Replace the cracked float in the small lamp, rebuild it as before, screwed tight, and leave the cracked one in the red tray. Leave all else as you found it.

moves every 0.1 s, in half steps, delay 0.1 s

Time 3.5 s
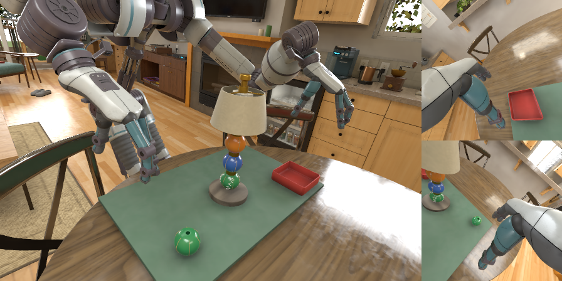C526 R464560349501600500587499450119t521486652i530630654m506630655e368419379 L593557425500600500413500550119t521513652i530370654m506370654e566557540

hold
R500492500e490500501 L500490500e489506491
R501474498498500499500e474496501 L501470498498500499500e469508478
R501454498499500497500e462486501 L501448498499500497500e453500466
R500444500e461478500 L500438500499500497500e447486465
R499448502e464480495 L497446501e445482468
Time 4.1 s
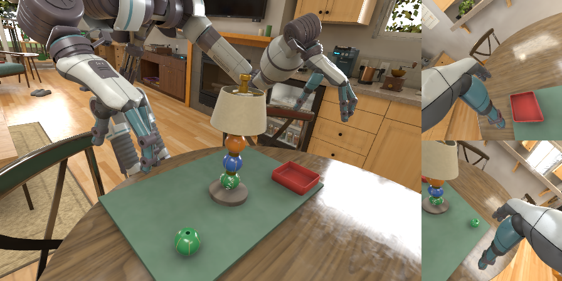C526 R464552349502600500587498450119t521486652i530630654m506630655e362416380 L594547425501600499413502550119t521513652i530370654m506370654e559556535

R500462500e465492489 L498466499e443484474
R499484502501500503500e471508483 L500492500502500501500e444498477
R497504501e480518486 L500512500503500502500e455514481
Re492514493 L498516499
hold
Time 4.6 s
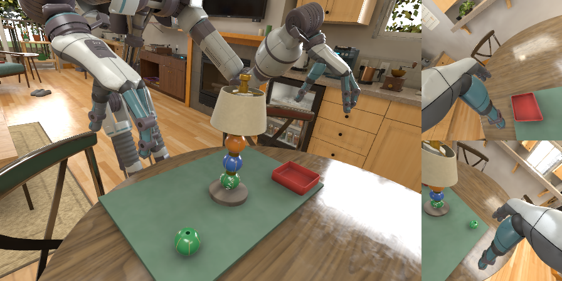C526 R464549349501600501587500450119t521486652i530630654m506630655e356418377 L593545425500600500413500550119t521513652i530370654m506370654e547556530

R503494499500500500500 L502492501
hold
R500498500
Re512486503
Re530468504
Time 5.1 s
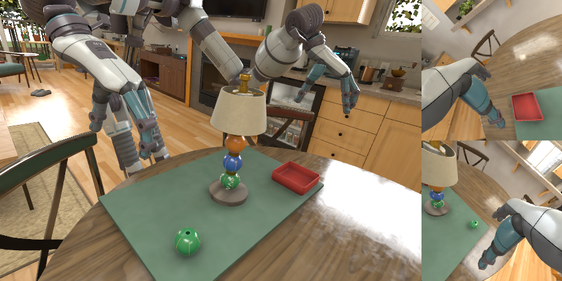C526 R464548349501600501587500450119t521486652i530630654m506630655e357416377 L593544425500600500413500550119t521513652i530370654m506370654e548556530

Re544460504
Re544460504
Re541466505
Re538468506
Re537472503
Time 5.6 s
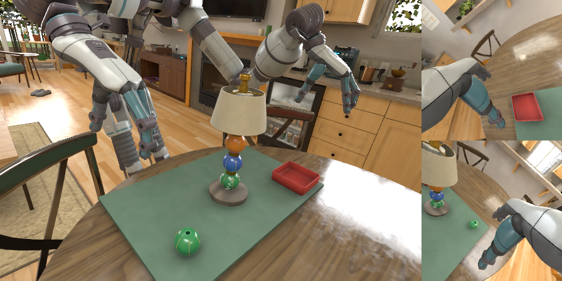C526 R464548349501600501587500450119t521486652i530630654m506630655e368407378 L593544425500600500413500550119t521513652i530370654m506370654e548556529

Re533474503
Re530478504
Re532480505
Re532480505
Re532478505
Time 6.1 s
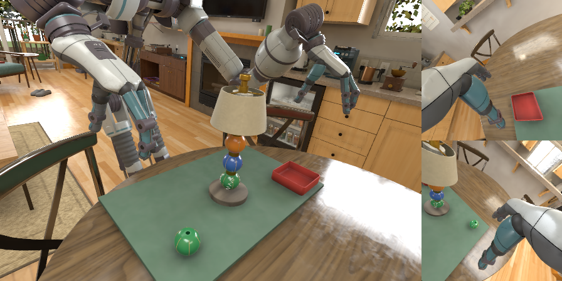C526 R464548349501600501587500450119t521486652i530630654m506630655e376401379 L593544425500600500413500550119t521513652i530370654m506370654e548556529

Re530482504
R500500500e530484504
Re521488503
hold
hold
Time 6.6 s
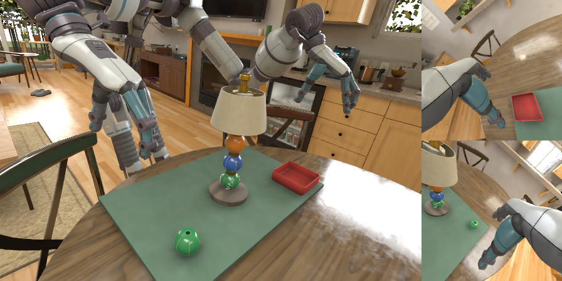C526 R464548349501600501587500450119t521486652i530630654m506630655e382398380 L593544425500600500413500550119t521513652i530370654m506370654e548556529

hold
hold
Le514490512
Le538472531
Le555454545
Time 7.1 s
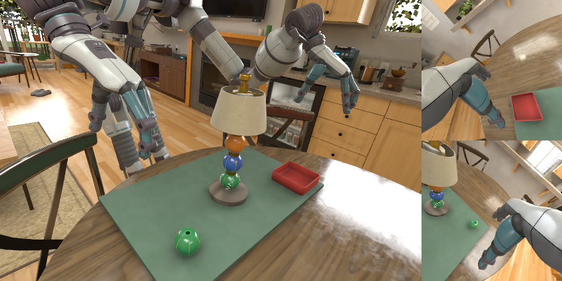C526 R464548349501600501587499450119t521486652i530630654m506630655e382398380 L593544425501600500413500550119t521513652i530370654m506370654e551554532

Le558446547
Le556440546
Le553438544
Le550436541
Le547432539
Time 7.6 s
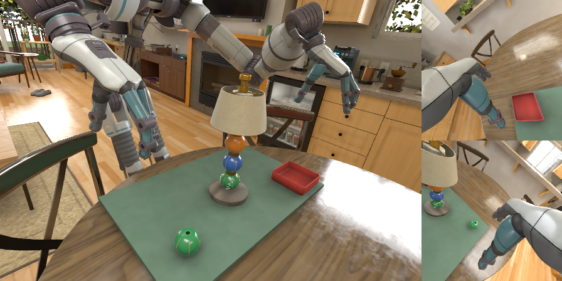C526 R464548349501600501587499450119t521486652i530630654m506630655e382398380 L593544425501600500413501550119t521513652i530370654m506370654e564539543

Le545430535
L500498500e542426531
Le539428529
Le536424525
L500498500e533422523
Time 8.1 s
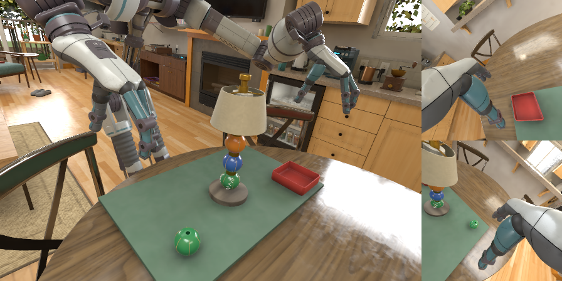C526 R464548349501600501587500450119t521486652i530630654m506630655e382398380 L593544425501600500413501550119t521513652i530370654m506370654e575521550

Le530422520
Le527420518
Le523420513
Le519418511
L500500500e517418507
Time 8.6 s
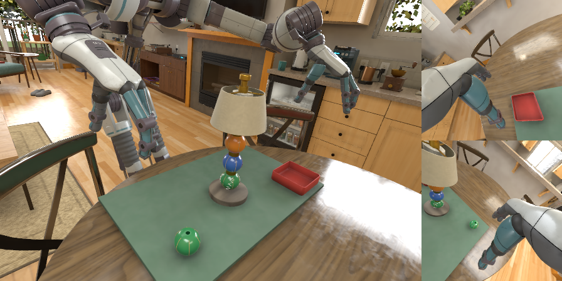C526 R464548349501600501587500450119t521486652i530630654m506630655e382398380 L593544425501600500413501550119t521513652i530370654m506370654e581500554

Le516418505
Le512418503
Le508418498
Le505416496
Le502416492
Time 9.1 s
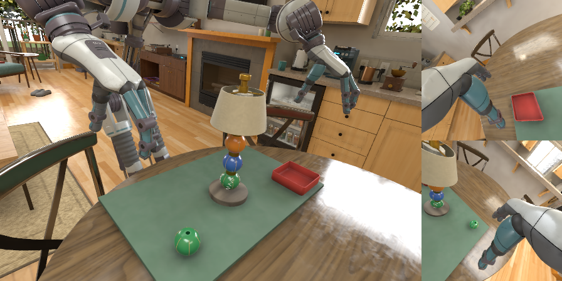C526 R464548349501600501587500450119t521486652i530630654m506630655e382398380 L593544425501600500413501550119t521513652i530370654m506370654e584480554

Le500434493
L500498500
hold
hold
L502500501
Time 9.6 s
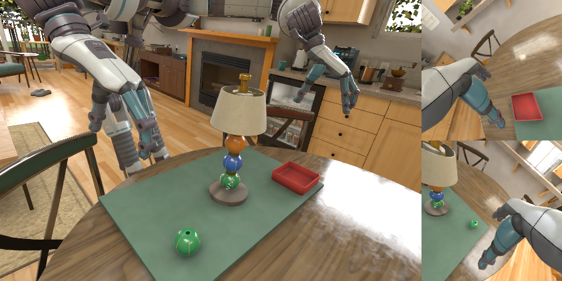C526 R464548349501600501587500450119t521486652i530630654m506630655e382398380 L593544425500600500413500550119t521513652i530370654m506370654e584471553

hold
hold
Ri499500500m500494500
Ri496500500m500465495
Ri493500499m501435470
Ri493500499m502436449
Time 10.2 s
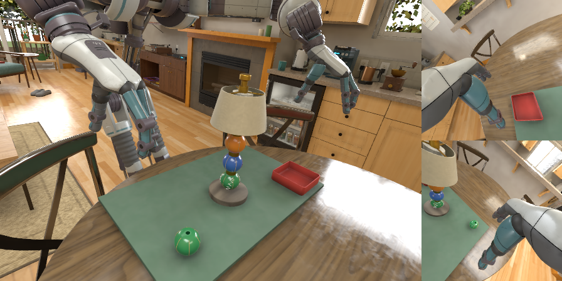C526 R464548349501600501587500450112t521486652i528629654m506609653e382398380 L593544425500600500413500550119t521513652i530370654m506370654e584472553

Rm503461446
Rm502487466
hold
Rm500499496
hold
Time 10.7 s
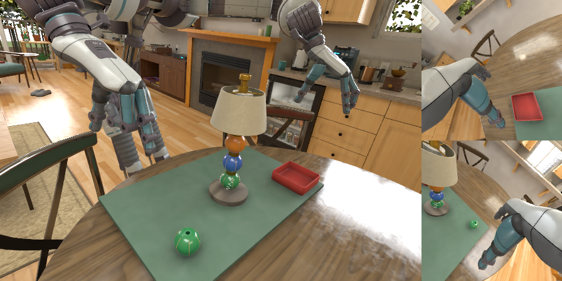C526 R464548349501600501587500450086t521486652i522629653m508555593e382398380 L593544425500600500413500550119t521513652i530370654m506370654e584472553

hold
hold
Li501500500m501500500
Li503500500m502500500
Lm503500500
Li503499500
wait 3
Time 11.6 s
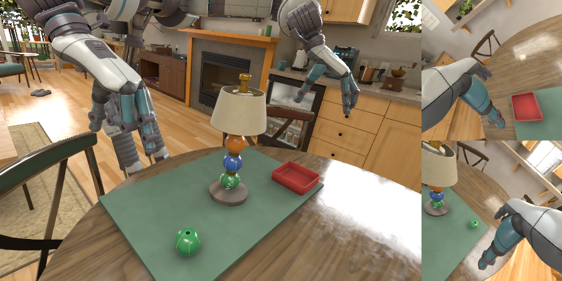C526 R464548349501600501587500450086t521486652i522629653m508555593e382398380 L593544425500600500413500550119t521514652i534370653m509370654e584472553

hold
R509492505500496500500t500501500i500493502 L487508495498504503500t500499500i500501500m500501500
R516486512500490500500t500504501i500489502 L475518488494510506500t500496501i500505501m500505500
R526478519500484500500t500507501i500486501 L460532481491516508500t500493501i500508501m500508500e500524507
R531476522500482500500t500510501i500488500 L450540478487520511500t500491501i500510501m500510500e501530510
R540468527500478500500t500511501i500489500 L437548473485526514500t500489500i500510500m500511500e501540510
R546464533500474500500t500511500i500490500 L430552469483528518500t500489500i500510500m500511500e499550509
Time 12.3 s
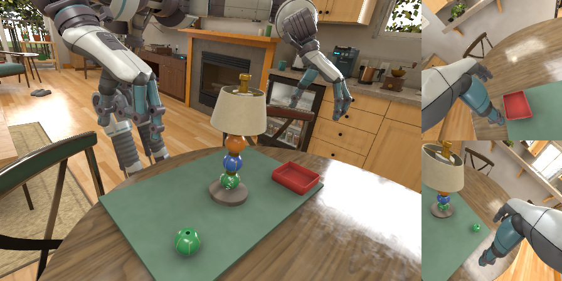C526 R470542354501600500592500462066t522497653i522611654m508555593e383396382 L582552420492599493422499562102t522503653i534382655m509381654e584478554

R552458537500470500500t500511500i500489500 L428554465480530519500t500489500i500510500m500511500e496554507
R554458538500468500500t500511500i500489500 L426556464480530519500t500489500i500510500m500511500e495556504
R554462538500468500500t500511500i500489500 L425560466480530519500t500494500i500510500m500510500e494558499
R556462539503468499500t500511500i500489500 L423560465480532519500t500495500i500504500m500505500
R556460539503468499500t500510500i501489500 L424556463480532519500t500496500i500504500m500504500
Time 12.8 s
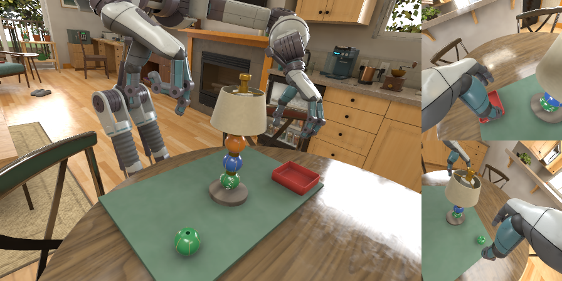C526 R482533363500600499599500485043t522512653i522596654m508555593e385393383 L565565412476596483439499579074t522490653i534396655m509396654e583491554

R558462540503468499500t500510500i500496500 L424560463480530519500t500496500
R558464540500468500500t500510500i500496500 L427560463482530520500t500492500i500505500m500505500e491546472
R559464541501468498500t500505500i500501500 L429556464483528518500t500499500i500501500m500501500e492534465
R559464541501468498500t500507499i501489499m500500498 L437550466484526516500t499500500e492524461
R558466543503468499500t500499500i500499500m501500500 L443546472485524514500t500502500m500498500e491520463
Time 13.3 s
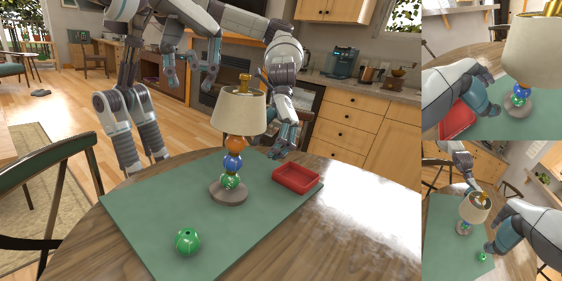C526 R497523373500600500599500513027t522525653i522589655m508554593e389394381 L546578403457588478461504592064t522484653i534400655m509400655e581501546

R559466541501468498500t500502500i500499500m500500501 L456534477487518511500t500501500e491516467
R560468544501466498500t500508499i500495499m500500501 L468526484491512508500e493514475
R558470543503468499500t502521495i503481495m500500496 L484514491494506506500
R558472543502468501500t500501500i500502500m499500500
R558472540500470500500m500500501
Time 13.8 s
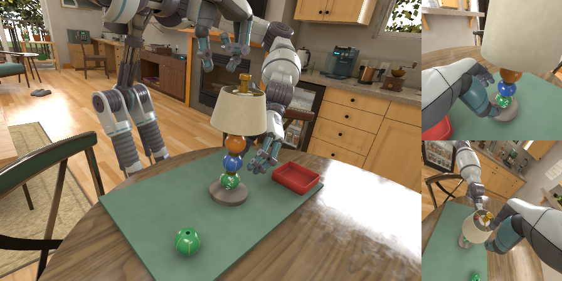C526 R513514384500600500590500543004t523539651i524574652m509554590e398397377 L537585398448582477472509596067t521486653i534399655m509398654e579504541

R554474538501472498500i498513503
R546478533503476499500
R536482525503480499500
R527486520501484498500
R522488517501488498500
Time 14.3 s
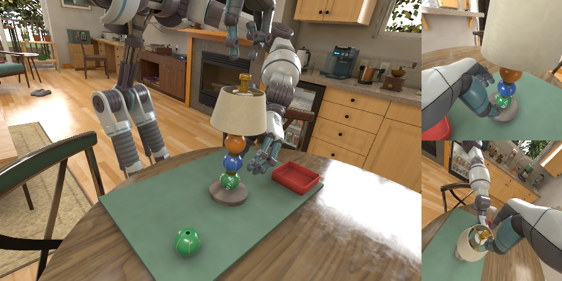C526 R523509392500600500580500559022t521529653i523587655m509554593e407400374 L537585398448582477472509596067t521486653i534399655m509398654e579504541

hold
hold
R500500500
hold
hold
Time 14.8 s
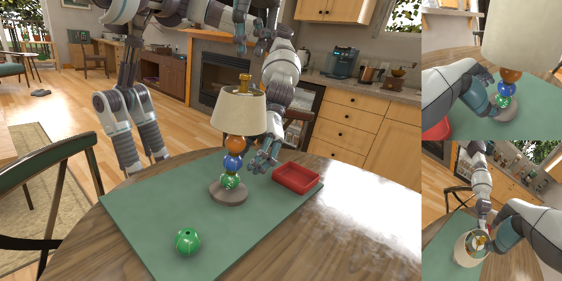C526 R525508394501600500578499563022t521529653i523587655m509554593e409400373 L537585398448582477472509596067t521486653i534399655m509398654e579504541

R501512498 L489516496
R498526499 L478532490501500498500
R497542498 L469546486
R498546496e510522483 L471544483
R498544499e513524482 L468544484
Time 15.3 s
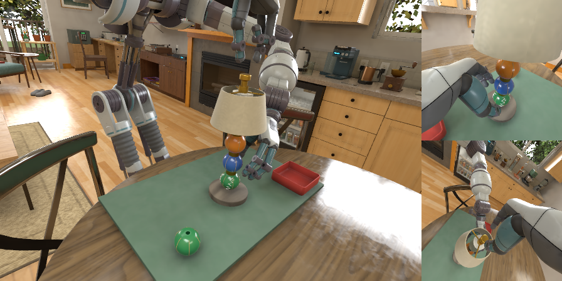C526 R525514393501600500578500562022t521529653i523587655m509554593e411403371 L533591396448583477472509596067t521486653i534399655m509398654e577510537

R500536500t500502500i500499500 L471540486
R499530502500500500500t500505500i500495500 L477536491
R499526502t500509500i501492500 L482530494
R500516500t500501500i500499500 L490524497498500499500
Rt501507499i501493499m500500498 L497520498
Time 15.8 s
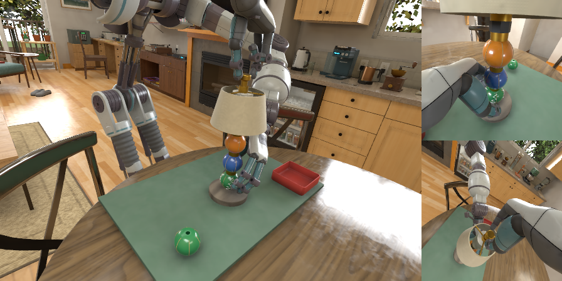C526 R525522393500600500578500562013t522535653i523581655m509554593e413406369 L527601393448582477472509596067t521486653i534399655m509398654e574518534

Rt501515496i502486496m500499496
Rt502524493i503477493 L500506500
Rt502524492i503478492m500500496 Lt498499500
Ri504478492m500500496
Rt503524492m500500496
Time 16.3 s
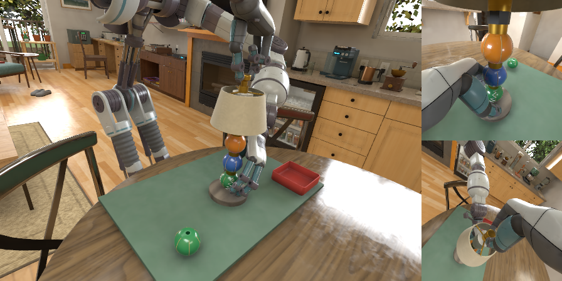C526 R525522393500600500578499562008t521537652i523578654m509554587e413406368 L527602393448582477472509596068t523486653i534399655m509398654e573518534

Rm500500496
Rm500500496 Lt497499500
Lt497498500m501500500
Rm500500496
hold
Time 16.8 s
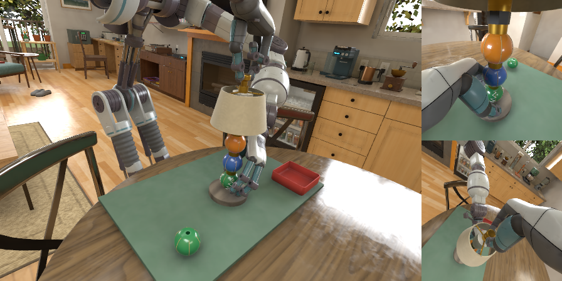C526 R525522393501600500578499562008t522538652i524578654m509554582e413406368 L527602393448582477472509596068t522486653i534399655m509398654e573518534

L500508500t497498500
Rm500502498 Lm499500500
L500510500t496498500
hold
hold
hold
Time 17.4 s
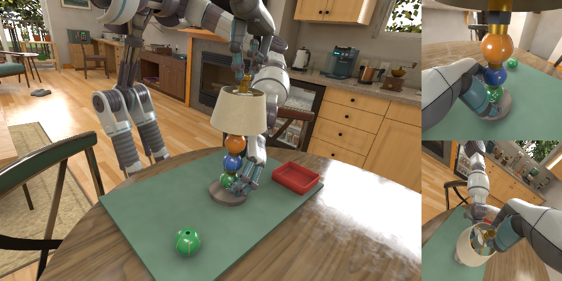C526 R525522393501600500578499562009t521538652i524578654m509556578e413406368 L527602393448582477472509596068t522486654i534399655m509398654e573518534

Lt495497500
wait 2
R500500500500486500500
R500500500500470500500
R502500501502452501500 L500510500t494497499m500501500
R502500501502436501500
R502500501502414501500
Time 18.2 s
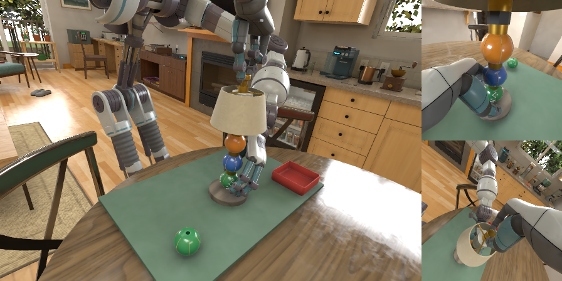C526 R525522393501600500556499583009t521538652i524578654m509556578e416414363 L527602393448582477472509596068t522486653i534399655m509398654e573518534

R502500501500396500500
R503500502500386500500 Lm499501501
R503500502501384503500e606530504
R501500503501384503500e597542500 Lt494496500
R501500503501384503500e587554497
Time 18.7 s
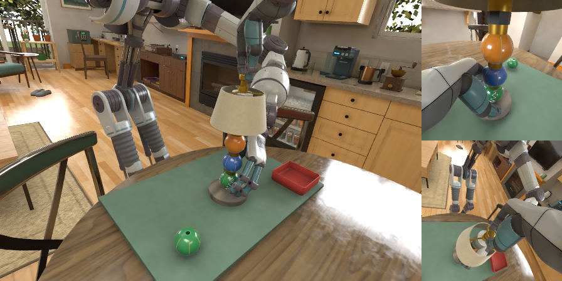C526 R525522393501600501456500590009t521537652i524578654m509556578e437425361 L526602393448582477472509596067t522486653i534399655m509398655e573519534

R500500500499384502500e581536507
R500500500499386502500t503518495i502483495
R502500501497402501500t501506499i501494499e559492525
R502500501497430501500t500499500i501500500 Lt494495499m500501500
R501500498497494501500i501500500 L500510500
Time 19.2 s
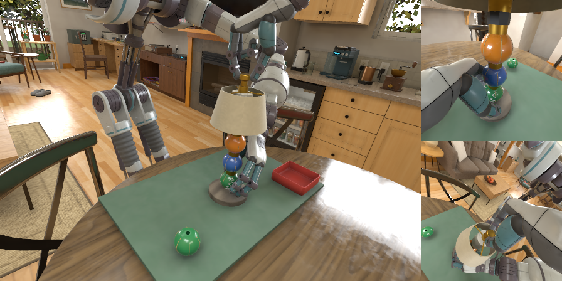C526 R524522393501600501406500534011t523537653i524579655m509556578e452429364 L526601393448582477472509596067t522486653i534399655m509397655e573518534

R499500497497556501500t499499500i500500499e478504490 Lt493496499m500502499
R500502496499602502500i499501500
R500502496500622500500t500499500e417510468
R500500496500630500500
R500500496501632498500e377506469
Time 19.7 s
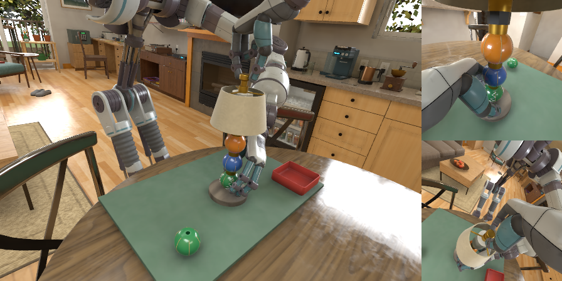C526 R524522393500600499457501590014t521534653i523581655m509556578e439430359 L526602393448582477472509596067t522486653i534399655m509398654e573518534

R501500498501632498500t501500499
R501500498501632498500e367494486
R501498498501624498500 Lm499502500
R501500498502616497500t500498501i499501500m500499503
R501500498500606496500t500501501i500498500m500498514
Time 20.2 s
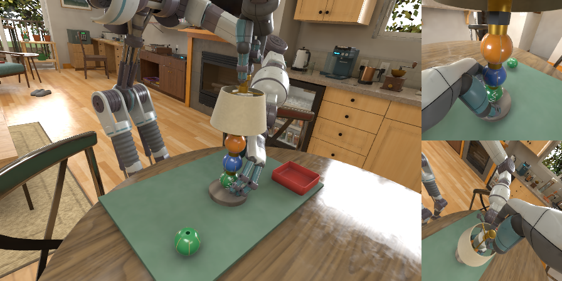C526 R524522393499600500558501581014t522534652i523581655m509556579e412424358 L526601393448582477472509596067t521486653i534399655m509398654e573518534

R503500499499596497500t500502501i500496500 Lm500502500
R503500499499578497500t500504500
R502498497499546497500t500505500i500501500
R502500497499504497500t501507499i501494499
R502502497501456498500t502516496i502485496m500500497 Lm500502500
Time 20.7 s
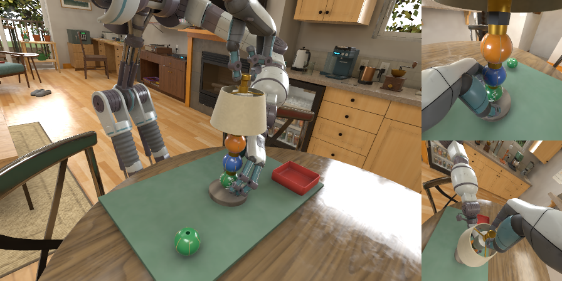C526 R525522394500600500590500543011t521535654i523579655m509554592e409406369 L526601394448582477472509596066t521485653i534399655m509398654e573518534

R500502496501422498500t503525492i504476492m500499496
R501502494503404499500t503526491 L502512497t495497500
R504500498502398501500t502526491i504476491m500500496 L503512499
R505500499502388501500t502525492m500500496
R504500500500378500500m500500496 L502510501
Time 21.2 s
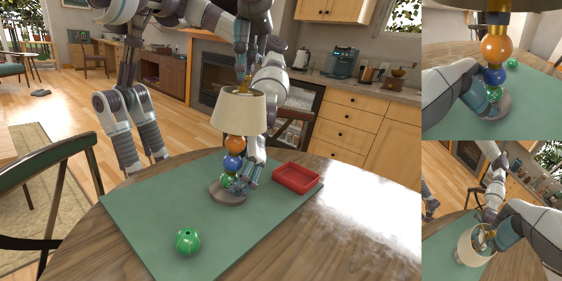C526 R524522393501600500523500597008t522537653i524577654m509554586e416429356 L526601393448582477472509596066t521485653i534399655m509399654e573518534

R504500500502372501500m500500496
R504500500501370503500e633504521 Lm500501500
R506500501501370503500t501525492m500500496 Lm500500501
R505500503499370502500t501522493i504479493e611498532
R503500502499378502500t500510497i501490497m500500499
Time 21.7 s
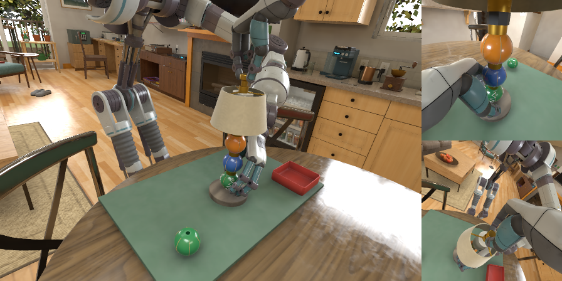C526 R524522393501600501430500572008t522537653i524577654m509554581e444430360 L527601393448582477472509596066t521486653i534399655m509399655e573518534

R503500502499392502500t499500500i499500500m500500502 Lm500499500
R503500502499452502500t499500500i499501500 Lt496496499
R503500502497528501500t499500500e491504495
R501502498497588501500t499500500i500500499 L500510500
R500502496499616502500t500499500i500501500 Lt495498500m499500500
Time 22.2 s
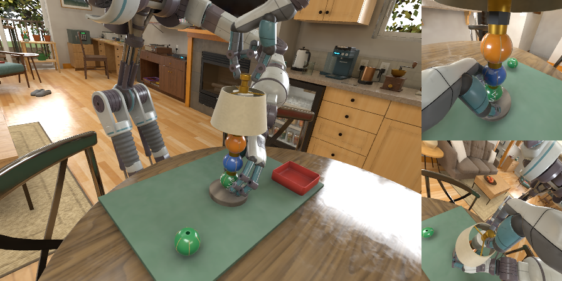C526 R525522394500600500419500559012t522534653i523579655m509554583e449430362 L527602394448582477472509596066t521485653i534399655m510398654e573518534

R500500496500628500500t501497500i500504500e405508468
R501500498501630498500t501497499
R499500497501630498500
R499500497501630498500t499500500m500500504e370492485
R499500497501626498500m500500507
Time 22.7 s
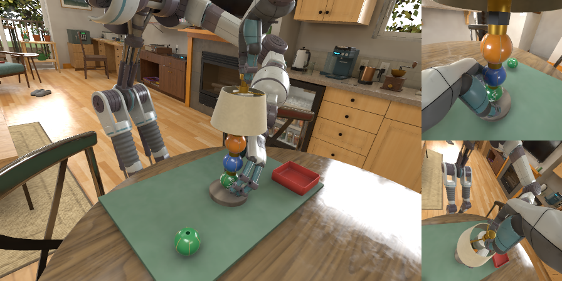C526 R525522393499600499516501599017t522531653i523583655m509554584e423429357 L527601393448582477472509596066t521485653i534399655m509398654e573518534

R499500497502618497500i499501500m500500508 Lt496498499
R501500498500608496500t500502500i500498500m499501507e421440528
R502500501499598497500t500505500i500496500 Lm500501500
R502500501499584497500t500505500 Lt496498500
R501498498499554497500t500505500i501495500
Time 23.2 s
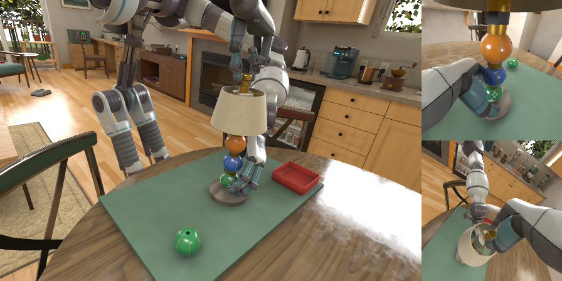C526 R525522393499600501590500544012t521535653i523580655m508554593e408410366 L526601393448582477472509596067t521485653i534399655m509398654e573518534

R499500497499516497500t500501500i500499500
R501504498500470500500t501510497i501491497m500500498e490548469 L501512498t496499500
R502502497500434500500t503519494i503482494m501499496
R502502497500410500500t503526491i504477491 Lt496500500
R502500497503400499500i504478493m500500496
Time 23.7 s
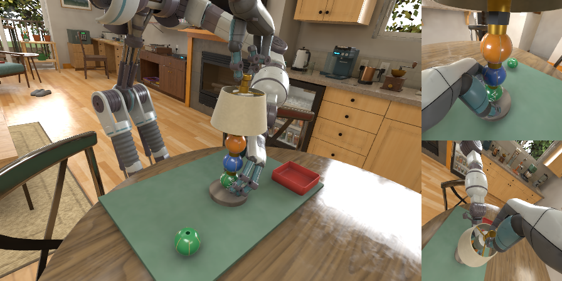C526 R524522393500600500570500571008t522537653i524577654m509554590e408421360 L527601393448583477472509596066t521486653i534399655m509399654e573518534

R503500499502392501500i503477492m500500496
R504500500502382501500m500500496 Lm500500501
R504500500502374501500m500500496e625522503 L499510502
R506500501502370501500m500500496
R505500503499368502500e630500526
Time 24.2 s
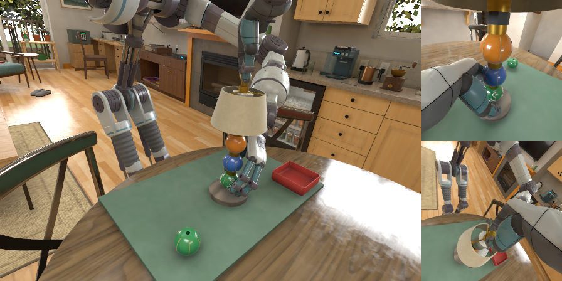C526 R524522393501600501477500597008t522538653i524577654m509554584e431431357 L527601393449583477472509596067t521486653i534399655m509399655e573518534

R504500505499368502500m500500496
R502500504499374502500t500515496i502486496m500500499e600490535
R503500502498384503500t500503499i501498499m500500501 Lm500499500
R501500503498408503500t499500500i500501500e555490525
R502500504499448502500t499500500m500500502
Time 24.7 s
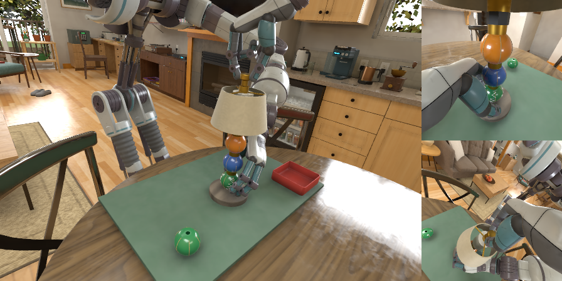C526 R524522393501600501406500533010t524536653i524579654m509554583e452429364 L527601393448582477472509596067t521486653i534399655m509398655e573518534

Rt498500500i499500500
Rt499500500i500501500
Rt499498500i500502500
Rt499498499i500503500 L500510500t496500499
Ri500502500 Lm499500500
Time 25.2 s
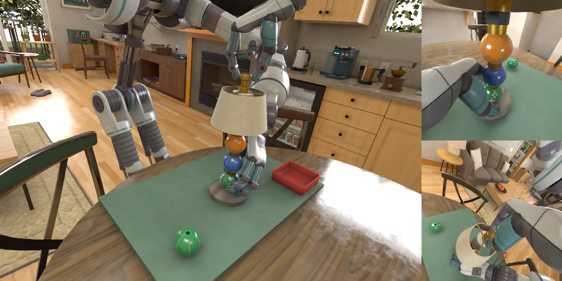C526 R524522393500600501403500525014t523533653i523581654m509554584e453429364 L527602393448582477472509596067t521485653i534399655m509398655e573518534

Rm500500501
Rt499499500i499501500m500500505
Rm500500507
R501502498i499501500m500500506 L500512500t496499500
hold
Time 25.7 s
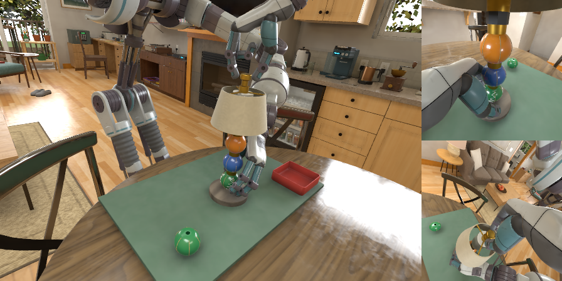C526 R524522393500600501403500525016t522532653i523583654m509554590e453429364 L527602393448582477472509596067t521486653i534399655m509398654e573518534

R502504497i500501500m500501503
hold
Lt496499501
hold
hold
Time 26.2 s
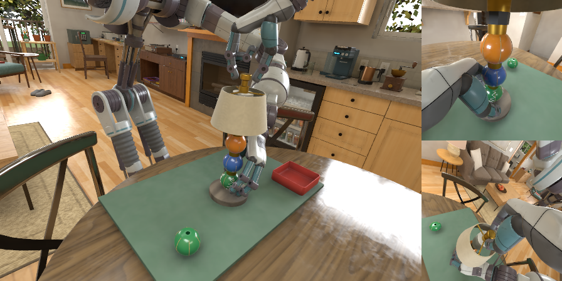C526 R524522393500600501403500525017t522532653i523584655m509555593e454429364 L527601393448582477472509596067t521486653i534399655m509398654e573518534

R501502498498526499500 L499510502
R502502497498556499500 Lm500501501
R500502496500588500500e455510478
R500500496500606500500 Lt495500499
R500502496500616500500e413516466 L498512499m501501500
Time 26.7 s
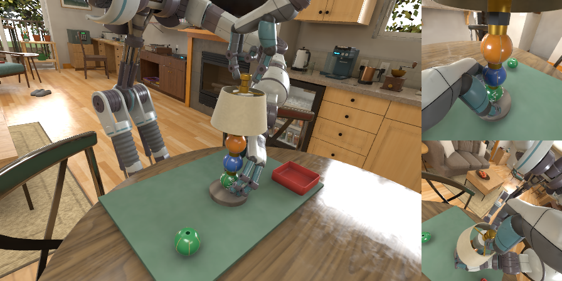C526 R525522393500600499436501577017t522532653i523584655m509555593e446430361 L527601393448582477472509596067t521486654i534399655m509398655e573518534

R501500498501618498500
R499500497503618499500
R499498497504618498500e382498480 L499510502
R499500497502618497500
R501500498502616497500e387482500 Lm499501500
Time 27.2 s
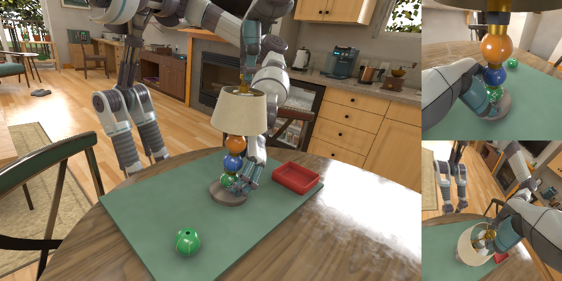C526 R525522392499600499522501598017t522532653i523584655m509555593e421429356 L527602393448582477472509596067t521486653i534399655m510398655e573518534

R500498500501612498500 Lm499501499
R500500500501604498500
R503498499500588496500t500503500i500497500e460412546
R502500501499570497500i500496500
R501500498499544497500t499503500e502434540 Lt496500500
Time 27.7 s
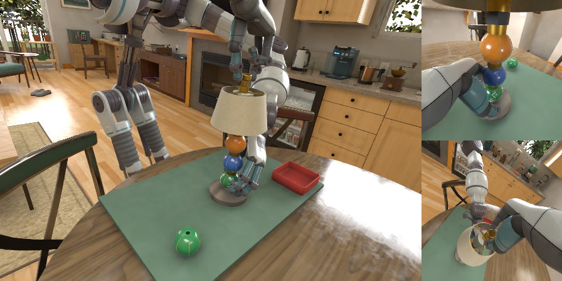C526 R525522393500600501586500551014t522534653i523582655m509555593e408412365 L526601393448582477472509596067t521485653i534399655m509398654e573518534

Rt500503500i501496500
R501502498500478500500t500499500i501496500 L500512500
R501502498500442500500t500499500i500499500
R500504496502418501500t500506499i500495499m500500498
R501502494502406501500t501513497i501490497m500499496 L501512498
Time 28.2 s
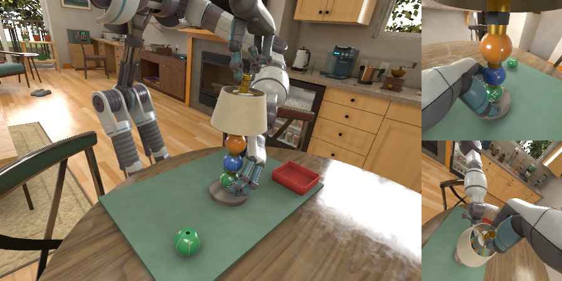C526 R525522393500600499572500570012t521534653i523580655m509555592e407422359 L526601393448583477472509596066t521485653i534399655m509399654e573518534

R503502499502394501500t501514497i502486496 Lt496501500
R502502501502382501500t501511497m500500496 Lm500500501
R502502501502374501500t501512497i503484495m500500496e621520503
R501502498501370503500m500500496e626512513
R500502500499370502500m500500496
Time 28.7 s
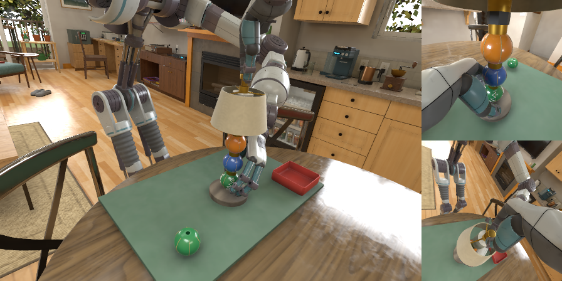C526 R525522393502600500469501595009t521537652i524579655m509554585e430432356 L527602393448582477472509596067t522486653i534399655m509399654e573518534

R500502500498368503500m500500496
R500502500498374503500t501507499i501491498m500500499e605490535 L499510502t495500499
R501502498498384503500t501501500i500499500m500500502
R501502498498424503500t500500499i500501500 Lm499499500
R501502498498498503500t500499500i500501500e506502501
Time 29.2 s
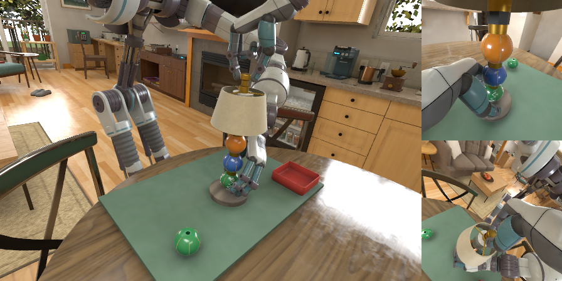C526 R525522393501600500408501539011t521536653i523580655m509554585e451430363 L527602393448582477472510596067t522486653i534399655m509399654e573519534

R499502497499566502500i500501500e466512483 Lt495500500
R500502496500608500500t500499500
R500502496500624500500t500499500i500502500e413508471
R502498497501630498500 L499512502
R501500498501630498500e375506472 L499510502t495499500
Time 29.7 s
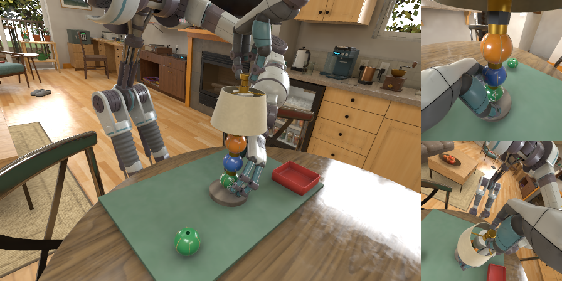C526 R525522393500600498466501594014t521535653i524583655m509554585e436432358 L527602393448582477472509596068t521486653i534399655m509398654e573518534

R499498497501632498500
R499498497504628498500m500500501 Lm500501501
R499498497502616497500t500499500i499500500m500500504e387476504
R500500500502606497500t500500501m499500507 Lt495499500
R502500501500598496500t500503501
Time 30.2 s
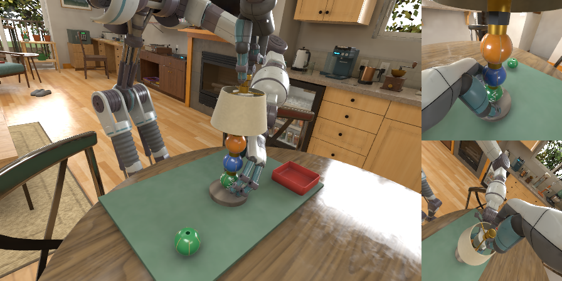C526 R525522392499600500564501577015t521534653i523583655m509554589e409426357 L527601393448582477472509596068t521486653i534399655m509398655e573518534

R503498502500588496500
R503498499499558497500t501505500 Lm501501500
R501498498t501503499i501496499
R501502498500480500500t501509497i501491498m500500497 Lm500502499
R501502498500444500500t502514496i502486497m501500496 L499512497
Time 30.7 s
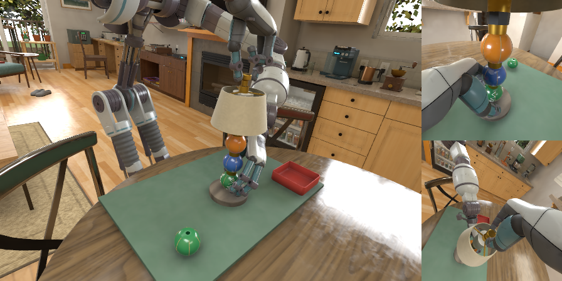C526 R525522393500600500585500553010t521536653i523579654m508554591e407412365 L527601394448582477472509596066t521485653i534399655m510398655e573518534

R500504496501418498500t502516496i502487497
R502502497501408498500m500500496
R503502499502400501500i502487496m500500496
R504502500501386503500t501513496i502486496m500500496e602540487 Lt496499499
R504502500501374503500m500500496 L501510503
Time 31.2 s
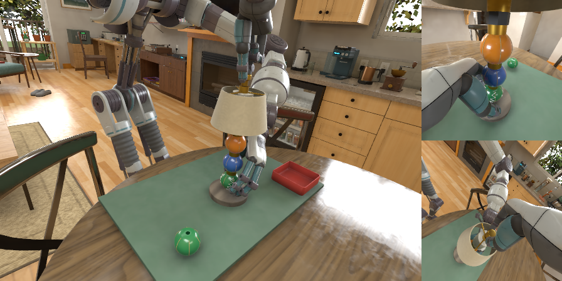C526 R524522393501600499516500599009t522538653i524579654m509554585e417432355 L527602393448583477472509596067t521486653i534399655m509399654e573518534

R503502499501370503500 Lm499500500
R502502501499370502500m500500496e629500524 L499510502t496499500
R502502501499368502500
R502502501498372503500t500509498i501491498e602494531 Lt496498500
R502502501498384503500t500503500i500498500m500500501 Lm500500501
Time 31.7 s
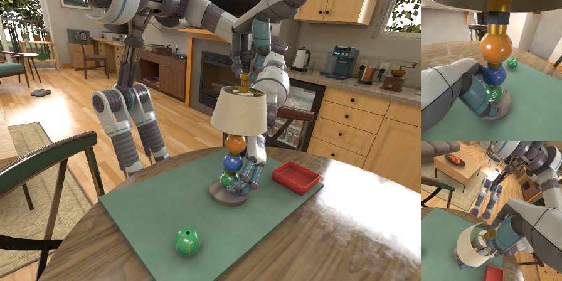C526 R525522392502600501425501566009t522538653i524579654m509554580e445433360 L526601393448582477472509596067t521486653i534399655m509398654e573518534

R500502500498406503500t500500499i500501500m500500502
R500502500498444503500t500500499i500501500 L500512500
Rt500500499i500501500
Rt499500500i500501500m500500501 Lt496499500
Rt499499500i500502500
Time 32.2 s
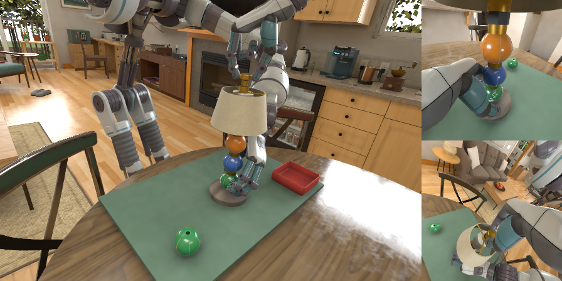C526 R524522393500600500404500529012t522535653i523581655m509554582e453431364 L527601393448582477472509596067t521486653i534399655m509399655e573518534

L500510500
Ri500501500
Ri500499500 Lm499499500
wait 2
R501502498501518498500 Lm500499500
R501502498501546498500e477510487
R501502498500578500500
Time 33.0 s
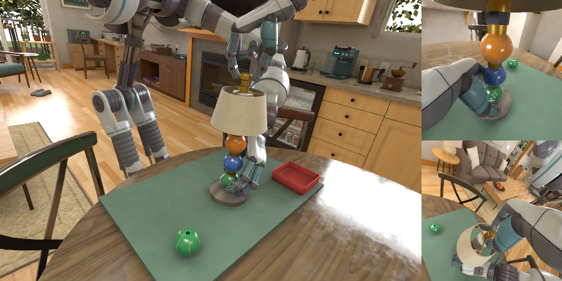C526 R525522393501600500407501536013t521534653i523582655m509554583e451431363 L527602393448582477472509596067t521486653i534399655m509398654e573518534

R501502498500600500500e437514473 Lt496499500
R502500497501614498500
R500500496501618498500
R499498497501618498500e390506474 Lt496498500
R499500497503618499500 Lm500501501
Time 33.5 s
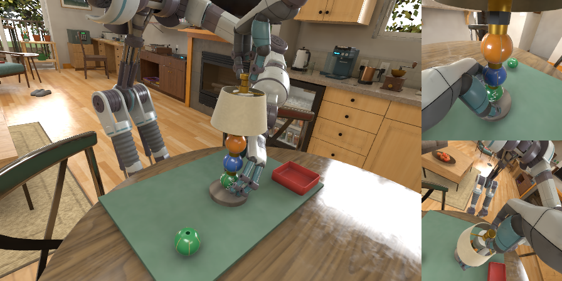C526 R525522393500600498470502595013t521534653i523582655m509554583e432432357 L527602393448582477472509596068t521486653i534399655m509397654e573518534

R501500498504618498500
R501498498502618497500t500499500m500500501e381484498 Lm500501500
R500498500500612496500
R498500499500604496500i500501500m500500502
R501498498500590496500t500502500i500498500m500500510 Lt497498500
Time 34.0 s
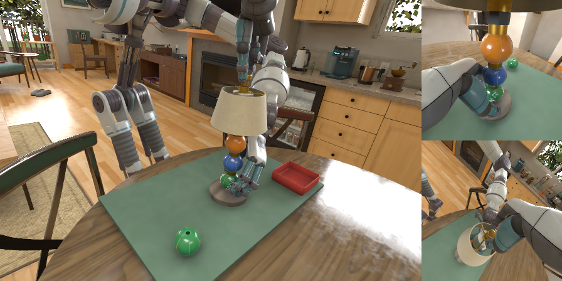C526 R525522393499600500563501577014t521534653i523582655m509554584e407425358 L527602393448583477472509596067t521486653i534399655m509397655e574518534

R503500499501574498500t500504500i500496500e487404550 Lm500501500
R503500499499552497500
R501500498498526499500t500499500i499500500 L500512500m500502500
R498502499498494499500t501505499i500497499m500500499
R501502498500458500500t502511497i501491497m500499496 Lt497499499m499502500
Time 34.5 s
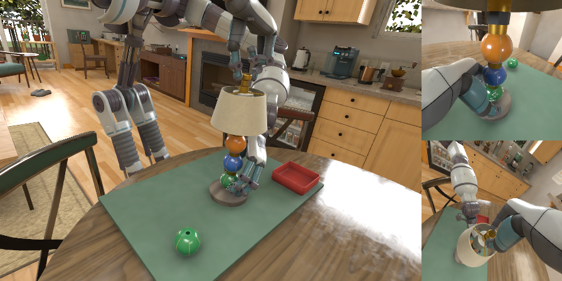C526 R525522393500600500591500541012t520535653i523580655m509554593e407410366 L527602393448582477472509596067t522485654i534399655m509398655e573518534

R500504496500430500500t502515496i502486496
R501502494502414501500m500500496
R502502497502406501500m500500496
R505502499502394501500m500500496
R505502499500380500500t500512497i502487496m500500496e612532493 Lt496498500
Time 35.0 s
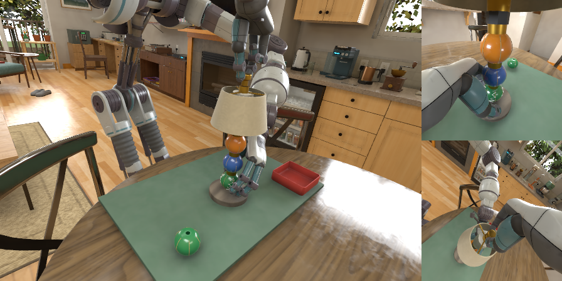C526 R524522393501600499539500592009t522537652i523578654m509554587e413432355 L527602393449583477472510596067t522486653i534399655m509398654e573518534

R504502498502372501500m500500496
R503502499501370503500e631504518
R504502500498368503500m500500496
R503502502498368503500t500511497i502489497e620494532
R503502502498378503500t500504499i501495499m500500499 L499510502
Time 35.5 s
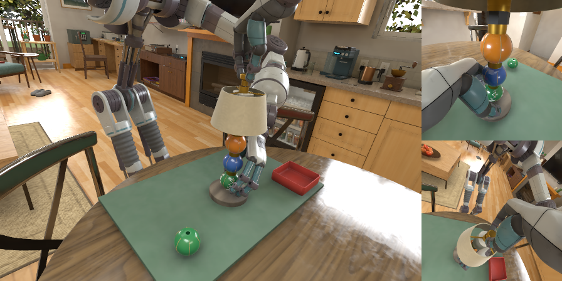C526 R524522392502600500444501583009t522537652i523578654m509554582e442433359 L527602393448582477472510596067t522486653i534399655m509398654e573519534

R504502500499396502500t499500500i500501500m500500502 Lt496498500
R502502501499460502500t499500500e530494513
R502502501499534502500t499499500i499501500m500500502
R501502498499594502500e448514477
R500502496499618502500t500499500i500501500 Lm500502500
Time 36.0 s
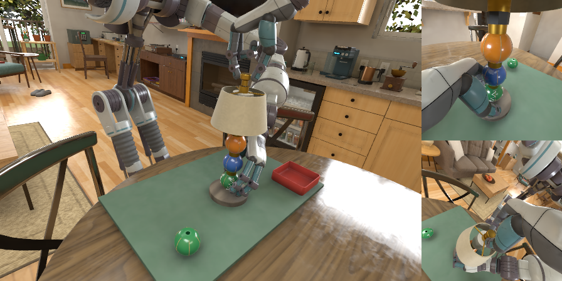C526 R525522393501600500420501559012t522535653i523580654m509554583e446433360 L527602393448582476472510596067t522486653i534399655m509398655e573518534

R500502496500628500500e393510469
R499498497501630498500
R501498498501630498500e367502479
R501498498502630497500
R501500498502620497500
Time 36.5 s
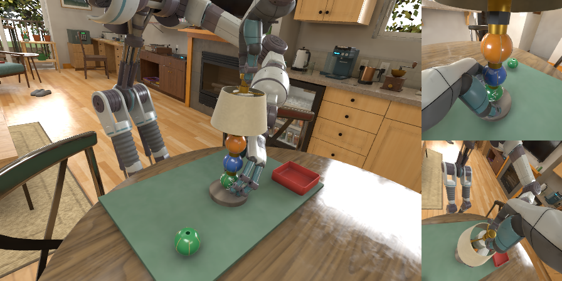C526 R525522393499600499527502596013t522534653i523581654m509554583e418433355 L527602393448582477472509596067t522486653i534399655m509398655e573519534

R501496498500610496500e401460515 Lt495498500
R500500500500598496500t499502500i499502500m499500510
R502500501500590496500t499504500
R500500500501570498500
R500498500499540497500t501500500m500501502
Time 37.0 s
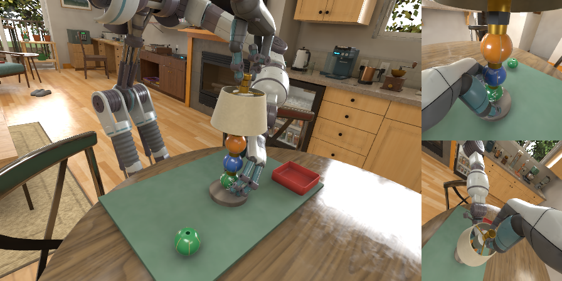C526 R525522393500600500587500550012t521536653i523583654m508553592e405415363 L527601393448582477472509596067t522486653i534399655m509398655e573518534

R501500498498502499500t502505499i501494499m500501498
R503502499498462499500t502511497i502488497m500499496 Lt496499500
R502504497500432500500t502515496i502486497m500500496
R501502494502416501500m500500496 Lm499503499
R502502497502408501500t501514496m500500496 L500512500t496500500
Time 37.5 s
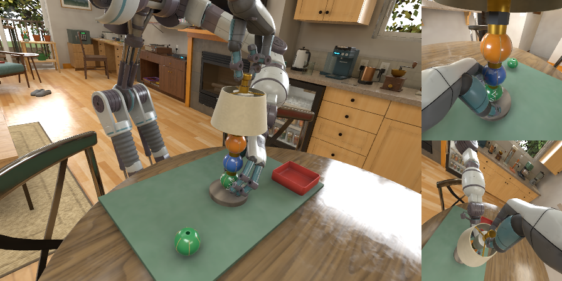C526 R524522393501600499575500566009t522537653i524579654m508554589e406428357 L527601393449583477472509596067t522485654i534399655m509398655e573518534

R504502500500394500500t500512497i502488497m500500496e581550480
R504502500500380500500m500500496 Lt496499499
R504502500501372503500m500500496e631518504 L499510502
R503502502501370503500 Lm500502500
R503502502499368502500m500500496
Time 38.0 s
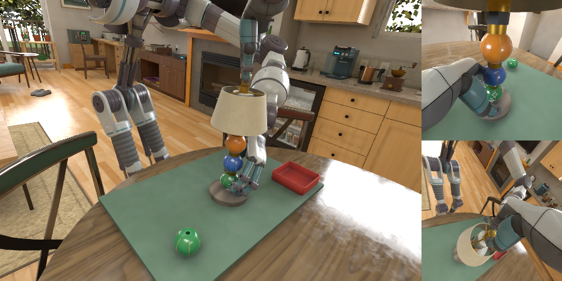C526 R524522392502600500488500599009t522538653i524579654m508554583e430435355 L527602393448583477472509596067t521486653i534399655m509399654e573518534

R501502503498368503500t499511497i501489497m500500498e618492531
R502502501498376503500t500505499i501495499m500500499 L499512502m500501501
R502504501498390503500t500501500i500501500m500500502
R502502501496424502500t500500499 L499510502
R502502501496464502500t500499500i500501500
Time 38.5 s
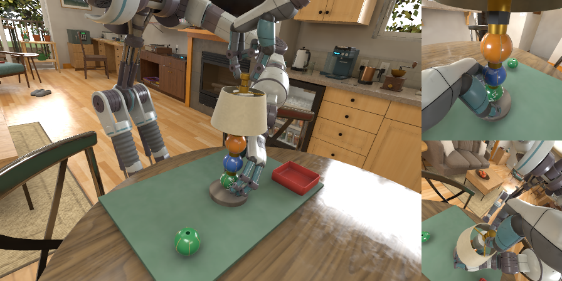C526 R524522393501600501407501537011t523536653i524580654m508554582e451433362 L527602393449582476472510595067t522486653i534399655m509399654e573519534

Ri500501500
Ri500501500 Lt496499500m500501500
Rt499500500
hold
hold
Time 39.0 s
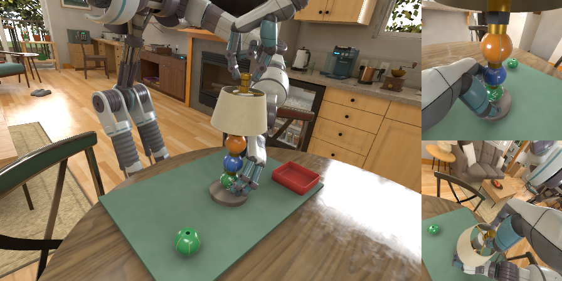C526 R525522392501600500406501534012t523535653i524582654m508554582e452432362 L527602393449582476472510595067t522486653i534399655m509399654e573519534

R500502500500530500500i500499500e484508491 Lm499500501
R501502498500562500500
R500502496501596498500t500500499e443516474
R500500496501616498500 Lt495499500
R499500497503628499500e394514467
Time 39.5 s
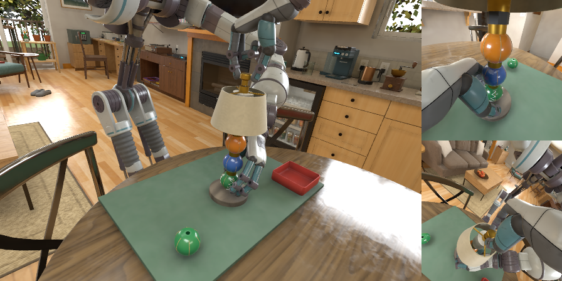C526 R525522393501600499431501573012t522535653i524581654m508554582e442434358 L527602393449582476472510595067t522486653i534399655m509398655e573519535

R499500497503630499500
R500500496501632498500t500501501e368506477
R499500497502630497500
R501500498502622497500 Lt496499500
R501500498502612497500t499499500i499502500m500500504e399468511 L499510502
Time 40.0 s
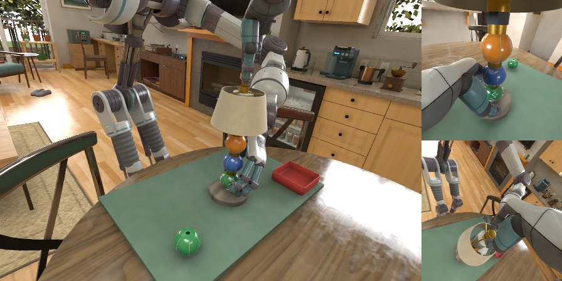C526 R525522392499600499544501590012t522535653i524581654m508554582e413432355 L527601393449582476472510595067t522486653i534399655m509399655e573519534

R503500499502596497500t500503500i500498500m500500510 Lm500499500
R501500498500580496500t500509498i501492498m500500507 L500510500
R501498498499554497500t501515497i502486497m500501500 Lt496500500
R500498500t502514496m500500496
R502500501501486498500t502514496i501487497m500500496
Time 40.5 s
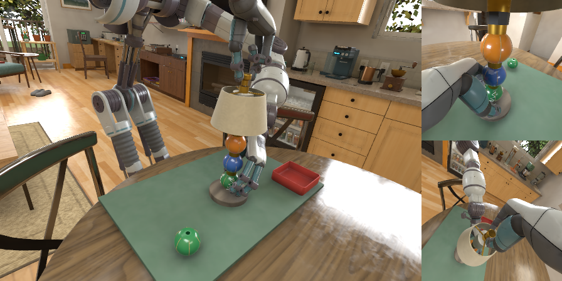C526 R525522393500600500586500552009t521537653i524579654m509554588e404419361 L527601393448582477472509596067t522485654i534399655m509398655e573518534

R501500498501450498500t503515496i502487497m500500496 L500510500
R502502497500422500500m500500496 L500512500m500501500
R501500498500404500500m500500496
R502500501501392503500m500500496e586544483 Lt496500499
R502502501501382503500 L499510502
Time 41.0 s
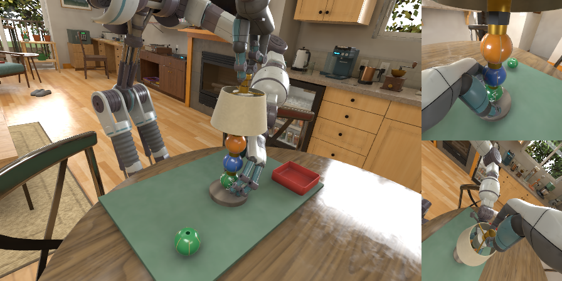C526 R525522392502600499546500589009t522538653i524580655m509554582e413434354 L527602393448583477472509596067t522486654i534399655m509398654e573518534

R502502501501374503500e629512508
R501502503501372503500i502486496m500502499
R501502503498370503500e627494527
R500500500496370502500
R500502500496374502500t500509498i501491498e597488533 L499510502
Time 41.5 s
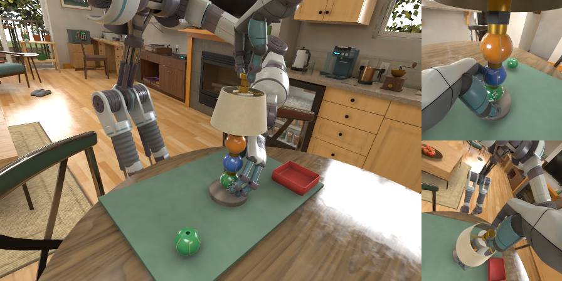C526 R525522393502600501442501582010t522537653i523579655m509556579e442435358 L527602393448582477472509596067t522486653i534399655m509398654e573519534

R500502500496386502500t500502500i500498500m500499500
R501500498496418502500t500499500i500501500 Lm499501500
R499502497496490502500e509496505
R499502497496562502500t499499500i500501500 Lt496500500
R499504495497608501500e441512475
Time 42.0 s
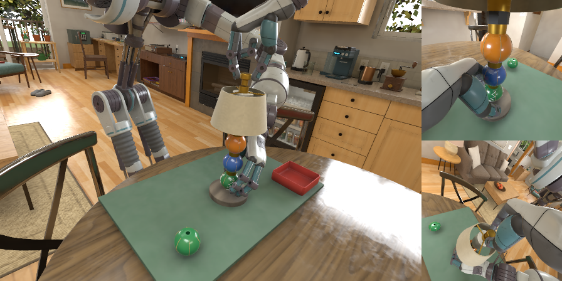C526 R525522393501600500411501545012t522535653i523581655m509555579e450434361 L527602393448582477472510596067t522485653i534399655m509397654e573519534

R501502494500624500500t500498500i500503500
R500500496501630498500e396512468
R499498497501632498500
R499500497501632498500t500499500m500499505e366506476
R501498498501630498500t500499500m500498509
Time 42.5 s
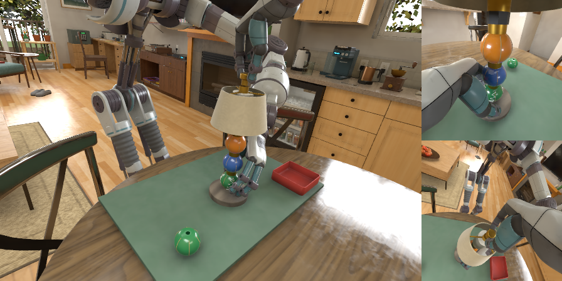C526 R525522392500600499488501599016t522533653i523584655m509555579e425435355 L527602393448582477472509596067t522486653i534399655m509398654e573519534

R501500498502622497500m500499511e376492495 Lm499502500
R500498500502612497500t500502500i500499500m500501510
R500500500502602497500t500505500i500495500m500501506 Lt496500501
R501498498500590496500e446428534
R501498498500560496500t500505500i500495500
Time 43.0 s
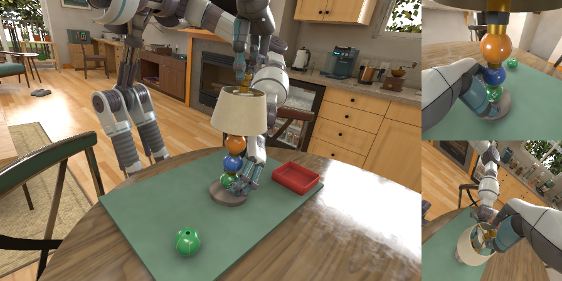C526 R525522392499600500575501566012t522536653i523582655m509554593e404425358 L526601393448582477472509596067t521486654i534399655m508398654e573518534

Rt500502499i500498499 Lm500502500
R503502499501482498500t501508498i501492498m500500497 L500512500
R503502499500444500500t502514496i502487496m500499496 Lt497501499
R502504497502416501500t502516495i502487496 Lm501502500
R501502498502402501500t502516495i502487496m500500496
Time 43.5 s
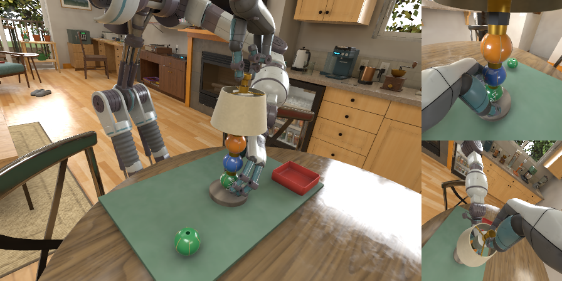C526 R525521392501600499565500576008t522538653i523579654m509553590e406431355 L527601393448583477472509596067t522486654i534399655m509399654e573518534

R503502499502390501500t501515496i502486496m500500496e598538487
R503502502499380502500m500500496 Lm500500501
R503502502499374502500m500500496e628508509
R502502501499370502500
R502502501498370503500m500500496e623494527
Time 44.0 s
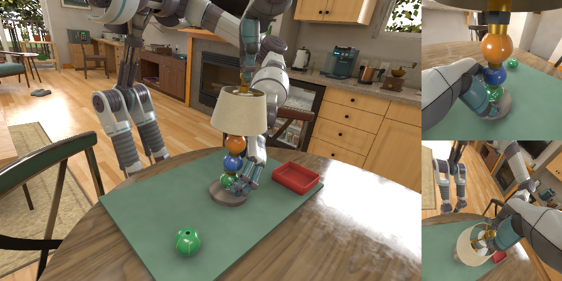C526 R524521392502600500480501598008t522538653i523579654m509554584e432437355 L527602393449582477472510595067t522486653i534399655m510399654e573518534

R502502501498370503500
R502502501498374503500t501508498i501492498m500500499e595490532 Lm499499501
R501502498496386502500t500501500i500499500m500500502 Lt495499500
R501502498496430502500t500499500i500501500 Lt495499499m499499500
R501502498496506502500 Lm499499500
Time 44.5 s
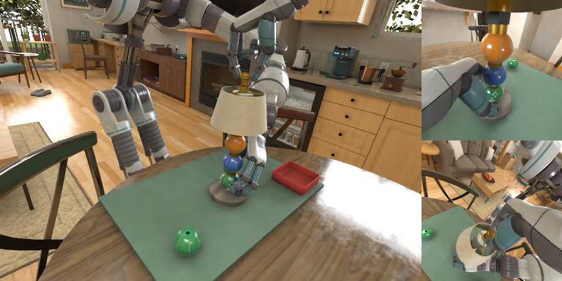C526 R524521392502600501405501532010t522537653i523580655m509554583e451434361 L527602393449582476472510595067t522486653i534399655m509399655e573519534

R501504498499572502500t499499500i500501500e470510485 Lm499499500
R500502496500610500500
R500502496500626500500t500498500i500502500e412516468
R499500497500632500500 Lt495499500
R499500497501632498500e375508472
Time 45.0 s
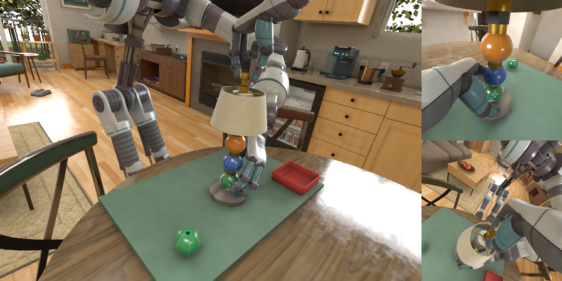C526 R525522393500600499450501587013t521535653i523582655m509554583e436436356 L527602393448582476472510595068t522487653i534399655m509398654e573519534

R501498498502630497500t500499500m500500502
R501500498502626497500t500499500m500500505e369502487
R501496498502618497500m500500507
R499498497502610497500t500502500i500499500m500501508
R501498498502600497500t500505500i500496500e421450521
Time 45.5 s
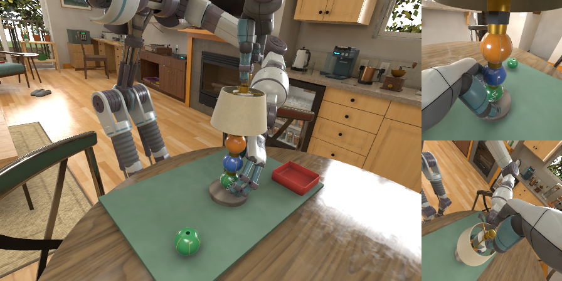C526 R525522392499600499552501586015t521533653i523583655m509554589e408432355 L527602393448582477472510596067t522486653i534399655m509398654e573519534

R501498498502586497500 Lt496499501
R503498499500552496500t500505500i500496500
R503500499499516497500t501503499i500498499m500500499
R503502499500472500500t502508498i501492498m500500496
R501504498500438500500t503515496i502488497m500499496 Lm500501501
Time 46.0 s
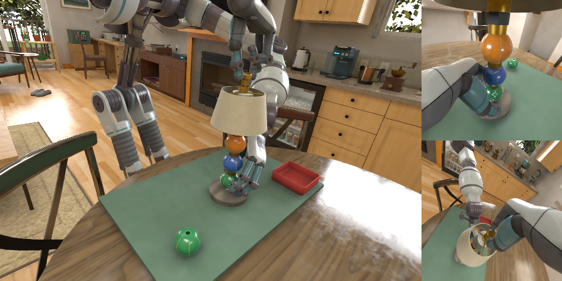C526 R525521393501600500585500553011t521536653i523580655m509555593e403425358 L527601393448582477472509596066t522485654i534399655m509397655e573518534

R501502498500412500500t502516496i502487497m500499496 Lt496500499m500502500
R503502499500400500500t501516495i502487496m500500496e576550479 Lt496500499
R503502502501388503500t501515496i502486496m500500496 Lm500501500
R502502501501378503500m500500496e622518501 L501510503
R502502501501370503500i502486496m500500496 Lm500501500
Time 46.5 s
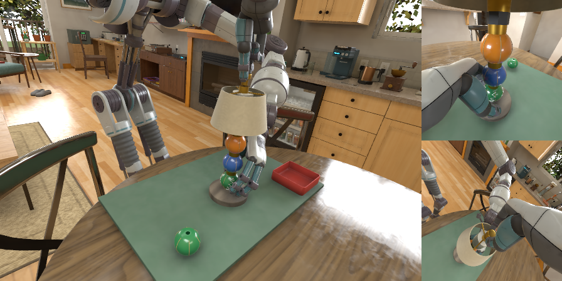C526 R524521392501600499520500598009t521538653i523579654m509554586e421437354 L527602393449583477472509596067t522486653i534399655m509398655e573519534

R502502501501370503500e633500521
R502502501499370502500m500500496
R502502501498370503500t501514496e609492531
R500502500496376502500t501507498i501494498m500500499
R501502498496388502500t500499500i500501500m500500502
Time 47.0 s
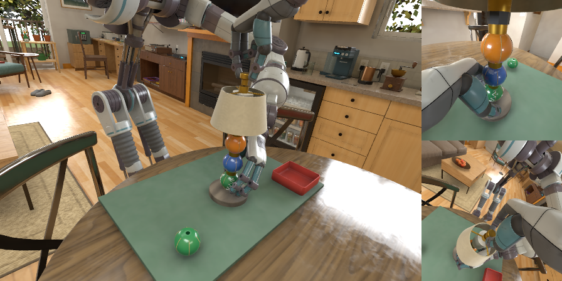C526 R524521392502600501421501561009t521538653i523579654m509554581e447436359 L527602393448582477472509596067t522486653i534399655m509398655e573518534

R501502498496420502500e542488520
R500502500498460503500t500499500 L500510500m500502500
R501502498i500501500 L500512500
Rt500499500
Rt500498500i500503500
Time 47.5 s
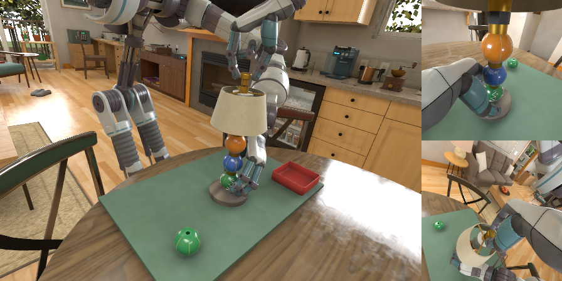C526 R524521392501600500402501519012t521535653i523582655m509554583e453434362 L527602393448582477472509596067t522486653i534399655m509398655e573518534

Rt500497500 L499510502
Rt500498500i500501500m500500501
R501502498500506500500t500498500m500500505 Lm499502500
R501502498500530500500t500499500m500500507
R498502499498558499500m499500507
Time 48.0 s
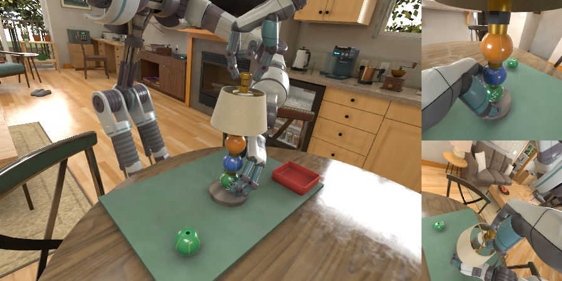C526 R525522393500600500404501527016t521532653i523583655m509554587e452434362 L527602393448582477472509596067t522486653i534399655m509398655e573519534

R498500499500586500500m499500503e454510480
R499500497501604498500m500500503 Lt495499499
R500502496501616498500e416514470
R502500497501618498500 Lm499503500
R501500498503618499500e391514472 Lt495499500
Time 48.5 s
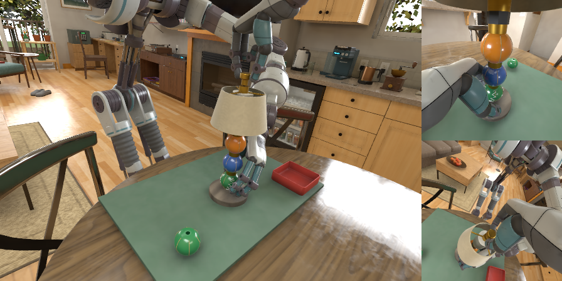C526 R524522392500600498459502591016t521532653i523583655m509554592e436436356 L527602393448582477472510596068t522486653i534399655m509398654e573519534

R501498498504616498500
R499500497502616497500
R498500499502612497500t500502500i500499500e383494495 Lt495498500
R500500500502598497500t500505500i500496500
R500498500502574497500e430488506 Lm500502500
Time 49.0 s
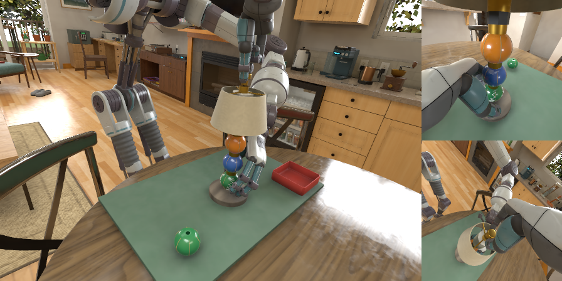C526 R524522392499600500551501586014t521534653i523582655m509554592e410434354 L527602393448582477472510596067t522486653i534399655m509398655e573518534

R503498499500542496500t500504500i500496500
R502500501501508498500t501500500i500499500
R503502499500462500500t501506499i501495499m500500499
R501502498500422500500t502512497i502489497m500500496
R503504499500392500500t501515496i502486496e601526493
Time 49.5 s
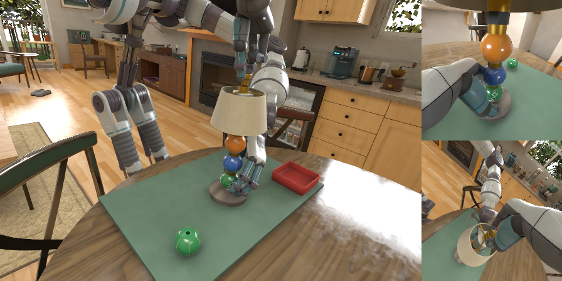C526 R524521392501600499536500593009t522538653i523580655m509554590e411435354 L527602393448582477472510596067t522486653i534399655m509398655e573519534

R503502499500376500500m500500496
R503502502501370503500t500514496i502485496m500500496e634508512
R503502502501368503500m500500496 Lt496498500
R502502501498368503500m500500496
R502502501498368503500m500500496e606486533
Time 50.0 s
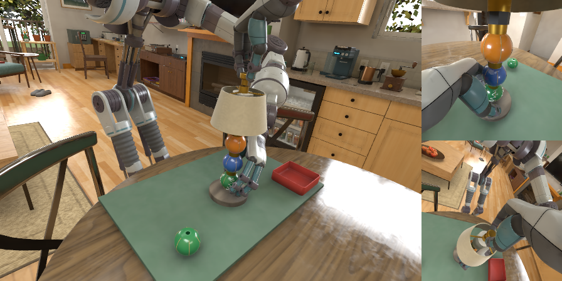C526 R524521392502600500441501581009t522538653i523579655m509554585e440436357 L527602393448582477472509596067t522486653i534399655m509398655e573518534

R502502501496370502500
R500502500498372503500t500510497i501490497e567488527
R500502500497382501500t500503499i500497499m500500501
R500502500499410502500t500499500i500501500m500500502
R500502500497482501500e509496505 Lm499503499
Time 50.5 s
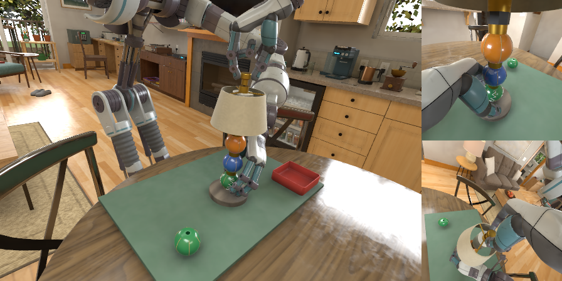C526 R524521392502600501400502494010t522536653i523580655m509554583e453433363 L527602393448582477472509596067t522486653i534399655m509398655e573518534

R500502500499554502500i500501500
R502504497499604502500t499500500i500501500e473518482
R502502497500622500500t500498500i500503500
R500502496500628500500e430518469 Lt496499499
R501498498503630499500t500498500 Lm500502500
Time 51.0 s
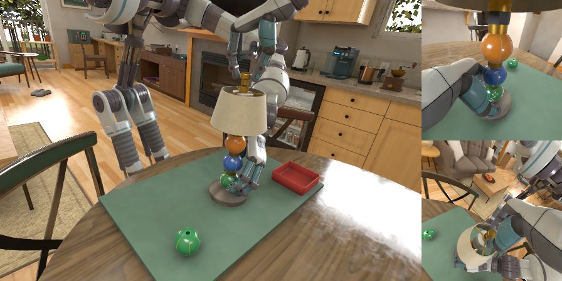C526 R525521392501600498432502574015t522534653i523583655m509554584e445436359 L527602393448582477472509596067t522486653i534399655m509399654e573518534

R499500497503630499500t500498500m500500503e392516468
R499500497503630499500m500500506 Lm500502501
R499500497501630498500m499500507e367506479
R501498498502628497500t500503500i500499500m499500506 Lm499501501
R501500498502616497500t500505500i500496500
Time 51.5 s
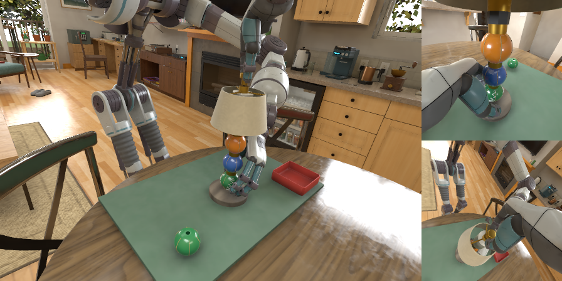C526 R525522392499600499526502597016t521533653i523584655m508554591e417436353 L527602393449582476472510595067t522486653i534399655m509399654e573519535

R501498498503596495500t500505500e405484505
R500500500500558496500t500504500i500496500 Lt496498500
R500500500500516496500t500501500i500499500
R503502499501470498500t501506498i501494498m500500499 Lm500500501
R503502499500434500500t502512497i502488497m500500496 L500512500
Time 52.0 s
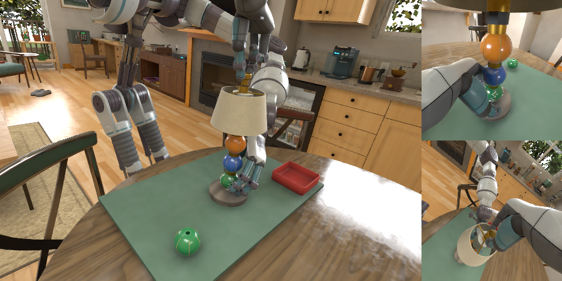C526 R524521393501600500554500584010t522537653i524580654m508554592e407434354 L527601393449582476472510595067t522486653i534399655m509399655e573519534

R504504498500402500500t502515496i502486496e592524493
R503502499500384500500t500510498i501491498m500500498
R503502499501390503500t500502499i500498499m500500502e612510507
R504502500499420502500t500499500i500501500 Lm500499501
R503502499499484502500t499498500i500501500 Lt496497500m500499500
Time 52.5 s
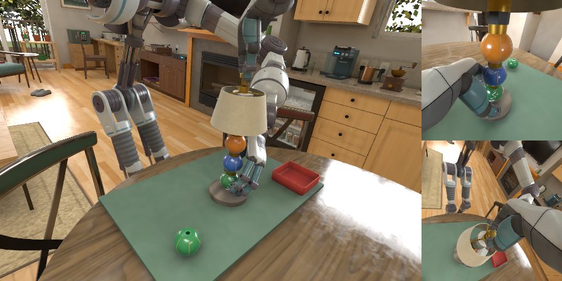C526 R524521392501600500481500598010t523536653i523580654m508554591e428438354 L527602393449582476472510595067t522486653i534399655m509399655e573519535

R501500498499546502500i500502500m500500501 L497510501m500499500
R498500496499594502500t499499500e410496492 L497508501m499498500
R498500496500614500500t500504500i500499500m500500502
R499500497501608498500t501509498i501493499m500500499e392490500
R500498500502586497500t501515496i501487497m500500496 L500510500
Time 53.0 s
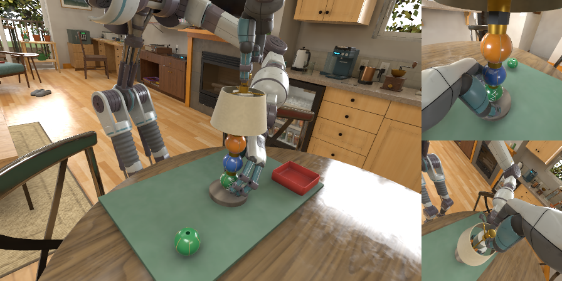C526 R524521392499600499548501588010t522537653i524581655m508554592e411435353 L526601393449583477472509596067t521485653i534399655m509398654e573518534

R502500501502548497500t501514496i502485496
R503500499501510498500t502514496m500500496
R503500499500462500500m500500496
R503500499498422499500t503515496m500500496 Lt497499501m500501501
R503502499500392500500m500500496e598522494
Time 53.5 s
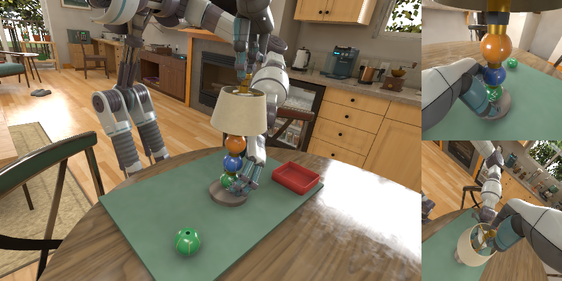C526 R524521392501600499544500590009t521538653i524579654m509554585e411436353 L526601393448583477472509596067t521485653i534399655m509397654e573518534

R503500499500378500500 Lt497499500
R502502501501372503500m500500496e633502514
R502500501499370502500
R502500501498368503500e622492529 Lm499500500
R502502501498368503500m500501498 Lt497499500
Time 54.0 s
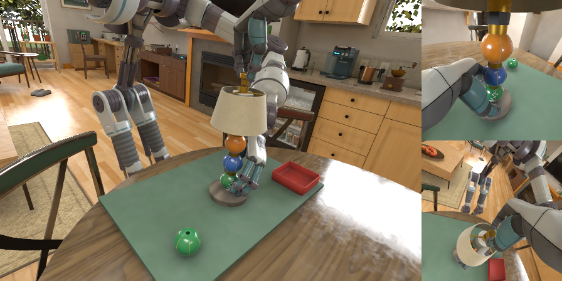C526 R524521392502600500441501581009t522538653i524579654m509554580e439437356 L527601393448582477472510596067t522486654i534399655m509398655e573518534

R500502500496370502500e590486531
R500500500496372502500
R500502500496382502500e545486521 Lt497500499m499501499
R501500498496402502500
R499500497497442501500
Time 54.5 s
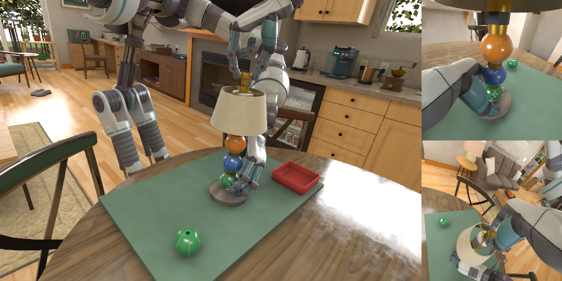C526 R524521392501600501400501492009t522538653i524579654m509555579e453434362 L527602393448582477472509596067t522485653i534399655m509398654e573518534

R499496497497476501500 L500510500m500501500
R499496497
R501496498t501510498i501491498m500501499
Rt500506499i500495499
L500512500
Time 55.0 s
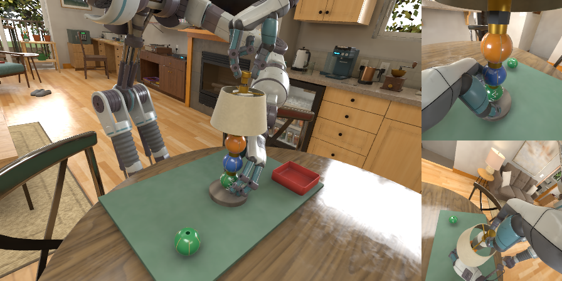C526 R524520392501600500402501481010t522538653i523580655m509556578e454433363 L527602393448582477472509596067t522486653i534399655m509398654e573518534

Lm500501501
Rm500500501
R501500498 L499510502m499501501
hold
hold
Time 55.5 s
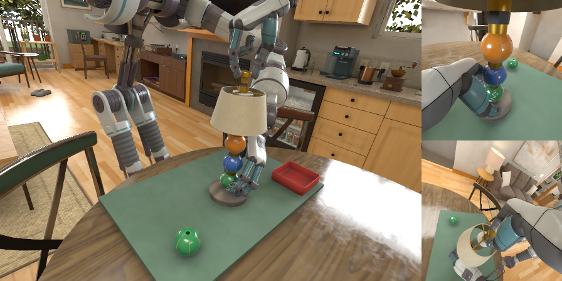C526 R524520392501600500402501481011t521537653i523580655m509556579e454433363 L527602393449582476472510596067t522486653i534399655m509398655e573519534

Lt496499501
hold
hold
R500500500 L500512500
hold
hold
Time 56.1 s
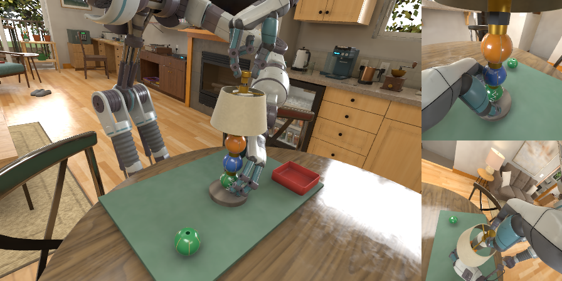C526 R524520392501600500402501481011t521537653i523580655m509556579e454432363 L527601393448582477472509596067t522486654i534399655m509398655e573518534

R501498498 L501508503t496499499m500501500
R499482497500502500500 L509494505
R494466494500506500500e483490497 L520476509t496500499
R477470487500520500500e468498488 L531452514m499501499
R457490478500538500500 L536440518501498498500t502499500i500502500m500502500e523442520
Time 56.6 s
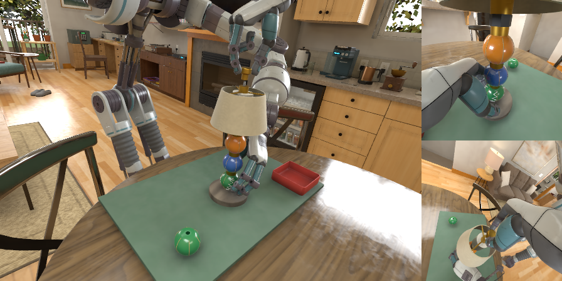C526 R524516392501600500401501484011t521537653i523580655m509556579e451431362 L529598394449583477472510596066t518485653i534399655m509399655e575514536

R440514468502554501500i501493498 L549438523505492496500t503495500i500505500m500505500
R435524460502564501500t501508498i501492498 L565436528508484493500t503491500i500509500m500509500
R437536461502568501500t501510497i502490497 L576430537514476492500t502489500i500510500m500511500
R441542466500568500500t501512497i502489497e418536469 L581416540516472488500t501489500i500511500m500505500e509480537
R447546472500568500500t501513496i502487496e419542472 L579398536517468487500t500497500i500506500m500505500e518440545
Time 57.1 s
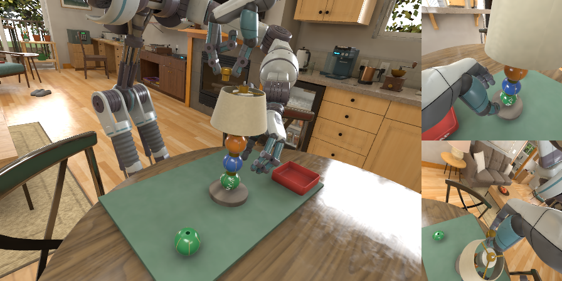C526 R508522383501600499408501539010t521538653i524580654m509556579e432437355 L547579402458587476458504591044t521474653i534410655m509410655e580505549

R450552474500568500500t502514496i502486496e420544475 L564388532517466487500t500498500i500504500m500504500e518424529
R457558475502568501500e422542478 L547376522518466485500t500502500m500501500e516412509
R462562478502568501500e422544483 L529372514520466486500t500494499i500504499m500503499e510414490
R468568479500568500500e423546486 L510366503520466486500t500499500i500501500m500501500e507406467
R472574484500568500500 L493368496520466486500m500501500e503404446
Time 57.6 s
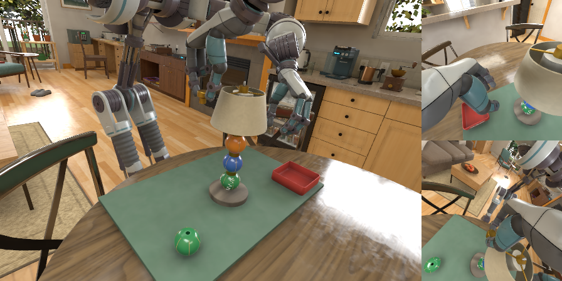C526 R498534378500600499442501581010t521538653i524579654m509556579e413448350 L559552408473594478435499576036t521471653i534415654m509413654e583485551

R476578486501568498500 L463372483521466484500t501493499i499503499m500504499e495398416
R479580488501568498500 L440386472523462483500t500499500i500499500m501500500e482396383
R484584488499568497500 L409406457523462483500e465402348
R486588492499568497500 L392432447523462483500m500498501e447414328
R486592492501568498500 L382464444522464485500e433438323
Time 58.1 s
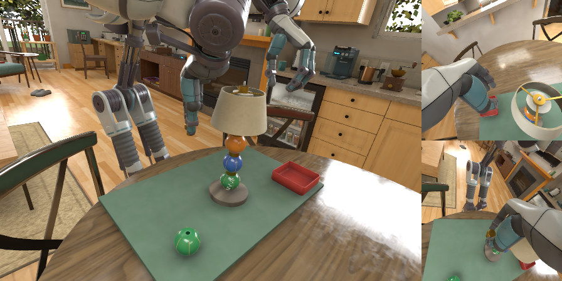C526 R493555375499600499498501600010t522538653i524579654m509556579e396459349 L547524403490599488414498551034t522469653i534415655m509414654e578462523

R489588491500568496500 L386478446520470486500e423454333
R488592493499570497500 L408494459516478488500e433474372
R490588497499570497500 L435498472511486493500e449484413
R490586497499568497500 L469500486
R490588497498568496500
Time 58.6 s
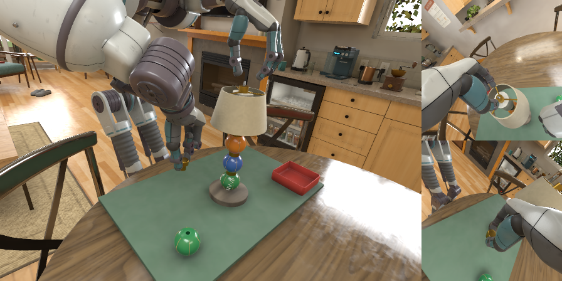C526 R490577373499600501555500583010t522538653i524579654m509556579e383468350 L525520392501600500405501532036t521470653i534414655m509414655e564455495

R490590497498568496500 L502502501500500500500
R491590495498564496500
R491582495499548497500e511510497
R495568497499530497500e522508494
R498550499498514499500e522510494
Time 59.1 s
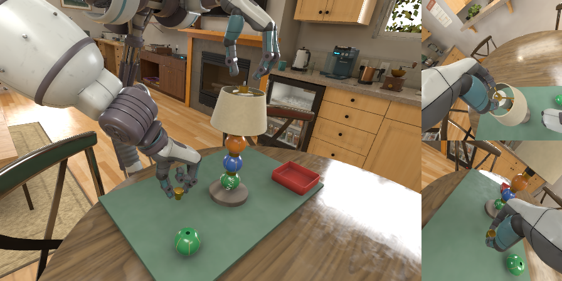C526 R488600372500600501590500544010t522538653i524579654m509556579e382472350 L524520392501600500405501532036t521470653i534414655m509414655e564455495

R502532501t501510497i501490497e519506495
R499516502498500499500t500504499i500496499e511502497
Rt500499500i500501500e510498499
hold
R500500500t500499500i500501500
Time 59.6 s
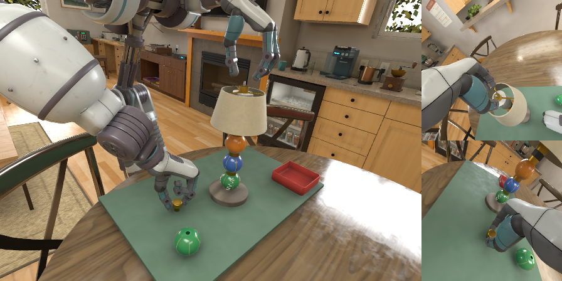C526 R488604372500600501591499542012t521537653i523581655m509556579e385472350 L525520392501600500405501532036t521470653i534414655m509414655e564455495

hold
Rt500498500i500502500
hold
hold
Rt501498500m500499505
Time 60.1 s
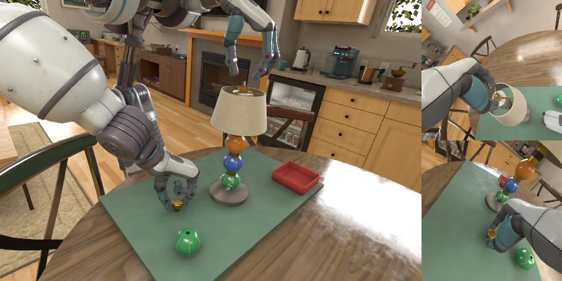C526 R488604372500600500591499542015t521534653i523583655m509556579e385472350 L525520392501600500405501532036t521470653i534414655m509414655e564455495

Rt500498500m500498509
Ri499500500m500498509
Rm500500508
Rm500500505
hold
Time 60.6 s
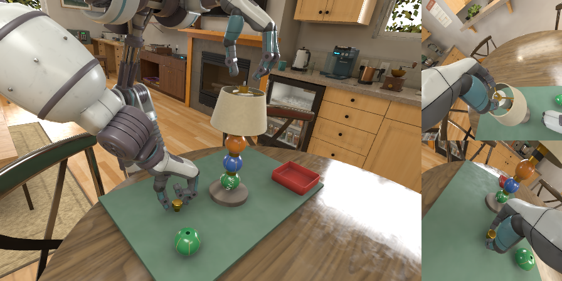C526 R488604372500600500591499542016t521533653i523584655m509554590e385472350 L525520392501600500405501532036t521470653i534414655m509414655e564455495

Rm500500502
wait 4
R499500502m500500501
hold
hold
hold
L499510502
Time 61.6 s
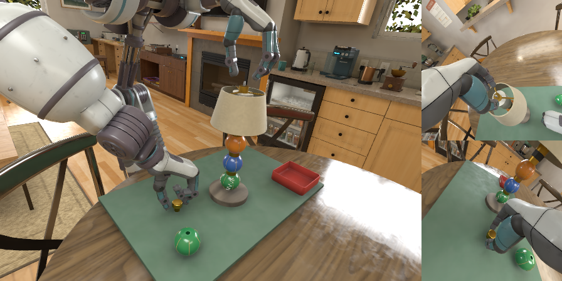C526 R488604372500600500591499542016t521533653i523584655m509554593e385472350 L525520392501600500405501532036t521470653i534414655m509414655e564455495

L499522502
L499530502
L498530499t500499500i500502500m500502500
L498528499t500495500i500505500m500506500
L500524500t500492500i500509500m500509500
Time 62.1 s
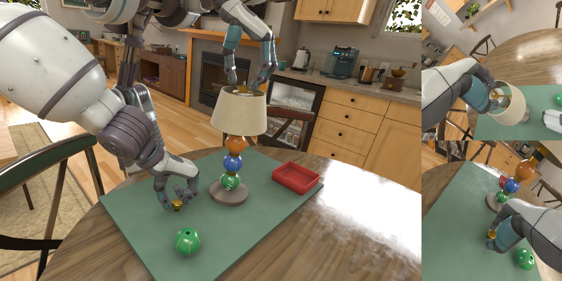C526 R488605372500600500591499542016t521533653i523584655m509554593e385472350 L524527393501600500405501532032t521469653i534416655m509416655e564459495

L500514500t500489500i500510500m500511500
Li500505500m500506500
Lt500497500i500505500m500504500
Li500502499m500502499
Lt501493497i499506498m500505497
Lt501486495i498508497m500508496
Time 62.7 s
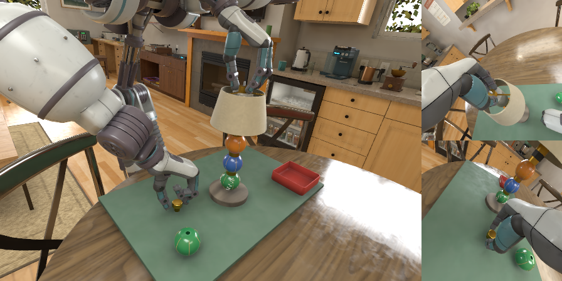C526 R488604372500600500591499542016t521533653i523584655m509554593e385472350 L524528393501600500405501532016t521461653i534424655m509425655e564460494

Lt502484495
Li499508497m499507497
hold
Lt501486496
hold
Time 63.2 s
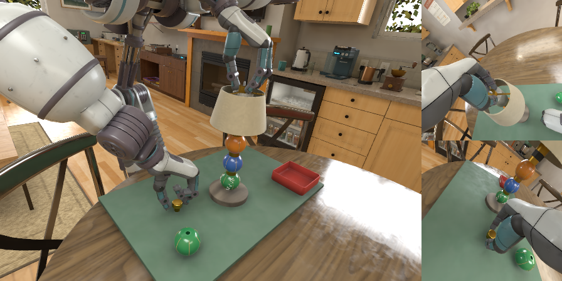C526 R488604372500600500591499542016t521533653i523584655m509554593e385472350 L524529393501600500405501532012t522459652i534426654m508426654e564460494

R500490500 L500488500
R500470500 L500468500e500476504
R500446507t500496500i499504500 L500442500e497462505
R499426518500498500500t500492500i499507500 L499424502e496456507
R497410533500496500500t500489500i499510500e436490519 L499416502e496458507
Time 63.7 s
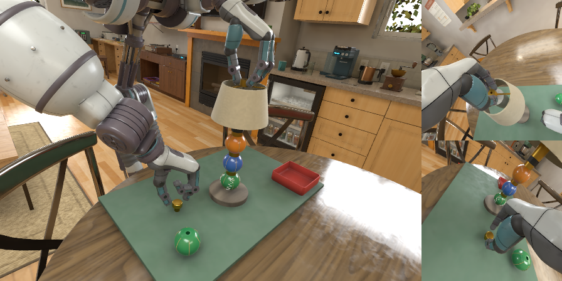C526 R488595373501600500591499542021t521529653i522587655m509554593e380468351 L524519392501600500405501532012t522459652i534426654m508427654e564454495

R497394549500492500500t500489500i499511500e416518525 L499416502e495456509
R497386558499492502500t500491500i499509500e409540530 L500418500e491440511
R498378559500492500500 L500416500e480412511
R496378563502492501500 L503428511500502500500e488426521
R496378563502492501500i500501500 L510448531500506500500
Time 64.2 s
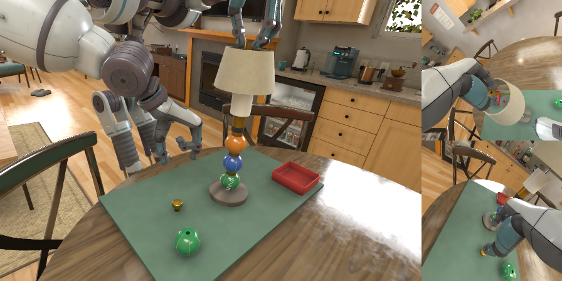C526 R488570385501600500588499547038t521518653i521599655m509554593e359478359 L524500393501600500405501532012t522459652i534426654m508427654e561438499

R503378562501492503500 L524474562500514500500
R513378558499490502500 L539492596500522500500e554502607
R532380553502488501500 L546510621502530501500e565514639
R554386543502488501500 L547528631501534503500e565532655
R578404522501488503500 L543550622502536501500e563564652
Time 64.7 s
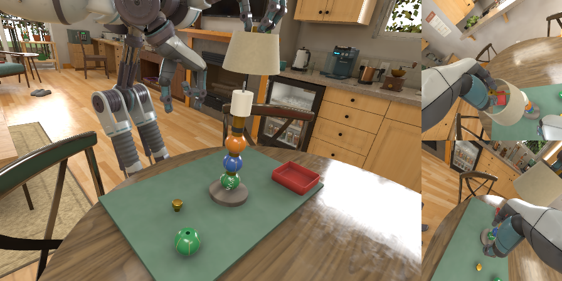C526 R491539399501600500584499555040t521517653i521599655m509554593e363470357 L531496413501600500412501548012t522459652i534426654m508427654e574440526

R596430498502488501500 L538568603502536501500e551574640
R609454480502490501500 L532584585502536501500e536578625
R612476465502492501500 L527604569502536501500e526578614
R605488461500492500500 L520622558502536501500e518584601
R581496468501494498500 L515632546499534502500t500485496i498508498m500506498e511588585
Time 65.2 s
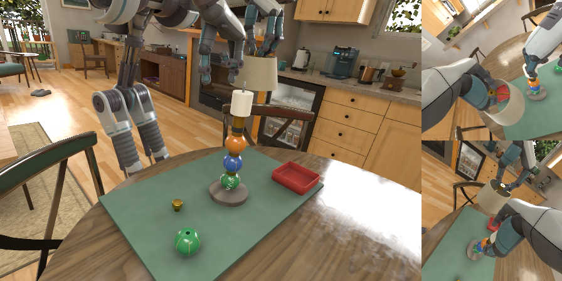C526 R515526397500600500579500562040t521517653i521599655m509554593e394442353 L540517437502600500432501573012t522459652i534426654m508427654e583459557

R554496478 L512634535499532502500e506586570
R523500488 L510638531500530500500e502586561
L509636528500530500500e497580558
R497500501 L509638528499532502500e493576556
L511638529499532502500e491572552
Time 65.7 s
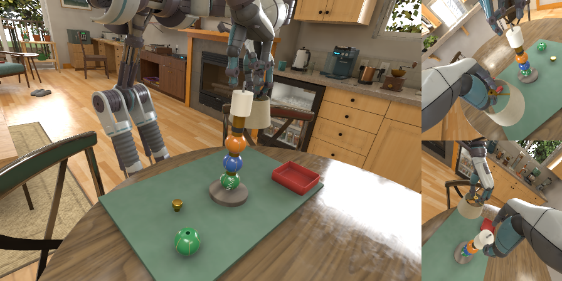C526 R525525393501600500577499563040t521517653i521599655m509554593e401440352 L543551445502600500454501589012t521459653i534425655m509426654e583480572

L512636528499530502500e489566542
L512622523500526500500e489554531
L510598515500516500500e493544517
L503572506500508500500e495536504
L499548502e496528502
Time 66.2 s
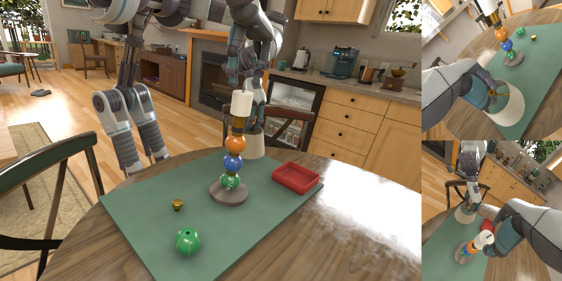C526 R525525393501600500577499563040t521517653i521599655m509554593e401440352 L545581451501600500474500597012t521459653i534425655m509426654e581493578

L500528500498502499500t500491497i499506498m500505498e497516501
L500514500t500498500i500501500m500501500
Lt500501500i500499500m500499500
hold
Lt500500499i500499500m500499500
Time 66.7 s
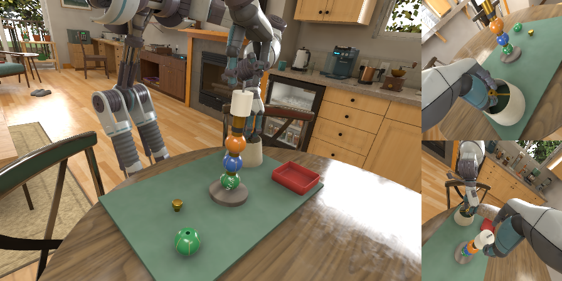C526 R525525393501600500577499563040t521517653i521599655m509554593e400440352 L545586451502600500476501597016t521461653i534424655m509425655e581495578

Lt500501500i500499500m500499500
Lt500503500i500496500m500496500
Lt500507500i500492500m500491500
hold
Lt500504500i500496500m500496500
hold
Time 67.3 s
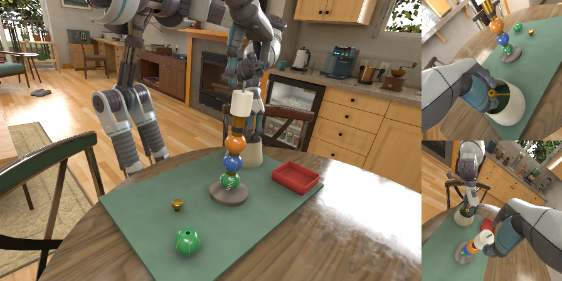C526 R525525393501600500577499563040t521517653i521599655m509554593e400440352 L545586451502600500476501597031t521468653i534416655m509417655e581495578

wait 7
R501512498
R501526498
R499536497
R501534498t500502500i500498500
R501530498t500506500i500495500
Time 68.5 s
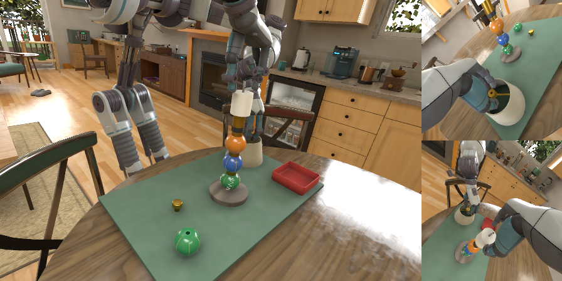C526 R525530392501600500577499563040t521517653i521599655m509554593e402441352 L545586451502600500476501597031t521468653i534416655m509417655e581495578

R500528500t500509500i501491500
Rt500511500i501489500
R500506500t500502500i500497500m500500499
Rt501505499i501494499m500500497
Rt501511498i501489498m500499496
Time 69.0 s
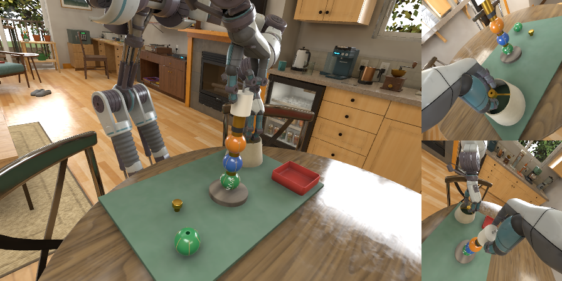C526 R525534392501600500577499563029t521523653i522592655m509554593e403442352 L545586451502600500476501597031t521468653i534416655m509417655e581495578

Rt502514497i502486497m500500496
Rt501516497i502485497m500500496
Ri502485497m500500496
Rm500500496
Rm500500496
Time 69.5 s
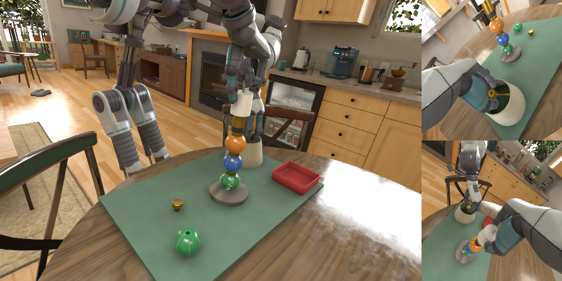C526 R525535392501600500577499563027t521525653i522590654m509554586e403442352 L545586451502600500476501597031t521468653i534416655m509417655e581495578

hold
Rm500500496
R500488500 L500488500
R500466500 L500468500
R500442500t502515498m500501498 L502456489498500503500t500504500i500496500m500496500
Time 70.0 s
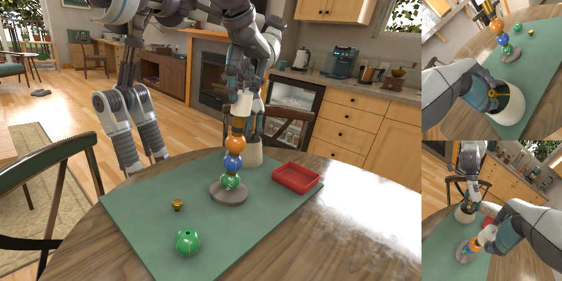C526 R525533392501600500577499563027t521525653i522590654m509554581e402441352 L545585451502600500476501597031t521468653i534416655m509417655e581494579

R499424502 L505462471498500508500t500507500i500493500m500492500
R499418502e482480508 L513478441495500513500t500510500i500490500m500490500
R501416498e486482508 L523490405492500521500t501511500i500489500m500489500
R501418498e486480508 L524504378488502528500t501512500i500489500m500489500e509500413
R501416498e488478509 L521508364485502533500i500492500e506506402
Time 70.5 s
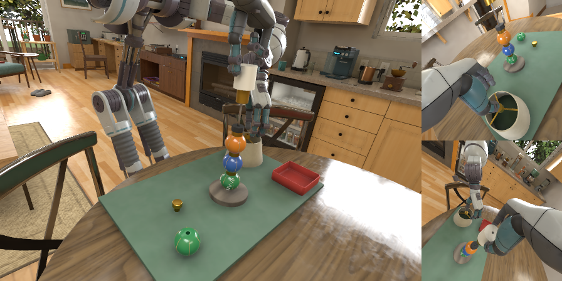C526 R525514393501600500577499563028t521525653i522590654m509555579e398436354 L548578437490599496476502597054t521479653i534405655m509405655e583490567

R492428498e482484508 L504518364484502535500m500495500e499520398
R476446498e472498505 L486526367482500538500e493534397
R446472494e443522502 L462540381482500538500e484550403
R410498488e408558500 L442552400483500537500e478570418
R386514485500502500500e384590500 L438550427486500529500e477574443
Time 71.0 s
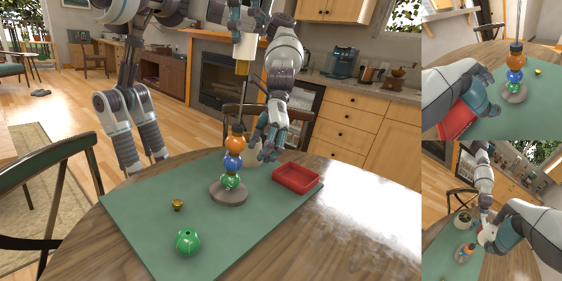C526 R515501391501600500577500563028t521525653i522590654m509555579e386439355 L542585402457589483476507597067t522486653i534399655m509398655e580498541

R379526486e380616505 L446542457489500519500e481562468
R384530489e387636511 L463526481491500511500e486542488
R392544491 L481514493496500507500
R401560491501502503500
R409584489
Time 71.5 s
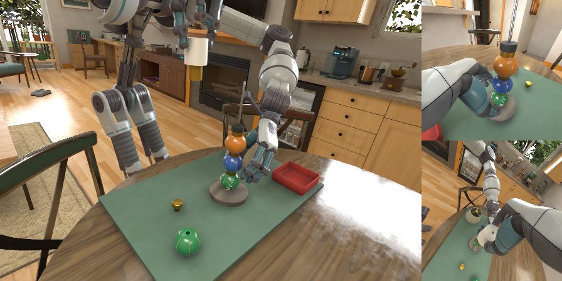C526 R489509388502600500578499562028t521525653i522590654m509555579e358475359 L533591396448583479476509597067t522486653i534399655m509398655e577508536

R416604489e426648552
R433622492499502502500e438618556
R452634495e448590553
R469638498499502502500
R479640497
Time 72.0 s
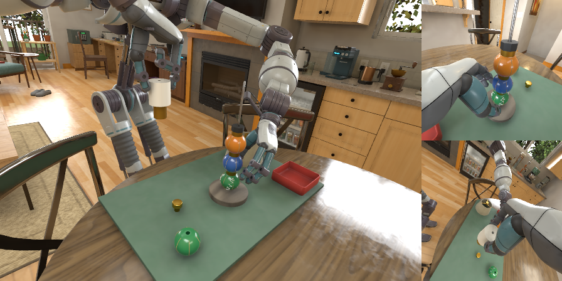C526 R472541386501600500580499561028t521525653i522590654m509555579e343505372 L533591396448583479476509597067t522486653i534399655m509398655e577508537

R483642497
R483642497499502502500
R482638499e484520521
R485630498e488520516
R489610498e494516510
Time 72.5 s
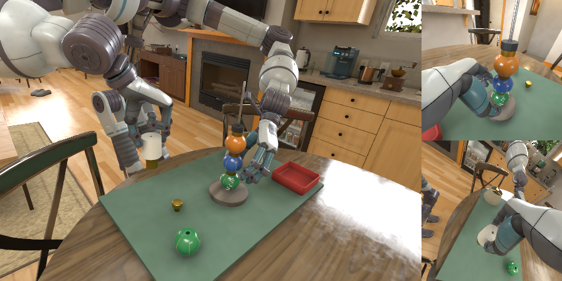C526 R468573386500600500580500560028t521525653i522590654m509555579e339511378 L533591396448583479476509597067t522486653i534399655m509398655e577508537

R493586500e500518507
R497556501e501510503
R498538499t502514498i501487498m500501499e501510503
R501516498t501506499i501494499e500502500
Rt500499500i500501500m500499500e500500500
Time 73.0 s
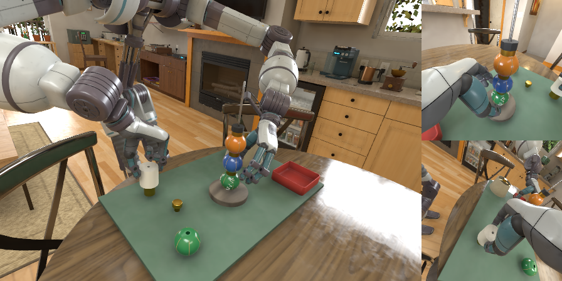C526 R467591385500600500580500560028t521525653i522591654m509556579e339514379 L533591396448583479476509597067t522486653i534399655m509398655e577508537

Rm500499501
R500502500t500499500
Ri500501500
Rt500498500i500502500
Rt500496500i500504500
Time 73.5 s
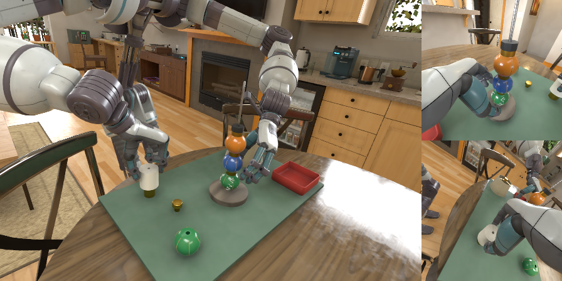C526 R467591385500600499580500560031t521523653i522593654m509555579e339514379 L533591396448583479476509597067t522486653i534399655m509398655e577508537

Rt500496500
Rm500499505
Rm500499508
Rm500499509
Rm500500508
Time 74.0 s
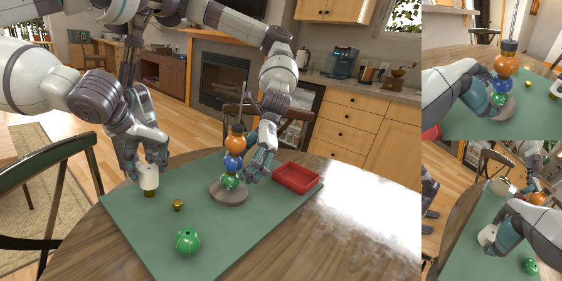C526 R467591385500600499580500560036t521519653i522596654m509554585e339514379 L533591396448583479476509597067t522486653i534399655m509398655e577508537

Rm500501506
hold
hold
Re499494497
Rt500501500e502470485
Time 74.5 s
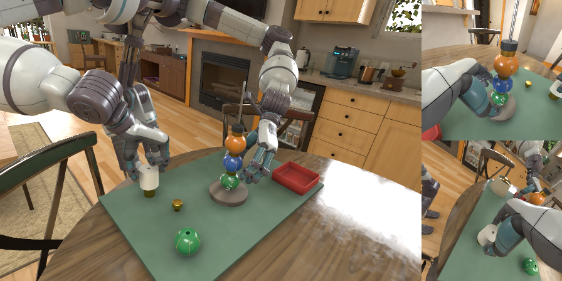C526 R467591385500600499580500560036t521519653i522596654m509554593e339514379 L533591396448583479476509597067t522486653i534399655m509398655e577508537

Re507446472
Re513434466
Re514436469
Re517440471
Re518446473
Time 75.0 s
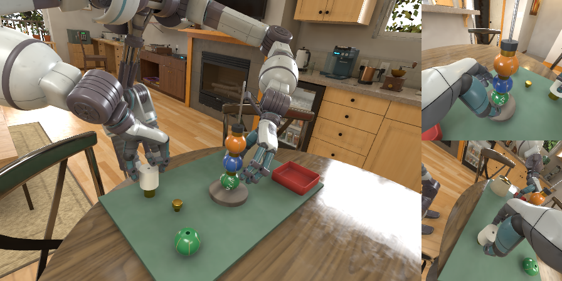C526 R467591385500600499580500560036t521519653i522596654m509555593e343499371 L533591396448583479476509597067t522486653i534399655m509398655e577508537

Re515454478
Re513458482
Re514460483
Re512470486
R502500501e511474488
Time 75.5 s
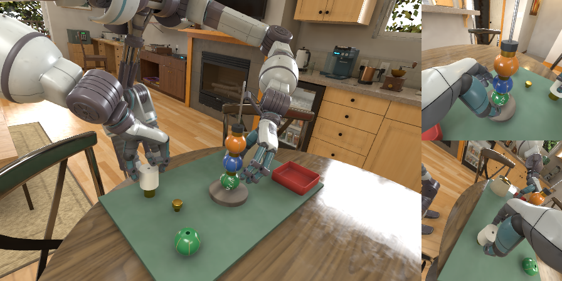C526 R467591385500600500580500560036t521519653i522596654m509555593e347489367 L533591396448583479476509597067t522486653i534399655m509398655e577508537

Re510478490
Re510478490
hold
hold
Re501496498
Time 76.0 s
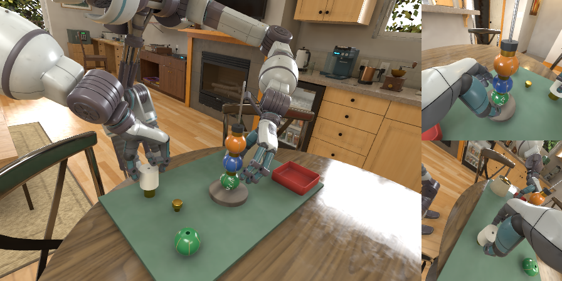C526 R467591385500600499580500560036t521519653i522596654m509555593e349485365 L533591396448583479476509597067t522486653i534399655m509398655e577508537

hold
L500500500
hold
hold
R499478502
R503456499t501502500i500499500
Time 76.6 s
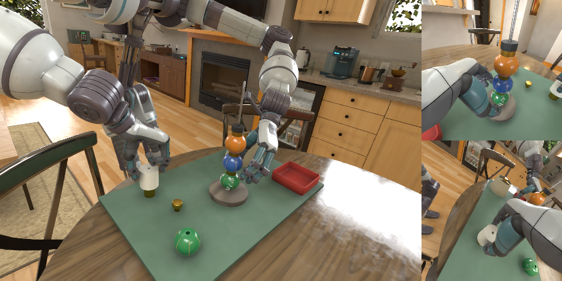C526 R467591385500600499580500560036t521519653i522596654m509555593e348485365 L533591396448583479476509597067t522486653i534399655m509398655e577508537

R521442496502502501500t500505500i500495500
R544442491503502502500
R583444481507500504500t500504500i500496500
R613446473510498506500t500504500i500497500
R631446469511500509500i500497500e658408430
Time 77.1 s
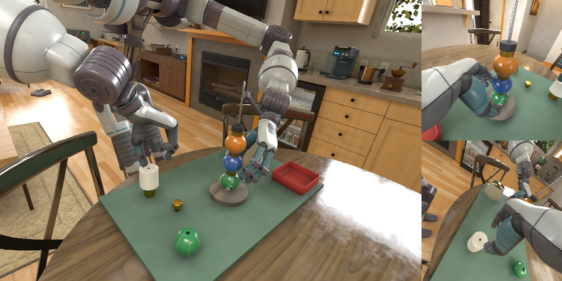C526 R478577383499600503581499559029t521524653i522592654m509555593e361477358 L533591396448583479476509597067t522486653i534399655m509398655e577508537

R635444470509500508500t500499500i500499500e658420446
R634444471509500508500t501500500e652434461
R633442470510500506500t501506499i501494499m500500499e647444474
R632444472510500506500t500501500i500499500m500500501e641458484
R630444475512500507500t500504500i500496500m499500500e636466493
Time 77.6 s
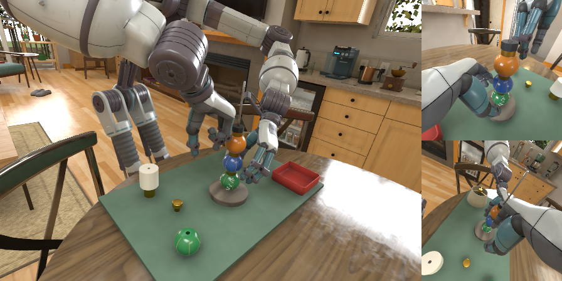C526 R511562376491599512580500560023t522528653i522587654m509554592e399461348 L533591396448583479476509597067t522486653i534399655m509398655e577508536

R614446494513500510500t499498501i499503501m500500501e618476499
R591446518513500510500
R542456552513500510500i500502500
R496468571514500508500t500499500
R467484569510502506500
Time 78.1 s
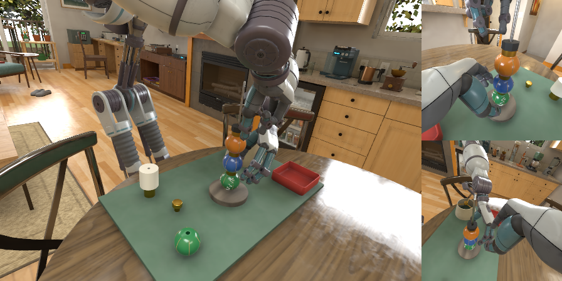C526 R532550380482596523580500560025t521527654i522589655m509554593e420455349 L534591396448583479476509597067t522486653i534399655m509398655e577508537

R465494553507502504500e473500498
R477500528
hold
hold
hold
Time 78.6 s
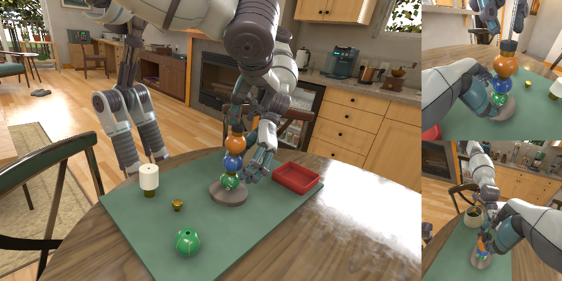C526 R527548390480594527581500559025t521527654i522589655m509554593e416455349 L533591396448583479476509597067t522486653i534399655m509398655e577508537

hold
hold
hold
hold
Re510484503
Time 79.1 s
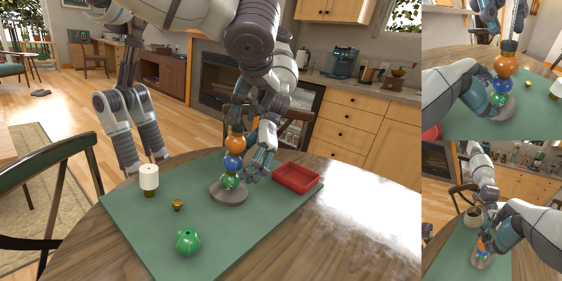C526 R526548390480594528581499559025t521527654i522589655m509554593e416455349 L533591396448583479476509597067t522486653i534399655m509398655e577508537

Re517466507
Re524450511
Re525450512
Re528454512
Re522460515
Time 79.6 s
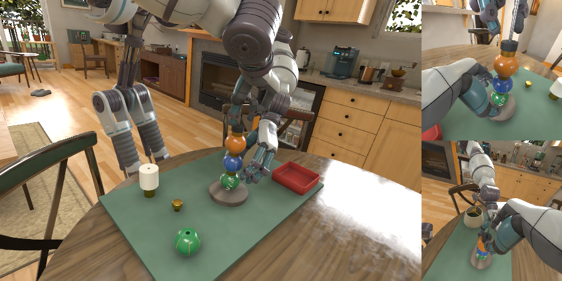C526 R526549390480594528581499559025t521527654i522589655m509554593e421445351 L533591396448583479476509597067t522486653i534399655m509398655e577508536

R501498498
hold
hold
hold
R497502501500508500500 L490512497498500499500
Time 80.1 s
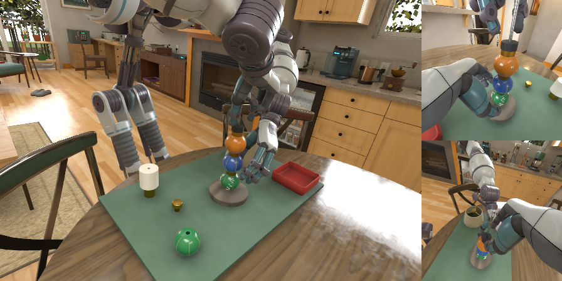C526 R527548390480594528580499559025t521527654i522589655m509554593e422442352 L533591396448583479476509597067t522486653i534399655m509398655e577508536

R497506501500516500500 L482524492
R493510500500526500500 L472536488498500499500
R491512499500532500500 L473536487
R492518502500532500500 L477536491
R493522505498526499500t500503500i500499500 L485528494
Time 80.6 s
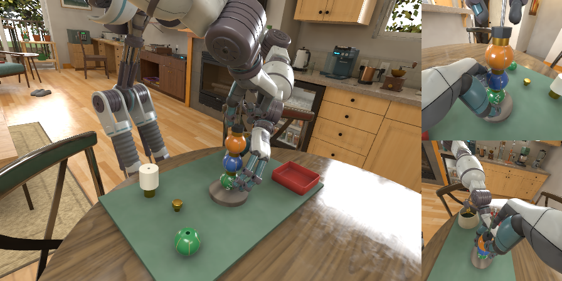C526 R525551390486594532591500541025t521527654i522589655m509554593e417440352 L528599393448583478476510596067t522486653i534399655m509398655e575513533

R496524507498516499500t500506500i500495500 L492522498
R498522508i501492500 L497518498
R499514506t500506500i500495500 L500512500
R499506502t500505500i501495500 Lt499500500
Rt500502499i500498500
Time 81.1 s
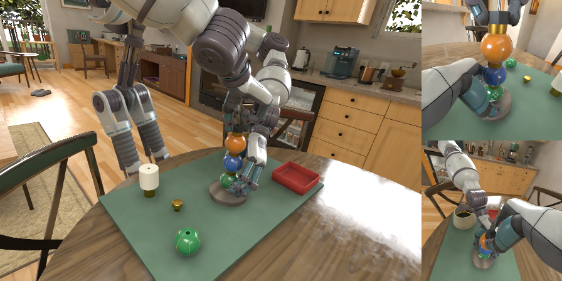C526 R525555392489594532594499534015t521533654i523583655m509554593e417440352 L527602393448583478476510596067t523486653i534399655m509398655e574515532

Rt501511497i502490498m500500497 Lt498500501
Rt502520494i503480494m500499496 Lt497499501
Rt502524493i504476492
Rm500500496
Rt502525492i504476492m500500496 Lt496499500
Rm500500496
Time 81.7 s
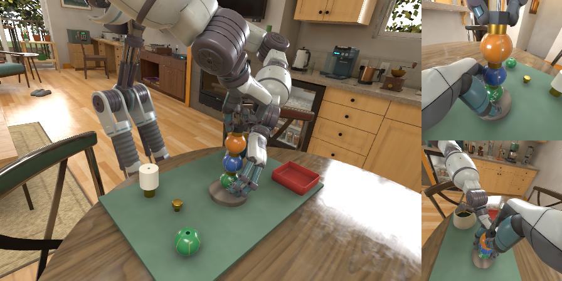C526 R525555392489594532594499534012t522535653i524581654m509554587e417440352 L527602393448583479476510597068t523486654i534399655m509398655e574515532

Rm500500496 Lt496499499
Lt496499499m501501500
Rm500500496 L500510500
Lt495498500
Rm500500497 Lt495498500
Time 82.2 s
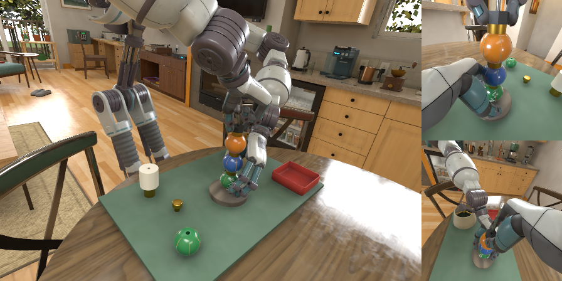C526 R525555392489594532594499534012t521536653i524581655m509554582e417440352 L526602393448583479476510596068t523487653i534399655m510398655e574515532

hold
Rm500501498 Lm499501500
hold
Lt494498500
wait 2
R503500499500486500500
R504500500500470500500 Lt494497499
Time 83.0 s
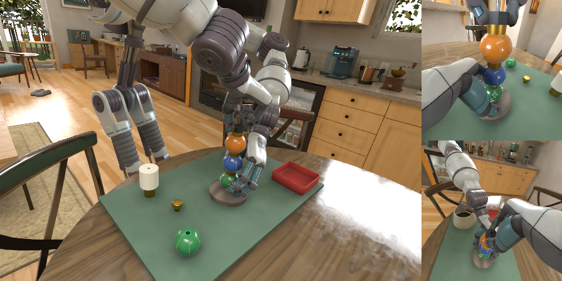C526 R525555392488594531593499537012t521536653i524581655m509555579e417440352 L526601393448583479476509597067t522486654i534399655m509398655e574515531

R504500500502454501500t503524493i503475492m500501499
R505500503502442501500
R507500504500424500500e575530502
R506500506500412500500t503518495i503481494e601528510
R506500506501416503500t501506499i501494499e601514517
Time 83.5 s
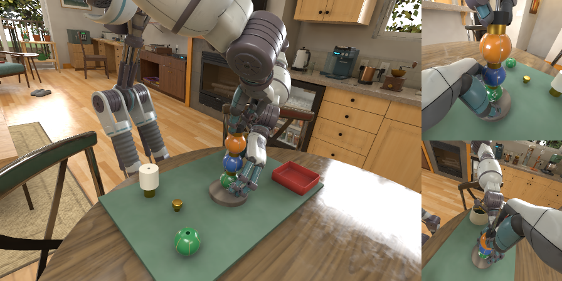C526 R525555392473594518553499585013t521535653i523581655m509556578e432448352 L526602393448583479476510596068t522486653i534399655m509398654e574515532

R504500505501438503500t500500499i500501500e582508517
R500500500499498502500t500500499
R497500494499558502500t499500500i500501500
R492500491500602500500i500502500e382484480
R490500490501618498500t500499500i499504500 Lt493496500
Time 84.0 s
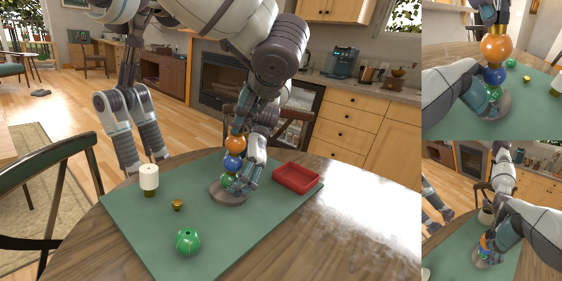C526 R525555392474594522567501574017t520532653i523583655m509556578e431446352 L526602393448583478475510596068t522486653i534399655m509398654e574515532

R491500492501616498500t501498500
R495500497499608497500i499502499
R497502501498602499500t501499500 L503510499
R496500502501602498500t500499500i500499500m500499506
R494498499499602497500t500499500i500499500m500499507e565380563
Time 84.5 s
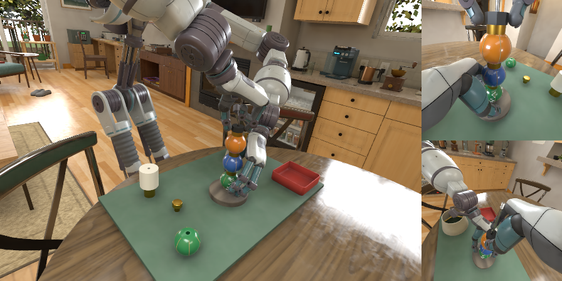C526 R525555393507593536598500482020t521530653i522586654m509555581e419426358 L526601393448583479476509597067t521486653i534399655m509399654e574515531

R492500498498606499500m500500507 Lt495496499
R490502497497610501500m500500507 Lm500499500
R493502500497610501500t500503500i500498500m500499508e616454555
R494502503496604502500t500505500i500497500e585502521 L503512499
R492502502498586503500e550534494
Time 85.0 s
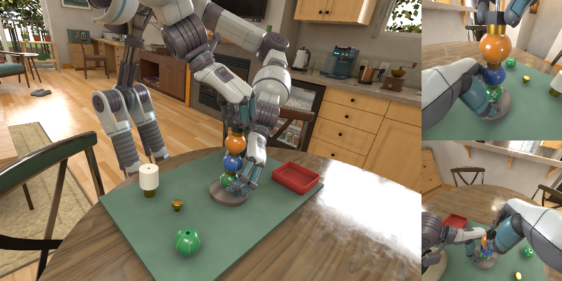C526 R525555393531593520554500416017t521532653i523584654m509554592e441411370 L526601393448583479476510596067t521486653i534399655m509398654e574515531

R489506498498550503500t500501500i500497500
R494504494497508501500t500502500i500498500e490518485 Lm500501500
R501502494497466501500t501511497i502489497m500500498e443516474
R504502493500438500500t502521494i503481494m500499496
R505498491500416500500t503524493i504477493 L501508498
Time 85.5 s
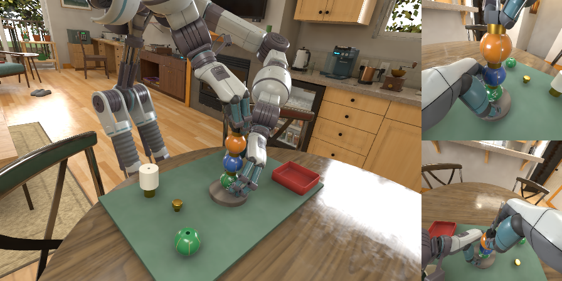C526 R524555393529594519554500416012t521535653i523582654m509554591e434417364 L526602393448583479476509597067t522486653i534399655m509397654e574516531

R508498491501402498500t503524493i504477493m500500496
R509498492501394498500m500500496
R508498493503392499500m500500496 L503510499t495496500
R509498496502390501500m500500496
R510498499502390501500
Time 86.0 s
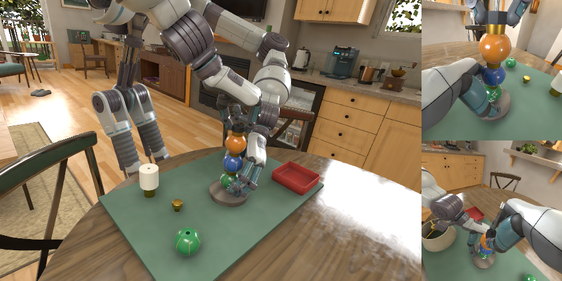C526 R525555392504594534599500489012t520535653i524581654m509553584e420423359 L526601393448583479476509597067t521486653i534399655m509398654e574516532

R509498501503388499500m500500496e528570472
R509498501503384499500e557572477 Lm499501500
R508500502502380501500e595560492
R508500507502384501500t502512497i501488497
R508498509502392501500t500499500i500499500m500500502
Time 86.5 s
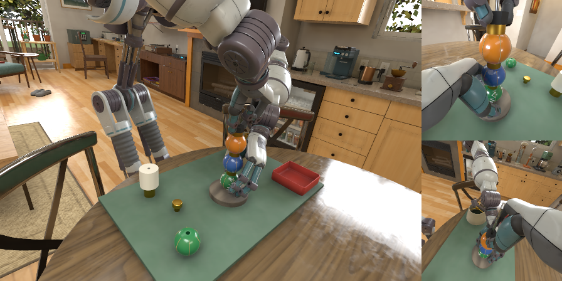C526 R525556392474594521563500578011t520536653i524582654m509553581e438438356 L526601393448583479476509597067t521486653i534399655m509398654e574515531

R504498505502440501500t500499500i500500499e557532505 L502512501m500501500
R501500498501514503500t500499500i501500500e470522485 Lt495495500
R493502492501578503500i500502500 L500510500
R490498490500610500500t500501499
R490502494501620498500t500499500i499503500
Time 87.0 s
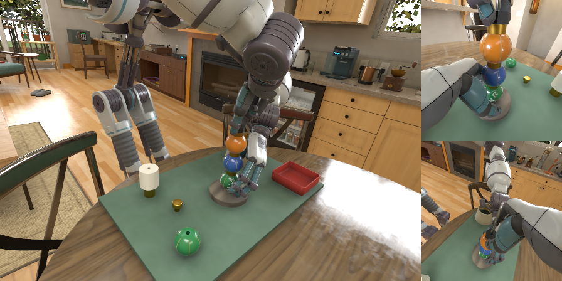C526 R525555392479594527581501559016t520533653i523585654m509553583e432439354 L526601393448583479476509597066t521486654i534399655m509399654e574515531

R493500496499618497500t500499500 L502510501t495495499m500499500
R495500497499612497500
R495500497499610497500
R494502499500610500500t501498500m500500504 Lt496497499
R491502499500610500500m500500506
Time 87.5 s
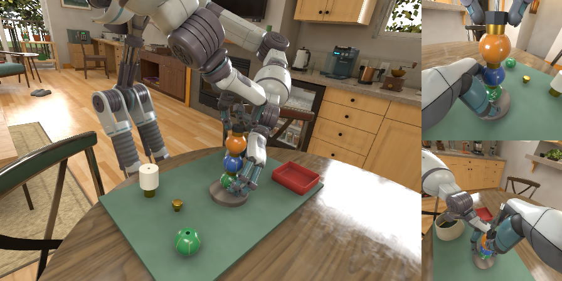C526 R525555393509593535597500477018t520531653i523586654m509553583e420422359 L526601393448583479476509597066t521485653i534399655m509398654e574515531

R491500499497608501500e564446537
R493502500497606501500t501502500m499501507e570480522 L503512499
R494502503497604501500t501505500i500497500e561524498
R491504504496594502500e560540488 Lt496497500m500501500
R488506500498560503500t500499500e551524499
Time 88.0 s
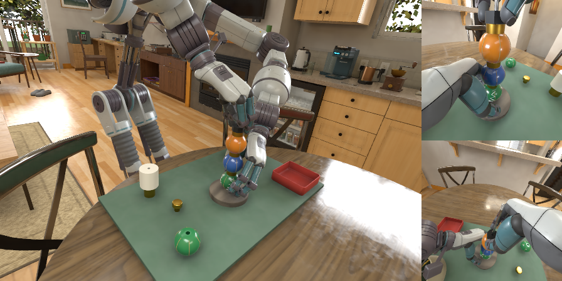C526 R524555393532593516544500410016t521533653i523585655m508554592e434421362 L526602393448583479476510597066t521485653i534399655m509398654e574515531

R497502498498516503500t500503499i500496499e518506501 L503510499
R501502494499464502500t502513497i502487497m500500497e458498492 Lt496497500
R503498490498424499500t502518496i503484496m500499496e416490489
R502502489500402500500t502513497i502487497e411492490
R504500493500396500500t502516496i502486496m500500496e429502491
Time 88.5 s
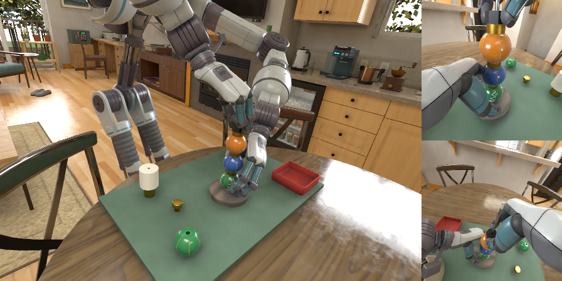C526 R524555392525594524571500429012t522535653i524583654m508553589e425421361 L526601393448583479476510597066t521485653i534399655m509398654e574515532

R508498493501394498500t501517495i502483495m501500496e450508490
R507500495503394499500t502520494i503480494m501500496
R507502495502392501500t503523493i503478493m500500496 Lt496498500
R508500498502390501500t503522493m500500496 L503512499
R509500501502388501500t503524493i504477493m500500496
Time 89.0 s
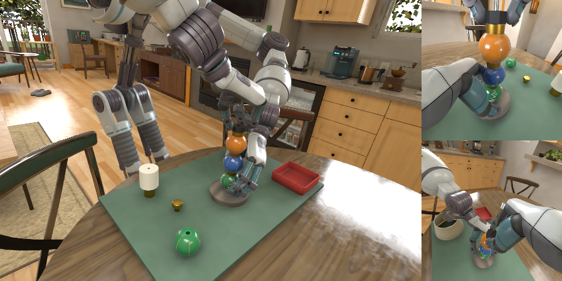C526 R525555392496594533599500514012t521536652i523582654m509554583e422427357 L526601393448583479476510597066t521485653i534399655m509398654e574515531

R510500503502384501500m500501497
R509500505502380501500t503520494i503480494 L502510501t495498500
R508500507502384501500t502508498i501491498m500500501e619542511
R507500508503396502500t501500500i499500500e601548512 Lm499500501
R505500507503430502500t500499500i500501500e568536509 Lt495498499
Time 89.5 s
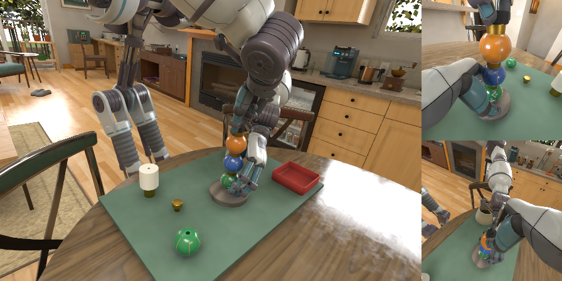C526 R525555392469594513538500593014t521534653i523583654m509554581e445438358 L527601393448583479476510597066t522485654i534399655m509398655e574515531

R501500503501468503500e532518505
R500500500t500501500i500501500
R500504500i500501500
Rt500501499
hold
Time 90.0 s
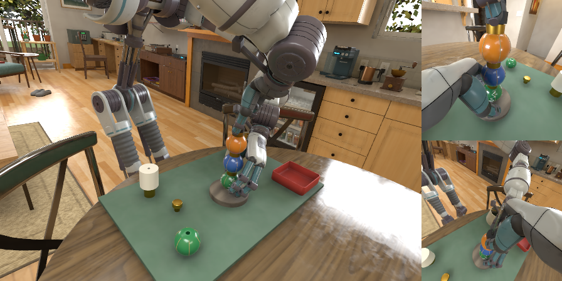C526 R525555392468594510531500595016t521533653i523585654m509554582e449441358 L527601393448583478475510596067t521486653i534399655m509398655e574515532

hold
Rt499502499i500499500
Lm500500499
hold
R503500499500502500500t499503500
R502500497500522500500
R504502493500550500500 L500512500
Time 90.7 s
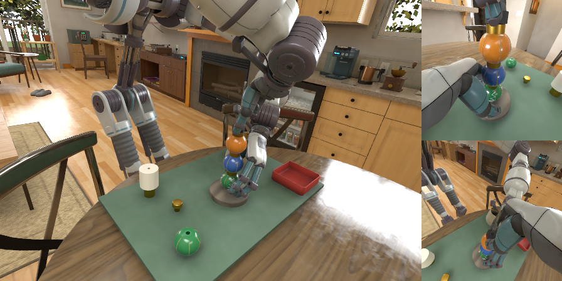C526 R525555392468594512536500593016t521532653i523584654m509554582e448441358 L527602393448583479476510596067t522486653i534399655m509398654e574515531

R499502490501582498500
R496502491501604498500t499503499 Lm501501500
R491500492501614498500t500503499 L500510500
R490500497499614497500 Lm500501501
R491500499499612497500 Lm500500501
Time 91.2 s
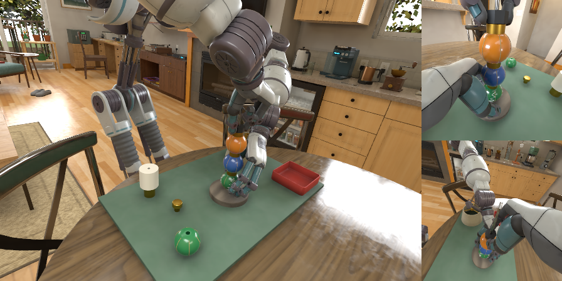C526 R525555391488594532594500535015t518534652i523584654m509554582e424433355 L526602393448583479476509597067t521486653i534399655m510399654e574515531

R494500503498612499500t503502500i500499500 Lt495498501
R494500503500610500500
R494500503498606499500t504503500e526442531 Lm499500500
R494502503498604499500e536472518 L502512501t496499500
R495502504497606501500t504504500
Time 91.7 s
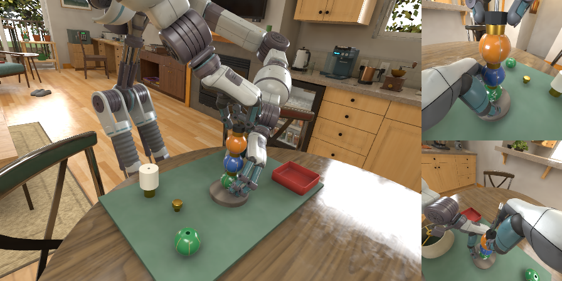C526 R525555392520593530584499446016t519532652i523584654m509554582e423419361 L526601393448583479476509597066t521485654i534399655m509398655e574515531

R493504505499606502500t504500501m500501511 Lt496500499
R496502507496594502500t502499501i500497501e574532496
R499502506496576502500t501502500i500498500e552558482 Lt497501499
R500504504499546502500t501510498i501492498m499500500
R500504500499512502500t501515496i502487496m500499496
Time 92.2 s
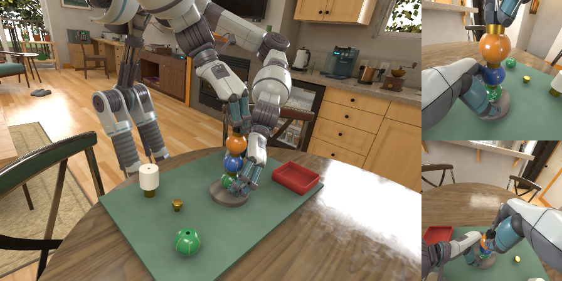C526 R524555392534593510527500404015t521533653i523582655m509555592e435427359 L527601393448583478476510596067t522486653i534399655m509398655e574515531

R502502497499466502500t502514496i502487496 Lm500500499
R504500493500428500500t501510498i501491498m500500496
R503500490501408498500t502511498i502490498m500500496e392496486
R505500491501404498500t502513497i502488497m500500496e422484499 Lm500500501
R508500493500404500500t501515497i502487497m500500496e464476510 Lt496501500m500500501
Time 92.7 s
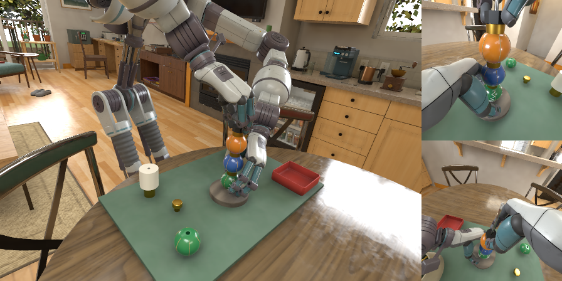C526 R525555392522594527579499438013t522534653i523581654m509554585e420425358 L526601393448583479476510597067t521486653i534399655m509398654e574515531

R509500496500400500500m500500496e486482508
R509500496502396501500m500500496 L502512501
R509502496502392501500m500501497
R510502499503390499500
R511502502503386499500e567546488
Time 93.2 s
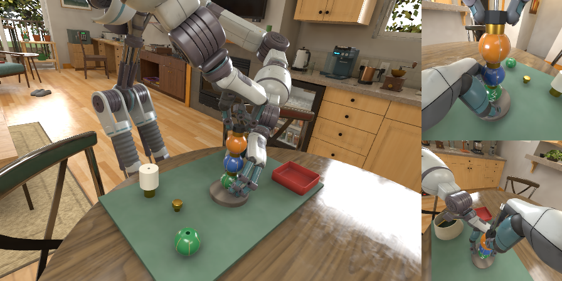C526 R525555392496594533599499514013t521534653i523581655m509555580e424425359 L526601393448583479476510597067t521485653i534399655m509398655e574515531

R510502503502380501500t502514496m500501499e593546496 Lt496501500
R509502505502380501500t501509498i501492498e607550502
R508502507501388503500t500501500i500498500m500499500e607552506
R505500503501424503500t500499500i500501500m500499501e579530511
R501502498501498503500
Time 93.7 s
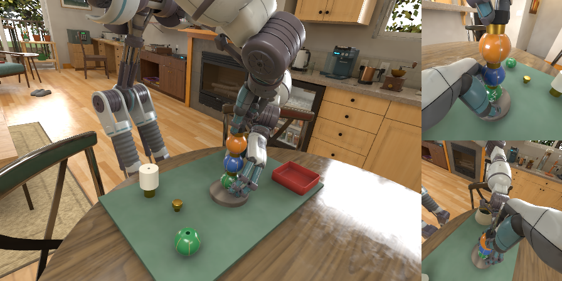C526 R526555392471594516549500587015t521533653i523582655m509555580e446435359 L527602393448583479476510597067t522486653i534399655m509398655e574515531

R497502494502566501500t499500500i500501500
R491502492503606499500t499500500i500501500 Lm500501500
R488500493501618498500t500498500i500502500
R490498497501618498500i500502500 Lt495501500
R494500499498616499500
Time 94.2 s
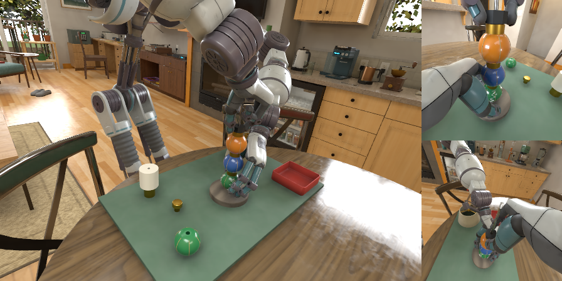C526 R525555391491594534596500526019t521531653i523585655m509555580e425428357 L526601393448583479476510597067t521486653i534399655m509398655e574514531

R493500500498612499500
R493500500498608499500m500499506
R492502502498604499500i500501500m500500507e497488505
R491504504498604499500m500500507e529498503 Lm499500500
R494502506498604499500t501502500i500499500m500501508e556512500
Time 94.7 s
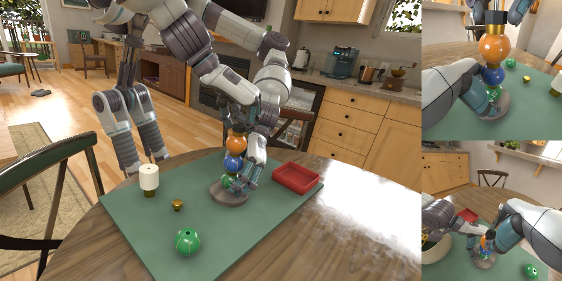C526 R525555392522593528579500439020t521530653i523586655m509554587e421422359 L526601393448583479476510597067t521485653i534399655m509398655e574515531

R498500508497602501500t501505500i500495500e559544486 Le496512507
R496504507499596502500e563570479 L502512501
R494506506499564502500t501500500i500495500e550556485
R499502502499524502500t501504499i501495499 Lt496502500
R504500498499472502500t501510497i502490497m500500496
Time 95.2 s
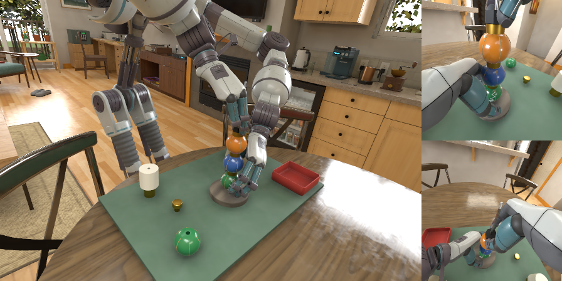C526 R524555392534593510527500404016t521532653i523582655m509555593e432432356 L527601393448583479476510597068t522486653i534399655m509398655e573514531

R503502495500432500500t501516496i502486496e413494491
R502500492500410500500 L499510502m500501499
R504500493500408500500m500500496e421480501 Lt496501499
R508498493501408498500i502486496m500500496e461460512
R508498493501406498500m500500496 Lm500502500
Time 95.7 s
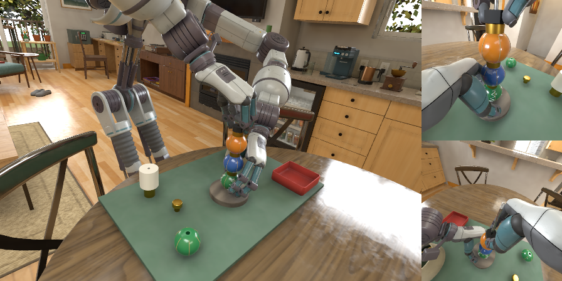C526 R525555392520594528582499443014t521534653i523581654m509555586e416428357 L526601393448583478476510596069t521487653i534399655m509398654e574515531

R507500495502402501500m500500496 Lm500500501
R509498496502398501500 L502512501t496499500
R510498499502396501500m500500496
R509500501503392499500e576520500
R511498502502386501500m500501497e592534500
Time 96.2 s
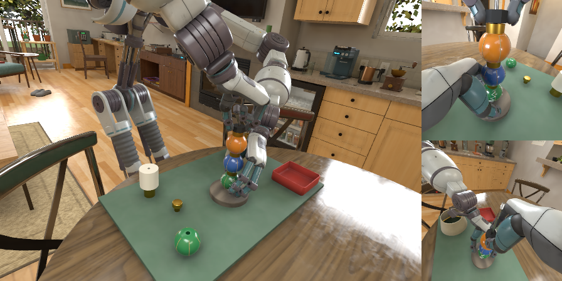C526 R525555392492594532596499526013t521534653i523581654m509555581e428424360 L527602393448583478476510596068t522487653i534399655m509398654e574516531

R510498506502380501500t502511497i502489497e592560493 Lt495498500
R509500508502384501500t501504499i501495499m500500501e581580487
R506500506503398502500t500499500i500501500e567584488 Lt495497500e499506502
R503500502501434503500e549554496
R502500501501472503500i500501500 L501510503t495497500
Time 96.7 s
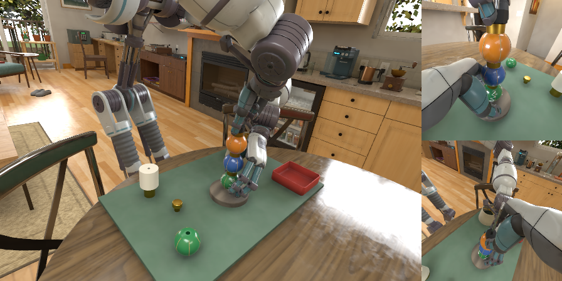C526 R526555392470594514542500591016t521533653i523583655m509555581e446440358 L527602393448583478476510596068t522487653i534399655m509398654e574515531

Rt500499500
R500500500t500498500i500501500 Lt495497500
L500510500t495497500
hold
Rm500500501 Lm500502500
Ri500501500m500499506
Rt500499500m500500507
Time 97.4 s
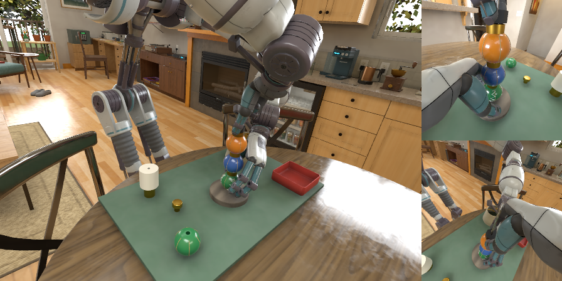C526 R526555392469594514540500592019t521531653i523584655m509555582e447440358 L526602393448583478476510596068t522486654i534399655m509397655e574515531

Rm500500508
Rm499500506
R501502498i499501500 Lt496497499m500502500
Rm500500502
Rm500500502 Lm500503500
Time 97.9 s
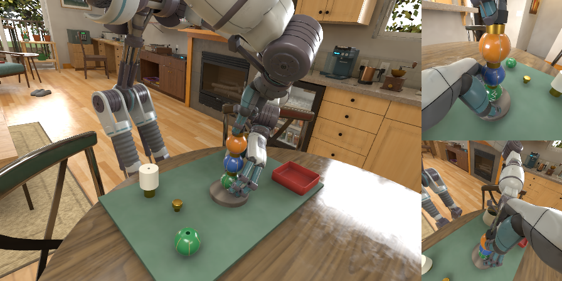C526 R526555392469594514540500592020t521530653i522586655m508554591e447440358 L526602393448583478476510596068t522486653i534399655m509397655e574515531

R501502498
Rm500500501 Lm499503500
L500512500t496496500
R501502498500512500500
R500502496500538500500
R498502492500568500500e420490479
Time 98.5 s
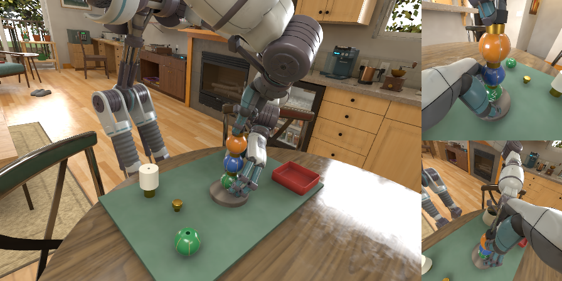C526 R526555392470594515544500590020t521530653i522586655m509554593e444440357 L526602393448583478476510596068t522487653i534399655m509398655e574515531

R494500490500594500500 L500510500t496495500
R492500491499610497500
R492498493499616497500
R492498498499614497500 Lm500503499
R494500499499610497500
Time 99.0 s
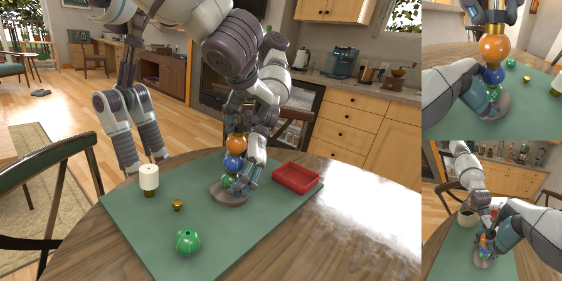C526 R525555391491594533597500526020t521530653i522587655m509554593e421429356 L526601393448583478476510596068t521487653i534399655m509398655e574515531

R493500500498608499500
R493502500498606499500e529438533 Lt497495499
R495500501498606499500e538466522 Lm499502500
R495502501498608499500 Lm499501500
R492504502499610502500 L502512501
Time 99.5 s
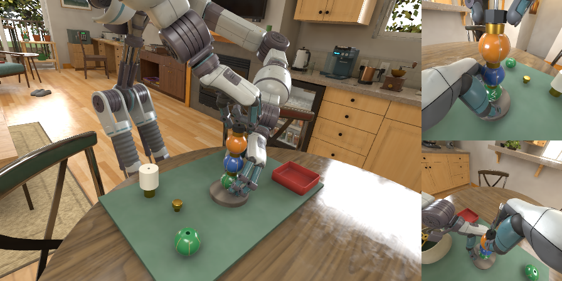C526 R525555392522593528579500439020t521530653i522587655m509554593e426419362 L526602393448583478476510596067t521486653i534399655m509399654e574515531

R493502505499600502500t500503500i500496500e583524504
R496502507498584503500t501499500i501495500e566554490
R500504504496556502500e539552481 L503510499
Rt500499500i500499500 Lt497495500m500501501
R502500497500480500500t500505499i500496499m500500499 L501512498
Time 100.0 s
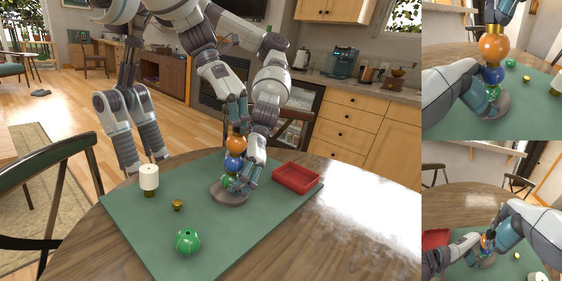C526 R525555392535594507521500402019t522529653i523583655m509554593e438428360 L526602393448583478476510596067t521486653i534399655m509399654e574515531

R501502494500438500500t501511499i501491498m500500496
R503500490500412500500t501516497i502486496e387492483 L500510500
R503500490500404500500m500500496e405486493
R507500492501404498500t500514497i502486497m500500496e441474505 Lt497495500
R508498493501402498500m500500496 Lm499501501
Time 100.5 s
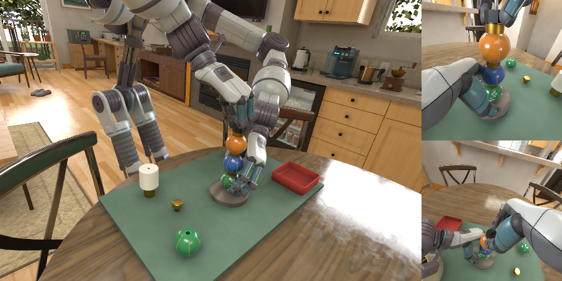C526 R525555392524594524572499430014t522534653i523581654m509554588e420425358 L526601393448583478476510596066t521485653i534399655m509399655e574515532

R507500495502398501500m500500496 Lm499500500
R507500495502394501500i502487496m500500496 L500512500
R507500495502392501500
R508502498503390499500m500500496e550536490
R510502499502386501500 Lt497496500
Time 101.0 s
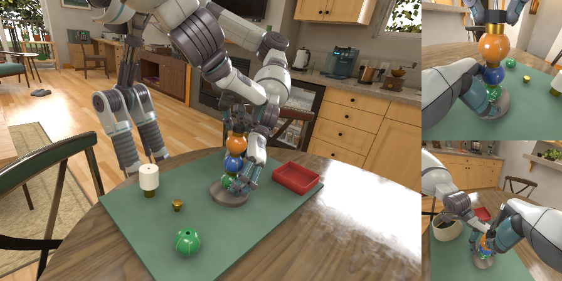C526 R525555392497594533599500512013t521534653i523580655m509554583e425426358 L526601393448583478476510596066t521485653i534399655m509398654e574515531

R509500501502380501500t501511497i502489497 Lt497497500
R510500503502384501500t500504499i500496499m500500501e606550504
R507500504502402501500t500499500i500499500m500500502e593544507 L502510501
R503500499502468501500i500501500e530520501
R499500495502540501500t499499500i500501500 L500510500t497497499
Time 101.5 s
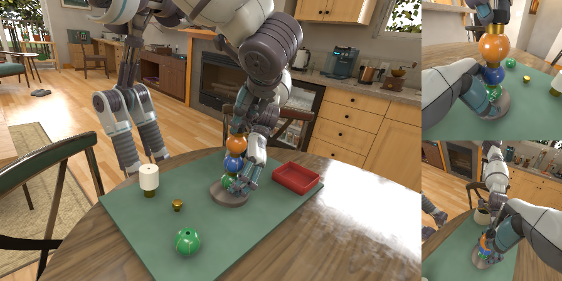C526 R526555392472594518554500584016t523531653i523581655m509554582e445435359 L527601393448583478476510596066t522485654i534399655m509398654e574515531

R492500491502594501500
R488500493500614500500t499498500i499503500 Lt497498499
R490500494500618500500
R493500496498614499500
R494502499499610497500i500501500m500500501
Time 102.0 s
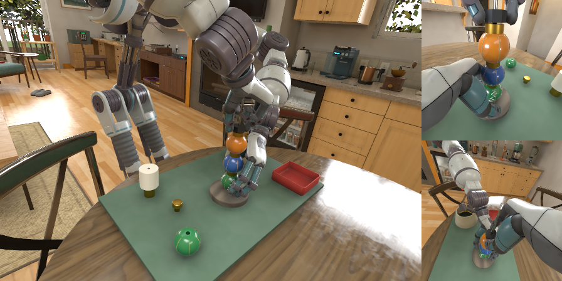C526 R525555391496594535600500510019t521530653i523585655m509554582e423425358 L526601393448583478476511596067t521485653i534399655m509398654e574515532

R492502502498606499500m500500505e469474510 L502512501
R490502501498604499500m500500507e495482509
R494502503498604499500e525494505 Lt497498500
R494502506498604499500m500499504
R496502507499602502500t500503500i500497500m500500505e566528494
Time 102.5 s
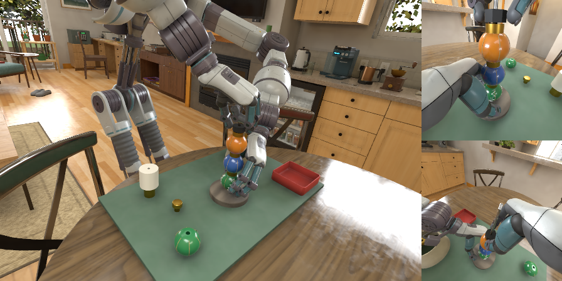C526 R525555391524593527575500434020t521529653i523586655m509554589e423423359 L526602393448583478476511596066t522485653i534399655m509398654e574515532

R495504509499600502500t500505500i500495500e572562484 Le496510502
R496504507499582502500e568562486
R497506505499546502500t501501500i500499500e547536495 Lt497498501
R503502499497498501500t501505499i501494498m500500498 Lm499501501
R505502496499450502500t501510498i502488497m500499496
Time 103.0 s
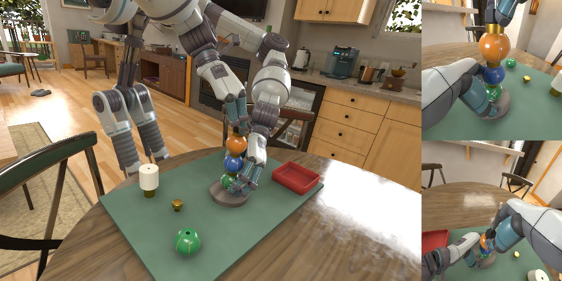C526 R524555392535593508521500402016t521532653i523583655m509554593e433432357 L527602393448583478476511596067t522485653i534399655m509398654e574516532

R505498491500418500500t501514496i502486496 L498510499t496499500
R503498490500408500500m500500496e396490493 L498510499
R504500493501408498500t502515496i502486496m500500496e433478505
R507498495501408498500m500500496e472458516 Lt497499499
R509498496503404499500t501514497m500500496 Lt497499499
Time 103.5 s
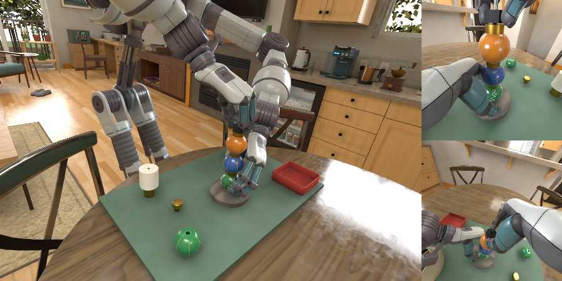C526 R525555391522594526578499438013t522534653i523581654m509554587e416427357 L527601393448583478476510596066t521485654i534399655m509398655e574515532

R509498496502400501500m500500496 Lt497499499
R509498496502396501500
R510498499502394501500m500500496 Lm500501500
R511498502502388501500e586520503
R511498504502382501500e597538500 Lt497499500
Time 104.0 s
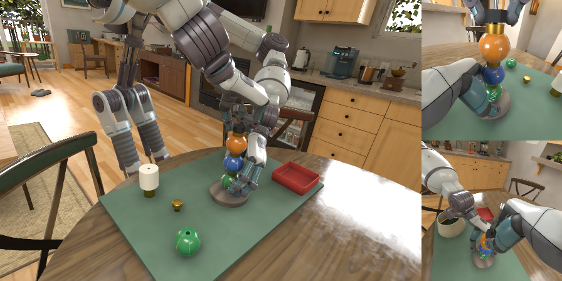C526 R525555391494594533598499521013t521534653i523581654m509554581e429425359 L527601393448583478475511596067t522486653i534399655m509398655e574516532

R510498506502382501500t501508498i501492498e588566491
R508498507502390501500t500501500i500499500m500500501e573582485
R505500503502414501500t500500499i500501500m500500502e558570492 L499512502
R503500502501454503500t500499500i500501500 Lm499500500
R503500502501484503500 L499510502
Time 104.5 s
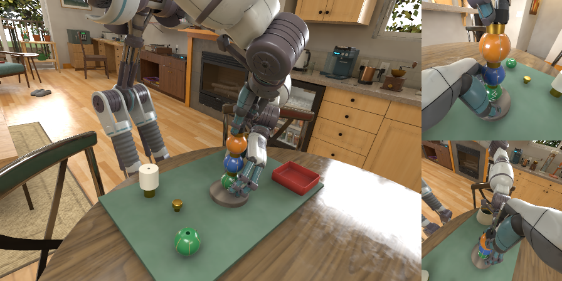C526 R526555391471594516546500589015t521533653i523583655m509554581e445439358 L527602393448583478475511596067t522486653i534399655m509399655e574516532

R502498501t500499500i500501500
Rt500499500i500502500
Rt500499500
Ri500501500
Rm500500503
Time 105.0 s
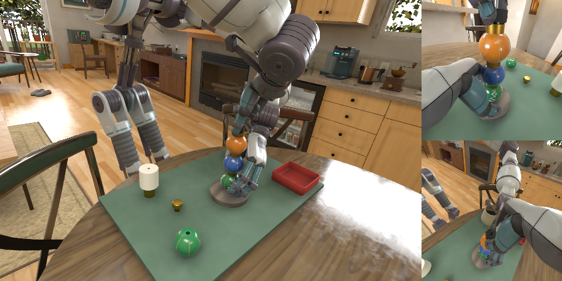C526 R526555392470594515544500590018t521531653i523585655m509554582e446439358 L527601393448583478476510596067t522486653i534399655m509398654e574516532

Rm500500506
R501502498500504500500i500501500m500500506
R500502496500526500500
R500500493500552500500
R496500491500582500500m500500501e404484482
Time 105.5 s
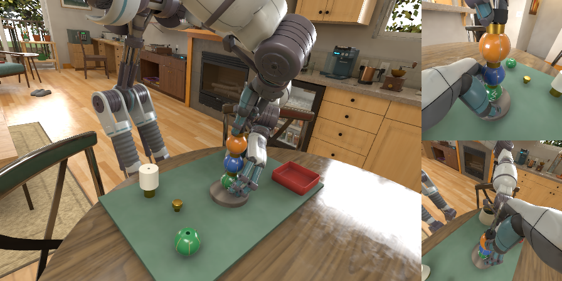C526 R526555391473594521564500577019t521530653i523586655m509554588e441437357 L527602393448582478476510596067t522486653i534399655m509398654e574516532

R492500491501604498500m500500503
R490500494501616498500t500499500
R490500497499616497500m499500503
R493500500498612499500m499501502 L501512503
R495500501498610499500 Lt497499500m501500500
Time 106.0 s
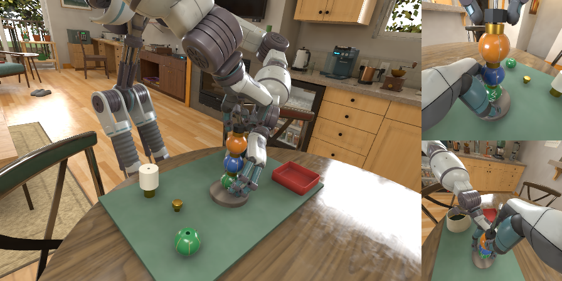C526 R526555391503594535600500492020t521530653i523586655m508554592e421426358 L526601393448583478476510596067t522486653i534399655m509398654e574516532

R493502500498608499500m500501501
R492502502498608499500e535464523
R492502502498608499500e564476521
R493502505497606501500
R494504506499600502500t501502500i500499500e576528500 Lt496500500m499501500
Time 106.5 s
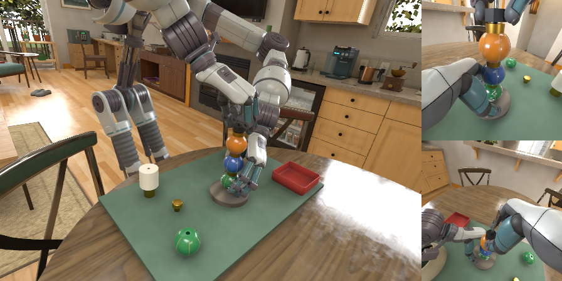C526 R525554391529593522561500421021t521529653i523586655m508554593e430418363 L527602393448583478476510596067t522485653i534399655m510398654e574515531

R495504509499588502500t501500500i500496500e556568479
R496504507499572502500e539586469 Lt496501500
R497502501499544502500i500496500e528556484
R498504499499508502500t500501500i499500500
R504502498499462502500t500505499i500496499m500500499
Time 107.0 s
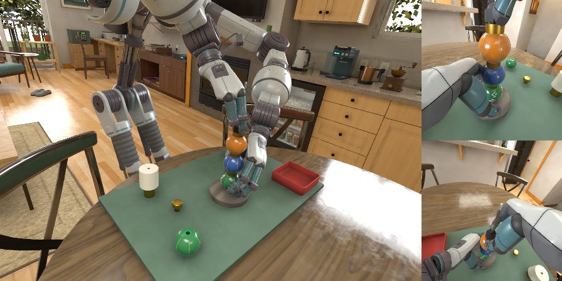C526 R524556391535594506516501401019t522529653i523582655m508554593e438431358 L526602393448583478476510597068t522486653i534399655m509398654e574516532

R506494494498424499500t500501500i500499500m500500501
R502500489500404500500t500504500i500501500e379492486
R502502489501400498500t499502500i500498500m500500501e399482495 Lm499502501
R507500492501402498500t500509498i501492498m500500497e447468508
R507500495502404501500t501514497i502486497m500499496e483468513 Lm500502500
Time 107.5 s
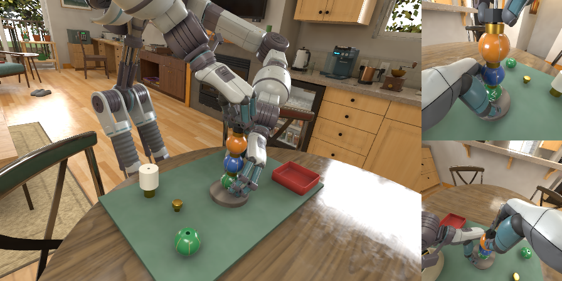C526 R525555391522594527579499438015t522532653i523581655m509554593e417427357 L526601393448583478476510596068t521486653i534399655m509398655e574515532

R507500495502408501500t501514496i502487496e513474514 Lm500502500
R507500495503406499500t501515497i502486497m500500496
R508500498503398499500m500500496
R510500499502392501500m500500496
R509500501502386501500i502486496m500500496
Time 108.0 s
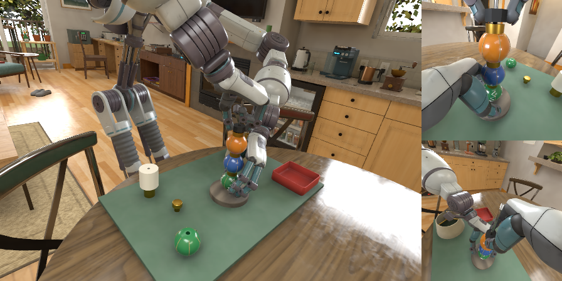C526 R525555391495594533598499519013t522534653i523580655m509554586e426424359 L526601393448583478476510596068t522486653i534399655m509398655e574515531

R510500503502384501500t501510497i502489497e593544498
R509500505502388501500t500503499i500496499m500500501e587564493 Lt496499499
R505502503501408503500t500499500i500501500e586548503
R501500498501476503500 Lm499503499
R499502495501548503500t500499500m500500501
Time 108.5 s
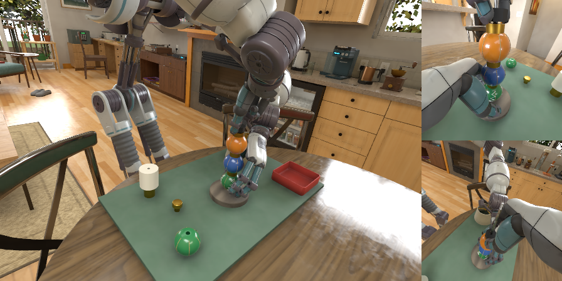C526 R526555391473594520559500581016t522532653i523582655m509554586e444433359 L527602392448582478476511596068t522487653i534399655m509398654e574515531

R491500492500596500500i500501500
R488500493501612498500t500497500i499503500 Lt495498500
R490500497501616498500t500496500i499504500 Lm499503500
R492502498500614500500t500497500
R494500499498610499500t500499500m500500501
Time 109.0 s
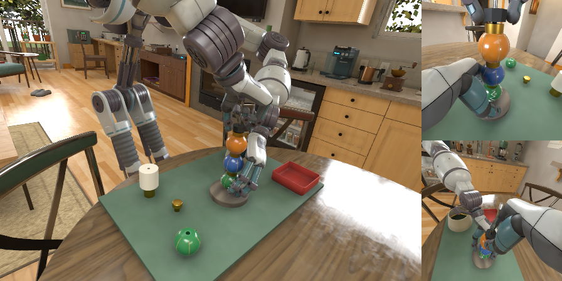C526 R525555391499594535600500504021t522528653i522586655m509554586e422425358 L526602393448583478476510596068t521486653i534399655m509398654e574515531

R493502500498606499500t500501500m500500503
R492502502498604499500m500499504e491500499 Lt496498500
R491502504500604500500m500500503
R494500506497604501500m500500503e557510501
R496502507497604501500t500503500i501495500m500501503e581528496
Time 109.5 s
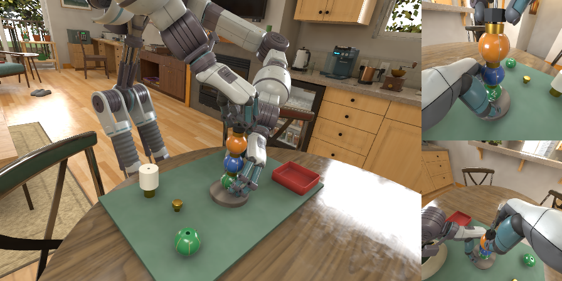C526 R525555391527593524565500424021t522529653i522586655m509553590e422425358 L526601393448583478476510596067t521486653i534399655m509398654e574515531

R499504509497600501500t500505500i501494500e584562486 Lm500503501
R498504508499582502500i501494500e574564487
R495506504499548502500t500502499i500497499e551538495 Lt497498500
R503496499498504499500t500506498i501492497m500500497
R500504496499454502500t501512497i502487496m500499496
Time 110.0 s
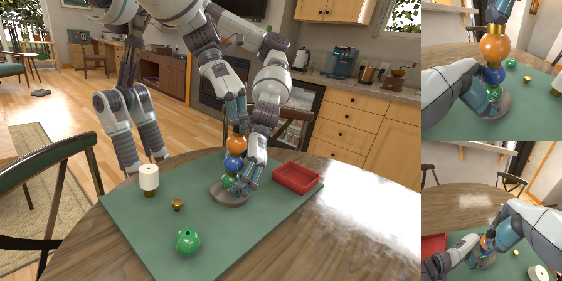C526 R525555392535593506517500401015t522533653i523581655m509554592e435434356 L527601393448583478476511596067t521486653i534399655m509399655e574515531

R502502492500420500500t501513497
R503500490500404500500i502487497m500500496e380498488 L497510501m499502499
R503500490501402498500t501513497m500500496e405482501 Lm499502499
R507500492501404498500m500500496e453458514 L500512500
R507500495503410499500m500500496e495448520
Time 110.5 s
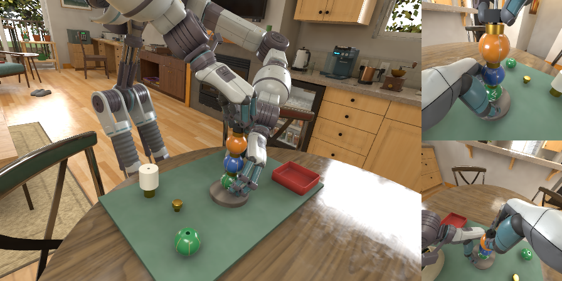C526 R525555391521594527580499440013t523533653i523580654m509553585e414430356 L527601393448583478476510596066t520486653i534399655m509399654e574515531

R507500495502412501500 Lm500501500
R507500495502408501500m500500496 Lt499499500m500501500
R509502496502402501500
R511500497502396501500
R512500500502388501500m500501498e597518508
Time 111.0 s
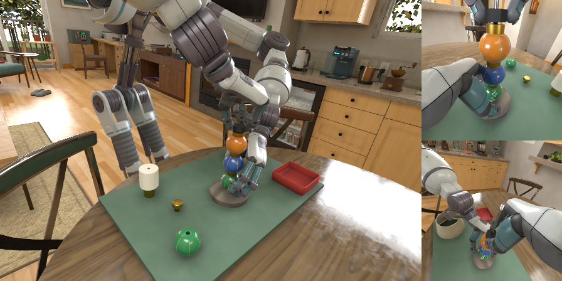C526 R525555392495594533598499518013t522534653i523580654m509553581e427423360 L527601393448583478476510597066t521485653i534399655m509399654e574515531

R511500502502382501500t500510498i501490498m500501499e592546497 Lm499500500
R510500503502386501500t500503499i500497499e575574486
R508502502502400501500t500500499i500501500m500499501e559584481
R504502500501438503500t500499500e538558487
Ri500501500
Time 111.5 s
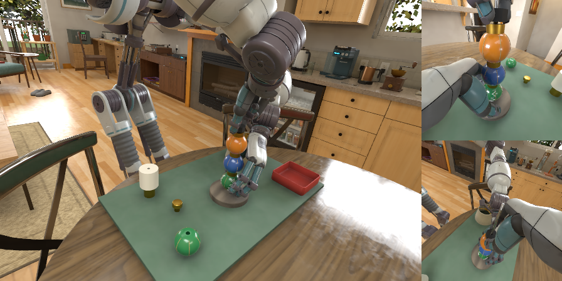C526 R526555391471594517551500586016t523532652i523582655m509554580e444437358 L527601393448583478476510597066t521485653i534399655m509399654e574515531

Rt499499500 L499510502
Ri500501500
Lt498500500
hold
L500512500t499500500m500500501
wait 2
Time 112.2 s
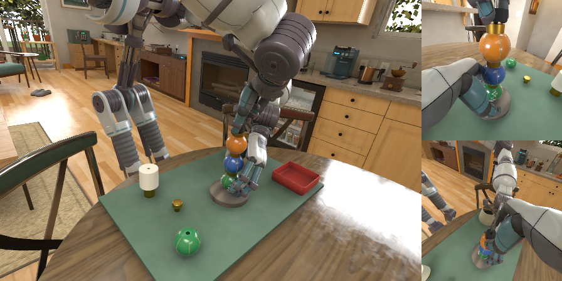C526 R526555391470594517550500587017t522531652i523584655m509553580e445438358 L527601393448583478476510596066t522485653i534399655m509399654e574515531

R500502496500526500500
R500502493500558500500 Lt498500500
R493500492501592498500
R491498492501610498500 Lm499499500
R488500493499616497500
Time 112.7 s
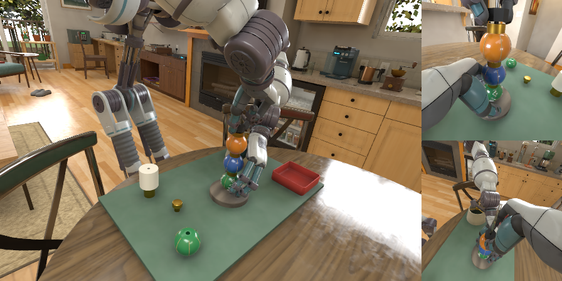C526 R526555391483594530588500548018t522531652i523584655m509553580e429433356 L527601393448583478476511596067t522486653i534399655m509399655e574515531

R490500497499614497500
R493500500498612499500
R495500501500610500500i500501500m500500505
R493502500498602499500t499498501i500497500m500501512e512464519
R490504501498590499500i500496500
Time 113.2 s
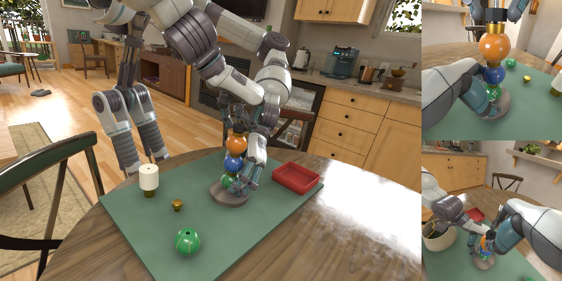C526 R525555391515593532590500457019t521529653i523584655m509553585e420421360 L527602393448583478476510596067t522486653i534399655m509397654e574515531

R495502501497564501500 L500512500
R497502501499532502500t500504500 Lm500501500
R501502498499490502500t501509498i501494498m500500498
R505502496500444500500t501514497i502489497m500499496
R507500495500412500500t501514497i502486496 Lt497500500
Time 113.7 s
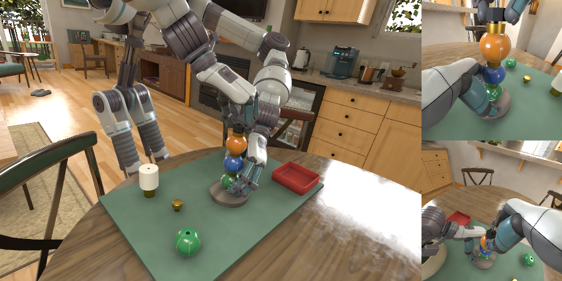C526 R525555392519594529584500446014t521533653i523580654m509554590e422420361 L527602393448583478476510596067t522486653i534399655m509398654e574515531

R507500495500396500500t501514497m500500496
R509500496500392500500m500500496 Lm499501501
R509500496502390501500m500500496e523556476 Lt497500500
R508500498502388501500m500500496e551564479 L499512502m499502501
R509500501502382501500m500500496
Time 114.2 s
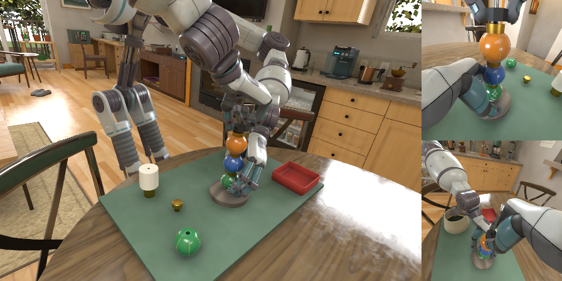C526 R525555391489594531594500535013t522533653i523580654m509554584e425430357 L527601393448583478476511596067t522486653i534399655m509398655e574515531

R510500503502376501500t501511497i502488497
R510500503502380501500t500504499i501495499m500500501e625544512
R509500505503396502500t500499500i500499500e603550513 Lm500501500
R504500500501460503500i500501500e533534498
R500500493501534503500t499499500m500500501 Le495508501
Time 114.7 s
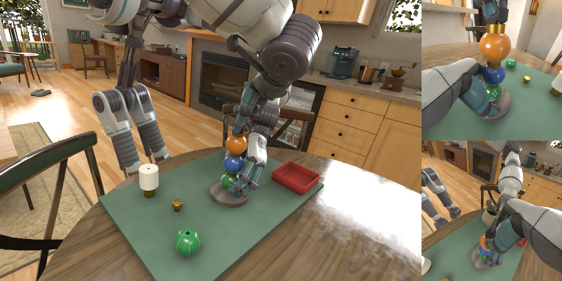C526 R526555392469594512537500593016t523531653i523581655m509554584e447441358 L527602393448582478476511596067t523486653i534399655m510398655e574515531

R493500489500592500500i500501500m500500501 L497510501
R490500490501614498500t500498500i500502500 Lt496500500m499501500
R492500493501620498500
R493502496501618498500t500499500i499500499
R494500499501614498500 L501512503t497500499m499502499
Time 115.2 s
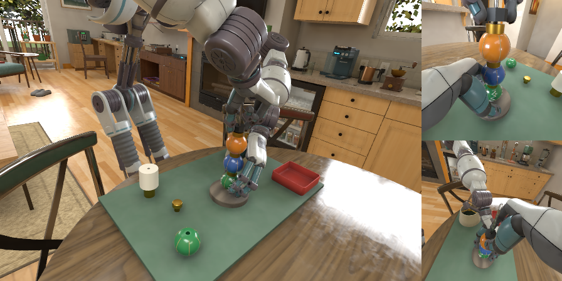C526 R526555391490594533596500529019t522530653i523584655m509554585e422432355 L527601393448583478476510596067t521486654i534399655m509398655e574515532

R493500500499612497500i500501500m500500503
R492500502498610499500t500501500m499501508
R492500502497606501500t500501500i500498501e530448529
R492502502497596501500 Lt497499500
R493504500497562501500i500496500m500500502e533488510 L502512501m500503500
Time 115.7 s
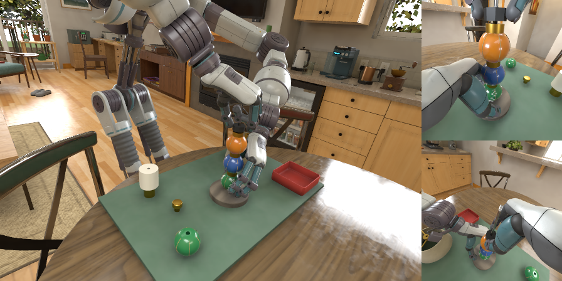C526 R525554391521593529582500442019t521530653i523583655m508555592e423419361 L526602393448583478476511596067t521486653i534399655m509397654e574515531

R497504498497520501500t500503500
R505502496499466502500t501508499i501493498m500500498 L502514501
R506502497500426500500t501514498i502488497m500499496
R508500493500402500500t501515497i502486496 L499512502t496499501
R508500493500394500500m500500496 Lm499504501
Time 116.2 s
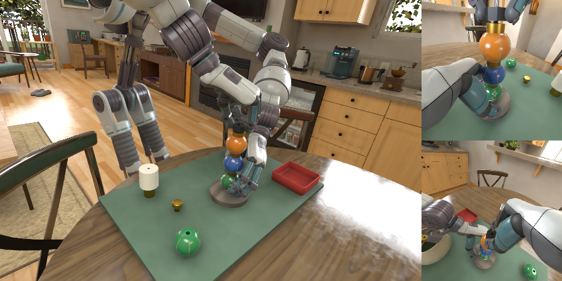C526 R525555392511594533595499469013t522533653i523580654m508554589e420421360 L527602393448583478476510596067t522486653i534399655m509397654e574515531

R509500496500390500500t500515496i502486496m500500496e504564472
R511500497502388501500m500500496e526574471 Lt497500500
R508500498502386501500m500500496e560570479
R510500499502382501500 L502512501
R511500502502380501500t499509498i501491498
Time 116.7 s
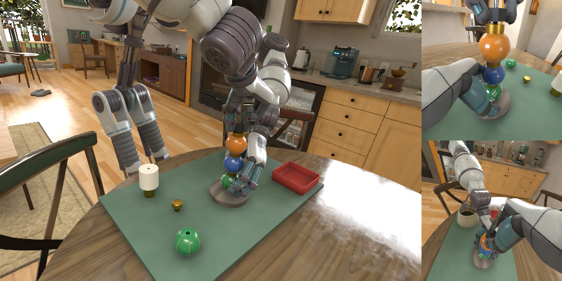C526 R525555391480594526579500561013t523534653i523580654m509554584e431435355 L527601393448583478476511596067t522486654i534399655m509399655e574516532

R510500503502388501500t500502500i500497500m500500501 L501512503
R507500504502418501500t500499500i500499500m500500502e585538512 Lm500502499
R504500498501490503500t500499500i500500499e499530490
R498502492501560503500t499499500 Lt496500499
R493500489500602500500t499500500i500501500e377486473 L497510501
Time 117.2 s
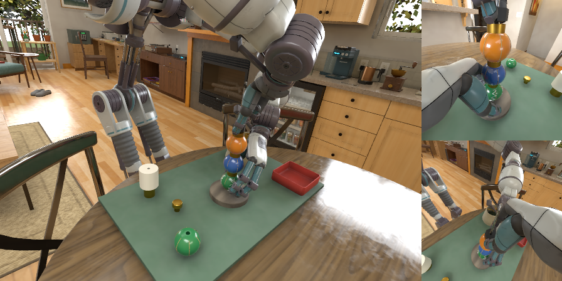C526 R526555391471594518553501585016t523531653i523582654m509554585e441442355 L527602393448582478476511596067t523486654i534399655m510399654e574515532

R489500491501616498500t500498500i500502500e367468486 Lm499502500
R491498495501618498500t500498500e387452500
R494500499501614498500e426430517
R495500501499610497500 L501512503
R493500500498608499500i499501500m500500502
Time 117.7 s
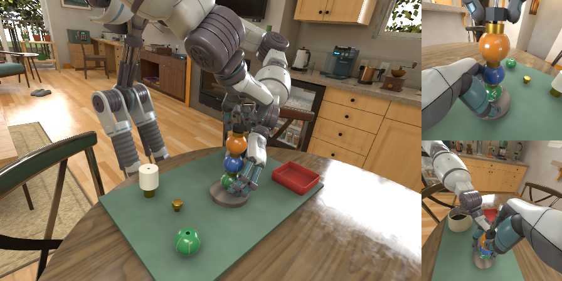C526 R526555391502593535600500495019t523529653i523584654m509554585e419428357 L526602393448583478476511596067t521486653i534399655m509399654e574515532

R493500500498606499500t499504500i500500501m500500508
R493500500498604499500t499506500i500498501e533456526
R492504502497588501500i501496501 Lm499501500
R491506499496552502500t500502499i500498499
R501504498497504501500t500505499i500496499m500500499
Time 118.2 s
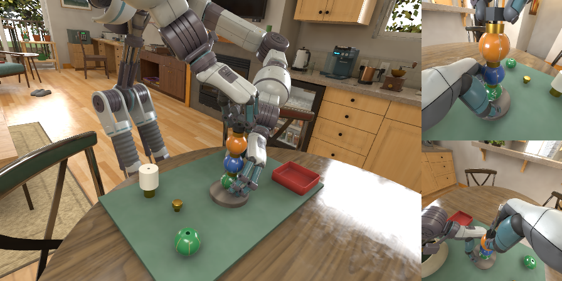C526 R525554391524593527575500434015t521533654i523582655m509554593e425418362 L526602393448583478476511596067t521485653i534399655m509398654e574515531

R506502497499454502500t501510497i501490497m500500496 Lm499502501
R507500495500418500500t501515496i502486496
R508500493500398500500m500500496 Lt497501501
R510500494500392500500t501516497i502487497m500500496
R511500497500388500500m500500496e510566471
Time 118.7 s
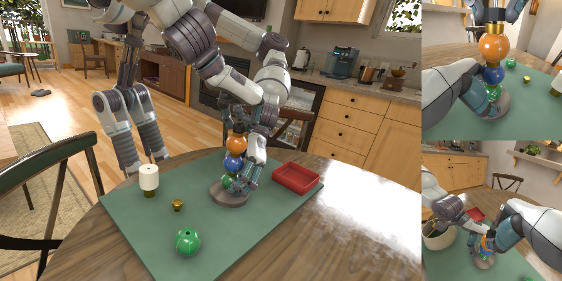C526 R525555392503594534600499493013t522534653i523580654m509554588e421424359 L526601393448583477476511596066t521486654i534399655m509399655e574515532

R511500497502388501500m500500496 Lm500501500
R510500499502384501500m500500496
R511500502502380501500
R510500503502382501500t500507498i501493498m500500499 L501512503t497501499
R509500505502390501500t500499500i500499500m500500502e621534522
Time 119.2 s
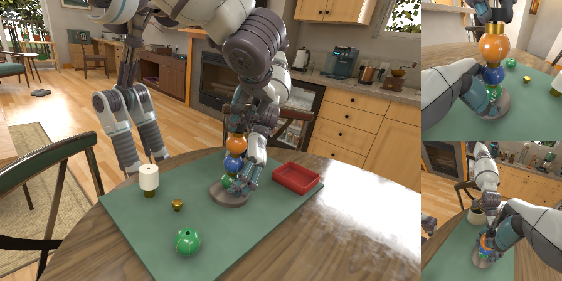C526 R525555391474594520560500580013t523535653i523581655m509554583e439437356 L527601393448583478476511596066t522485654i534399655m509399655e574515531

R507500504502418501500i500499500e589532517
R505500503501456503500t499499500i500500499e550520510 L499510502m499501500
Rt499499500i500500499
Rt499499500i500501500
Rt499496500i499503500 Lt497501500
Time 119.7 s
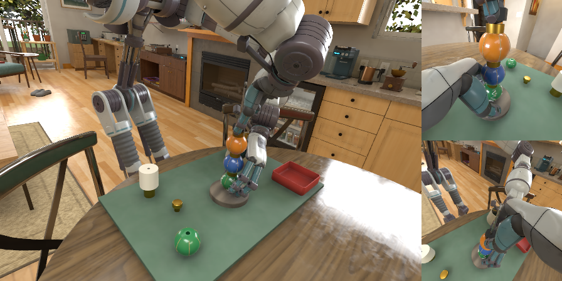C526 R526554391468594509527500596017t523532654i523583655m509554585e451441359 L526601393448583478476511596067t521486653i534399655m509399654e574515532

hold
Ri500502500 L501512503m499500500
Rt499500500i500501500m500500503
hold
R501502498500504500500
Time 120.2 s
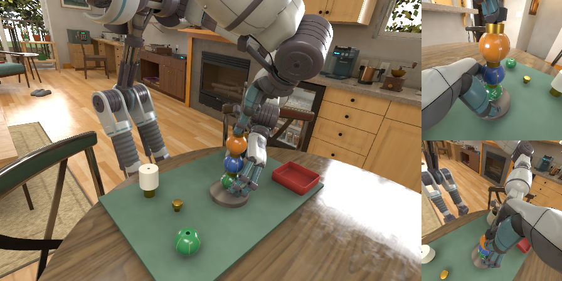C526 R526554391467594509527500596021t522529654i523586655m509554587e451441359 L526602393448583478476511596067t522485653i534399655m509398654e574515532

R500502496500528500500m500500503
R500502493500556500500
R494500490500584500500m500500503
R492500491501604498500m500500503e372480477
R491500492501616498500
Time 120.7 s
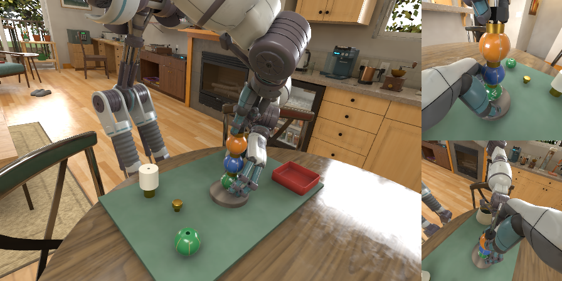C526 R526555391475594524571501570020t522529654i523586655m509554591e434438355 L527602393448583478476511596067t522486653i534399655m509398654e574515532

R491500495501618498500m500500502
R495498497499614497500 Lt497502500m500501501
R494500499499610497500 Lm500501501
R493502500498608499500
R491502499498608499500
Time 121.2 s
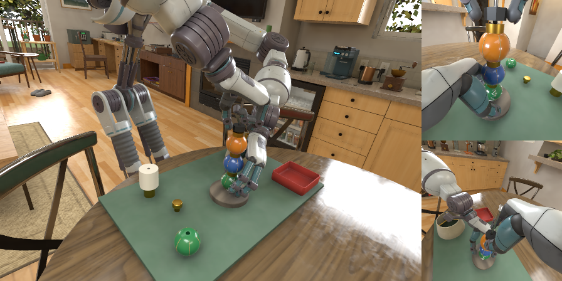C526 R526554391507593535598500481021t521529654i523586655m509554593e420423359 L527602393448583478476511596067t522486653i534399655m509398655e574516532

R492500502498608499500e556448535
R492502502497606501500e562480520 Lt497501500
R494502503497600501500t500505499i500497500e562508505
R493506505498588503500t500502499i500496500e546546485
R495504504499564502500i500496500e526558476 L500512500
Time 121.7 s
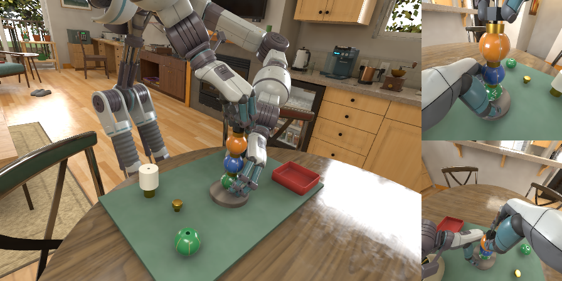C526 R525554391531593518549500413017t521532653i523584655m509554593e431420362 L527602393448582477475511596068t522486653i534399655m509398655e574516532

R497502501499534502500i501495500
R498500499t500502500i500498500e502518492
R500498500t501508499i501494498m500500497e492514493 Lt497499500m499501500
R501496498500482500500t501514497i502489496m500499496 Lm499500500
R504498493500446500500t501514497i502486496
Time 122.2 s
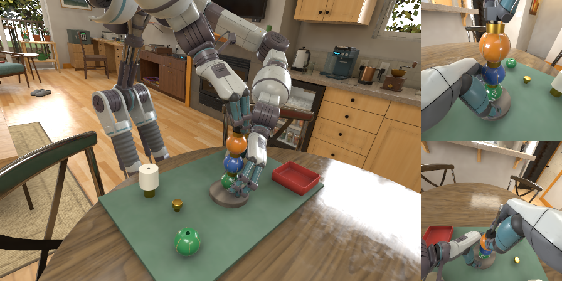C526 R525554391532594514539500408013t522534653i523581654m509554590e430427359 L527602393448583478476511596068t522487653i534399655m509398655e574515531

R505498491500416500500t501513497m500500496e412494493 Lt497499500m498501500
R505496491501402498500m500500496e427484502
R507498492501400498500m500500496e458478508 L499510502e498512503
R508498493501398498500m500500496 Lt498498500
R509498496500398500500 L501512503
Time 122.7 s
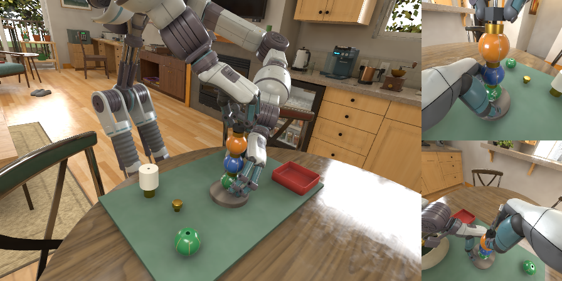C526 R525554391513594532593499463013t522534653i523581654m509553584e417423359 L526601393448583478476511596068t521486653i534399655m508398654e574516532

R511496497500394500500m500500496
R510498499502392501500e564520497 Lt498498499m500502500
R510498499502386501500e579536495
R511498502502380501500t501514497m500501498e594546497
R510498506502376501500e606564496
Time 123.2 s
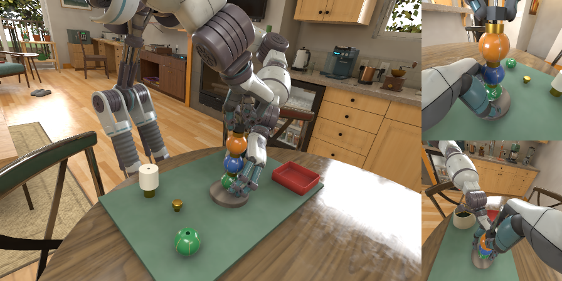C526 R526554391483594528584499554013t522534653i523581654m509554580e434428359 L527602393448583478476511596068t521487653i534399655m509398654e574516532

R508498507503382502500e594574494
R506498506502400504500t501510498i502490498m500501499e579570499
R503502502501438503500t500503499i500497499m500500501e553548500 Lm499502501
R503502499499480502500t500499500i500501500 Lm499502501
R499504497502532501500m500499501
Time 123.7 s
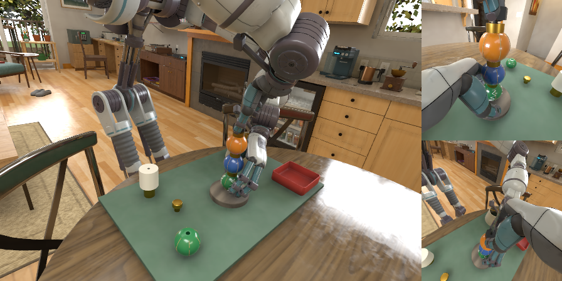C526 R526554391468594510531500595015t523533653i523582654m509555580e449441358 L527602393448583477476511596068t522487653i534399655m509398654e574516532

R497504494502574501500t499499500 Lt497497501
R494502490500604500500i500501500
R492500491500618500500t500498500i499502500e368466484
R491500495501618498500i500502500
R492500498499614497500
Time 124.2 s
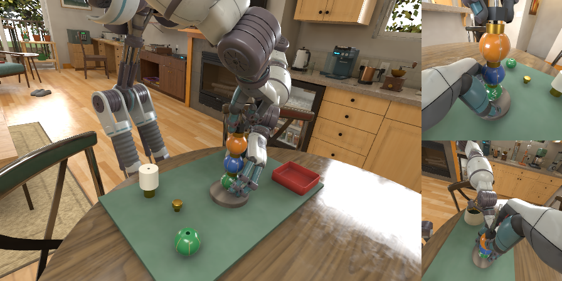C526 R525554391488594533594500533018t521531653i523585655m509554580e425434355 L527601393448583478476511596067t521486654i534399655m509398655e574515532

R493502500499610497500m500500501
R495500501499610497500m500500506 Lt498497499
R493500500498608499500m500500508
R491500499498608499500m500500507e548440537
R492502502497606501500m499500507e554472522 Lm500503500
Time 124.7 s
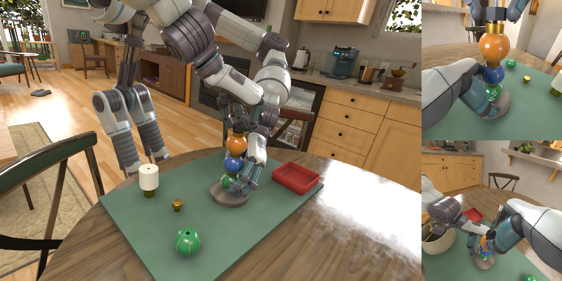C526 R525554391518593531588499452019t521530653i523585655m509554587e423418362 L527601393448583477476511596067t521486653i534399655m509398655e574516532

R494504506499604502500t500504500i500497500m499501506e546520496 Lt498497500
R494504506499600502500t500501500i500496500e537564473
R492502502497576501500i500496500e527570469
R493504500497538501500t500501500i499500500
R499500502499510502500t500507499i500495499m500500498e502518492
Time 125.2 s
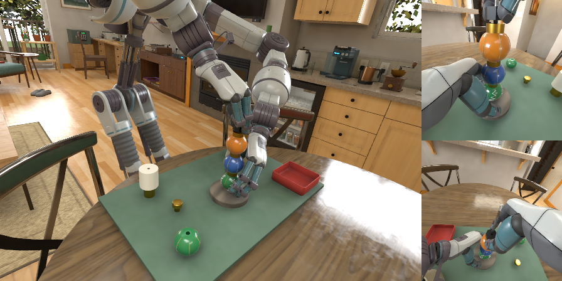C526 R524554391534593513536500407017t521531653i523582655m508555593e430428358 L527602393448583478476511596068t522486653i534399655m510398655e574515532

R502498501t501514497i501489497m500499496e491510495 Lm499503500
R501496498500486500500t501516496i502486496e458524485
R502498497500462500500i502486496m500500496 Lm499503499
R504496493500436500500t502514497i502485496m501500496
R505498491500418500500m501500496 Lm498504499
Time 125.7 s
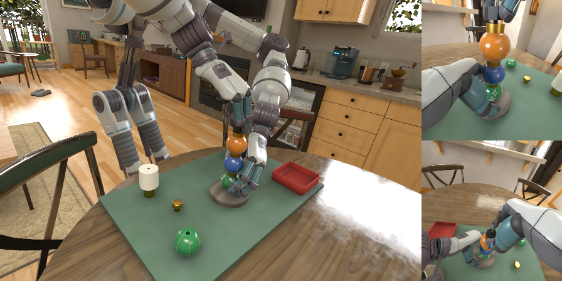C526 R525554391527594521562500421013t521534653i523581654m509554587e420431356 L527602393448583478476511596067t521486653i534399655m509398654e574516532

R506498494501408498500i502486496m500500496 L499510502
R507498495501406498500m500500496
R507496495503408499500
R507496495502420501500m500500496 L502512501m500504500
R506496497502438501500
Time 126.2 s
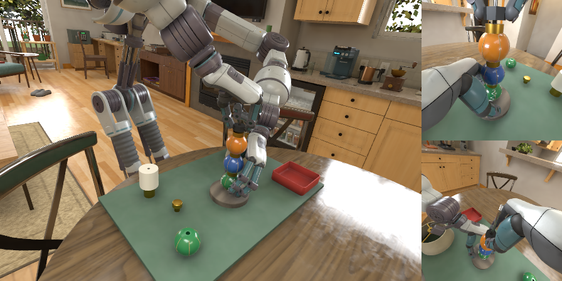C526 R525554391508594533598499479013t521534653i523581654m509554582e418423359 L527602393448583478476511596067t521486653i534399655m509398654e574515532

R503496499500464500500 L501512503
R501498498m500501498 L499512502
hold
hold
Lt498496499m499505500
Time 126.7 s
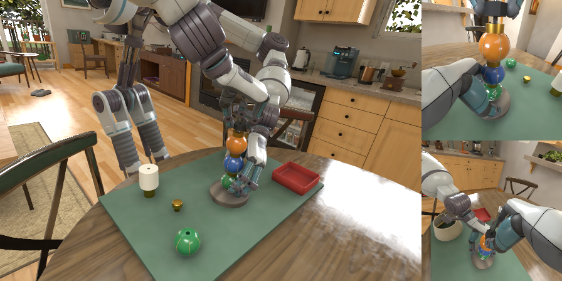C526 R525553391503594534600499495014t521534653i523580654m509555579e422421360 L527602393448583478476511596067t522486653i534399655m509398654e574516532

hold
hold
R498478499 L509494505t498496500
R498454499 L520474509
R502428501 L533452515
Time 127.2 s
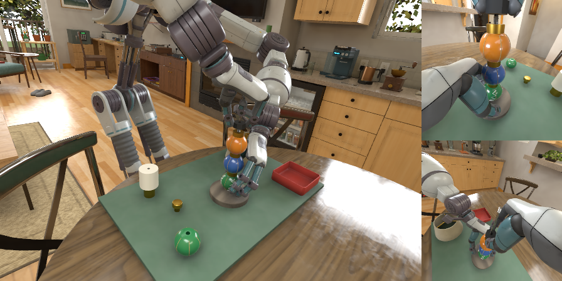C526 R525549391503594534600499495014t521534653i523580654m509555579e420417362 L529600393448583478476511596062t520483653i534399655m508402654e575514533

R502420501e487434539 L537438519t501502501m501498500
R502416501e487432543 L551428524503500499500t501504500i500499500m501496500
R498418499e486432548 L556418523505498499500m501496500
R500418500502500501500e489430551 L547402515510498499500t501502500m500497500e521420524
R498420499 L525390505511498497500
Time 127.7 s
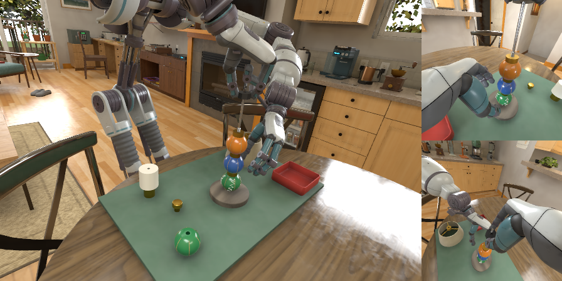C526 R525529391503594534600499495014t521534653i523580654m509555579e417400373 L540581399449584480474508596067t521486653i534398655m509398654e580500541

R488432493 L486384488512498495500
R471454483500504500500 L454400476512496495500
R441480462500508500500 L444426473509498496500e500432456
R414500441500510500500 L457452478506498497500e497454466
R391514428502512501500 L475480488e498480480
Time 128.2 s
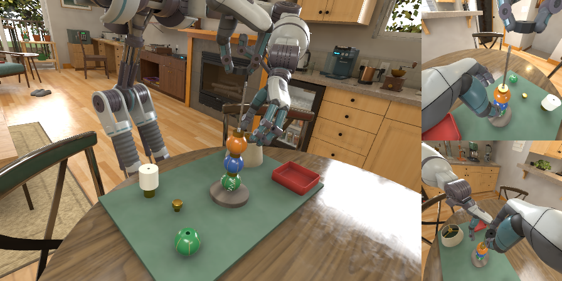C526 R515519384504594534600499490014t521534653i523580654m509555579e405393380 L533559394453587485472501596068t521486653i534398655m509398654e581481534

R382514425502516501500
R377516425499516502500 L500500500
R378514423499516502500
R377514420499514502500
R377516420499516502500
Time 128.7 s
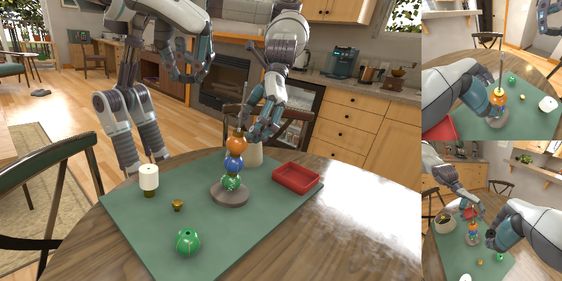C526 R485522365510594534597498477014t521534653i523580654m509555579e379396383 L532557394453587485472501596068t521486653i534398655m509398654e581480533

R376516419499516502500
R378516420501516503500e433510524
R380514424500514504500e441512522
R389514429498512503500e452510519
R411510442499510502500
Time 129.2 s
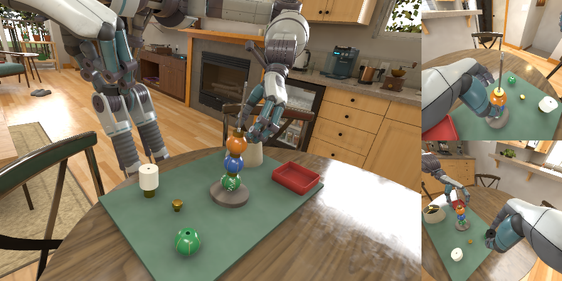C526 R454526345514594532593499464014t521534653i523580654m509555579e361400388 L532557394453587486472501596068t521486653i534398655m509398654e581480533

R440508461499508502500
R468506479
hold
hold
hold
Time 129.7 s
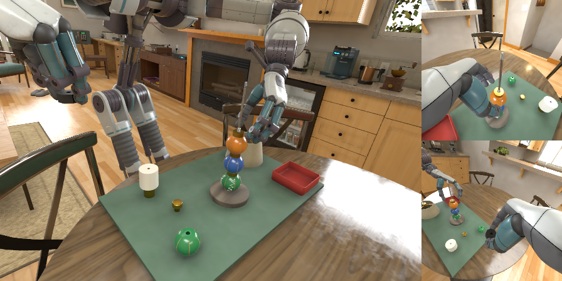C526 R448527341514594532592499461014t521534653i523580654m509555579e358400390 L532558394453587486472501596068t521486653i534398655m509398654e581480533

hold
hold
hold
hold
R500498500
hold
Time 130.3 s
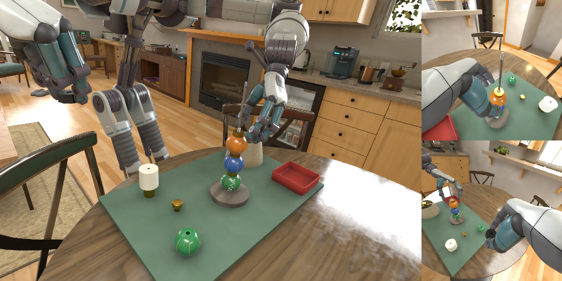C526 R448527341514594532592499461014t521534653i523580654m509555579e358400390 L532558394453587486472501596068t521486653i534398655m509398654e581480533

hold
hold
L493514496
L485526494
L479536492
L481534493t500498500i500502500m500502500
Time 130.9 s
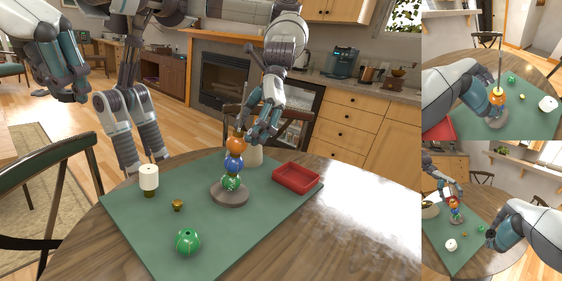C526 R448527341514594532592499461014t521534653i523580654m509555579e358400390 L530561393453587486472501596068t521486653i534398655m509398654e581483531

L482534494t500494500i500505500m500505500
L486528496t500491500i500508500m500508500
L492518498t500489500i500510500m500510500
Rt503515496i502487497 Lt500490500i500511500m500511500e499498495
L500500500t500499500i500501500m500501500
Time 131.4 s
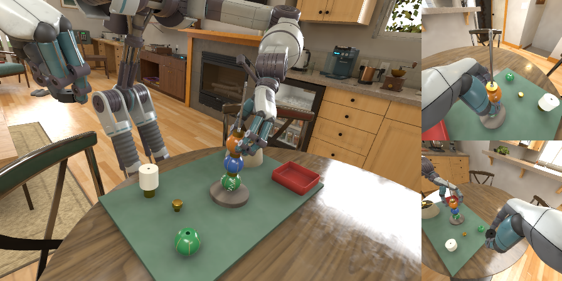C526 R448527341514594532592499461014t521534653i523581654m509555579e358400390 L527567392453587486472501596050t522478654i534407655m509407655e580487529

Lt500494499i499501499m500500499
Lt501488498i499503499m500502499
Lm500504499
Lt501487498i499508499m500507499
Lm500508498
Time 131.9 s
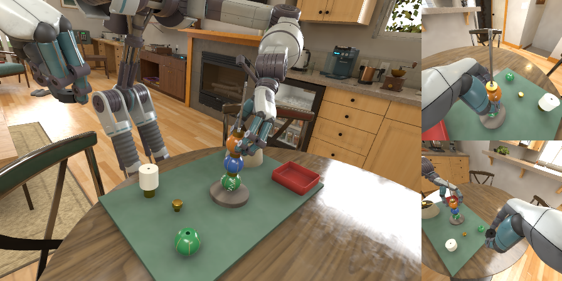C526 R448527341514594532592499461013t522535653i523581655m509555579e358400390 L526567392453587486472501596049t522476653i533407655m509407654e580487529

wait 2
L500478500
L500456500
L500432500e506456506
L499424502e504450505
R500500500 L500416500e503448506
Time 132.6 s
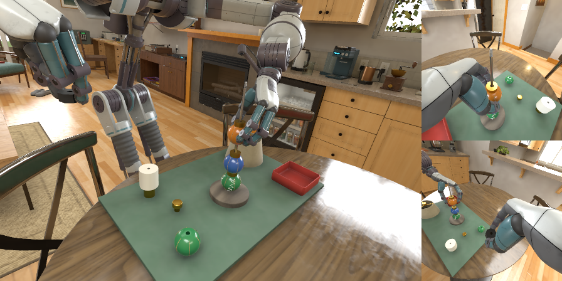C526 R448527341514594532592499461013t522535653i523581655m509555579e358400390 L526554392453587485472501596049t522477653i533407655m509407654e581480530

L501414498e502450508
Rt501514497i502485496 L500418500e500454507
L500418500e500454507
L500416500e499454509
L499420502e499458506
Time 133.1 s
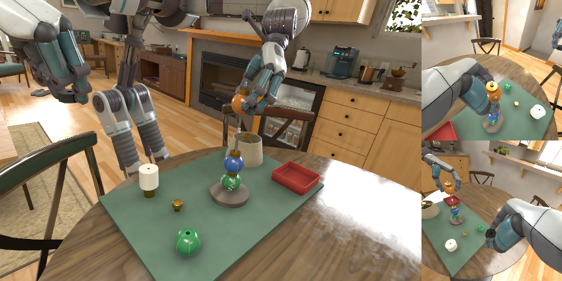C526 R448527341514594532592499461013t522535653i523581655m509555579e358400390 L526535392453587486472501596049t522477653i533407655m509407654e581468532

L500416500e498456508
L500420500e498460508
L497426501e497464505
L494442506e498470508
L486466517e499478513
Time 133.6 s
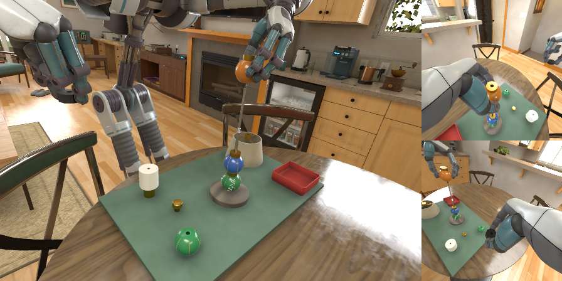C526 R448527341514594532592499461013t522535653i523581655m509555579e358400390 L525516393453587486472501596049t522477653i533407655m509407654e580458534

L475490532500502500500e501486522
L459516550e505496531
L447534564499504502500e507504536
L439560573
L439582573502504501500
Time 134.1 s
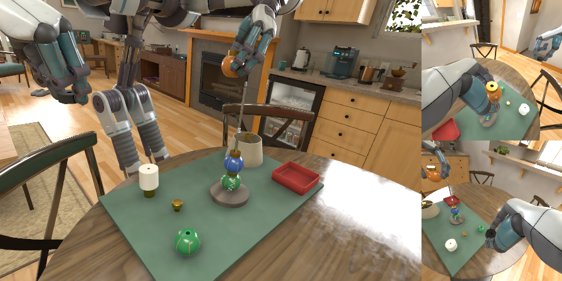C526 R448527341514594532592499461013t522535653i523581655m509555579e358400390 L514524407452587486474501597049t522477653i533407655m509407654e582457542

L444606565502504501500
L455620550502504501500e509582512
L468630535502504501500e504594505
L480634523502504501500e500600500
L487636515500504500500e496606500
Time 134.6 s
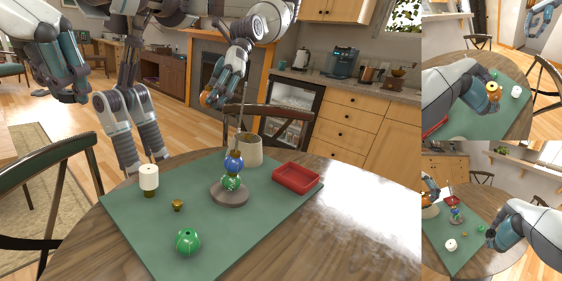C526 R448527341514594532592499461013t522535653i523581655m509555579e358400390 L505551417452587488477500597049t522477653i533407655m509407654e583478545

L488640514e491606499
L486638513500502500500e486604501
L489638512500502500500e482602503
L487634511500504500500e479600504
L490624510e477590503
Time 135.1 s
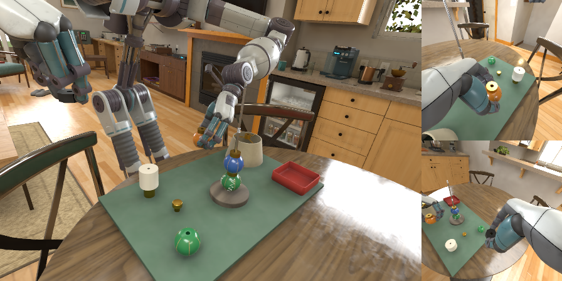C526 R448527341514594532592499461013t522535653i523581655m509555579e358400390 L502586420451587490480500598049t522477653i533407655m509407654e580504545

L493600508e480570502
L497576505e485552503
L499548502e489536503
L499530502498500499500t500490498i500505499m500505499e492522502
L500514500t500497500i500502500m500502500
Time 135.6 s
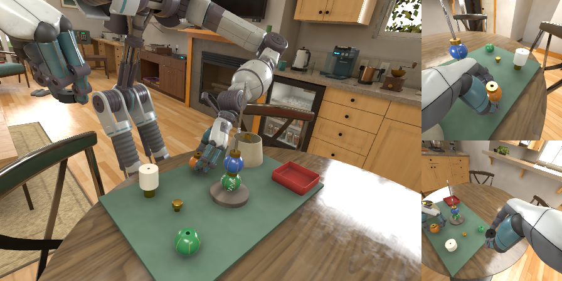C526 R448527341514594532592499461013t522535653i523581655m509555579e358400390 L501605421451587490480501598049t521477653i534407654m509407654e576516545

Lt500501500i500499500m500499500
hold
Li500499500m500499500
Lt500501500i500499500m500499500
Lt500503500i500497500m500497500
Lt500505500i500495500m500494500
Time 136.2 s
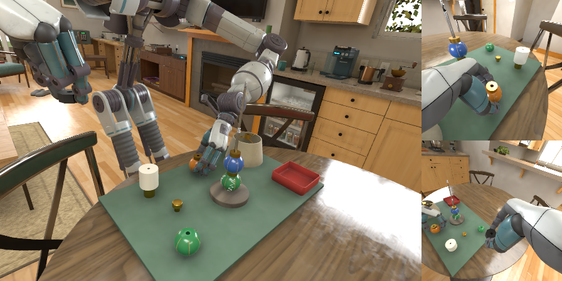C526 R448527341514594532592499461013t522535653i523581655m509555579e358400390 L501605421451587490480501598056t521480653i534404655m509404654e576517545

Li500496500m500496500
Lt500502500i500498500
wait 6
L511484502
L521466503
L535448504500498500500
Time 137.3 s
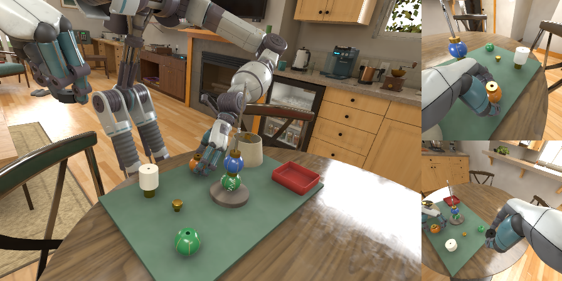C526 R448527341514594532592499461013t522535653i523581655m509555579e358400390 L503602421451587490480501598062t521483653i534401655m509401654e577514546

L545444503500494500500t500501500i500499500m500499500
L566442497500486500500t500503500i500497500m500497500
L588442488502478501500e513456533
L604440479502470501500e511464534
L608434470500464500500e508478530
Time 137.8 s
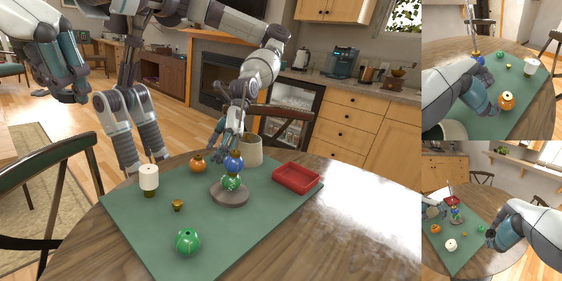C526 R448527341514594532592499461013t522535653i523581655m509555579e358400390 L518589420453587484469500595066t521485653i534399655m509398654e580503553

L590438455500458500500e500508516
L568440438500454500500e494526490
L526452423499454497500e485546454
L489468415499458497500e479556428
L467484425499470497500
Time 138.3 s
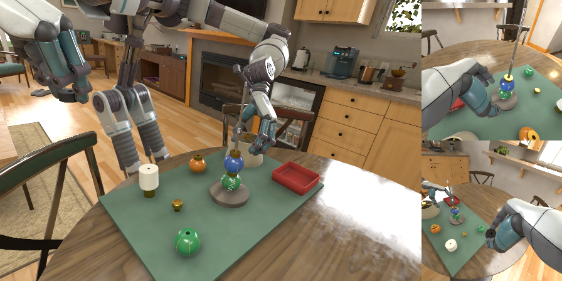C526 R448527341514594532592499461013t522535653i523581655m509555579e358400390 L534574403462587467435500576067t521486653i534398655m509398654e579509548

L468494447498480499500
L478500474498490499500
hold
hold
hold
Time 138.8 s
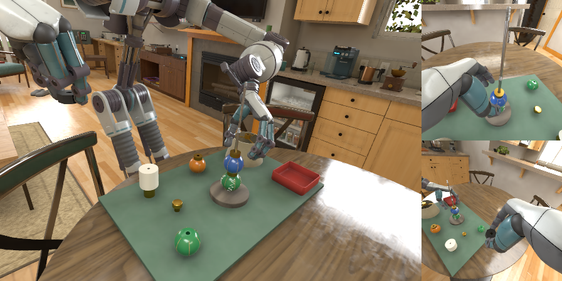C526 R448527341514594532592499461013t522535653i523581655m509555579e358400390 L530573396465586464428501569067t521486653i534398655m509398654e576514540

hold
hold
hold
L494514494
L490526490
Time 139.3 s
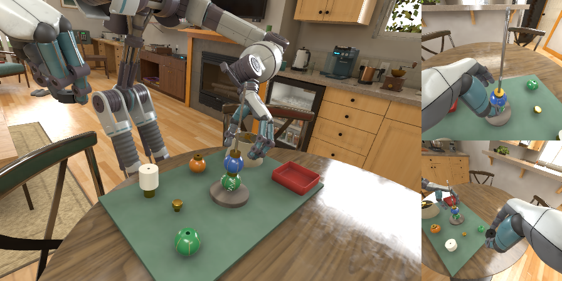C526 R448527341514594532592499461013t522535653i523581655m509555579e358400390 L530574396466586463428501570067t521486653i534398655m509398654e576515540

L485536487e489520480
L486534485t500497500i500502500m500502500
L487532486t500494500i500505500m500505500
L488530489t500491500i500509500m500508500
Lt500489500i500511500m500510500
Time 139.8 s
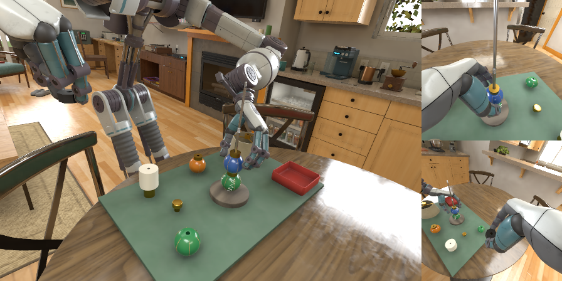C526 R448527341514594532592499461013t522535653i523581655m509555579e358400390 L526582392465586464428500570058t521481653i534403655m509402654e573520536

L499506497t500495500i500506500m500507500
Li499500500m500501500
Lt501493499i499501499m500501499
Lt501488498i499504499m500503499
hold
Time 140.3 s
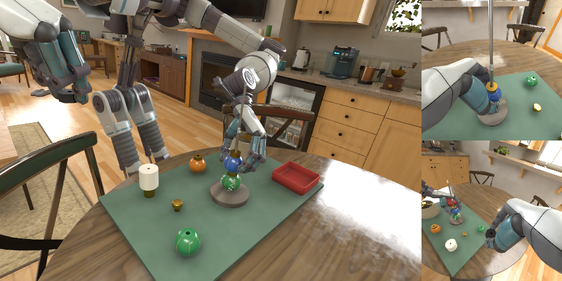C526 R448527341514594532592499461013t522535653i523581655m509555579e358400390 L526583392465586464428501570050t521476653i533406654m509406654e572521535

Lt501487498i500508499m500507498
Rt500514497
hold
Lm500507499
hold
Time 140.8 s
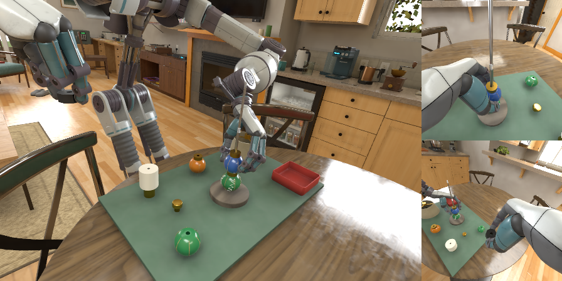C526 R448527341514594532592499461013t520535653i523581655m509555579e358400390 L526583392465586464428501570049t521476653i534407654m509407654e572521535

hold
L500480500
Rt503514496 L500460500e511472497
L500438500e515458495
L499430502e516454496
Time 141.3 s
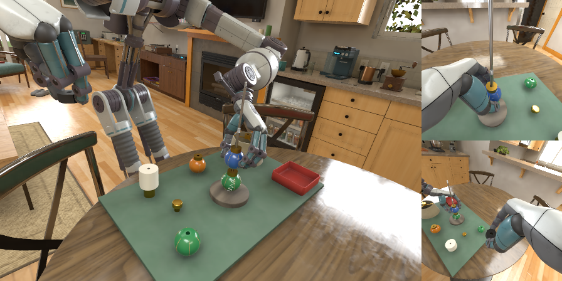C526 R448527341514594532592499461013t521535653i523581655m509555579e358400390 L526575392465586463428501569049t521477653i534407654m509407654e574517535

L500422500
L500422500
L500420500e513452494
L500422500e513448494
L500422500e511448493
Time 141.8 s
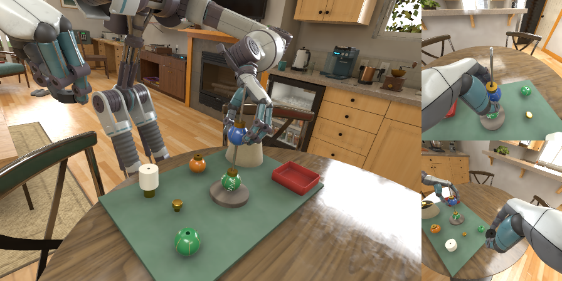C526 R448527341514594532592499461013t521535653i523581655m509555579e358400390 L526557392466586463428501569049t521477653i534407654m509407654e578505534

L500422500e510450494
L500424500e510452494
L500422500e507452495
L500422500e506452494
L500420500e506450494
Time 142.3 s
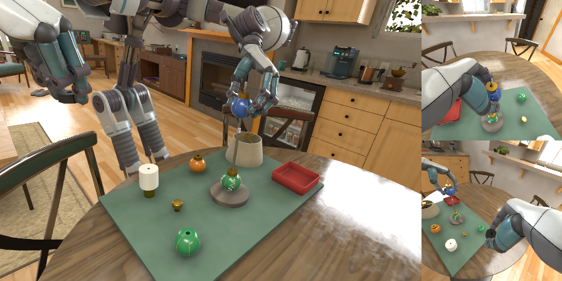C526 R448527341514594532592499461013t521535653i523581655m509555579e358400390 L526535392466586463428501569049t521477653i534407654m509407654e580493533

L500424500e506452494
L500424500e503452495
L500428500e502454497
L503436499
L510460499
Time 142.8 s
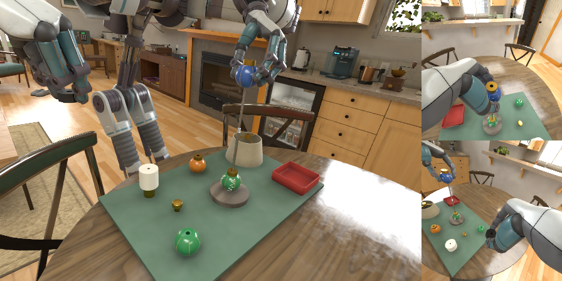C526 R448527341514594532592499461013t521535653i523581655m509555579e358400390 L526519392465586463428501569049t521477653i534407654m509407654e581482532

L519476495
L535502492500502500500
L550524490
L570548487500504500500e502520520
L581562484500504500500e502526520
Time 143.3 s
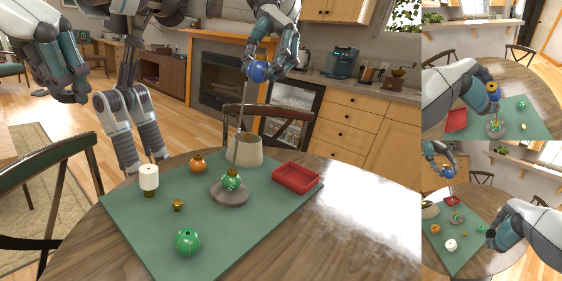C526 R448527341514594532592499461013t521535653i523581655m509555579e358400390 L536521390465587464429500571049t521477653i534407654m509407654e581483535

L589574482500504500500e501534519
L587590481500504500500e497546512
L580600481500504500500e495550509
L569608484498504499500e494552503
L555616488498504499500e491556499
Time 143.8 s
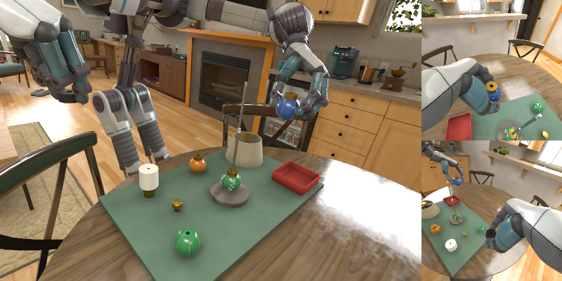C526 R448527341514594532592499461013t521535653i523581655m509555579e358400390 L558547385463587466433500574049t521477653i534407654m509407654e581493537

L544622491498504499500e489560496
L529628494500506500500e483564493
L516630496e483566490
L506630497500504500500e479566488
L501630498498504499500e477566487
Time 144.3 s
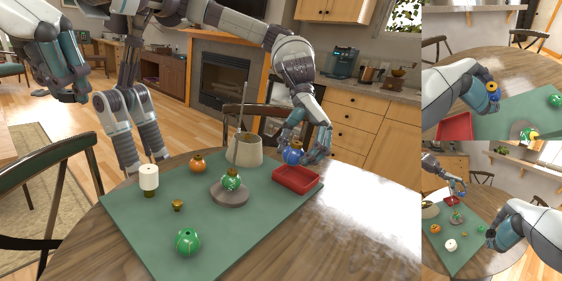C526 R448527341514594532592499461013t521535653i523581655m509555579e358400390 L563579384461587469436499577049t521477653i534407654m509407654e577509535

L498622499498504499500e476560486
L496612500e476556486
L497590501500502500500
Rt503514497 L498568499
L500544500
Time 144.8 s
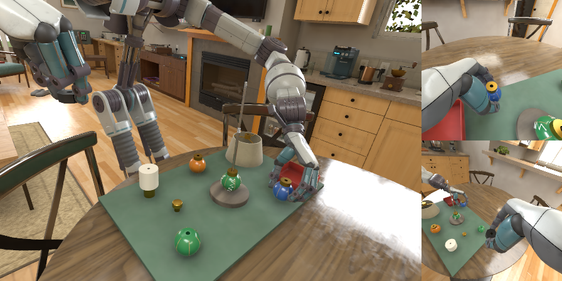C526 R448527341514594532592499461013t521535653i523581655m509555579e358400390 L563601384461587469438500579049t521477653i534407654m509407654e572521531

L499530502t501490499i499505500m500505499
L500512500t500497500i500502500m500502500
Lt500501500i500499500m500499500
hold
Li500499500m500499500
Lt500501500i500499500m500499500
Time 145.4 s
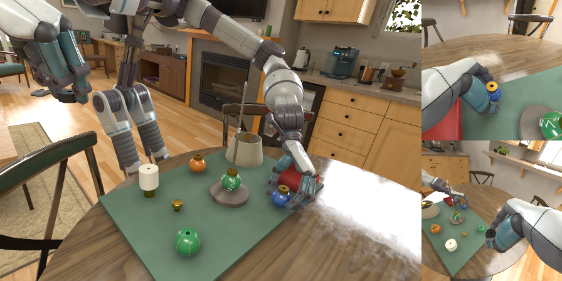C526 R448527341514594532592499461013t522535653i523581655m509555579e358400390 L563605384461587469438500579053t521479653i534406655m509405655e570523531

Lt500503500i500497500m500497500
Lt500505500i500495500m500495500
Li500496500m500497500
Lt500502500
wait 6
L508484507
L515466513e516472516
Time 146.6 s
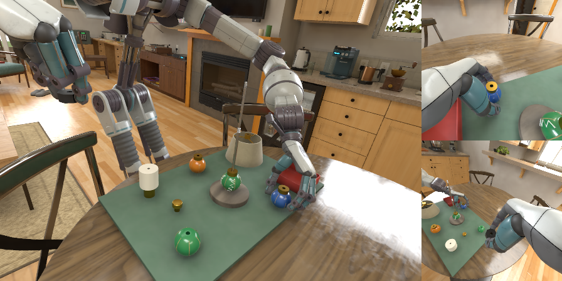C526 R448527341514594532592499461013t522535653i523581655m509555579e358400390 L563605384461587469438500579061t521483653i534401655m509401655e571523531

L521444519500502500500e524458523
L511436520500506500500t500501500i499499500m500499500e524452523
L486426517500514500500t500503500i499497500m500496500e526444519
L454424515500524500500e523438513
L415444516500532500500e516450505
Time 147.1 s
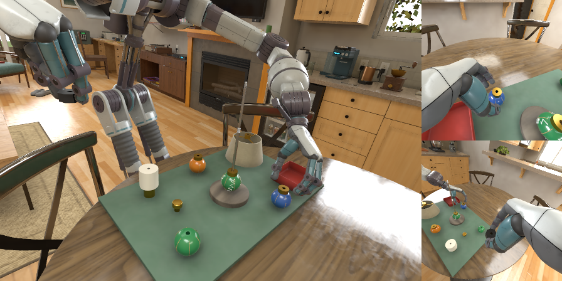C526 R448527341514594532592499461013t522535653i523581655m509555579e358400390 L564590388459587471443501582065t521484653i533400655m509399655e577511537

L391470518500536500500e509470496
L379504518502536501500e501494487
L390522515502530501500e495506481
L416522509501522503500
L440520507501516503500
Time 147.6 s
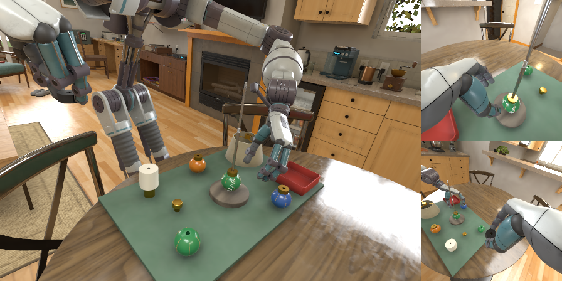C526 R448527341514594532592499461013t522535653i523581655m509555579e358400390 L538587393454587483467501595067t521486653i533398655m509398655e577508534

L470512504
hold
L500500500500500500500
L500500500
hold
hold
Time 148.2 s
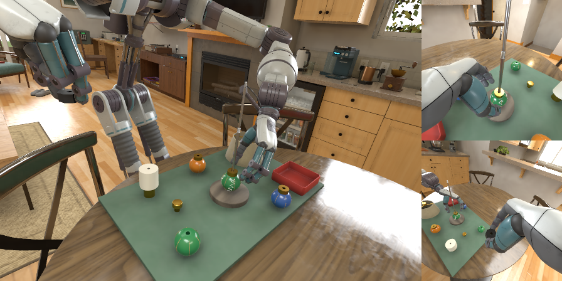C526 R448527341514594532592499461013t522535653i523581655m509555579e358400390 L532589393453587486472500596067t521486653i533398655m509398655e576509533

L492514498
L485528494
L481538493
L482534494t500497500i500502500m500502500
L481532496t500494500i500505500m500506500
L483528497t500491500i500508500m500509500e493516489
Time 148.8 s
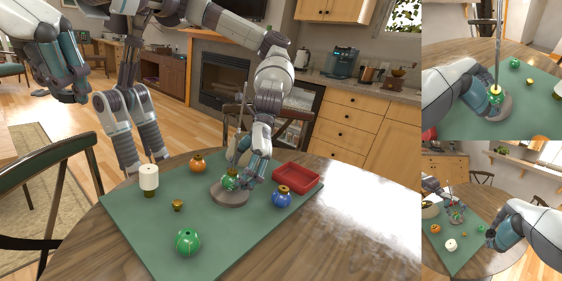C526 R448527341514594532592499461013t522535653i523581655m509555579e358400390 L528596392452587486472500596065t521485653i533399655m509398655e574515531

L490516497t500489500i500510500m500511500
Lt501500500i500502500m500502500
Lt500498499i500501499m500501499
Lt501493499i500502500m500502499
Lt501489498i500504499m500505498
hold
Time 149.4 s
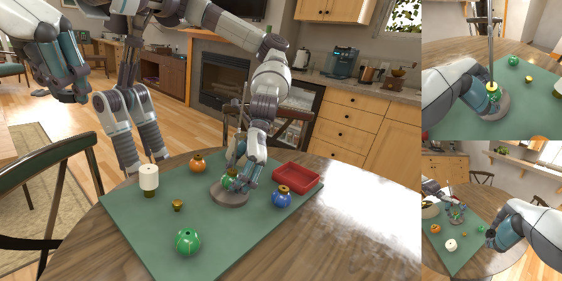C526 R448527341514594532592499461013t522535653i523581655m509555579e358400390 L526599392453587486472500596051t521477653i533406655m509406654e573516530

Lt500489499i500507499m499507499
hold
hold
Li499505500m500505499
hold
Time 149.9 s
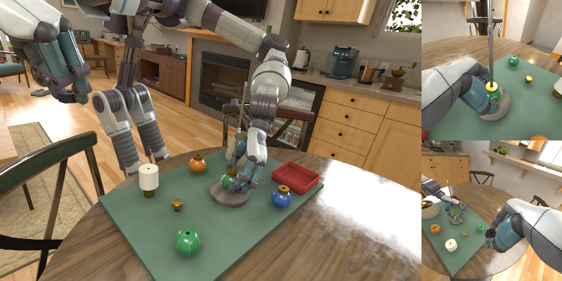C526 R448527341514594532592499461013t522535653i523581655m509555579e358400390 L526599392453587486472500596049t521477653i534408654m509408654e573516530

hold
L500482500
L500464500
L501440498
L500432500e515460506
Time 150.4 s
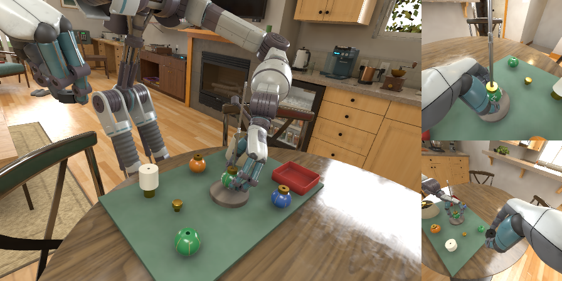C526 R448527341514594532592499461013t522535653i523581655m509555579e358400390 L526594392453587486472500596049t521477653i533407655m509407654e574513531

L500424500e515454506
L500422500e515454506
L500422500e513456505
L502424501e513456505
L500422500e511456504
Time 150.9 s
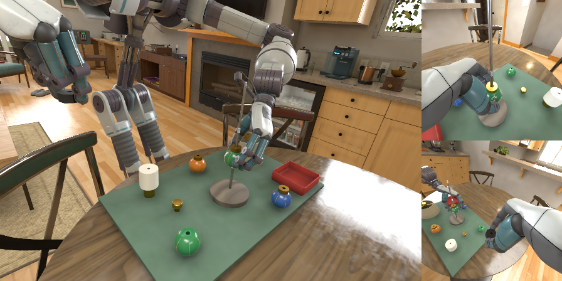C526 R448527341514594532592499461013t522535653i523581655m509555579e358400390 L526573392453587486472501596049t521477653i533407655m509407654e578502532

L500422500e511456504
L500422500e510456503
L500422500e507456504
L500420500e507454504
L500422500e507454504
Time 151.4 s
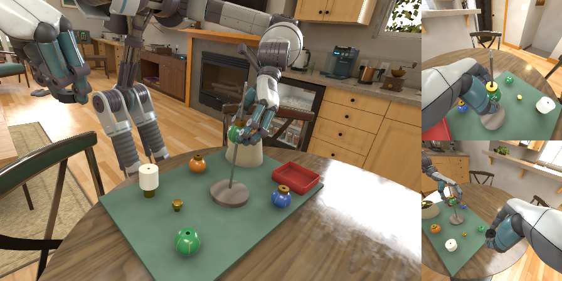C526 R448527341514594532592499461013t522535653i523581655m509555579e358400390 L526553392453587486472501596049t521477653i533407655m509407654e580491534

L500426500e505458503
L501422498e505458503
L500420500e505456503
L499424502e503458502
L500422500e502458504
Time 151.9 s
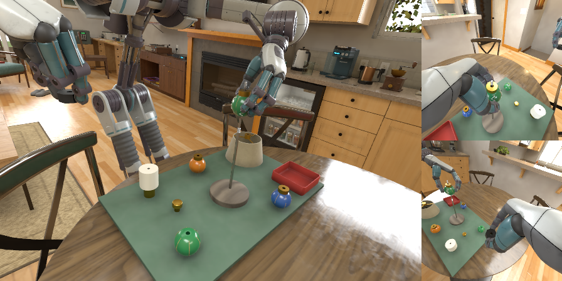C526 R448527341514594532592499461013t522535653i523581655m509555579e358400390 L526537392453587486472500596049t521477653i533407655m509407654e581481534

L500422500e501458503
L502432501e501464503
L502434501e501464505
L505452507500498500500
L508472514500494500500
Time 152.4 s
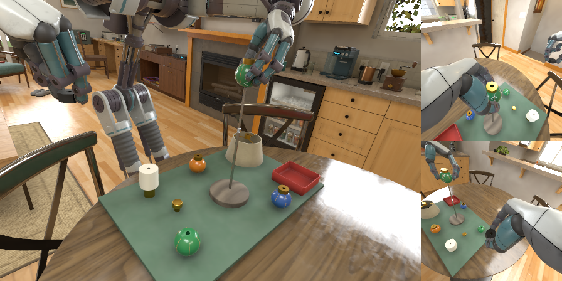C526 R448527341514594532592499461013t522535653i523581655m509555579e358400390 L527518392453587485472501596049t521477653i533407655m509407654e582471535

L516496528500488500500
L525520540500484500500
Rt501514497 L536546553499476502500
L546562561499470502500e508526574
L556578567500466500500
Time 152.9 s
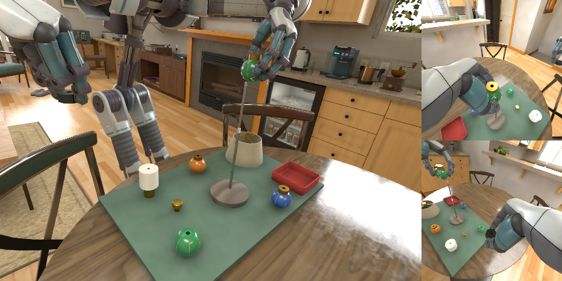C526 R448527341514594532592499461013t521535653i523581655m509555579e358400390 L534524402455587477456501590049t521477653i533407655m509407654e584474548

L563586564500462500500
L567596557502460501500
L571598545500458500500e494572554
L574600531501458498500e491572536
L577604519501460498500e488576521
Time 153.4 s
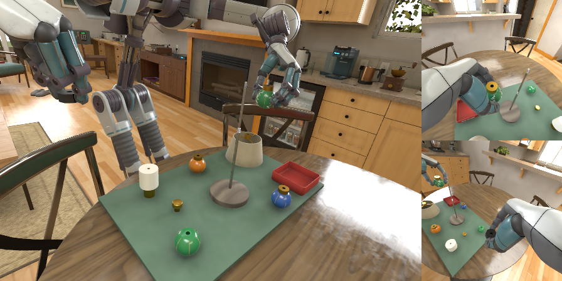C526 R448527341514594532592499461013t521535653i523581655m509555579e358400390 L550545414464586464430501572049t521477653i533407655m509407654e583490564

L577604507501460498500e487580506
L576606500500460500500e484580495
L577604494500460500500e481578485
L577602491501462498500e481572477
L570598490501464498500e481568473
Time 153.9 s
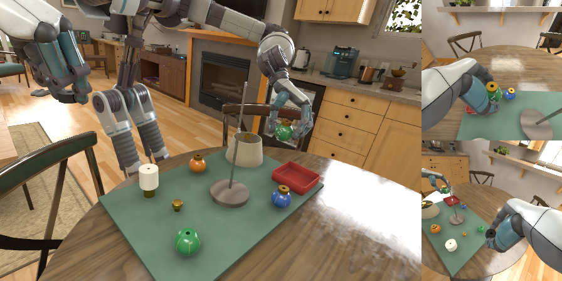C526 R448527341514594532592499461013t521535653i523581655m509555579e358400390 L570571415477586455410500545049t521477653i533407655m509407654e579509564

L563590490501468498500e480562470
L549566491499474497500e483548477
L534544494499482497500e488532481
L516522496501490498500
hold
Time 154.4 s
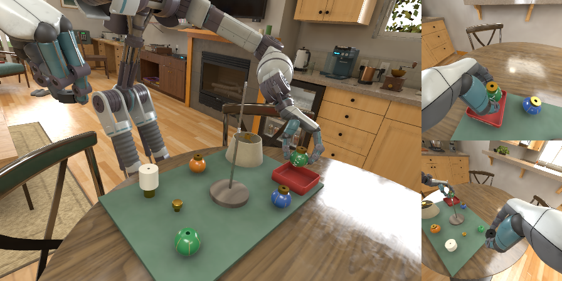C526 R448527341514594532592499461013t521535653i523581655m509555579e358400390 L583588414488586451403500524049t521477653i533407655m509407654e576519559

L498500499t502488498i499506499
hold
L500500500
hold
hold
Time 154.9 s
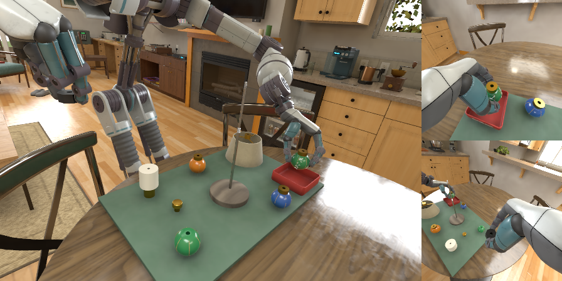C526 R448527341514594532592499461013t521535653i523581655m509555579e358400390 L583589413489587451403500523049t521477653i533407655m509407654e576519559

hold
L500520500
L500542500
L500562500e487532495
L502562501e487530495
L502550501e489524496
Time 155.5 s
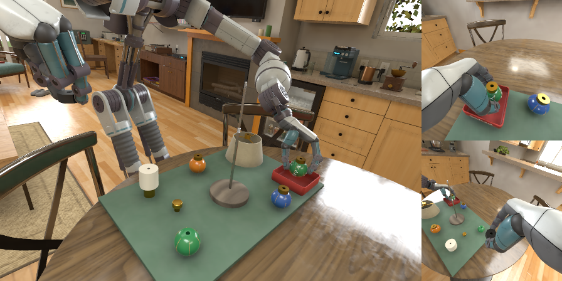C526 R448527341514594532592499461013t521535653i523581655m509555579e358400390 L583599413489587452403500523049t521477653i533407655m509407654e573525557

L499536502t500491499i500504499m500503499e492518498
L498516499t500497500i500501500m500501500e497508498
Lt500501500i500499500m500499500
hold
Lt500501500i500499500m500499500
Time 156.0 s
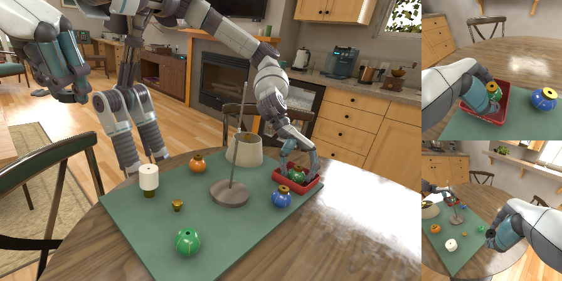C526 R448527341514594532592499461013t521535653i523581655m509555579e358400390 L583604413489587451403500523052t521479653i533406655m509406655e572527557

Lt500501500i500499500m500499500
Lt500503500i500497500m500497500
Lt500503500m500497500
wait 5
Rt503514496
hold
hold
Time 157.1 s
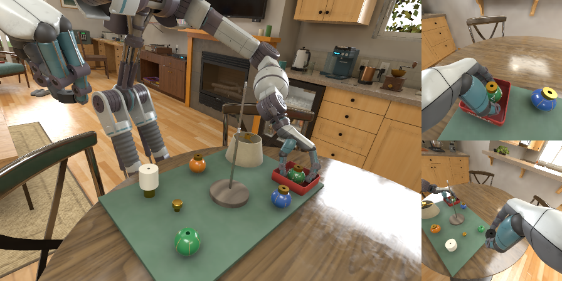C526 R448527341514594532592499461013t521535653i523581655m509555579e358400390 L583604413489587451403500523059t521482653i533403655m509402655e572527557

L502482508
L504460516
L507440525e514464531
L506432526i500499500m500499500e518456533
L507414520500502500500t500504500i500495500m500496500e520448530
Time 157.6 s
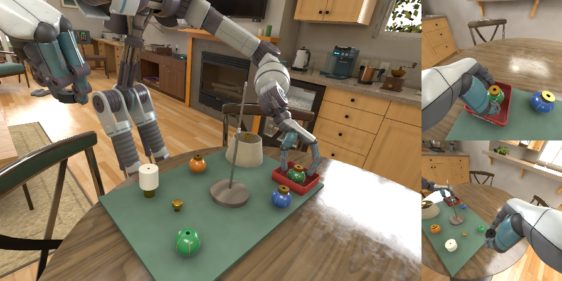C526 R448527341514594532592499461013t522535653i523581655m509555579e358400390 L584595417489587451403501523059t521482653i533403655m509402655e575521562

L504398509499504502500m500495500e522444522
L502378501500506500500e523432516
L502368501502506501500e523424513
L500360500502508501500e521420512
L500360500500508500500t501501500e519420511
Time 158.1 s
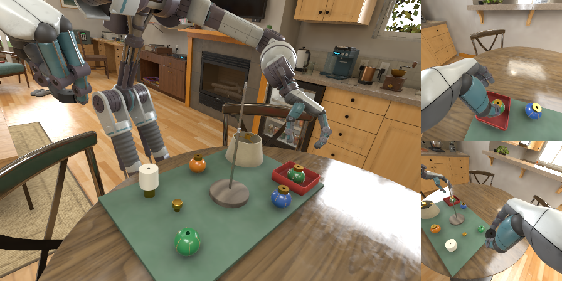C526 R448527341514594532592499461013t522535653i523581655m509555579e358400390 L585567419487586451404501526067t521485653i533398655m509398655e580505567

L498360496500508500500e517422507
L495360493500506500500e514424499
L480364479502508501500e512428484
L463376467502508501500e510434467
L440392447500510500500e506444441
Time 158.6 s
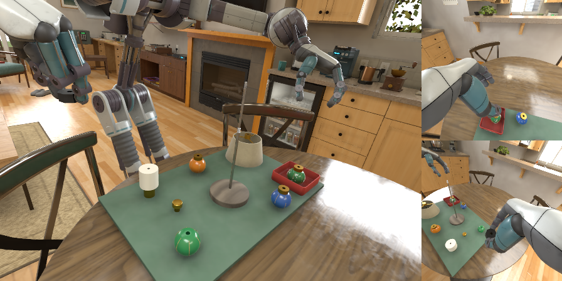C526 R448527341514594532592499461013t522535653i523581655m509555579e358400390 L581529415484586452406501533068t522486653i533398655m509397655e583486564

L422416432500510500500e504456421
L407446417500510500500e500472401
L401468411500508500500e494482390
L398488409500506500500e488492385
L396492408500506500500e480496382
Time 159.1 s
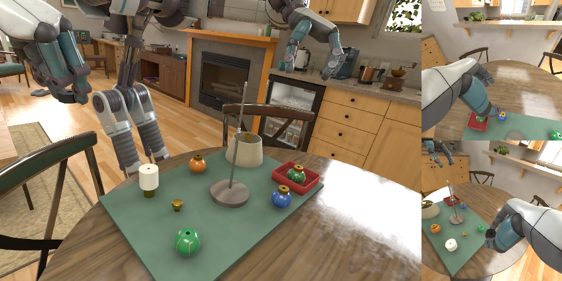C526 R448527341514594532592500461013t522535653i523581655m509555579e358400390 L561516398481587454408501539068t522486653i533398655m509397655e583479540

L394500407500506500500e474500381
L394498407500508500500e468498383
L396502408500506500500e462500386
Rt501513497 L395502410498506499500e457500387
L395502410497506501500e449500388
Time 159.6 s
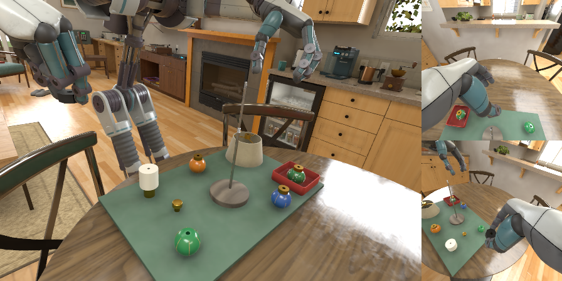C526 R448527341514594532592500461013t522535653i523581655m509555579e358400390 L534516375478587455410500545068t522486653i533398655m509397655e574478511

L397514411500508500500e446506393
L400528413500508500500e442516400
L406552418498508499500e441528410
L422582432497508501500e448548431
L439604446497508501500e456560449
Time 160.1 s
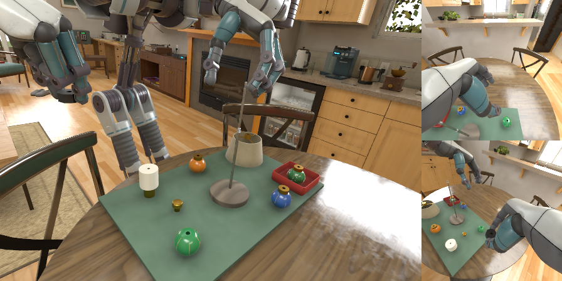C526 R448527341514594532592499461013t522535653i523581655m509555579e358400390 L507526351475587457414500551068t522486653i533398655m509397655e560483486

L463626467498508499500e469572473
L480634482498508499500e478576490
L497640494497508501500e485580505
L500640500499508502500e487580511
L503642502500506500500e486580513
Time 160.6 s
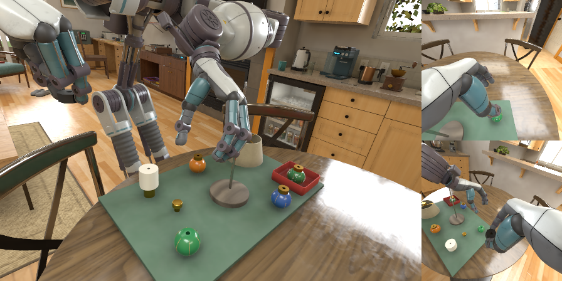C526 R448527341514594532592499461013t522535653i523581655m509555579e358400390 L501555346472587458418501557068t522486653i533398655m509397655e553502483

L503642502500506500500e481586512
L502634501498506499500e470618524
L503624502498506499500e456648540
L502600504e452636539
L502572504499502502500e466586527
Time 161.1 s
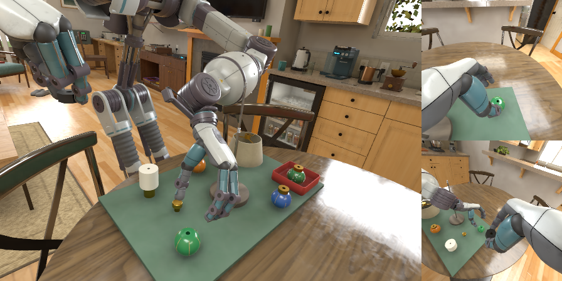C526 R448527341514594532592499461013t522535653i523581655m509555579e358400390 L501588346470587461421500561068t522486653i533398655m509397655e545530489

L502536501
L502516501498500499500
hold
hold
hold
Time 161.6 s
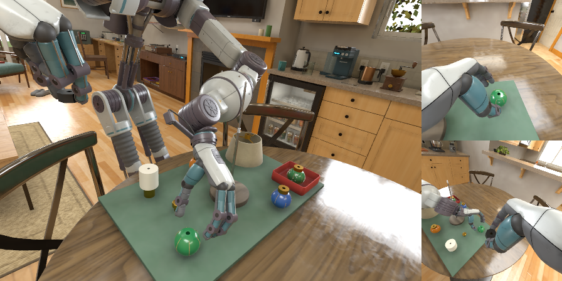C526 R448527341514594532592499461013t522535653i523581655m509555579e358400390 L502595346470587460421501562068t522486653i533398655m509397655e543535490

L497514494e484522500
L491526488e466542499
L486538485e461542496
L489532482t500498500i500501500m500502500
L490532485t500495500i500505500m500505500
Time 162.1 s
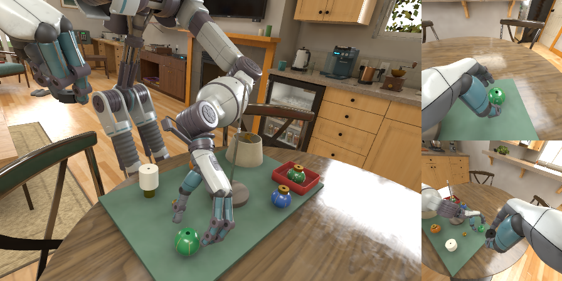C526 R448527341514594532592499461013t522535653i523581655m509555579e358400390 L500601343470587460421501562068t522486653i533398655m509398655e536541489

L489528487t500491500i500508500m500509500
L492518493t500489500i500511500m500511500
Lt500489500i500511500m500511500
Lt500499499i500501499m500501499
Lt500494498i500501499m500501498
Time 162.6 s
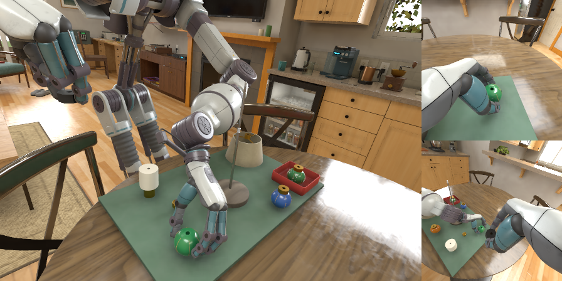C526 R448527341514594532592499461013t522535653i523581655m509555579e358400390 L498605342470587460421501562050t522478654i534408655m509408655e533543488

Lt500488498i500502499m500503498
hold
Lt501488499i499506500m500507499
Li499507499m500508498
Li499508499
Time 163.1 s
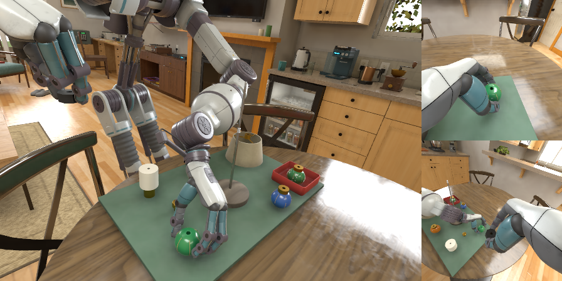C526 R448527341514594532592499461013t522535653i523581655m509555579e358400390 L498605342470587460421501562049t522476653i534407655m509406654e533543488

Lt501488498m500508499
hold
hold
L502480501
L502454501500502500500e522478499
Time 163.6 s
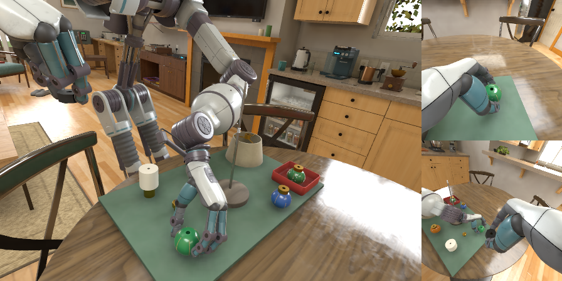C526 R448527341514594532592499461013t522535653i523581655m509555579e358400390 L498605342470587460421501562049t522477653i533409654m509408655e534543488

L504420505500508500500e538458501
L507400511502514501500e550446506
L513376514502518501500e560432509
L511366518500520500500e564424509
L514360520500524500500e565416515
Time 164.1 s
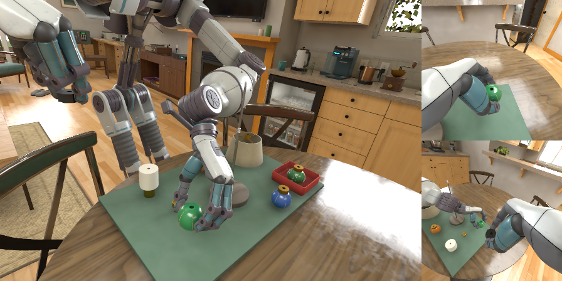C526 R448527341514594532592499461013t522535653i523581655m509555579e358400390 L500582344466587463427501569048t522477653i533409654m509408655e546529490

L517360526502524501500e564416521
L525362537501524503500e565414531
L529370549501526503500e566418542
L538378561500526500500e566420554
L544384572500526500500e563426566
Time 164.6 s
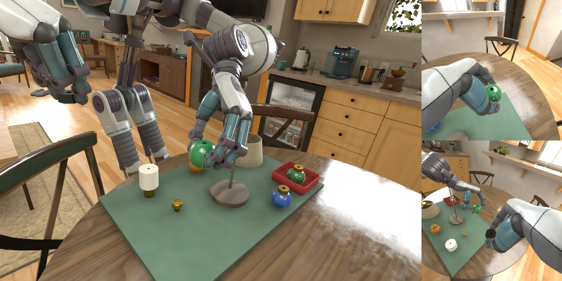C526 R448527341514594532592499461013t522535653i523581655m509555579e358400390 L505548353460587471443501582048t522477653i533409654m509408655e562509498

L549396584501526503500e562436580
L554404594501526503500e559444590
L559418601502524501500e554454598
L561424602502524501500e546458600
L556434595501522503500e537466593
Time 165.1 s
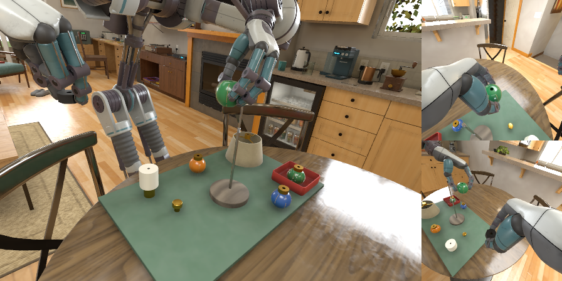C526 R448527341514594532592499461013t522535653i523581655m509555579e358400390 L518524376455587479461502592048t522477653i533409654m509408655e576496520

L547448583501518503500
L532474557502514501500
L520496533
L508510514
L502506504502502501500
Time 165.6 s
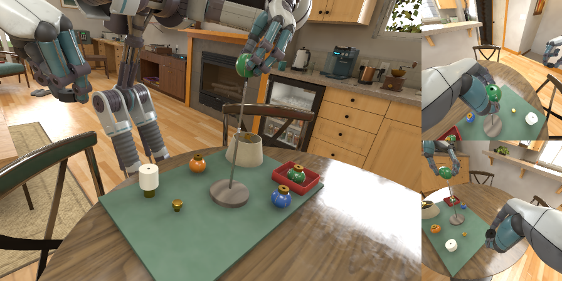C526 R448527341514594532592499461013t522535653i523581655m509555579e358400390 L527517392453587485472501596048t522477653i533409654m509408655e580494533

hold
L500498500
hold
hold
Lt502486498i499505499
hold
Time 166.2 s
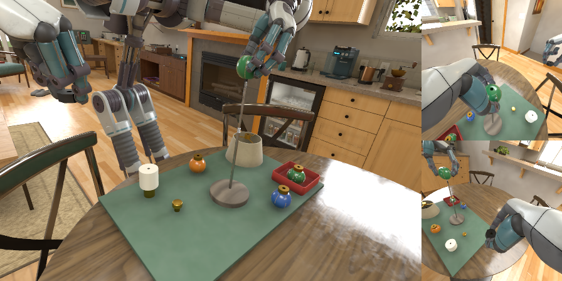C526 R448527341514594532592499461013t522535653i523581655m509555579e358400390 L527517392452587486472501596048t522477653i533409654m509408655e580494533

hold
L498506499502500501500
L499514497503500499500
L499520497
L501516498
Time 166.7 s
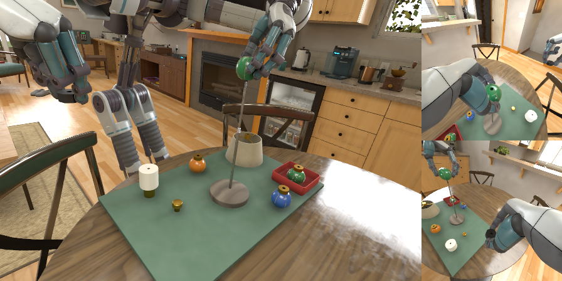C526 R448527341514594532592499461013t522535653i523581655m509555579e358400390 L526519392453587487472500596049t522477653i533408654m509408655e580494532

L500510500
hold
hold
hold
hold
L500518500
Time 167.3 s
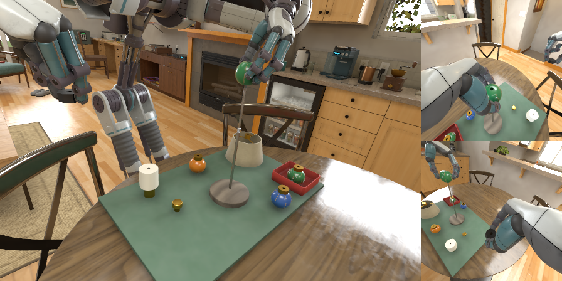C526 R448527341514594532592499461013t522535653i523581655m509555579e358400390 L526521391453587487472500596049t522477653i533408654m509408655e579495532

L500538500
L500566500e496532507
L502580501e493536508
L500590500e492544509
L500586500e491546508
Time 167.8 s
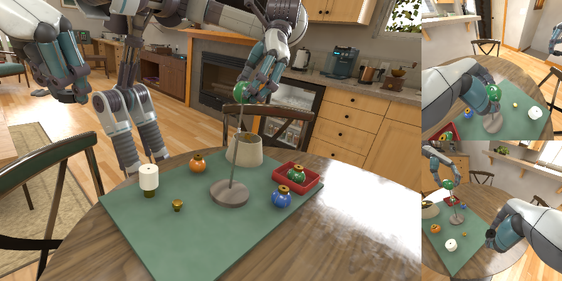C526 R448527341514594532592499461013t522535653i523581655m509555579e358400390 L527536391453587487473500596049t522477653i533408654m509408655e578503534

L499570502e490538506
L500550500t500487498i500505499e493526505
L500534500
L499528502
L500524500
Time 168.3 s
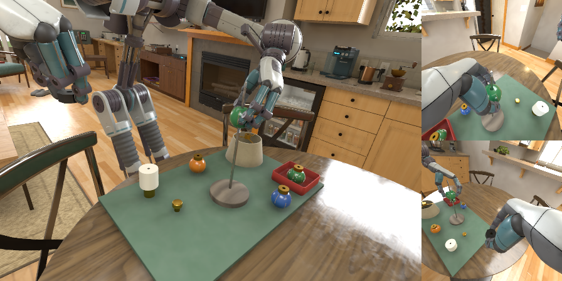C526 R448527341514594532592499461013t522535653i523581655m509555579e358400390 L527549391453587487472500596049t522477653i534408654m509408655e576510535

L500536500
L500558500
L500576500e489536503
L500588500e486540504
L500590500e485542503
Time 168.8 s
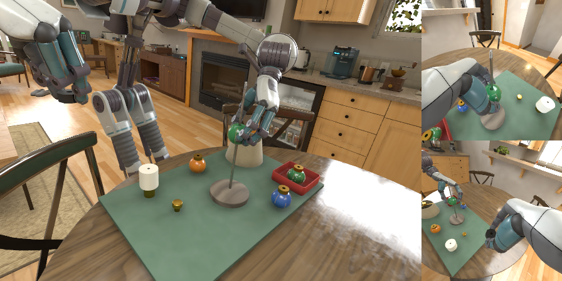C526 R448527341514594532592499461013t522535653i523581655m509555579e358400390 L526565391453587487473499596049t522477653i534408654m509408655e574518536

L500592500e480546502
L499594502e480546502
L500592500e478544501
L502590501e479542500
L500578500e482536499
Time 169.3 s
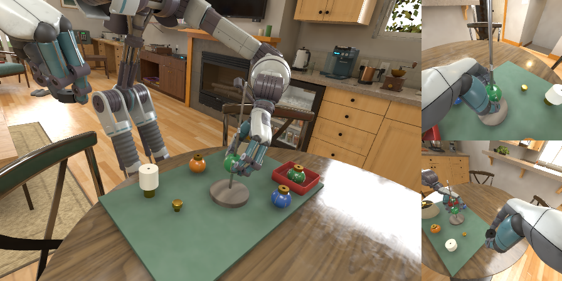C526 R448527341514594532592499461013t522535653i523581655m509555579e358400390 L527590391453587487473499596049t522477653i534408654m509408655e569529536

L500564500e485528498
L500542500
L500528500t500490499i500504500m500505499
L500514500t500497500i500501500m500502500
L500506500t500501500i500499500m500499500
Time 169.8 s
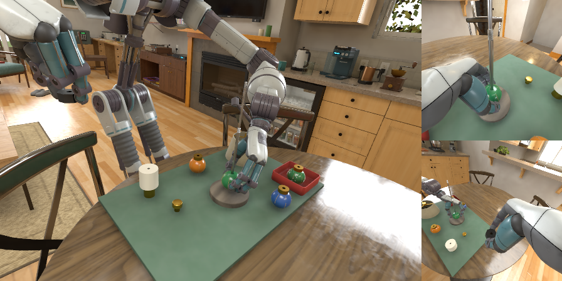C526 R448527341514594532592499461013t522535653i523581655m509555579e358400390 L526599391453587487473500596049t522478653i534408654m509408655e566533535

hold
Li500499500m500499500
Lt500501500i500499500m500499500
Lt500503500i500497500m500497500
Lt500505500i500495500m500494500
Lm500495500
Lt499502500m500498500
hold
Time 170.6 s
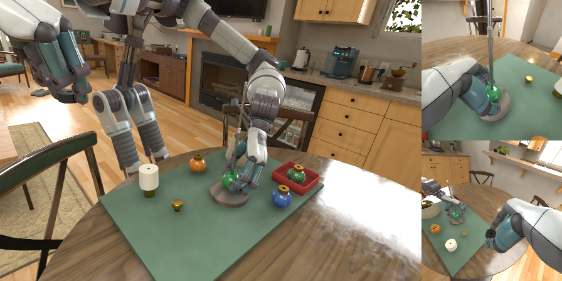C526 R448527341514594532592499461013t522535653i523581655m509555579e358400390 L527599391453587487472500596062t522484653i534402654m509401655e566534535

hold
Lt500499500
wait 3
L510484503
L520466505
L536450509500498500500
L548452514501496498500t500498500i500502500m500503499
L574466524502492497500t500495500i500505500m500506499e524464530
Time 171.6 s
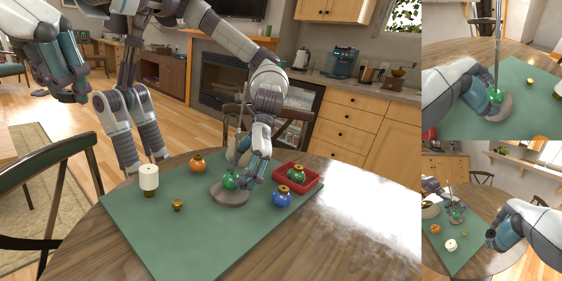C526 R448527341514594532592499461013t522535653i523581655m509555579e358400390 L531592393453587486472500596061t521483653i534402654m509401655e569529539

L596482534504488493500t500491500
L613494544505484491500t500495500i500505500m500505500
L620498548503484490500t500496500i500505500m500504500
L623498550504484489500t500497500i500505500m500504500e516474553
L621498551504482489500t500498499i499500500m500501500e516472548
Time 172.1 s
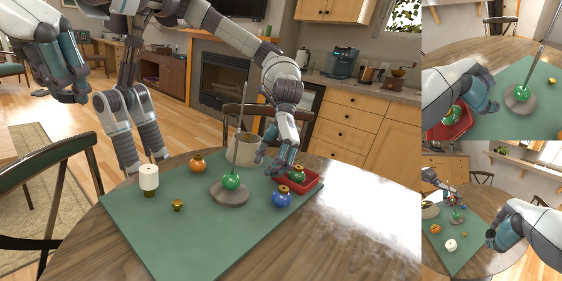C526 R448527341514594532592499461013t522535653i523581655m509555579e358400390 L558588402461591484461499592046t522475653i534409654m509409654e574522550

L615496548504482489500t500493499i499502500m500502500e512474544
L608502546503484490500t500499500i500501500e508482539
L584498535502488492500t500498500i500502500
L555500525501492494500t500502500
L528500512t500501500
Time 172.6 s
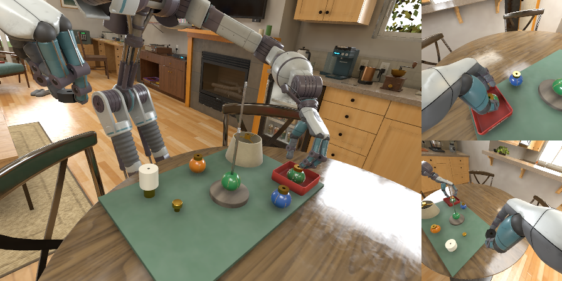C526 R448527341514594532592499461013t522535653i523581655m509555579e358400390 L584588414471594482449500586039t522471653i533412654m509412654e576518559

hold
hold
hold
hold
hold
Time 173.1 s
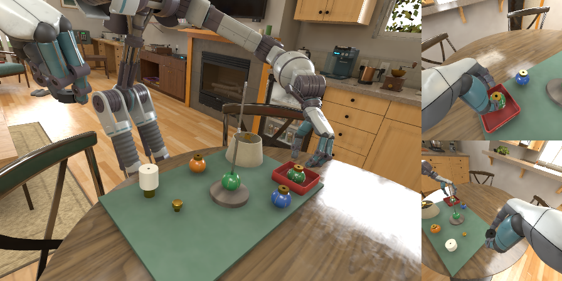C526 R448527341514594532592499461013t522535653i523581655m509555579e358400390 L586588414471594482448501586040t522472653i533412654m509412654e576518559

L497510498
L493518496
L491526495
L491526495t500499500i500501500m500501500
L491526495t500496500i500505500m500504500
L493522496t500492500i500508500m500508500
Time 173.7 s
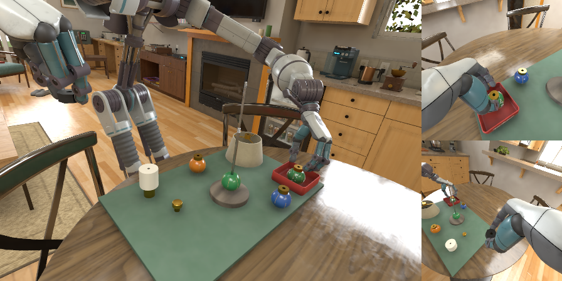C526 R448527341514594532592499461013t522535653i523581655m509555579e358400390 L584594413471594482448501586038t522471653i533413654m509413654e575521558

L498512499t500490500i500510500m500510500
Lt500499500i500501500m500501500
Lt500498499i500500499m500500499
Lt500498499
Lt500494499i500503500m500503500
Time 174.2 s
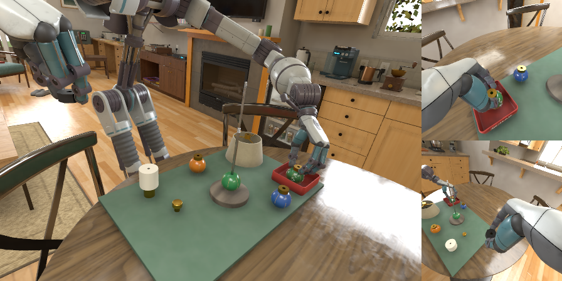C526 R448527341514594532592499461013t522535653i523581655m509555579e358400390 L583595413471594482448501586025t522465652i533419654m509418653e574522558

Lt500494499i500504500m500504500
Lt500494499
Lt500493499i500503499m500504499
Lt500492498i499503499m500505498
Lt500491498i499504499
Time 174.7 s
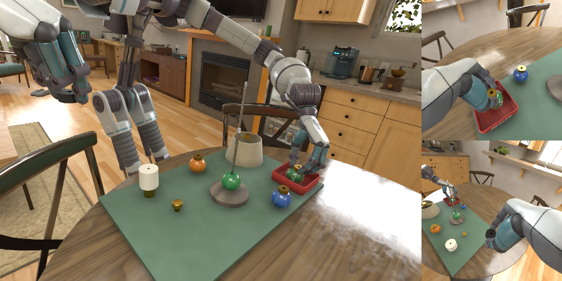C526 R448527341514594532592499461013t522535653i523581655m509555579e358400390 L584595413472594482448501586022t522463653i534421654m509419654e574522558

Lt500493499i499503500
L498488499
L497468498e509480501
L491440495500504500500i500503499e513466501
L479412492502510501500e517454498
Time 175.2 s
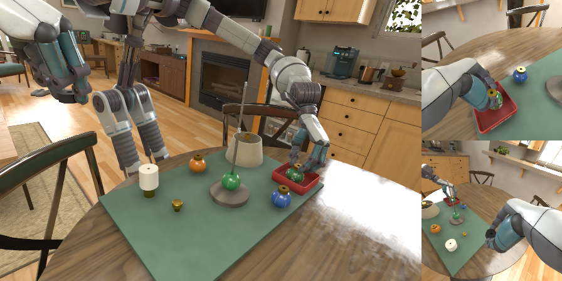C526 R448527341514594532592499461013t522535653i523581655m509555579e358400390 L583591412471594482448501586021t522462653i533422655m509420654e576519558

L464392486502516501500e517448494
L455376481500520500500t501492498e520442489
L447370479500522500500t501491498i499504499m499505499e520440481
L440372477500524500500t501490497m499506498e517442475
L433374473502524501500t501489497e513444466
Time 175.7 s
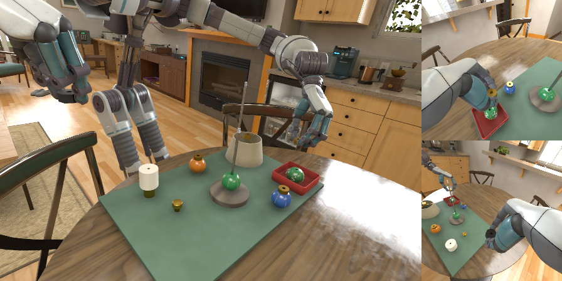C526 R448527341514594532592499461013t522535653i523581655m509555579e358400390 L573563409469594486461501592021t522462653i533422654m509420654e580505555

L425380470502524501500t501488497i500506499m500507498e508448458
L413388466501524503500e506452450
L404398463499524502500e502454444
L398408460499522502500
L393414457500522500500
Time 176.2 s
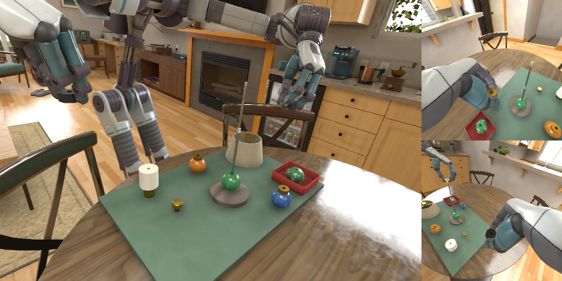C526 R448527341514594532592499461013t522535653i523581655m509555579e358400390 L552535401467594493481501598020t522462653i534423655m509420654e582493543

L392426459502522501500
L397440462502520501500e490468430
L420462470499514502500
L449490480499510502500
L477506491
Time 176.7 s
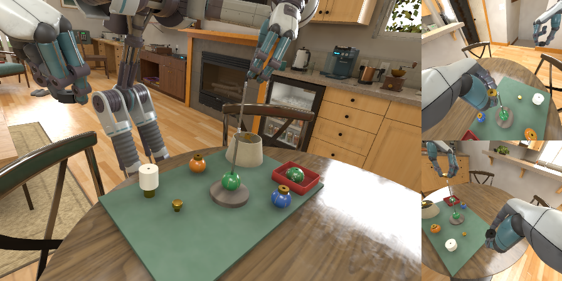C526 R448527341514594532592499461013t522535653i523581655m509555579e358400390 L528520392466594498497500600020t522462653i534423655m509420654e579487527

hold
hold
hold
hold
hold
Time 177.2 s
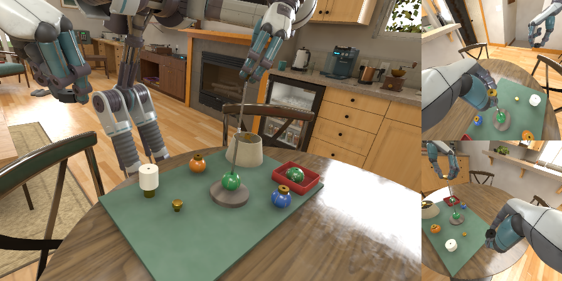C526 R448527341514594532592499461013t522535653i523581655m509555579e358400390 L526521392466594499498500600020t522462653i534423655m509420654e579488527

L500508500497500498500
L499516502495500497500
L498520503
L499516502
L500510500
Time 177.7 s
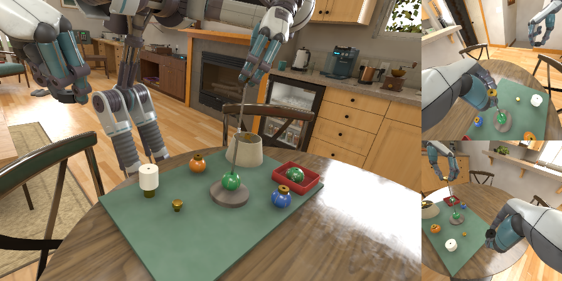C526 R448527341514594532592499461013t522535653i523581655m509555579e358400390 L526524392467594497498503600020t522462653i534423655m509420654e579490528

hold
hold
hold
hold
L500518500
L500542500
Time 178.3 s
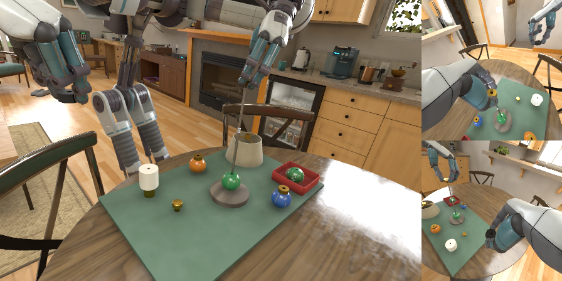C526 R448527341514594532592499461013t522535653i523581655m509555579e358400390 L526527392467594497498503600020t522462653i534423655m509420654e579491528

L500572500e497532505
L500586500
L499594502
L499588502
L500568500
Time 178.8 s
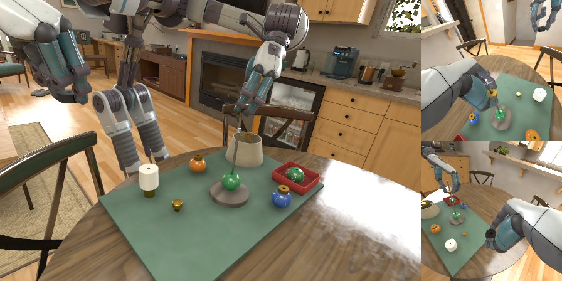C526 R448527341514594532592499461013t522535653i523581655m509555579e358400390 L526546392467594497498503600020t522462653i534423655m509420654e577502529

L500546500e495518501
L500530500
L500528500
L500540500
L500554500
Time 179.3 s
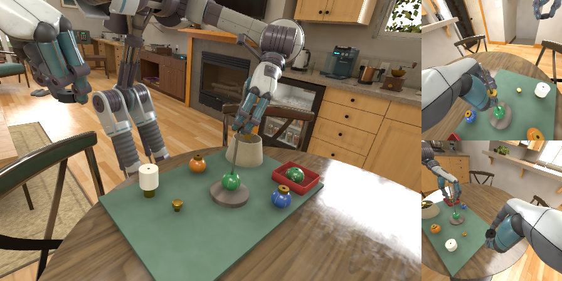C526 R448527341514594532592499461013t522535653i523581655m509555579e358400390 L526556392467594497498503600020t522462653i534423655m509420654e576506530

L500576500
L500592500e487544502
L500600500e486544501
L500596500t502488497i498506498m500507497
L500586500
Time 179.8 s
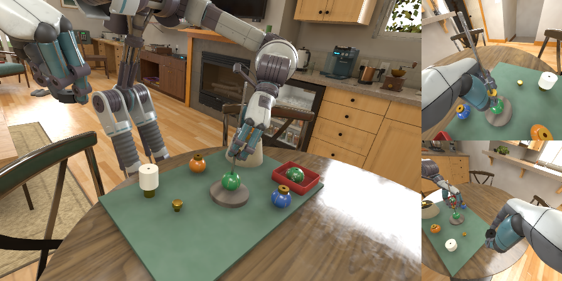C526 R448527341514594532592499461013t522535653i523581655m509555579e358400390 L526578392467594497498502600020t522462653i534423655m509420654e573517530

L499570502499500497500
L500548500
L500534500t501493498i500503499m500504498
L500518500500500500500t500497500i500501500m500502500
Lt500501500i500499500m500499500
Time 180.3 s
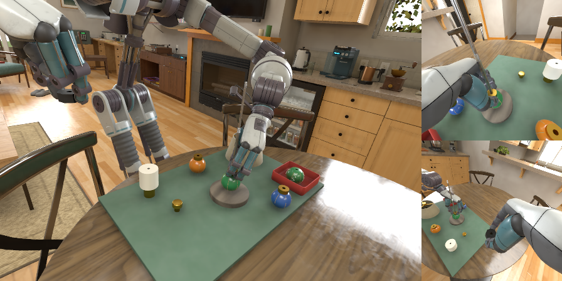C526 R448527341514594532592499461013t522535653i523581655m509555579e358400390 L526590392468595497498503600022t523463653i534422655m510420654e570524530

hold
Lt500501500m500499500
Li500499500
Lt500503500i500497500m500497500
Lt500505500i500493500m500494500
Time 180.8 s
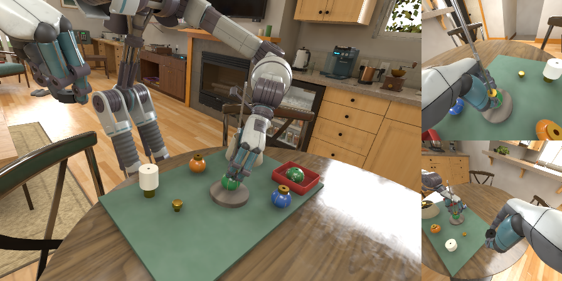C526 R448527341514594532592499461013t522535653i523581655m509555579e358400390 L526590392468595497498503600025t522465653i533420655m510418654e570524530

Lt499505500i500494500m499494500
Lm500497500
Lm500501500
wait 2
Ri502484495
hold
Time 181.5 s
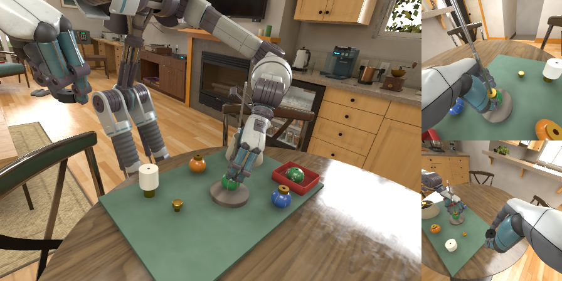C526 R448527341514594532592499461013t522535653i523581655m509555579e358400390 L526590392468595497498503600035t522470653i534414655m509414654e570524530

hold
hold
hold
L506482501
L513466501t500501500i500499500m500498500e512476503
L532460497499496502500t500505500i500495500m500495500
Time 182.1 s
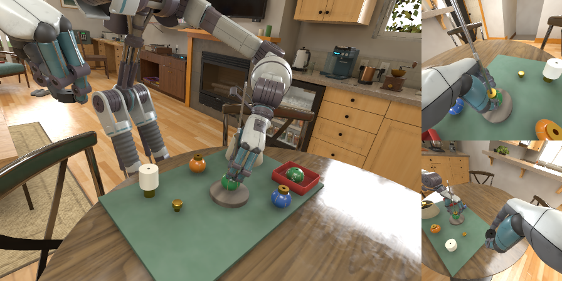C526 R448527341514594532592499461014t521534653i523580654m509555579e358400390 L527588392468595497498503600035t522470653i534414655m509414654e571522530

L549474496500492504500t500508500i500492500m500492500
L581488491499484509500t500511500i500490500m500490500
L606498485500478512500t500512500i500489500m500489500e504500514
L623510483499472513500t500509500i500491500m500491500e499504509
L624518481498470515500t500506500e495512504
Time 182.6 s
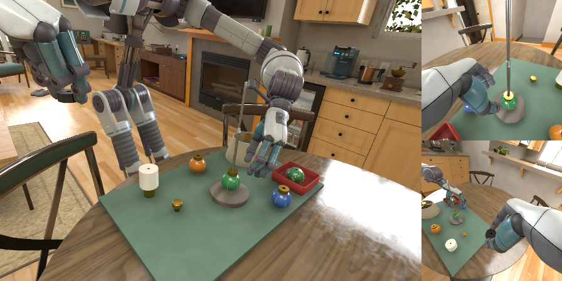C526 R448527341514594532592499461014t521534653i523580654m509555579e358400390 L548584389461592491484502599063t521484653i534400655m509400654e572520533

L615534485498468515500e490522501
L597552489499468513500e488532497
L562554492499474509500e487530499
L531546495499484506500e488524500
L508526498499492502500e493514500
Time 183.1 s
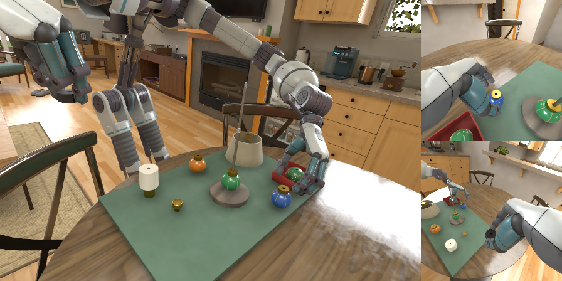C526 R448527341514594532592499461014t521534653i523580654m509555579e358400390 L568594386454587481462500592068t521486653i534398655m509398654e569527532

L502510501e496504502
Le499500502
hold
hold
hold
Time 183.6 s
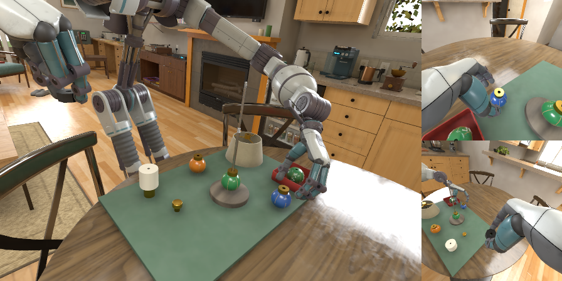C526 R448527341514594532592499461014t521534653i523580654m509555579e358400390 L568595386455587481461500592068t521486653i534398655m509398654e569527532

hold
hold
L493514496
L486528492
L480538491
L482534492t500497500i500502500m500502500
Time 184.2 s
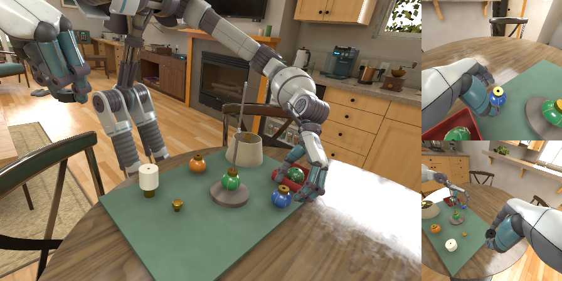C526 R448527341514594532592499461014t521534653i523580654m509555579e358400390 L567599385455587481461500592068t521486653i534398655m509398654e567530531

Ri502486496 L483530493t500493500i500505500m500505500
L485528494t500490500i500508500m500508500e492510493
L490516497t500489500i500510500m500510500e496504495
L497506498t500495500i500507500m500507500e498500499
Li500501500m500501500e499500502
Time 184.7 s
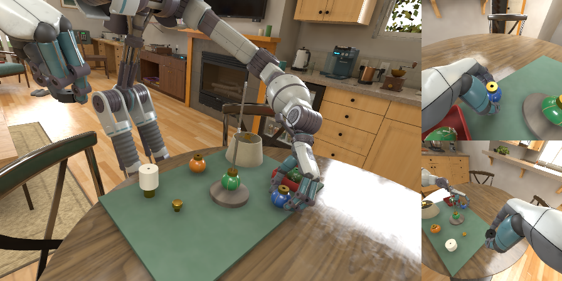C526 R448527341514594532592499461014t521534653i523580654m509555579e358400390 L563605384455587481461500592051t521477654i534406655m509406654e565532529

Lt501493498i500501499m499502499
Lt501487498i499503499m499503499
Lt501489498
Lt500488498i499507499m500507498
hold
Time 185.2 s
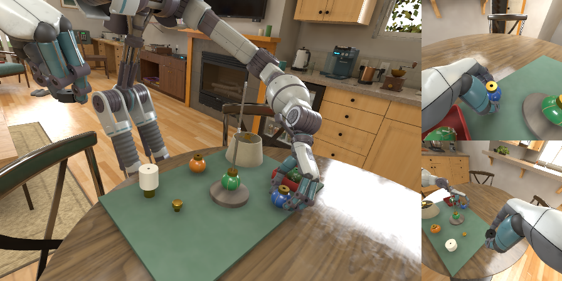C526 R448527341514594532592499461014t521534653i523580654m509555579e358400390 L563605384455587481461500592049t522476653i533406654m509406654e565532529

hold
L500480500t500488498m500507499
L500456500
L503422499498502499500e524460511
L502402501e528450512
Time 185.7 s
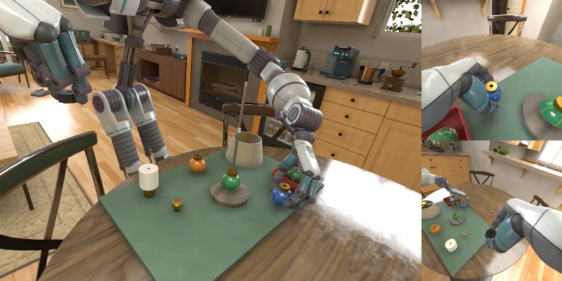C526 R448527341514594532592499461014t521534653i523580654m509555579e358400390 L563599383455587480461500592049t521476653i533407654m509406654e568529530

L503380502500504500500e531440511
L502368501501504503500e530436508
L499362502501506503500e528434507
L495360501500506500500e527434506
L479364504500506500500e523434504
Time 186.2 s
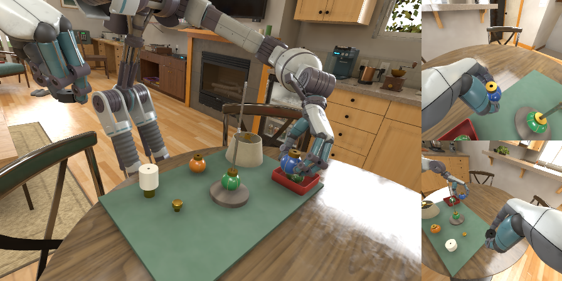C526 R448527341514594532592499461014t521534653i523580654m509555579e358400390 L563565384454587482464501593049t521476653i533407654m509406654e575513533

L467368509502506501500e522434506
L452372511502506501500e518438506
L437378512502506501500e516442505
L420388514500506500500e512444503
L411400518500506500500e511448502
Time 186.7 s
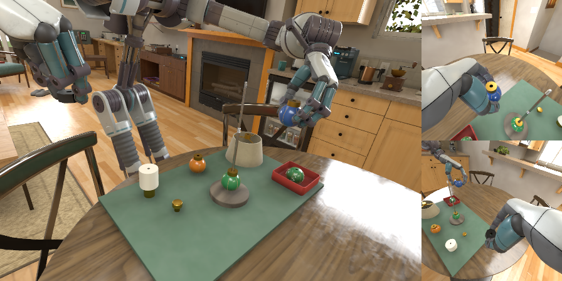C526 R448527341514594532592499461014t521534653i523580654m509555579e358400390 L550534387454587484468501595049t521476653i533407654m509406654e580498534

L406412520499506502500e507454500
L410424520501506503500
L423440518
L440458512
L461484508500502500500
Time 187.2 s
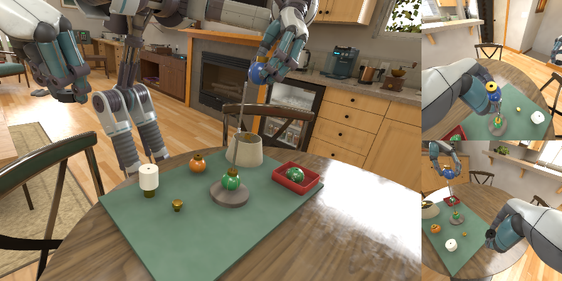C526 R448527341514594532592499461014t521534653i523580654m509555579e358400390 L530517391453587486471500596049t521476653i533407654m509406654e581488534

L477504503
L492510502
hold
hold
hold
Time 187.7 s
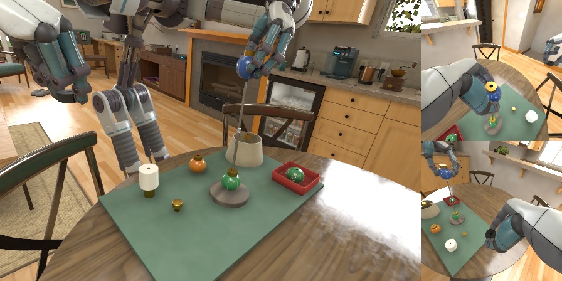C526 R448527341514594532592499461014t521534653i523580654m509555579e358400390 L526517392453587486472500596049t521476653i533407654m509406654e581489533

hold
L498508499
L498514499501500498500
L500520500
L500514500
L500510500
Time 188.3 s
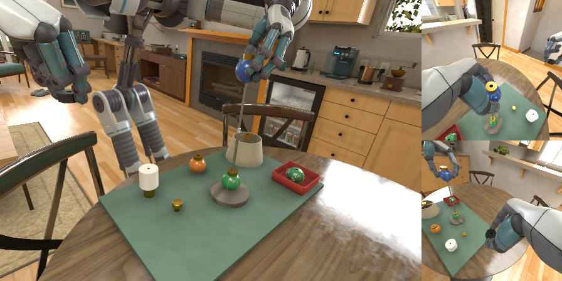C526 R448527341514594532592499461014t521534653i523580654m509555579e358400390 L526520392454587486472500596049t521476653i533407654m509406654e580490533

hold
hold
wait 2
L500518500e499502502
L500536500
L502550501
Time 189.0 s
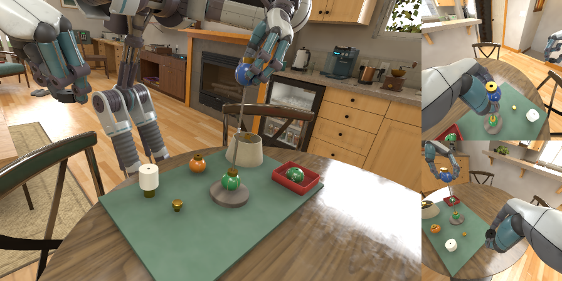C526 R448527341514594532592499461014t521534653i523580654m509555579e358400390 L526523392454588486472500596049t521476653i533407654m509406654e580491533

L501550503
L502540501
L500528500
Rt503515496 L500534500
L500548500e497520501
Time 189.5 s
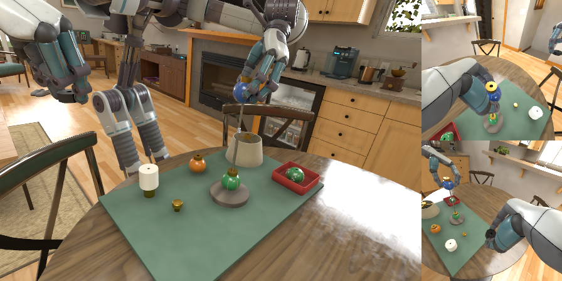C526 R448527341514594532592499461014t521534653i523580654m509555579e358400390 L526533392453587486472500596049t521476653i533407654m509406654e579498534

L500562500
L500568500
L500556500
L500536500
L500524500
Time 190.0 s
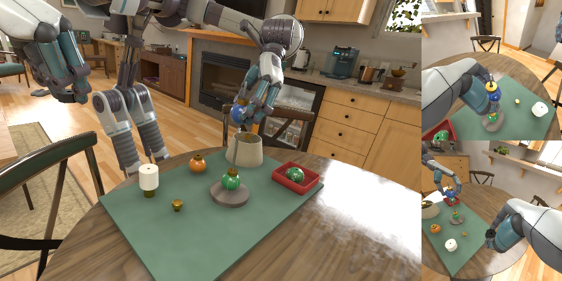C526 R448527341514594532592499461014t522534653i523580654m509555579e358400390 L526548392453587486472500596049t521476653i533407654m509406654e578505535

L499524502
L499536502e496512500
L500548500
L500554500
L500552500
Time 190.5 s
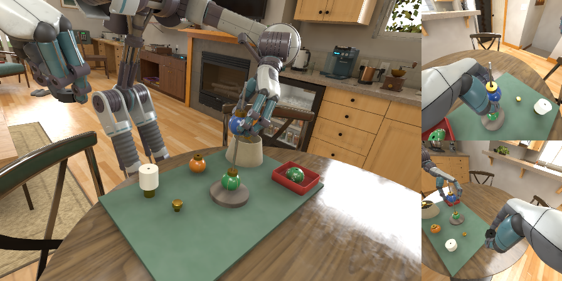C526 R448527341514594532592499461014t522534653i523580654m509555579e358400390 L526557392454588486472500596049t521476653i533407654m509407654e576510535

L500542500
L500542500
Rt501514496 L500558500e491526499
L500574500e489532498
L499578502
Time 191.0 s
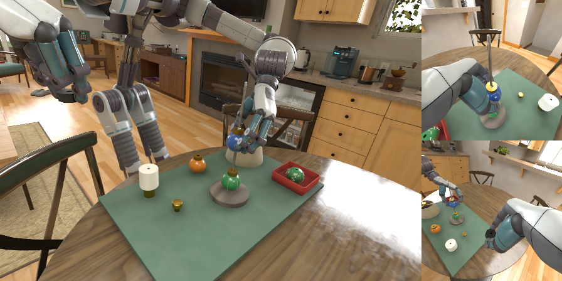C526 R448527341514594532592499461014t522534653i523580654m509555579e358400390 L526572392454588487472500596049t521476653i533407654m509407654e574517535

L500564500
L502546501
L500530500t500491499i500505500m500505499
Lt500497500i500502500m500502500
L500506500t500501500i500499500m500499500
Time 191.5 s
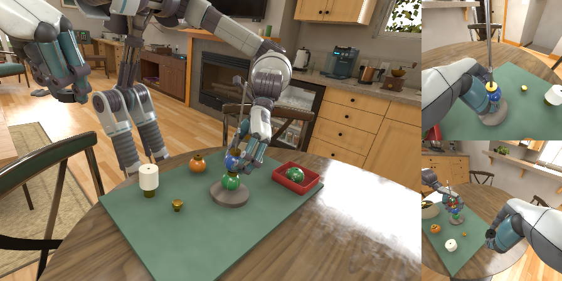C526 R448527341514594532592499461014t522534653i523580654m509555579e358400390 L526583392453587486472500596049t521476653i534407655m509406654e572523535

hold
Li500499500m500499500
Lt500501500i500499500m500499500
Lt500503500i500497500m500497500
Lt500505500i499495500m500495500
Li500496500m500497500
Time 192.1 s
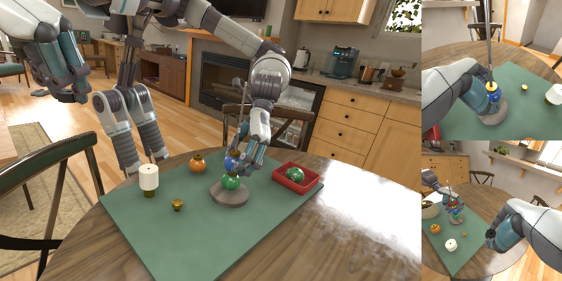C526 R448527341514594532592499461014t522534653i523580654m509555579e358400390 L526583392454588486472500596057t521480653i534403654m509402655e572523536

Li500498500
hold
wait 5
L510482503
L519464507
L536450509500502500500
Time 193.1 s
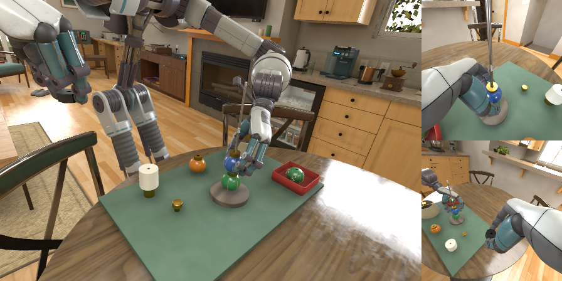C526 R448527341514594532592499461014t522534653i523580654m509555579e358400390 L529579393454588486472500596061t521483653i533401654m509401655e573521537

L547454515t500501500i500499500m500499500e518460517
L573468526500506500500t500504500i500497500m500497500
L591486539500510500500
L578498549502514501500
L543494557501514503500i500499500
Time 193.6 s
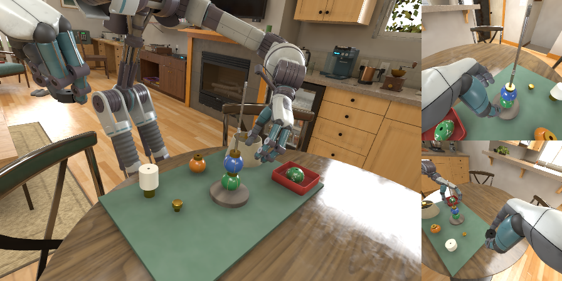C526 R448527341514594532592499461014t522534653i523580654m509555579e358400390 L545573400453588490478500598067t521486653i533399654m509398655e576514545

L486490561499516502500e507496548
L436488560500516500500e505494544
L396488553500514500500e504496530
L379490546500512500500e500500521
L373504544501514503500e498510511
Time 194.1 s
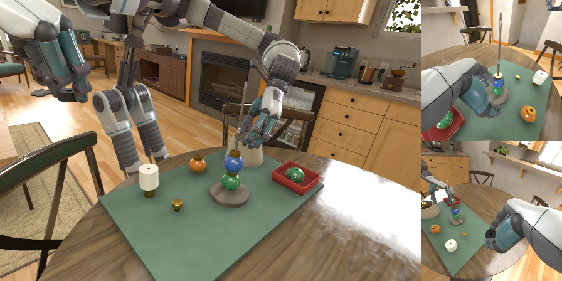C526 R448527341514594532592499461014t522534653i523580654m509555579e358400390 L529571414452588495490501600068t521487653i534398654m509398655e578514555

L375512541501514503500e495518501
L392538535501514503500e489532496
L415560527501514503500e483540493
L453586514502512501500e480546491
L483600502500510500500e479546488
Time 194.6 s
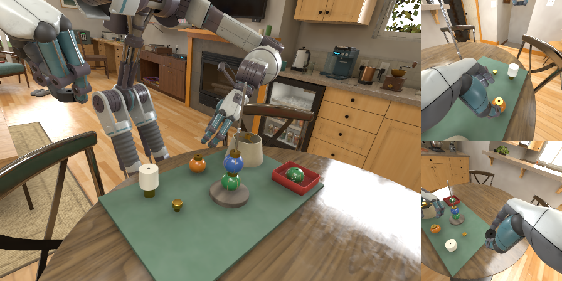C526 R448527341514594532592499461014t522534653i523580654m509555579e358400390 L505582422451587501502500600068t521487653i534398654m509398655e574522554

L505586491499508502500
L510558487499506502500
L508528491
hold
hold
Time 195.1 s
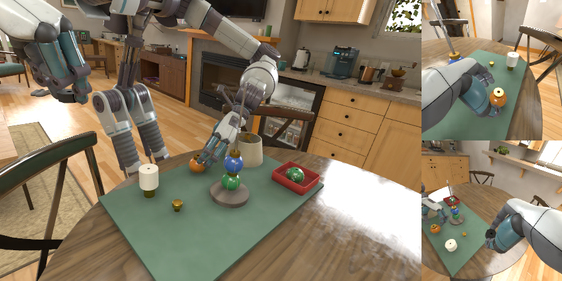C526 R448527341514594532592499461014t522534653i523580654m509555579e358400390 L506595420450587503506501600068t521487653i534398654m509398655e572528551

hold
hold
L501500498
hold
hold
hold
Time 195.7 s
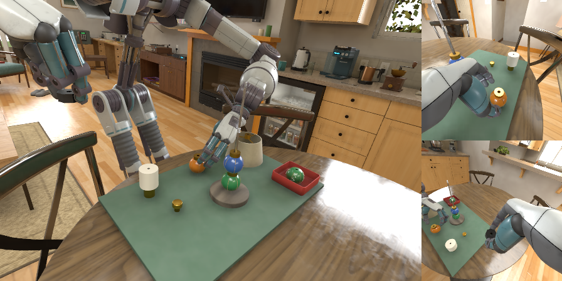C526 R448527341514594532592499461014t522534653i523580654m509555579e358400390 L506595420450587502506501600068t521487653i534398654m509398655e572528551

L493514500
L486526501
L478536501
L479534500t500498500i500502500m500502500
L481532501t500494500i500505500m500505500
L483526502t500491500i500509500m500509500e495510493
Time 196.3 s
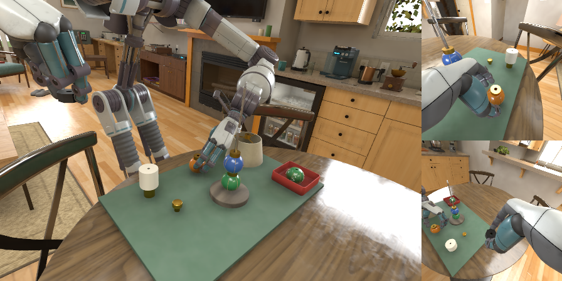C526 R448527341514594532592499461014t522534653i523580654m509555579e358400390 L503602420450587503506501600066t521486653i533399654m509399655e569532550

L490518501t500489500i500510500m500511500e499504495
Lt500489500i500510500m500506500e499500497
Lt500499500i500499500m500500499
Lt501495499i500500499m500501499
Lt501490498i499502499m500504498
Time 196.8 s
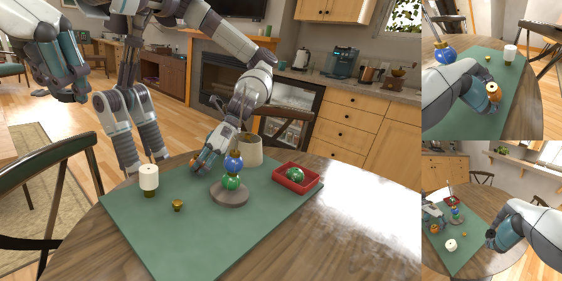C526 R448527341514594532592499461014t522534653i523580654m509555579e358400390 L501605421451587503506501600051t521478654i534407655m509406654e569533550

Li499504499
Lt500488498i499507499m500508498
Lm500508499
hold
hold
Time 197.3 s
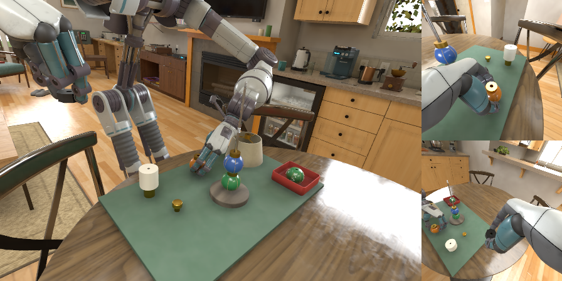C526 R448527341514594532592499461014t522534653i523580654m509555579e358400390 L501605421451587502506501600049t521477653i533408654m509407654e569533550

L500478500
L500456500
L505424496500496500500
L506402494500494500500
L509378492500490500500e526446503
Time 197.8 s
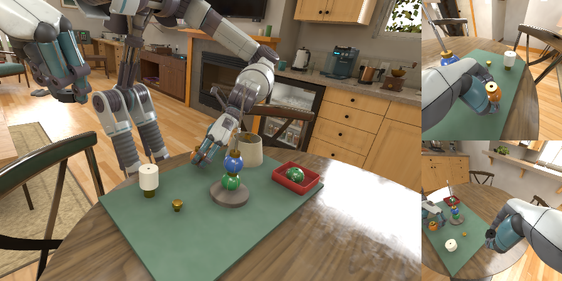C526 R448527341514594532592499461014t522534653i523580654m509555579e358400390 L502592420450587501504501600049t521477653i533408654m509407654e571528551

L510368490500490500500e528438500
L512362491500488500500e527436497
L510362490502488501500e525436496
L511362488502488501500e523434492
L513362485500488500500e520430489
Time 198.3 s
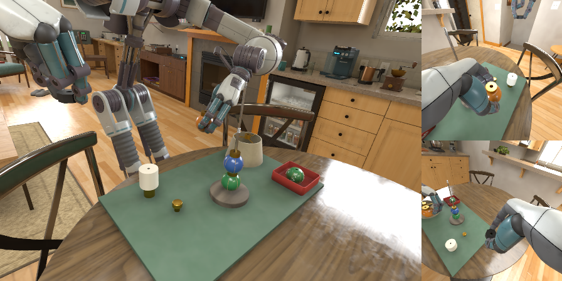C526 R448527341514594532592499461014t522534653i523580654m509555579e358400390 L504558417451587496493500600049t521477653i533408654m509407654e578512550

L521366480500486500500e519430483
L527368469500486500500e516430477
L540376454500486500500e512432468
L550388441500486500500e507434460
L560412433500486500500e504448456
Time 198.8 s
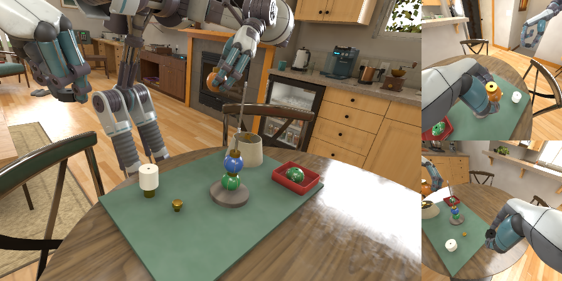C526 R448527341514594532592499461014t522534653i523580654m509555579e358400390 L514524406452587490480500598049t521477653i533408654m509407654e581495544

L563430428500488500500e499458453
L560454433500490500500e496472459
L548472445500492500500e495482465
L530500464e496500479
L516514479498496499500e499508490
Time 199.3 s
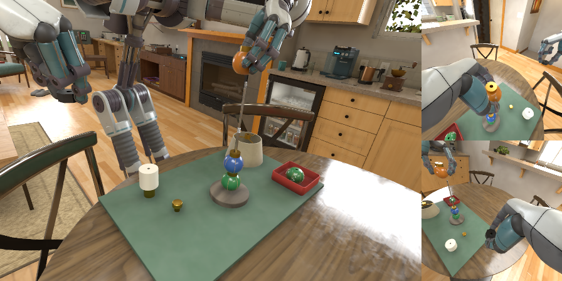C526 R448527341514594532592500461014t522534653i523580654m509555579e358400390 L525516393452587487474500596049t521477653i533408654m509407654e581488534

L507512492
hold
hold
hold
hold
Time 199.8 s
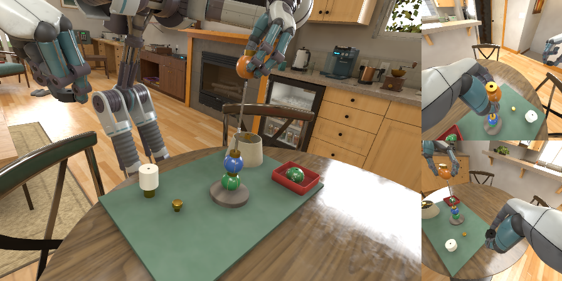C526 R448527341514594532592499461014t522534653i523580654m509555579e358400390 L526517392453587486472501596049t521477653i533408654m509407654e581489533

hold
hold
L500508500
L499514497501500498500
L499518497
L501514498
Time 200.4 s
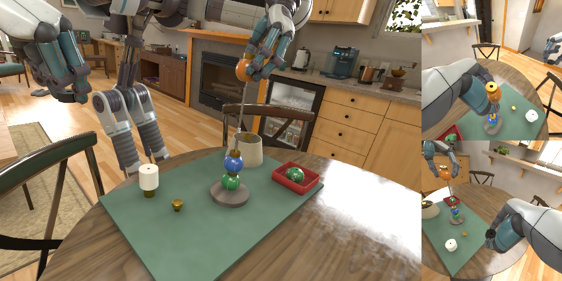C526 R448527341514594532592499461014t522534653i523580654m509555579e358400390 L526520391453587486473500596049t521477653i533408654m509407654e580490533

L500510500
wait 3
L500500500
hold
hold
L500518500
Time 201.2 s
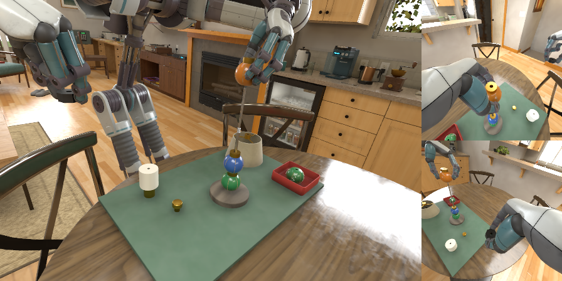C526 R448527341514594532592499461014t522534653i523580654m509555579e358400390 L526521391453587486472500596049t521477653i533408654m509407654e580491533

L500536500
L499550502
L500548500e497522505
L500540500
L500530500
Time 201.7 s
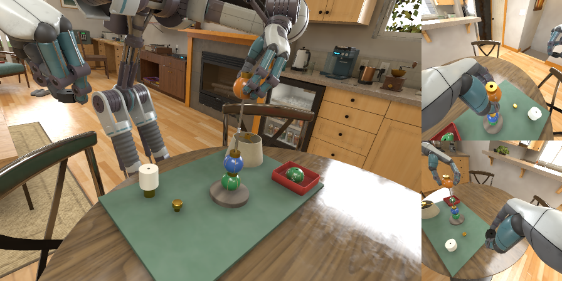C526 R448527341514594532592499461014t522534653i523580654m509555579e358400390 L526531391453587486473500596049t521477653i533408654m509407654e580496534

L500534500
L502548501
L502564501t499488498
L502568501e493532505
L500554500e495524501
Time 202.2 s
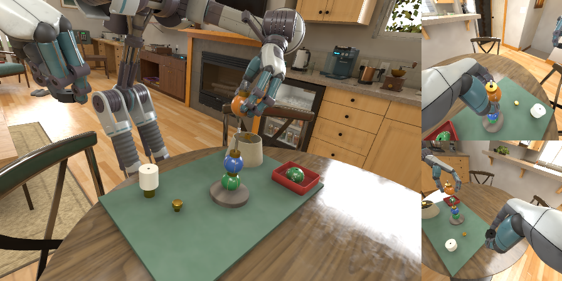C526 R448527341514594532592499461014t522534653i523580654m509555579e358400390 L526544392453587487473500596049t520477653i533408654m509407654e578504535

L500536500e496516502
L497526501
L500524500500500500500
L500536500
L500552500
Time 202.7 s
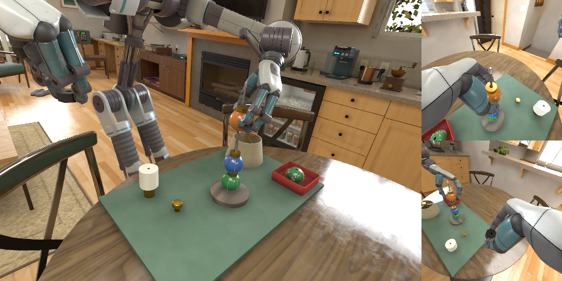C526 R448527341514594532592499461014t522534653i523580654m509555579e358400390 L526553391453587487473500596049t520477653i533408654m509407655e577508535

L499554502
L500546500e495520501
L500540500
L500536500
L500530500t502488498i500505500
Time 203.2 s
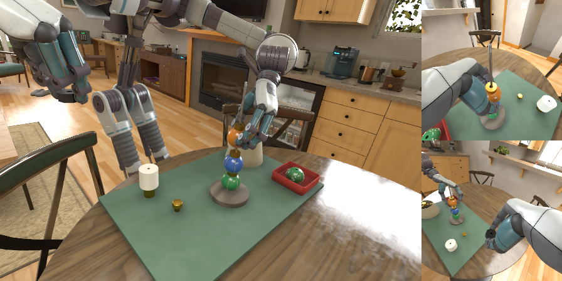C526 R448527341514594532592499461014t522534653i523580654m509555579e358400390 L526565392453587487473500596049t520477653i533408654m509407655e575514535

L500524500t501491499i500504500m500506499
L500514500t500497500i500501500m500502500
Lt499500500i500500499m500499500
Lt499501500i500499500
Lm500499500
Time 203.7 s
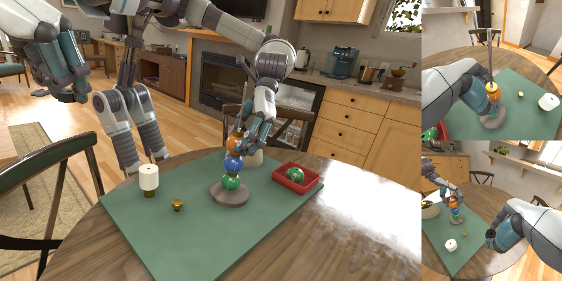C526 R448527341514594532592499461014t522534653i523580654m509555579e358400390 L526568392453587487473500596052t520479653i534407654m509406655e575516536

Lt500501500i499499500m500499500
Lt500503500i499497500m500497500
Lt500505500i500496500m500496500
Lt500504500m500496500
hold
Lt501500500i500499500
Li500499500
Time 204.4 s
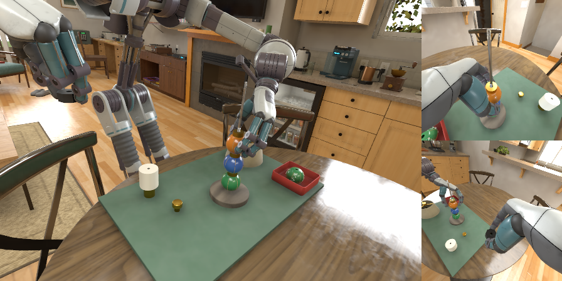C526 R448527341514594532592499461014t522534653i523580654m509555579e358400390 L526568392453587487473500596061t521483653i534402654m509401655e575516536

hold
Li500499500
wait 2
R521498512500490500500 L510482503
R546494529500478500500 L520466505
R580492549500464500500 L529458503499504502500
R604490564500452500500 L530472501501512503500t500502500i500498500m500499499
R618488572500444500500 L528508488498526503500t500503500i500497500m500497499
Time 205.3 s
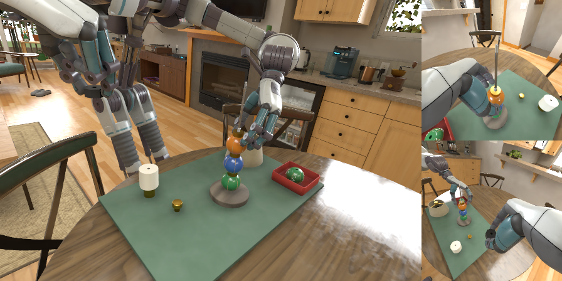C526 R464525352505594534599499488014t522534653i523580654m509555579e367400384 L531561392452587489478500597062t521483653i534401654m509401654e576512537

R620486572500444500500 L522542478497540505500m500497500
R619488571502446501500 L512574475496550507500
R614488570503446499500 L508580479493556508500
R613486572501446498500 L504588486492558507500
R617486577501444498500 L502594492492562507500
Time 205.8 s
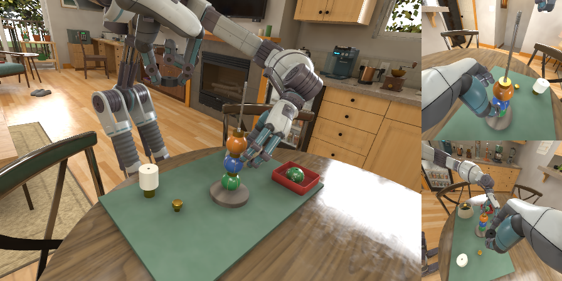C526 R489522367489594532595500530014t522534653i523580654m509555579e392402374 L534577388446584506518504598067t521485653i534399654m509398655e567526523

R624484581501442498500e624526465 L501584494494556506500
R628488583501440498500e624544461 L500568496494544506500
R622488577501442498500e613556461 L500542496496528502500
R612488574503448499500e606564464
R586496559503460499500e581566468
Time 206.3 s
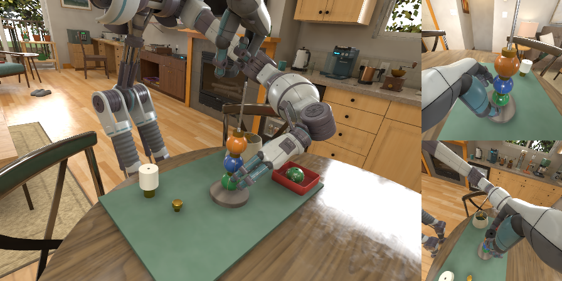C526 R518519386475594523569501572014t522534653i523580654m509555579e422411366 L534592388447582521548509587067t521485653i534399654m509398655e555532505

R554510538502474497500e557552477
R525516517502488497500e528528488
Re510512494
hold
hold
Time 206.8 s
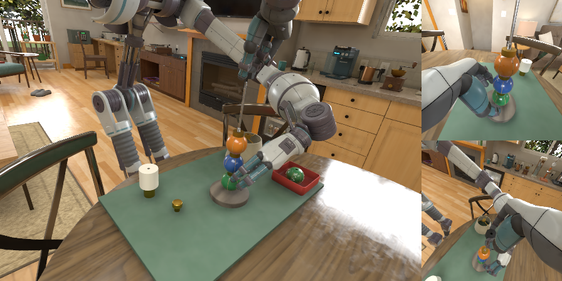C526 R526520391473594520560499580014t522534653i523580654m509555579e431418363 L534591388448583521548509587067t521485653i534399654m509398655e555532505

hold
hold
hold
R500500500 L500500500
hold
R500502500
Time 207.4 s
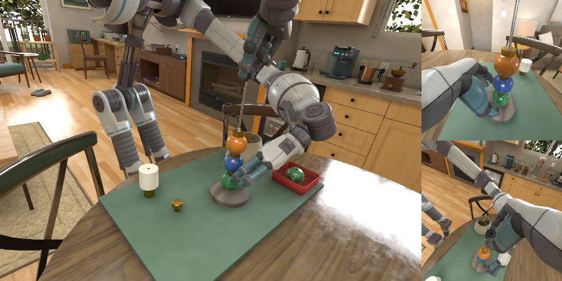C526 R526520391474594521560499580014t522534653i523580654m509555579e430418363 L534591388448583521548509587067t521485653i534399654m509398655e555532506

R500508500
R500516500499500502500
R500520500
R500518500
hold
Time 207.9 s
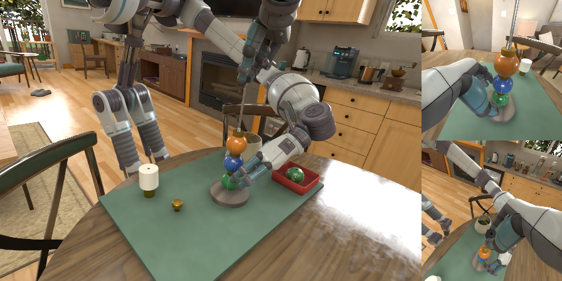C526 R526524391473594520560500580014t522534653i523580654m509555579e432419363 L534592388448583521548509587067t521485653i534399654m509398655e555532506

R500502500
hold
hold
hold
R500514500 L491512504
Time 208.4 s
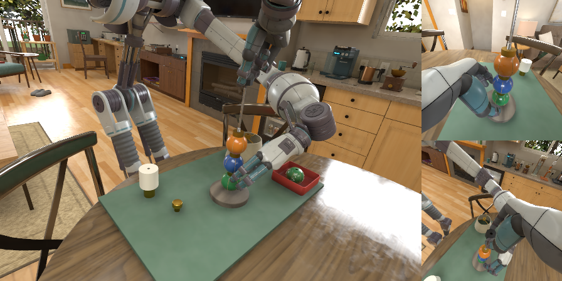C526 R526524391473594520560500580014t522534653i523580654m509555579e432419363 L534591388448583521548509587067t521485653i534399654m509398655e555532506

R500530500 L482524508
R500542500 L474536513499500502500
R501544498 L475536511
R501544498 L479534509
R500546500 L485526505
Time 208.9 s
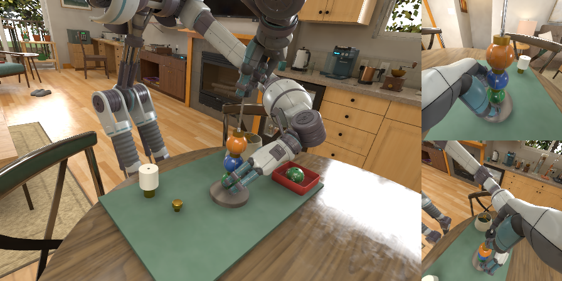C526 R526534391473594520560500580014t522534653i523580654m509555579e435423361 L528599390447582520548510587067t521485653i534399654m509398655e553537508

R500544500 L492520502
R500546500 L495518501
R500546500 L497512501
R500546500e510530490
R500544500
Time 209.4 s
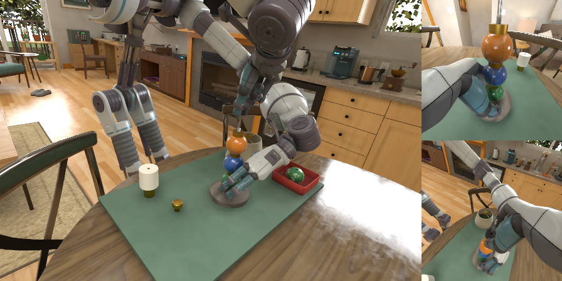C526 R526545391473594520560500580014t522534653i523580654m509555579e439429359 L527602391447582521548509587067t522486653i534399654m509398655e552538508

R499540497
R501530498 L499506502
R500524500
R502520501 Lm500501500
R503516499
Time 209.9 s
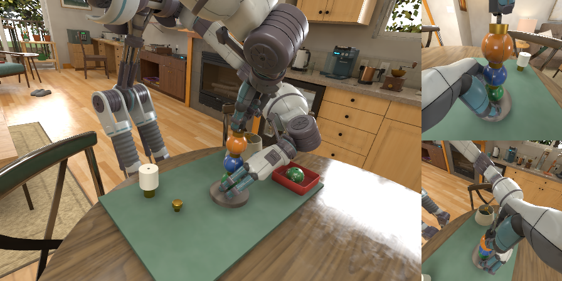C526 R526553391473594520560500580014t522534653i523580654m509555579e441434358 L527602391447582521548509587067t522486653i534399654m509398655e553539508

R500510500 Lt498500501
R500504500
hold
Lt497501500
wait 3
L499508502t496500499
hold
L499510502m500499500
hold
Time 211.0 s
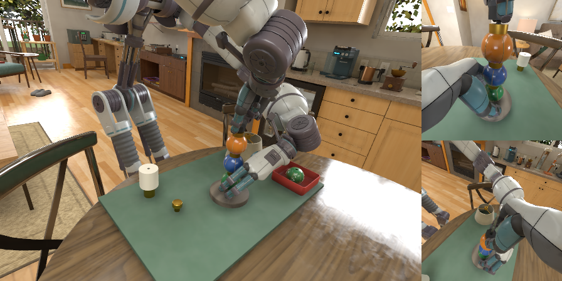C526 R526554391473594520560500580014t522534653i523580654m509555579e442435358 L527602391447582521548509587067t522486653i534399654m509398654e552539508

hold
hold
Lt495500500
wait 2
R499500497500526500500
R496500495500556500500
R492500493501588498500 Lt494500500m500501500
R492500493501604498500
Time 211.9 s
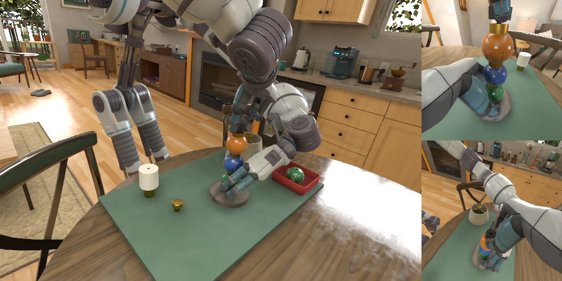C526 R526554391481594528583500556014t521534653i523580654m509555579e432432357 L527602391447582521548509587067t522486653i534399654m509398654e553539508

R491500495501612498500
R492500498498612499500
R493500500498610499500
R493500500498608499500e494466518 Lt494499499
R494502503498608499500
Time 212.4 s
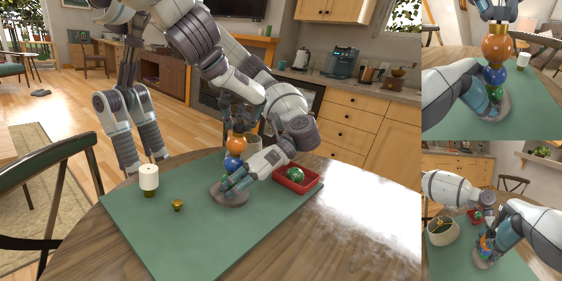C526 R525554391516593532590500457014t520534653i523580654m509555579e419421360 L527602391447582521548509587067t522486653i534399654m509398654e552539508

R494502503497608501500
R494502506499606502500t504515497e576498512
R496502507499606502500e601508512
R498502508497600501500t502509498i501492498e593544496 Lt494498500
R499500506496588502500t500502500i500499500e583556492
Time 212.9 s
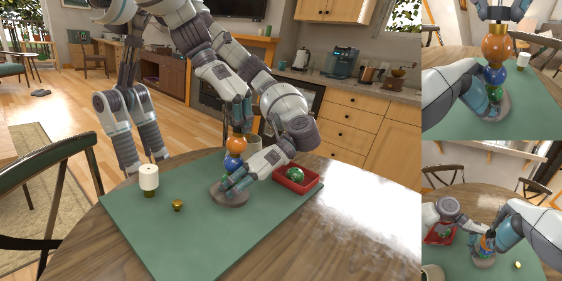C526 R525554391535593508523500403014t520534653i523581654m509555579e435424361 L527602391447582521548509587067t522486653i534399654m509398654e552538508

R498502503499552502500t500499500i500501500
R501502498499488502500e486502496 Lt494499500
R504502493500434500500t500499500
R502500489500404500500t500499500i500500499e378494480 Lm499500500
R502498489501396498500t500498500i500501500e382492488 L498508499
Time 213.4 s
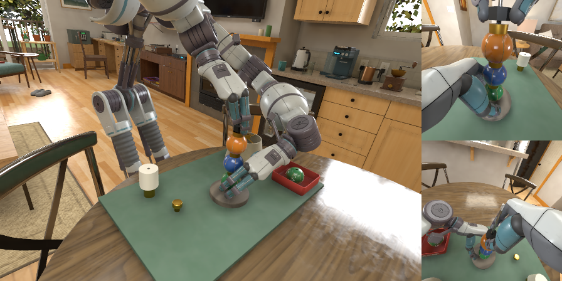C526 R525554391531594515543500410018t521531653i523583654m509555579e428427358 L527602391447582521548509587066t521485653i534399654m509398654e553539508

R505498491501396498500t500498499e409482498
R507506495500398500500i500501500e450486503
R511500497501398498500t500500499i500501500m500499503e486484508 L501514503
R512496495501396498500t501500500m500499505 L499512502t497499500m501500500
R507500495502394501500i500501500m500499507 L499510502
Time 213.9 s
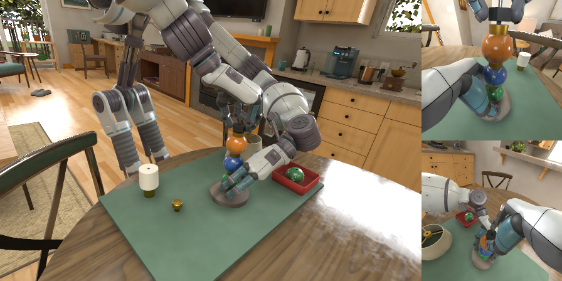C526 R526554391509594533597499476020t521529652i523584654m509554581e419423359 L528602391448583521548508587066t520485653i534399654m509398654e553538508

R506502497502390501500t500501501 L497508501
R510502499502386501500i500501500m500500504
R511502502502388501500t500502501i500498501m500500508 L499510502t497500500
R509500505503394502500t500505500i500497500e592550497
R507500504503420502500i500496500e568544498 Lt498500500
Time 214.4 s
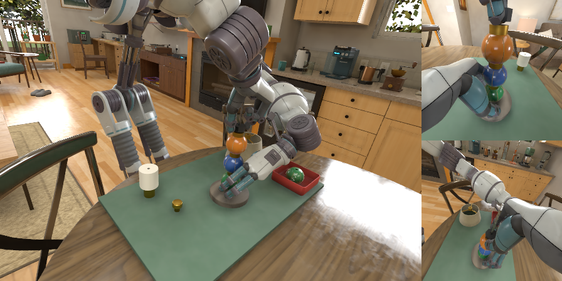C526 R526554391479594526577499564017t521531653i523584655m509554592e437430359 L528602391448583521548508587066t520485653i534399654m509398654e553538508

R503502499502458501500t500502500i500498500e539526500
R499500497500506500500t501506499i501495499m500500498 L497510501
R495500497500552500500t501511497i501490497m500499496
R493500496500586500500t501515496i502486496
R491500495500604500500m500500496
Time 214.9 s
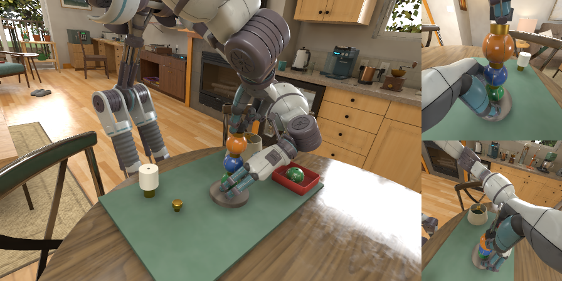C526 R526555391484594531589500546013t520534653i523580654m509553589e433430358 L528602390448582521548508587067t521486653i534399654m509398654e552538508

R491500495500610500500t503515497i502487497m500500496
R492498498501610498500m500500496
R493498500498606499500m500500496 Lt497500499
R492500502498604499500m500500496
R494500503498604499500e496502500
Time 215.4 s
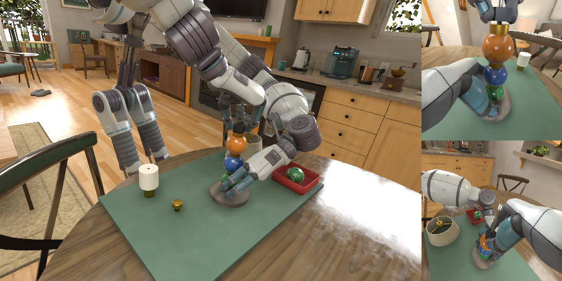C526 R525554391516593532590500456013t520534653i523580655m509554583e418423359 L527602391448582521548509587067t521486653i534399654m509398654e552538508

R493500505498604499500m500500496
R496500507497604501500e563514499 L499510502
R498500508499604502500t503513497i502488497e598514506
R499500509499602502500t501506499i501494499m500500501e617522510 Lt498500501
R499500509497596501500t499500500i500501500m500500502e627518520
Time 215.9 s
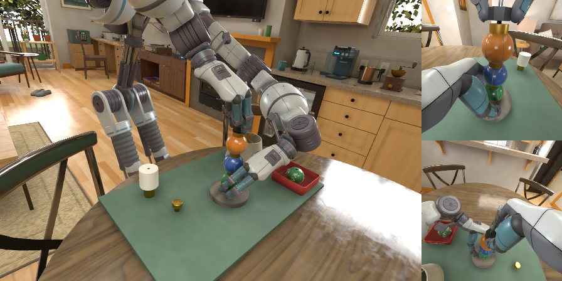C526 R524554391534593512531501405013t520534653i524580655m509554580e432427359 L527602391448583521548509587067t521486653i534399654m509398654e552538508

R500502504497544501500t501499500e565508512
R504500498497472501500t501499500 L496512502
R503498490499420502500i500500499 L496510502
R500498488500400500500t500498500i499501500e373496480 Lt496501500m499501500
R502500489500396500500t500497500i500503500e392488491 L496508500
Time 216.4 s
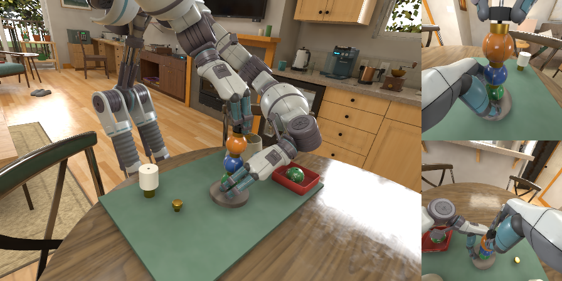C526 R525554391530594517550500413017t521531654i523583654m509554582e425428358 L528602391448583521548508587068t522486653i534399654m509398654e553539508

R507500495501396498500t499497499i499503500e426480501
R508504498502398501500i500502500 L501512503
R511502497503398499500t500500499m500500505
R509500496503396499500t501501500m500500508 Lt497499500
R506502497503394499500m500500508
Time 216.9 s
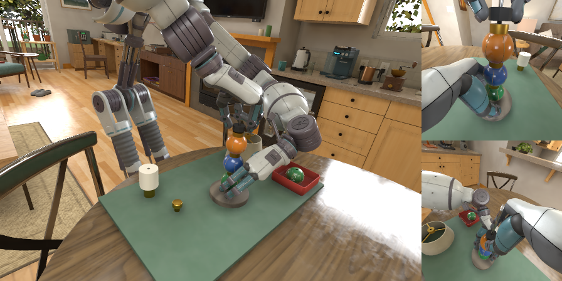C526 R525555391503594534600499493020t521529653i523586655m509553588e419423359 L528602391448583521548509587068t522486654i534399654m509398654e552538508

R510500499502390501500i500501500m499501506e572518500
R511502502502386501500i500499500m499501504e591532499 Lt497498499
R510502503502388501500t500503500i500495500e595542499 Lm500501500
R509500505502400501500t500504500i500495500e593544503
R505500503501434503500i500495500e564528505 Lt496498500
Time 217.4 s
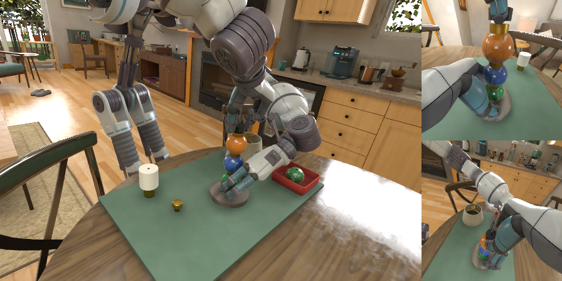C526 R526555391478594525572499569017t521531653i523583655m508554593e439430359 L528602391447582521548509587068t522487653i534399654m509398654e552539508

R503500499501476503500t500501500i500498500
R499500497502528501500t501506499i501494498m500500498 L496508502
R493504496502568501500t501511498i502488497m500499496 Lt495498500
R491502495500596500500t501514497i502486496
R491500495500608500500m500500496 Lt496497500
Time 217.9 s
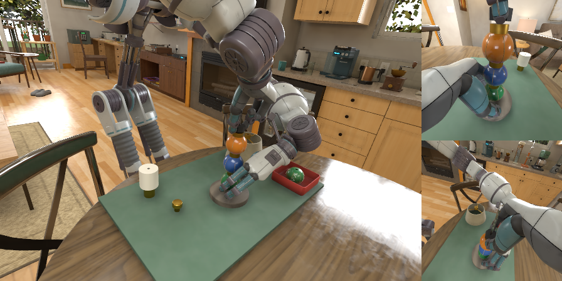C526 R526555391484594530588500547014t521533653i523580654m508554590e432428358 L527602391447582521548509587068t521487653i534399654m509398654e552538508

R490500497501610498500t502515496i502486496m501500496
R491500499499608497500t502514497m501500496
R490500501498606499500m500500496
R492500502498604499500e477500500
R494500503498602499500t503514497m500500496
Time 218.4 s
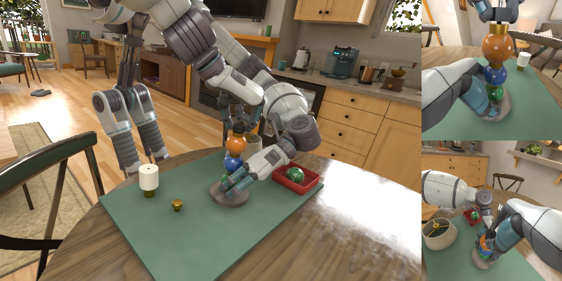C526 R525554391515593532591500458013t520533653i523580654m509554584e417423359 L527602391448583521548509587067t521486653i534399654m509398654e552538508

R494500506498602499500e533514496
R494500506499602502500m500500497e571514501
R498502508499602502500t502511498i501489498e603516506 Lt497496500
R501500510497598501500t500504499i500496499m500500501e601550496 Lm500501501
R501502510497590501500t500500499i500501500e591572490 Le495502501
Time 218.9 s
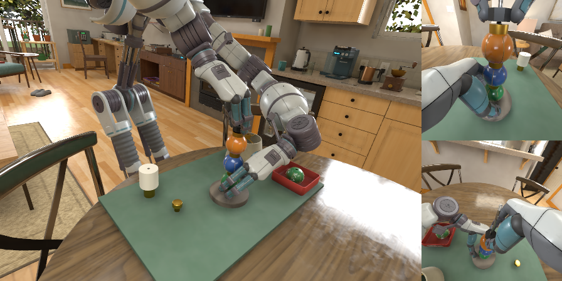C526 R524554391535593510527500404014t519533653i523580655m509554580e432429358 L527602391448582521548509587067t521486653i534399654m509398655e553539508

R499502506499560502500t501499500e564556493
R501500503499526502500i500500499
Rt501499500i500500499
Rt502498500i500502500 Lm500501499
Rt501498500 Lt497497499
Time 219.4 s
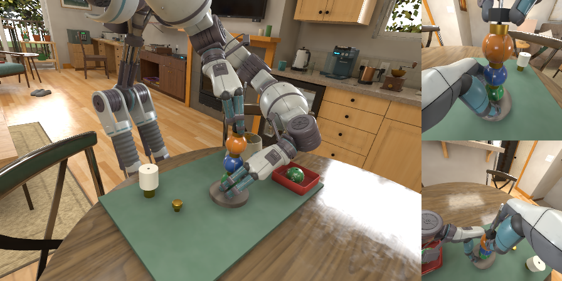C526 R524554391535594500501500400018t520531653i523583654m509554582e440436357 L528602391447582521548509587066t521485653i534399654m509398655e552538508

hold
hold
hold
R500500496500470500500 Lm499500500
R501502491500436500500
R497500489500412500500m500500501
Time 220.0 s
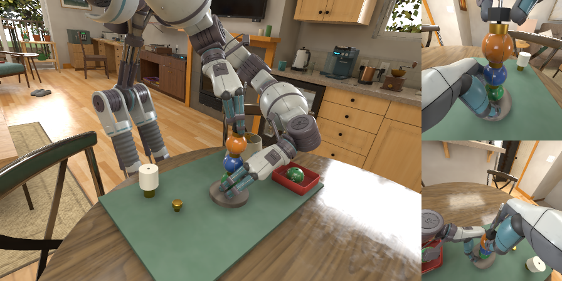C526 R525554391534594507520500402020t521529653i523584655m509554582e432436355 L528602391447582521548509587066t521485653i534399654m509398654e552538508

R499500490501404498500i499501500m500500505e361500485 Lt497498500
R502500492501402498500t501500500m500500508e385490496
R506502494503404499500i500502500m500500508e429476507
R511494493501406498500i500501500e470456515
R508498493503408499500 L499508502t498497500
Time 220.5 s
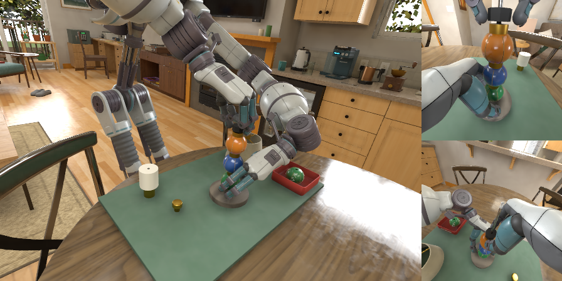C526 R525554391518594529585499448020t521529653i523586655m509554591e411431355 L527602391448583521548509587067t521486653i534399654m509398654e553538508

R506500497503408499500m500501502
R509498496503408499500 L500510500t498497501
R508500498502410501500t500504500i500496500 Lm500501501
R506502497502414501500e592484521
R504502498502440501500i500495500
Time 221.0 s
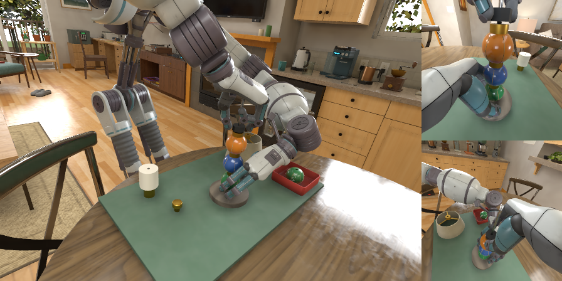C526 R525555391496594534599499515018t521531653i523585655m509555592e431420362 L528602391448583521548509587066t522485654i534399654m509398655e553538508

R501502498502476501500t500499500i500498500 Lm500501500
R497500498500522500500t500502499i500497499
R494500499500562500500t500508498i501492498m500500497
R492500498500584500500t501514497i502487496m500499496 L496508502
R489502498500592500500 Lt496498499
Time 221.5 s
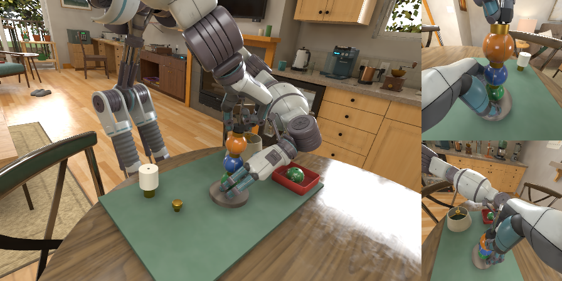C526 R525555391498594534600500507015t520533652i523581654m509555591e424421360 L528602391447582521548509587066t522485654i534399654m509398655e553538508

R491502499500592500500t503514498i502487497m500500496e406560467
R492500502500592500500t503513497m500500496e427574467
R494500503498592499500m500500496e461572471 L497510501
R494502503498594499500m500500496
R495502504498596499500e560538488
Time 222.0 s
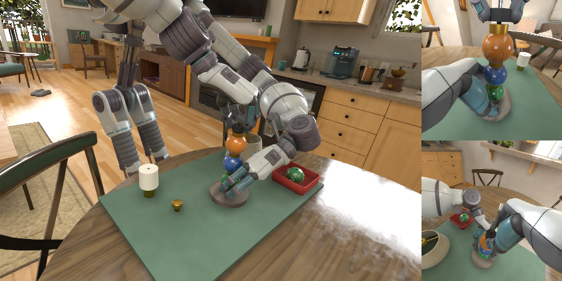C526 R524554391523594527575500434013t521534653i523581655m509554585e410436353 L527602391447583521548509587067t521486653i534399654m509398655e552538508

R496500507498598499500t502512497m500500497 Lm500501499
R499502509497598501500t501506499i501494499m500500499
R500502507499594502500t499500500i500501500m500500502e648498523
R500500504499548502500
R501500498499482502500t500499500
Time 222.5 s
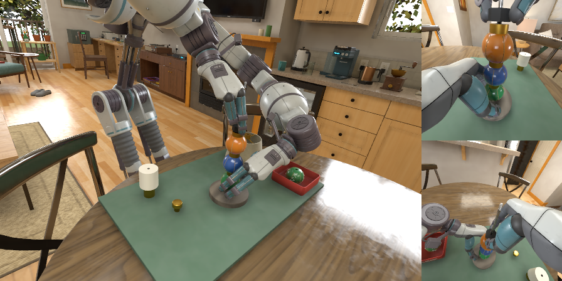C526 R524554391536593502505501400015t520533653i523582655m509554583e436438355 L527602391447582521548509587066t521485653i534399654m509399654e552538508

R501502491499428502500i500500499 Lt497499500m500501501
R498500487500404500500t501498500i500501500 Lm500501501
R502500489500398500500t501498500i500502500e367496490
R507500492501400498500t500498500e406480503
R509500496501404498500e455464513
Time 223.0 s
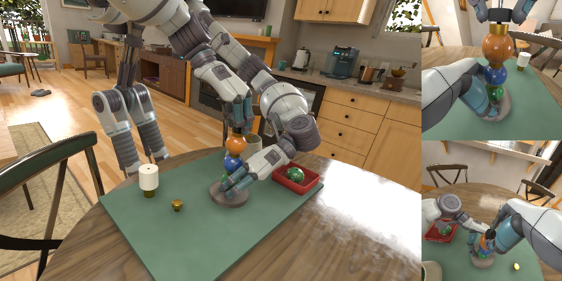C526 R524555391526594522564500423018t521531653i523584655m509554584e411437353 L527602391448583521548509587067t521487653i534399654m509399655e552538508

R509498496501406498500t499500500i500501500m500500502e503442523
R507498495503408499500t500501500i499501500m500500505 Lm499500500
R507498495503408499500t500500501i499501500m499500506
R509498496502408501500t501503500i500497500m499500507
R510500499502408501500t500505500i500496500e609466531
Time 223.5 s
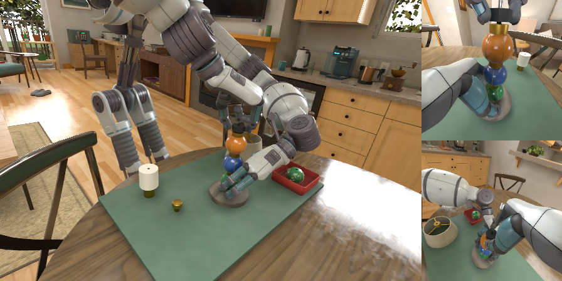C526 R525555391503594534600499493019t521530653i523585655m509554590e424421361 L527602391448583521548509587067t521486653i534399654m509398655e553539508

R507502500502428501500t500506500i500495500e582494517
R504502498502460501500t500501500i499500500
R498502496502506501500t500504499i501497499m500500499e488508493
R496500495502550501500t500510497i501491497m500500496e438510483
R492500498500580500500t501515496i502486496
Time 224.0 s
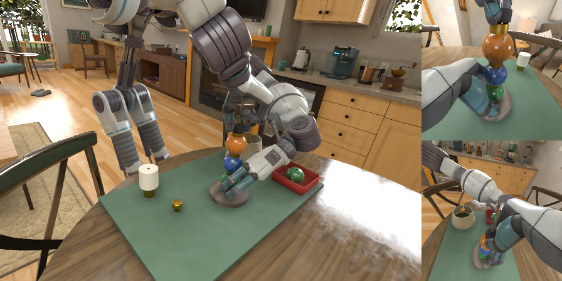C526 R525555391492594533597500526015t522533653i523582654m508554593e429421361 L528602391447582521548509587067t522485653i534399654m509398655e552538508

R491500499500590500500t502515496m500500496 L497508501
R493498500498592499500m500500496
R495500501498592499500m500500496 Lm500501499
R494500503498592499500m500500496 L499510502
R494500503500592500500m500500496e484576472 Lt497499500
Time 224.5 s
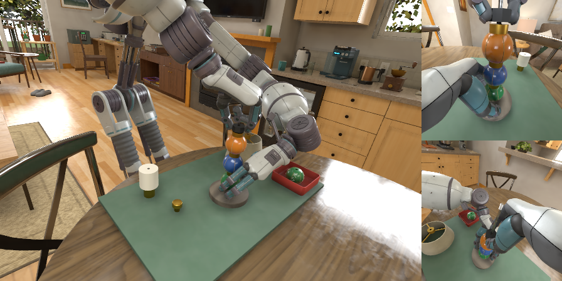C526 R525555391520594529583500444013t520534653i523580654m508554585e409435354 L527602391447583521548509587066t521486653i534399654m509399654e553538508

R495500504500594500500
R497500505498598499500t503514497m500500496e599518497
R498500508497598501500t502509498i501492498m500500499 Lm500500501e496508502
R500498507497596501500t500502500i500499500m500500501e653492519
R500502507499566502500t500500499i500501500 L497512501
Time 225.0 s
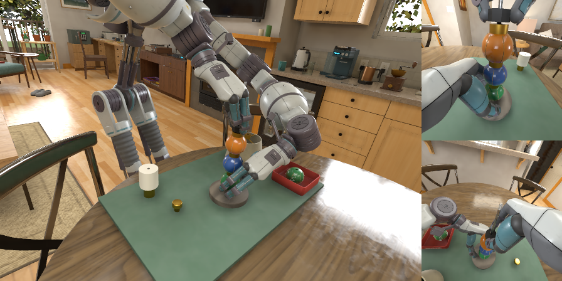C526 R524555391535593509523500403013t521534653i523581654m508554581e430441353 L528602391447582521548509587066t521485653i534399654m509398654e552539508

R504498500499500502500t500499500i500501500m500500502
R502502492499440502500i500500499
R498500487499408502500t500498500i500500499 L495508501
R499500490500398500500i500501500e364500491 Lt497501499
R504500493501400498500e389488501
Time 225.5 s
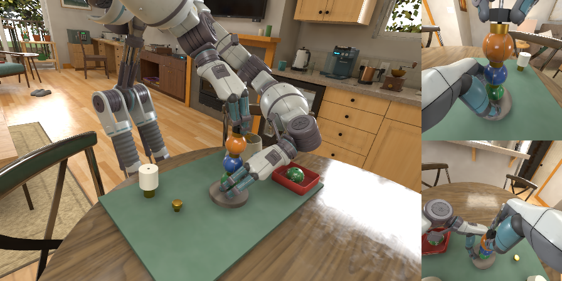C526 R524555391531594515545500411018t521531653i523583654m508554584e415440352 L527602391447583521548509587067t521486653i534399654m509398655e552539508

R509500496501404498500e437468510
R508502498503408499500t500499500m500500502e487450518 Lt499499500
R509496496501410498500i500501500m500500503
R507500495503412499500
R509498496503410499500t501501501i500502501m500500508e616420544 L500510500t498499501
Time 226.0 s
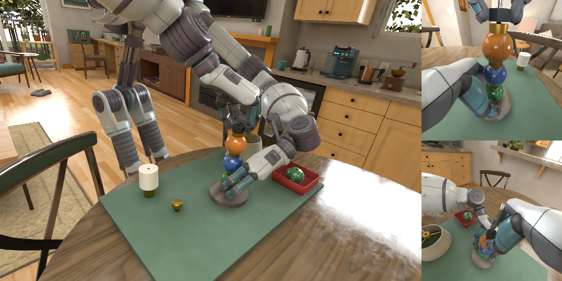C526 R525555391511594532596499471019t521531653i523585654m508554586e416426357 L527602391447582521548509587067t521486653i534399654m509398655e553539508

R510500499502410501500t501504501i499502501
R506502501501414503500 L499510502t498499501
R503502499502442501500t500501500i499499500e565496515
R501500498502480501500t500504499i501494499m500500499e516508500
R498500496502530501500t500510498i502489498m500500496 Lm499502499
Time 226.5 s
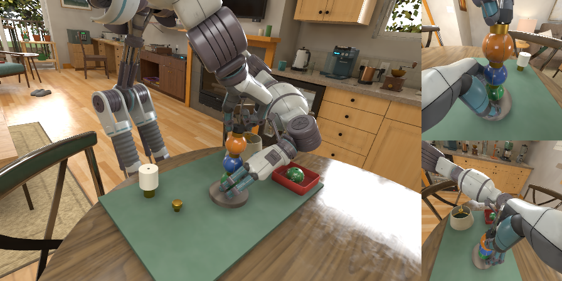C526 R525555391489594533595499532018t522532654i522587655m509554593e435420363 L528602391447582521548509587067t522485654i534399654m509397655e553539508

R495500497500566500500t500515496i502485496 L496508502
R493498496500586500500t501515496m500500496
R494498499498588499500t502516496i501488497m500500496
R495500501498588499500m500500496 Lm500501500
R495500501498588499500t503515496i502488497m500500496e415592460
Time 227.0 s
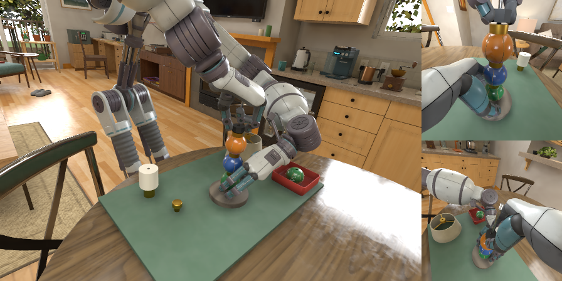C526 R525555391509594534596500474013t520534653i523581654m509554587e413428356 L527602391448583521548509587066t521485654i534399654m508399654e553539508

R493500500498588499500m500500496 Lt498500499
R496500502498590499500e504564477 Lm501501501
R497500505498594499500m500500496 Le496504502
R499500506498596499500t503514497 Lt499499500m500500501
R500498507497596501500t501507499i500494499m500500499
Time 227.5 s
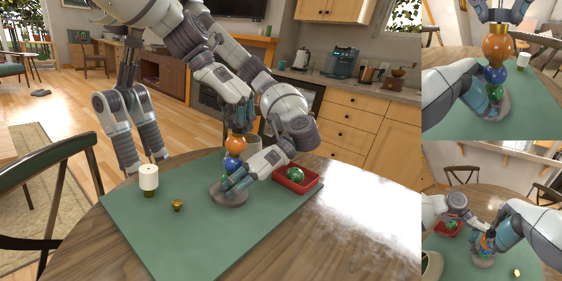C526 R524554391533593515541500409013t520535653i524581654m509554581e417442352 L528602391448583520548509587067t520486653i534399654m509399655e553538508

R500502507499592502500t501500500i501500500m500500502 L497510501
R500500507499568502500i500501500 L497512501
R502500504499534502500t500499500
Ri499500500 L496510502
Rt501498500i500500499 L496508502m499500500
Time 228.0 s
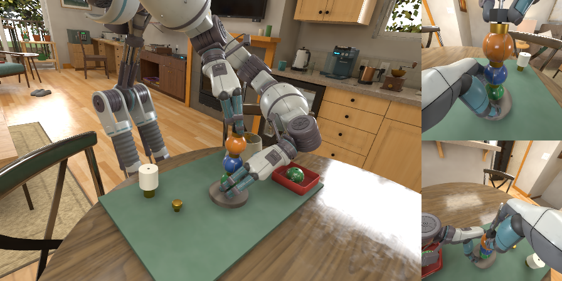C526 R524554391536593499495500400015t520533653i523583655m509554582e438442355 L528602391447582520548510587067t521486653i534399654m510399655e552539508

R499502497499500502500t501498500i500501500
Rt500498500
Ri500501500
Rt500499500m500500505
Ri499501500m500500507 L497508501
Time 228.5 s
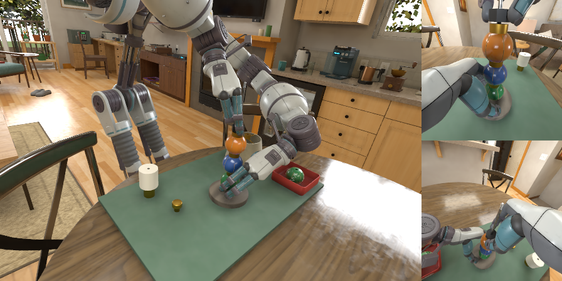C526 R524554391535594498495500400018t521531653i523584654m509554583e439442355 L528602391447582520548509587067t521486653i534399654m509398654e552539508

Rm500500508
Ri499501500m500500503
R503502499t501499500i500501500m500500503
Rm500500502 Lm499500501
R501502498
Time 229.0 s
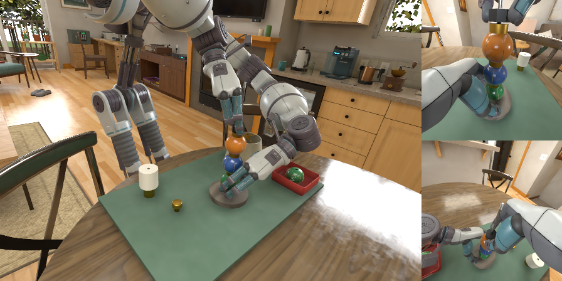C526 R524555391535594498495500400020t521530653i523586655m509554591e439442355 L527602391447582520548509587067t521486653i534399654m509398654e552539508

Rm500501502
hold
hold
R500502496500472500500e447512483
R500502493500442500500 Lt500499500m500499500
R495502488500416500500
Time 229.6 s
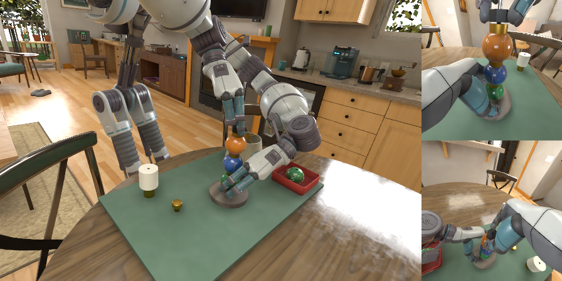C526 R524555391534594504513500401020t522530653i523586655m509555593e431444353 L528602391447582520548510587067t521485653i534399654m509398655e553539508

R499496490501402498500
R502498492501400498500 L497506501
R506498494503404499500e405486505 Lt499499501
R507498495503408499500e459454515 L499508502t499498501
R509498496502410497500e517420526
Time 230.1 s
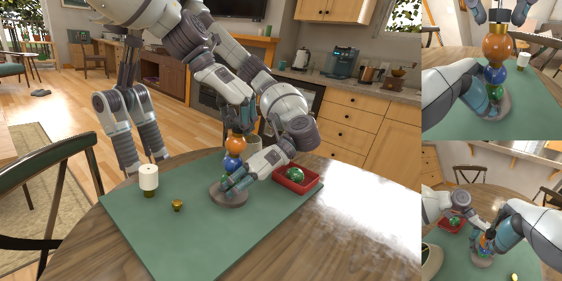C526 R524555391520594527581500441020t522530653i523586655m509555593e405440352 L527602391447583520548509587067t522486654i534399654m509397655e552539508

R507502495501414498500e569394537 L499510502m500501500
R507498495501418498500t500503500i500498500
R507496495502422501500t500505500i500496500
R505498499502438501500
R504500498502466501500t499504500i500496500 Lt498499499
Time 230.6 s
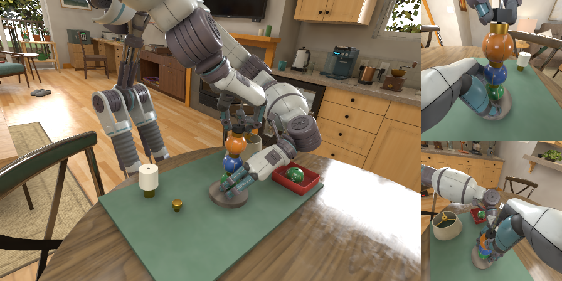C526 R525555391498594534600499507016t522533653i523583655m509555593e427419362 L528602391447582521548509587067t523486654i534399654m509397655e552539508

R498502499502504501500t499500500i500499500 Lm499502500
R497500498500544500500t500504499i500497499m500500499
R494500499500572500500t501510498i501492498m500499496 Lt497499499m499503500
R490502501500584500500t502516496i502487497e371608447
R492500502500586500500m500500496e389618452 Lt497498500
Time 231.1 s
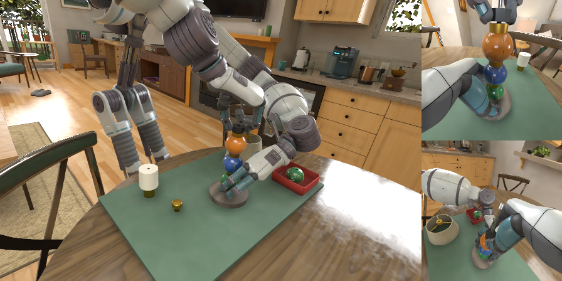C526 R524555391511594533595500468013t521534653i523581654m509554590e412430356 L527602391447582520548510587068t522487653i534399654m509397654e552539508

R495500501498588499500t502515496i502486496m500500496e433610464
R495500504498590499500m500500496 Lt497497500e500504500
R497498505498592499500t502513497 Lm500503500
R499498506498594499500t501506499i501494499m500500499 Lt497497500
R499500506498596499500t501500500i500500501m500500502 L499508502
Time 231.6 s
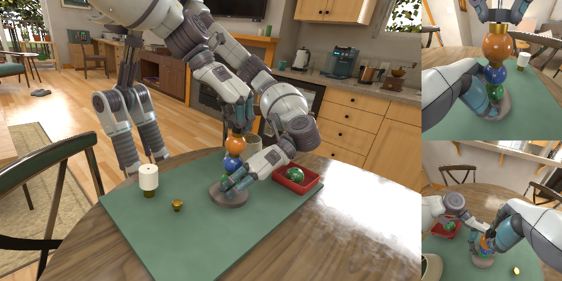C526 R524555390531594516545500411013t520534653i523581654m509554586e413446350 L527602391447582520548509587068t522486653i534399654m509398654e553539508

R500500504498552499500i500501500 Lt497497500
R504500498497480501500t500500499i500501500 Lm499503500
R503500490499424502500t500499499i500501499 L497510501
R500500488500404500500t500499500i500502500e380494500 Lm499504500
R502500492501402498500t500499500e413478507 L497508501m499504500e497504501
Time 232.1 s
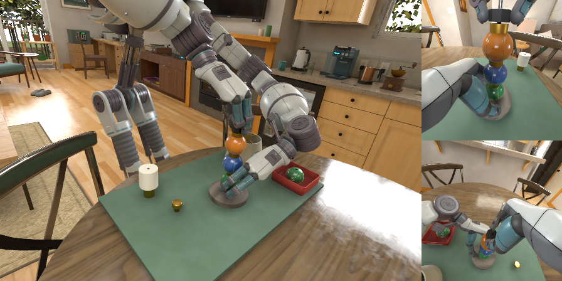C526 R524555390528594520559500419017t521531653i523584654m509554588e408446350 L527602391447583520548509587067t521486653i534399654m509398654e553539508

R507502495501408498500t500499500 Lt497497500
R512496495503414499500 Lt497496500
R508502498502420501500t501501500m500500505
R509496496501424498500t501504500i500496500
R509498496501430498500 Lt498497500m500503500
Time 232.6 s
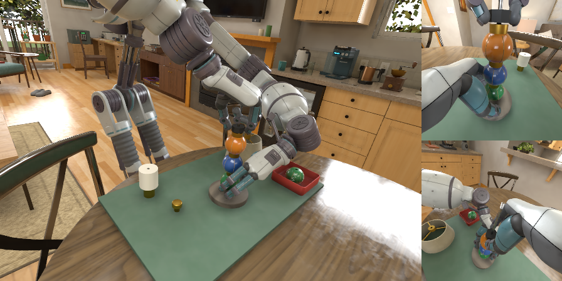C526 R524555391508594533598499480017t521532653i523584655m509554591e415427357 L527602391447582520548509587066t521485653i534399654m509398655e552539508

R506500497502438501500t500500501i500495500
R502502497501460503500t500503499i500497499 Lt498498500
R499502497501490503500t500509498i501492498m500500497
R497502498500530500500t501515496i502487496m500499496
R494500499500560500500t500516496 L497508501
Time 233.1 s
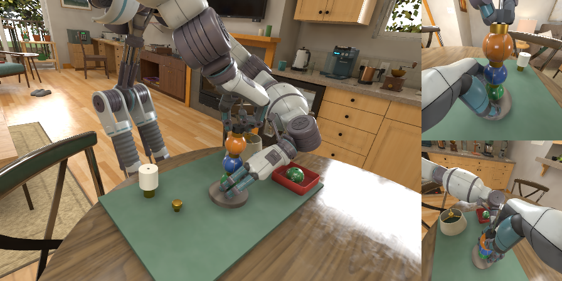C526 R525555391500594534600500501015t522532653i523581654m509554590e427419362 L528602391447582520548510587066t521485653i534399654m509398655e552539508

R491500499500578500500t501516496i502487497m500500496e369594447 Lm499504499
R493500500500582500500m500500496e383612451
R496500500498584499500m500500496e415612460
R496500500498588499500m500500496e466592471 Lt498498500
R495500501498592499500t503514497m500500496
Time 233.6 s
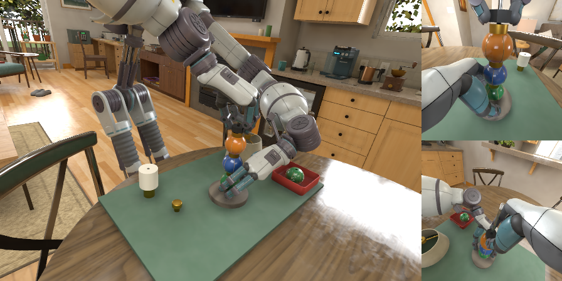C526 R524555390522594527576500436013t520534652i524581655m509554584e404443351 L527602391447582520548509587066t521485653i534399654m509399654e553539508

R496500502498594499500t502510498i501490497m500500498 Lt498499500
R499502506498594499500t500503499i500497499m500500501
R499500506497578501500t499500500i500501500m500500503e624488509
R502500501497514501500 L499510502m500502500
R504500493499448502500t501499500i500501500
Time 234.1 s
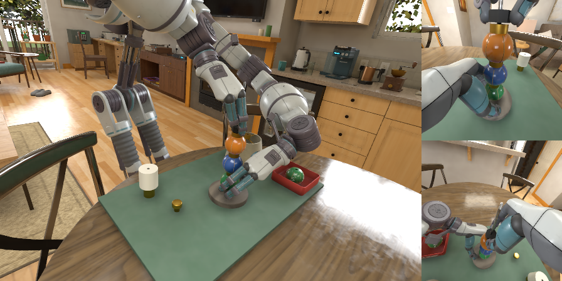C526 R524555391535593509525500403015t519533653i523583655m509554585e423446351 L527602391447582520548510587066t522485653i534399654m509398654e553539508

R500500488499410502500i500501500
R500500488500402500500t501498500i500502500 L496508500
R505502491500404500500i500502500e434466510 L499508502t497500499
R510500494503410499500
R511500497503416499500i499501500m500500503
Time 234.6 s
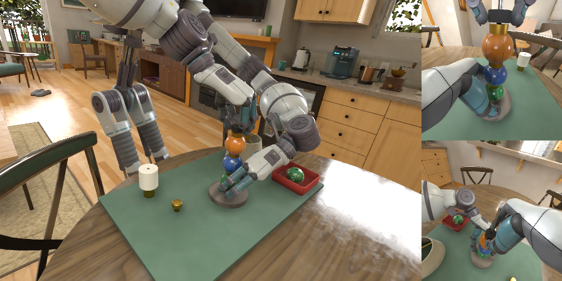C526 R524555390518594529585500448018t520531653i523585655m509554585e404440352 L527602390447583520548509587067t521486653i534399654m509399654e553539508

R509498496501420498500t501503500i499497500m499501508
R507498495501426498500t501504500i500495500 Lt498499500
R505498496500430500500t501500500 Lm499502500
R503498495502448501500t500502500i500498500m500500501 L499510502
R502498497502472501500t501508498i501494498m500500498 Lt498499501
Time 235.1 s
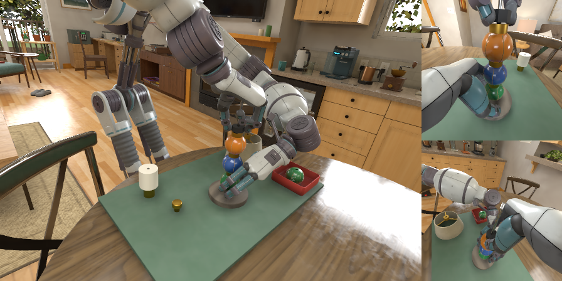C526 R525555391499594534600499505017t521531653i523582655m508554593e429418363 L527602391447582520548510587066t521486653i534399654m509398654e553539508

R498500496502510501500t501514497i502489496m500499496
R496500495500548500500t501513497
R493500496498572499500t500506499i500497499m500500496e367582446 L497508501t497500500
R492500498498580499500t501507499i500496500m500500496
R494498499498580499500t500508499i500493499m500500496 Lt497501500m499501501
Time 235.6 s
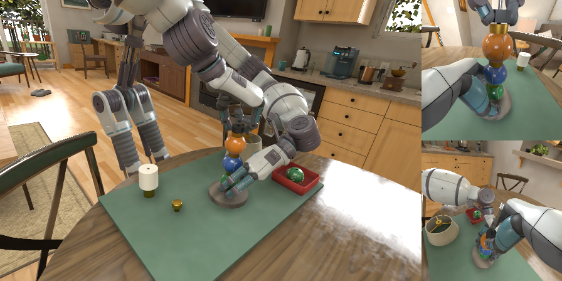C526 R524555391512594533595500467014t521533653i523581654m508554587e411431355 L527602391447583520548509587066t521485653i534399654m509399654e552539508

R494500499500582500500t501509498i501491498m500500496e434612467
R495500501498588499500t501510498i501489497m500500496 L501510503t498500500
R496500502498594499500t501511497
R495500504498596499500t500505499i500495499m500500499e606506496
R499500506497596501500t499500500i500501500m500500502 L501508503
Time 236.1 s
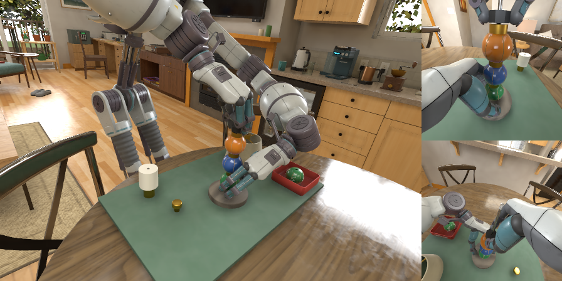C526 R524555390532593516545500411014t522533653i523581654m508554582e412448350 L527602391447582520548510587066t521485654i534399654m509399655e552539508

R501500503497550501500
R502500497496478502500t500499500i500501500m500500502
R500502488499424502500i500501500 Lm500501500
R498500487500404500500t501498500i500502500
R502500489500402500500t500498500i500503500 Lt498501499
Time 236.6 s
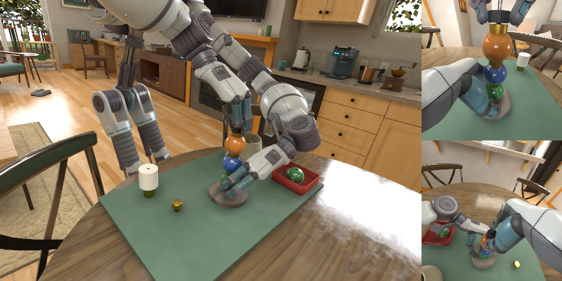C526 R524555390528594520559500419017t522531653i523583655m508554584e408447350 L527602391447582520548510587067t521486653i534399654m509398655e553539509

R507500495500410500500t500498500i500502500
R510500499503422499500t500499500 Lm500500499
R508500498503428499500m500500503e548412525 L502510501t499499500
R507498495501432498500t500504500i500498500m500500509 Lt499499500
R508498493501438498500t500506500i500496500 L500508500m499502500
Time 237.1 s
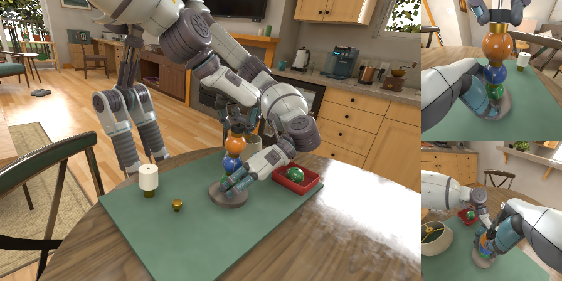C526 R524555391508594533598499479018t522531653i523585655m508554590e411431355 L527602391447582520548509587068t521487653i534399654m509398654e552539508

R507502495500444500500
R506500497502448501500t499500500i500496500e611434548 Lt499498501
R504500498502464501500t499506499i500496499m500501499 L499510502m499501501
R499502497502486501500t500513497i501492498m500500496 Lt498499501
R496500495500520500500t501518495i502487496 L497508501
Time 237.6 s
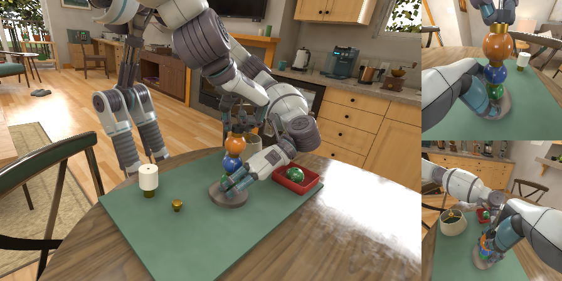C526 R525555391498594535600499508016t522532654i523581655m508554592e431417364 L527602391447582520548510587067t522486654i534399654m509397654e552539508

R496500495500550500500m500500496 Lm499502500
R493500496500570500500t501517496i502486497m500500496e365588445
R492500498500578500500m500500496e367612446
R494500499498580499500m500500496e396620456
R496500500498584499500i502486496m500500496 Lt498499499m500502500
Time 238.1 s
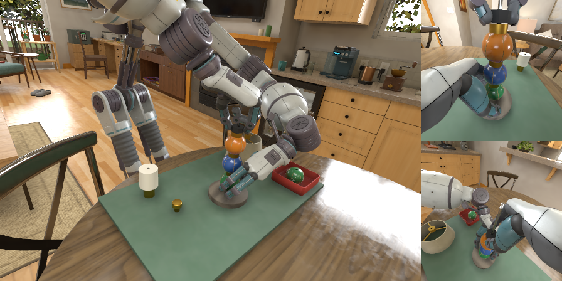C526 R524555391516594531589500454013t520534653i524582655m509554585e406437353 L527602391447583520548509587067t521486654i534399654m509398654e552539508

R496500500498590499500e497576477
R495500501498594499500t503514496i502487496m500500497
R498500503497596501500t501506499i500494499m500500499 Lm499503501
R499500506497596501500t500501500i500501500m500500502
R501500505497570501500t500500499
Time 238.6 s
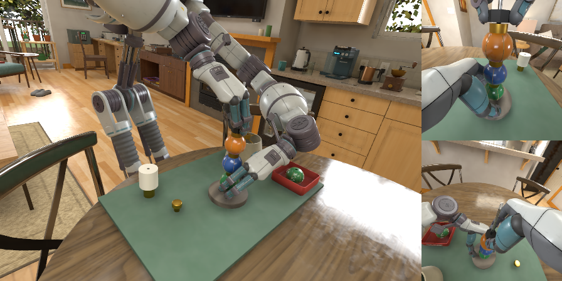C526 R523555390536593508521500402015t519533653i524582655m509554583e420448350 L527602391447582520548510587067t521486653i534399654m509398655e552539508

R501500503499534502500t501500500i500502500 Lt498498500
Rt501499500
Rt501498500i500502500
R499504497499500502500t500496500i499503500
Rt500497500
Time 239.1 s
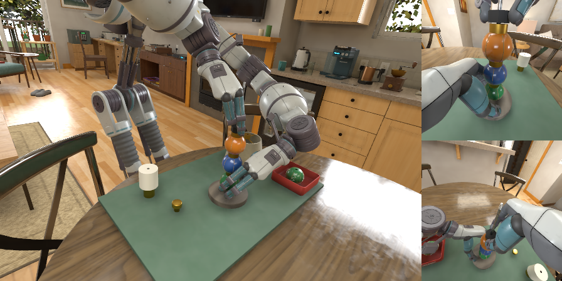C526 R523555390535593504513500401020t520530653i523585655m509554584e427447351 L527602391447582520548510587068t521487653i534399654m509398655e552539508

R503502499t500499500i499502500m500500502 Lm500502500
Rt501500500m500500505 Lt498497500
Rm500500503
R499502497500492500500m500500503
R500502496500468500500m500500503
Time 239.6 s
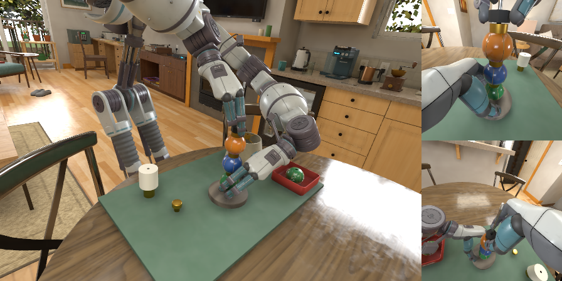C526 R524555390535594505517500401021t521529653i523587655m509554588e427447351 L527602391447582520548510587067t522486653i534399654m509398655e552539508

R501502494500440500500m500499504 L499508502m499503499
R502500492502418501500m500500503
R502498492503406499500i500498500m500501503e377496501
R504498493501410498500t500504500i500495500e411482506
R506498494501420498500i500494500e455466511 Lm500504500
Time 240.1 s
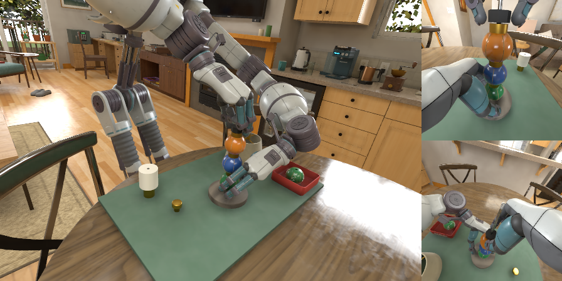C526 R524555390522594525576499435018t521531653i523584655m509555593e404446351 L527602391447583520548509587068t521486653i534399654m509398654e552539508

R506498497501448498500t500504500i500494500e490468510 Lt498497500
Rt500504500i500499499
R499502502503522499500t501502500i501497499m500500499
R495502501502560501500t501508498i501492498m500499497
R494500503500586500500t502513497i502486497m500499496e544542488 Lm499504500
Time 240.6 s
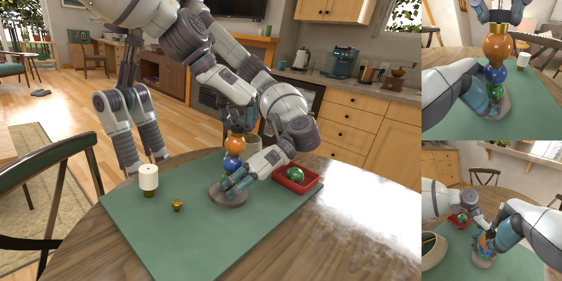C526 R524555390523594526575500434015t521533653i523581655m509555592e402446351 L527602391447582520548510587067t521486653i534399654m509398654e552539508

R497500505498598499500t502514496i502484496m500499496
R498500508498604499500t501510498i501489497m500500498
R499500509497602501500t500503499i500498499m500500501
R500500507497582501500t500499500i500502500m500500503 Lt497497500
R502500501497516501500i500502500
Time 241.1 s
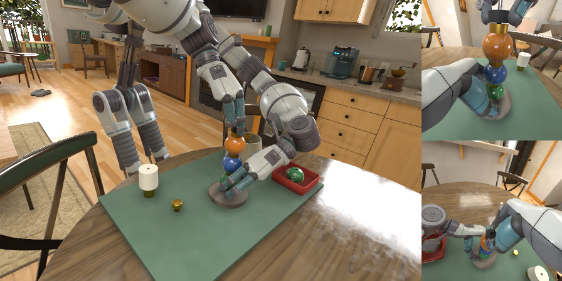C526 R523555391536593502503500400015t520533653i523581655m509554590e431448351 L527602391447582520548510587067t522486653i534399654m509398654e552539508

R501500494499450502500t501499500i500501500 Lm499504500
R499498490499410502500t501499500i500501500
R499498490500398500500t501500500m500500501 Lm499505500
R503500490501396498500t501501500i500499500
R507500492503400499500t501508499i501493499m500500499e413474510 Lm500504500
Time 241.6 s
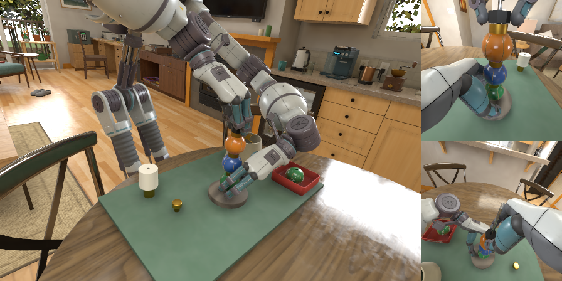C526 R523555390526594521563500423017t521531653i523583655m509554592e405448350 L527602391447583520548510587067t521487654i534399654m509399655e552539508

R507498495501424498500t501513498i502487497m500500496
R506496497501460498500t501515497i502485496 Lt498496499
R503496499501506498500m500500496
R497498501501548498500t501515496i502486496m500500496
R495498504501580498500m500500496e530542487 Le497502498
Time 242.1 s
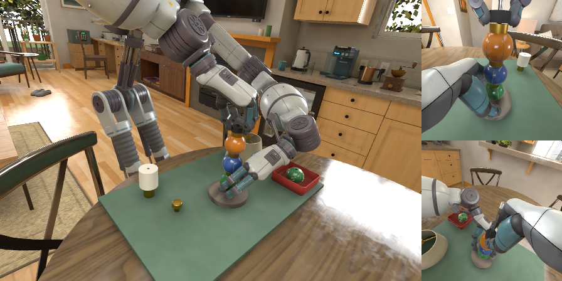C526 R524555390524594525573500432013t521534653i523580655m509554586e401447351 L527602391447582520548510587067t521486653i534399654m509398655e553540509

R497498505500596500500m500500496
R499498506498602499500t502512497i502488497
R500498507497602501500t501505499i501495499m500500501 Lt498496500
R500498507497596501500t501500500i500501500
R502498504497538501500t501500500 Lm499504499
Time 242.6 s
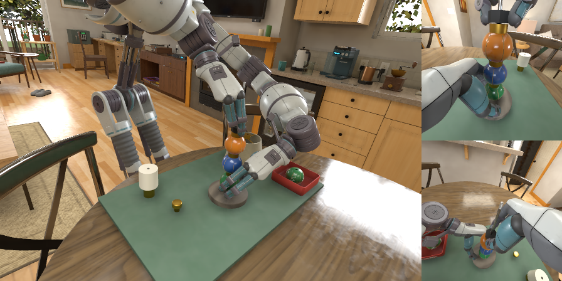C526 R523555390536593503506501400014t520533653i524581655m509554585e429449351 L527602391447582520548510587067t521486653i534399654m509398655e553540509

R502498497497466501500t501500500i499501500m500500501 L499510502
R497500489499416502500t501499500
R496500486500400500500t501498500i500502500
R502500489501398498500t500505499i500496499m500500507 L500508500t497497500
R507500492501400498500t500512498i501490498m500500504
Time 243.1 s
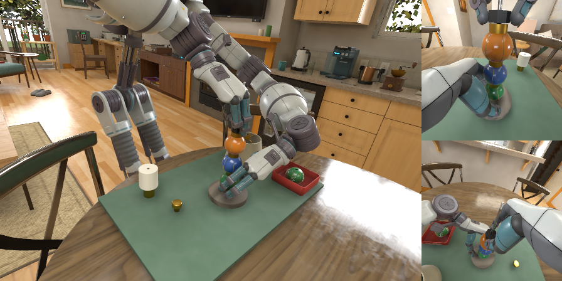C526 R523555390528594520559500419017t522531653i523583655m509554587e406450350 L527602391447583520548510587067t521486653i534399654m509399654e553539508

R509498496501414498500t501517496i502484496m500501499e452464511
R506498497501448498500m500500496
R504498498501490498500m500500496
R497500501503538499500m500500496 L499510502
R496500502501572498500t502515497m500500496 Lm499504500
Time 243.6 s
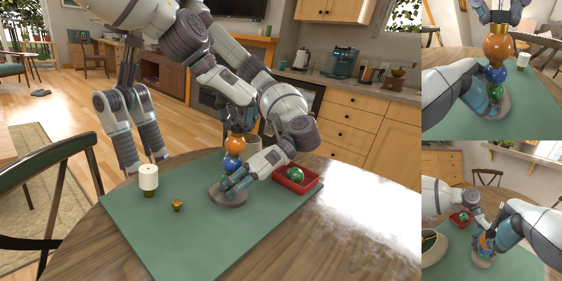C526 R524555390521594528580500441013t520534653i523580654m509554585e400447351 L527602391447582520548510587066t521485653i534399654m509398654e552539508

R495500504500594500500m500500496e569524492 Lt498498500
R499498506500602500500m500500496 L501508503
R500498507497604501500t501507498i501493498m500500499
R500498507497602501500t500500499i500501500m500500502 Lm500503501
R501500505497560501500
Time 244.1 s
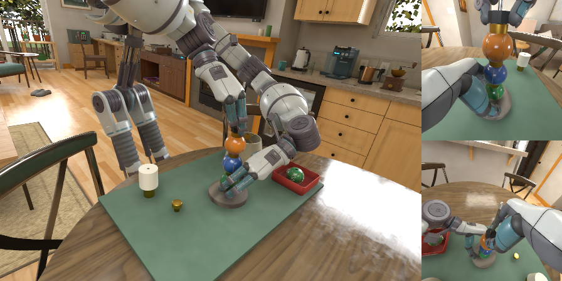C526 R523555390536593504510501400014t520533653i523581654m509554581e427450350 L527602391447582520548510587066t521485653i534399654m509399654e553539508

R503500499497488501500t501500500i500501500
R501500491499428502500t501499500 Lm499503500
R496498486500402500500i500501500
R498498487500398500500t501501500i500499500m499500510 Lt497500500
R505500491501400498500t501508499i501493499m499500507
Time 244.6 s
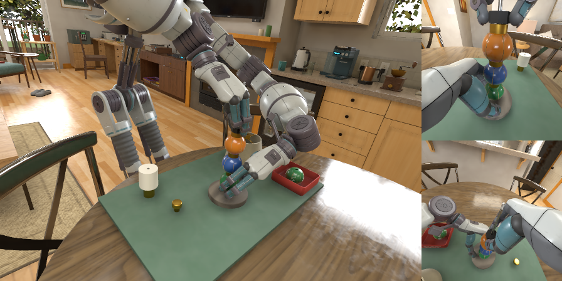C526 R523555390529594519555500416017t521531653i523583655m509554585e408450349 L527602391447583520548510587066t521486653i534399654m509399655e553539509

R507500495501406498500t501514497i502487497m500500502
R507498495502438497500t501515497i502485496m500500496 Lm500502500
R503498495501476498500t501515497 Lm500502500
R498500499503526499500m500500496 Lt498499500
R496500502500566500500m500500496e516538488 L499508502
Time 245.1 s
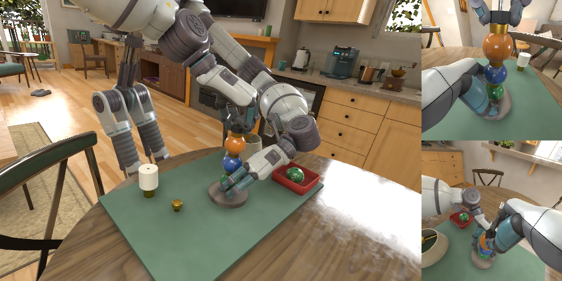C526 R524555390520594528582500443013t522533653i523580654m509554586e399448350 L527602391447582520548510587066t521485653i534399654m509399655e553539509

R495500504500592500500m500500496
R497498505498600499500t500514496m500500496 Lt498500500
R499498506498604499500t500509498i501492498m500500499 Lm500502500
R500500507497602501500t500502500i500499500m500500502
R501500505497572501500t501500500i500501500 Lm500501500
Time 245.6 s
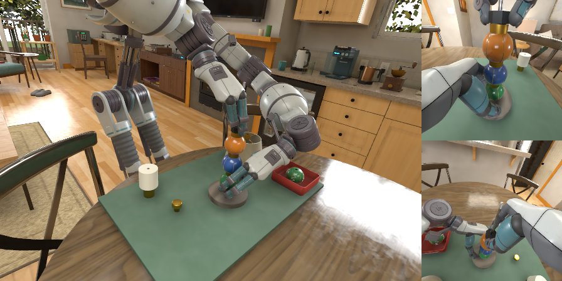C526 R523555390536593503506501400015t521532653i523581655m509554583e424451350 L527602391447582520548510587066t521485654i534399654m509399654e553540509

R503500499497502501500t501500500i500501500
R502500492499438502500t501499500i500501500 L499510502
R497500489499404502500t501499500 Lt498501499m499502500
R497500489500396500500t500501500m500500509
R503500490501398498500i500497500 L499508502t498501499
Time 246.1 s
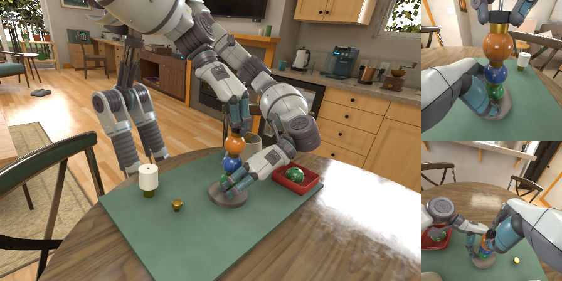C526 R523555390529594517552500415017t522531653i523583655m509554585e408452349 L527602390447583520548510587067t521486653i534399654m509399654e553540508

R508500493503402499500t499507499i500495499m500501507
R507498495501430498500t500512498i501490498m500501498
Rt501516496i502486496m500500496 L501510503t498500500
R498500499501516498500t501516496e495514497
R497500501503558499500t501517496i502487497m500500496 Lt498500501
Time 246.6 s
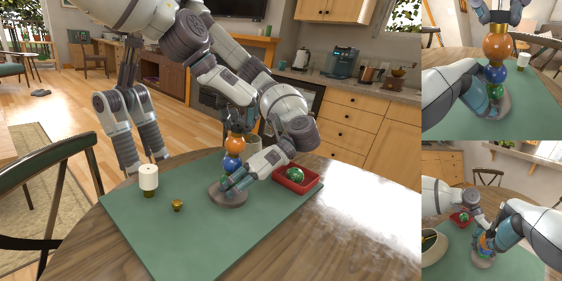C526 R524555390519594528583500444013t522534653i523580654m509554588e399449350 L527602391447582520548510587066t522485652i534399654m509398654e553540509

R495498504500588500500m500500496 L500508500
R497500505498600499500m500500496
R499500506498602499500t501511497i501490497m500500498 L501510503m499500500
R500500507499600502500t500503499i500497499m500500501 Lt498500500
R500500507498590503500t501499500i500500499m500500503 L501508503
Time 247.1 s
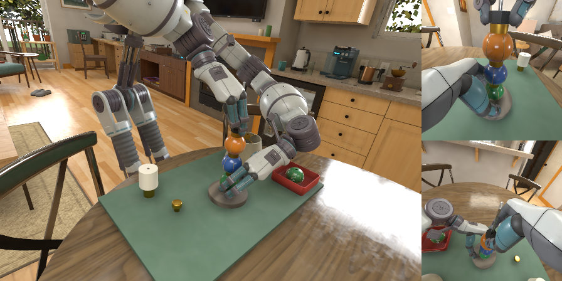C526 R523555390536593504508501400014t520533653i523581655m509554585e422453349 L527602391447582520548510587066t522485653i534399654m509398654e552539508

R501498505498556503500i500501500 Lt498501500m499501501
Rt501499500i500501500
R498500499499504502500t501499500 Lt498502500
Rt501497500i500502500
Ri500503500 Lt498502500
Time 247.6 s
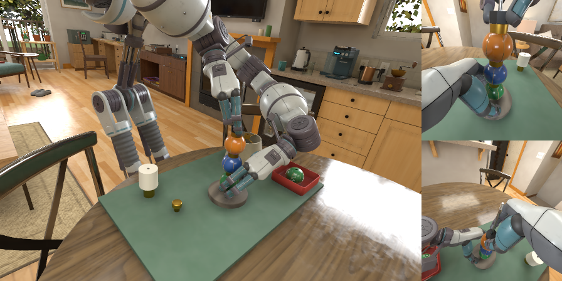C526 R523555391536593497491500400017t521531653i523583655m509554587e435452351 L527602391447582520548510587066t521486653i534399654m509399655e552539508

Rt500498500
Rm500500502
Rm500500503 Lm499500500
hold
R500502496500482500500t500501500m500500503
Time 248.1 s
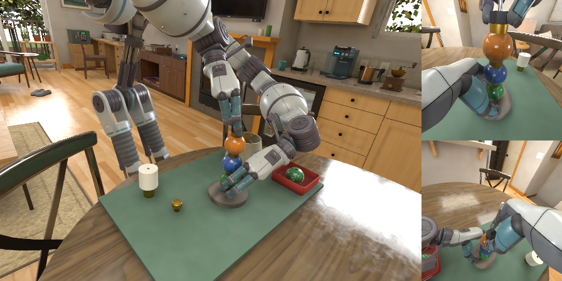C526 R523555391535593497491500400020t522529653i523586655m509554589e435452352 L527602391447582520548510587067t521486653i534399654m509398654e552539508

R501502494500452500500i499501500m500500503
R498502492502424501500
R498500492502406501500
R501498491501400498500t499503500i500498500
R505498491502406497500t500506500i501495500
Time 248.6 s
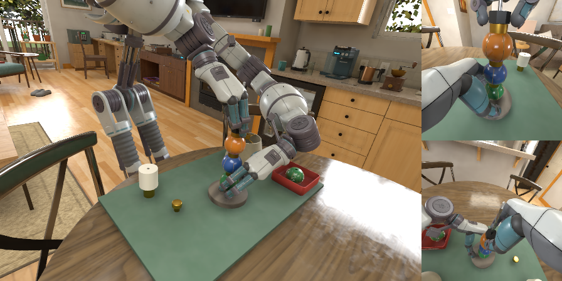C526 R523555390529594517551500414020t522530653i522586655m509554592e409452349 L527602391447582520548510587068t521487653i534399654m509398654e552539508

R506498494502426497500 Lm500500501
R505498496502458497500t500501500i500495500 Lt498500499
R503498499501494498500t500503499i500498499
R499500502500534500500t500509497i501493498m500500498
R496500502500566500500t501515496i502489497m500499496 Lt498499500
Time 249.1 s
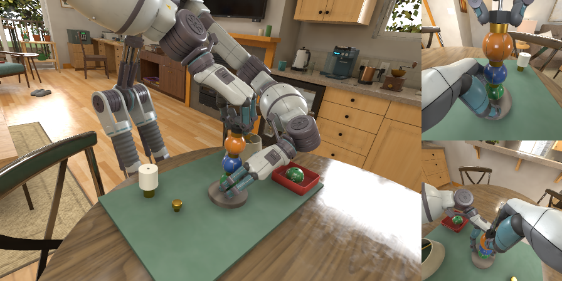C526 R523555390526594523566500425014t521534653i523581654m509554591e400453349 L527602391447582519548510587068t521487653i534399654m509398654e552540509

R497502505500590500500t502516496i502487497
R499500506500602500500t501513497i501489497m500500497
R499500509499600502500t500505499i500496499m500501500
R500500507497588501500t500499500i500501500m500501502
R501500503496534502500i500501500m500500503
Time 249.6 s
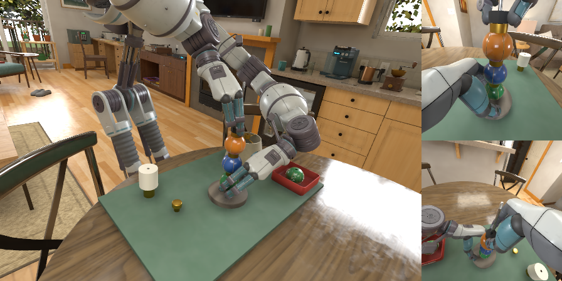C526 R523555391536593498494501400015t520533653i523582654m509554589e430453350 L527602391447582520548510587067t521486653i534399654m509398655e552540509

R502500497498470503500t501499500i500501500 Lt498499500
R499502490501422503500t501499500i500501500
R497500489500402500500t501498500i500502500
R499500490501398498500t501503500i500499500m500501502 Lm499502500
R505500491501404498500t501510498i501492498m500500499
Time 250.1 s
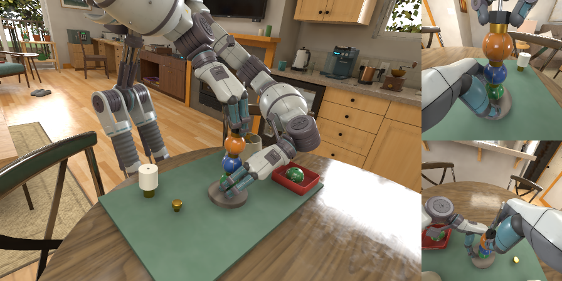C526 R523555390528594519558500419016t522532653i523584655m509554592e408453349 L527602391447582520548510587068t521487653i534399654m509398654e552540509

R506500494501426498500t501516497i501487497m500500496
R505498496502460497500t501515496i502486496
R501498498503502499500m500500496 Lt499498500
R499498502503542499500t500515496i502488497m500500496
R498498503500572500500m500500496
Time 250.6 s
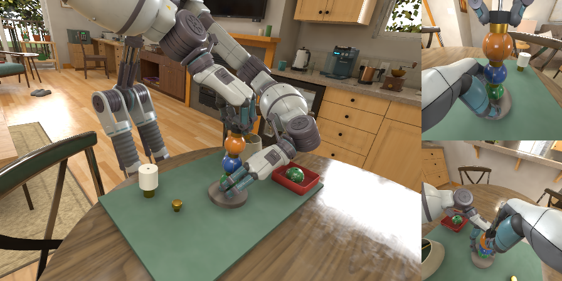C526 R523555390527594522563500423013t521535653i524581654m509554585e400453349 L527602391447582520548510587068t521486653i534399654m509398654e552540509

R499500506498594499500m500500496
R499500506498602499500t501511498i501490498m500500498
R500500507499598502500t500504499i500497499m500500501 Lt499498500m499502500
R501500505499580502500t501500500i500501500m500500502
R502500501498522503500t501500500m500500502 L500508500
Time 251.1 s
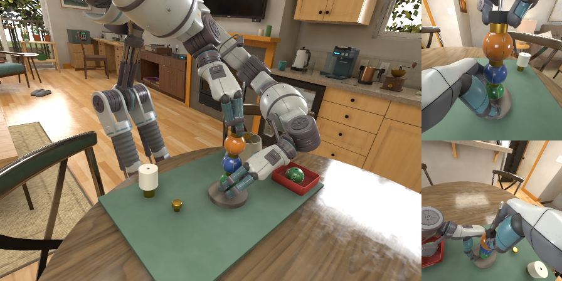C526 R523555391536593500497501400014t520534653i523582654m509554584e431453351 L527602391447582520548510587067t522486653i534399654m509397654e552540508

R500500496498460503500t501499500i500501500
R497500489499416502500t501499500
R498500487500398500500t501500500i499502500m500500504
R502500489501398498500i500498500m499500508 Lt498498501m498503501
R505500491501406498500t500502500i499500500
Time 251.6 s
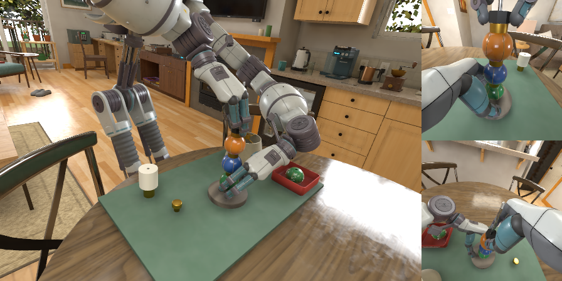C526 R523555390529594518554500416017t522531653i523584654m509554588e407453349 L527602391447582520548510587068t521487653i534399654m509398654e552539508

R505500496501432498500t500508498i501494499m500500502
Rt501513497i502490498m500500496 Lt499497500
R501500498503510499500t501516496i502487497
R498500499503548499500t501512498i501491498m500500496 Lt500498499i500502500m500503499
R498500503501578498500t501511498m500500496 L499508502t500492499i500504500m500505499
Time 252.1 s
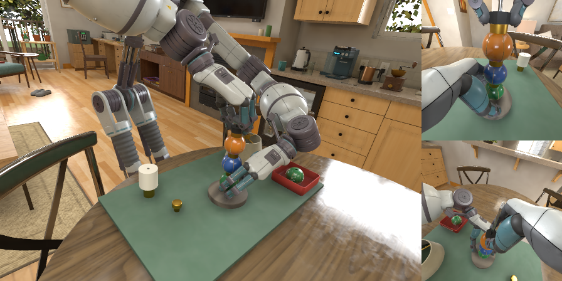C526 R523555390528594522561500421013t522534653i524581654m509554587e400454349 L527602391447582520548510587067t522486654i534400654m509398655e552539508

R499502506500596500500t501509498i500494498m500500496 Lt500490499i500505500m500506499
R500502507499602502500t500507499i500495499m500500498 Lt500493499i500502500m500504499
R500502507499596502500t500502500i500499500m500500502 Lt499496500i500503500m500506500
R501500505496570502500t501500500i501500500 Lt499498500
R500502500496508502500t501499500i500501500 Lt498499500
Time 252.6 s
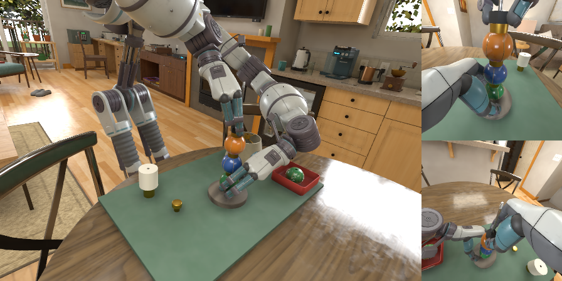C526 R523555391536593499495501400014t520533653i523582654m509554586e432453351 L527602391447582520548510587062t523483653i534402654m510399654e552539508

R501502494498448503500m500500501 L499508502t498500500
R497502489501410503500t501499500i500501500 L499508502m499505500
R497500489502396501500t500501500i500501501m500500506 Li500502500
R501500491501398498500i500497501 Lt498500500i500501500
R507500492501410498500t499504499i499499500m500501505
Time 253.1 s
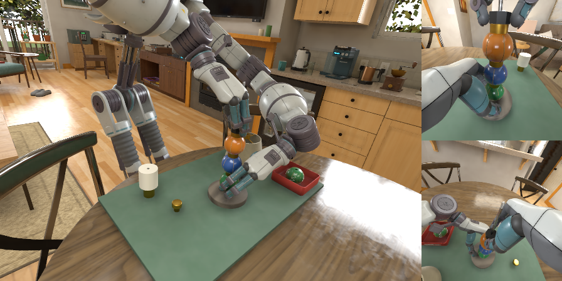C526 R523556390528594519557500418017t522532654i523584655m509554591e405453349 L527602390447582520548510587062t523484653i534403655m509400655e552539508

R506498494501440498500t500509498i500494498m500501500e437504505
R504498498t501514497i502489497m500499496
R500500500501518498500t501516496i502488496m500499496
R499498502501554498500t501516496i502487497m500500496 Lt498500500
R498500503501582498500t501516496m500500496
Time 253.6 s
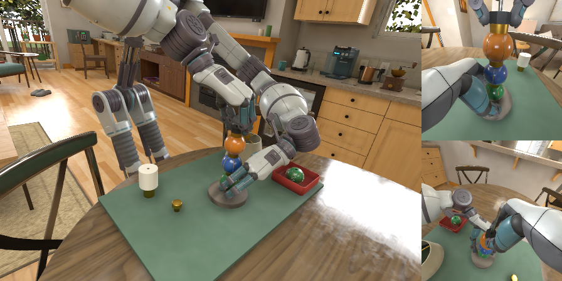C526 R523556390527594522564500423012t522535653i524581654m509554588e401455349 L527602390447582520548510587062t523484653i534403655m509400655e552539508

R499500506500598500500m500500496
R500500507499602502500t501509498i501493498m500500499
R502500508496594502500t500501500i500500499m500500502
R501500505496572502500t501500500i500501500
R501500503499540502500t501499500i500501500m500500502
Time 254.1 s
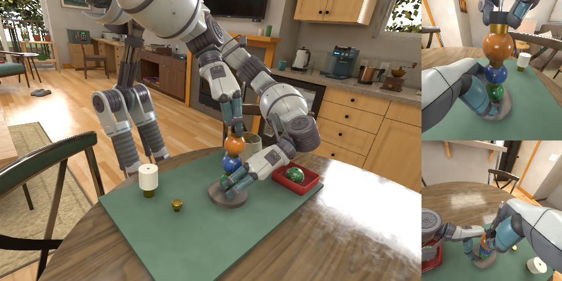C526 R523555391536593497492500400014t520533653i523582654m509554587e433454351 L527602390447582520548510587062t523484653i534403655m509400655e552539508

Ri500501500
Rt501499500
R501502498499500502500t501498500i500502500
hold
Ri499500500
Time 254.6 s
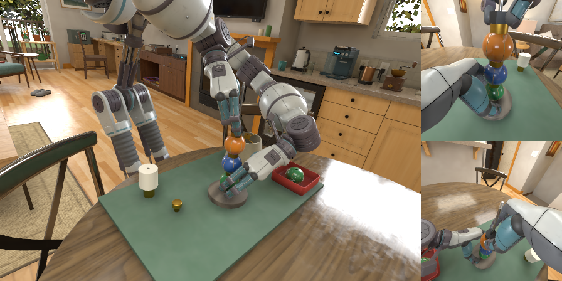C526 R523555391535593495486500401018t521531653i523584654m509554588e437454351 L527602390447582520548510587062t523484653i534403655m509400655e552539508

R500500500m500500501
Rt500499500i499500500m500500503
Ri500501500
Ri500502500m500500503
R501502498500486500500m500501502
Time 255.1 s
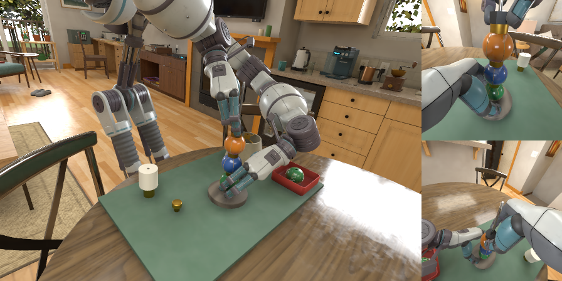C526 R523555391535593495486500401019t521530653i523585654m509554591e437454351 L527602390447582520548510587062t523484653i534403655m509400655e552539508

R500502496500458500500m500501502
R499500490502428501500
R498498487502406501500
R499498490501396498500t500503500
R502498492501404498500t500506500i500497501
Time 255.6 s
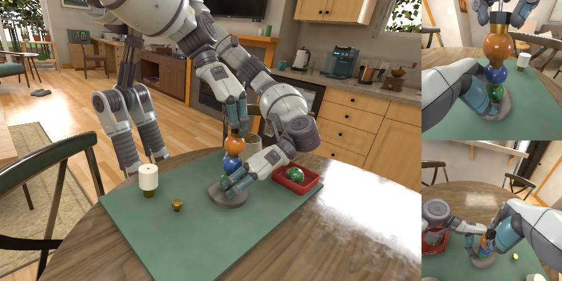C526 R523556390530594515545500410020t521530653i523586654m509554593e410454349 L527602390447582520548510587062t523484653i534403655m509400655e552539508

R503498495502422497500t500501500
R505498496502456497500i500496500 Lt498501500i500496500m500499500
R503500499502488497500t500502499 Lt498500500i500501500m500503500
R500500500501528498500t500511498i501491498m500500499 Lt498501500i500497500m500499500
R498502503500560500500t502520495i503482495m500499496
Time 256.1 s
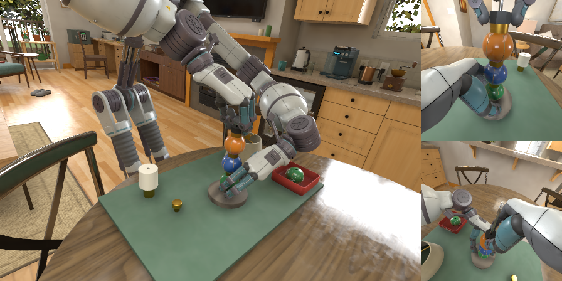C526 R523555390526594523568500427015t521533653i523582655m509555592e399455349 L527602390447582520548510587063t523483653i534402655m510399654e552539508

R499502506500586500500t502527492i504475492
R500502507500602500500t502522494i503479494m500500497
R500500507499600502500t501509498i501492498m500500501
R500500507498584503500t501499500i500501500m500500503
R502502501498528503500t501499500i500502500m500500503
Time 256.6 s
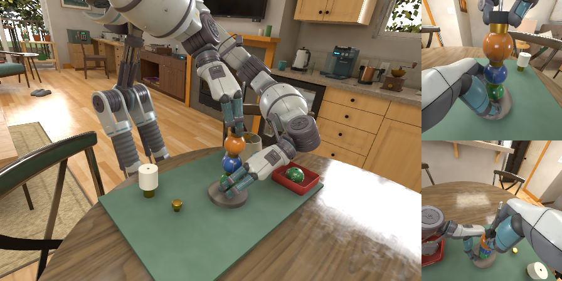C526 R523555390536593500498501400013t520534653i523581655m509554590e429454350 L527602391447582520548510587064t523483653i534399655m510398654e552539508

R502502497497462501500t501499500
R499500490500416500500t501499500i500501500
R497500489500398500500t501498500i500502500
R502500489500396500500t501509498i501492498e342520497
R507500492501402498500t501520496i502482496m500500497e378510504
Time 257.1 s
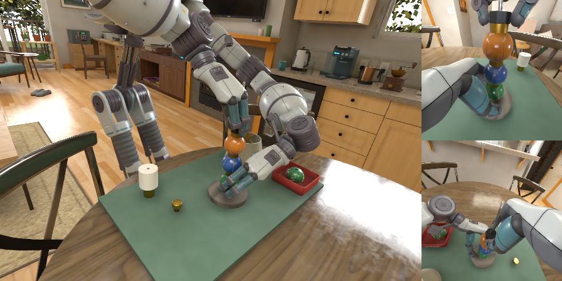C526 R523556390528594518555500416016t521532653i523583655m509554592e405455349 L527602391447582520548510587065t523485653i534399655m510399654e552539508

R507498495502424497500t503528492i504474492m500500496
R504498498502458497500 L501510503
R503498499i504476492m500500496
Rt502525492m500500496 L501508503
Rm500500496
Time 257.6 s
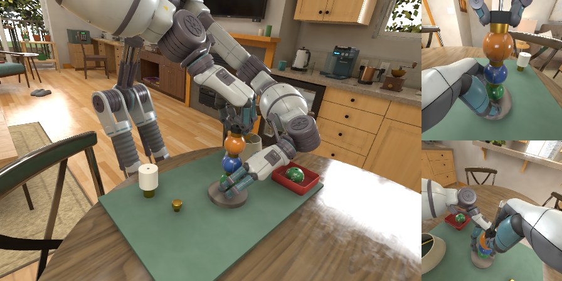C526 R523556390521594527580499440012t521535653i523581654m509554585e396454350 L527602391447582520548510587065t523484653i534399655m510398654e552539508

Rm500500496
hold
R501498498500502500500m500500496
R500498500500522500500
R500496504500544500500
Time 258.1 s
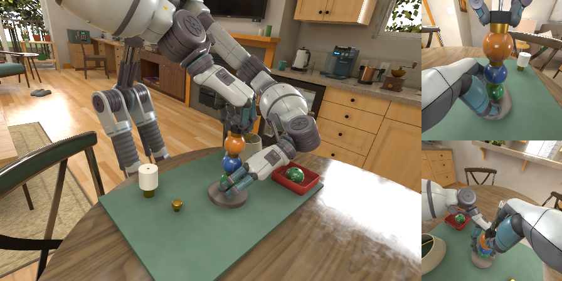C526 R523556390523594526577500436012t521535653i523581654m509554580e396455349 L527602391447582520548510587065t523484653i534399655m510398654e552539508

R500496504500558500500m500502498
R500496504500560500500
R500496504500560500500
R500496504498560499500
R500496504497562501500
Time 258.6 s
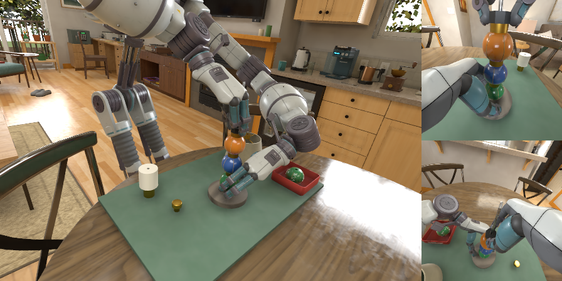C526 R523555390533593513536500407013t519535653i523581655m509556578e411455348 L527602391447582520548510587065t523484653i534399655m510398654e552539508

R501496505499562502500t506525493
R501496505499562502500
R501496505499558502500
R502496504497540501500
Rt505523493i503478493
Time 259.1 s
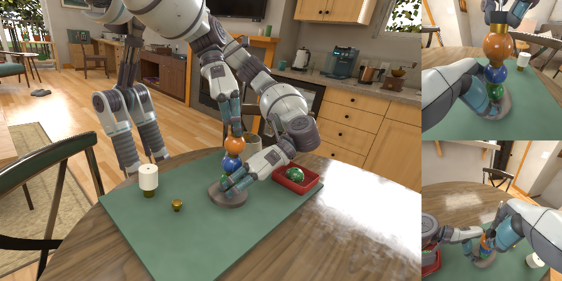C526 R523556391536593497490501401013t519536653i523581655m509556578e434454351 L527602391447582520548510587065t523484653i534399655m510398654e552539508

R501496498499504502500t506522493
Rt506521494i504479494
Ri503480494
R500500500500500500500t505520494
hold
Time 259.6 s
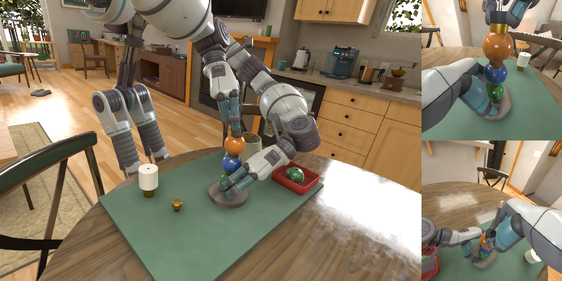C526 R523556391535593496488501401013t520535653i523582655m509556578e435454351 L527602391447582520548510587065t523484653i534399655m510398654e552539508

hold
hold
R504498498500492500500t503513497i502486497
R504496498499480502500t501503499i501497499
R503496495500462500500t500499500i500501500
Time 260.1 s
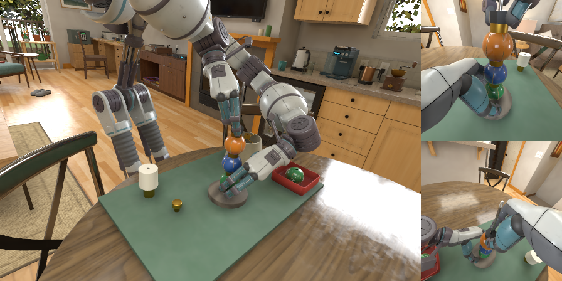C526 R523555391535594498494500400014t520535653i523582655m509556578e433454351 L527602391447582520548510587065t523484653i534399655m510398654e552539508

R503498495500444500500
R501498491501422498500t500499500i500501500
R501500491501404498500t501501500m500499503
R501500491501402498500t501511498i501489498m499498513
R502500492501410498500t502521495i503480495m500498509 L500508500
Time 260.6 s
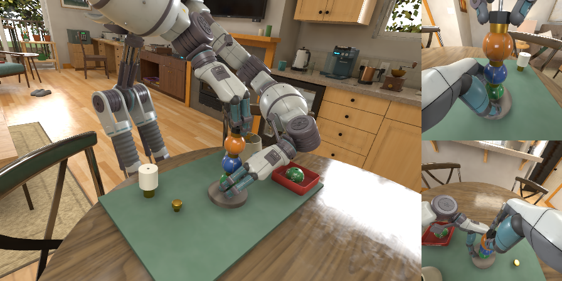C526 R523555391528594519557500418016t522533653i523583655m509555582e405454349 L527602391447582520548510587065t523484653i534399655m510398654e552539508

R504500493501436498500t502528492i504474492m500500502
R503498495504468498500m500500496
R501500498503490499500
Ri504477492m500500496
Rt501525492i504478493m500500496
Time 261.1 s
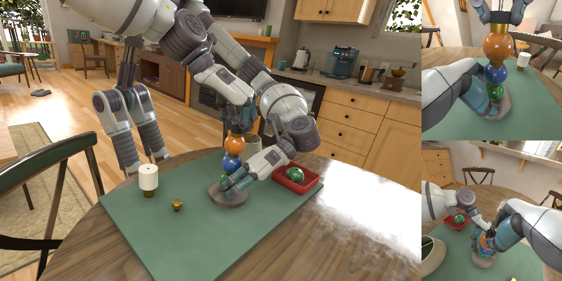C526 R523555390522594527578500438012t523535653i523581655m509554584e397453350 L527602391447582520548510587065t523485653i534399655m510398654e552539508

Rt500523493i503480494
Rt500522494i503481494m500501497
R501500498500504500500t500521494
R498500499500526500500t500520494i503482494
R497500501500546500500i503483495
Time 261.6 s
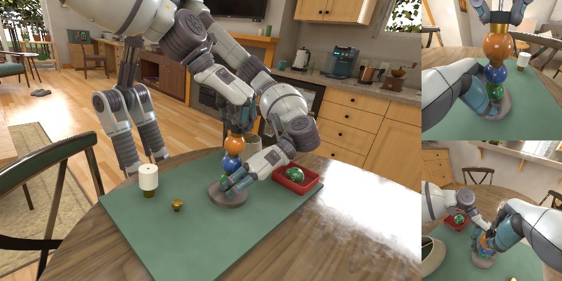C526 R523555390525594525571500429013t522535653i523581655m509555579e398454349 L527602391447582520548510587065t523485653i534399655m510398654e552539508

R499500502500558500500t501519495
R499500502500556500500t502519495i503482495
R499500502498544499500t502521494i502481494
R500500500498530499500
R498500499499522502500
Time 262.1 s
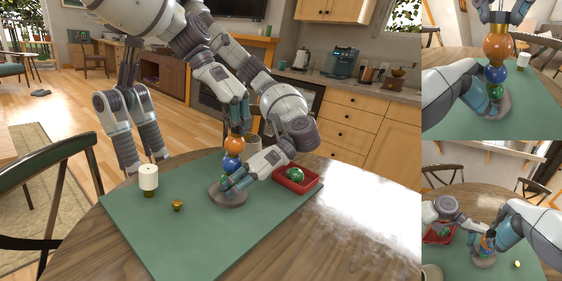C526 R523555391533593514540500408013t521535653i523581655m509555579e410455348 L527602391447582520548510587065t523484653i534399655m510398654e552539508

R498500499499520502500
R500500500499520502500
R500500500500524500500
R499500502500538500500
R499500502499548502500
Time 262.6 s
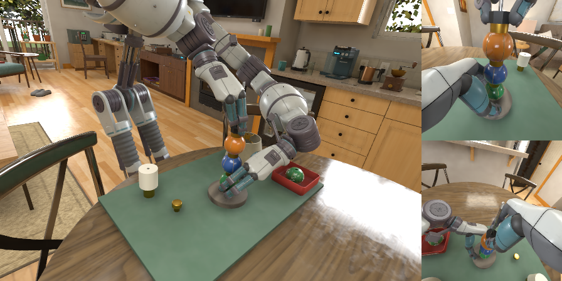C526 R523555391536593506516500401013t520535653i523581655m509555579e420454349 L527602391447582520548510587065t523484653i534399655m510398654e552539508

R499500502499542502500
R499500502499530502500t504520494
R498500499499522502500e533504503
R498500499499520502500
R500500500500520500500t504521494
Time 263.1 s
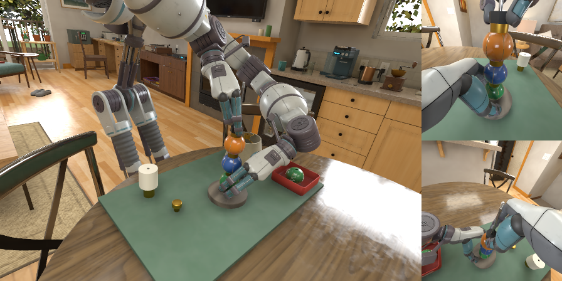C526 R523555391535593498494500400013t521534653i523581655m509555579e432454350 L527602391447582520548510587065t523484653i534399655m510398654e552540508

R502500501500518500500t503523493i503480494
R501500498500494500500i503479493
Rt504523493
hold
hold
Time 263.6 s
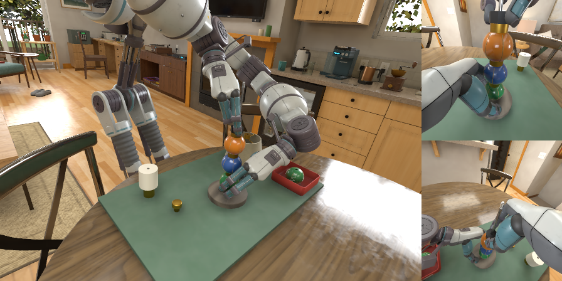C526 R523555391536593498493500400013t522535653i523581654m509555579e433454351 L527602391447582520548510587065t523485653i534399655m510398654e552540508

hold
R499500497499490502500t502514497i502487497
R498500496499478502500t500502500i500498500
R499500495499462502500t500499500i500501500
R500500493500448500500
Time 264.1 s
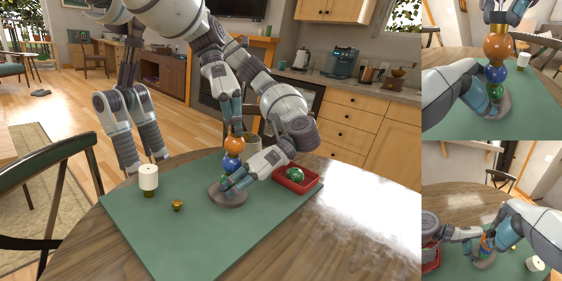C526 R523555391534594502507499400015t523533654i523582655m509555579e427454350 L527602391447582520548510587065t523484653i534399655m510398654e552540508

R501502491502424501500t499500500i500501500
R502502492503404499500t499502500m500499503
R502500492501400498500t499511498i501491498m500499512
R502500492502410497500t501521494i503481495m500499508
R504498493502438497500t502528491i505474491m500501502
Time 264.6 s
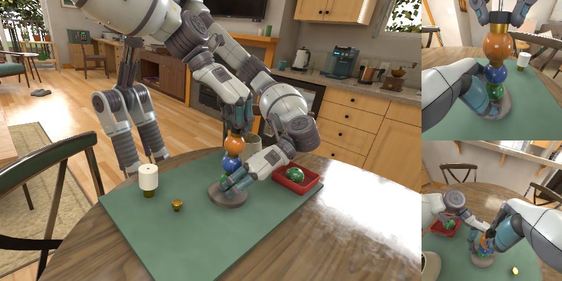C526 R523556390523594523572500430013t523535653i523582655m509554588e399454349 L527602391447582520548510587065t523485653i534399655m510398654e552540508

R505498496502468497500t501525492i504475492m500500496
R503496499501490498500t500525492i504475492m500500496
Rm500500496
Rm500500496
R503498499
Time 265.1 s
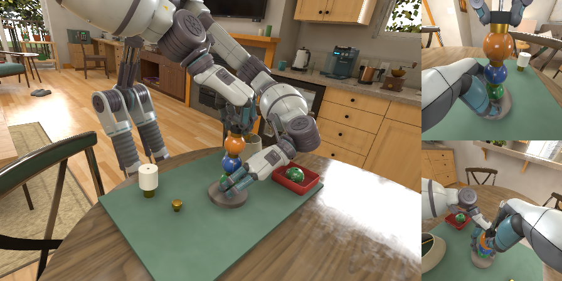C526 R523556390521594527580499441012t523535653i523581654m509555582e396454350 L527602391447582520548510587065t523485653i534399655m510398654e552540508

Ri504476492m500501497
R502498501500506500500t501524493i504477493
R499498502502526501500
R499498502500546500500t501523493i504478493
R498498503500558500500t502522493i503479493
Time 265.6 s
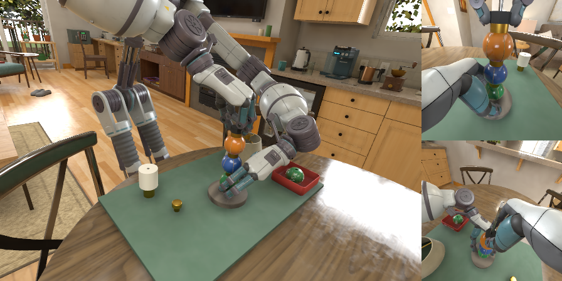C526 R523556390525594524570500429013t521535653i524582655m509556579e398455349 L527602391447582520548510587065t523485653i534399655m510398654e552540508

R498498503498560499500t503520494i502480494
R499498502498560499500i502481494
R498498503500560500500t505519495
R500498504499562502500i503482495
R500498504499558502500
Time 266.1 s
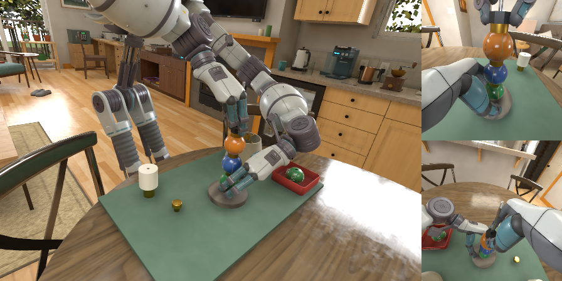C526 R523555390534593510525501403013t520535653i523582655m509556579e417455349 L527602391447582520548510587065t523484653i534399655m510398654e552540508

R501498503497544501500t506519495e577500507
R501500498500492500500t507518495i502482495
hold
hold
hold
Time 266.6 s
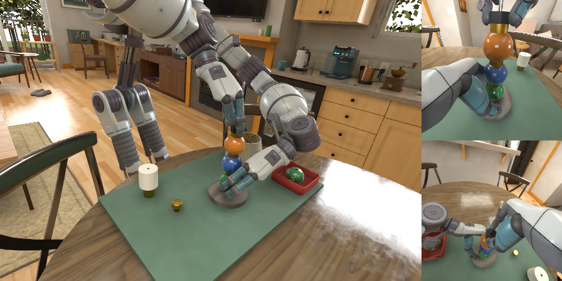C526 R523556391535593507519500402013t521535653i523582655m509556579e420455349 L527602390447582520548510587066t523485653i534399655m510399654e552539508

hold
R500500500500508500500
R500500500500516500500
R500500500500520500500
R501500503500520500500
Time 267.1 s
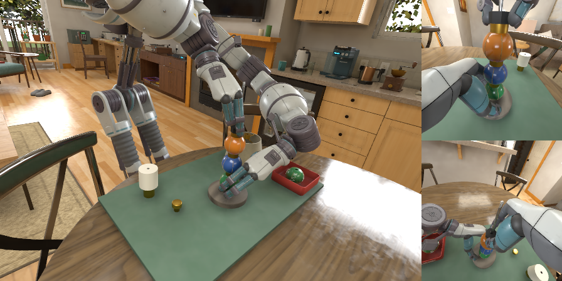C526 R523555391536593504511500401013t520535653i523582655m509556579e424455349 L527602391447582520548510587065t523485653i534399655m510398654e552539508

R501500503500522500500
R500500500499520502500t507518495i502483495
R500500500499514502500
hold
hold
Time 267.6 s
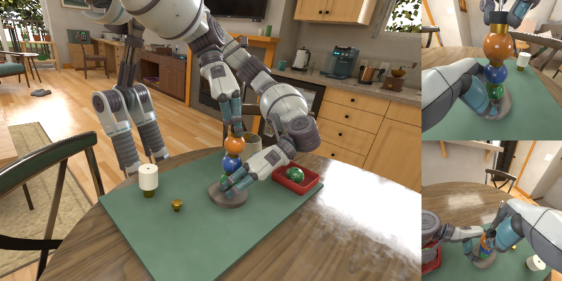C526 R523556391536593500499500400013t520535653i523582655m509556579e430455350 L527602391447582520548510587065t523484653i534399655m510398654e552539508

Rt508519495i503481494
hold
Rt504510498i501490498 L504498500
Rt499500500i499500500 L514482496
Ri499501500 L527460490m499501500
Rt500499500 L536442486t500501500i500499500m499500500
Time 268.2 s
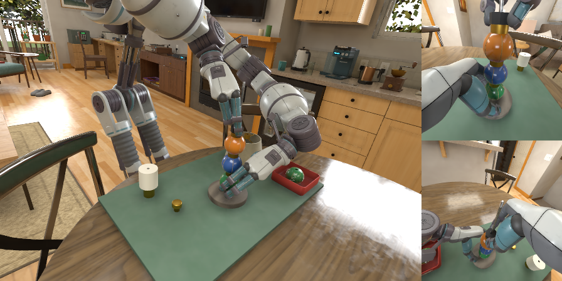C526 R523555391536593500499500400015t520534653i523583655m509556579e430455350 L529600390447582520548510587066t521485653i534399655m510398655e553538508

R496490500i500501500 L542434487500494496500t500496500i499500500m500504500
R488472500t501499500i500501500 L552426491501486487500t500493500m500507500e542452520
R476468498499492502500t501498500i500502500 L558422508501474478500t500489500m500510500e563444559
R461484496497480505500t501494500i500505500m500499503 L557424537501464470500t500489500m500511500e577440602
R443510495495464509500t501491500i499508500m500499508 L544442576500458468500t500500499i500502500m500501500e579446643
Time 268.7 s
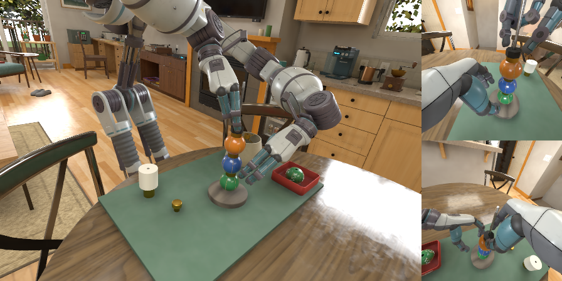C526 R520551390535594500502500400018t520532653i523585655m509556579e422453349 L541583389454588515538504592054t521477654i533399655m509407655e565526517

R431532492492452509500t501489500i499510500m500499511 L528458604500458468500t500497499i500507500m500501499e572446659
R423544490490442510500t500489500i499511500m500499509 L509478621499462469500t499500500i501503500m500502500e555450661
R415550491489438512500t500492500m500500506 L496492627500464472500t500498500i501504500m500505500
R418548490490438513500m500500503 L490498626501468475500t500497500i500505500
R423546493491442511500m500501502 L489504616500472479500t500497500i500509500
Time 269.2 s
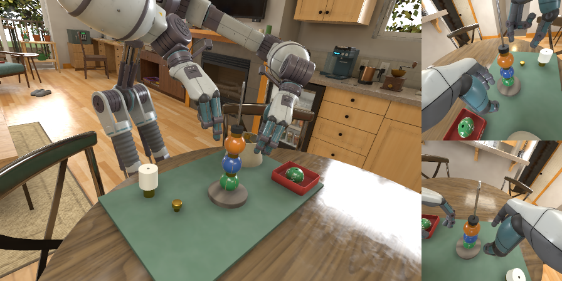C526 R502560389524597505546494411038t521518653i522599655m509554591e386463350 L547575416477597502504499600045t521474653i534404655m509412654e578514556

R431542492491448511500 L489508607502474480500t500499500i500501500
R438540492492452509500 L492508594503476483500t501495499i500501499m500504499
R445536491493458508500e355616571 L494506579502480485500t500499500i500502500m500501500
R450534494494460506500 L494506570504484486500i500505500
R451532497493460508500 L493506565503484488500
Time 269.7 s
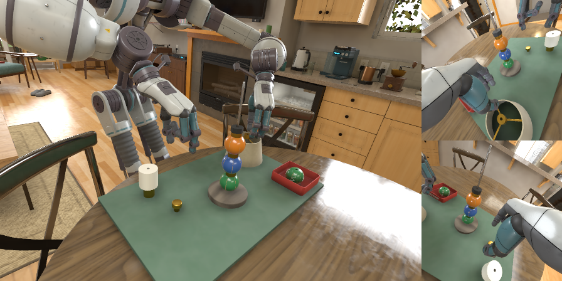C526 R485570387512599505579493439040t521516653i521599655m509555593e350488364 L546577440493600499483500599037t522470653i534410654m509415654e575515579

R440538496492452509500 L495504557502486489500i500499500e489500547
R430544494491446511500 L497506549503488490500t500501500i500501500e491498539
R431542492491450511500 L500504532t500499500m500501500e494498522
R444534493492458509500e461490531 L497504512502498497500t500494499i500504499m500503499e498500508
R469522494496474507500e482496515 L500502500t501489498i499506499m500505498
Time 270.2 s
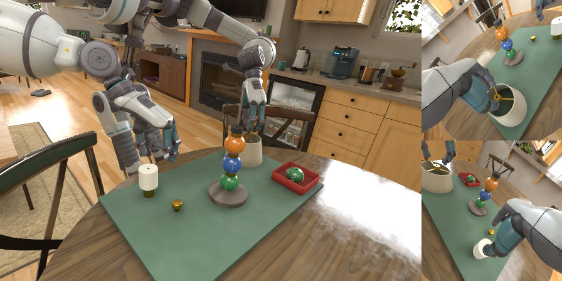C526 R468580385502600500598498479040t521516653i521600655m509555593e332494379 L545577452501600500473501596035t521470653i534413654m509415654e573515587

R489510496e495498504 Lt500501500i500501500m500498500
Li500499501
R499500502500500500500
hold
R499500502
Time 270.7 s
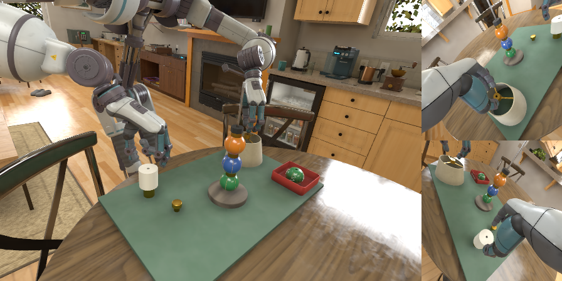C526 R466581385501600500599499484040t521516653i521600655m509555593e331494380 L545578452501600500474500596035t521470653i534414655m509414654e573515587

hold
hold
R501514498
R500526500
R500534500
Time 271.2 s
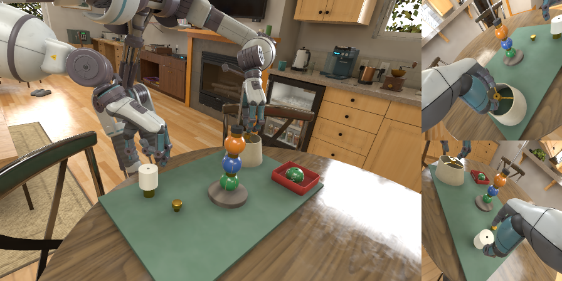C526 R466584385501600500599499484040t521516653i521600655m509555593e332494379 L545578452501600500474500596036t521470653i534414655m509414654e573515587

R502534501t500502500i500498500
R500532500t500506500i500495500
R500526500t500509500i500491500
R500516500t500511500i501490500
Rt500504500
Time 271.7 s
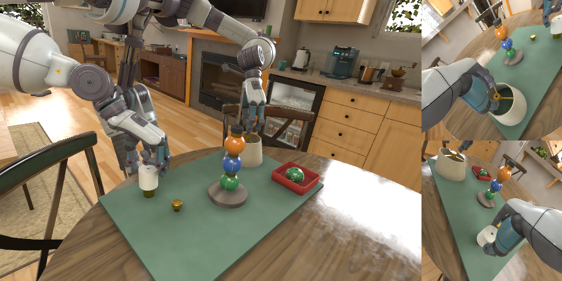C526 R466590385500600500599500484031t521523653i522593655m509555593e334494376 L545578452501600500474500596036t521470653i534414655m509414654e573515587

Rt500499499i500497499
Rt501505499i501492498m500500499
Rt502512498i502487497m500499496
R500500500t502517497i502485497
Rm500500496
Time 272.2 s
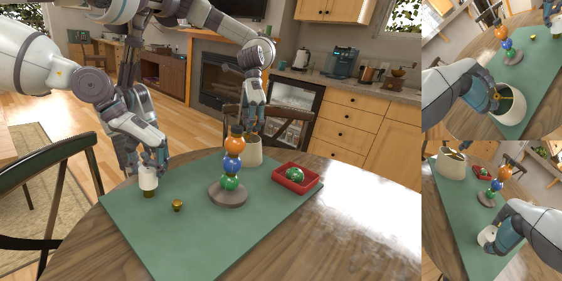C526 R466591385501600500599499484028t521523653i523589654m509554590e335494376 L545578452501600500474500596036t521470653i534414655m509414654e573515587

Rm500500496
Ri502485497m500500496
Rm500500496
Rm500500496
hold
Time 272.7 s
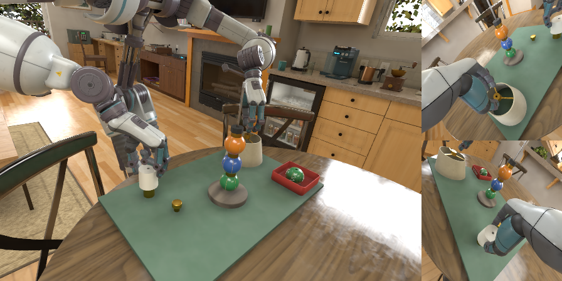C526 R466591385501600500599499484027t521524653i522589654m509554584e335494376 L545578452501600500474500596036t521470653i534414655m509414654e573515587

Rm500500496
R499498502
hold
Rm500502498
hold
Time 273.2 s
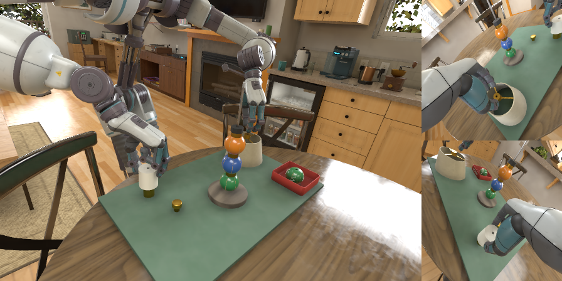C526 R466591385501600500599499484027t521524653i522589654m509555579e334494376 L545578452501600500474500596036t521470653i534414655m509414654e573515587

hold
R502478501
R504456500500498500500
R515426502500496500500
R524406502500494500500 L499500502
R535386504500492500500e514482487
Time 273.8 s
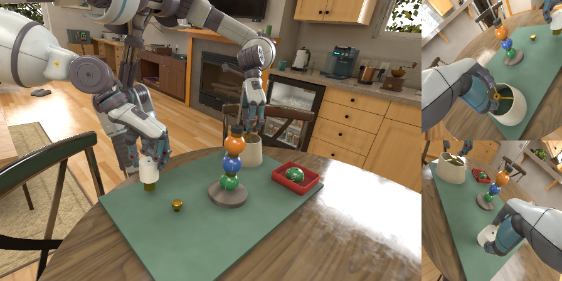C526 R468580385501600500599499485028t521524653i522589654m509556578e333493378 L545578452501600500474500596036t521470653i534414655m509414654e573515587

R540376502499490502500
R546370504499488502500
R549370503500488500500
R554372506500488500500
R562376505500488500500
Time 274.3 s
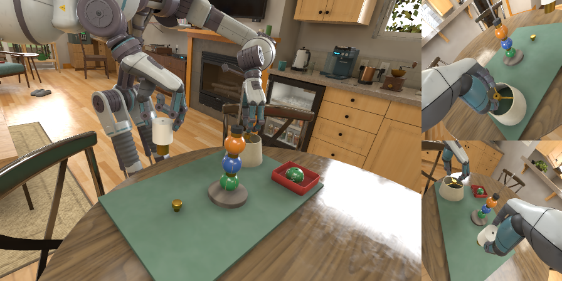C526 R478549386501600499600499494028t521525653i522589654m509556578e341488370 L545578452501600500474500596036t521470653i534414655m509414654e573515587

R572382507500488500500
R579388506502488501500
R588396507502488501500
R594400508500488500500e606410453
R602408511500488500500e613412457
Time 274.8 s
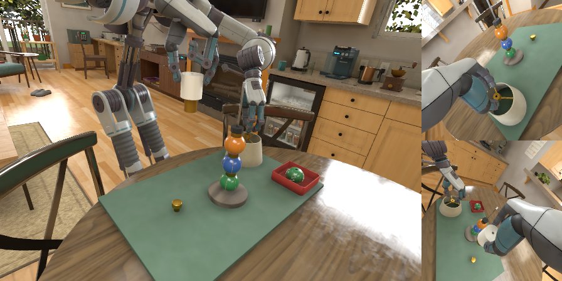C526 R500518388500600500600500506028t521525653i522589654m509556578e364470356 L545578452501600500474500596036t521470653i534414655m509414654e573515587

R604414512500490500500e614416466
R598426510501490498500
R583440508499492497500
R555474504
R531496502501498498500
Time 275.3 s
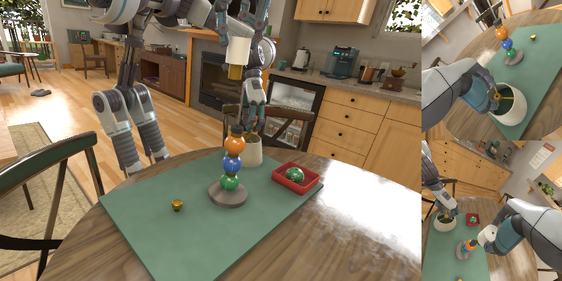C526 R521502391500600499599500514028t521525653i522589654m509556578e388452351 L545578452501600500474500596036t521470653i534414655m509414654e573515587

R510508499501498498500
hold
hold
hold
R502500501
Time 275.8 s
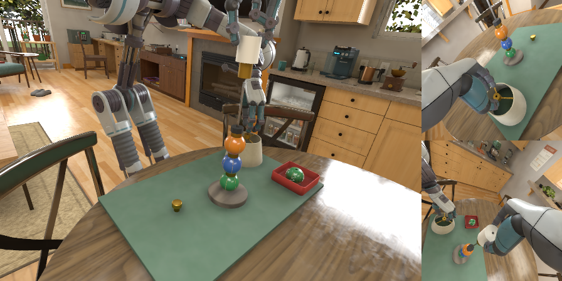C526 R523503390501600500599499515028t521525653i522589654m509556578e389452351 L545578452501600500474500596036t521470653i534414655m509414654e573515587

hold
hold
hold
R500504500
R500510500
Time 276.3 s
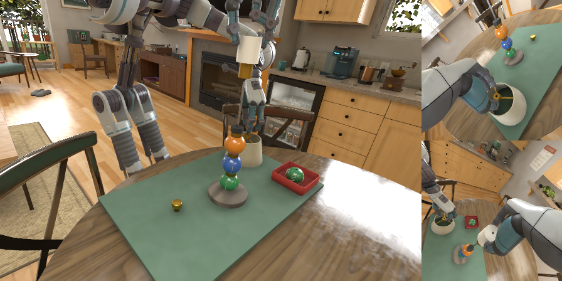C526 R524503391501600500599499515028t521525653i522589654m509556578e390452351 L545578452501600500474500596036t521470653i534414655m509414654e573515587

R500512500
R501512498t503515498
R501512498
R500512500
hold
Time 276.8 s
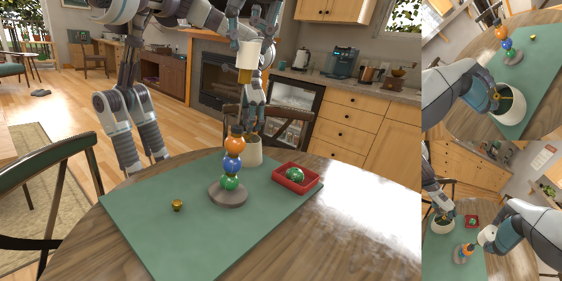C526 R524507390501600500599499515028t522524653i522589654m509556578e390453351 L545578452501600500474500596036t521470653i534414655m509414654e573515587

hold
hold
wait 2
R500514500
R500534500
R500558500
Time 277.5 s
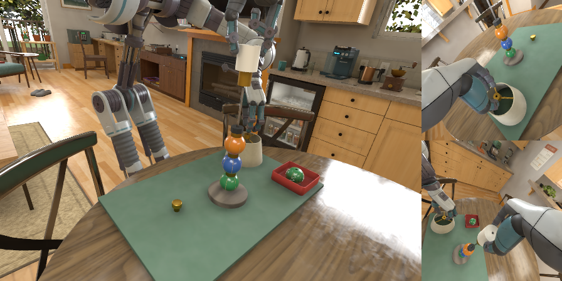C526 R524511390501600500599499515028t523524653i522589654m509556578e390453351 L545578452501600500474500596036t521470653i534414655m509414654e573515587

R500572500e501524494
R500582500e505526496
R498584499e506524497
R500570500500500500500e505520496
R500554500
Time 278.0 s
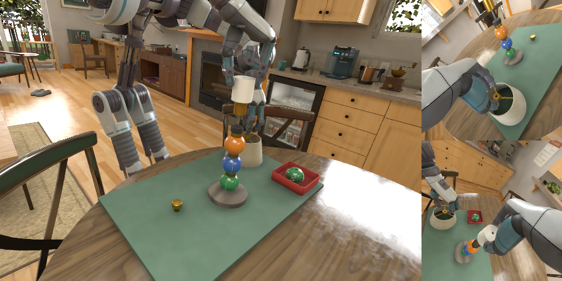C526 R524529390500600500599500515028t523524653i522589654m509556578e391459350 L545577452501600500474500596036t521470653i534414655m509414654e574515587

R500538500
R500524500t501512498i501489498
R500512500t500504500i500496500
Rt500499500i500501500
hold
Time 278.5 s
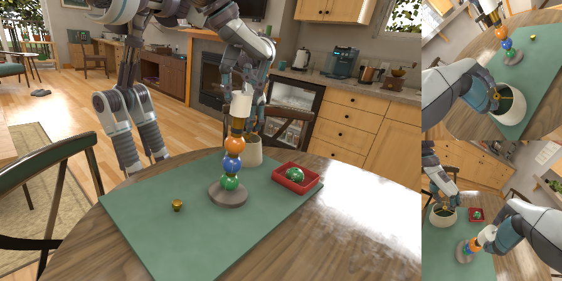C526 R524534390500600500599500515029t522523653i522590655m509556578e392460349 L545578452501600500474500596036t521470653i534414655m509414654e573515587

Rt500499500
Rt500499500i500501500
Rt501497500i500503500
Rt500495500i500506500m500499504
Rt499497500m500498509
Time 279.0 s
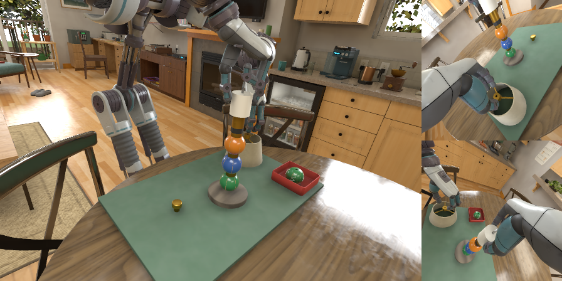C526 R524535390500600500599500515034t523520653i522594655m509556579e392460349 L545578452501600500474500596036t521470653i534414655m509414654e573515587

Rm500498509
Ri499501500m500499509
Rm500500506
Rt500501500
Rm500501502
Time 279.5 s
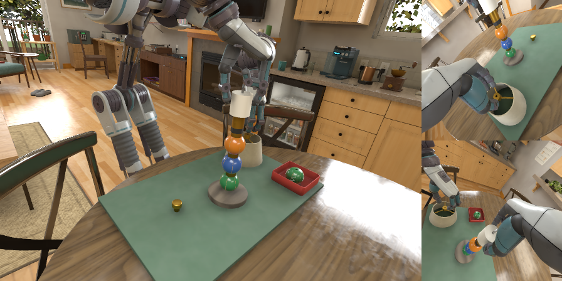C526 R524535390500600500599500515036t522519653i521597655m509554592e392460349 L545578452501600500474500596036t521470653i534414655m509414654e573515587

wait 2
R500478500 L500512500
R500456500t500502500i501498500 L500524500499498502500
R500432500500502500500t500505500i501495500 L500532500
R494428499500504500500 L500532500t500499501i500502500m500501501
R471432486500508500500t500505500i500495500 L500530500t500495501i500506500m500504501
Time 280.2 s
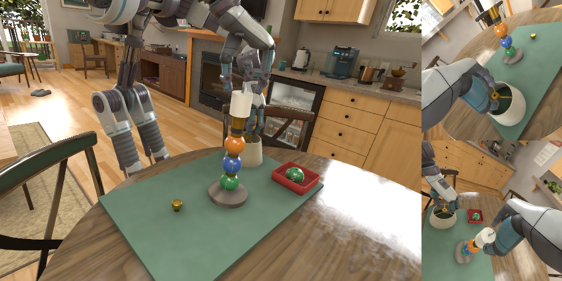C526 R524523390501600500599499513031t522523653i522593655m509555592e390457350 L545583452500600500473500596036t521470653i534414655m509413654e572518587

R442446469500512500500t499504500i500495500 L500526500t500492500i500509500m500508500
R407466449500514500500t499504500 L498516499t500489500i500511500m500510500
R386486437500516500500t499500500i500499500 Lt500495500i500506500m500506500
R380520436502518501500t501505499i501495499 Lt500496500i500501500m500506500
R391554442501520503500t500501500i500499500 Lt501498499i500503499m500501499
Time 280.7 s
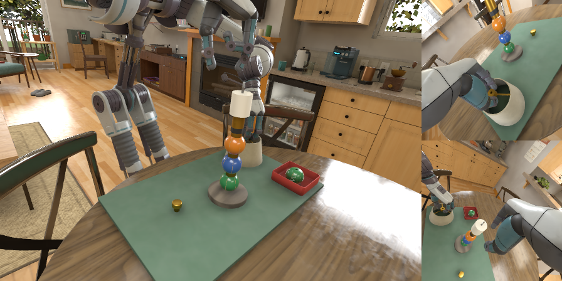C526 R504516380501600500600499502025t521526653i522589655m509555592e363471357 L545587452500600500473500596017t521462654i534424655m509423655e571520587

R416594454501520503500t500504499i500497499 Lt501493498i499505499m500503499
R445618468499520502500t501510499i501492499m500500497e435552536 L502500501t501492497i499506498m500502498
R469636482499518502500t500501500i500500501m499500501 Lt501491497m500504498
R483642493499518502500t501506499i501495500m500500499 Lt501490497i499506498
R494644499499516502500t499494501i499505501m500500502 Lt501490497
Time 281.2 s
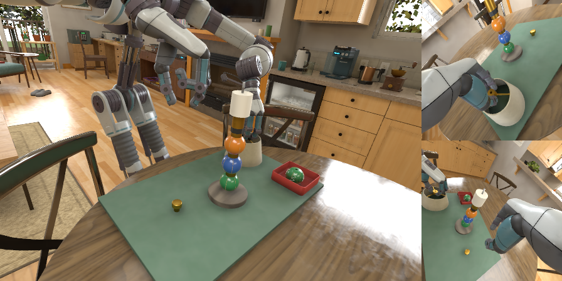C526 R488542371501600500599499486015t522533653i523584654m509555592e348483365 L545587452500600499473501596014t521460653i534425655m509425654e571520588

R498644499497516501500m500500501 Li499507498m499504498
R500646500498516499500 Lt501490497
R500644500498516499500t500498500 Lm499504499
R502638501498514499500
R502630501498514499500e595466455
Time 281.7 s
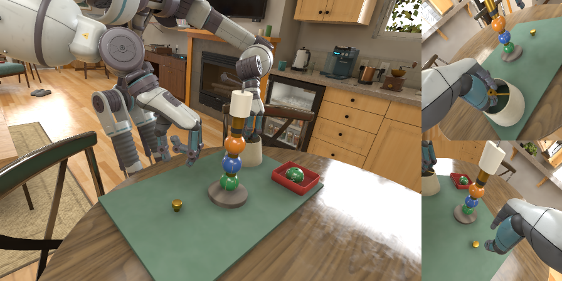C526 R488578371500600500596500472022t521529653i522587655m509555593e360479358 L545587452500600500473500596013t521459652i534426655m509425654e571520588

R502604501500510500500e589468461
R500570500500506500500e571478474
R500536500e539486485
R497512501498502499500e515494495
R500500500
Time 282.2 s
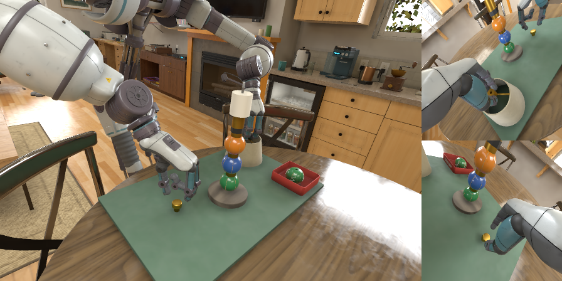C526 R488597371500600500594500466022t521529653i522587655m509555593e375474352 L545587452500600500473500596013t521460652i534426654m508426654e571520588

hold
hold
hold
R500510500 L501480498
R500520500e523496492 L499456497500504500500e512472495
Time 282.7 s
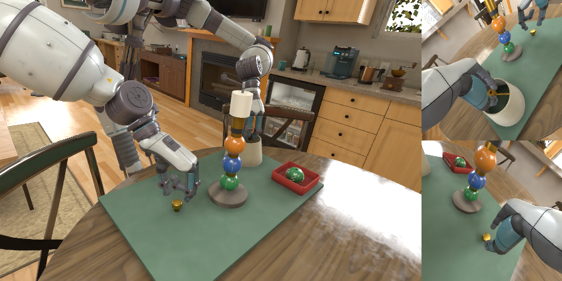C526 R488597371501600500594499465022t521529653i522587655m509555593e375474352 L545587452500600500473500596013t521459652i534426654m508426654e572520588

R500528500e536492490 L497426489500510500500t501489497e520452489
R502530501t500502500i500498500e538490490 L494408483500518500500t501490498e525440480
R502528501t500505500i500495500e536494490 L493386475500526500500t501488497i499507498m500504498
R499524502t500509500i501491500e527496493 L491374472502532501500t501486496i498508497m500505498
R500512500t500505500i501495500e514498496 L490366469502534501500t501485495i498509497m500506497
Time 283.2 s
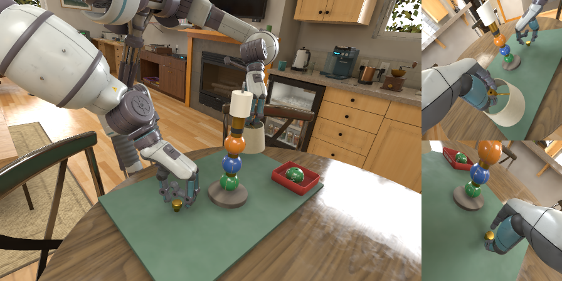C526 R488604371500600500594500465017t521532653i523584655m509555593e384473350 L544565448501600499487501599013t521459653i534426655m508426654e578505583

R500504500t500504500i501495500e505498499 L488364468502534501500
Ri500497499 L490368469502534501500t502484495i499510497
Rt501508498i501490498m500500497 L491368467502534501500m500506498
Rt501515495i502485495m500499496 L490368464499534502500
Rt502516495i503484495 L488368461499536502500
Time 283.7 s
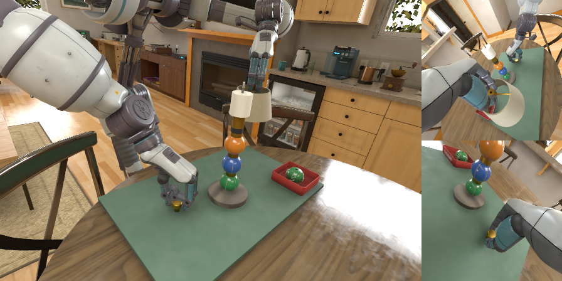C526 R488605371500600500594499465010t521536653i523579655m509555591e385473350 L541532440501600500516500599012t521459652i534426654m509426654e583486572

Rt502517495i503483495m500500496 L483374449501538503500
Rm500500496 L479384432502538501500e507446400
Rm500500496 L472402412502540501500e501454378
Rm500500496 L467420398500542500500e493464364
L460442385500540500500e482478351
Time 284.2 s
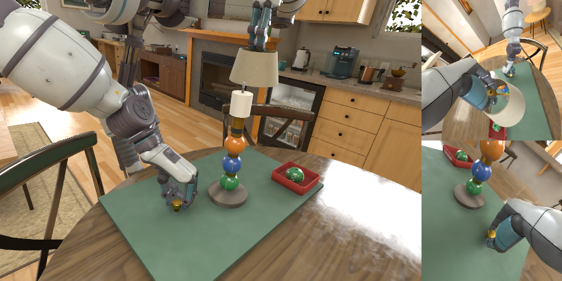C526 R488605371500600499594499465009t521536653i524578655m509554585e385473350 L536503424500600500548500588012t521459652i534426655m509426654e583475546

Rm500500496 L460460378500538500500e472484348
L459480379500534500500e464492354
Rm500500497 L462496390500530500500e461500371
L473514420498520499500e469508410
Rm500501498 L484534452498512499500e481520450
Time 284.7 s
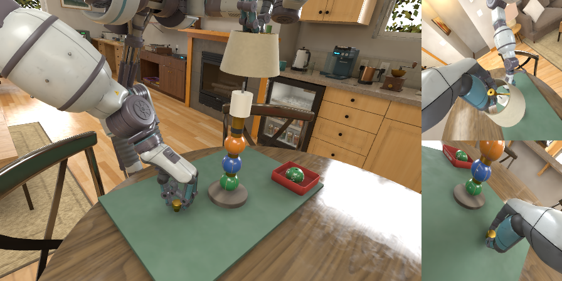C526 R488605371500600500594499465009t521536653i524578655m509554580e385473350 L526496395500600501572500569012t521459652i534426655m509426654e575473513

L495554481e493530484
L500568496e499538502
L502574501e503542511
L500572500e503542511
L500566500e502536508
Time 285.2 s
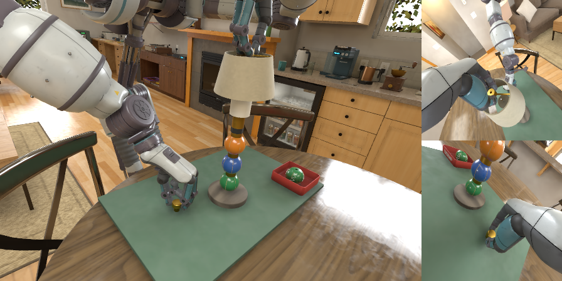C526 R488605371500600500594499465010t521536653i524578655m509555579e385473350 L525513391500600500574500567012t521459652i534426655m509426654e574482512

L499552502e500528507
L500526500e500514504
Le499506502
hold
L499500502
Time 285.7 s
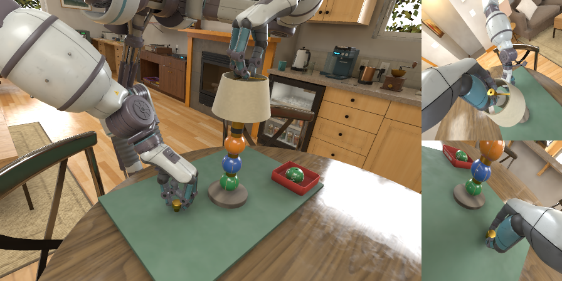C526 R488605371500600500594499465010t521536653i524578655m509555579e385472350 L525520391500600500574500567012t521459652i534426655m509426654e574486512

hold
hold
hold
L502506501498502503500
L502514501494502506500
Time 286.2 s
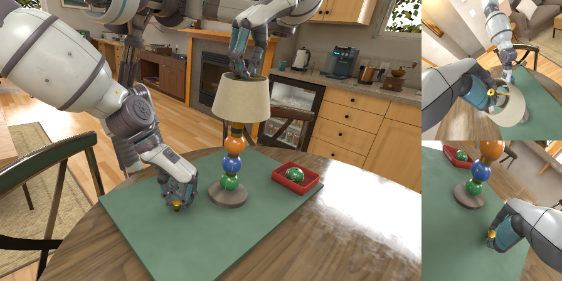C526 R488605371501600500594499465010t521536653i524578655m509555579e385472350 L525520391500600499575501567012t521459652i534426655m509426654e574487513

L502520501
R500500500 L500518500t503485496i497510497
L500510500499500502500
Rt503517496m500501500
hold
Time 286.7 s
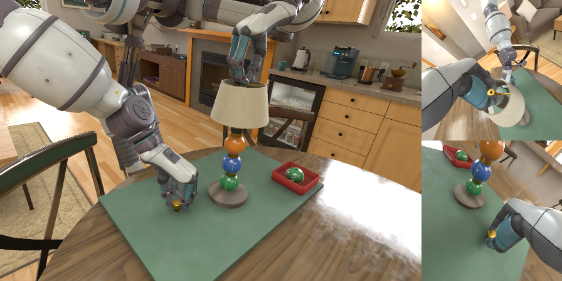C526 R488605371501600500594499465010t521536653i524578655m509555579e385473350 L525524391497600497575504566012t522459653i533426655m509426654e574491514

hold
hold
L498512499
L498524499
L500530500
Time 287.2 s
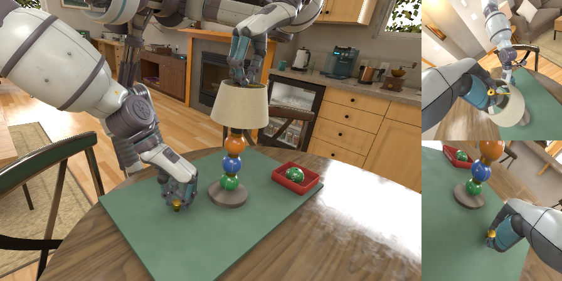C526 R488605371501600500594499465010t522537653i524578655m509556579e385473350 L524526391497600497575504566012t522459653i533426655m509426654e574492514

L502524501t501488496i499508497m500504498
L500514500t500496499i500503499m500501499
Lt500501500i500499500m500499500e502494501
hold
Lt500501500i499499500
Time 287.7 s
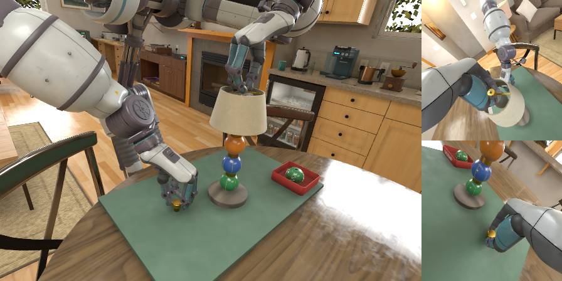C526 R488605371500600500594499465010t522537653i524578655m509556579e385473350 L525529391497600497575504566015t522460653i534424655m509424654e574493515

Lt500502500m500499500
Lt500504500i500497500m500497500
Lt500509501i500492500m500492500
Lt500510501i500491499m500491500
Lt500511501i500494499m500494500
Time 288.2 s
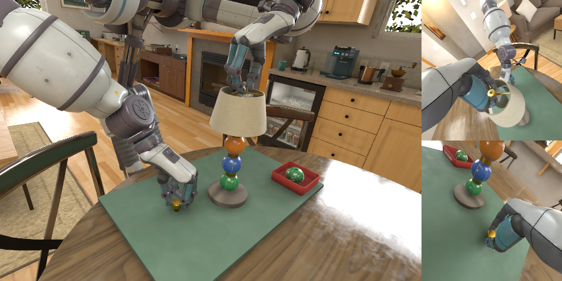C526 R488605371501600500594499465010t522537653i524578655m509556579e384473350 L524529391497600497575504566028t521466653i533418655m509418654e574493515

Lt500503500m500499500
Lt500499500
Lt500497500i500501500
Lm500500501
Lt500498500i500499501
Lt500491498i500502499m500503499
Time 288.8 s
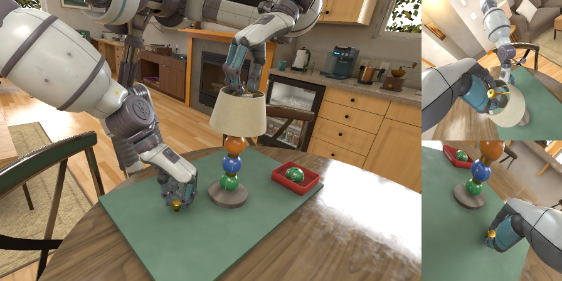C526 R488605371501600500594499465010t522537653i524578655m509556579e384473350 L524529391497600497575504566031t522468653i533416654m509417654e574493515

Lt501485497i500506499m500506498
Lt501486497m500506498
Lt501492498i500504499m500503499
Lt501496499i499503499m500499500
Lt501499500i499502500m500498501
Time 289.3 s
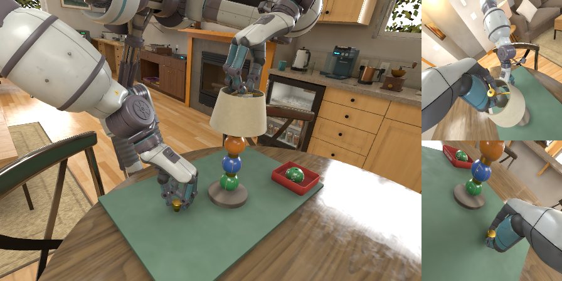C526 R488605371500600500594499465010t522537653i524578655m509556579e385473350 L525529391497600497575504566021t521461652i534416654m509422652e574493515

Lt501501500i499501500m500497501
R500490500 L500490500t501502500m500497501
R500472500 L502470501t500503501i500499500
R501444498500498500500e454490512 L512456495502498501500t500504501i500498500m500497501
R502418501e420506523 L529462489503498502500t500511501i501491500m500490501
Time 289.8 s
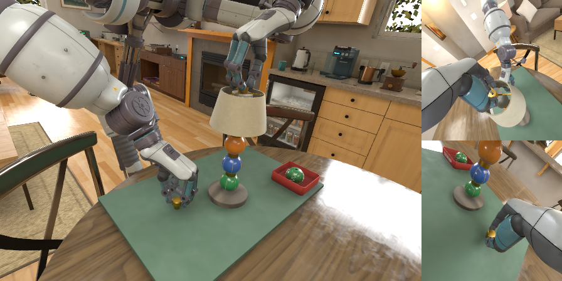C526 R488599371500600499594499466010t522537653i524578655m509556579e380471351 L526524391497600497574504567027t521464653i533416654m509418654e575491514

R506396506500494500500e396526532 L559480478505496507500t500518500i501485500m500483501
R511378509501492498500e400536537 L591496462507492511500t500519500i500484500m500482500
R517372510502492501500e421536533 L615524453512490516500
R524368511502492501500e449528524 L622548448514490520500m500495500
R525370512502490501500 L609578454516488521500
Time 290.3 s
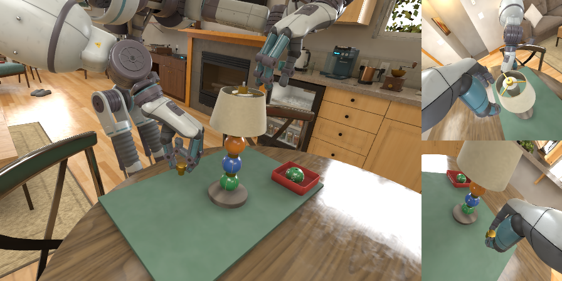C526 R491570373501600500596499471010t522537653i524578655m509556579e359479359 L547526383485599505570507571066t521485653i533399654m509398654e571492506

R530368513500490500500 L584604463514486520500
R529370514500492500500 L551626476513488517500e460554449
R531370518500492500500 L523638488513490517500e462560462
R536372521500492500500 L497638498513490514500e467564477
R546378524501492503500 L475640507512488516500e472576493
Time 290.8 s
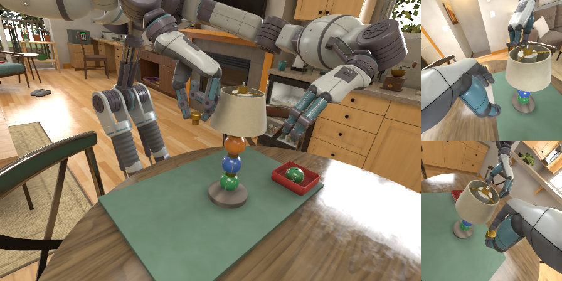C526 R498537377501600500598499478010t522537653i524578655m509556579e360475358 L558556378467593514561509579067t521485653i533398654m509398655e561505494

R560388532501490503500 L456632516512488516500e478578510
R576402541500490500500 L438624524513488517500e483582525
R586426547500492500500 L422610531512490516500e490580538
R591454550500492500500 L416594534510490515500e492576546
R579484543 L423572534508492514500e493562544
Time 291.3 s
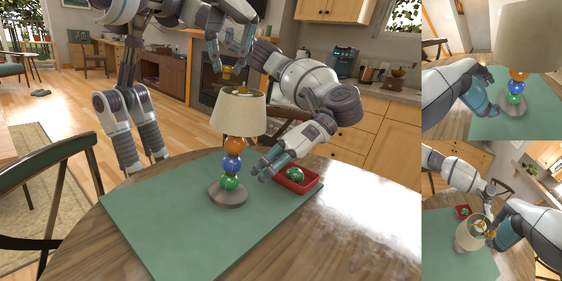C526 R517515387500600500599500486010t522537653i524578655m509556579e383447353 L542585384453586520552509585067t521485653i533398654m509398655e557525500

R550512529 L438550527507494511500e494546534
R524520511501498498500 L461528515503496506500e499526522
Le499512509
hold
hold
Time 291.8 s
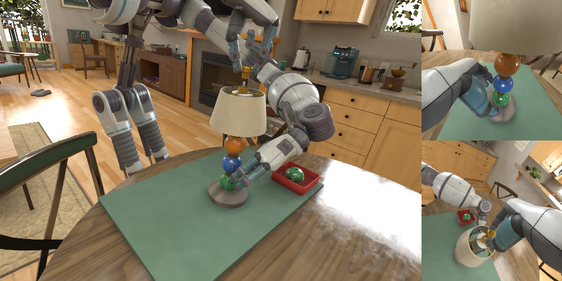C526 R524517391500600500599500488010t522537653i524578655m509556579e393441353 L532592387448583521549509587067t521485653i533398654m509398655e556531505

hold
hold
hold
R500500500
hold
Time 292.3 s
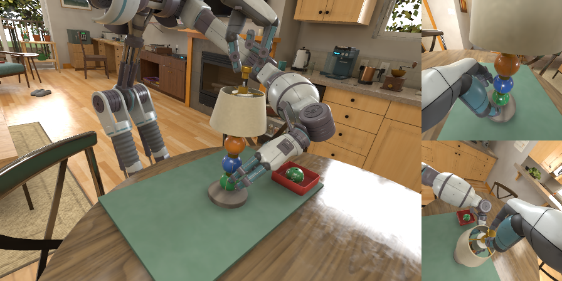C526 R524517391500600500599500488010t522537653i524578655m509556579e392442353 L533592387448583521549509587067t521485653i533398654m509398655e556531505

R500500500
R500506500
R499510497497502501500
R499514497
R499514497
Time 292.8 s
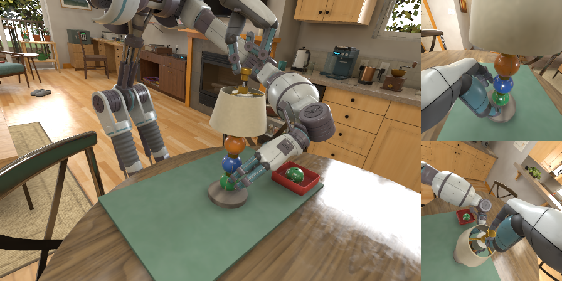C526 R524519391500600499599500487010t522537653i524578655m509556579e393442353 L533592387448583521549509587067t521485653i533398654m509398655e556531505

R500514500
R500512500
hold
hold
R500502500
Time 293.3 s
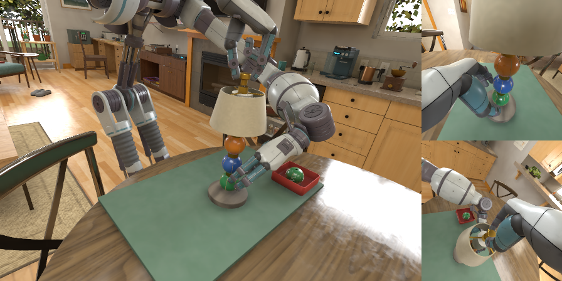C526 R524521391500600499599500487010t522536653i524578655m509556579e393442353 L533592387448583521549509587067t521485653i533398654m509398655e556531505

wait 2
L491512504
L480524507499500502500
L473536510
L475536511
L481532510
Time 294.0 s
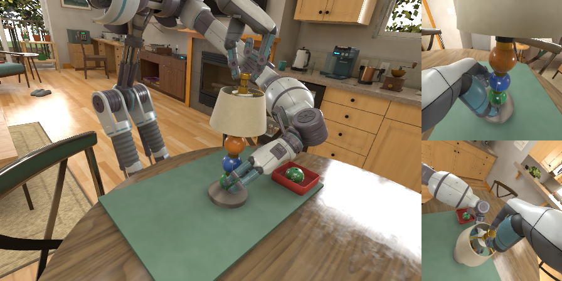C526 R524521391500600499599500487010t522537653i524578655m509556579e393442353 L528597389447582521549509587067t521485653i533398654m509398655e554535507

L484528507
L492522502
L496518500
L500510500
hold
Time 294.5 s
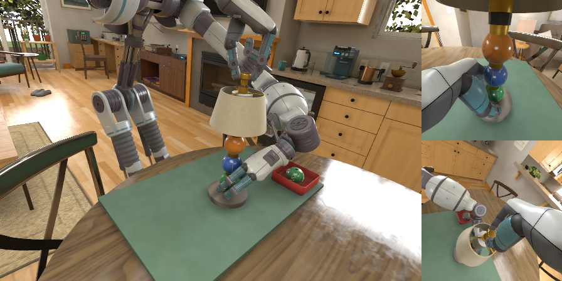C526 R524521391500600499599500487010t522537653i524578655m509556579e393442353 L526602390447582521549509587067t523485653i533398654m509398655e553538507

Lt498500500
L497508501
hold
Lt497500500
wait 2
Lt496500500
hold
Lt496499500
Lt495499500
hold
L499510502
hold
Lt495499500
hold
Lt494499500
hold
R500502500500504500500
R500502500500522500500t503516495i502485495
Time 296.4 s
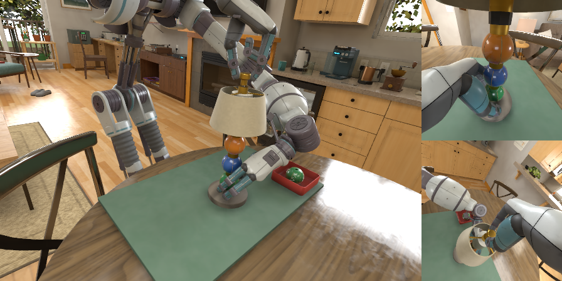C526 R524521391500600499599500485010t522537653i524578655m509556579e393442353 L526602390448582522549508587067t522486654i533398654m509398655e553538507

R501502498500544500500t502512497i501488497
R501502498499560502500t501504499i500496499e541478501 L499508502t493499500
R501502498499556502500t500499500i501500500
R501502498500518500500t500499500i501500500
R501500498501472498500t500499500
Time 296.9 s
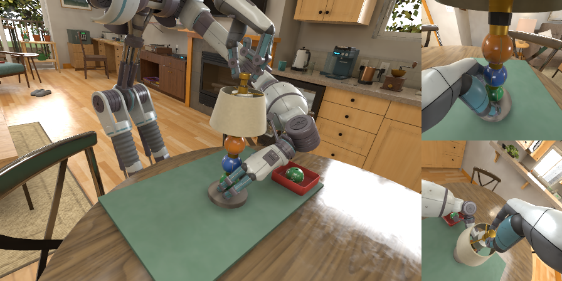C526 R524521391500600499590500456013t521535653i524580655m509556579e400439353 L526602390447582522549508587066t522485654i533398654m509398655e553537507

R499500497502442497500t501499500i500501500e456522500 Lt493501499
R498500496503432499500t500497500i499503500
R499500497502430501500t500496500i499503499
R504500498500432500500t500498500e487502502
R505500499501436498500
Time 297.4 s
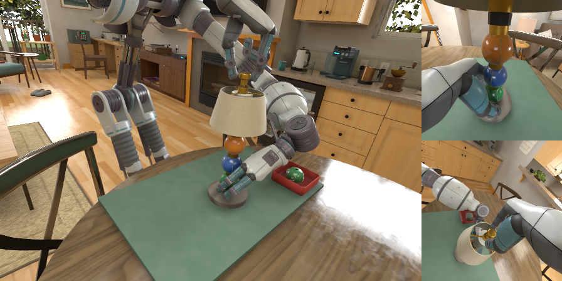C526 R523521391500600499599500512018t522532653i523583654m509556579e392442353 L526602390447582521549508587067t521486653i533398654m509398655e553537507

R504500498503438499500m500500501 L500510500
R501500498503438499500m500499506 Lt494500499
R501502498502434501500m500500507
R503502499502430501500m500500507
R505502499502424501500m500501505
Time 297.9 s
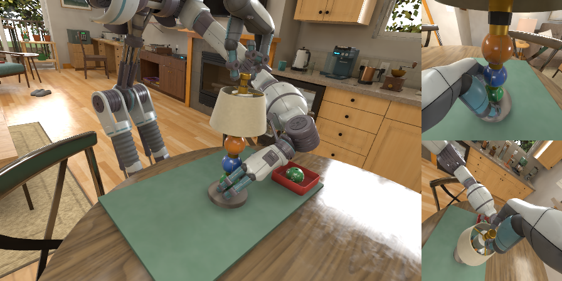C526 R523521391501600499577500563017t522532653i523584654m509556586e396446351 L526602390448582522549508587068t521487653i533398654m509398655e553537507

R504502500502418501500
R503502499502410501500m500500503 Lt494499500
R502500501501398503500
R503500499499386502500m500500502
R503502502499380502500m500500502 Lt494498500
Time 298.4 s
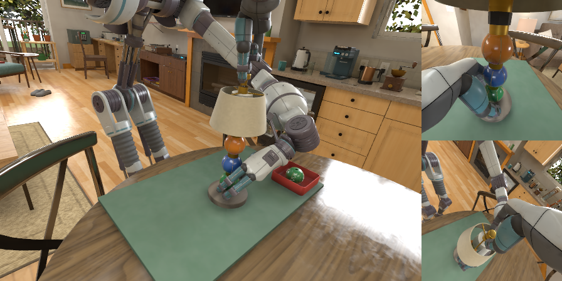C526 R523521391502600499513500599017t522532653i523584654m509556590e416447350 L526602390448582522549508587068t521487653i533398654m509398655e553537507

R503502502500378504500e625498515
R502502501498378503500m500499502
R503502499498378503500
R501500498496378502500
R500500500495380504500t500501500i500501500e583472532
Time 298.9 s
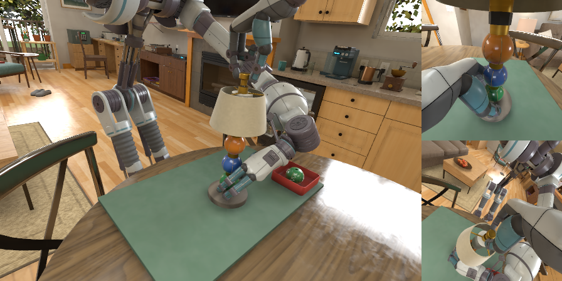C526 R523522391502600501415502552017t522532653i523584654m509555592e443446355 L526602390447582522549508587067t522486653i533398654m509398655e553538507

R500500500495394504500t500504500i500497500 L499508502t493499500
R501498498496416502500t500505500
R499500497496448502500 Lt493499499
R499500497497482501500t499500500i500497500
R501502498497530501500t499499500
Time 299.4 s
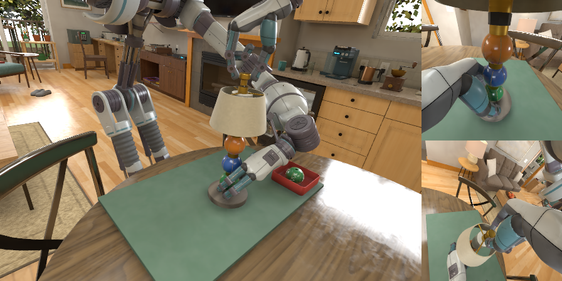C526 R523521391501600500400501506013t522535653i523580654m509555592e451442359 L526602390447582522549508587067t521486653i533398654m509398655e553538507

R501502498500572500500i500497501
R502502497500604500500t500502500i500501500
R502502497500620500500t501508498i501495498m500500498
R500500496502628501500t502514497i502489497m500499496
R500500496503630499500t502515496i502487496 L500510500
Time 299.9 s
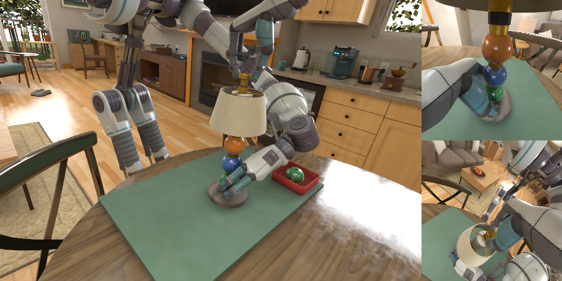C526 R524522391500600499446501584010t520536653i524578654m509554590e440443355 L526602390447582521548508587067t521486653i533398654m509398655e553538507

R499500497501632498500m500500496
R499500497501630498500t504515496i502487496m500500496e366518476 L500508500
R499500497502624497500m500500496
R499500497502616497500m500500496
R498498499502606497500t502508498i501494498m500500499 Lt494499500
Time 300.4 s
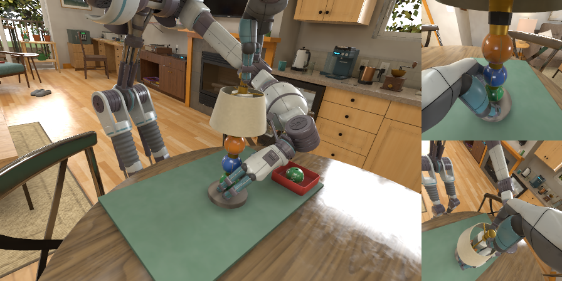C526 R524522391499600498539502592009t520537653i524578654m509554584e411445351 L526602390447582521548508587067t521486653i533398654m509398655e553538507

R498500499502594497500t500499500i500499500m500500502
R497498501502552497500i499500500
R499498502501488498500t501499500i500501500
R503502499501434498500t500499500 L500510500t494500500
R505504499500406500500t500498500i500501500
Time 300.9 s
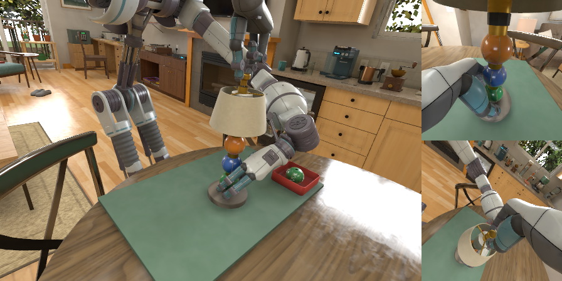C526 R523521391501600500550500586012t519534653i524580654m509554586e404445351 L526602390448582521549508587067t521486653i533398654m509398655e553538507

R505504499500392500500i500501500
R502502501499382502500
R502500501501374503500
R502500501501370503500
R502502501499368502500t501499500m500500503
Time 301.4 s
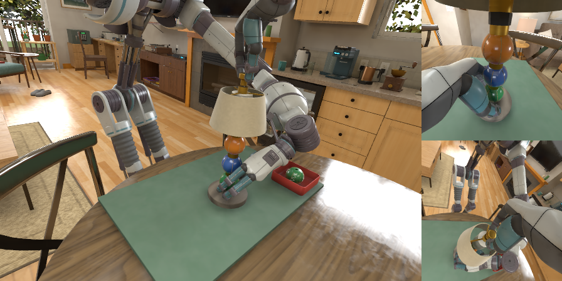C526 R523521391502600500461501592014t519533653i524581654m509554586e432445353 L526602390448582522549508587067t521486654i533398654m509398655e553537507

R502502501496368502500i499502500m500499504
R502500501496372502500t502502500i499500500m500500506 Lt494500499
R502498501496384502500t502505500i500497500e567488525 L499508502
R501498498496402502500i500497500
R501500498496440502500t500504500i500497500
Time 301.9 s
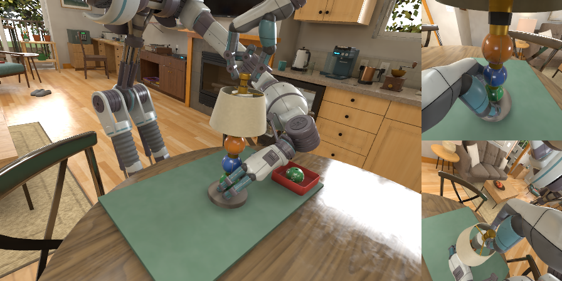C526 R523521391501600501400501508011t522536653i523581655m509554593e450442358 L526602390447582521549508587067t521485653i533398654m509398655e553538507

R501500498496484502500t500502500i500499500 Lt494501500
R501502498499538502500t500507498i501493498m500500497
R501502498500578500500t501513496i502487496m500499496 L500510500
R500502496500608500500t501514496i502487496e452516479
R500500496500622500500t502514496i502487496m500500496
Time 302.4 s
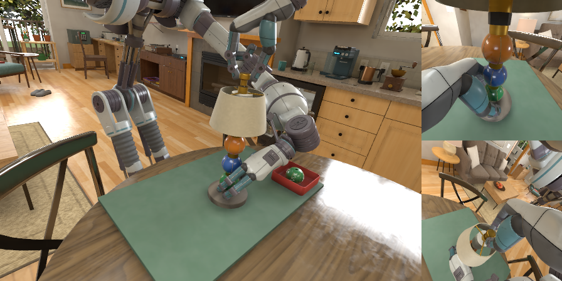C526 R524522391500600499418501557009t520537653i523579654m509553589e447442357 L526602390447582521549508587067t522485653i533398654m509398655e553538507

R499500497501630498500i502487497m500500496
R499500497501632498500m500500496 Lt494501499
R499500497503632499500m500500496
R499500497504628498500
R499500497502620497500m500500496e371514488
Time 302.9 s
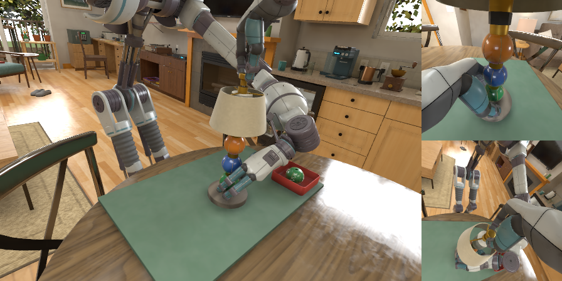C526 R524522391499600499504501600009t520537653i524578654m509554583e421444351 L526602390447582521549509587067t522486653i533398654m509398655e552537507

R498500499502614497500t504513497i502489497
R498500499502604497500t502506499i501495499m500500499 Lt493501500
R498500499502592497500t500499500i500499500m500500502
R499500502501564498500i500501500
hold
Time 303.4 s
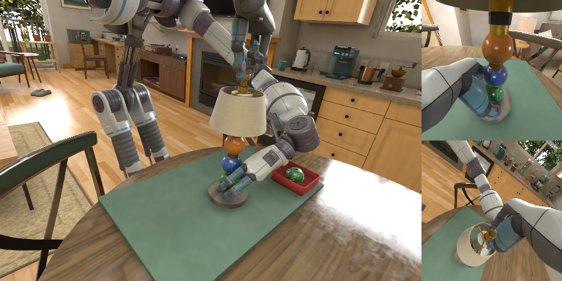C526 R524521391499600500576500565011t519535653i524580655m509554583e399443352 L526602390447582521549508587067t521486653i533398654m509398655e553538507

R502502501499508497500t501499500i500501500
Rt501499500i500502500 L500510500
Rt501499500i499502500 Lt494501500
Rt501499500
hold
hold
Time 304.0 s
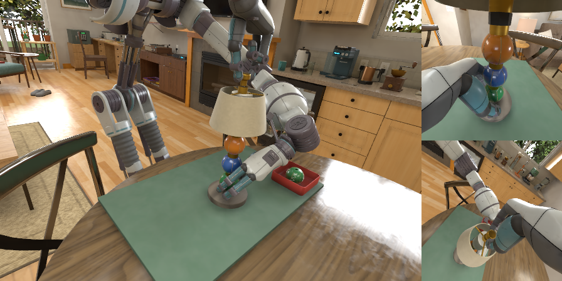C526 R524521391501600500578499562015t520533653i523582655m509554583e398443352 L526602390448582522549508587067t521486653i533398654m509398655e553538507

R501500498
hold
R499502497
Rm500500503 Lt495501499
R502502497i500501500
Rt501500500i500502500
Rm500500503
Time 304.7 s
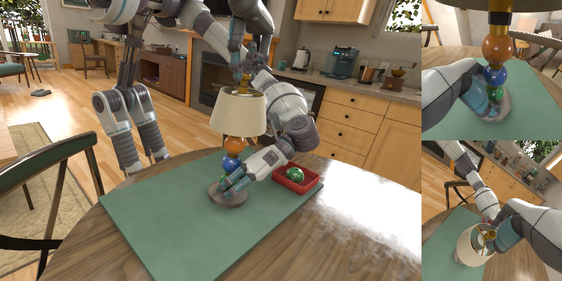C526 R524521391501600500578499563015t520533653i523583655m509554586e398443352 L526602390448582522549508587067t521486653i533398654m509398655e553538507

hold
R500502500500492500500m499500503
R501502498499466502500m499500503
R501502498499436502500
R504502498502412501500m500500503 Lt495500500
R503502499502398501500
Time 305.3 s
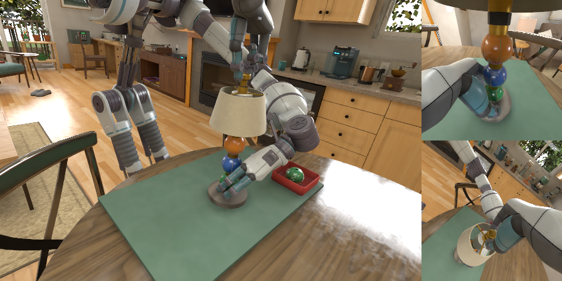C526 R523521391501600499557500582016t521533653i523584655m508553590e406445351 L526602390448582521549508587067t521486653i533398654m509398655e553538507

R503502499501386503500m500501502
R502500501499376502500
R503502502499372502500m500501501 Lt495500500
R503502502499370502500
R502502501498370503500
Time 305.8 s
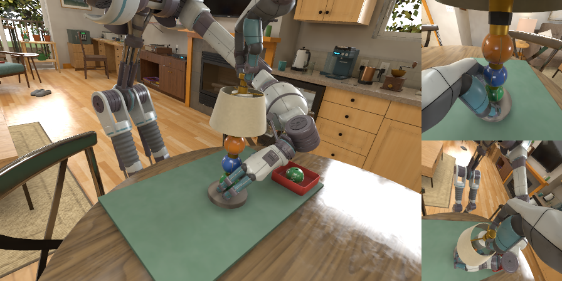C526 R523522390502600500460501592016t521533653i523584655m508554593e434444353 L526602390448582522549508587067t521486653i533398654m509398655e553538507

R500500500498370503500
R500500500498382503500t500503500i500496500e576492525
R502500501496400502500t500504500
R501502498496436502500i500496500
Rt500500501i500496500
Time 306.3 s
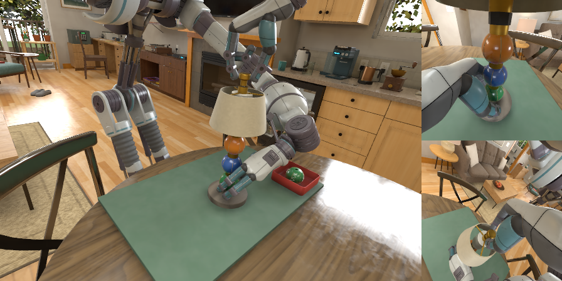C526 R523522391501600500401501517012t521535653i523581655m508554593e450442358 L526602390447582521549508587067t521486653i533398654m509398655e553538507

R501502498499524502500t500501500i500498500
R501502498500568500500t501507498i501493498m500500497
R502502497500602500500t502513496i502488496m500499496
R500500496500618500500t502514496i502487496
R500500496501628498500t502515496i502486496m500500496e409518470
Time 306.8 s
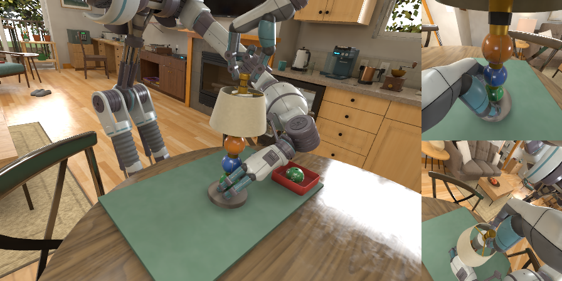C526 R523522391500600499418501557010t520537653i523579654m509554590e443443356 L526602390447582521549508587067t522485653i533398654m509398655e553538507

R500500496501630498500t503514497m500500496 Lt494501500
R500500496503632499500m500500496
R500500496502630497500m500500496
R499500497502622497500
R499500497502612497500m500500496
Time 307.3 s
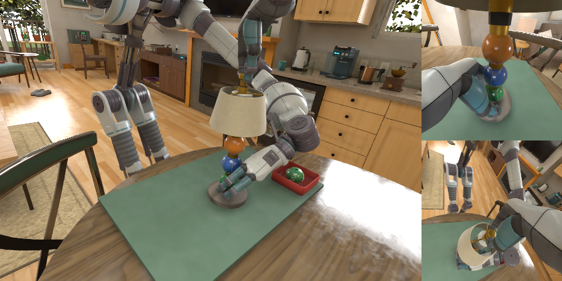C526 R524522391499600498515502599009t520537653i523579654m509554584e415445351 L526602390448582522549508587067t521486654i533398654m509398655e553538507

R501500498502604497500t502508498i501492498m500500499
R501500498502594497500t500501500i500499500m500500501e409498505
R500498500502562497500t500499500i500501500
R500500500502500497500m500500502
R501500498499444497500t501499500i500501500 Lt495501499
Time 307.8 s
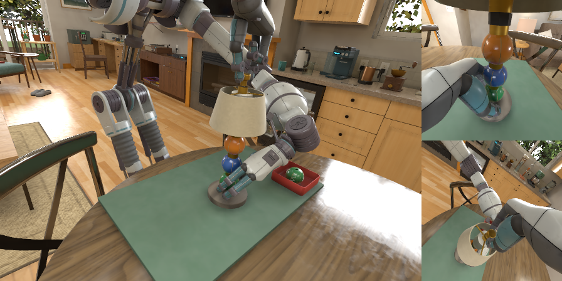C526 R523521391500600500574500568012t519536653i523581655m509554584e399444351 L526602390448582522549508587067t520486653i533398654m509398655e553538507

R504504498500410500500
R505502499500398500500t500498500i500501500 Lt496501500
R504502500502386501500 Lt496501500
R502500501499376502500
R502502501499370502500
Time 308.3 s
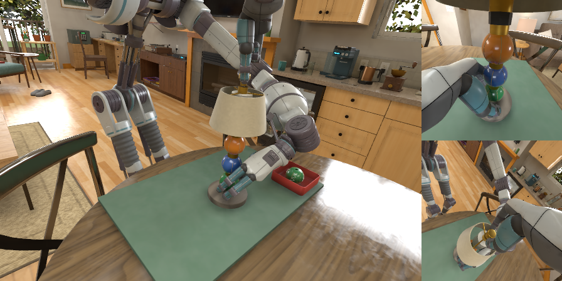C526 R523522390502600500494501600014t520534653i523582655m509554584e422446351 L526602390448582522549508587067t521486653i533398654m509398655e553538507

R503502502498368503500
R502502501498370503500t501499500m500500502
R502500501498370503500t502502500i500499500m500500509
R500500500498380503500t501505500i500496500
R500500500496396502500t501505500
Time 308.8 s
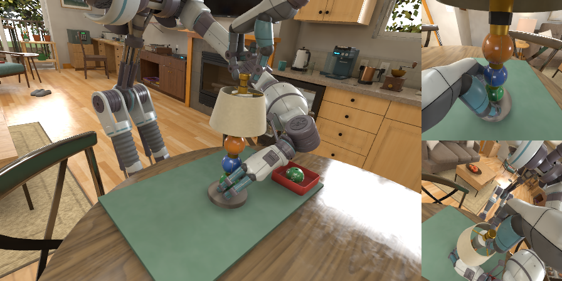C526 R523522391502600501412501548013t521534653i523582655m509554589e447443357 L526602390447582522549508587067t522486653i533398654m509398655e553538507

R500500500496434502500t500501500i500495500
R501500498497474501500t501504499i501496499m500500499e511500504
R501502498499528502500t500510497i501491497m500500496
R501502498500570500500t501515496i503486496
R502500497500604500500i502486496m500500496
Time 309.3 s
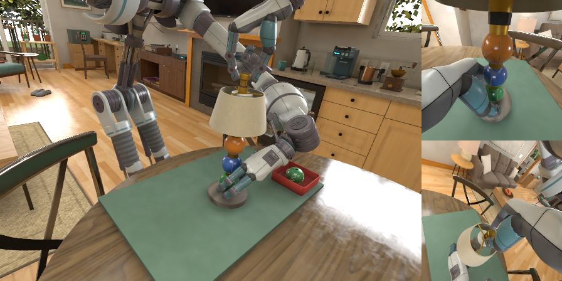C526 R523522391501600500403501525010t521537653i523579655m509554591e449442358 L526602390448582521549508587067t521486653i533398654m509398655e553538507

R501500498500620500500t502515496i502486496m500500496
R499500497500630500500m500500496e404518470
R499500497501632498500m500500496
R500500496501632498500m500500496
R499500497504630498500
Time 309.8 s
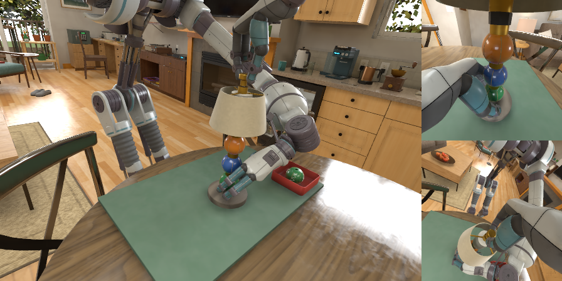C526 R523522391500600498474502596009t520537653i524579655m509554585e426445352 L526602390447582521549508587067t522486653i533398654m509398655e553537507

R501500498502620497500m500500496
R501500498502610497500
R501500498502602497500t502508498i501492498m500500499
R501500498502592497500t500501500i500499500m500500502
R500500500502556497500t500499500i500501500
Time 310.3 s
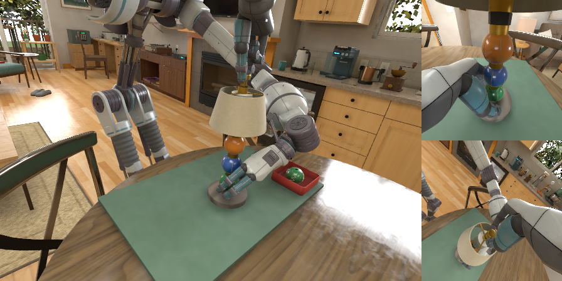C526 R524522391499600500565501576009t520537653i523579655m509554581e401444351 L526602390448582521549508587067t522486653i533398654m509398655e553537507

R502500501499496497500t500499500 Lt496501500
R503502499499442497500t501499500i500501500
R504502498500408500500 L502512501
R504502498502394501500t500498500i500502500
R503502499501384503500
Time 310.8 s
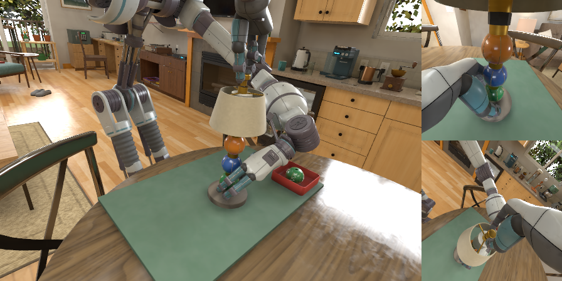C526 R523522390501600499541500591013t520535653i523582655m509554583e411445350 L526602390448582521549508587067t522486653i533398654m509398655e553537507

R502502501499376502500 L499510502
R503500502499372502500
R503500502499370502500m500500502
R502500501498370503500t501499500m500500506e611490527
R500502500498372503500t502502500i500499500m500500510
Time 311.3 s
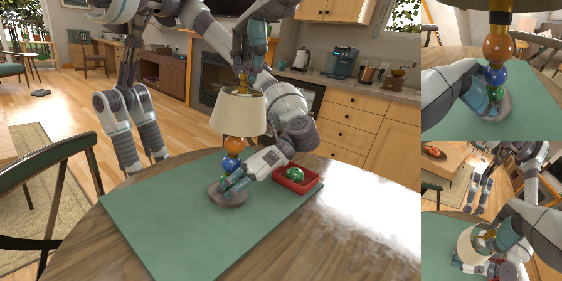C526 R523522391502600500440501580015t520533653i523583655m509554584e440444355 L526602390448582522549508587067t522486653i533398654m509398655e553538507

R500502500496382502500t501505500i500495500
R501498498496398502500 L499508502
R501498498496436502500t500501500i500495500
R501500498496480502500t500504499i500495499
R501500498497532501500t501510497i502490497m500500496
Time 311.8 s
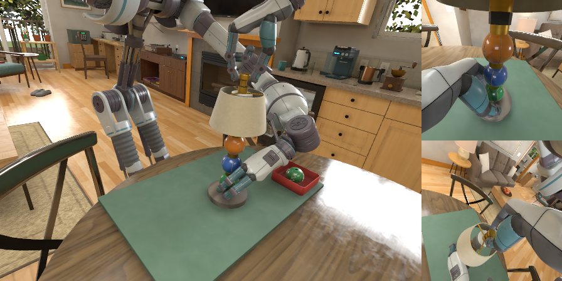C526 R523522391501600500401501512012t521535653i523580655m509554593e451442359 L526602390447582521549509587067t522485653i533398654m509398655e553538507

R501500498498574499500t501515496i502486495e475512488 L499510502
R502500497500606500500
R501500498500622500500t502515497i502485496m500500496
R501500498503630499500t502515496m500500496
R501500498501632498500m500500496 Lt495502500
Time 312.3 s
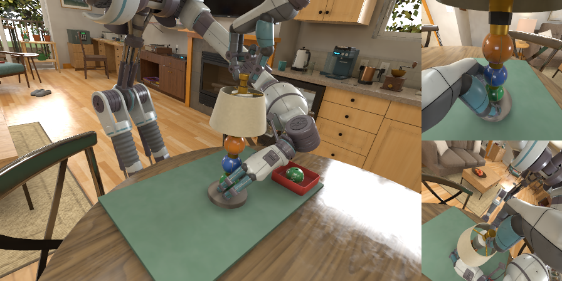C526 R524522391500600498445501583009t521537653i523579655m509554586e438444354 L526602390447582521549509587067t522485653i533398654m509398655e553538507

R500500496501632498500m500500496 Lt495502499
R499500497502628497500
R499500497502620497500m500500496e368514489 L499510502
R501500498502610497500 Lt495502500
R501500498502600497500t501507498i501492498m500500499
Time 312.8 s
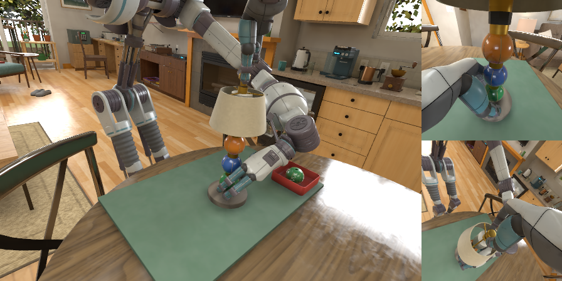C526 R523522391499600498537502593009t520537653i523579655m509555582e409445351 L526602390447582521549509587067t522486653i533398654m509398655e553538507

R501500498502590497500t501500500i500499500m500500502
R500500500502568497500i500501500
R502500501500536496500t500499500
Ri500501500
Rt501499500i500501500
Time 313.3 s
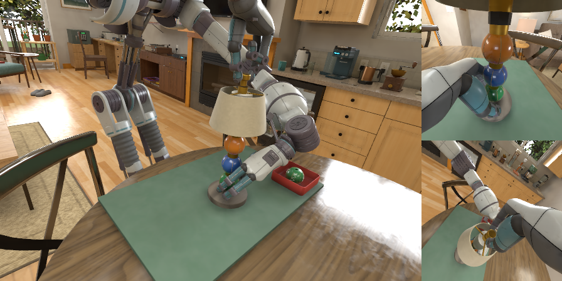C526 R524522391500600500581500558012t520535653i523581655m509554583e397443352 L526602390448582521549509587067t522486653i533398654m509398655e553538507

Rt501498500i500503500
R501500498t501497500
hold
R501500498500496500500t500499500m500500502
R501502498499478502500m500500505
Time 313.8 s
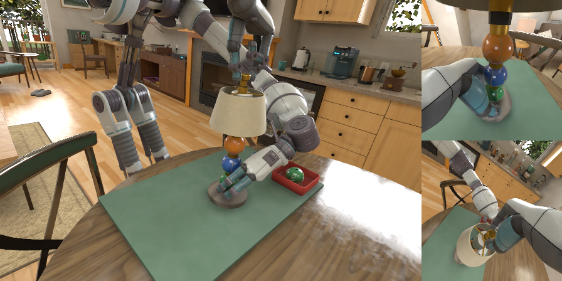C526 R524522391501600500581499558017t521532653i523583655m509555583e397443352 L526602390448582521549508587067t522486653i533398654m509398655e553538507

R501502498499456502500i499500500m500500507
R501502498501430503500m499500507
R503502499502412501500m499500503
R503502499502398501500m500500503
R503502499500388500500t501500500m500500502
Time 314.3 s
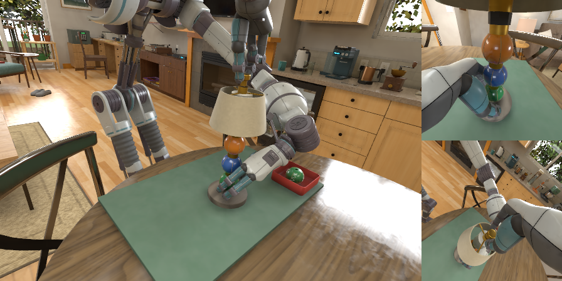C526 R523522390501600499532500595017t521532653i523584655m508554591e411446350 L526602390448582521549508587067t522486653i533398654m509398655e553538507

R502500501499382502500
R503502502498378503500
R503502502498378503500
R502502501498378503500 Lt495501501
R500500500498380503500
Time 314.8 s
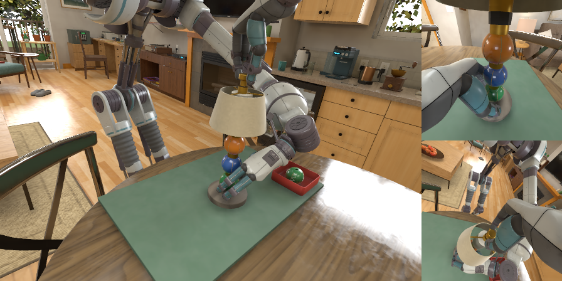C526 R523522391502600500435501576017t522532653i523584655m508554593e439444354 L526602390447582521549508587067t522486653i533398654m509398655e553538507

R498500499496380502500i500498500e576490525
R500500500496390502500t500504500i501495500
R501500498496408502500t500505500i501494500 Lt494502499
R501500498496440502500i501494500
R501500498497472501500t500504500i500499500
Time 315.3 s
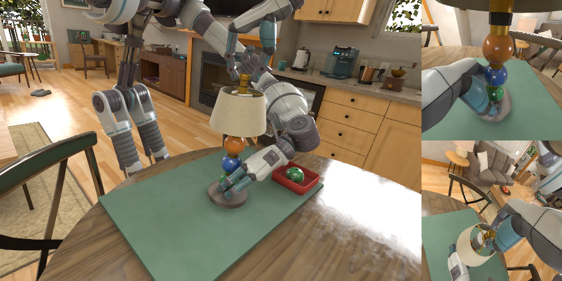C526 R523522391501600500400501506012t522535653i523580655m508554593e451441359 L526602390448582522549508587067t522485654i533398654m509398655e553537507

R502502497497516501500t500503499i501494498
R502502497500560500500t500509498i501488497m500500497
R502502497500596500500t501514496i503483495m500499496e468516484 Lt495502499
R500502496500616500500t502514496 Lt495503499
R502502497500626500500t503515496i503483495m500500496
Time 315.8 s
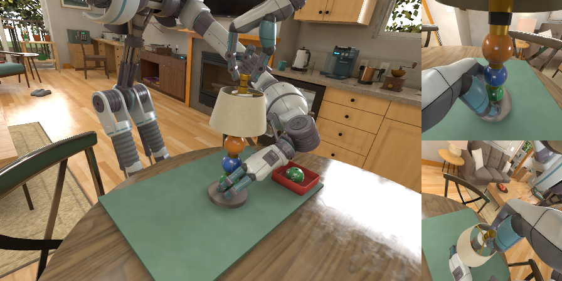C526 R523522391501600499410501543009t520536653i524578655m509554590e446443356 L526602390448582521549508587067t522486653i533398654m509398655e553538507

R502500497501630498500m500500496
R500500496501632498500t504515496m500500496
R500502496504632498500m500500496
R500500496504628498500
R500500496502620497500t505515496i502484495m500500496e370512490 Lt495502500
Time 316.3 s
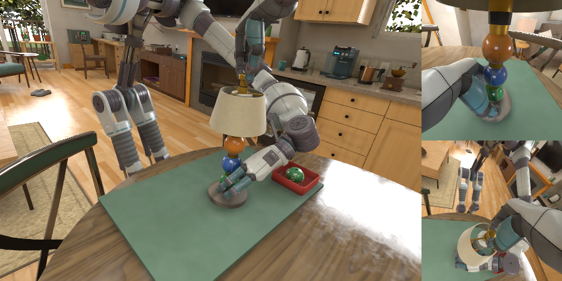C526 R524522391499600499499501600009t520536653i524578655m509554584e420445351 L526602390447582521549509587067t522486653i533398654m509398655e553538507

R499502497501612498500t503509498i501490497m500500499
R499500497502602497500t500501500i500498500m500500501
R498500499502568497500t500499500i501500500
R498500499502502497500t500499500i500501500m500500502
R501502498501442498500t500499500
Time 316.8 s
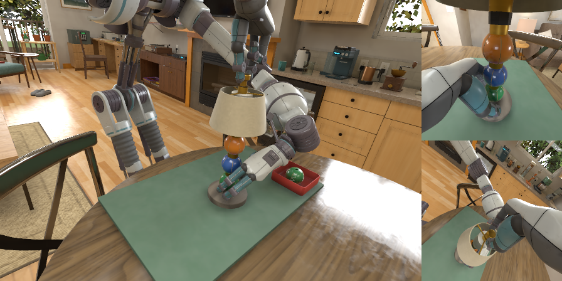C526 R523522391499600500569500572011t519535653i524580656m509554583e402445351 L526602390448582521549509587067t521486653i533398654m509398655e553538507

R504504498500404500500t500498500i500500499
R505504499500390500500t500496500i500502499
R504502500499380502500t500497500 Lt496501500
R502500501499374502500t500499500
R501500503499370502500
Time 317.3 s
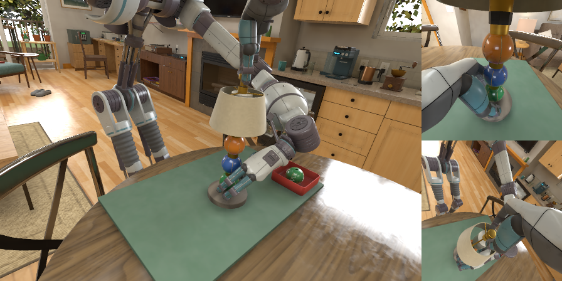C526 R523522390501600499490501600016t519532653i524583655m509554584e426445352 L526602390448582521549508587068t522486653i533398654m509398655e553538507

R502502501499370502500t501501500i499501500m500500503
R502500501498370503500t501500500m500500506
R500500500498372503500t502502500i499500500m500501508e588492528
R500500500496380502500t501505500i500496500m500501506
R500502500496398502500
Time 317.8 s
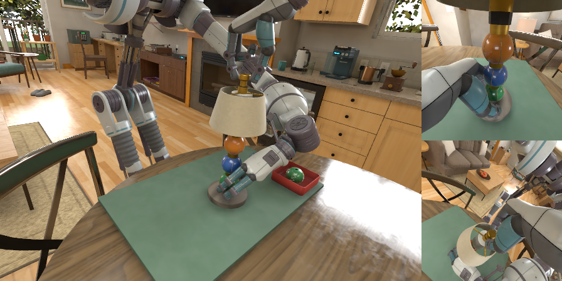C526 R523522391502600501404501527014t521534653i523583655m509554592e448443357 L526602390447582521549509587067t522486653i533398654m509398655e553538507

R500500500496436502500i500496500
R500500500497480501500t500499500i499500500
R501502498497534501500t500505499i500495499m500500499
R499502497500576500500t501511497i502490497m500499496
R502502497500606500500t501515496i502486496e460516481
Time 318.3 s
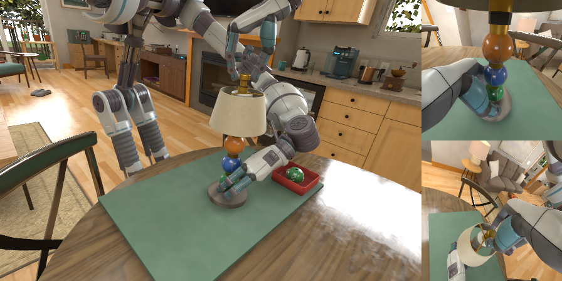C526 R523522391501600499401501515011t521536653i523580655m509555592e450442358 L526602390448582521549509587067t522486653i533398654m509398655e552538507

R502500497500620500500t502515496m500500496
R500500496502628501500t503515496m500500496 Lm500501499
R500500496503632499500m500500496
R499500497501632498500m500500496
R499500497502630497500m500500496
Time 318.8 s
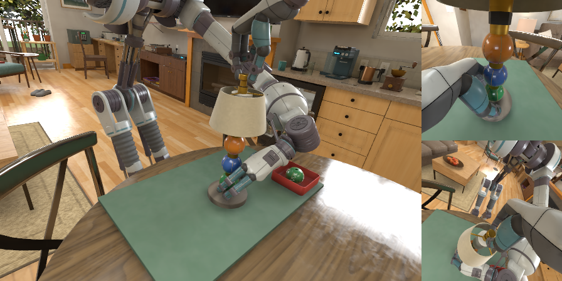C526 R524522391499600498475502597009t520537653i523579654m509554585e429444352 L526602390447582521549508587067t522486653i533398654m509399654e553538507

R499500497502624497500 Lm500499500
R499500497502618497500t504513497i502488497m500500497e375512493 Lt495501501m500499501
R499500497502608497500t502506499i501495499m500500499
R498500499502596497500t500499500i500499500m500500502
R500500500502566497500i500501500
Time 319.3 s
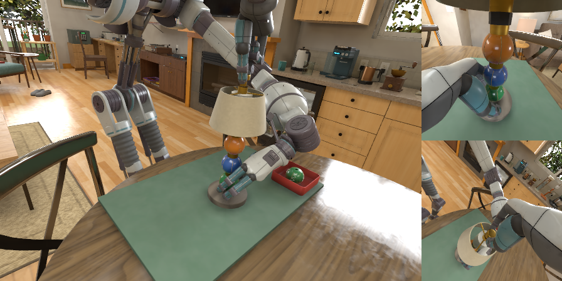C526 R524522390499600500560501580010t520537653i524579655m509554582e402445351 L526602390448582521549508587067t522485654i533398654m509398655e553537507

Rt500499500 L499510502t495502499
Rt501499500i500501500 Lt495502499
Rt501499500i500501500
Lt495502499
R500500500t500499500
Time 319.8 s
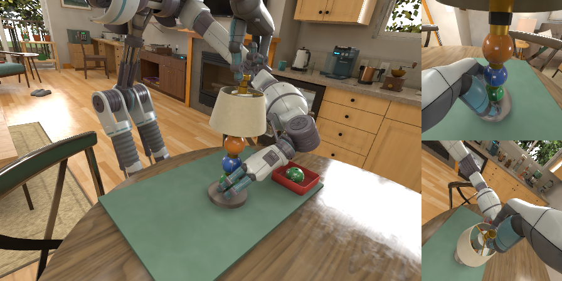C526 R524522391500600500575500566013t520534653i523581655m509554584e399444351 L526602390448582522549508587067t522486654i533398654m509398655e553537507

hold
hold
Rm500500501
Rt501499500i500501500m500500503 L499510502
Ri499501500
R501502498500480500500i499501500m500500503
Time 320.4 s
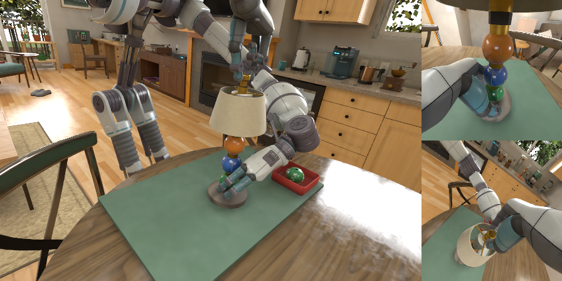C526 R523522391500600500575500567015t521533653i523582655m509554587e399444351 L526602390448582521549508587067t522486653i533398654m509398655e553538507

R501502498500450500500m500500503
R501502498499420502500i500501500
R504502498499400502500m500500503
R504502500499388502500m500500503
R503502502501378503500
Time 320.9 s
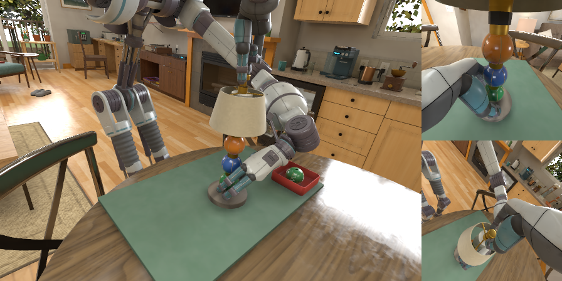C526 R523522390501600499507501600016t521533653i523584655m509554591e416446350 L526602390448582522549508587068t522486653i533398654m509398655e553538507

R502500501501372503500m500501502 Lt495501500
R502500501499370502500
R502500501499370502500
R502502501496370502500 Lt495501500m500501500
R502500501496378502500t501502500i500497500e582492526
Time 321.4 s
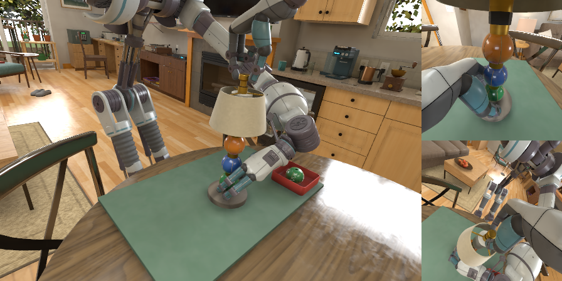C526 R523522390502600501419501559016t521533653i523584655m509555592e443443356 L526602390448582522549508587067t522486653i533398654m509398655e553538507

R502500501496394502500t500504500i500496500
R501500498496422502500i500496500
R499500497496460502500t500503500i500495500
R499502497499504502500t500501500i500497499
R501502498500552500500t501507498i501492498m500500498 Lm500501499
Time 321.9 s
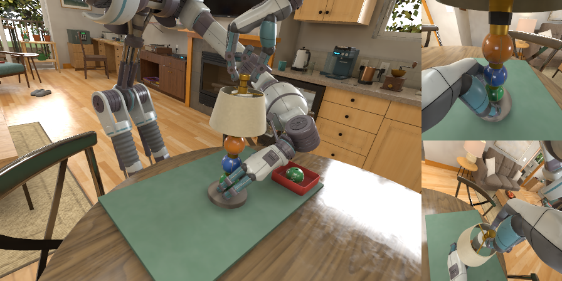C526 R523522391501600500401501510012t521535653i523580655m509555592e450442358 L526602390448582521549508587067t522486653i533398654m509398655e553538507

R502502497500588500500t502513496i502488496m500499496
R502502497500614500500t502514496i502487496
R502500497500626500500t502514496i502486496m500500496 Lm500499500
R500500496500630500500t502514497m500500496e401516471
R500500496501630498500m500500496 Lm500499501
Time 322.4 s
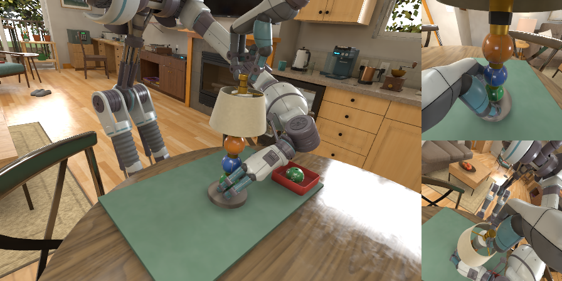C526 R523522391500600498449502586009t521537652i523579654m509554587e436444354 L526602390448582522549508587067t522486653i533398654m509399654e553538507

R500500496502632497500m500500496
R499500497502628497500
R499500497502618497500m500500496
R501500498502610497500t502510497i501489497m500500498
R501502498502600497500t501503499i501496499m500500501e401502503
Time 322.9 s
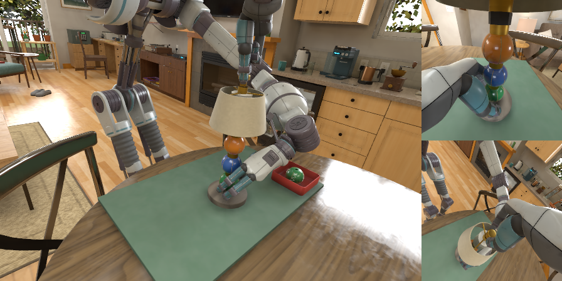C526 R524522391499600499557502582010t520537653i523579654m509554581e408445351 L526602390448582521549508587067t522486653i533398654m509398655e553538507

R501500498502580497500t500499500i500501500
R501500498502522497500
R501502498499460497500i500501500
R503504499500416500500t501499500
R504502500500398500500t500498500i499501500
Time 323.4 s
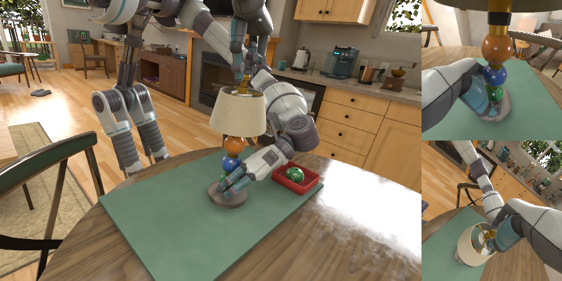C526 R523522390500600499553501585012t520536653i523582655m509554584e405446351 L526602390448582521549508587067t521486653i533398654m509398655e553538507

R504502500502386501500t500498500i499501500
R502500501500378500500
R502500501499372502500 Lt495501499
R502500501498370503500t500499500m500500501
R502500501498370503500m500500503
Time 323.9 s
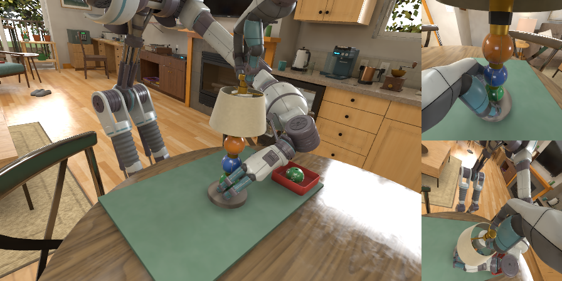C526 R523522390502600500444501583015t520534653i523583655m509554584e433445353 L526602390447582521549509587068t522486653i533398654m509398655e553538507

R502500501498370503500t501500500i500499500m499500509
R500500500496376502500t501503500i501496500 Lt495501500
R500500500496388502500t501504500i501495500e557490521
R501500498496422502500i501495500 Lm499501499
R501500498497462501500t500501500i500497499 Lt495501500
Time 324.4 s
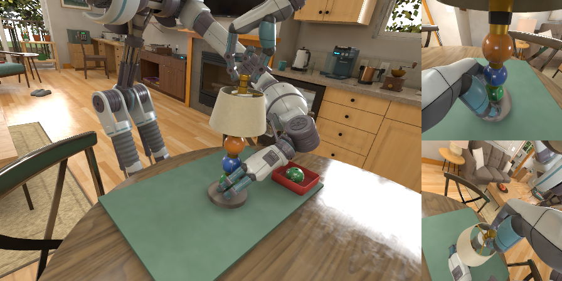C526 R523522391501600500400501509011t522535653i523580655m508554592e450443358 L526602390447582521549509587067t522486653i533398654m509398654e553538507

R501500498497512501500t501506498i501492497m500500498 Lt495501500
R501502498497558501500t501512497i502486496m500499496 Lm500501500
R502502497499596502500t501514496i502486496
R502500497500618500500m500500496 Lt495500500
R500500496501628498500i502486496m501500496
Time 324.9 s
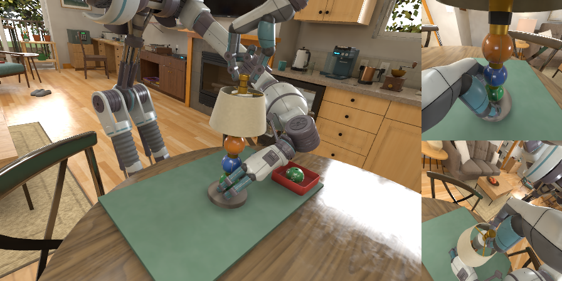C526 R523522391500600499420501560009t521537652i524578654m508554588e444443356 L526602390447582521549509587067t522486653i533398654m509398654e553538507

R500500496501630498500m501500496e393522469
R502500497501630498500m500500496
R500500496502630497500 Lm500500501
R499500497502626497500m500500496
R499500497502618497500
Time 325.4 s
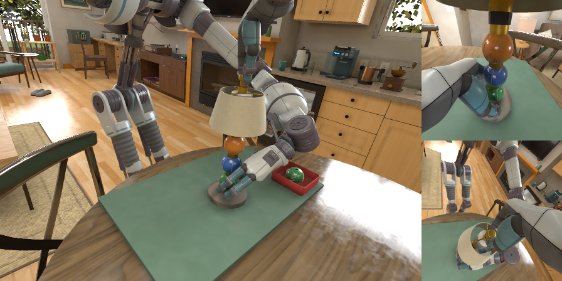C526 R523522391499600498517502598009t520537652i524578654m509554583e417446351 L526602390447582521549509587067t522486653i533398654m509398654e553538507

R499500497502608497500t502509498i501491498m500500498
R501500498502598497500t501502500i500498500m500500501
R501500498502570497500t500499500i500501500m500500502
R501500498499508497500
R501502498499448497500t501499500i500501500 Lt495500500
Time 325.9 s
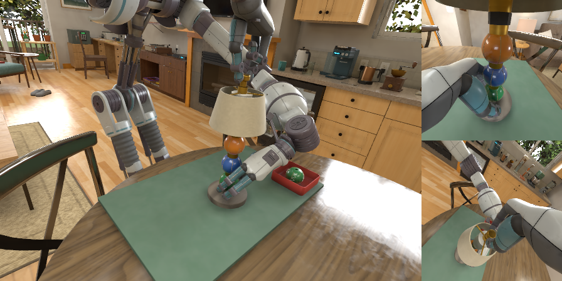C526 R523522391500600499569501573012t520535653i524581655m509554583e400444351 L526602390448583521549509587067t521486653i533398654m509398655e553538507

R503504499500410500500
R504504498502396501500t500498500i500501500
R504500500502386501500i500500499
R502500501500376500500t500499500i500500499 Lm500500499
R502500501499370502500 L499508502
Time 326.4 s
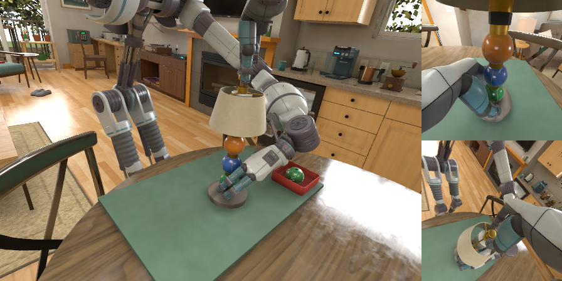C526 R523522390502600500480501598014t520534653i523582654m509554583e423446351 L526602390448582521549508587067t522486653i533398654m509398654e553538507

R502502501498370503500
R503500502498370503500i500501500m500500502
R502500501496370502500t501500501i499502501m500500510 L499510502
R500500500496380502500t501504501i500498501e576492525
R498500499496394502500 Lt495501500
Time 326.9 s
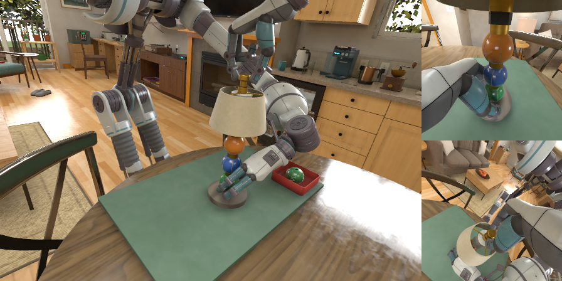C526 R523522391502600501407501538014t521534653i523583655m509554591e447443357 L526602390447582521549508587066t522485653i533398654m509398654e553538507

R499500497496428502500t501506500i501494500
R501500498497470501500t500503499i500497499
R501502498497524501500t501509497i501492497m500500498
R501502498499568502500t501514496i502487496m500499496
R502500497500600500500t501516496i502486496
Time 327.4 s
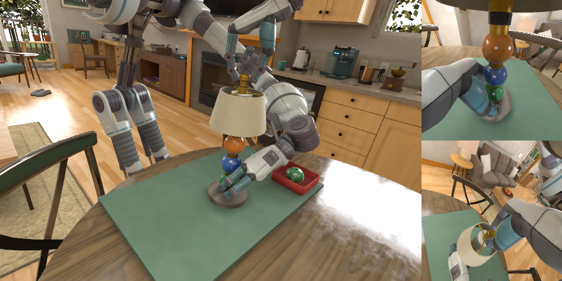C526 R523522391500600499407501536009t521537653i524579654m509554590e449443358 L526602390448582522549508587067t522485654i533398654m509398654e553538507

R501500498500618500500m500500496 Lt496502499
R499500497501628498500i502486496m500500496e409516470
R499500497501630498500m500500496
R501500498501630498500m500500496 Lm500500501
R501500498501630498500
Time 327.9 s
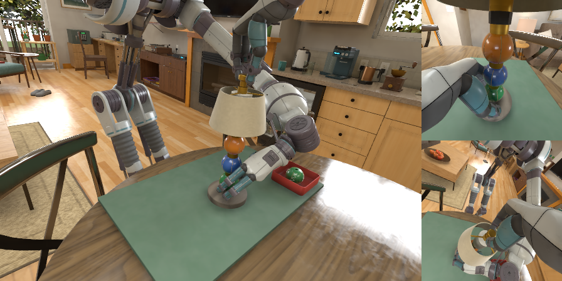C526 R523523391499600498478502598009t520537653i524579654m509553585e428445352 L526602390448582521549508587067t522486653i533398654m509398654e553538507

R501500498502624497500t503515496m500500496 L499508502t495501500
R499500497503616495500
R501500498502606497500t502508498i501492498m500500499e392506500
R501500498502596497500t500501500i500499500m500500502
R503498499500574496500t500499500i500501500
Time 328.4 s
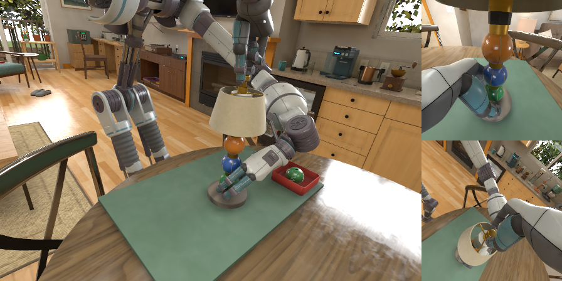C526 R523523390498600500568501573010t521537653i524580655m509554582e402445351 L526602390448582521549509587068t521486653i533398654m509398655e553538507

R502498501500540496500 L502510501
Rt500499500i500501500 Lt496500501
Ri500501500
Rt501498500i500503500
R501502498i500502500 L499512502
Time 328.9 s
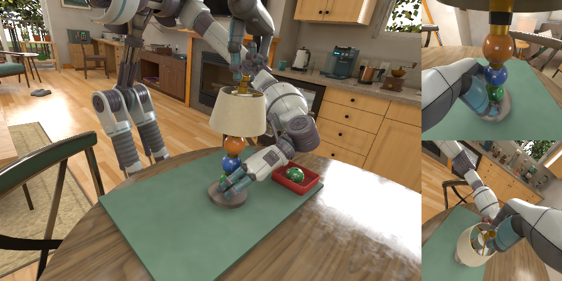C526 R524522391500600500580500560013t520534654i524582655m509554583e397444352 L526602390447582521549508587067t522485654i533398654m509398655e553538507

Rt500498499i499500500 Lt495501499
Ri500499500m500500501 L499510502m500500499
Rt500499500i499500500m500500505
Ri500501500m500500507
R500502500t501500500m499501507 L499508502
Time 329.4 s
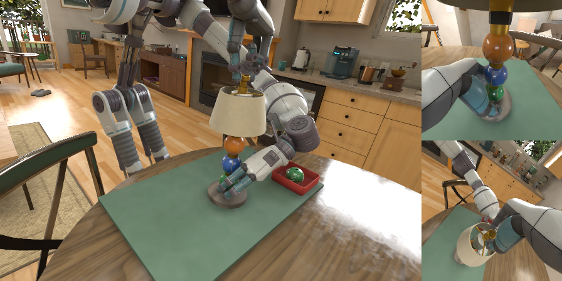C526 R524522391500600500580500560016t520532653i523583655m509553589e397444352 L526602390448582521549508587067t522486653i533398654m509398654e553538507

Ri500501500
Rm500501503 L499510502t494501500
Rm500500502 Lm500500501
hold
R503502499500496500500
R501502498500474500500 Lt494502499
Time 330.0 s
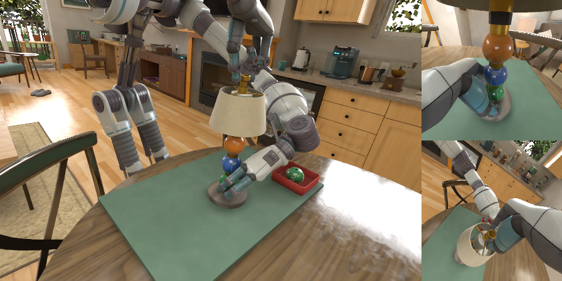C526 R524522391501600500578500562016t521532653i523584655m508554593e397444352 L526602390448582521549508587067t522485653i533398654m509398655e553538507

R501502498499446502500
R502500497499422502500
R504500498502406501500
R504502500502394501500
R503502502501382503500 Lm499501499
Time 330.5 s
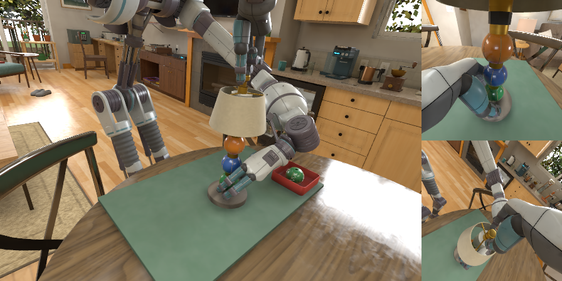C526 R523523390501600499525500597016t521532653i523584655m508554593e413447350 L526602390447582521549509587068t522486653i533398654m509398655e553538507

R503500502499374502500
R504500500499370502500 Lt495501500
R503502499498370503500
R501500498498370503500
R500500500498378503500t500502500i500497500 Lt494501500
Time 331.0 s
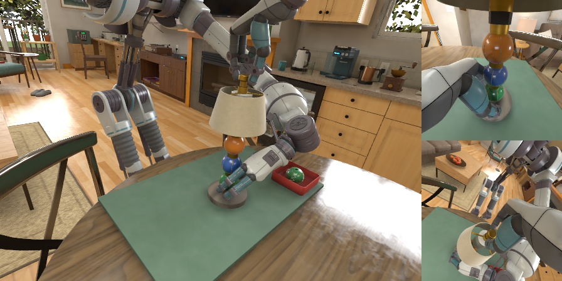C526 R523523390502600501418501557016t521532653i523584655m508554593e442444355 L526602390447582521549509587067t522486653i533398654m509398654e552538507

R500500500496392502500t500504500i500496500e561492522
R501500498496420502500i500496500 Lm500501500
R501500498496456502500t500504500i500495500 Lt494501500m500501501
R502500497497502501500t500501500i500498500
R501502498497552501500t500506499i501493498m500500498
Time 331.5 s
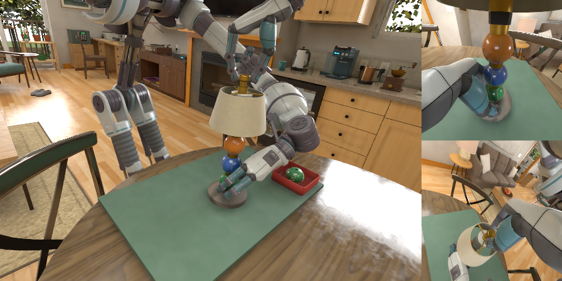C526 R523522391501600500401501517011t522535653i523580655m508554593e450443358 L526602390447582521549509587067t522486653i533398654m509398654e552538507

R501502498500590500500t501511497i502488496m500499496 L499510502
R502502497500614500500t501514496i502486495 Lm501501500
R502502497501626498500t502515496i502486496m500500496
R502500497501630498500m500500496
R500500496504630498500m500500496e378522471
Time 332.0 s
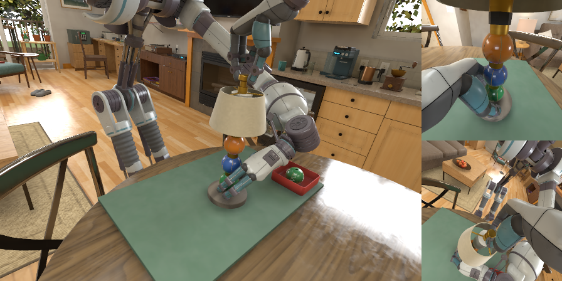C526 R523523391500600498455502589009t521537653i523579654m509554587e435444353 L526602390447582521549509587067t522486653i533398654m510399655e553538507

R500500496504630498500m500500496
R500500496502626497500 Lm499500500
R501500498502616497500m500500496
R501500498502606497500t503511497i502488497 L499508502
R501500498502596497500t501504499i501496499m500500499
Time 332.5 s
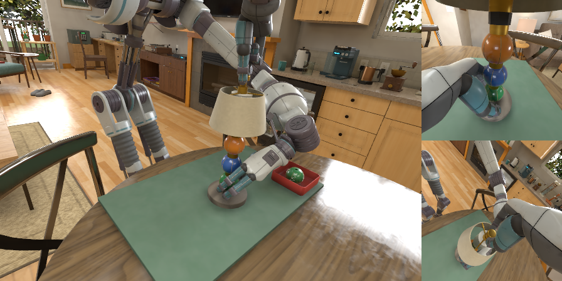C526 R523523391499600499554501584009t521537653i523579654m509554582e406445351 L526602390447582521549509587067t521486653i533398654m509399655e553538507

R501500498502580497500t500499500i500501500m500500502 Lm500499500
R500500500500526496500
R500500500499466497500i499501500m500500502 Lt495501500
R504504498500424500500t500499500
R505502499502406501500t500498500i499501500 L503512499t496502500
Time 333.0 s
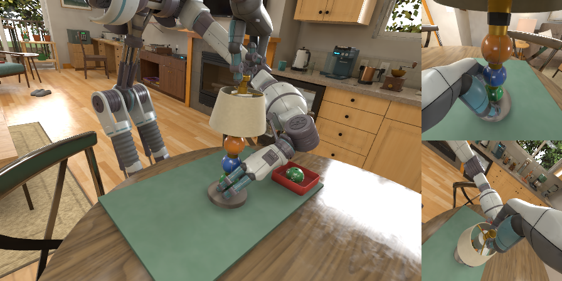C526 R523523390500600499553500585012t520535653i523581655m509554584e403445351 L526602390448582521549508587067t521486653i533398654m509398655e553538507

R504502500500394500500i500501500 Lt496501500
R502500501499382502500 L499510502
R502502501499374502500
R502502501499370502500 L499508502m500501500
R502502501498370503500m500500502
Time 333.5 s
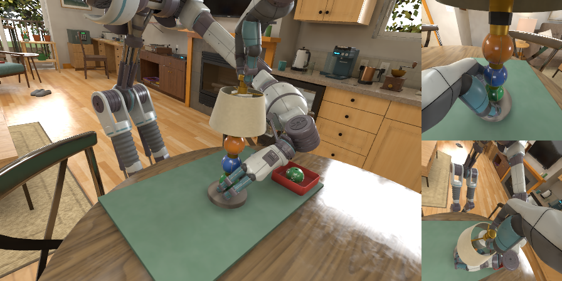C526 R523523390502600500454501589014t520533653i523582655m509554584e430445352 L526602390448582522549508587067t522486654i533398654m509398655e553538507

R502500501498370503500t501499500i500501500m500500503e609490528 Lt495502499
R502500501498374503500t501503500i500497500m500501509
R500500500496386502500t501504500i500495500
R501498498496412502500
R501498498496452502500t500499501i500499500
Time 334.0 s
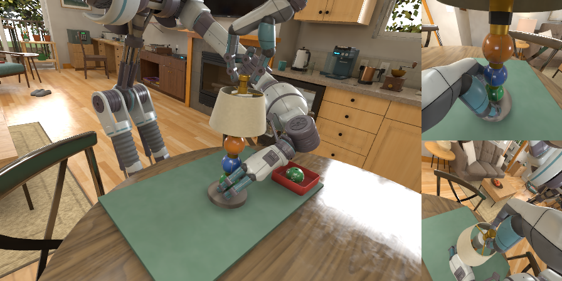C526 R523523391501600501402501521012t521535653i523581655m509554593e449443358 L526602390447582521549509587067t522486653i533398654m509398655e553538507

R501500498497502501500t501504499i501494498m500500499 L499510502
R501502498497552501500t501510498i502489497m500499496
R502502497500590500500t502515496i503485496e462516482
R502500497500614500500i502486496m500500496
R500502496501626498500t502514496i502485495m500500496 Lt496501500
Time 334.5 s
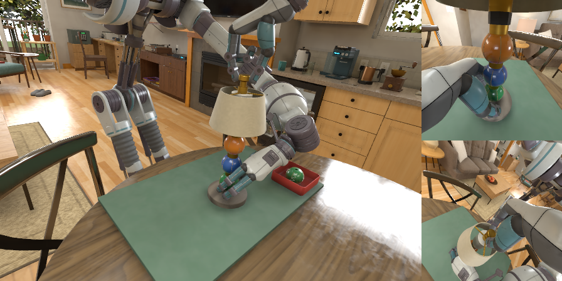C526 R523523391500600498428502570009t521537653i524579655m509554589e444444356 L526602390447582521549509587067t522486653i533398654m509398654e553538507

R500500496501630498500i502485496m500500496
R500500496503630499500i502485496m500500496 Lm499500500
R502500497503630499500m500500496
R499500497502626497500
R499500497502616497500m500500496
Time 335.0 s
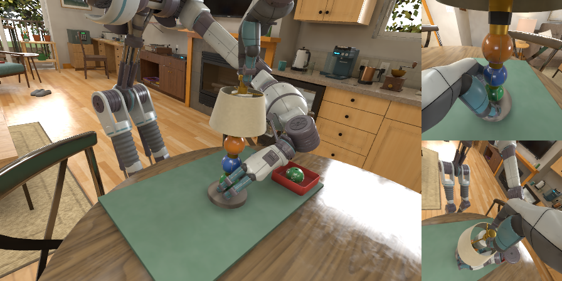C526 R524523391499600498520502598009t521537653i524579655m509554583e417445351 L526602390447582521549509587067t522486653i533398654m509398654e553538507

R499500497502606497500t502511497i501488497e392506500
R501500498502596497500t501504499i500495499m500501500
R500500500500582496500t501500500i501500500m500500502
R500500500500552496500t500499500i500501500
R500500500501524498500 Lt496500500
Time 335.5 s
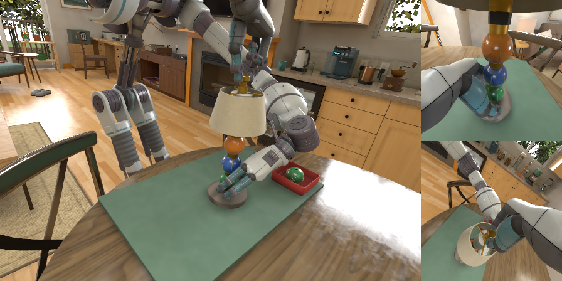C526 R523522391500600500581500559012t520535653i524580655m509554582e397443352 L526602390448582521549509587067t522486653i533398654m509398654e552538507

Rt501499500i500501500m500500501
Rt501498500i500502500 Lm501500500
hold
hold
Rm500500502
Ri499501500m500500505
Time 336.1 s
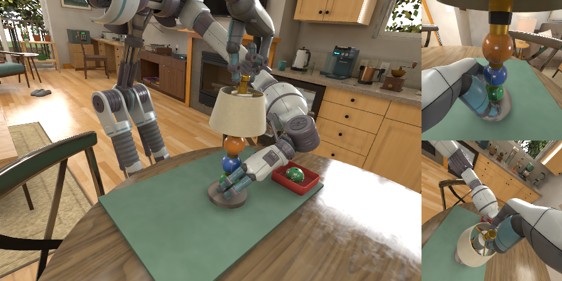C526 R523522391500600500583500557015t521533653i523582655m509554584e397443352 L526602390448582521549508587067t522485653i533398654m510398654e552538507

Rm500500507
R501502498500492500500m500500506
R501502498498474499500m500500503 Lt495501500m499501500
R501500498498458499500t501503500i501496500m500500503
R503502499500450500500t501504500i501494500
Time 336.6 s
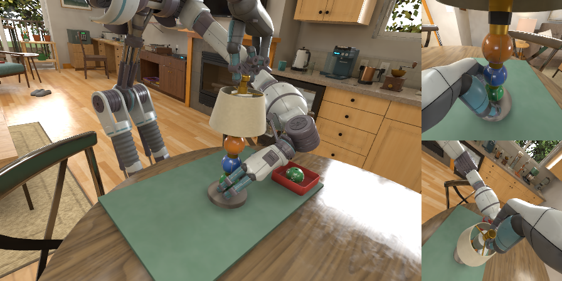C526 R523522391501600499573500569015t521533653i523583655m509554591e399445351 L526602390448582521549508587067t522486653i533398654m509398654e552538507

R503502499502458501500i501494500
R503502499502476501500t500500501i500499500
Rt500507498i501491497m500500499
Rt501517495i503482494m500500496
Rt502526491i504475491
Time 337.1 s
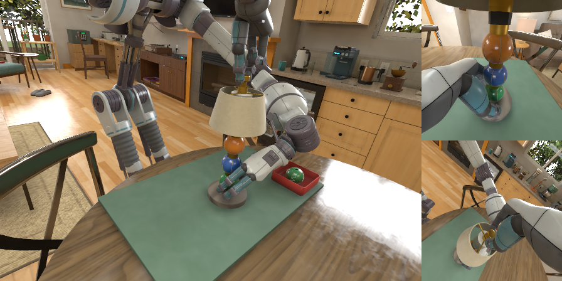C526 R524523391501600500558500581010t522536653i524578655m509554590e404446351 L526602390448582521549509587067t522486653i533398654m509398654e552538507

Rm500500496
Ri504475491m500500496
R501500498500502500500m500500496 Lt495500500
R501500498500520500500m500500496
R501500498499540502500
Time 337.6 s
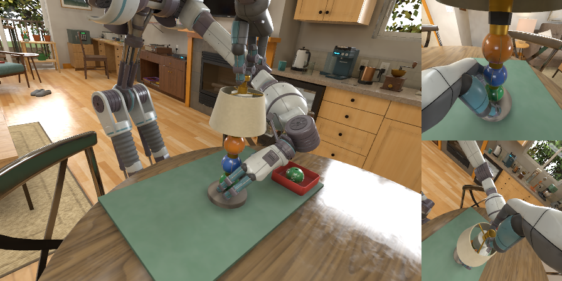C526 R524523391500600500565500576009t521537653i523578654m509554584e403446351 L526602390447582521549509587067t522486653i533398654m509398654e552538507

R499500497500554500500m500500496
R501500498500556500500
R501500498500556500500m500500496e467482509 Lt495501500
R501500498498556499500 Lm500501500
R501500498498558499500m500501498
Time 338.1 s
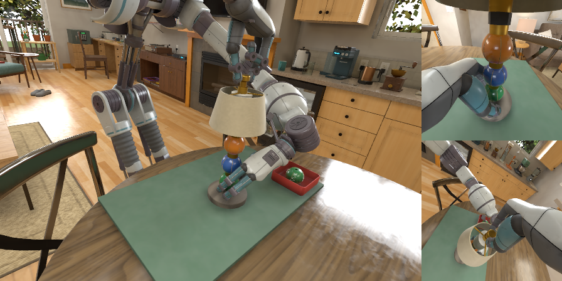C526 R524523391500600500591500542009t520537653i523577654m509554580e395441353 L526602390448582521549509587067t522485654i533398654m509398654e553538507

R501500498500558500500 L499510502
R501500498500556500500
R499500497500556500500e505468512
R499500497499558502500
R501500498499558502500 Lm501500500
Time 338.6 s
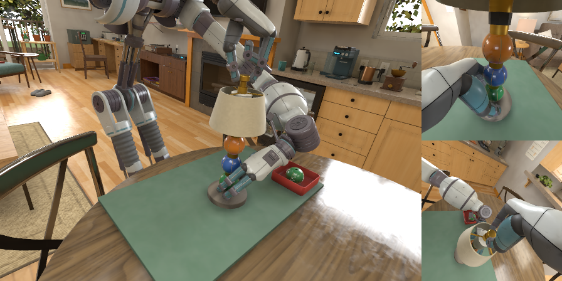C526 R524523391500600501600500494009t520537653i523578655m509555579e394432356 L526602390448582521549509587066t522485654i533398654m509398654e552538507

R500500500498558499500
R501500498498558499500t505525492e531486502 Lt495502499
R501500498500558500500
R501500498499556502500 Lm499500500
R501500498499556502500
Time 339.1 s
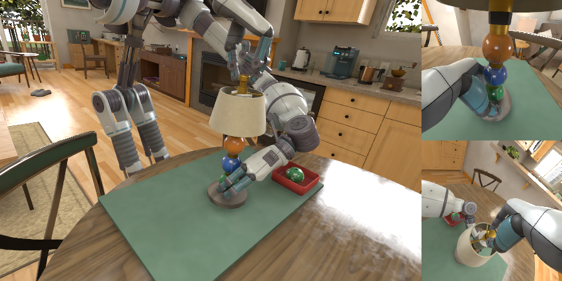C526 R524523391501600501585499447009t519537653i523577654m509555579e403427357 L526602390448582521549508587067t522486653i533398654m510398654e552538507

R500500500499556502500
R500500500499558502500
R500500500499558502500 L500508500
R500500500499558502500t507525492i504477492
R500500500499556502500 L499510502
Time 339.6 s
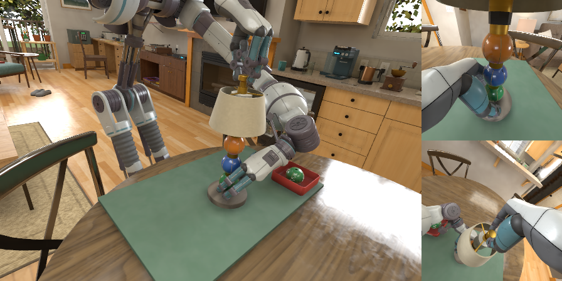C526 R524523391501600501549500413009t518537652i524577654m509555579e420418361 L526602390447582521549509587067t522486653i533398654m509398654e552538507

R500500500499556502500
R500500500499558502500e566498510
R500500500501558503500e558520499
R501500498502558501500t509525492e552534493
R500500500502556501500e551534495
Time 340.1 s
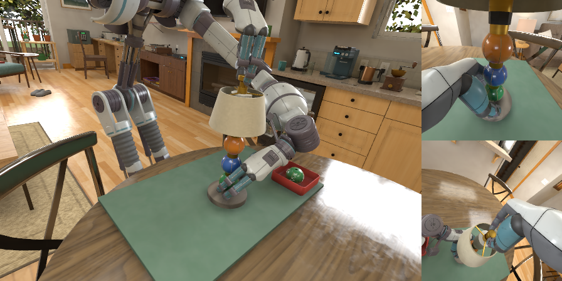C526 R523523390502600500502500400009t517537652i525577655m509555579e435419363 L526602390447582521549509587067t522486653i533398654m509398654e553538507

R500500500499556502500
R500500500499544502500t512525492e538506506 Lt496501500
R502500501501530503500 L501508503
R500500500500498500500
hold
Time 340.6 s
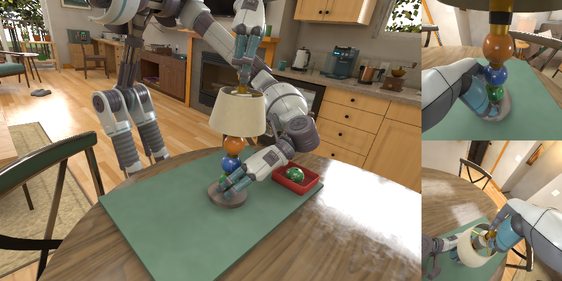C526 R523523390501600500473500404009t517537652i525577655m509555579e442422364 L526602390447582521549509587067t522486653i533398654m509398654e552538507

hold
hold
Rt512526492 Lm500501500
Rt512523493i502480493
Rt506510498i501491498 L505496499
Rt500499500i501500500 L517478494t495501500m500502500
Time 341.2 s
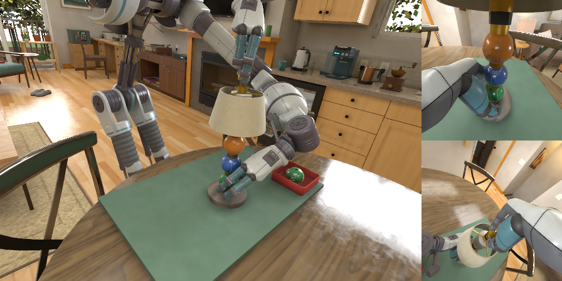C526 R523523390502600499477500403009t518537652i524577655m509555579e441422364 L526602390447582521549509587067t522486653i533398654m509398654e553538507

Ri500501500 L529458489t497500501m500501500
R502500501500502500500 L537444484498498499500t502500501i500499500m500499500
R500486500t501500500i499500500 L551452483500486496500t504501500m500498500
R498464499 L569466484503472490500m500498500e531468522
R497446482500490500500t501496500i500503500 L581468507505458484500e554466570
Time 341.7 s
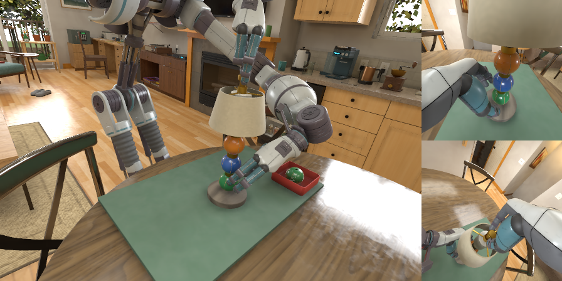C526 R523521390502600500476500403012t517535653i524579655m509555579e440420364 L535592386448583518543508590069t520487654i533398654m509398654e557532508

R492440458500472500500t502492500i499508500m500499506 L579458539505446480500e574458619
R484444431500454500500t502490500i498512499m500498509 L566448573505440480500e584450659
R479442412500442500500t503489501i498512500m500498509 L553436593503440479500e579432668
R476444401499436502500t502489501i498512500m499500508 L540430604502442480500e566422662
R478444397500434500500t501489500i499512500 L533430607504444481500
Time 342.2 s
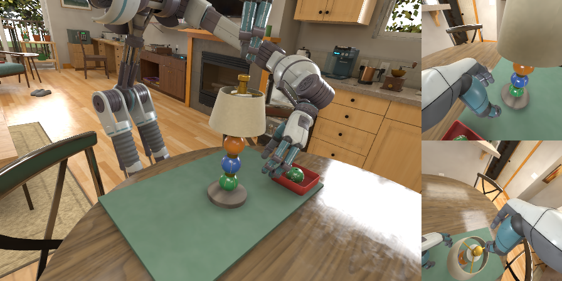C526 R521506376501600500509500400029t520523653i522592655m509553588e411424358 L553579400459591499499500600070t521488653i533397654m509397654e575517543

R483452409500440500500t500491500i499510500 L530432608505446484500
R486462428498454499500m500501502 L530434605505448484500
R494476455498470499500t501497500 L526444591504456486500
R500488479 L521458568504468489500
L514478540504480493500
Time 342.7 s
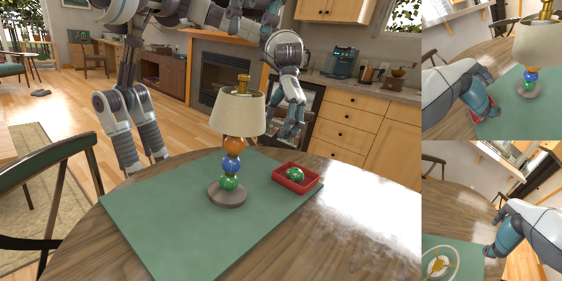C526 R517496358500600500548500412046t521513653i521603655m508554593e391434356 L561563424476596486456502590070t521488653i533397654m509397654e579505571

R501502498
L502500501
L500500496502500501500
hold
hold
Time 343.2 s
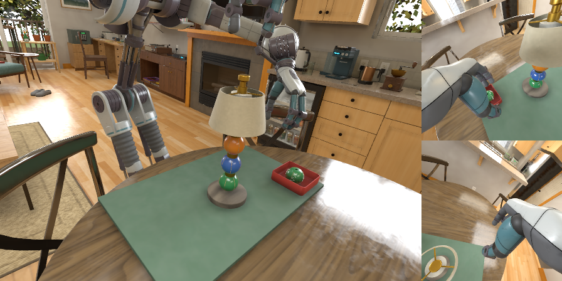C526 R517496358501600500548500412046t522513653i521603655m508554593e391434356 L562561427479597486451502587070t521488653i533397654m509397654e579505572

hold
hold
L500502500
hold
hold
hold
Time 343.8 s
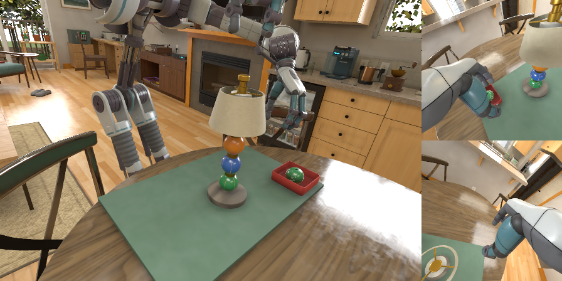C526 R517496358501600500548500412046t522513653i521603655m508554593e391434356 L562561427479597486451501587070t521488653i533397654m509397654e579505572

R501500503
hold
hold
hold
hold
hold
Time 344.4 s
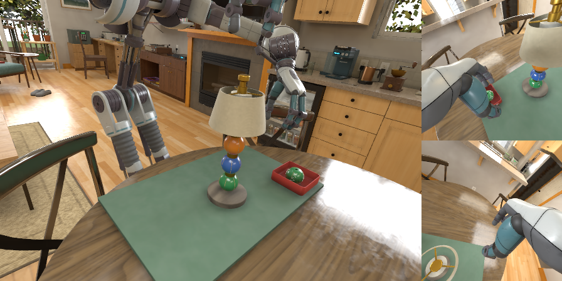C526 R517496358501600500548500412046t522513653i521603655m508554593e391434356 L562561427479597486451501587070t521488653i533397654m509397654e579505572

hold
hold
hold
hold
hold
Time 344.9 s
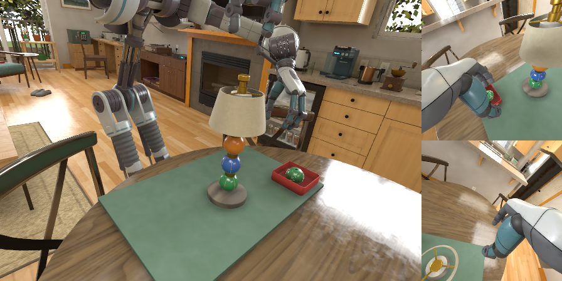C526 R517496358501600500548500412046t522513653i521603655m508554593e391434356 L562561427479597486451501587070t521488653i533397654m509397654e579505572

done
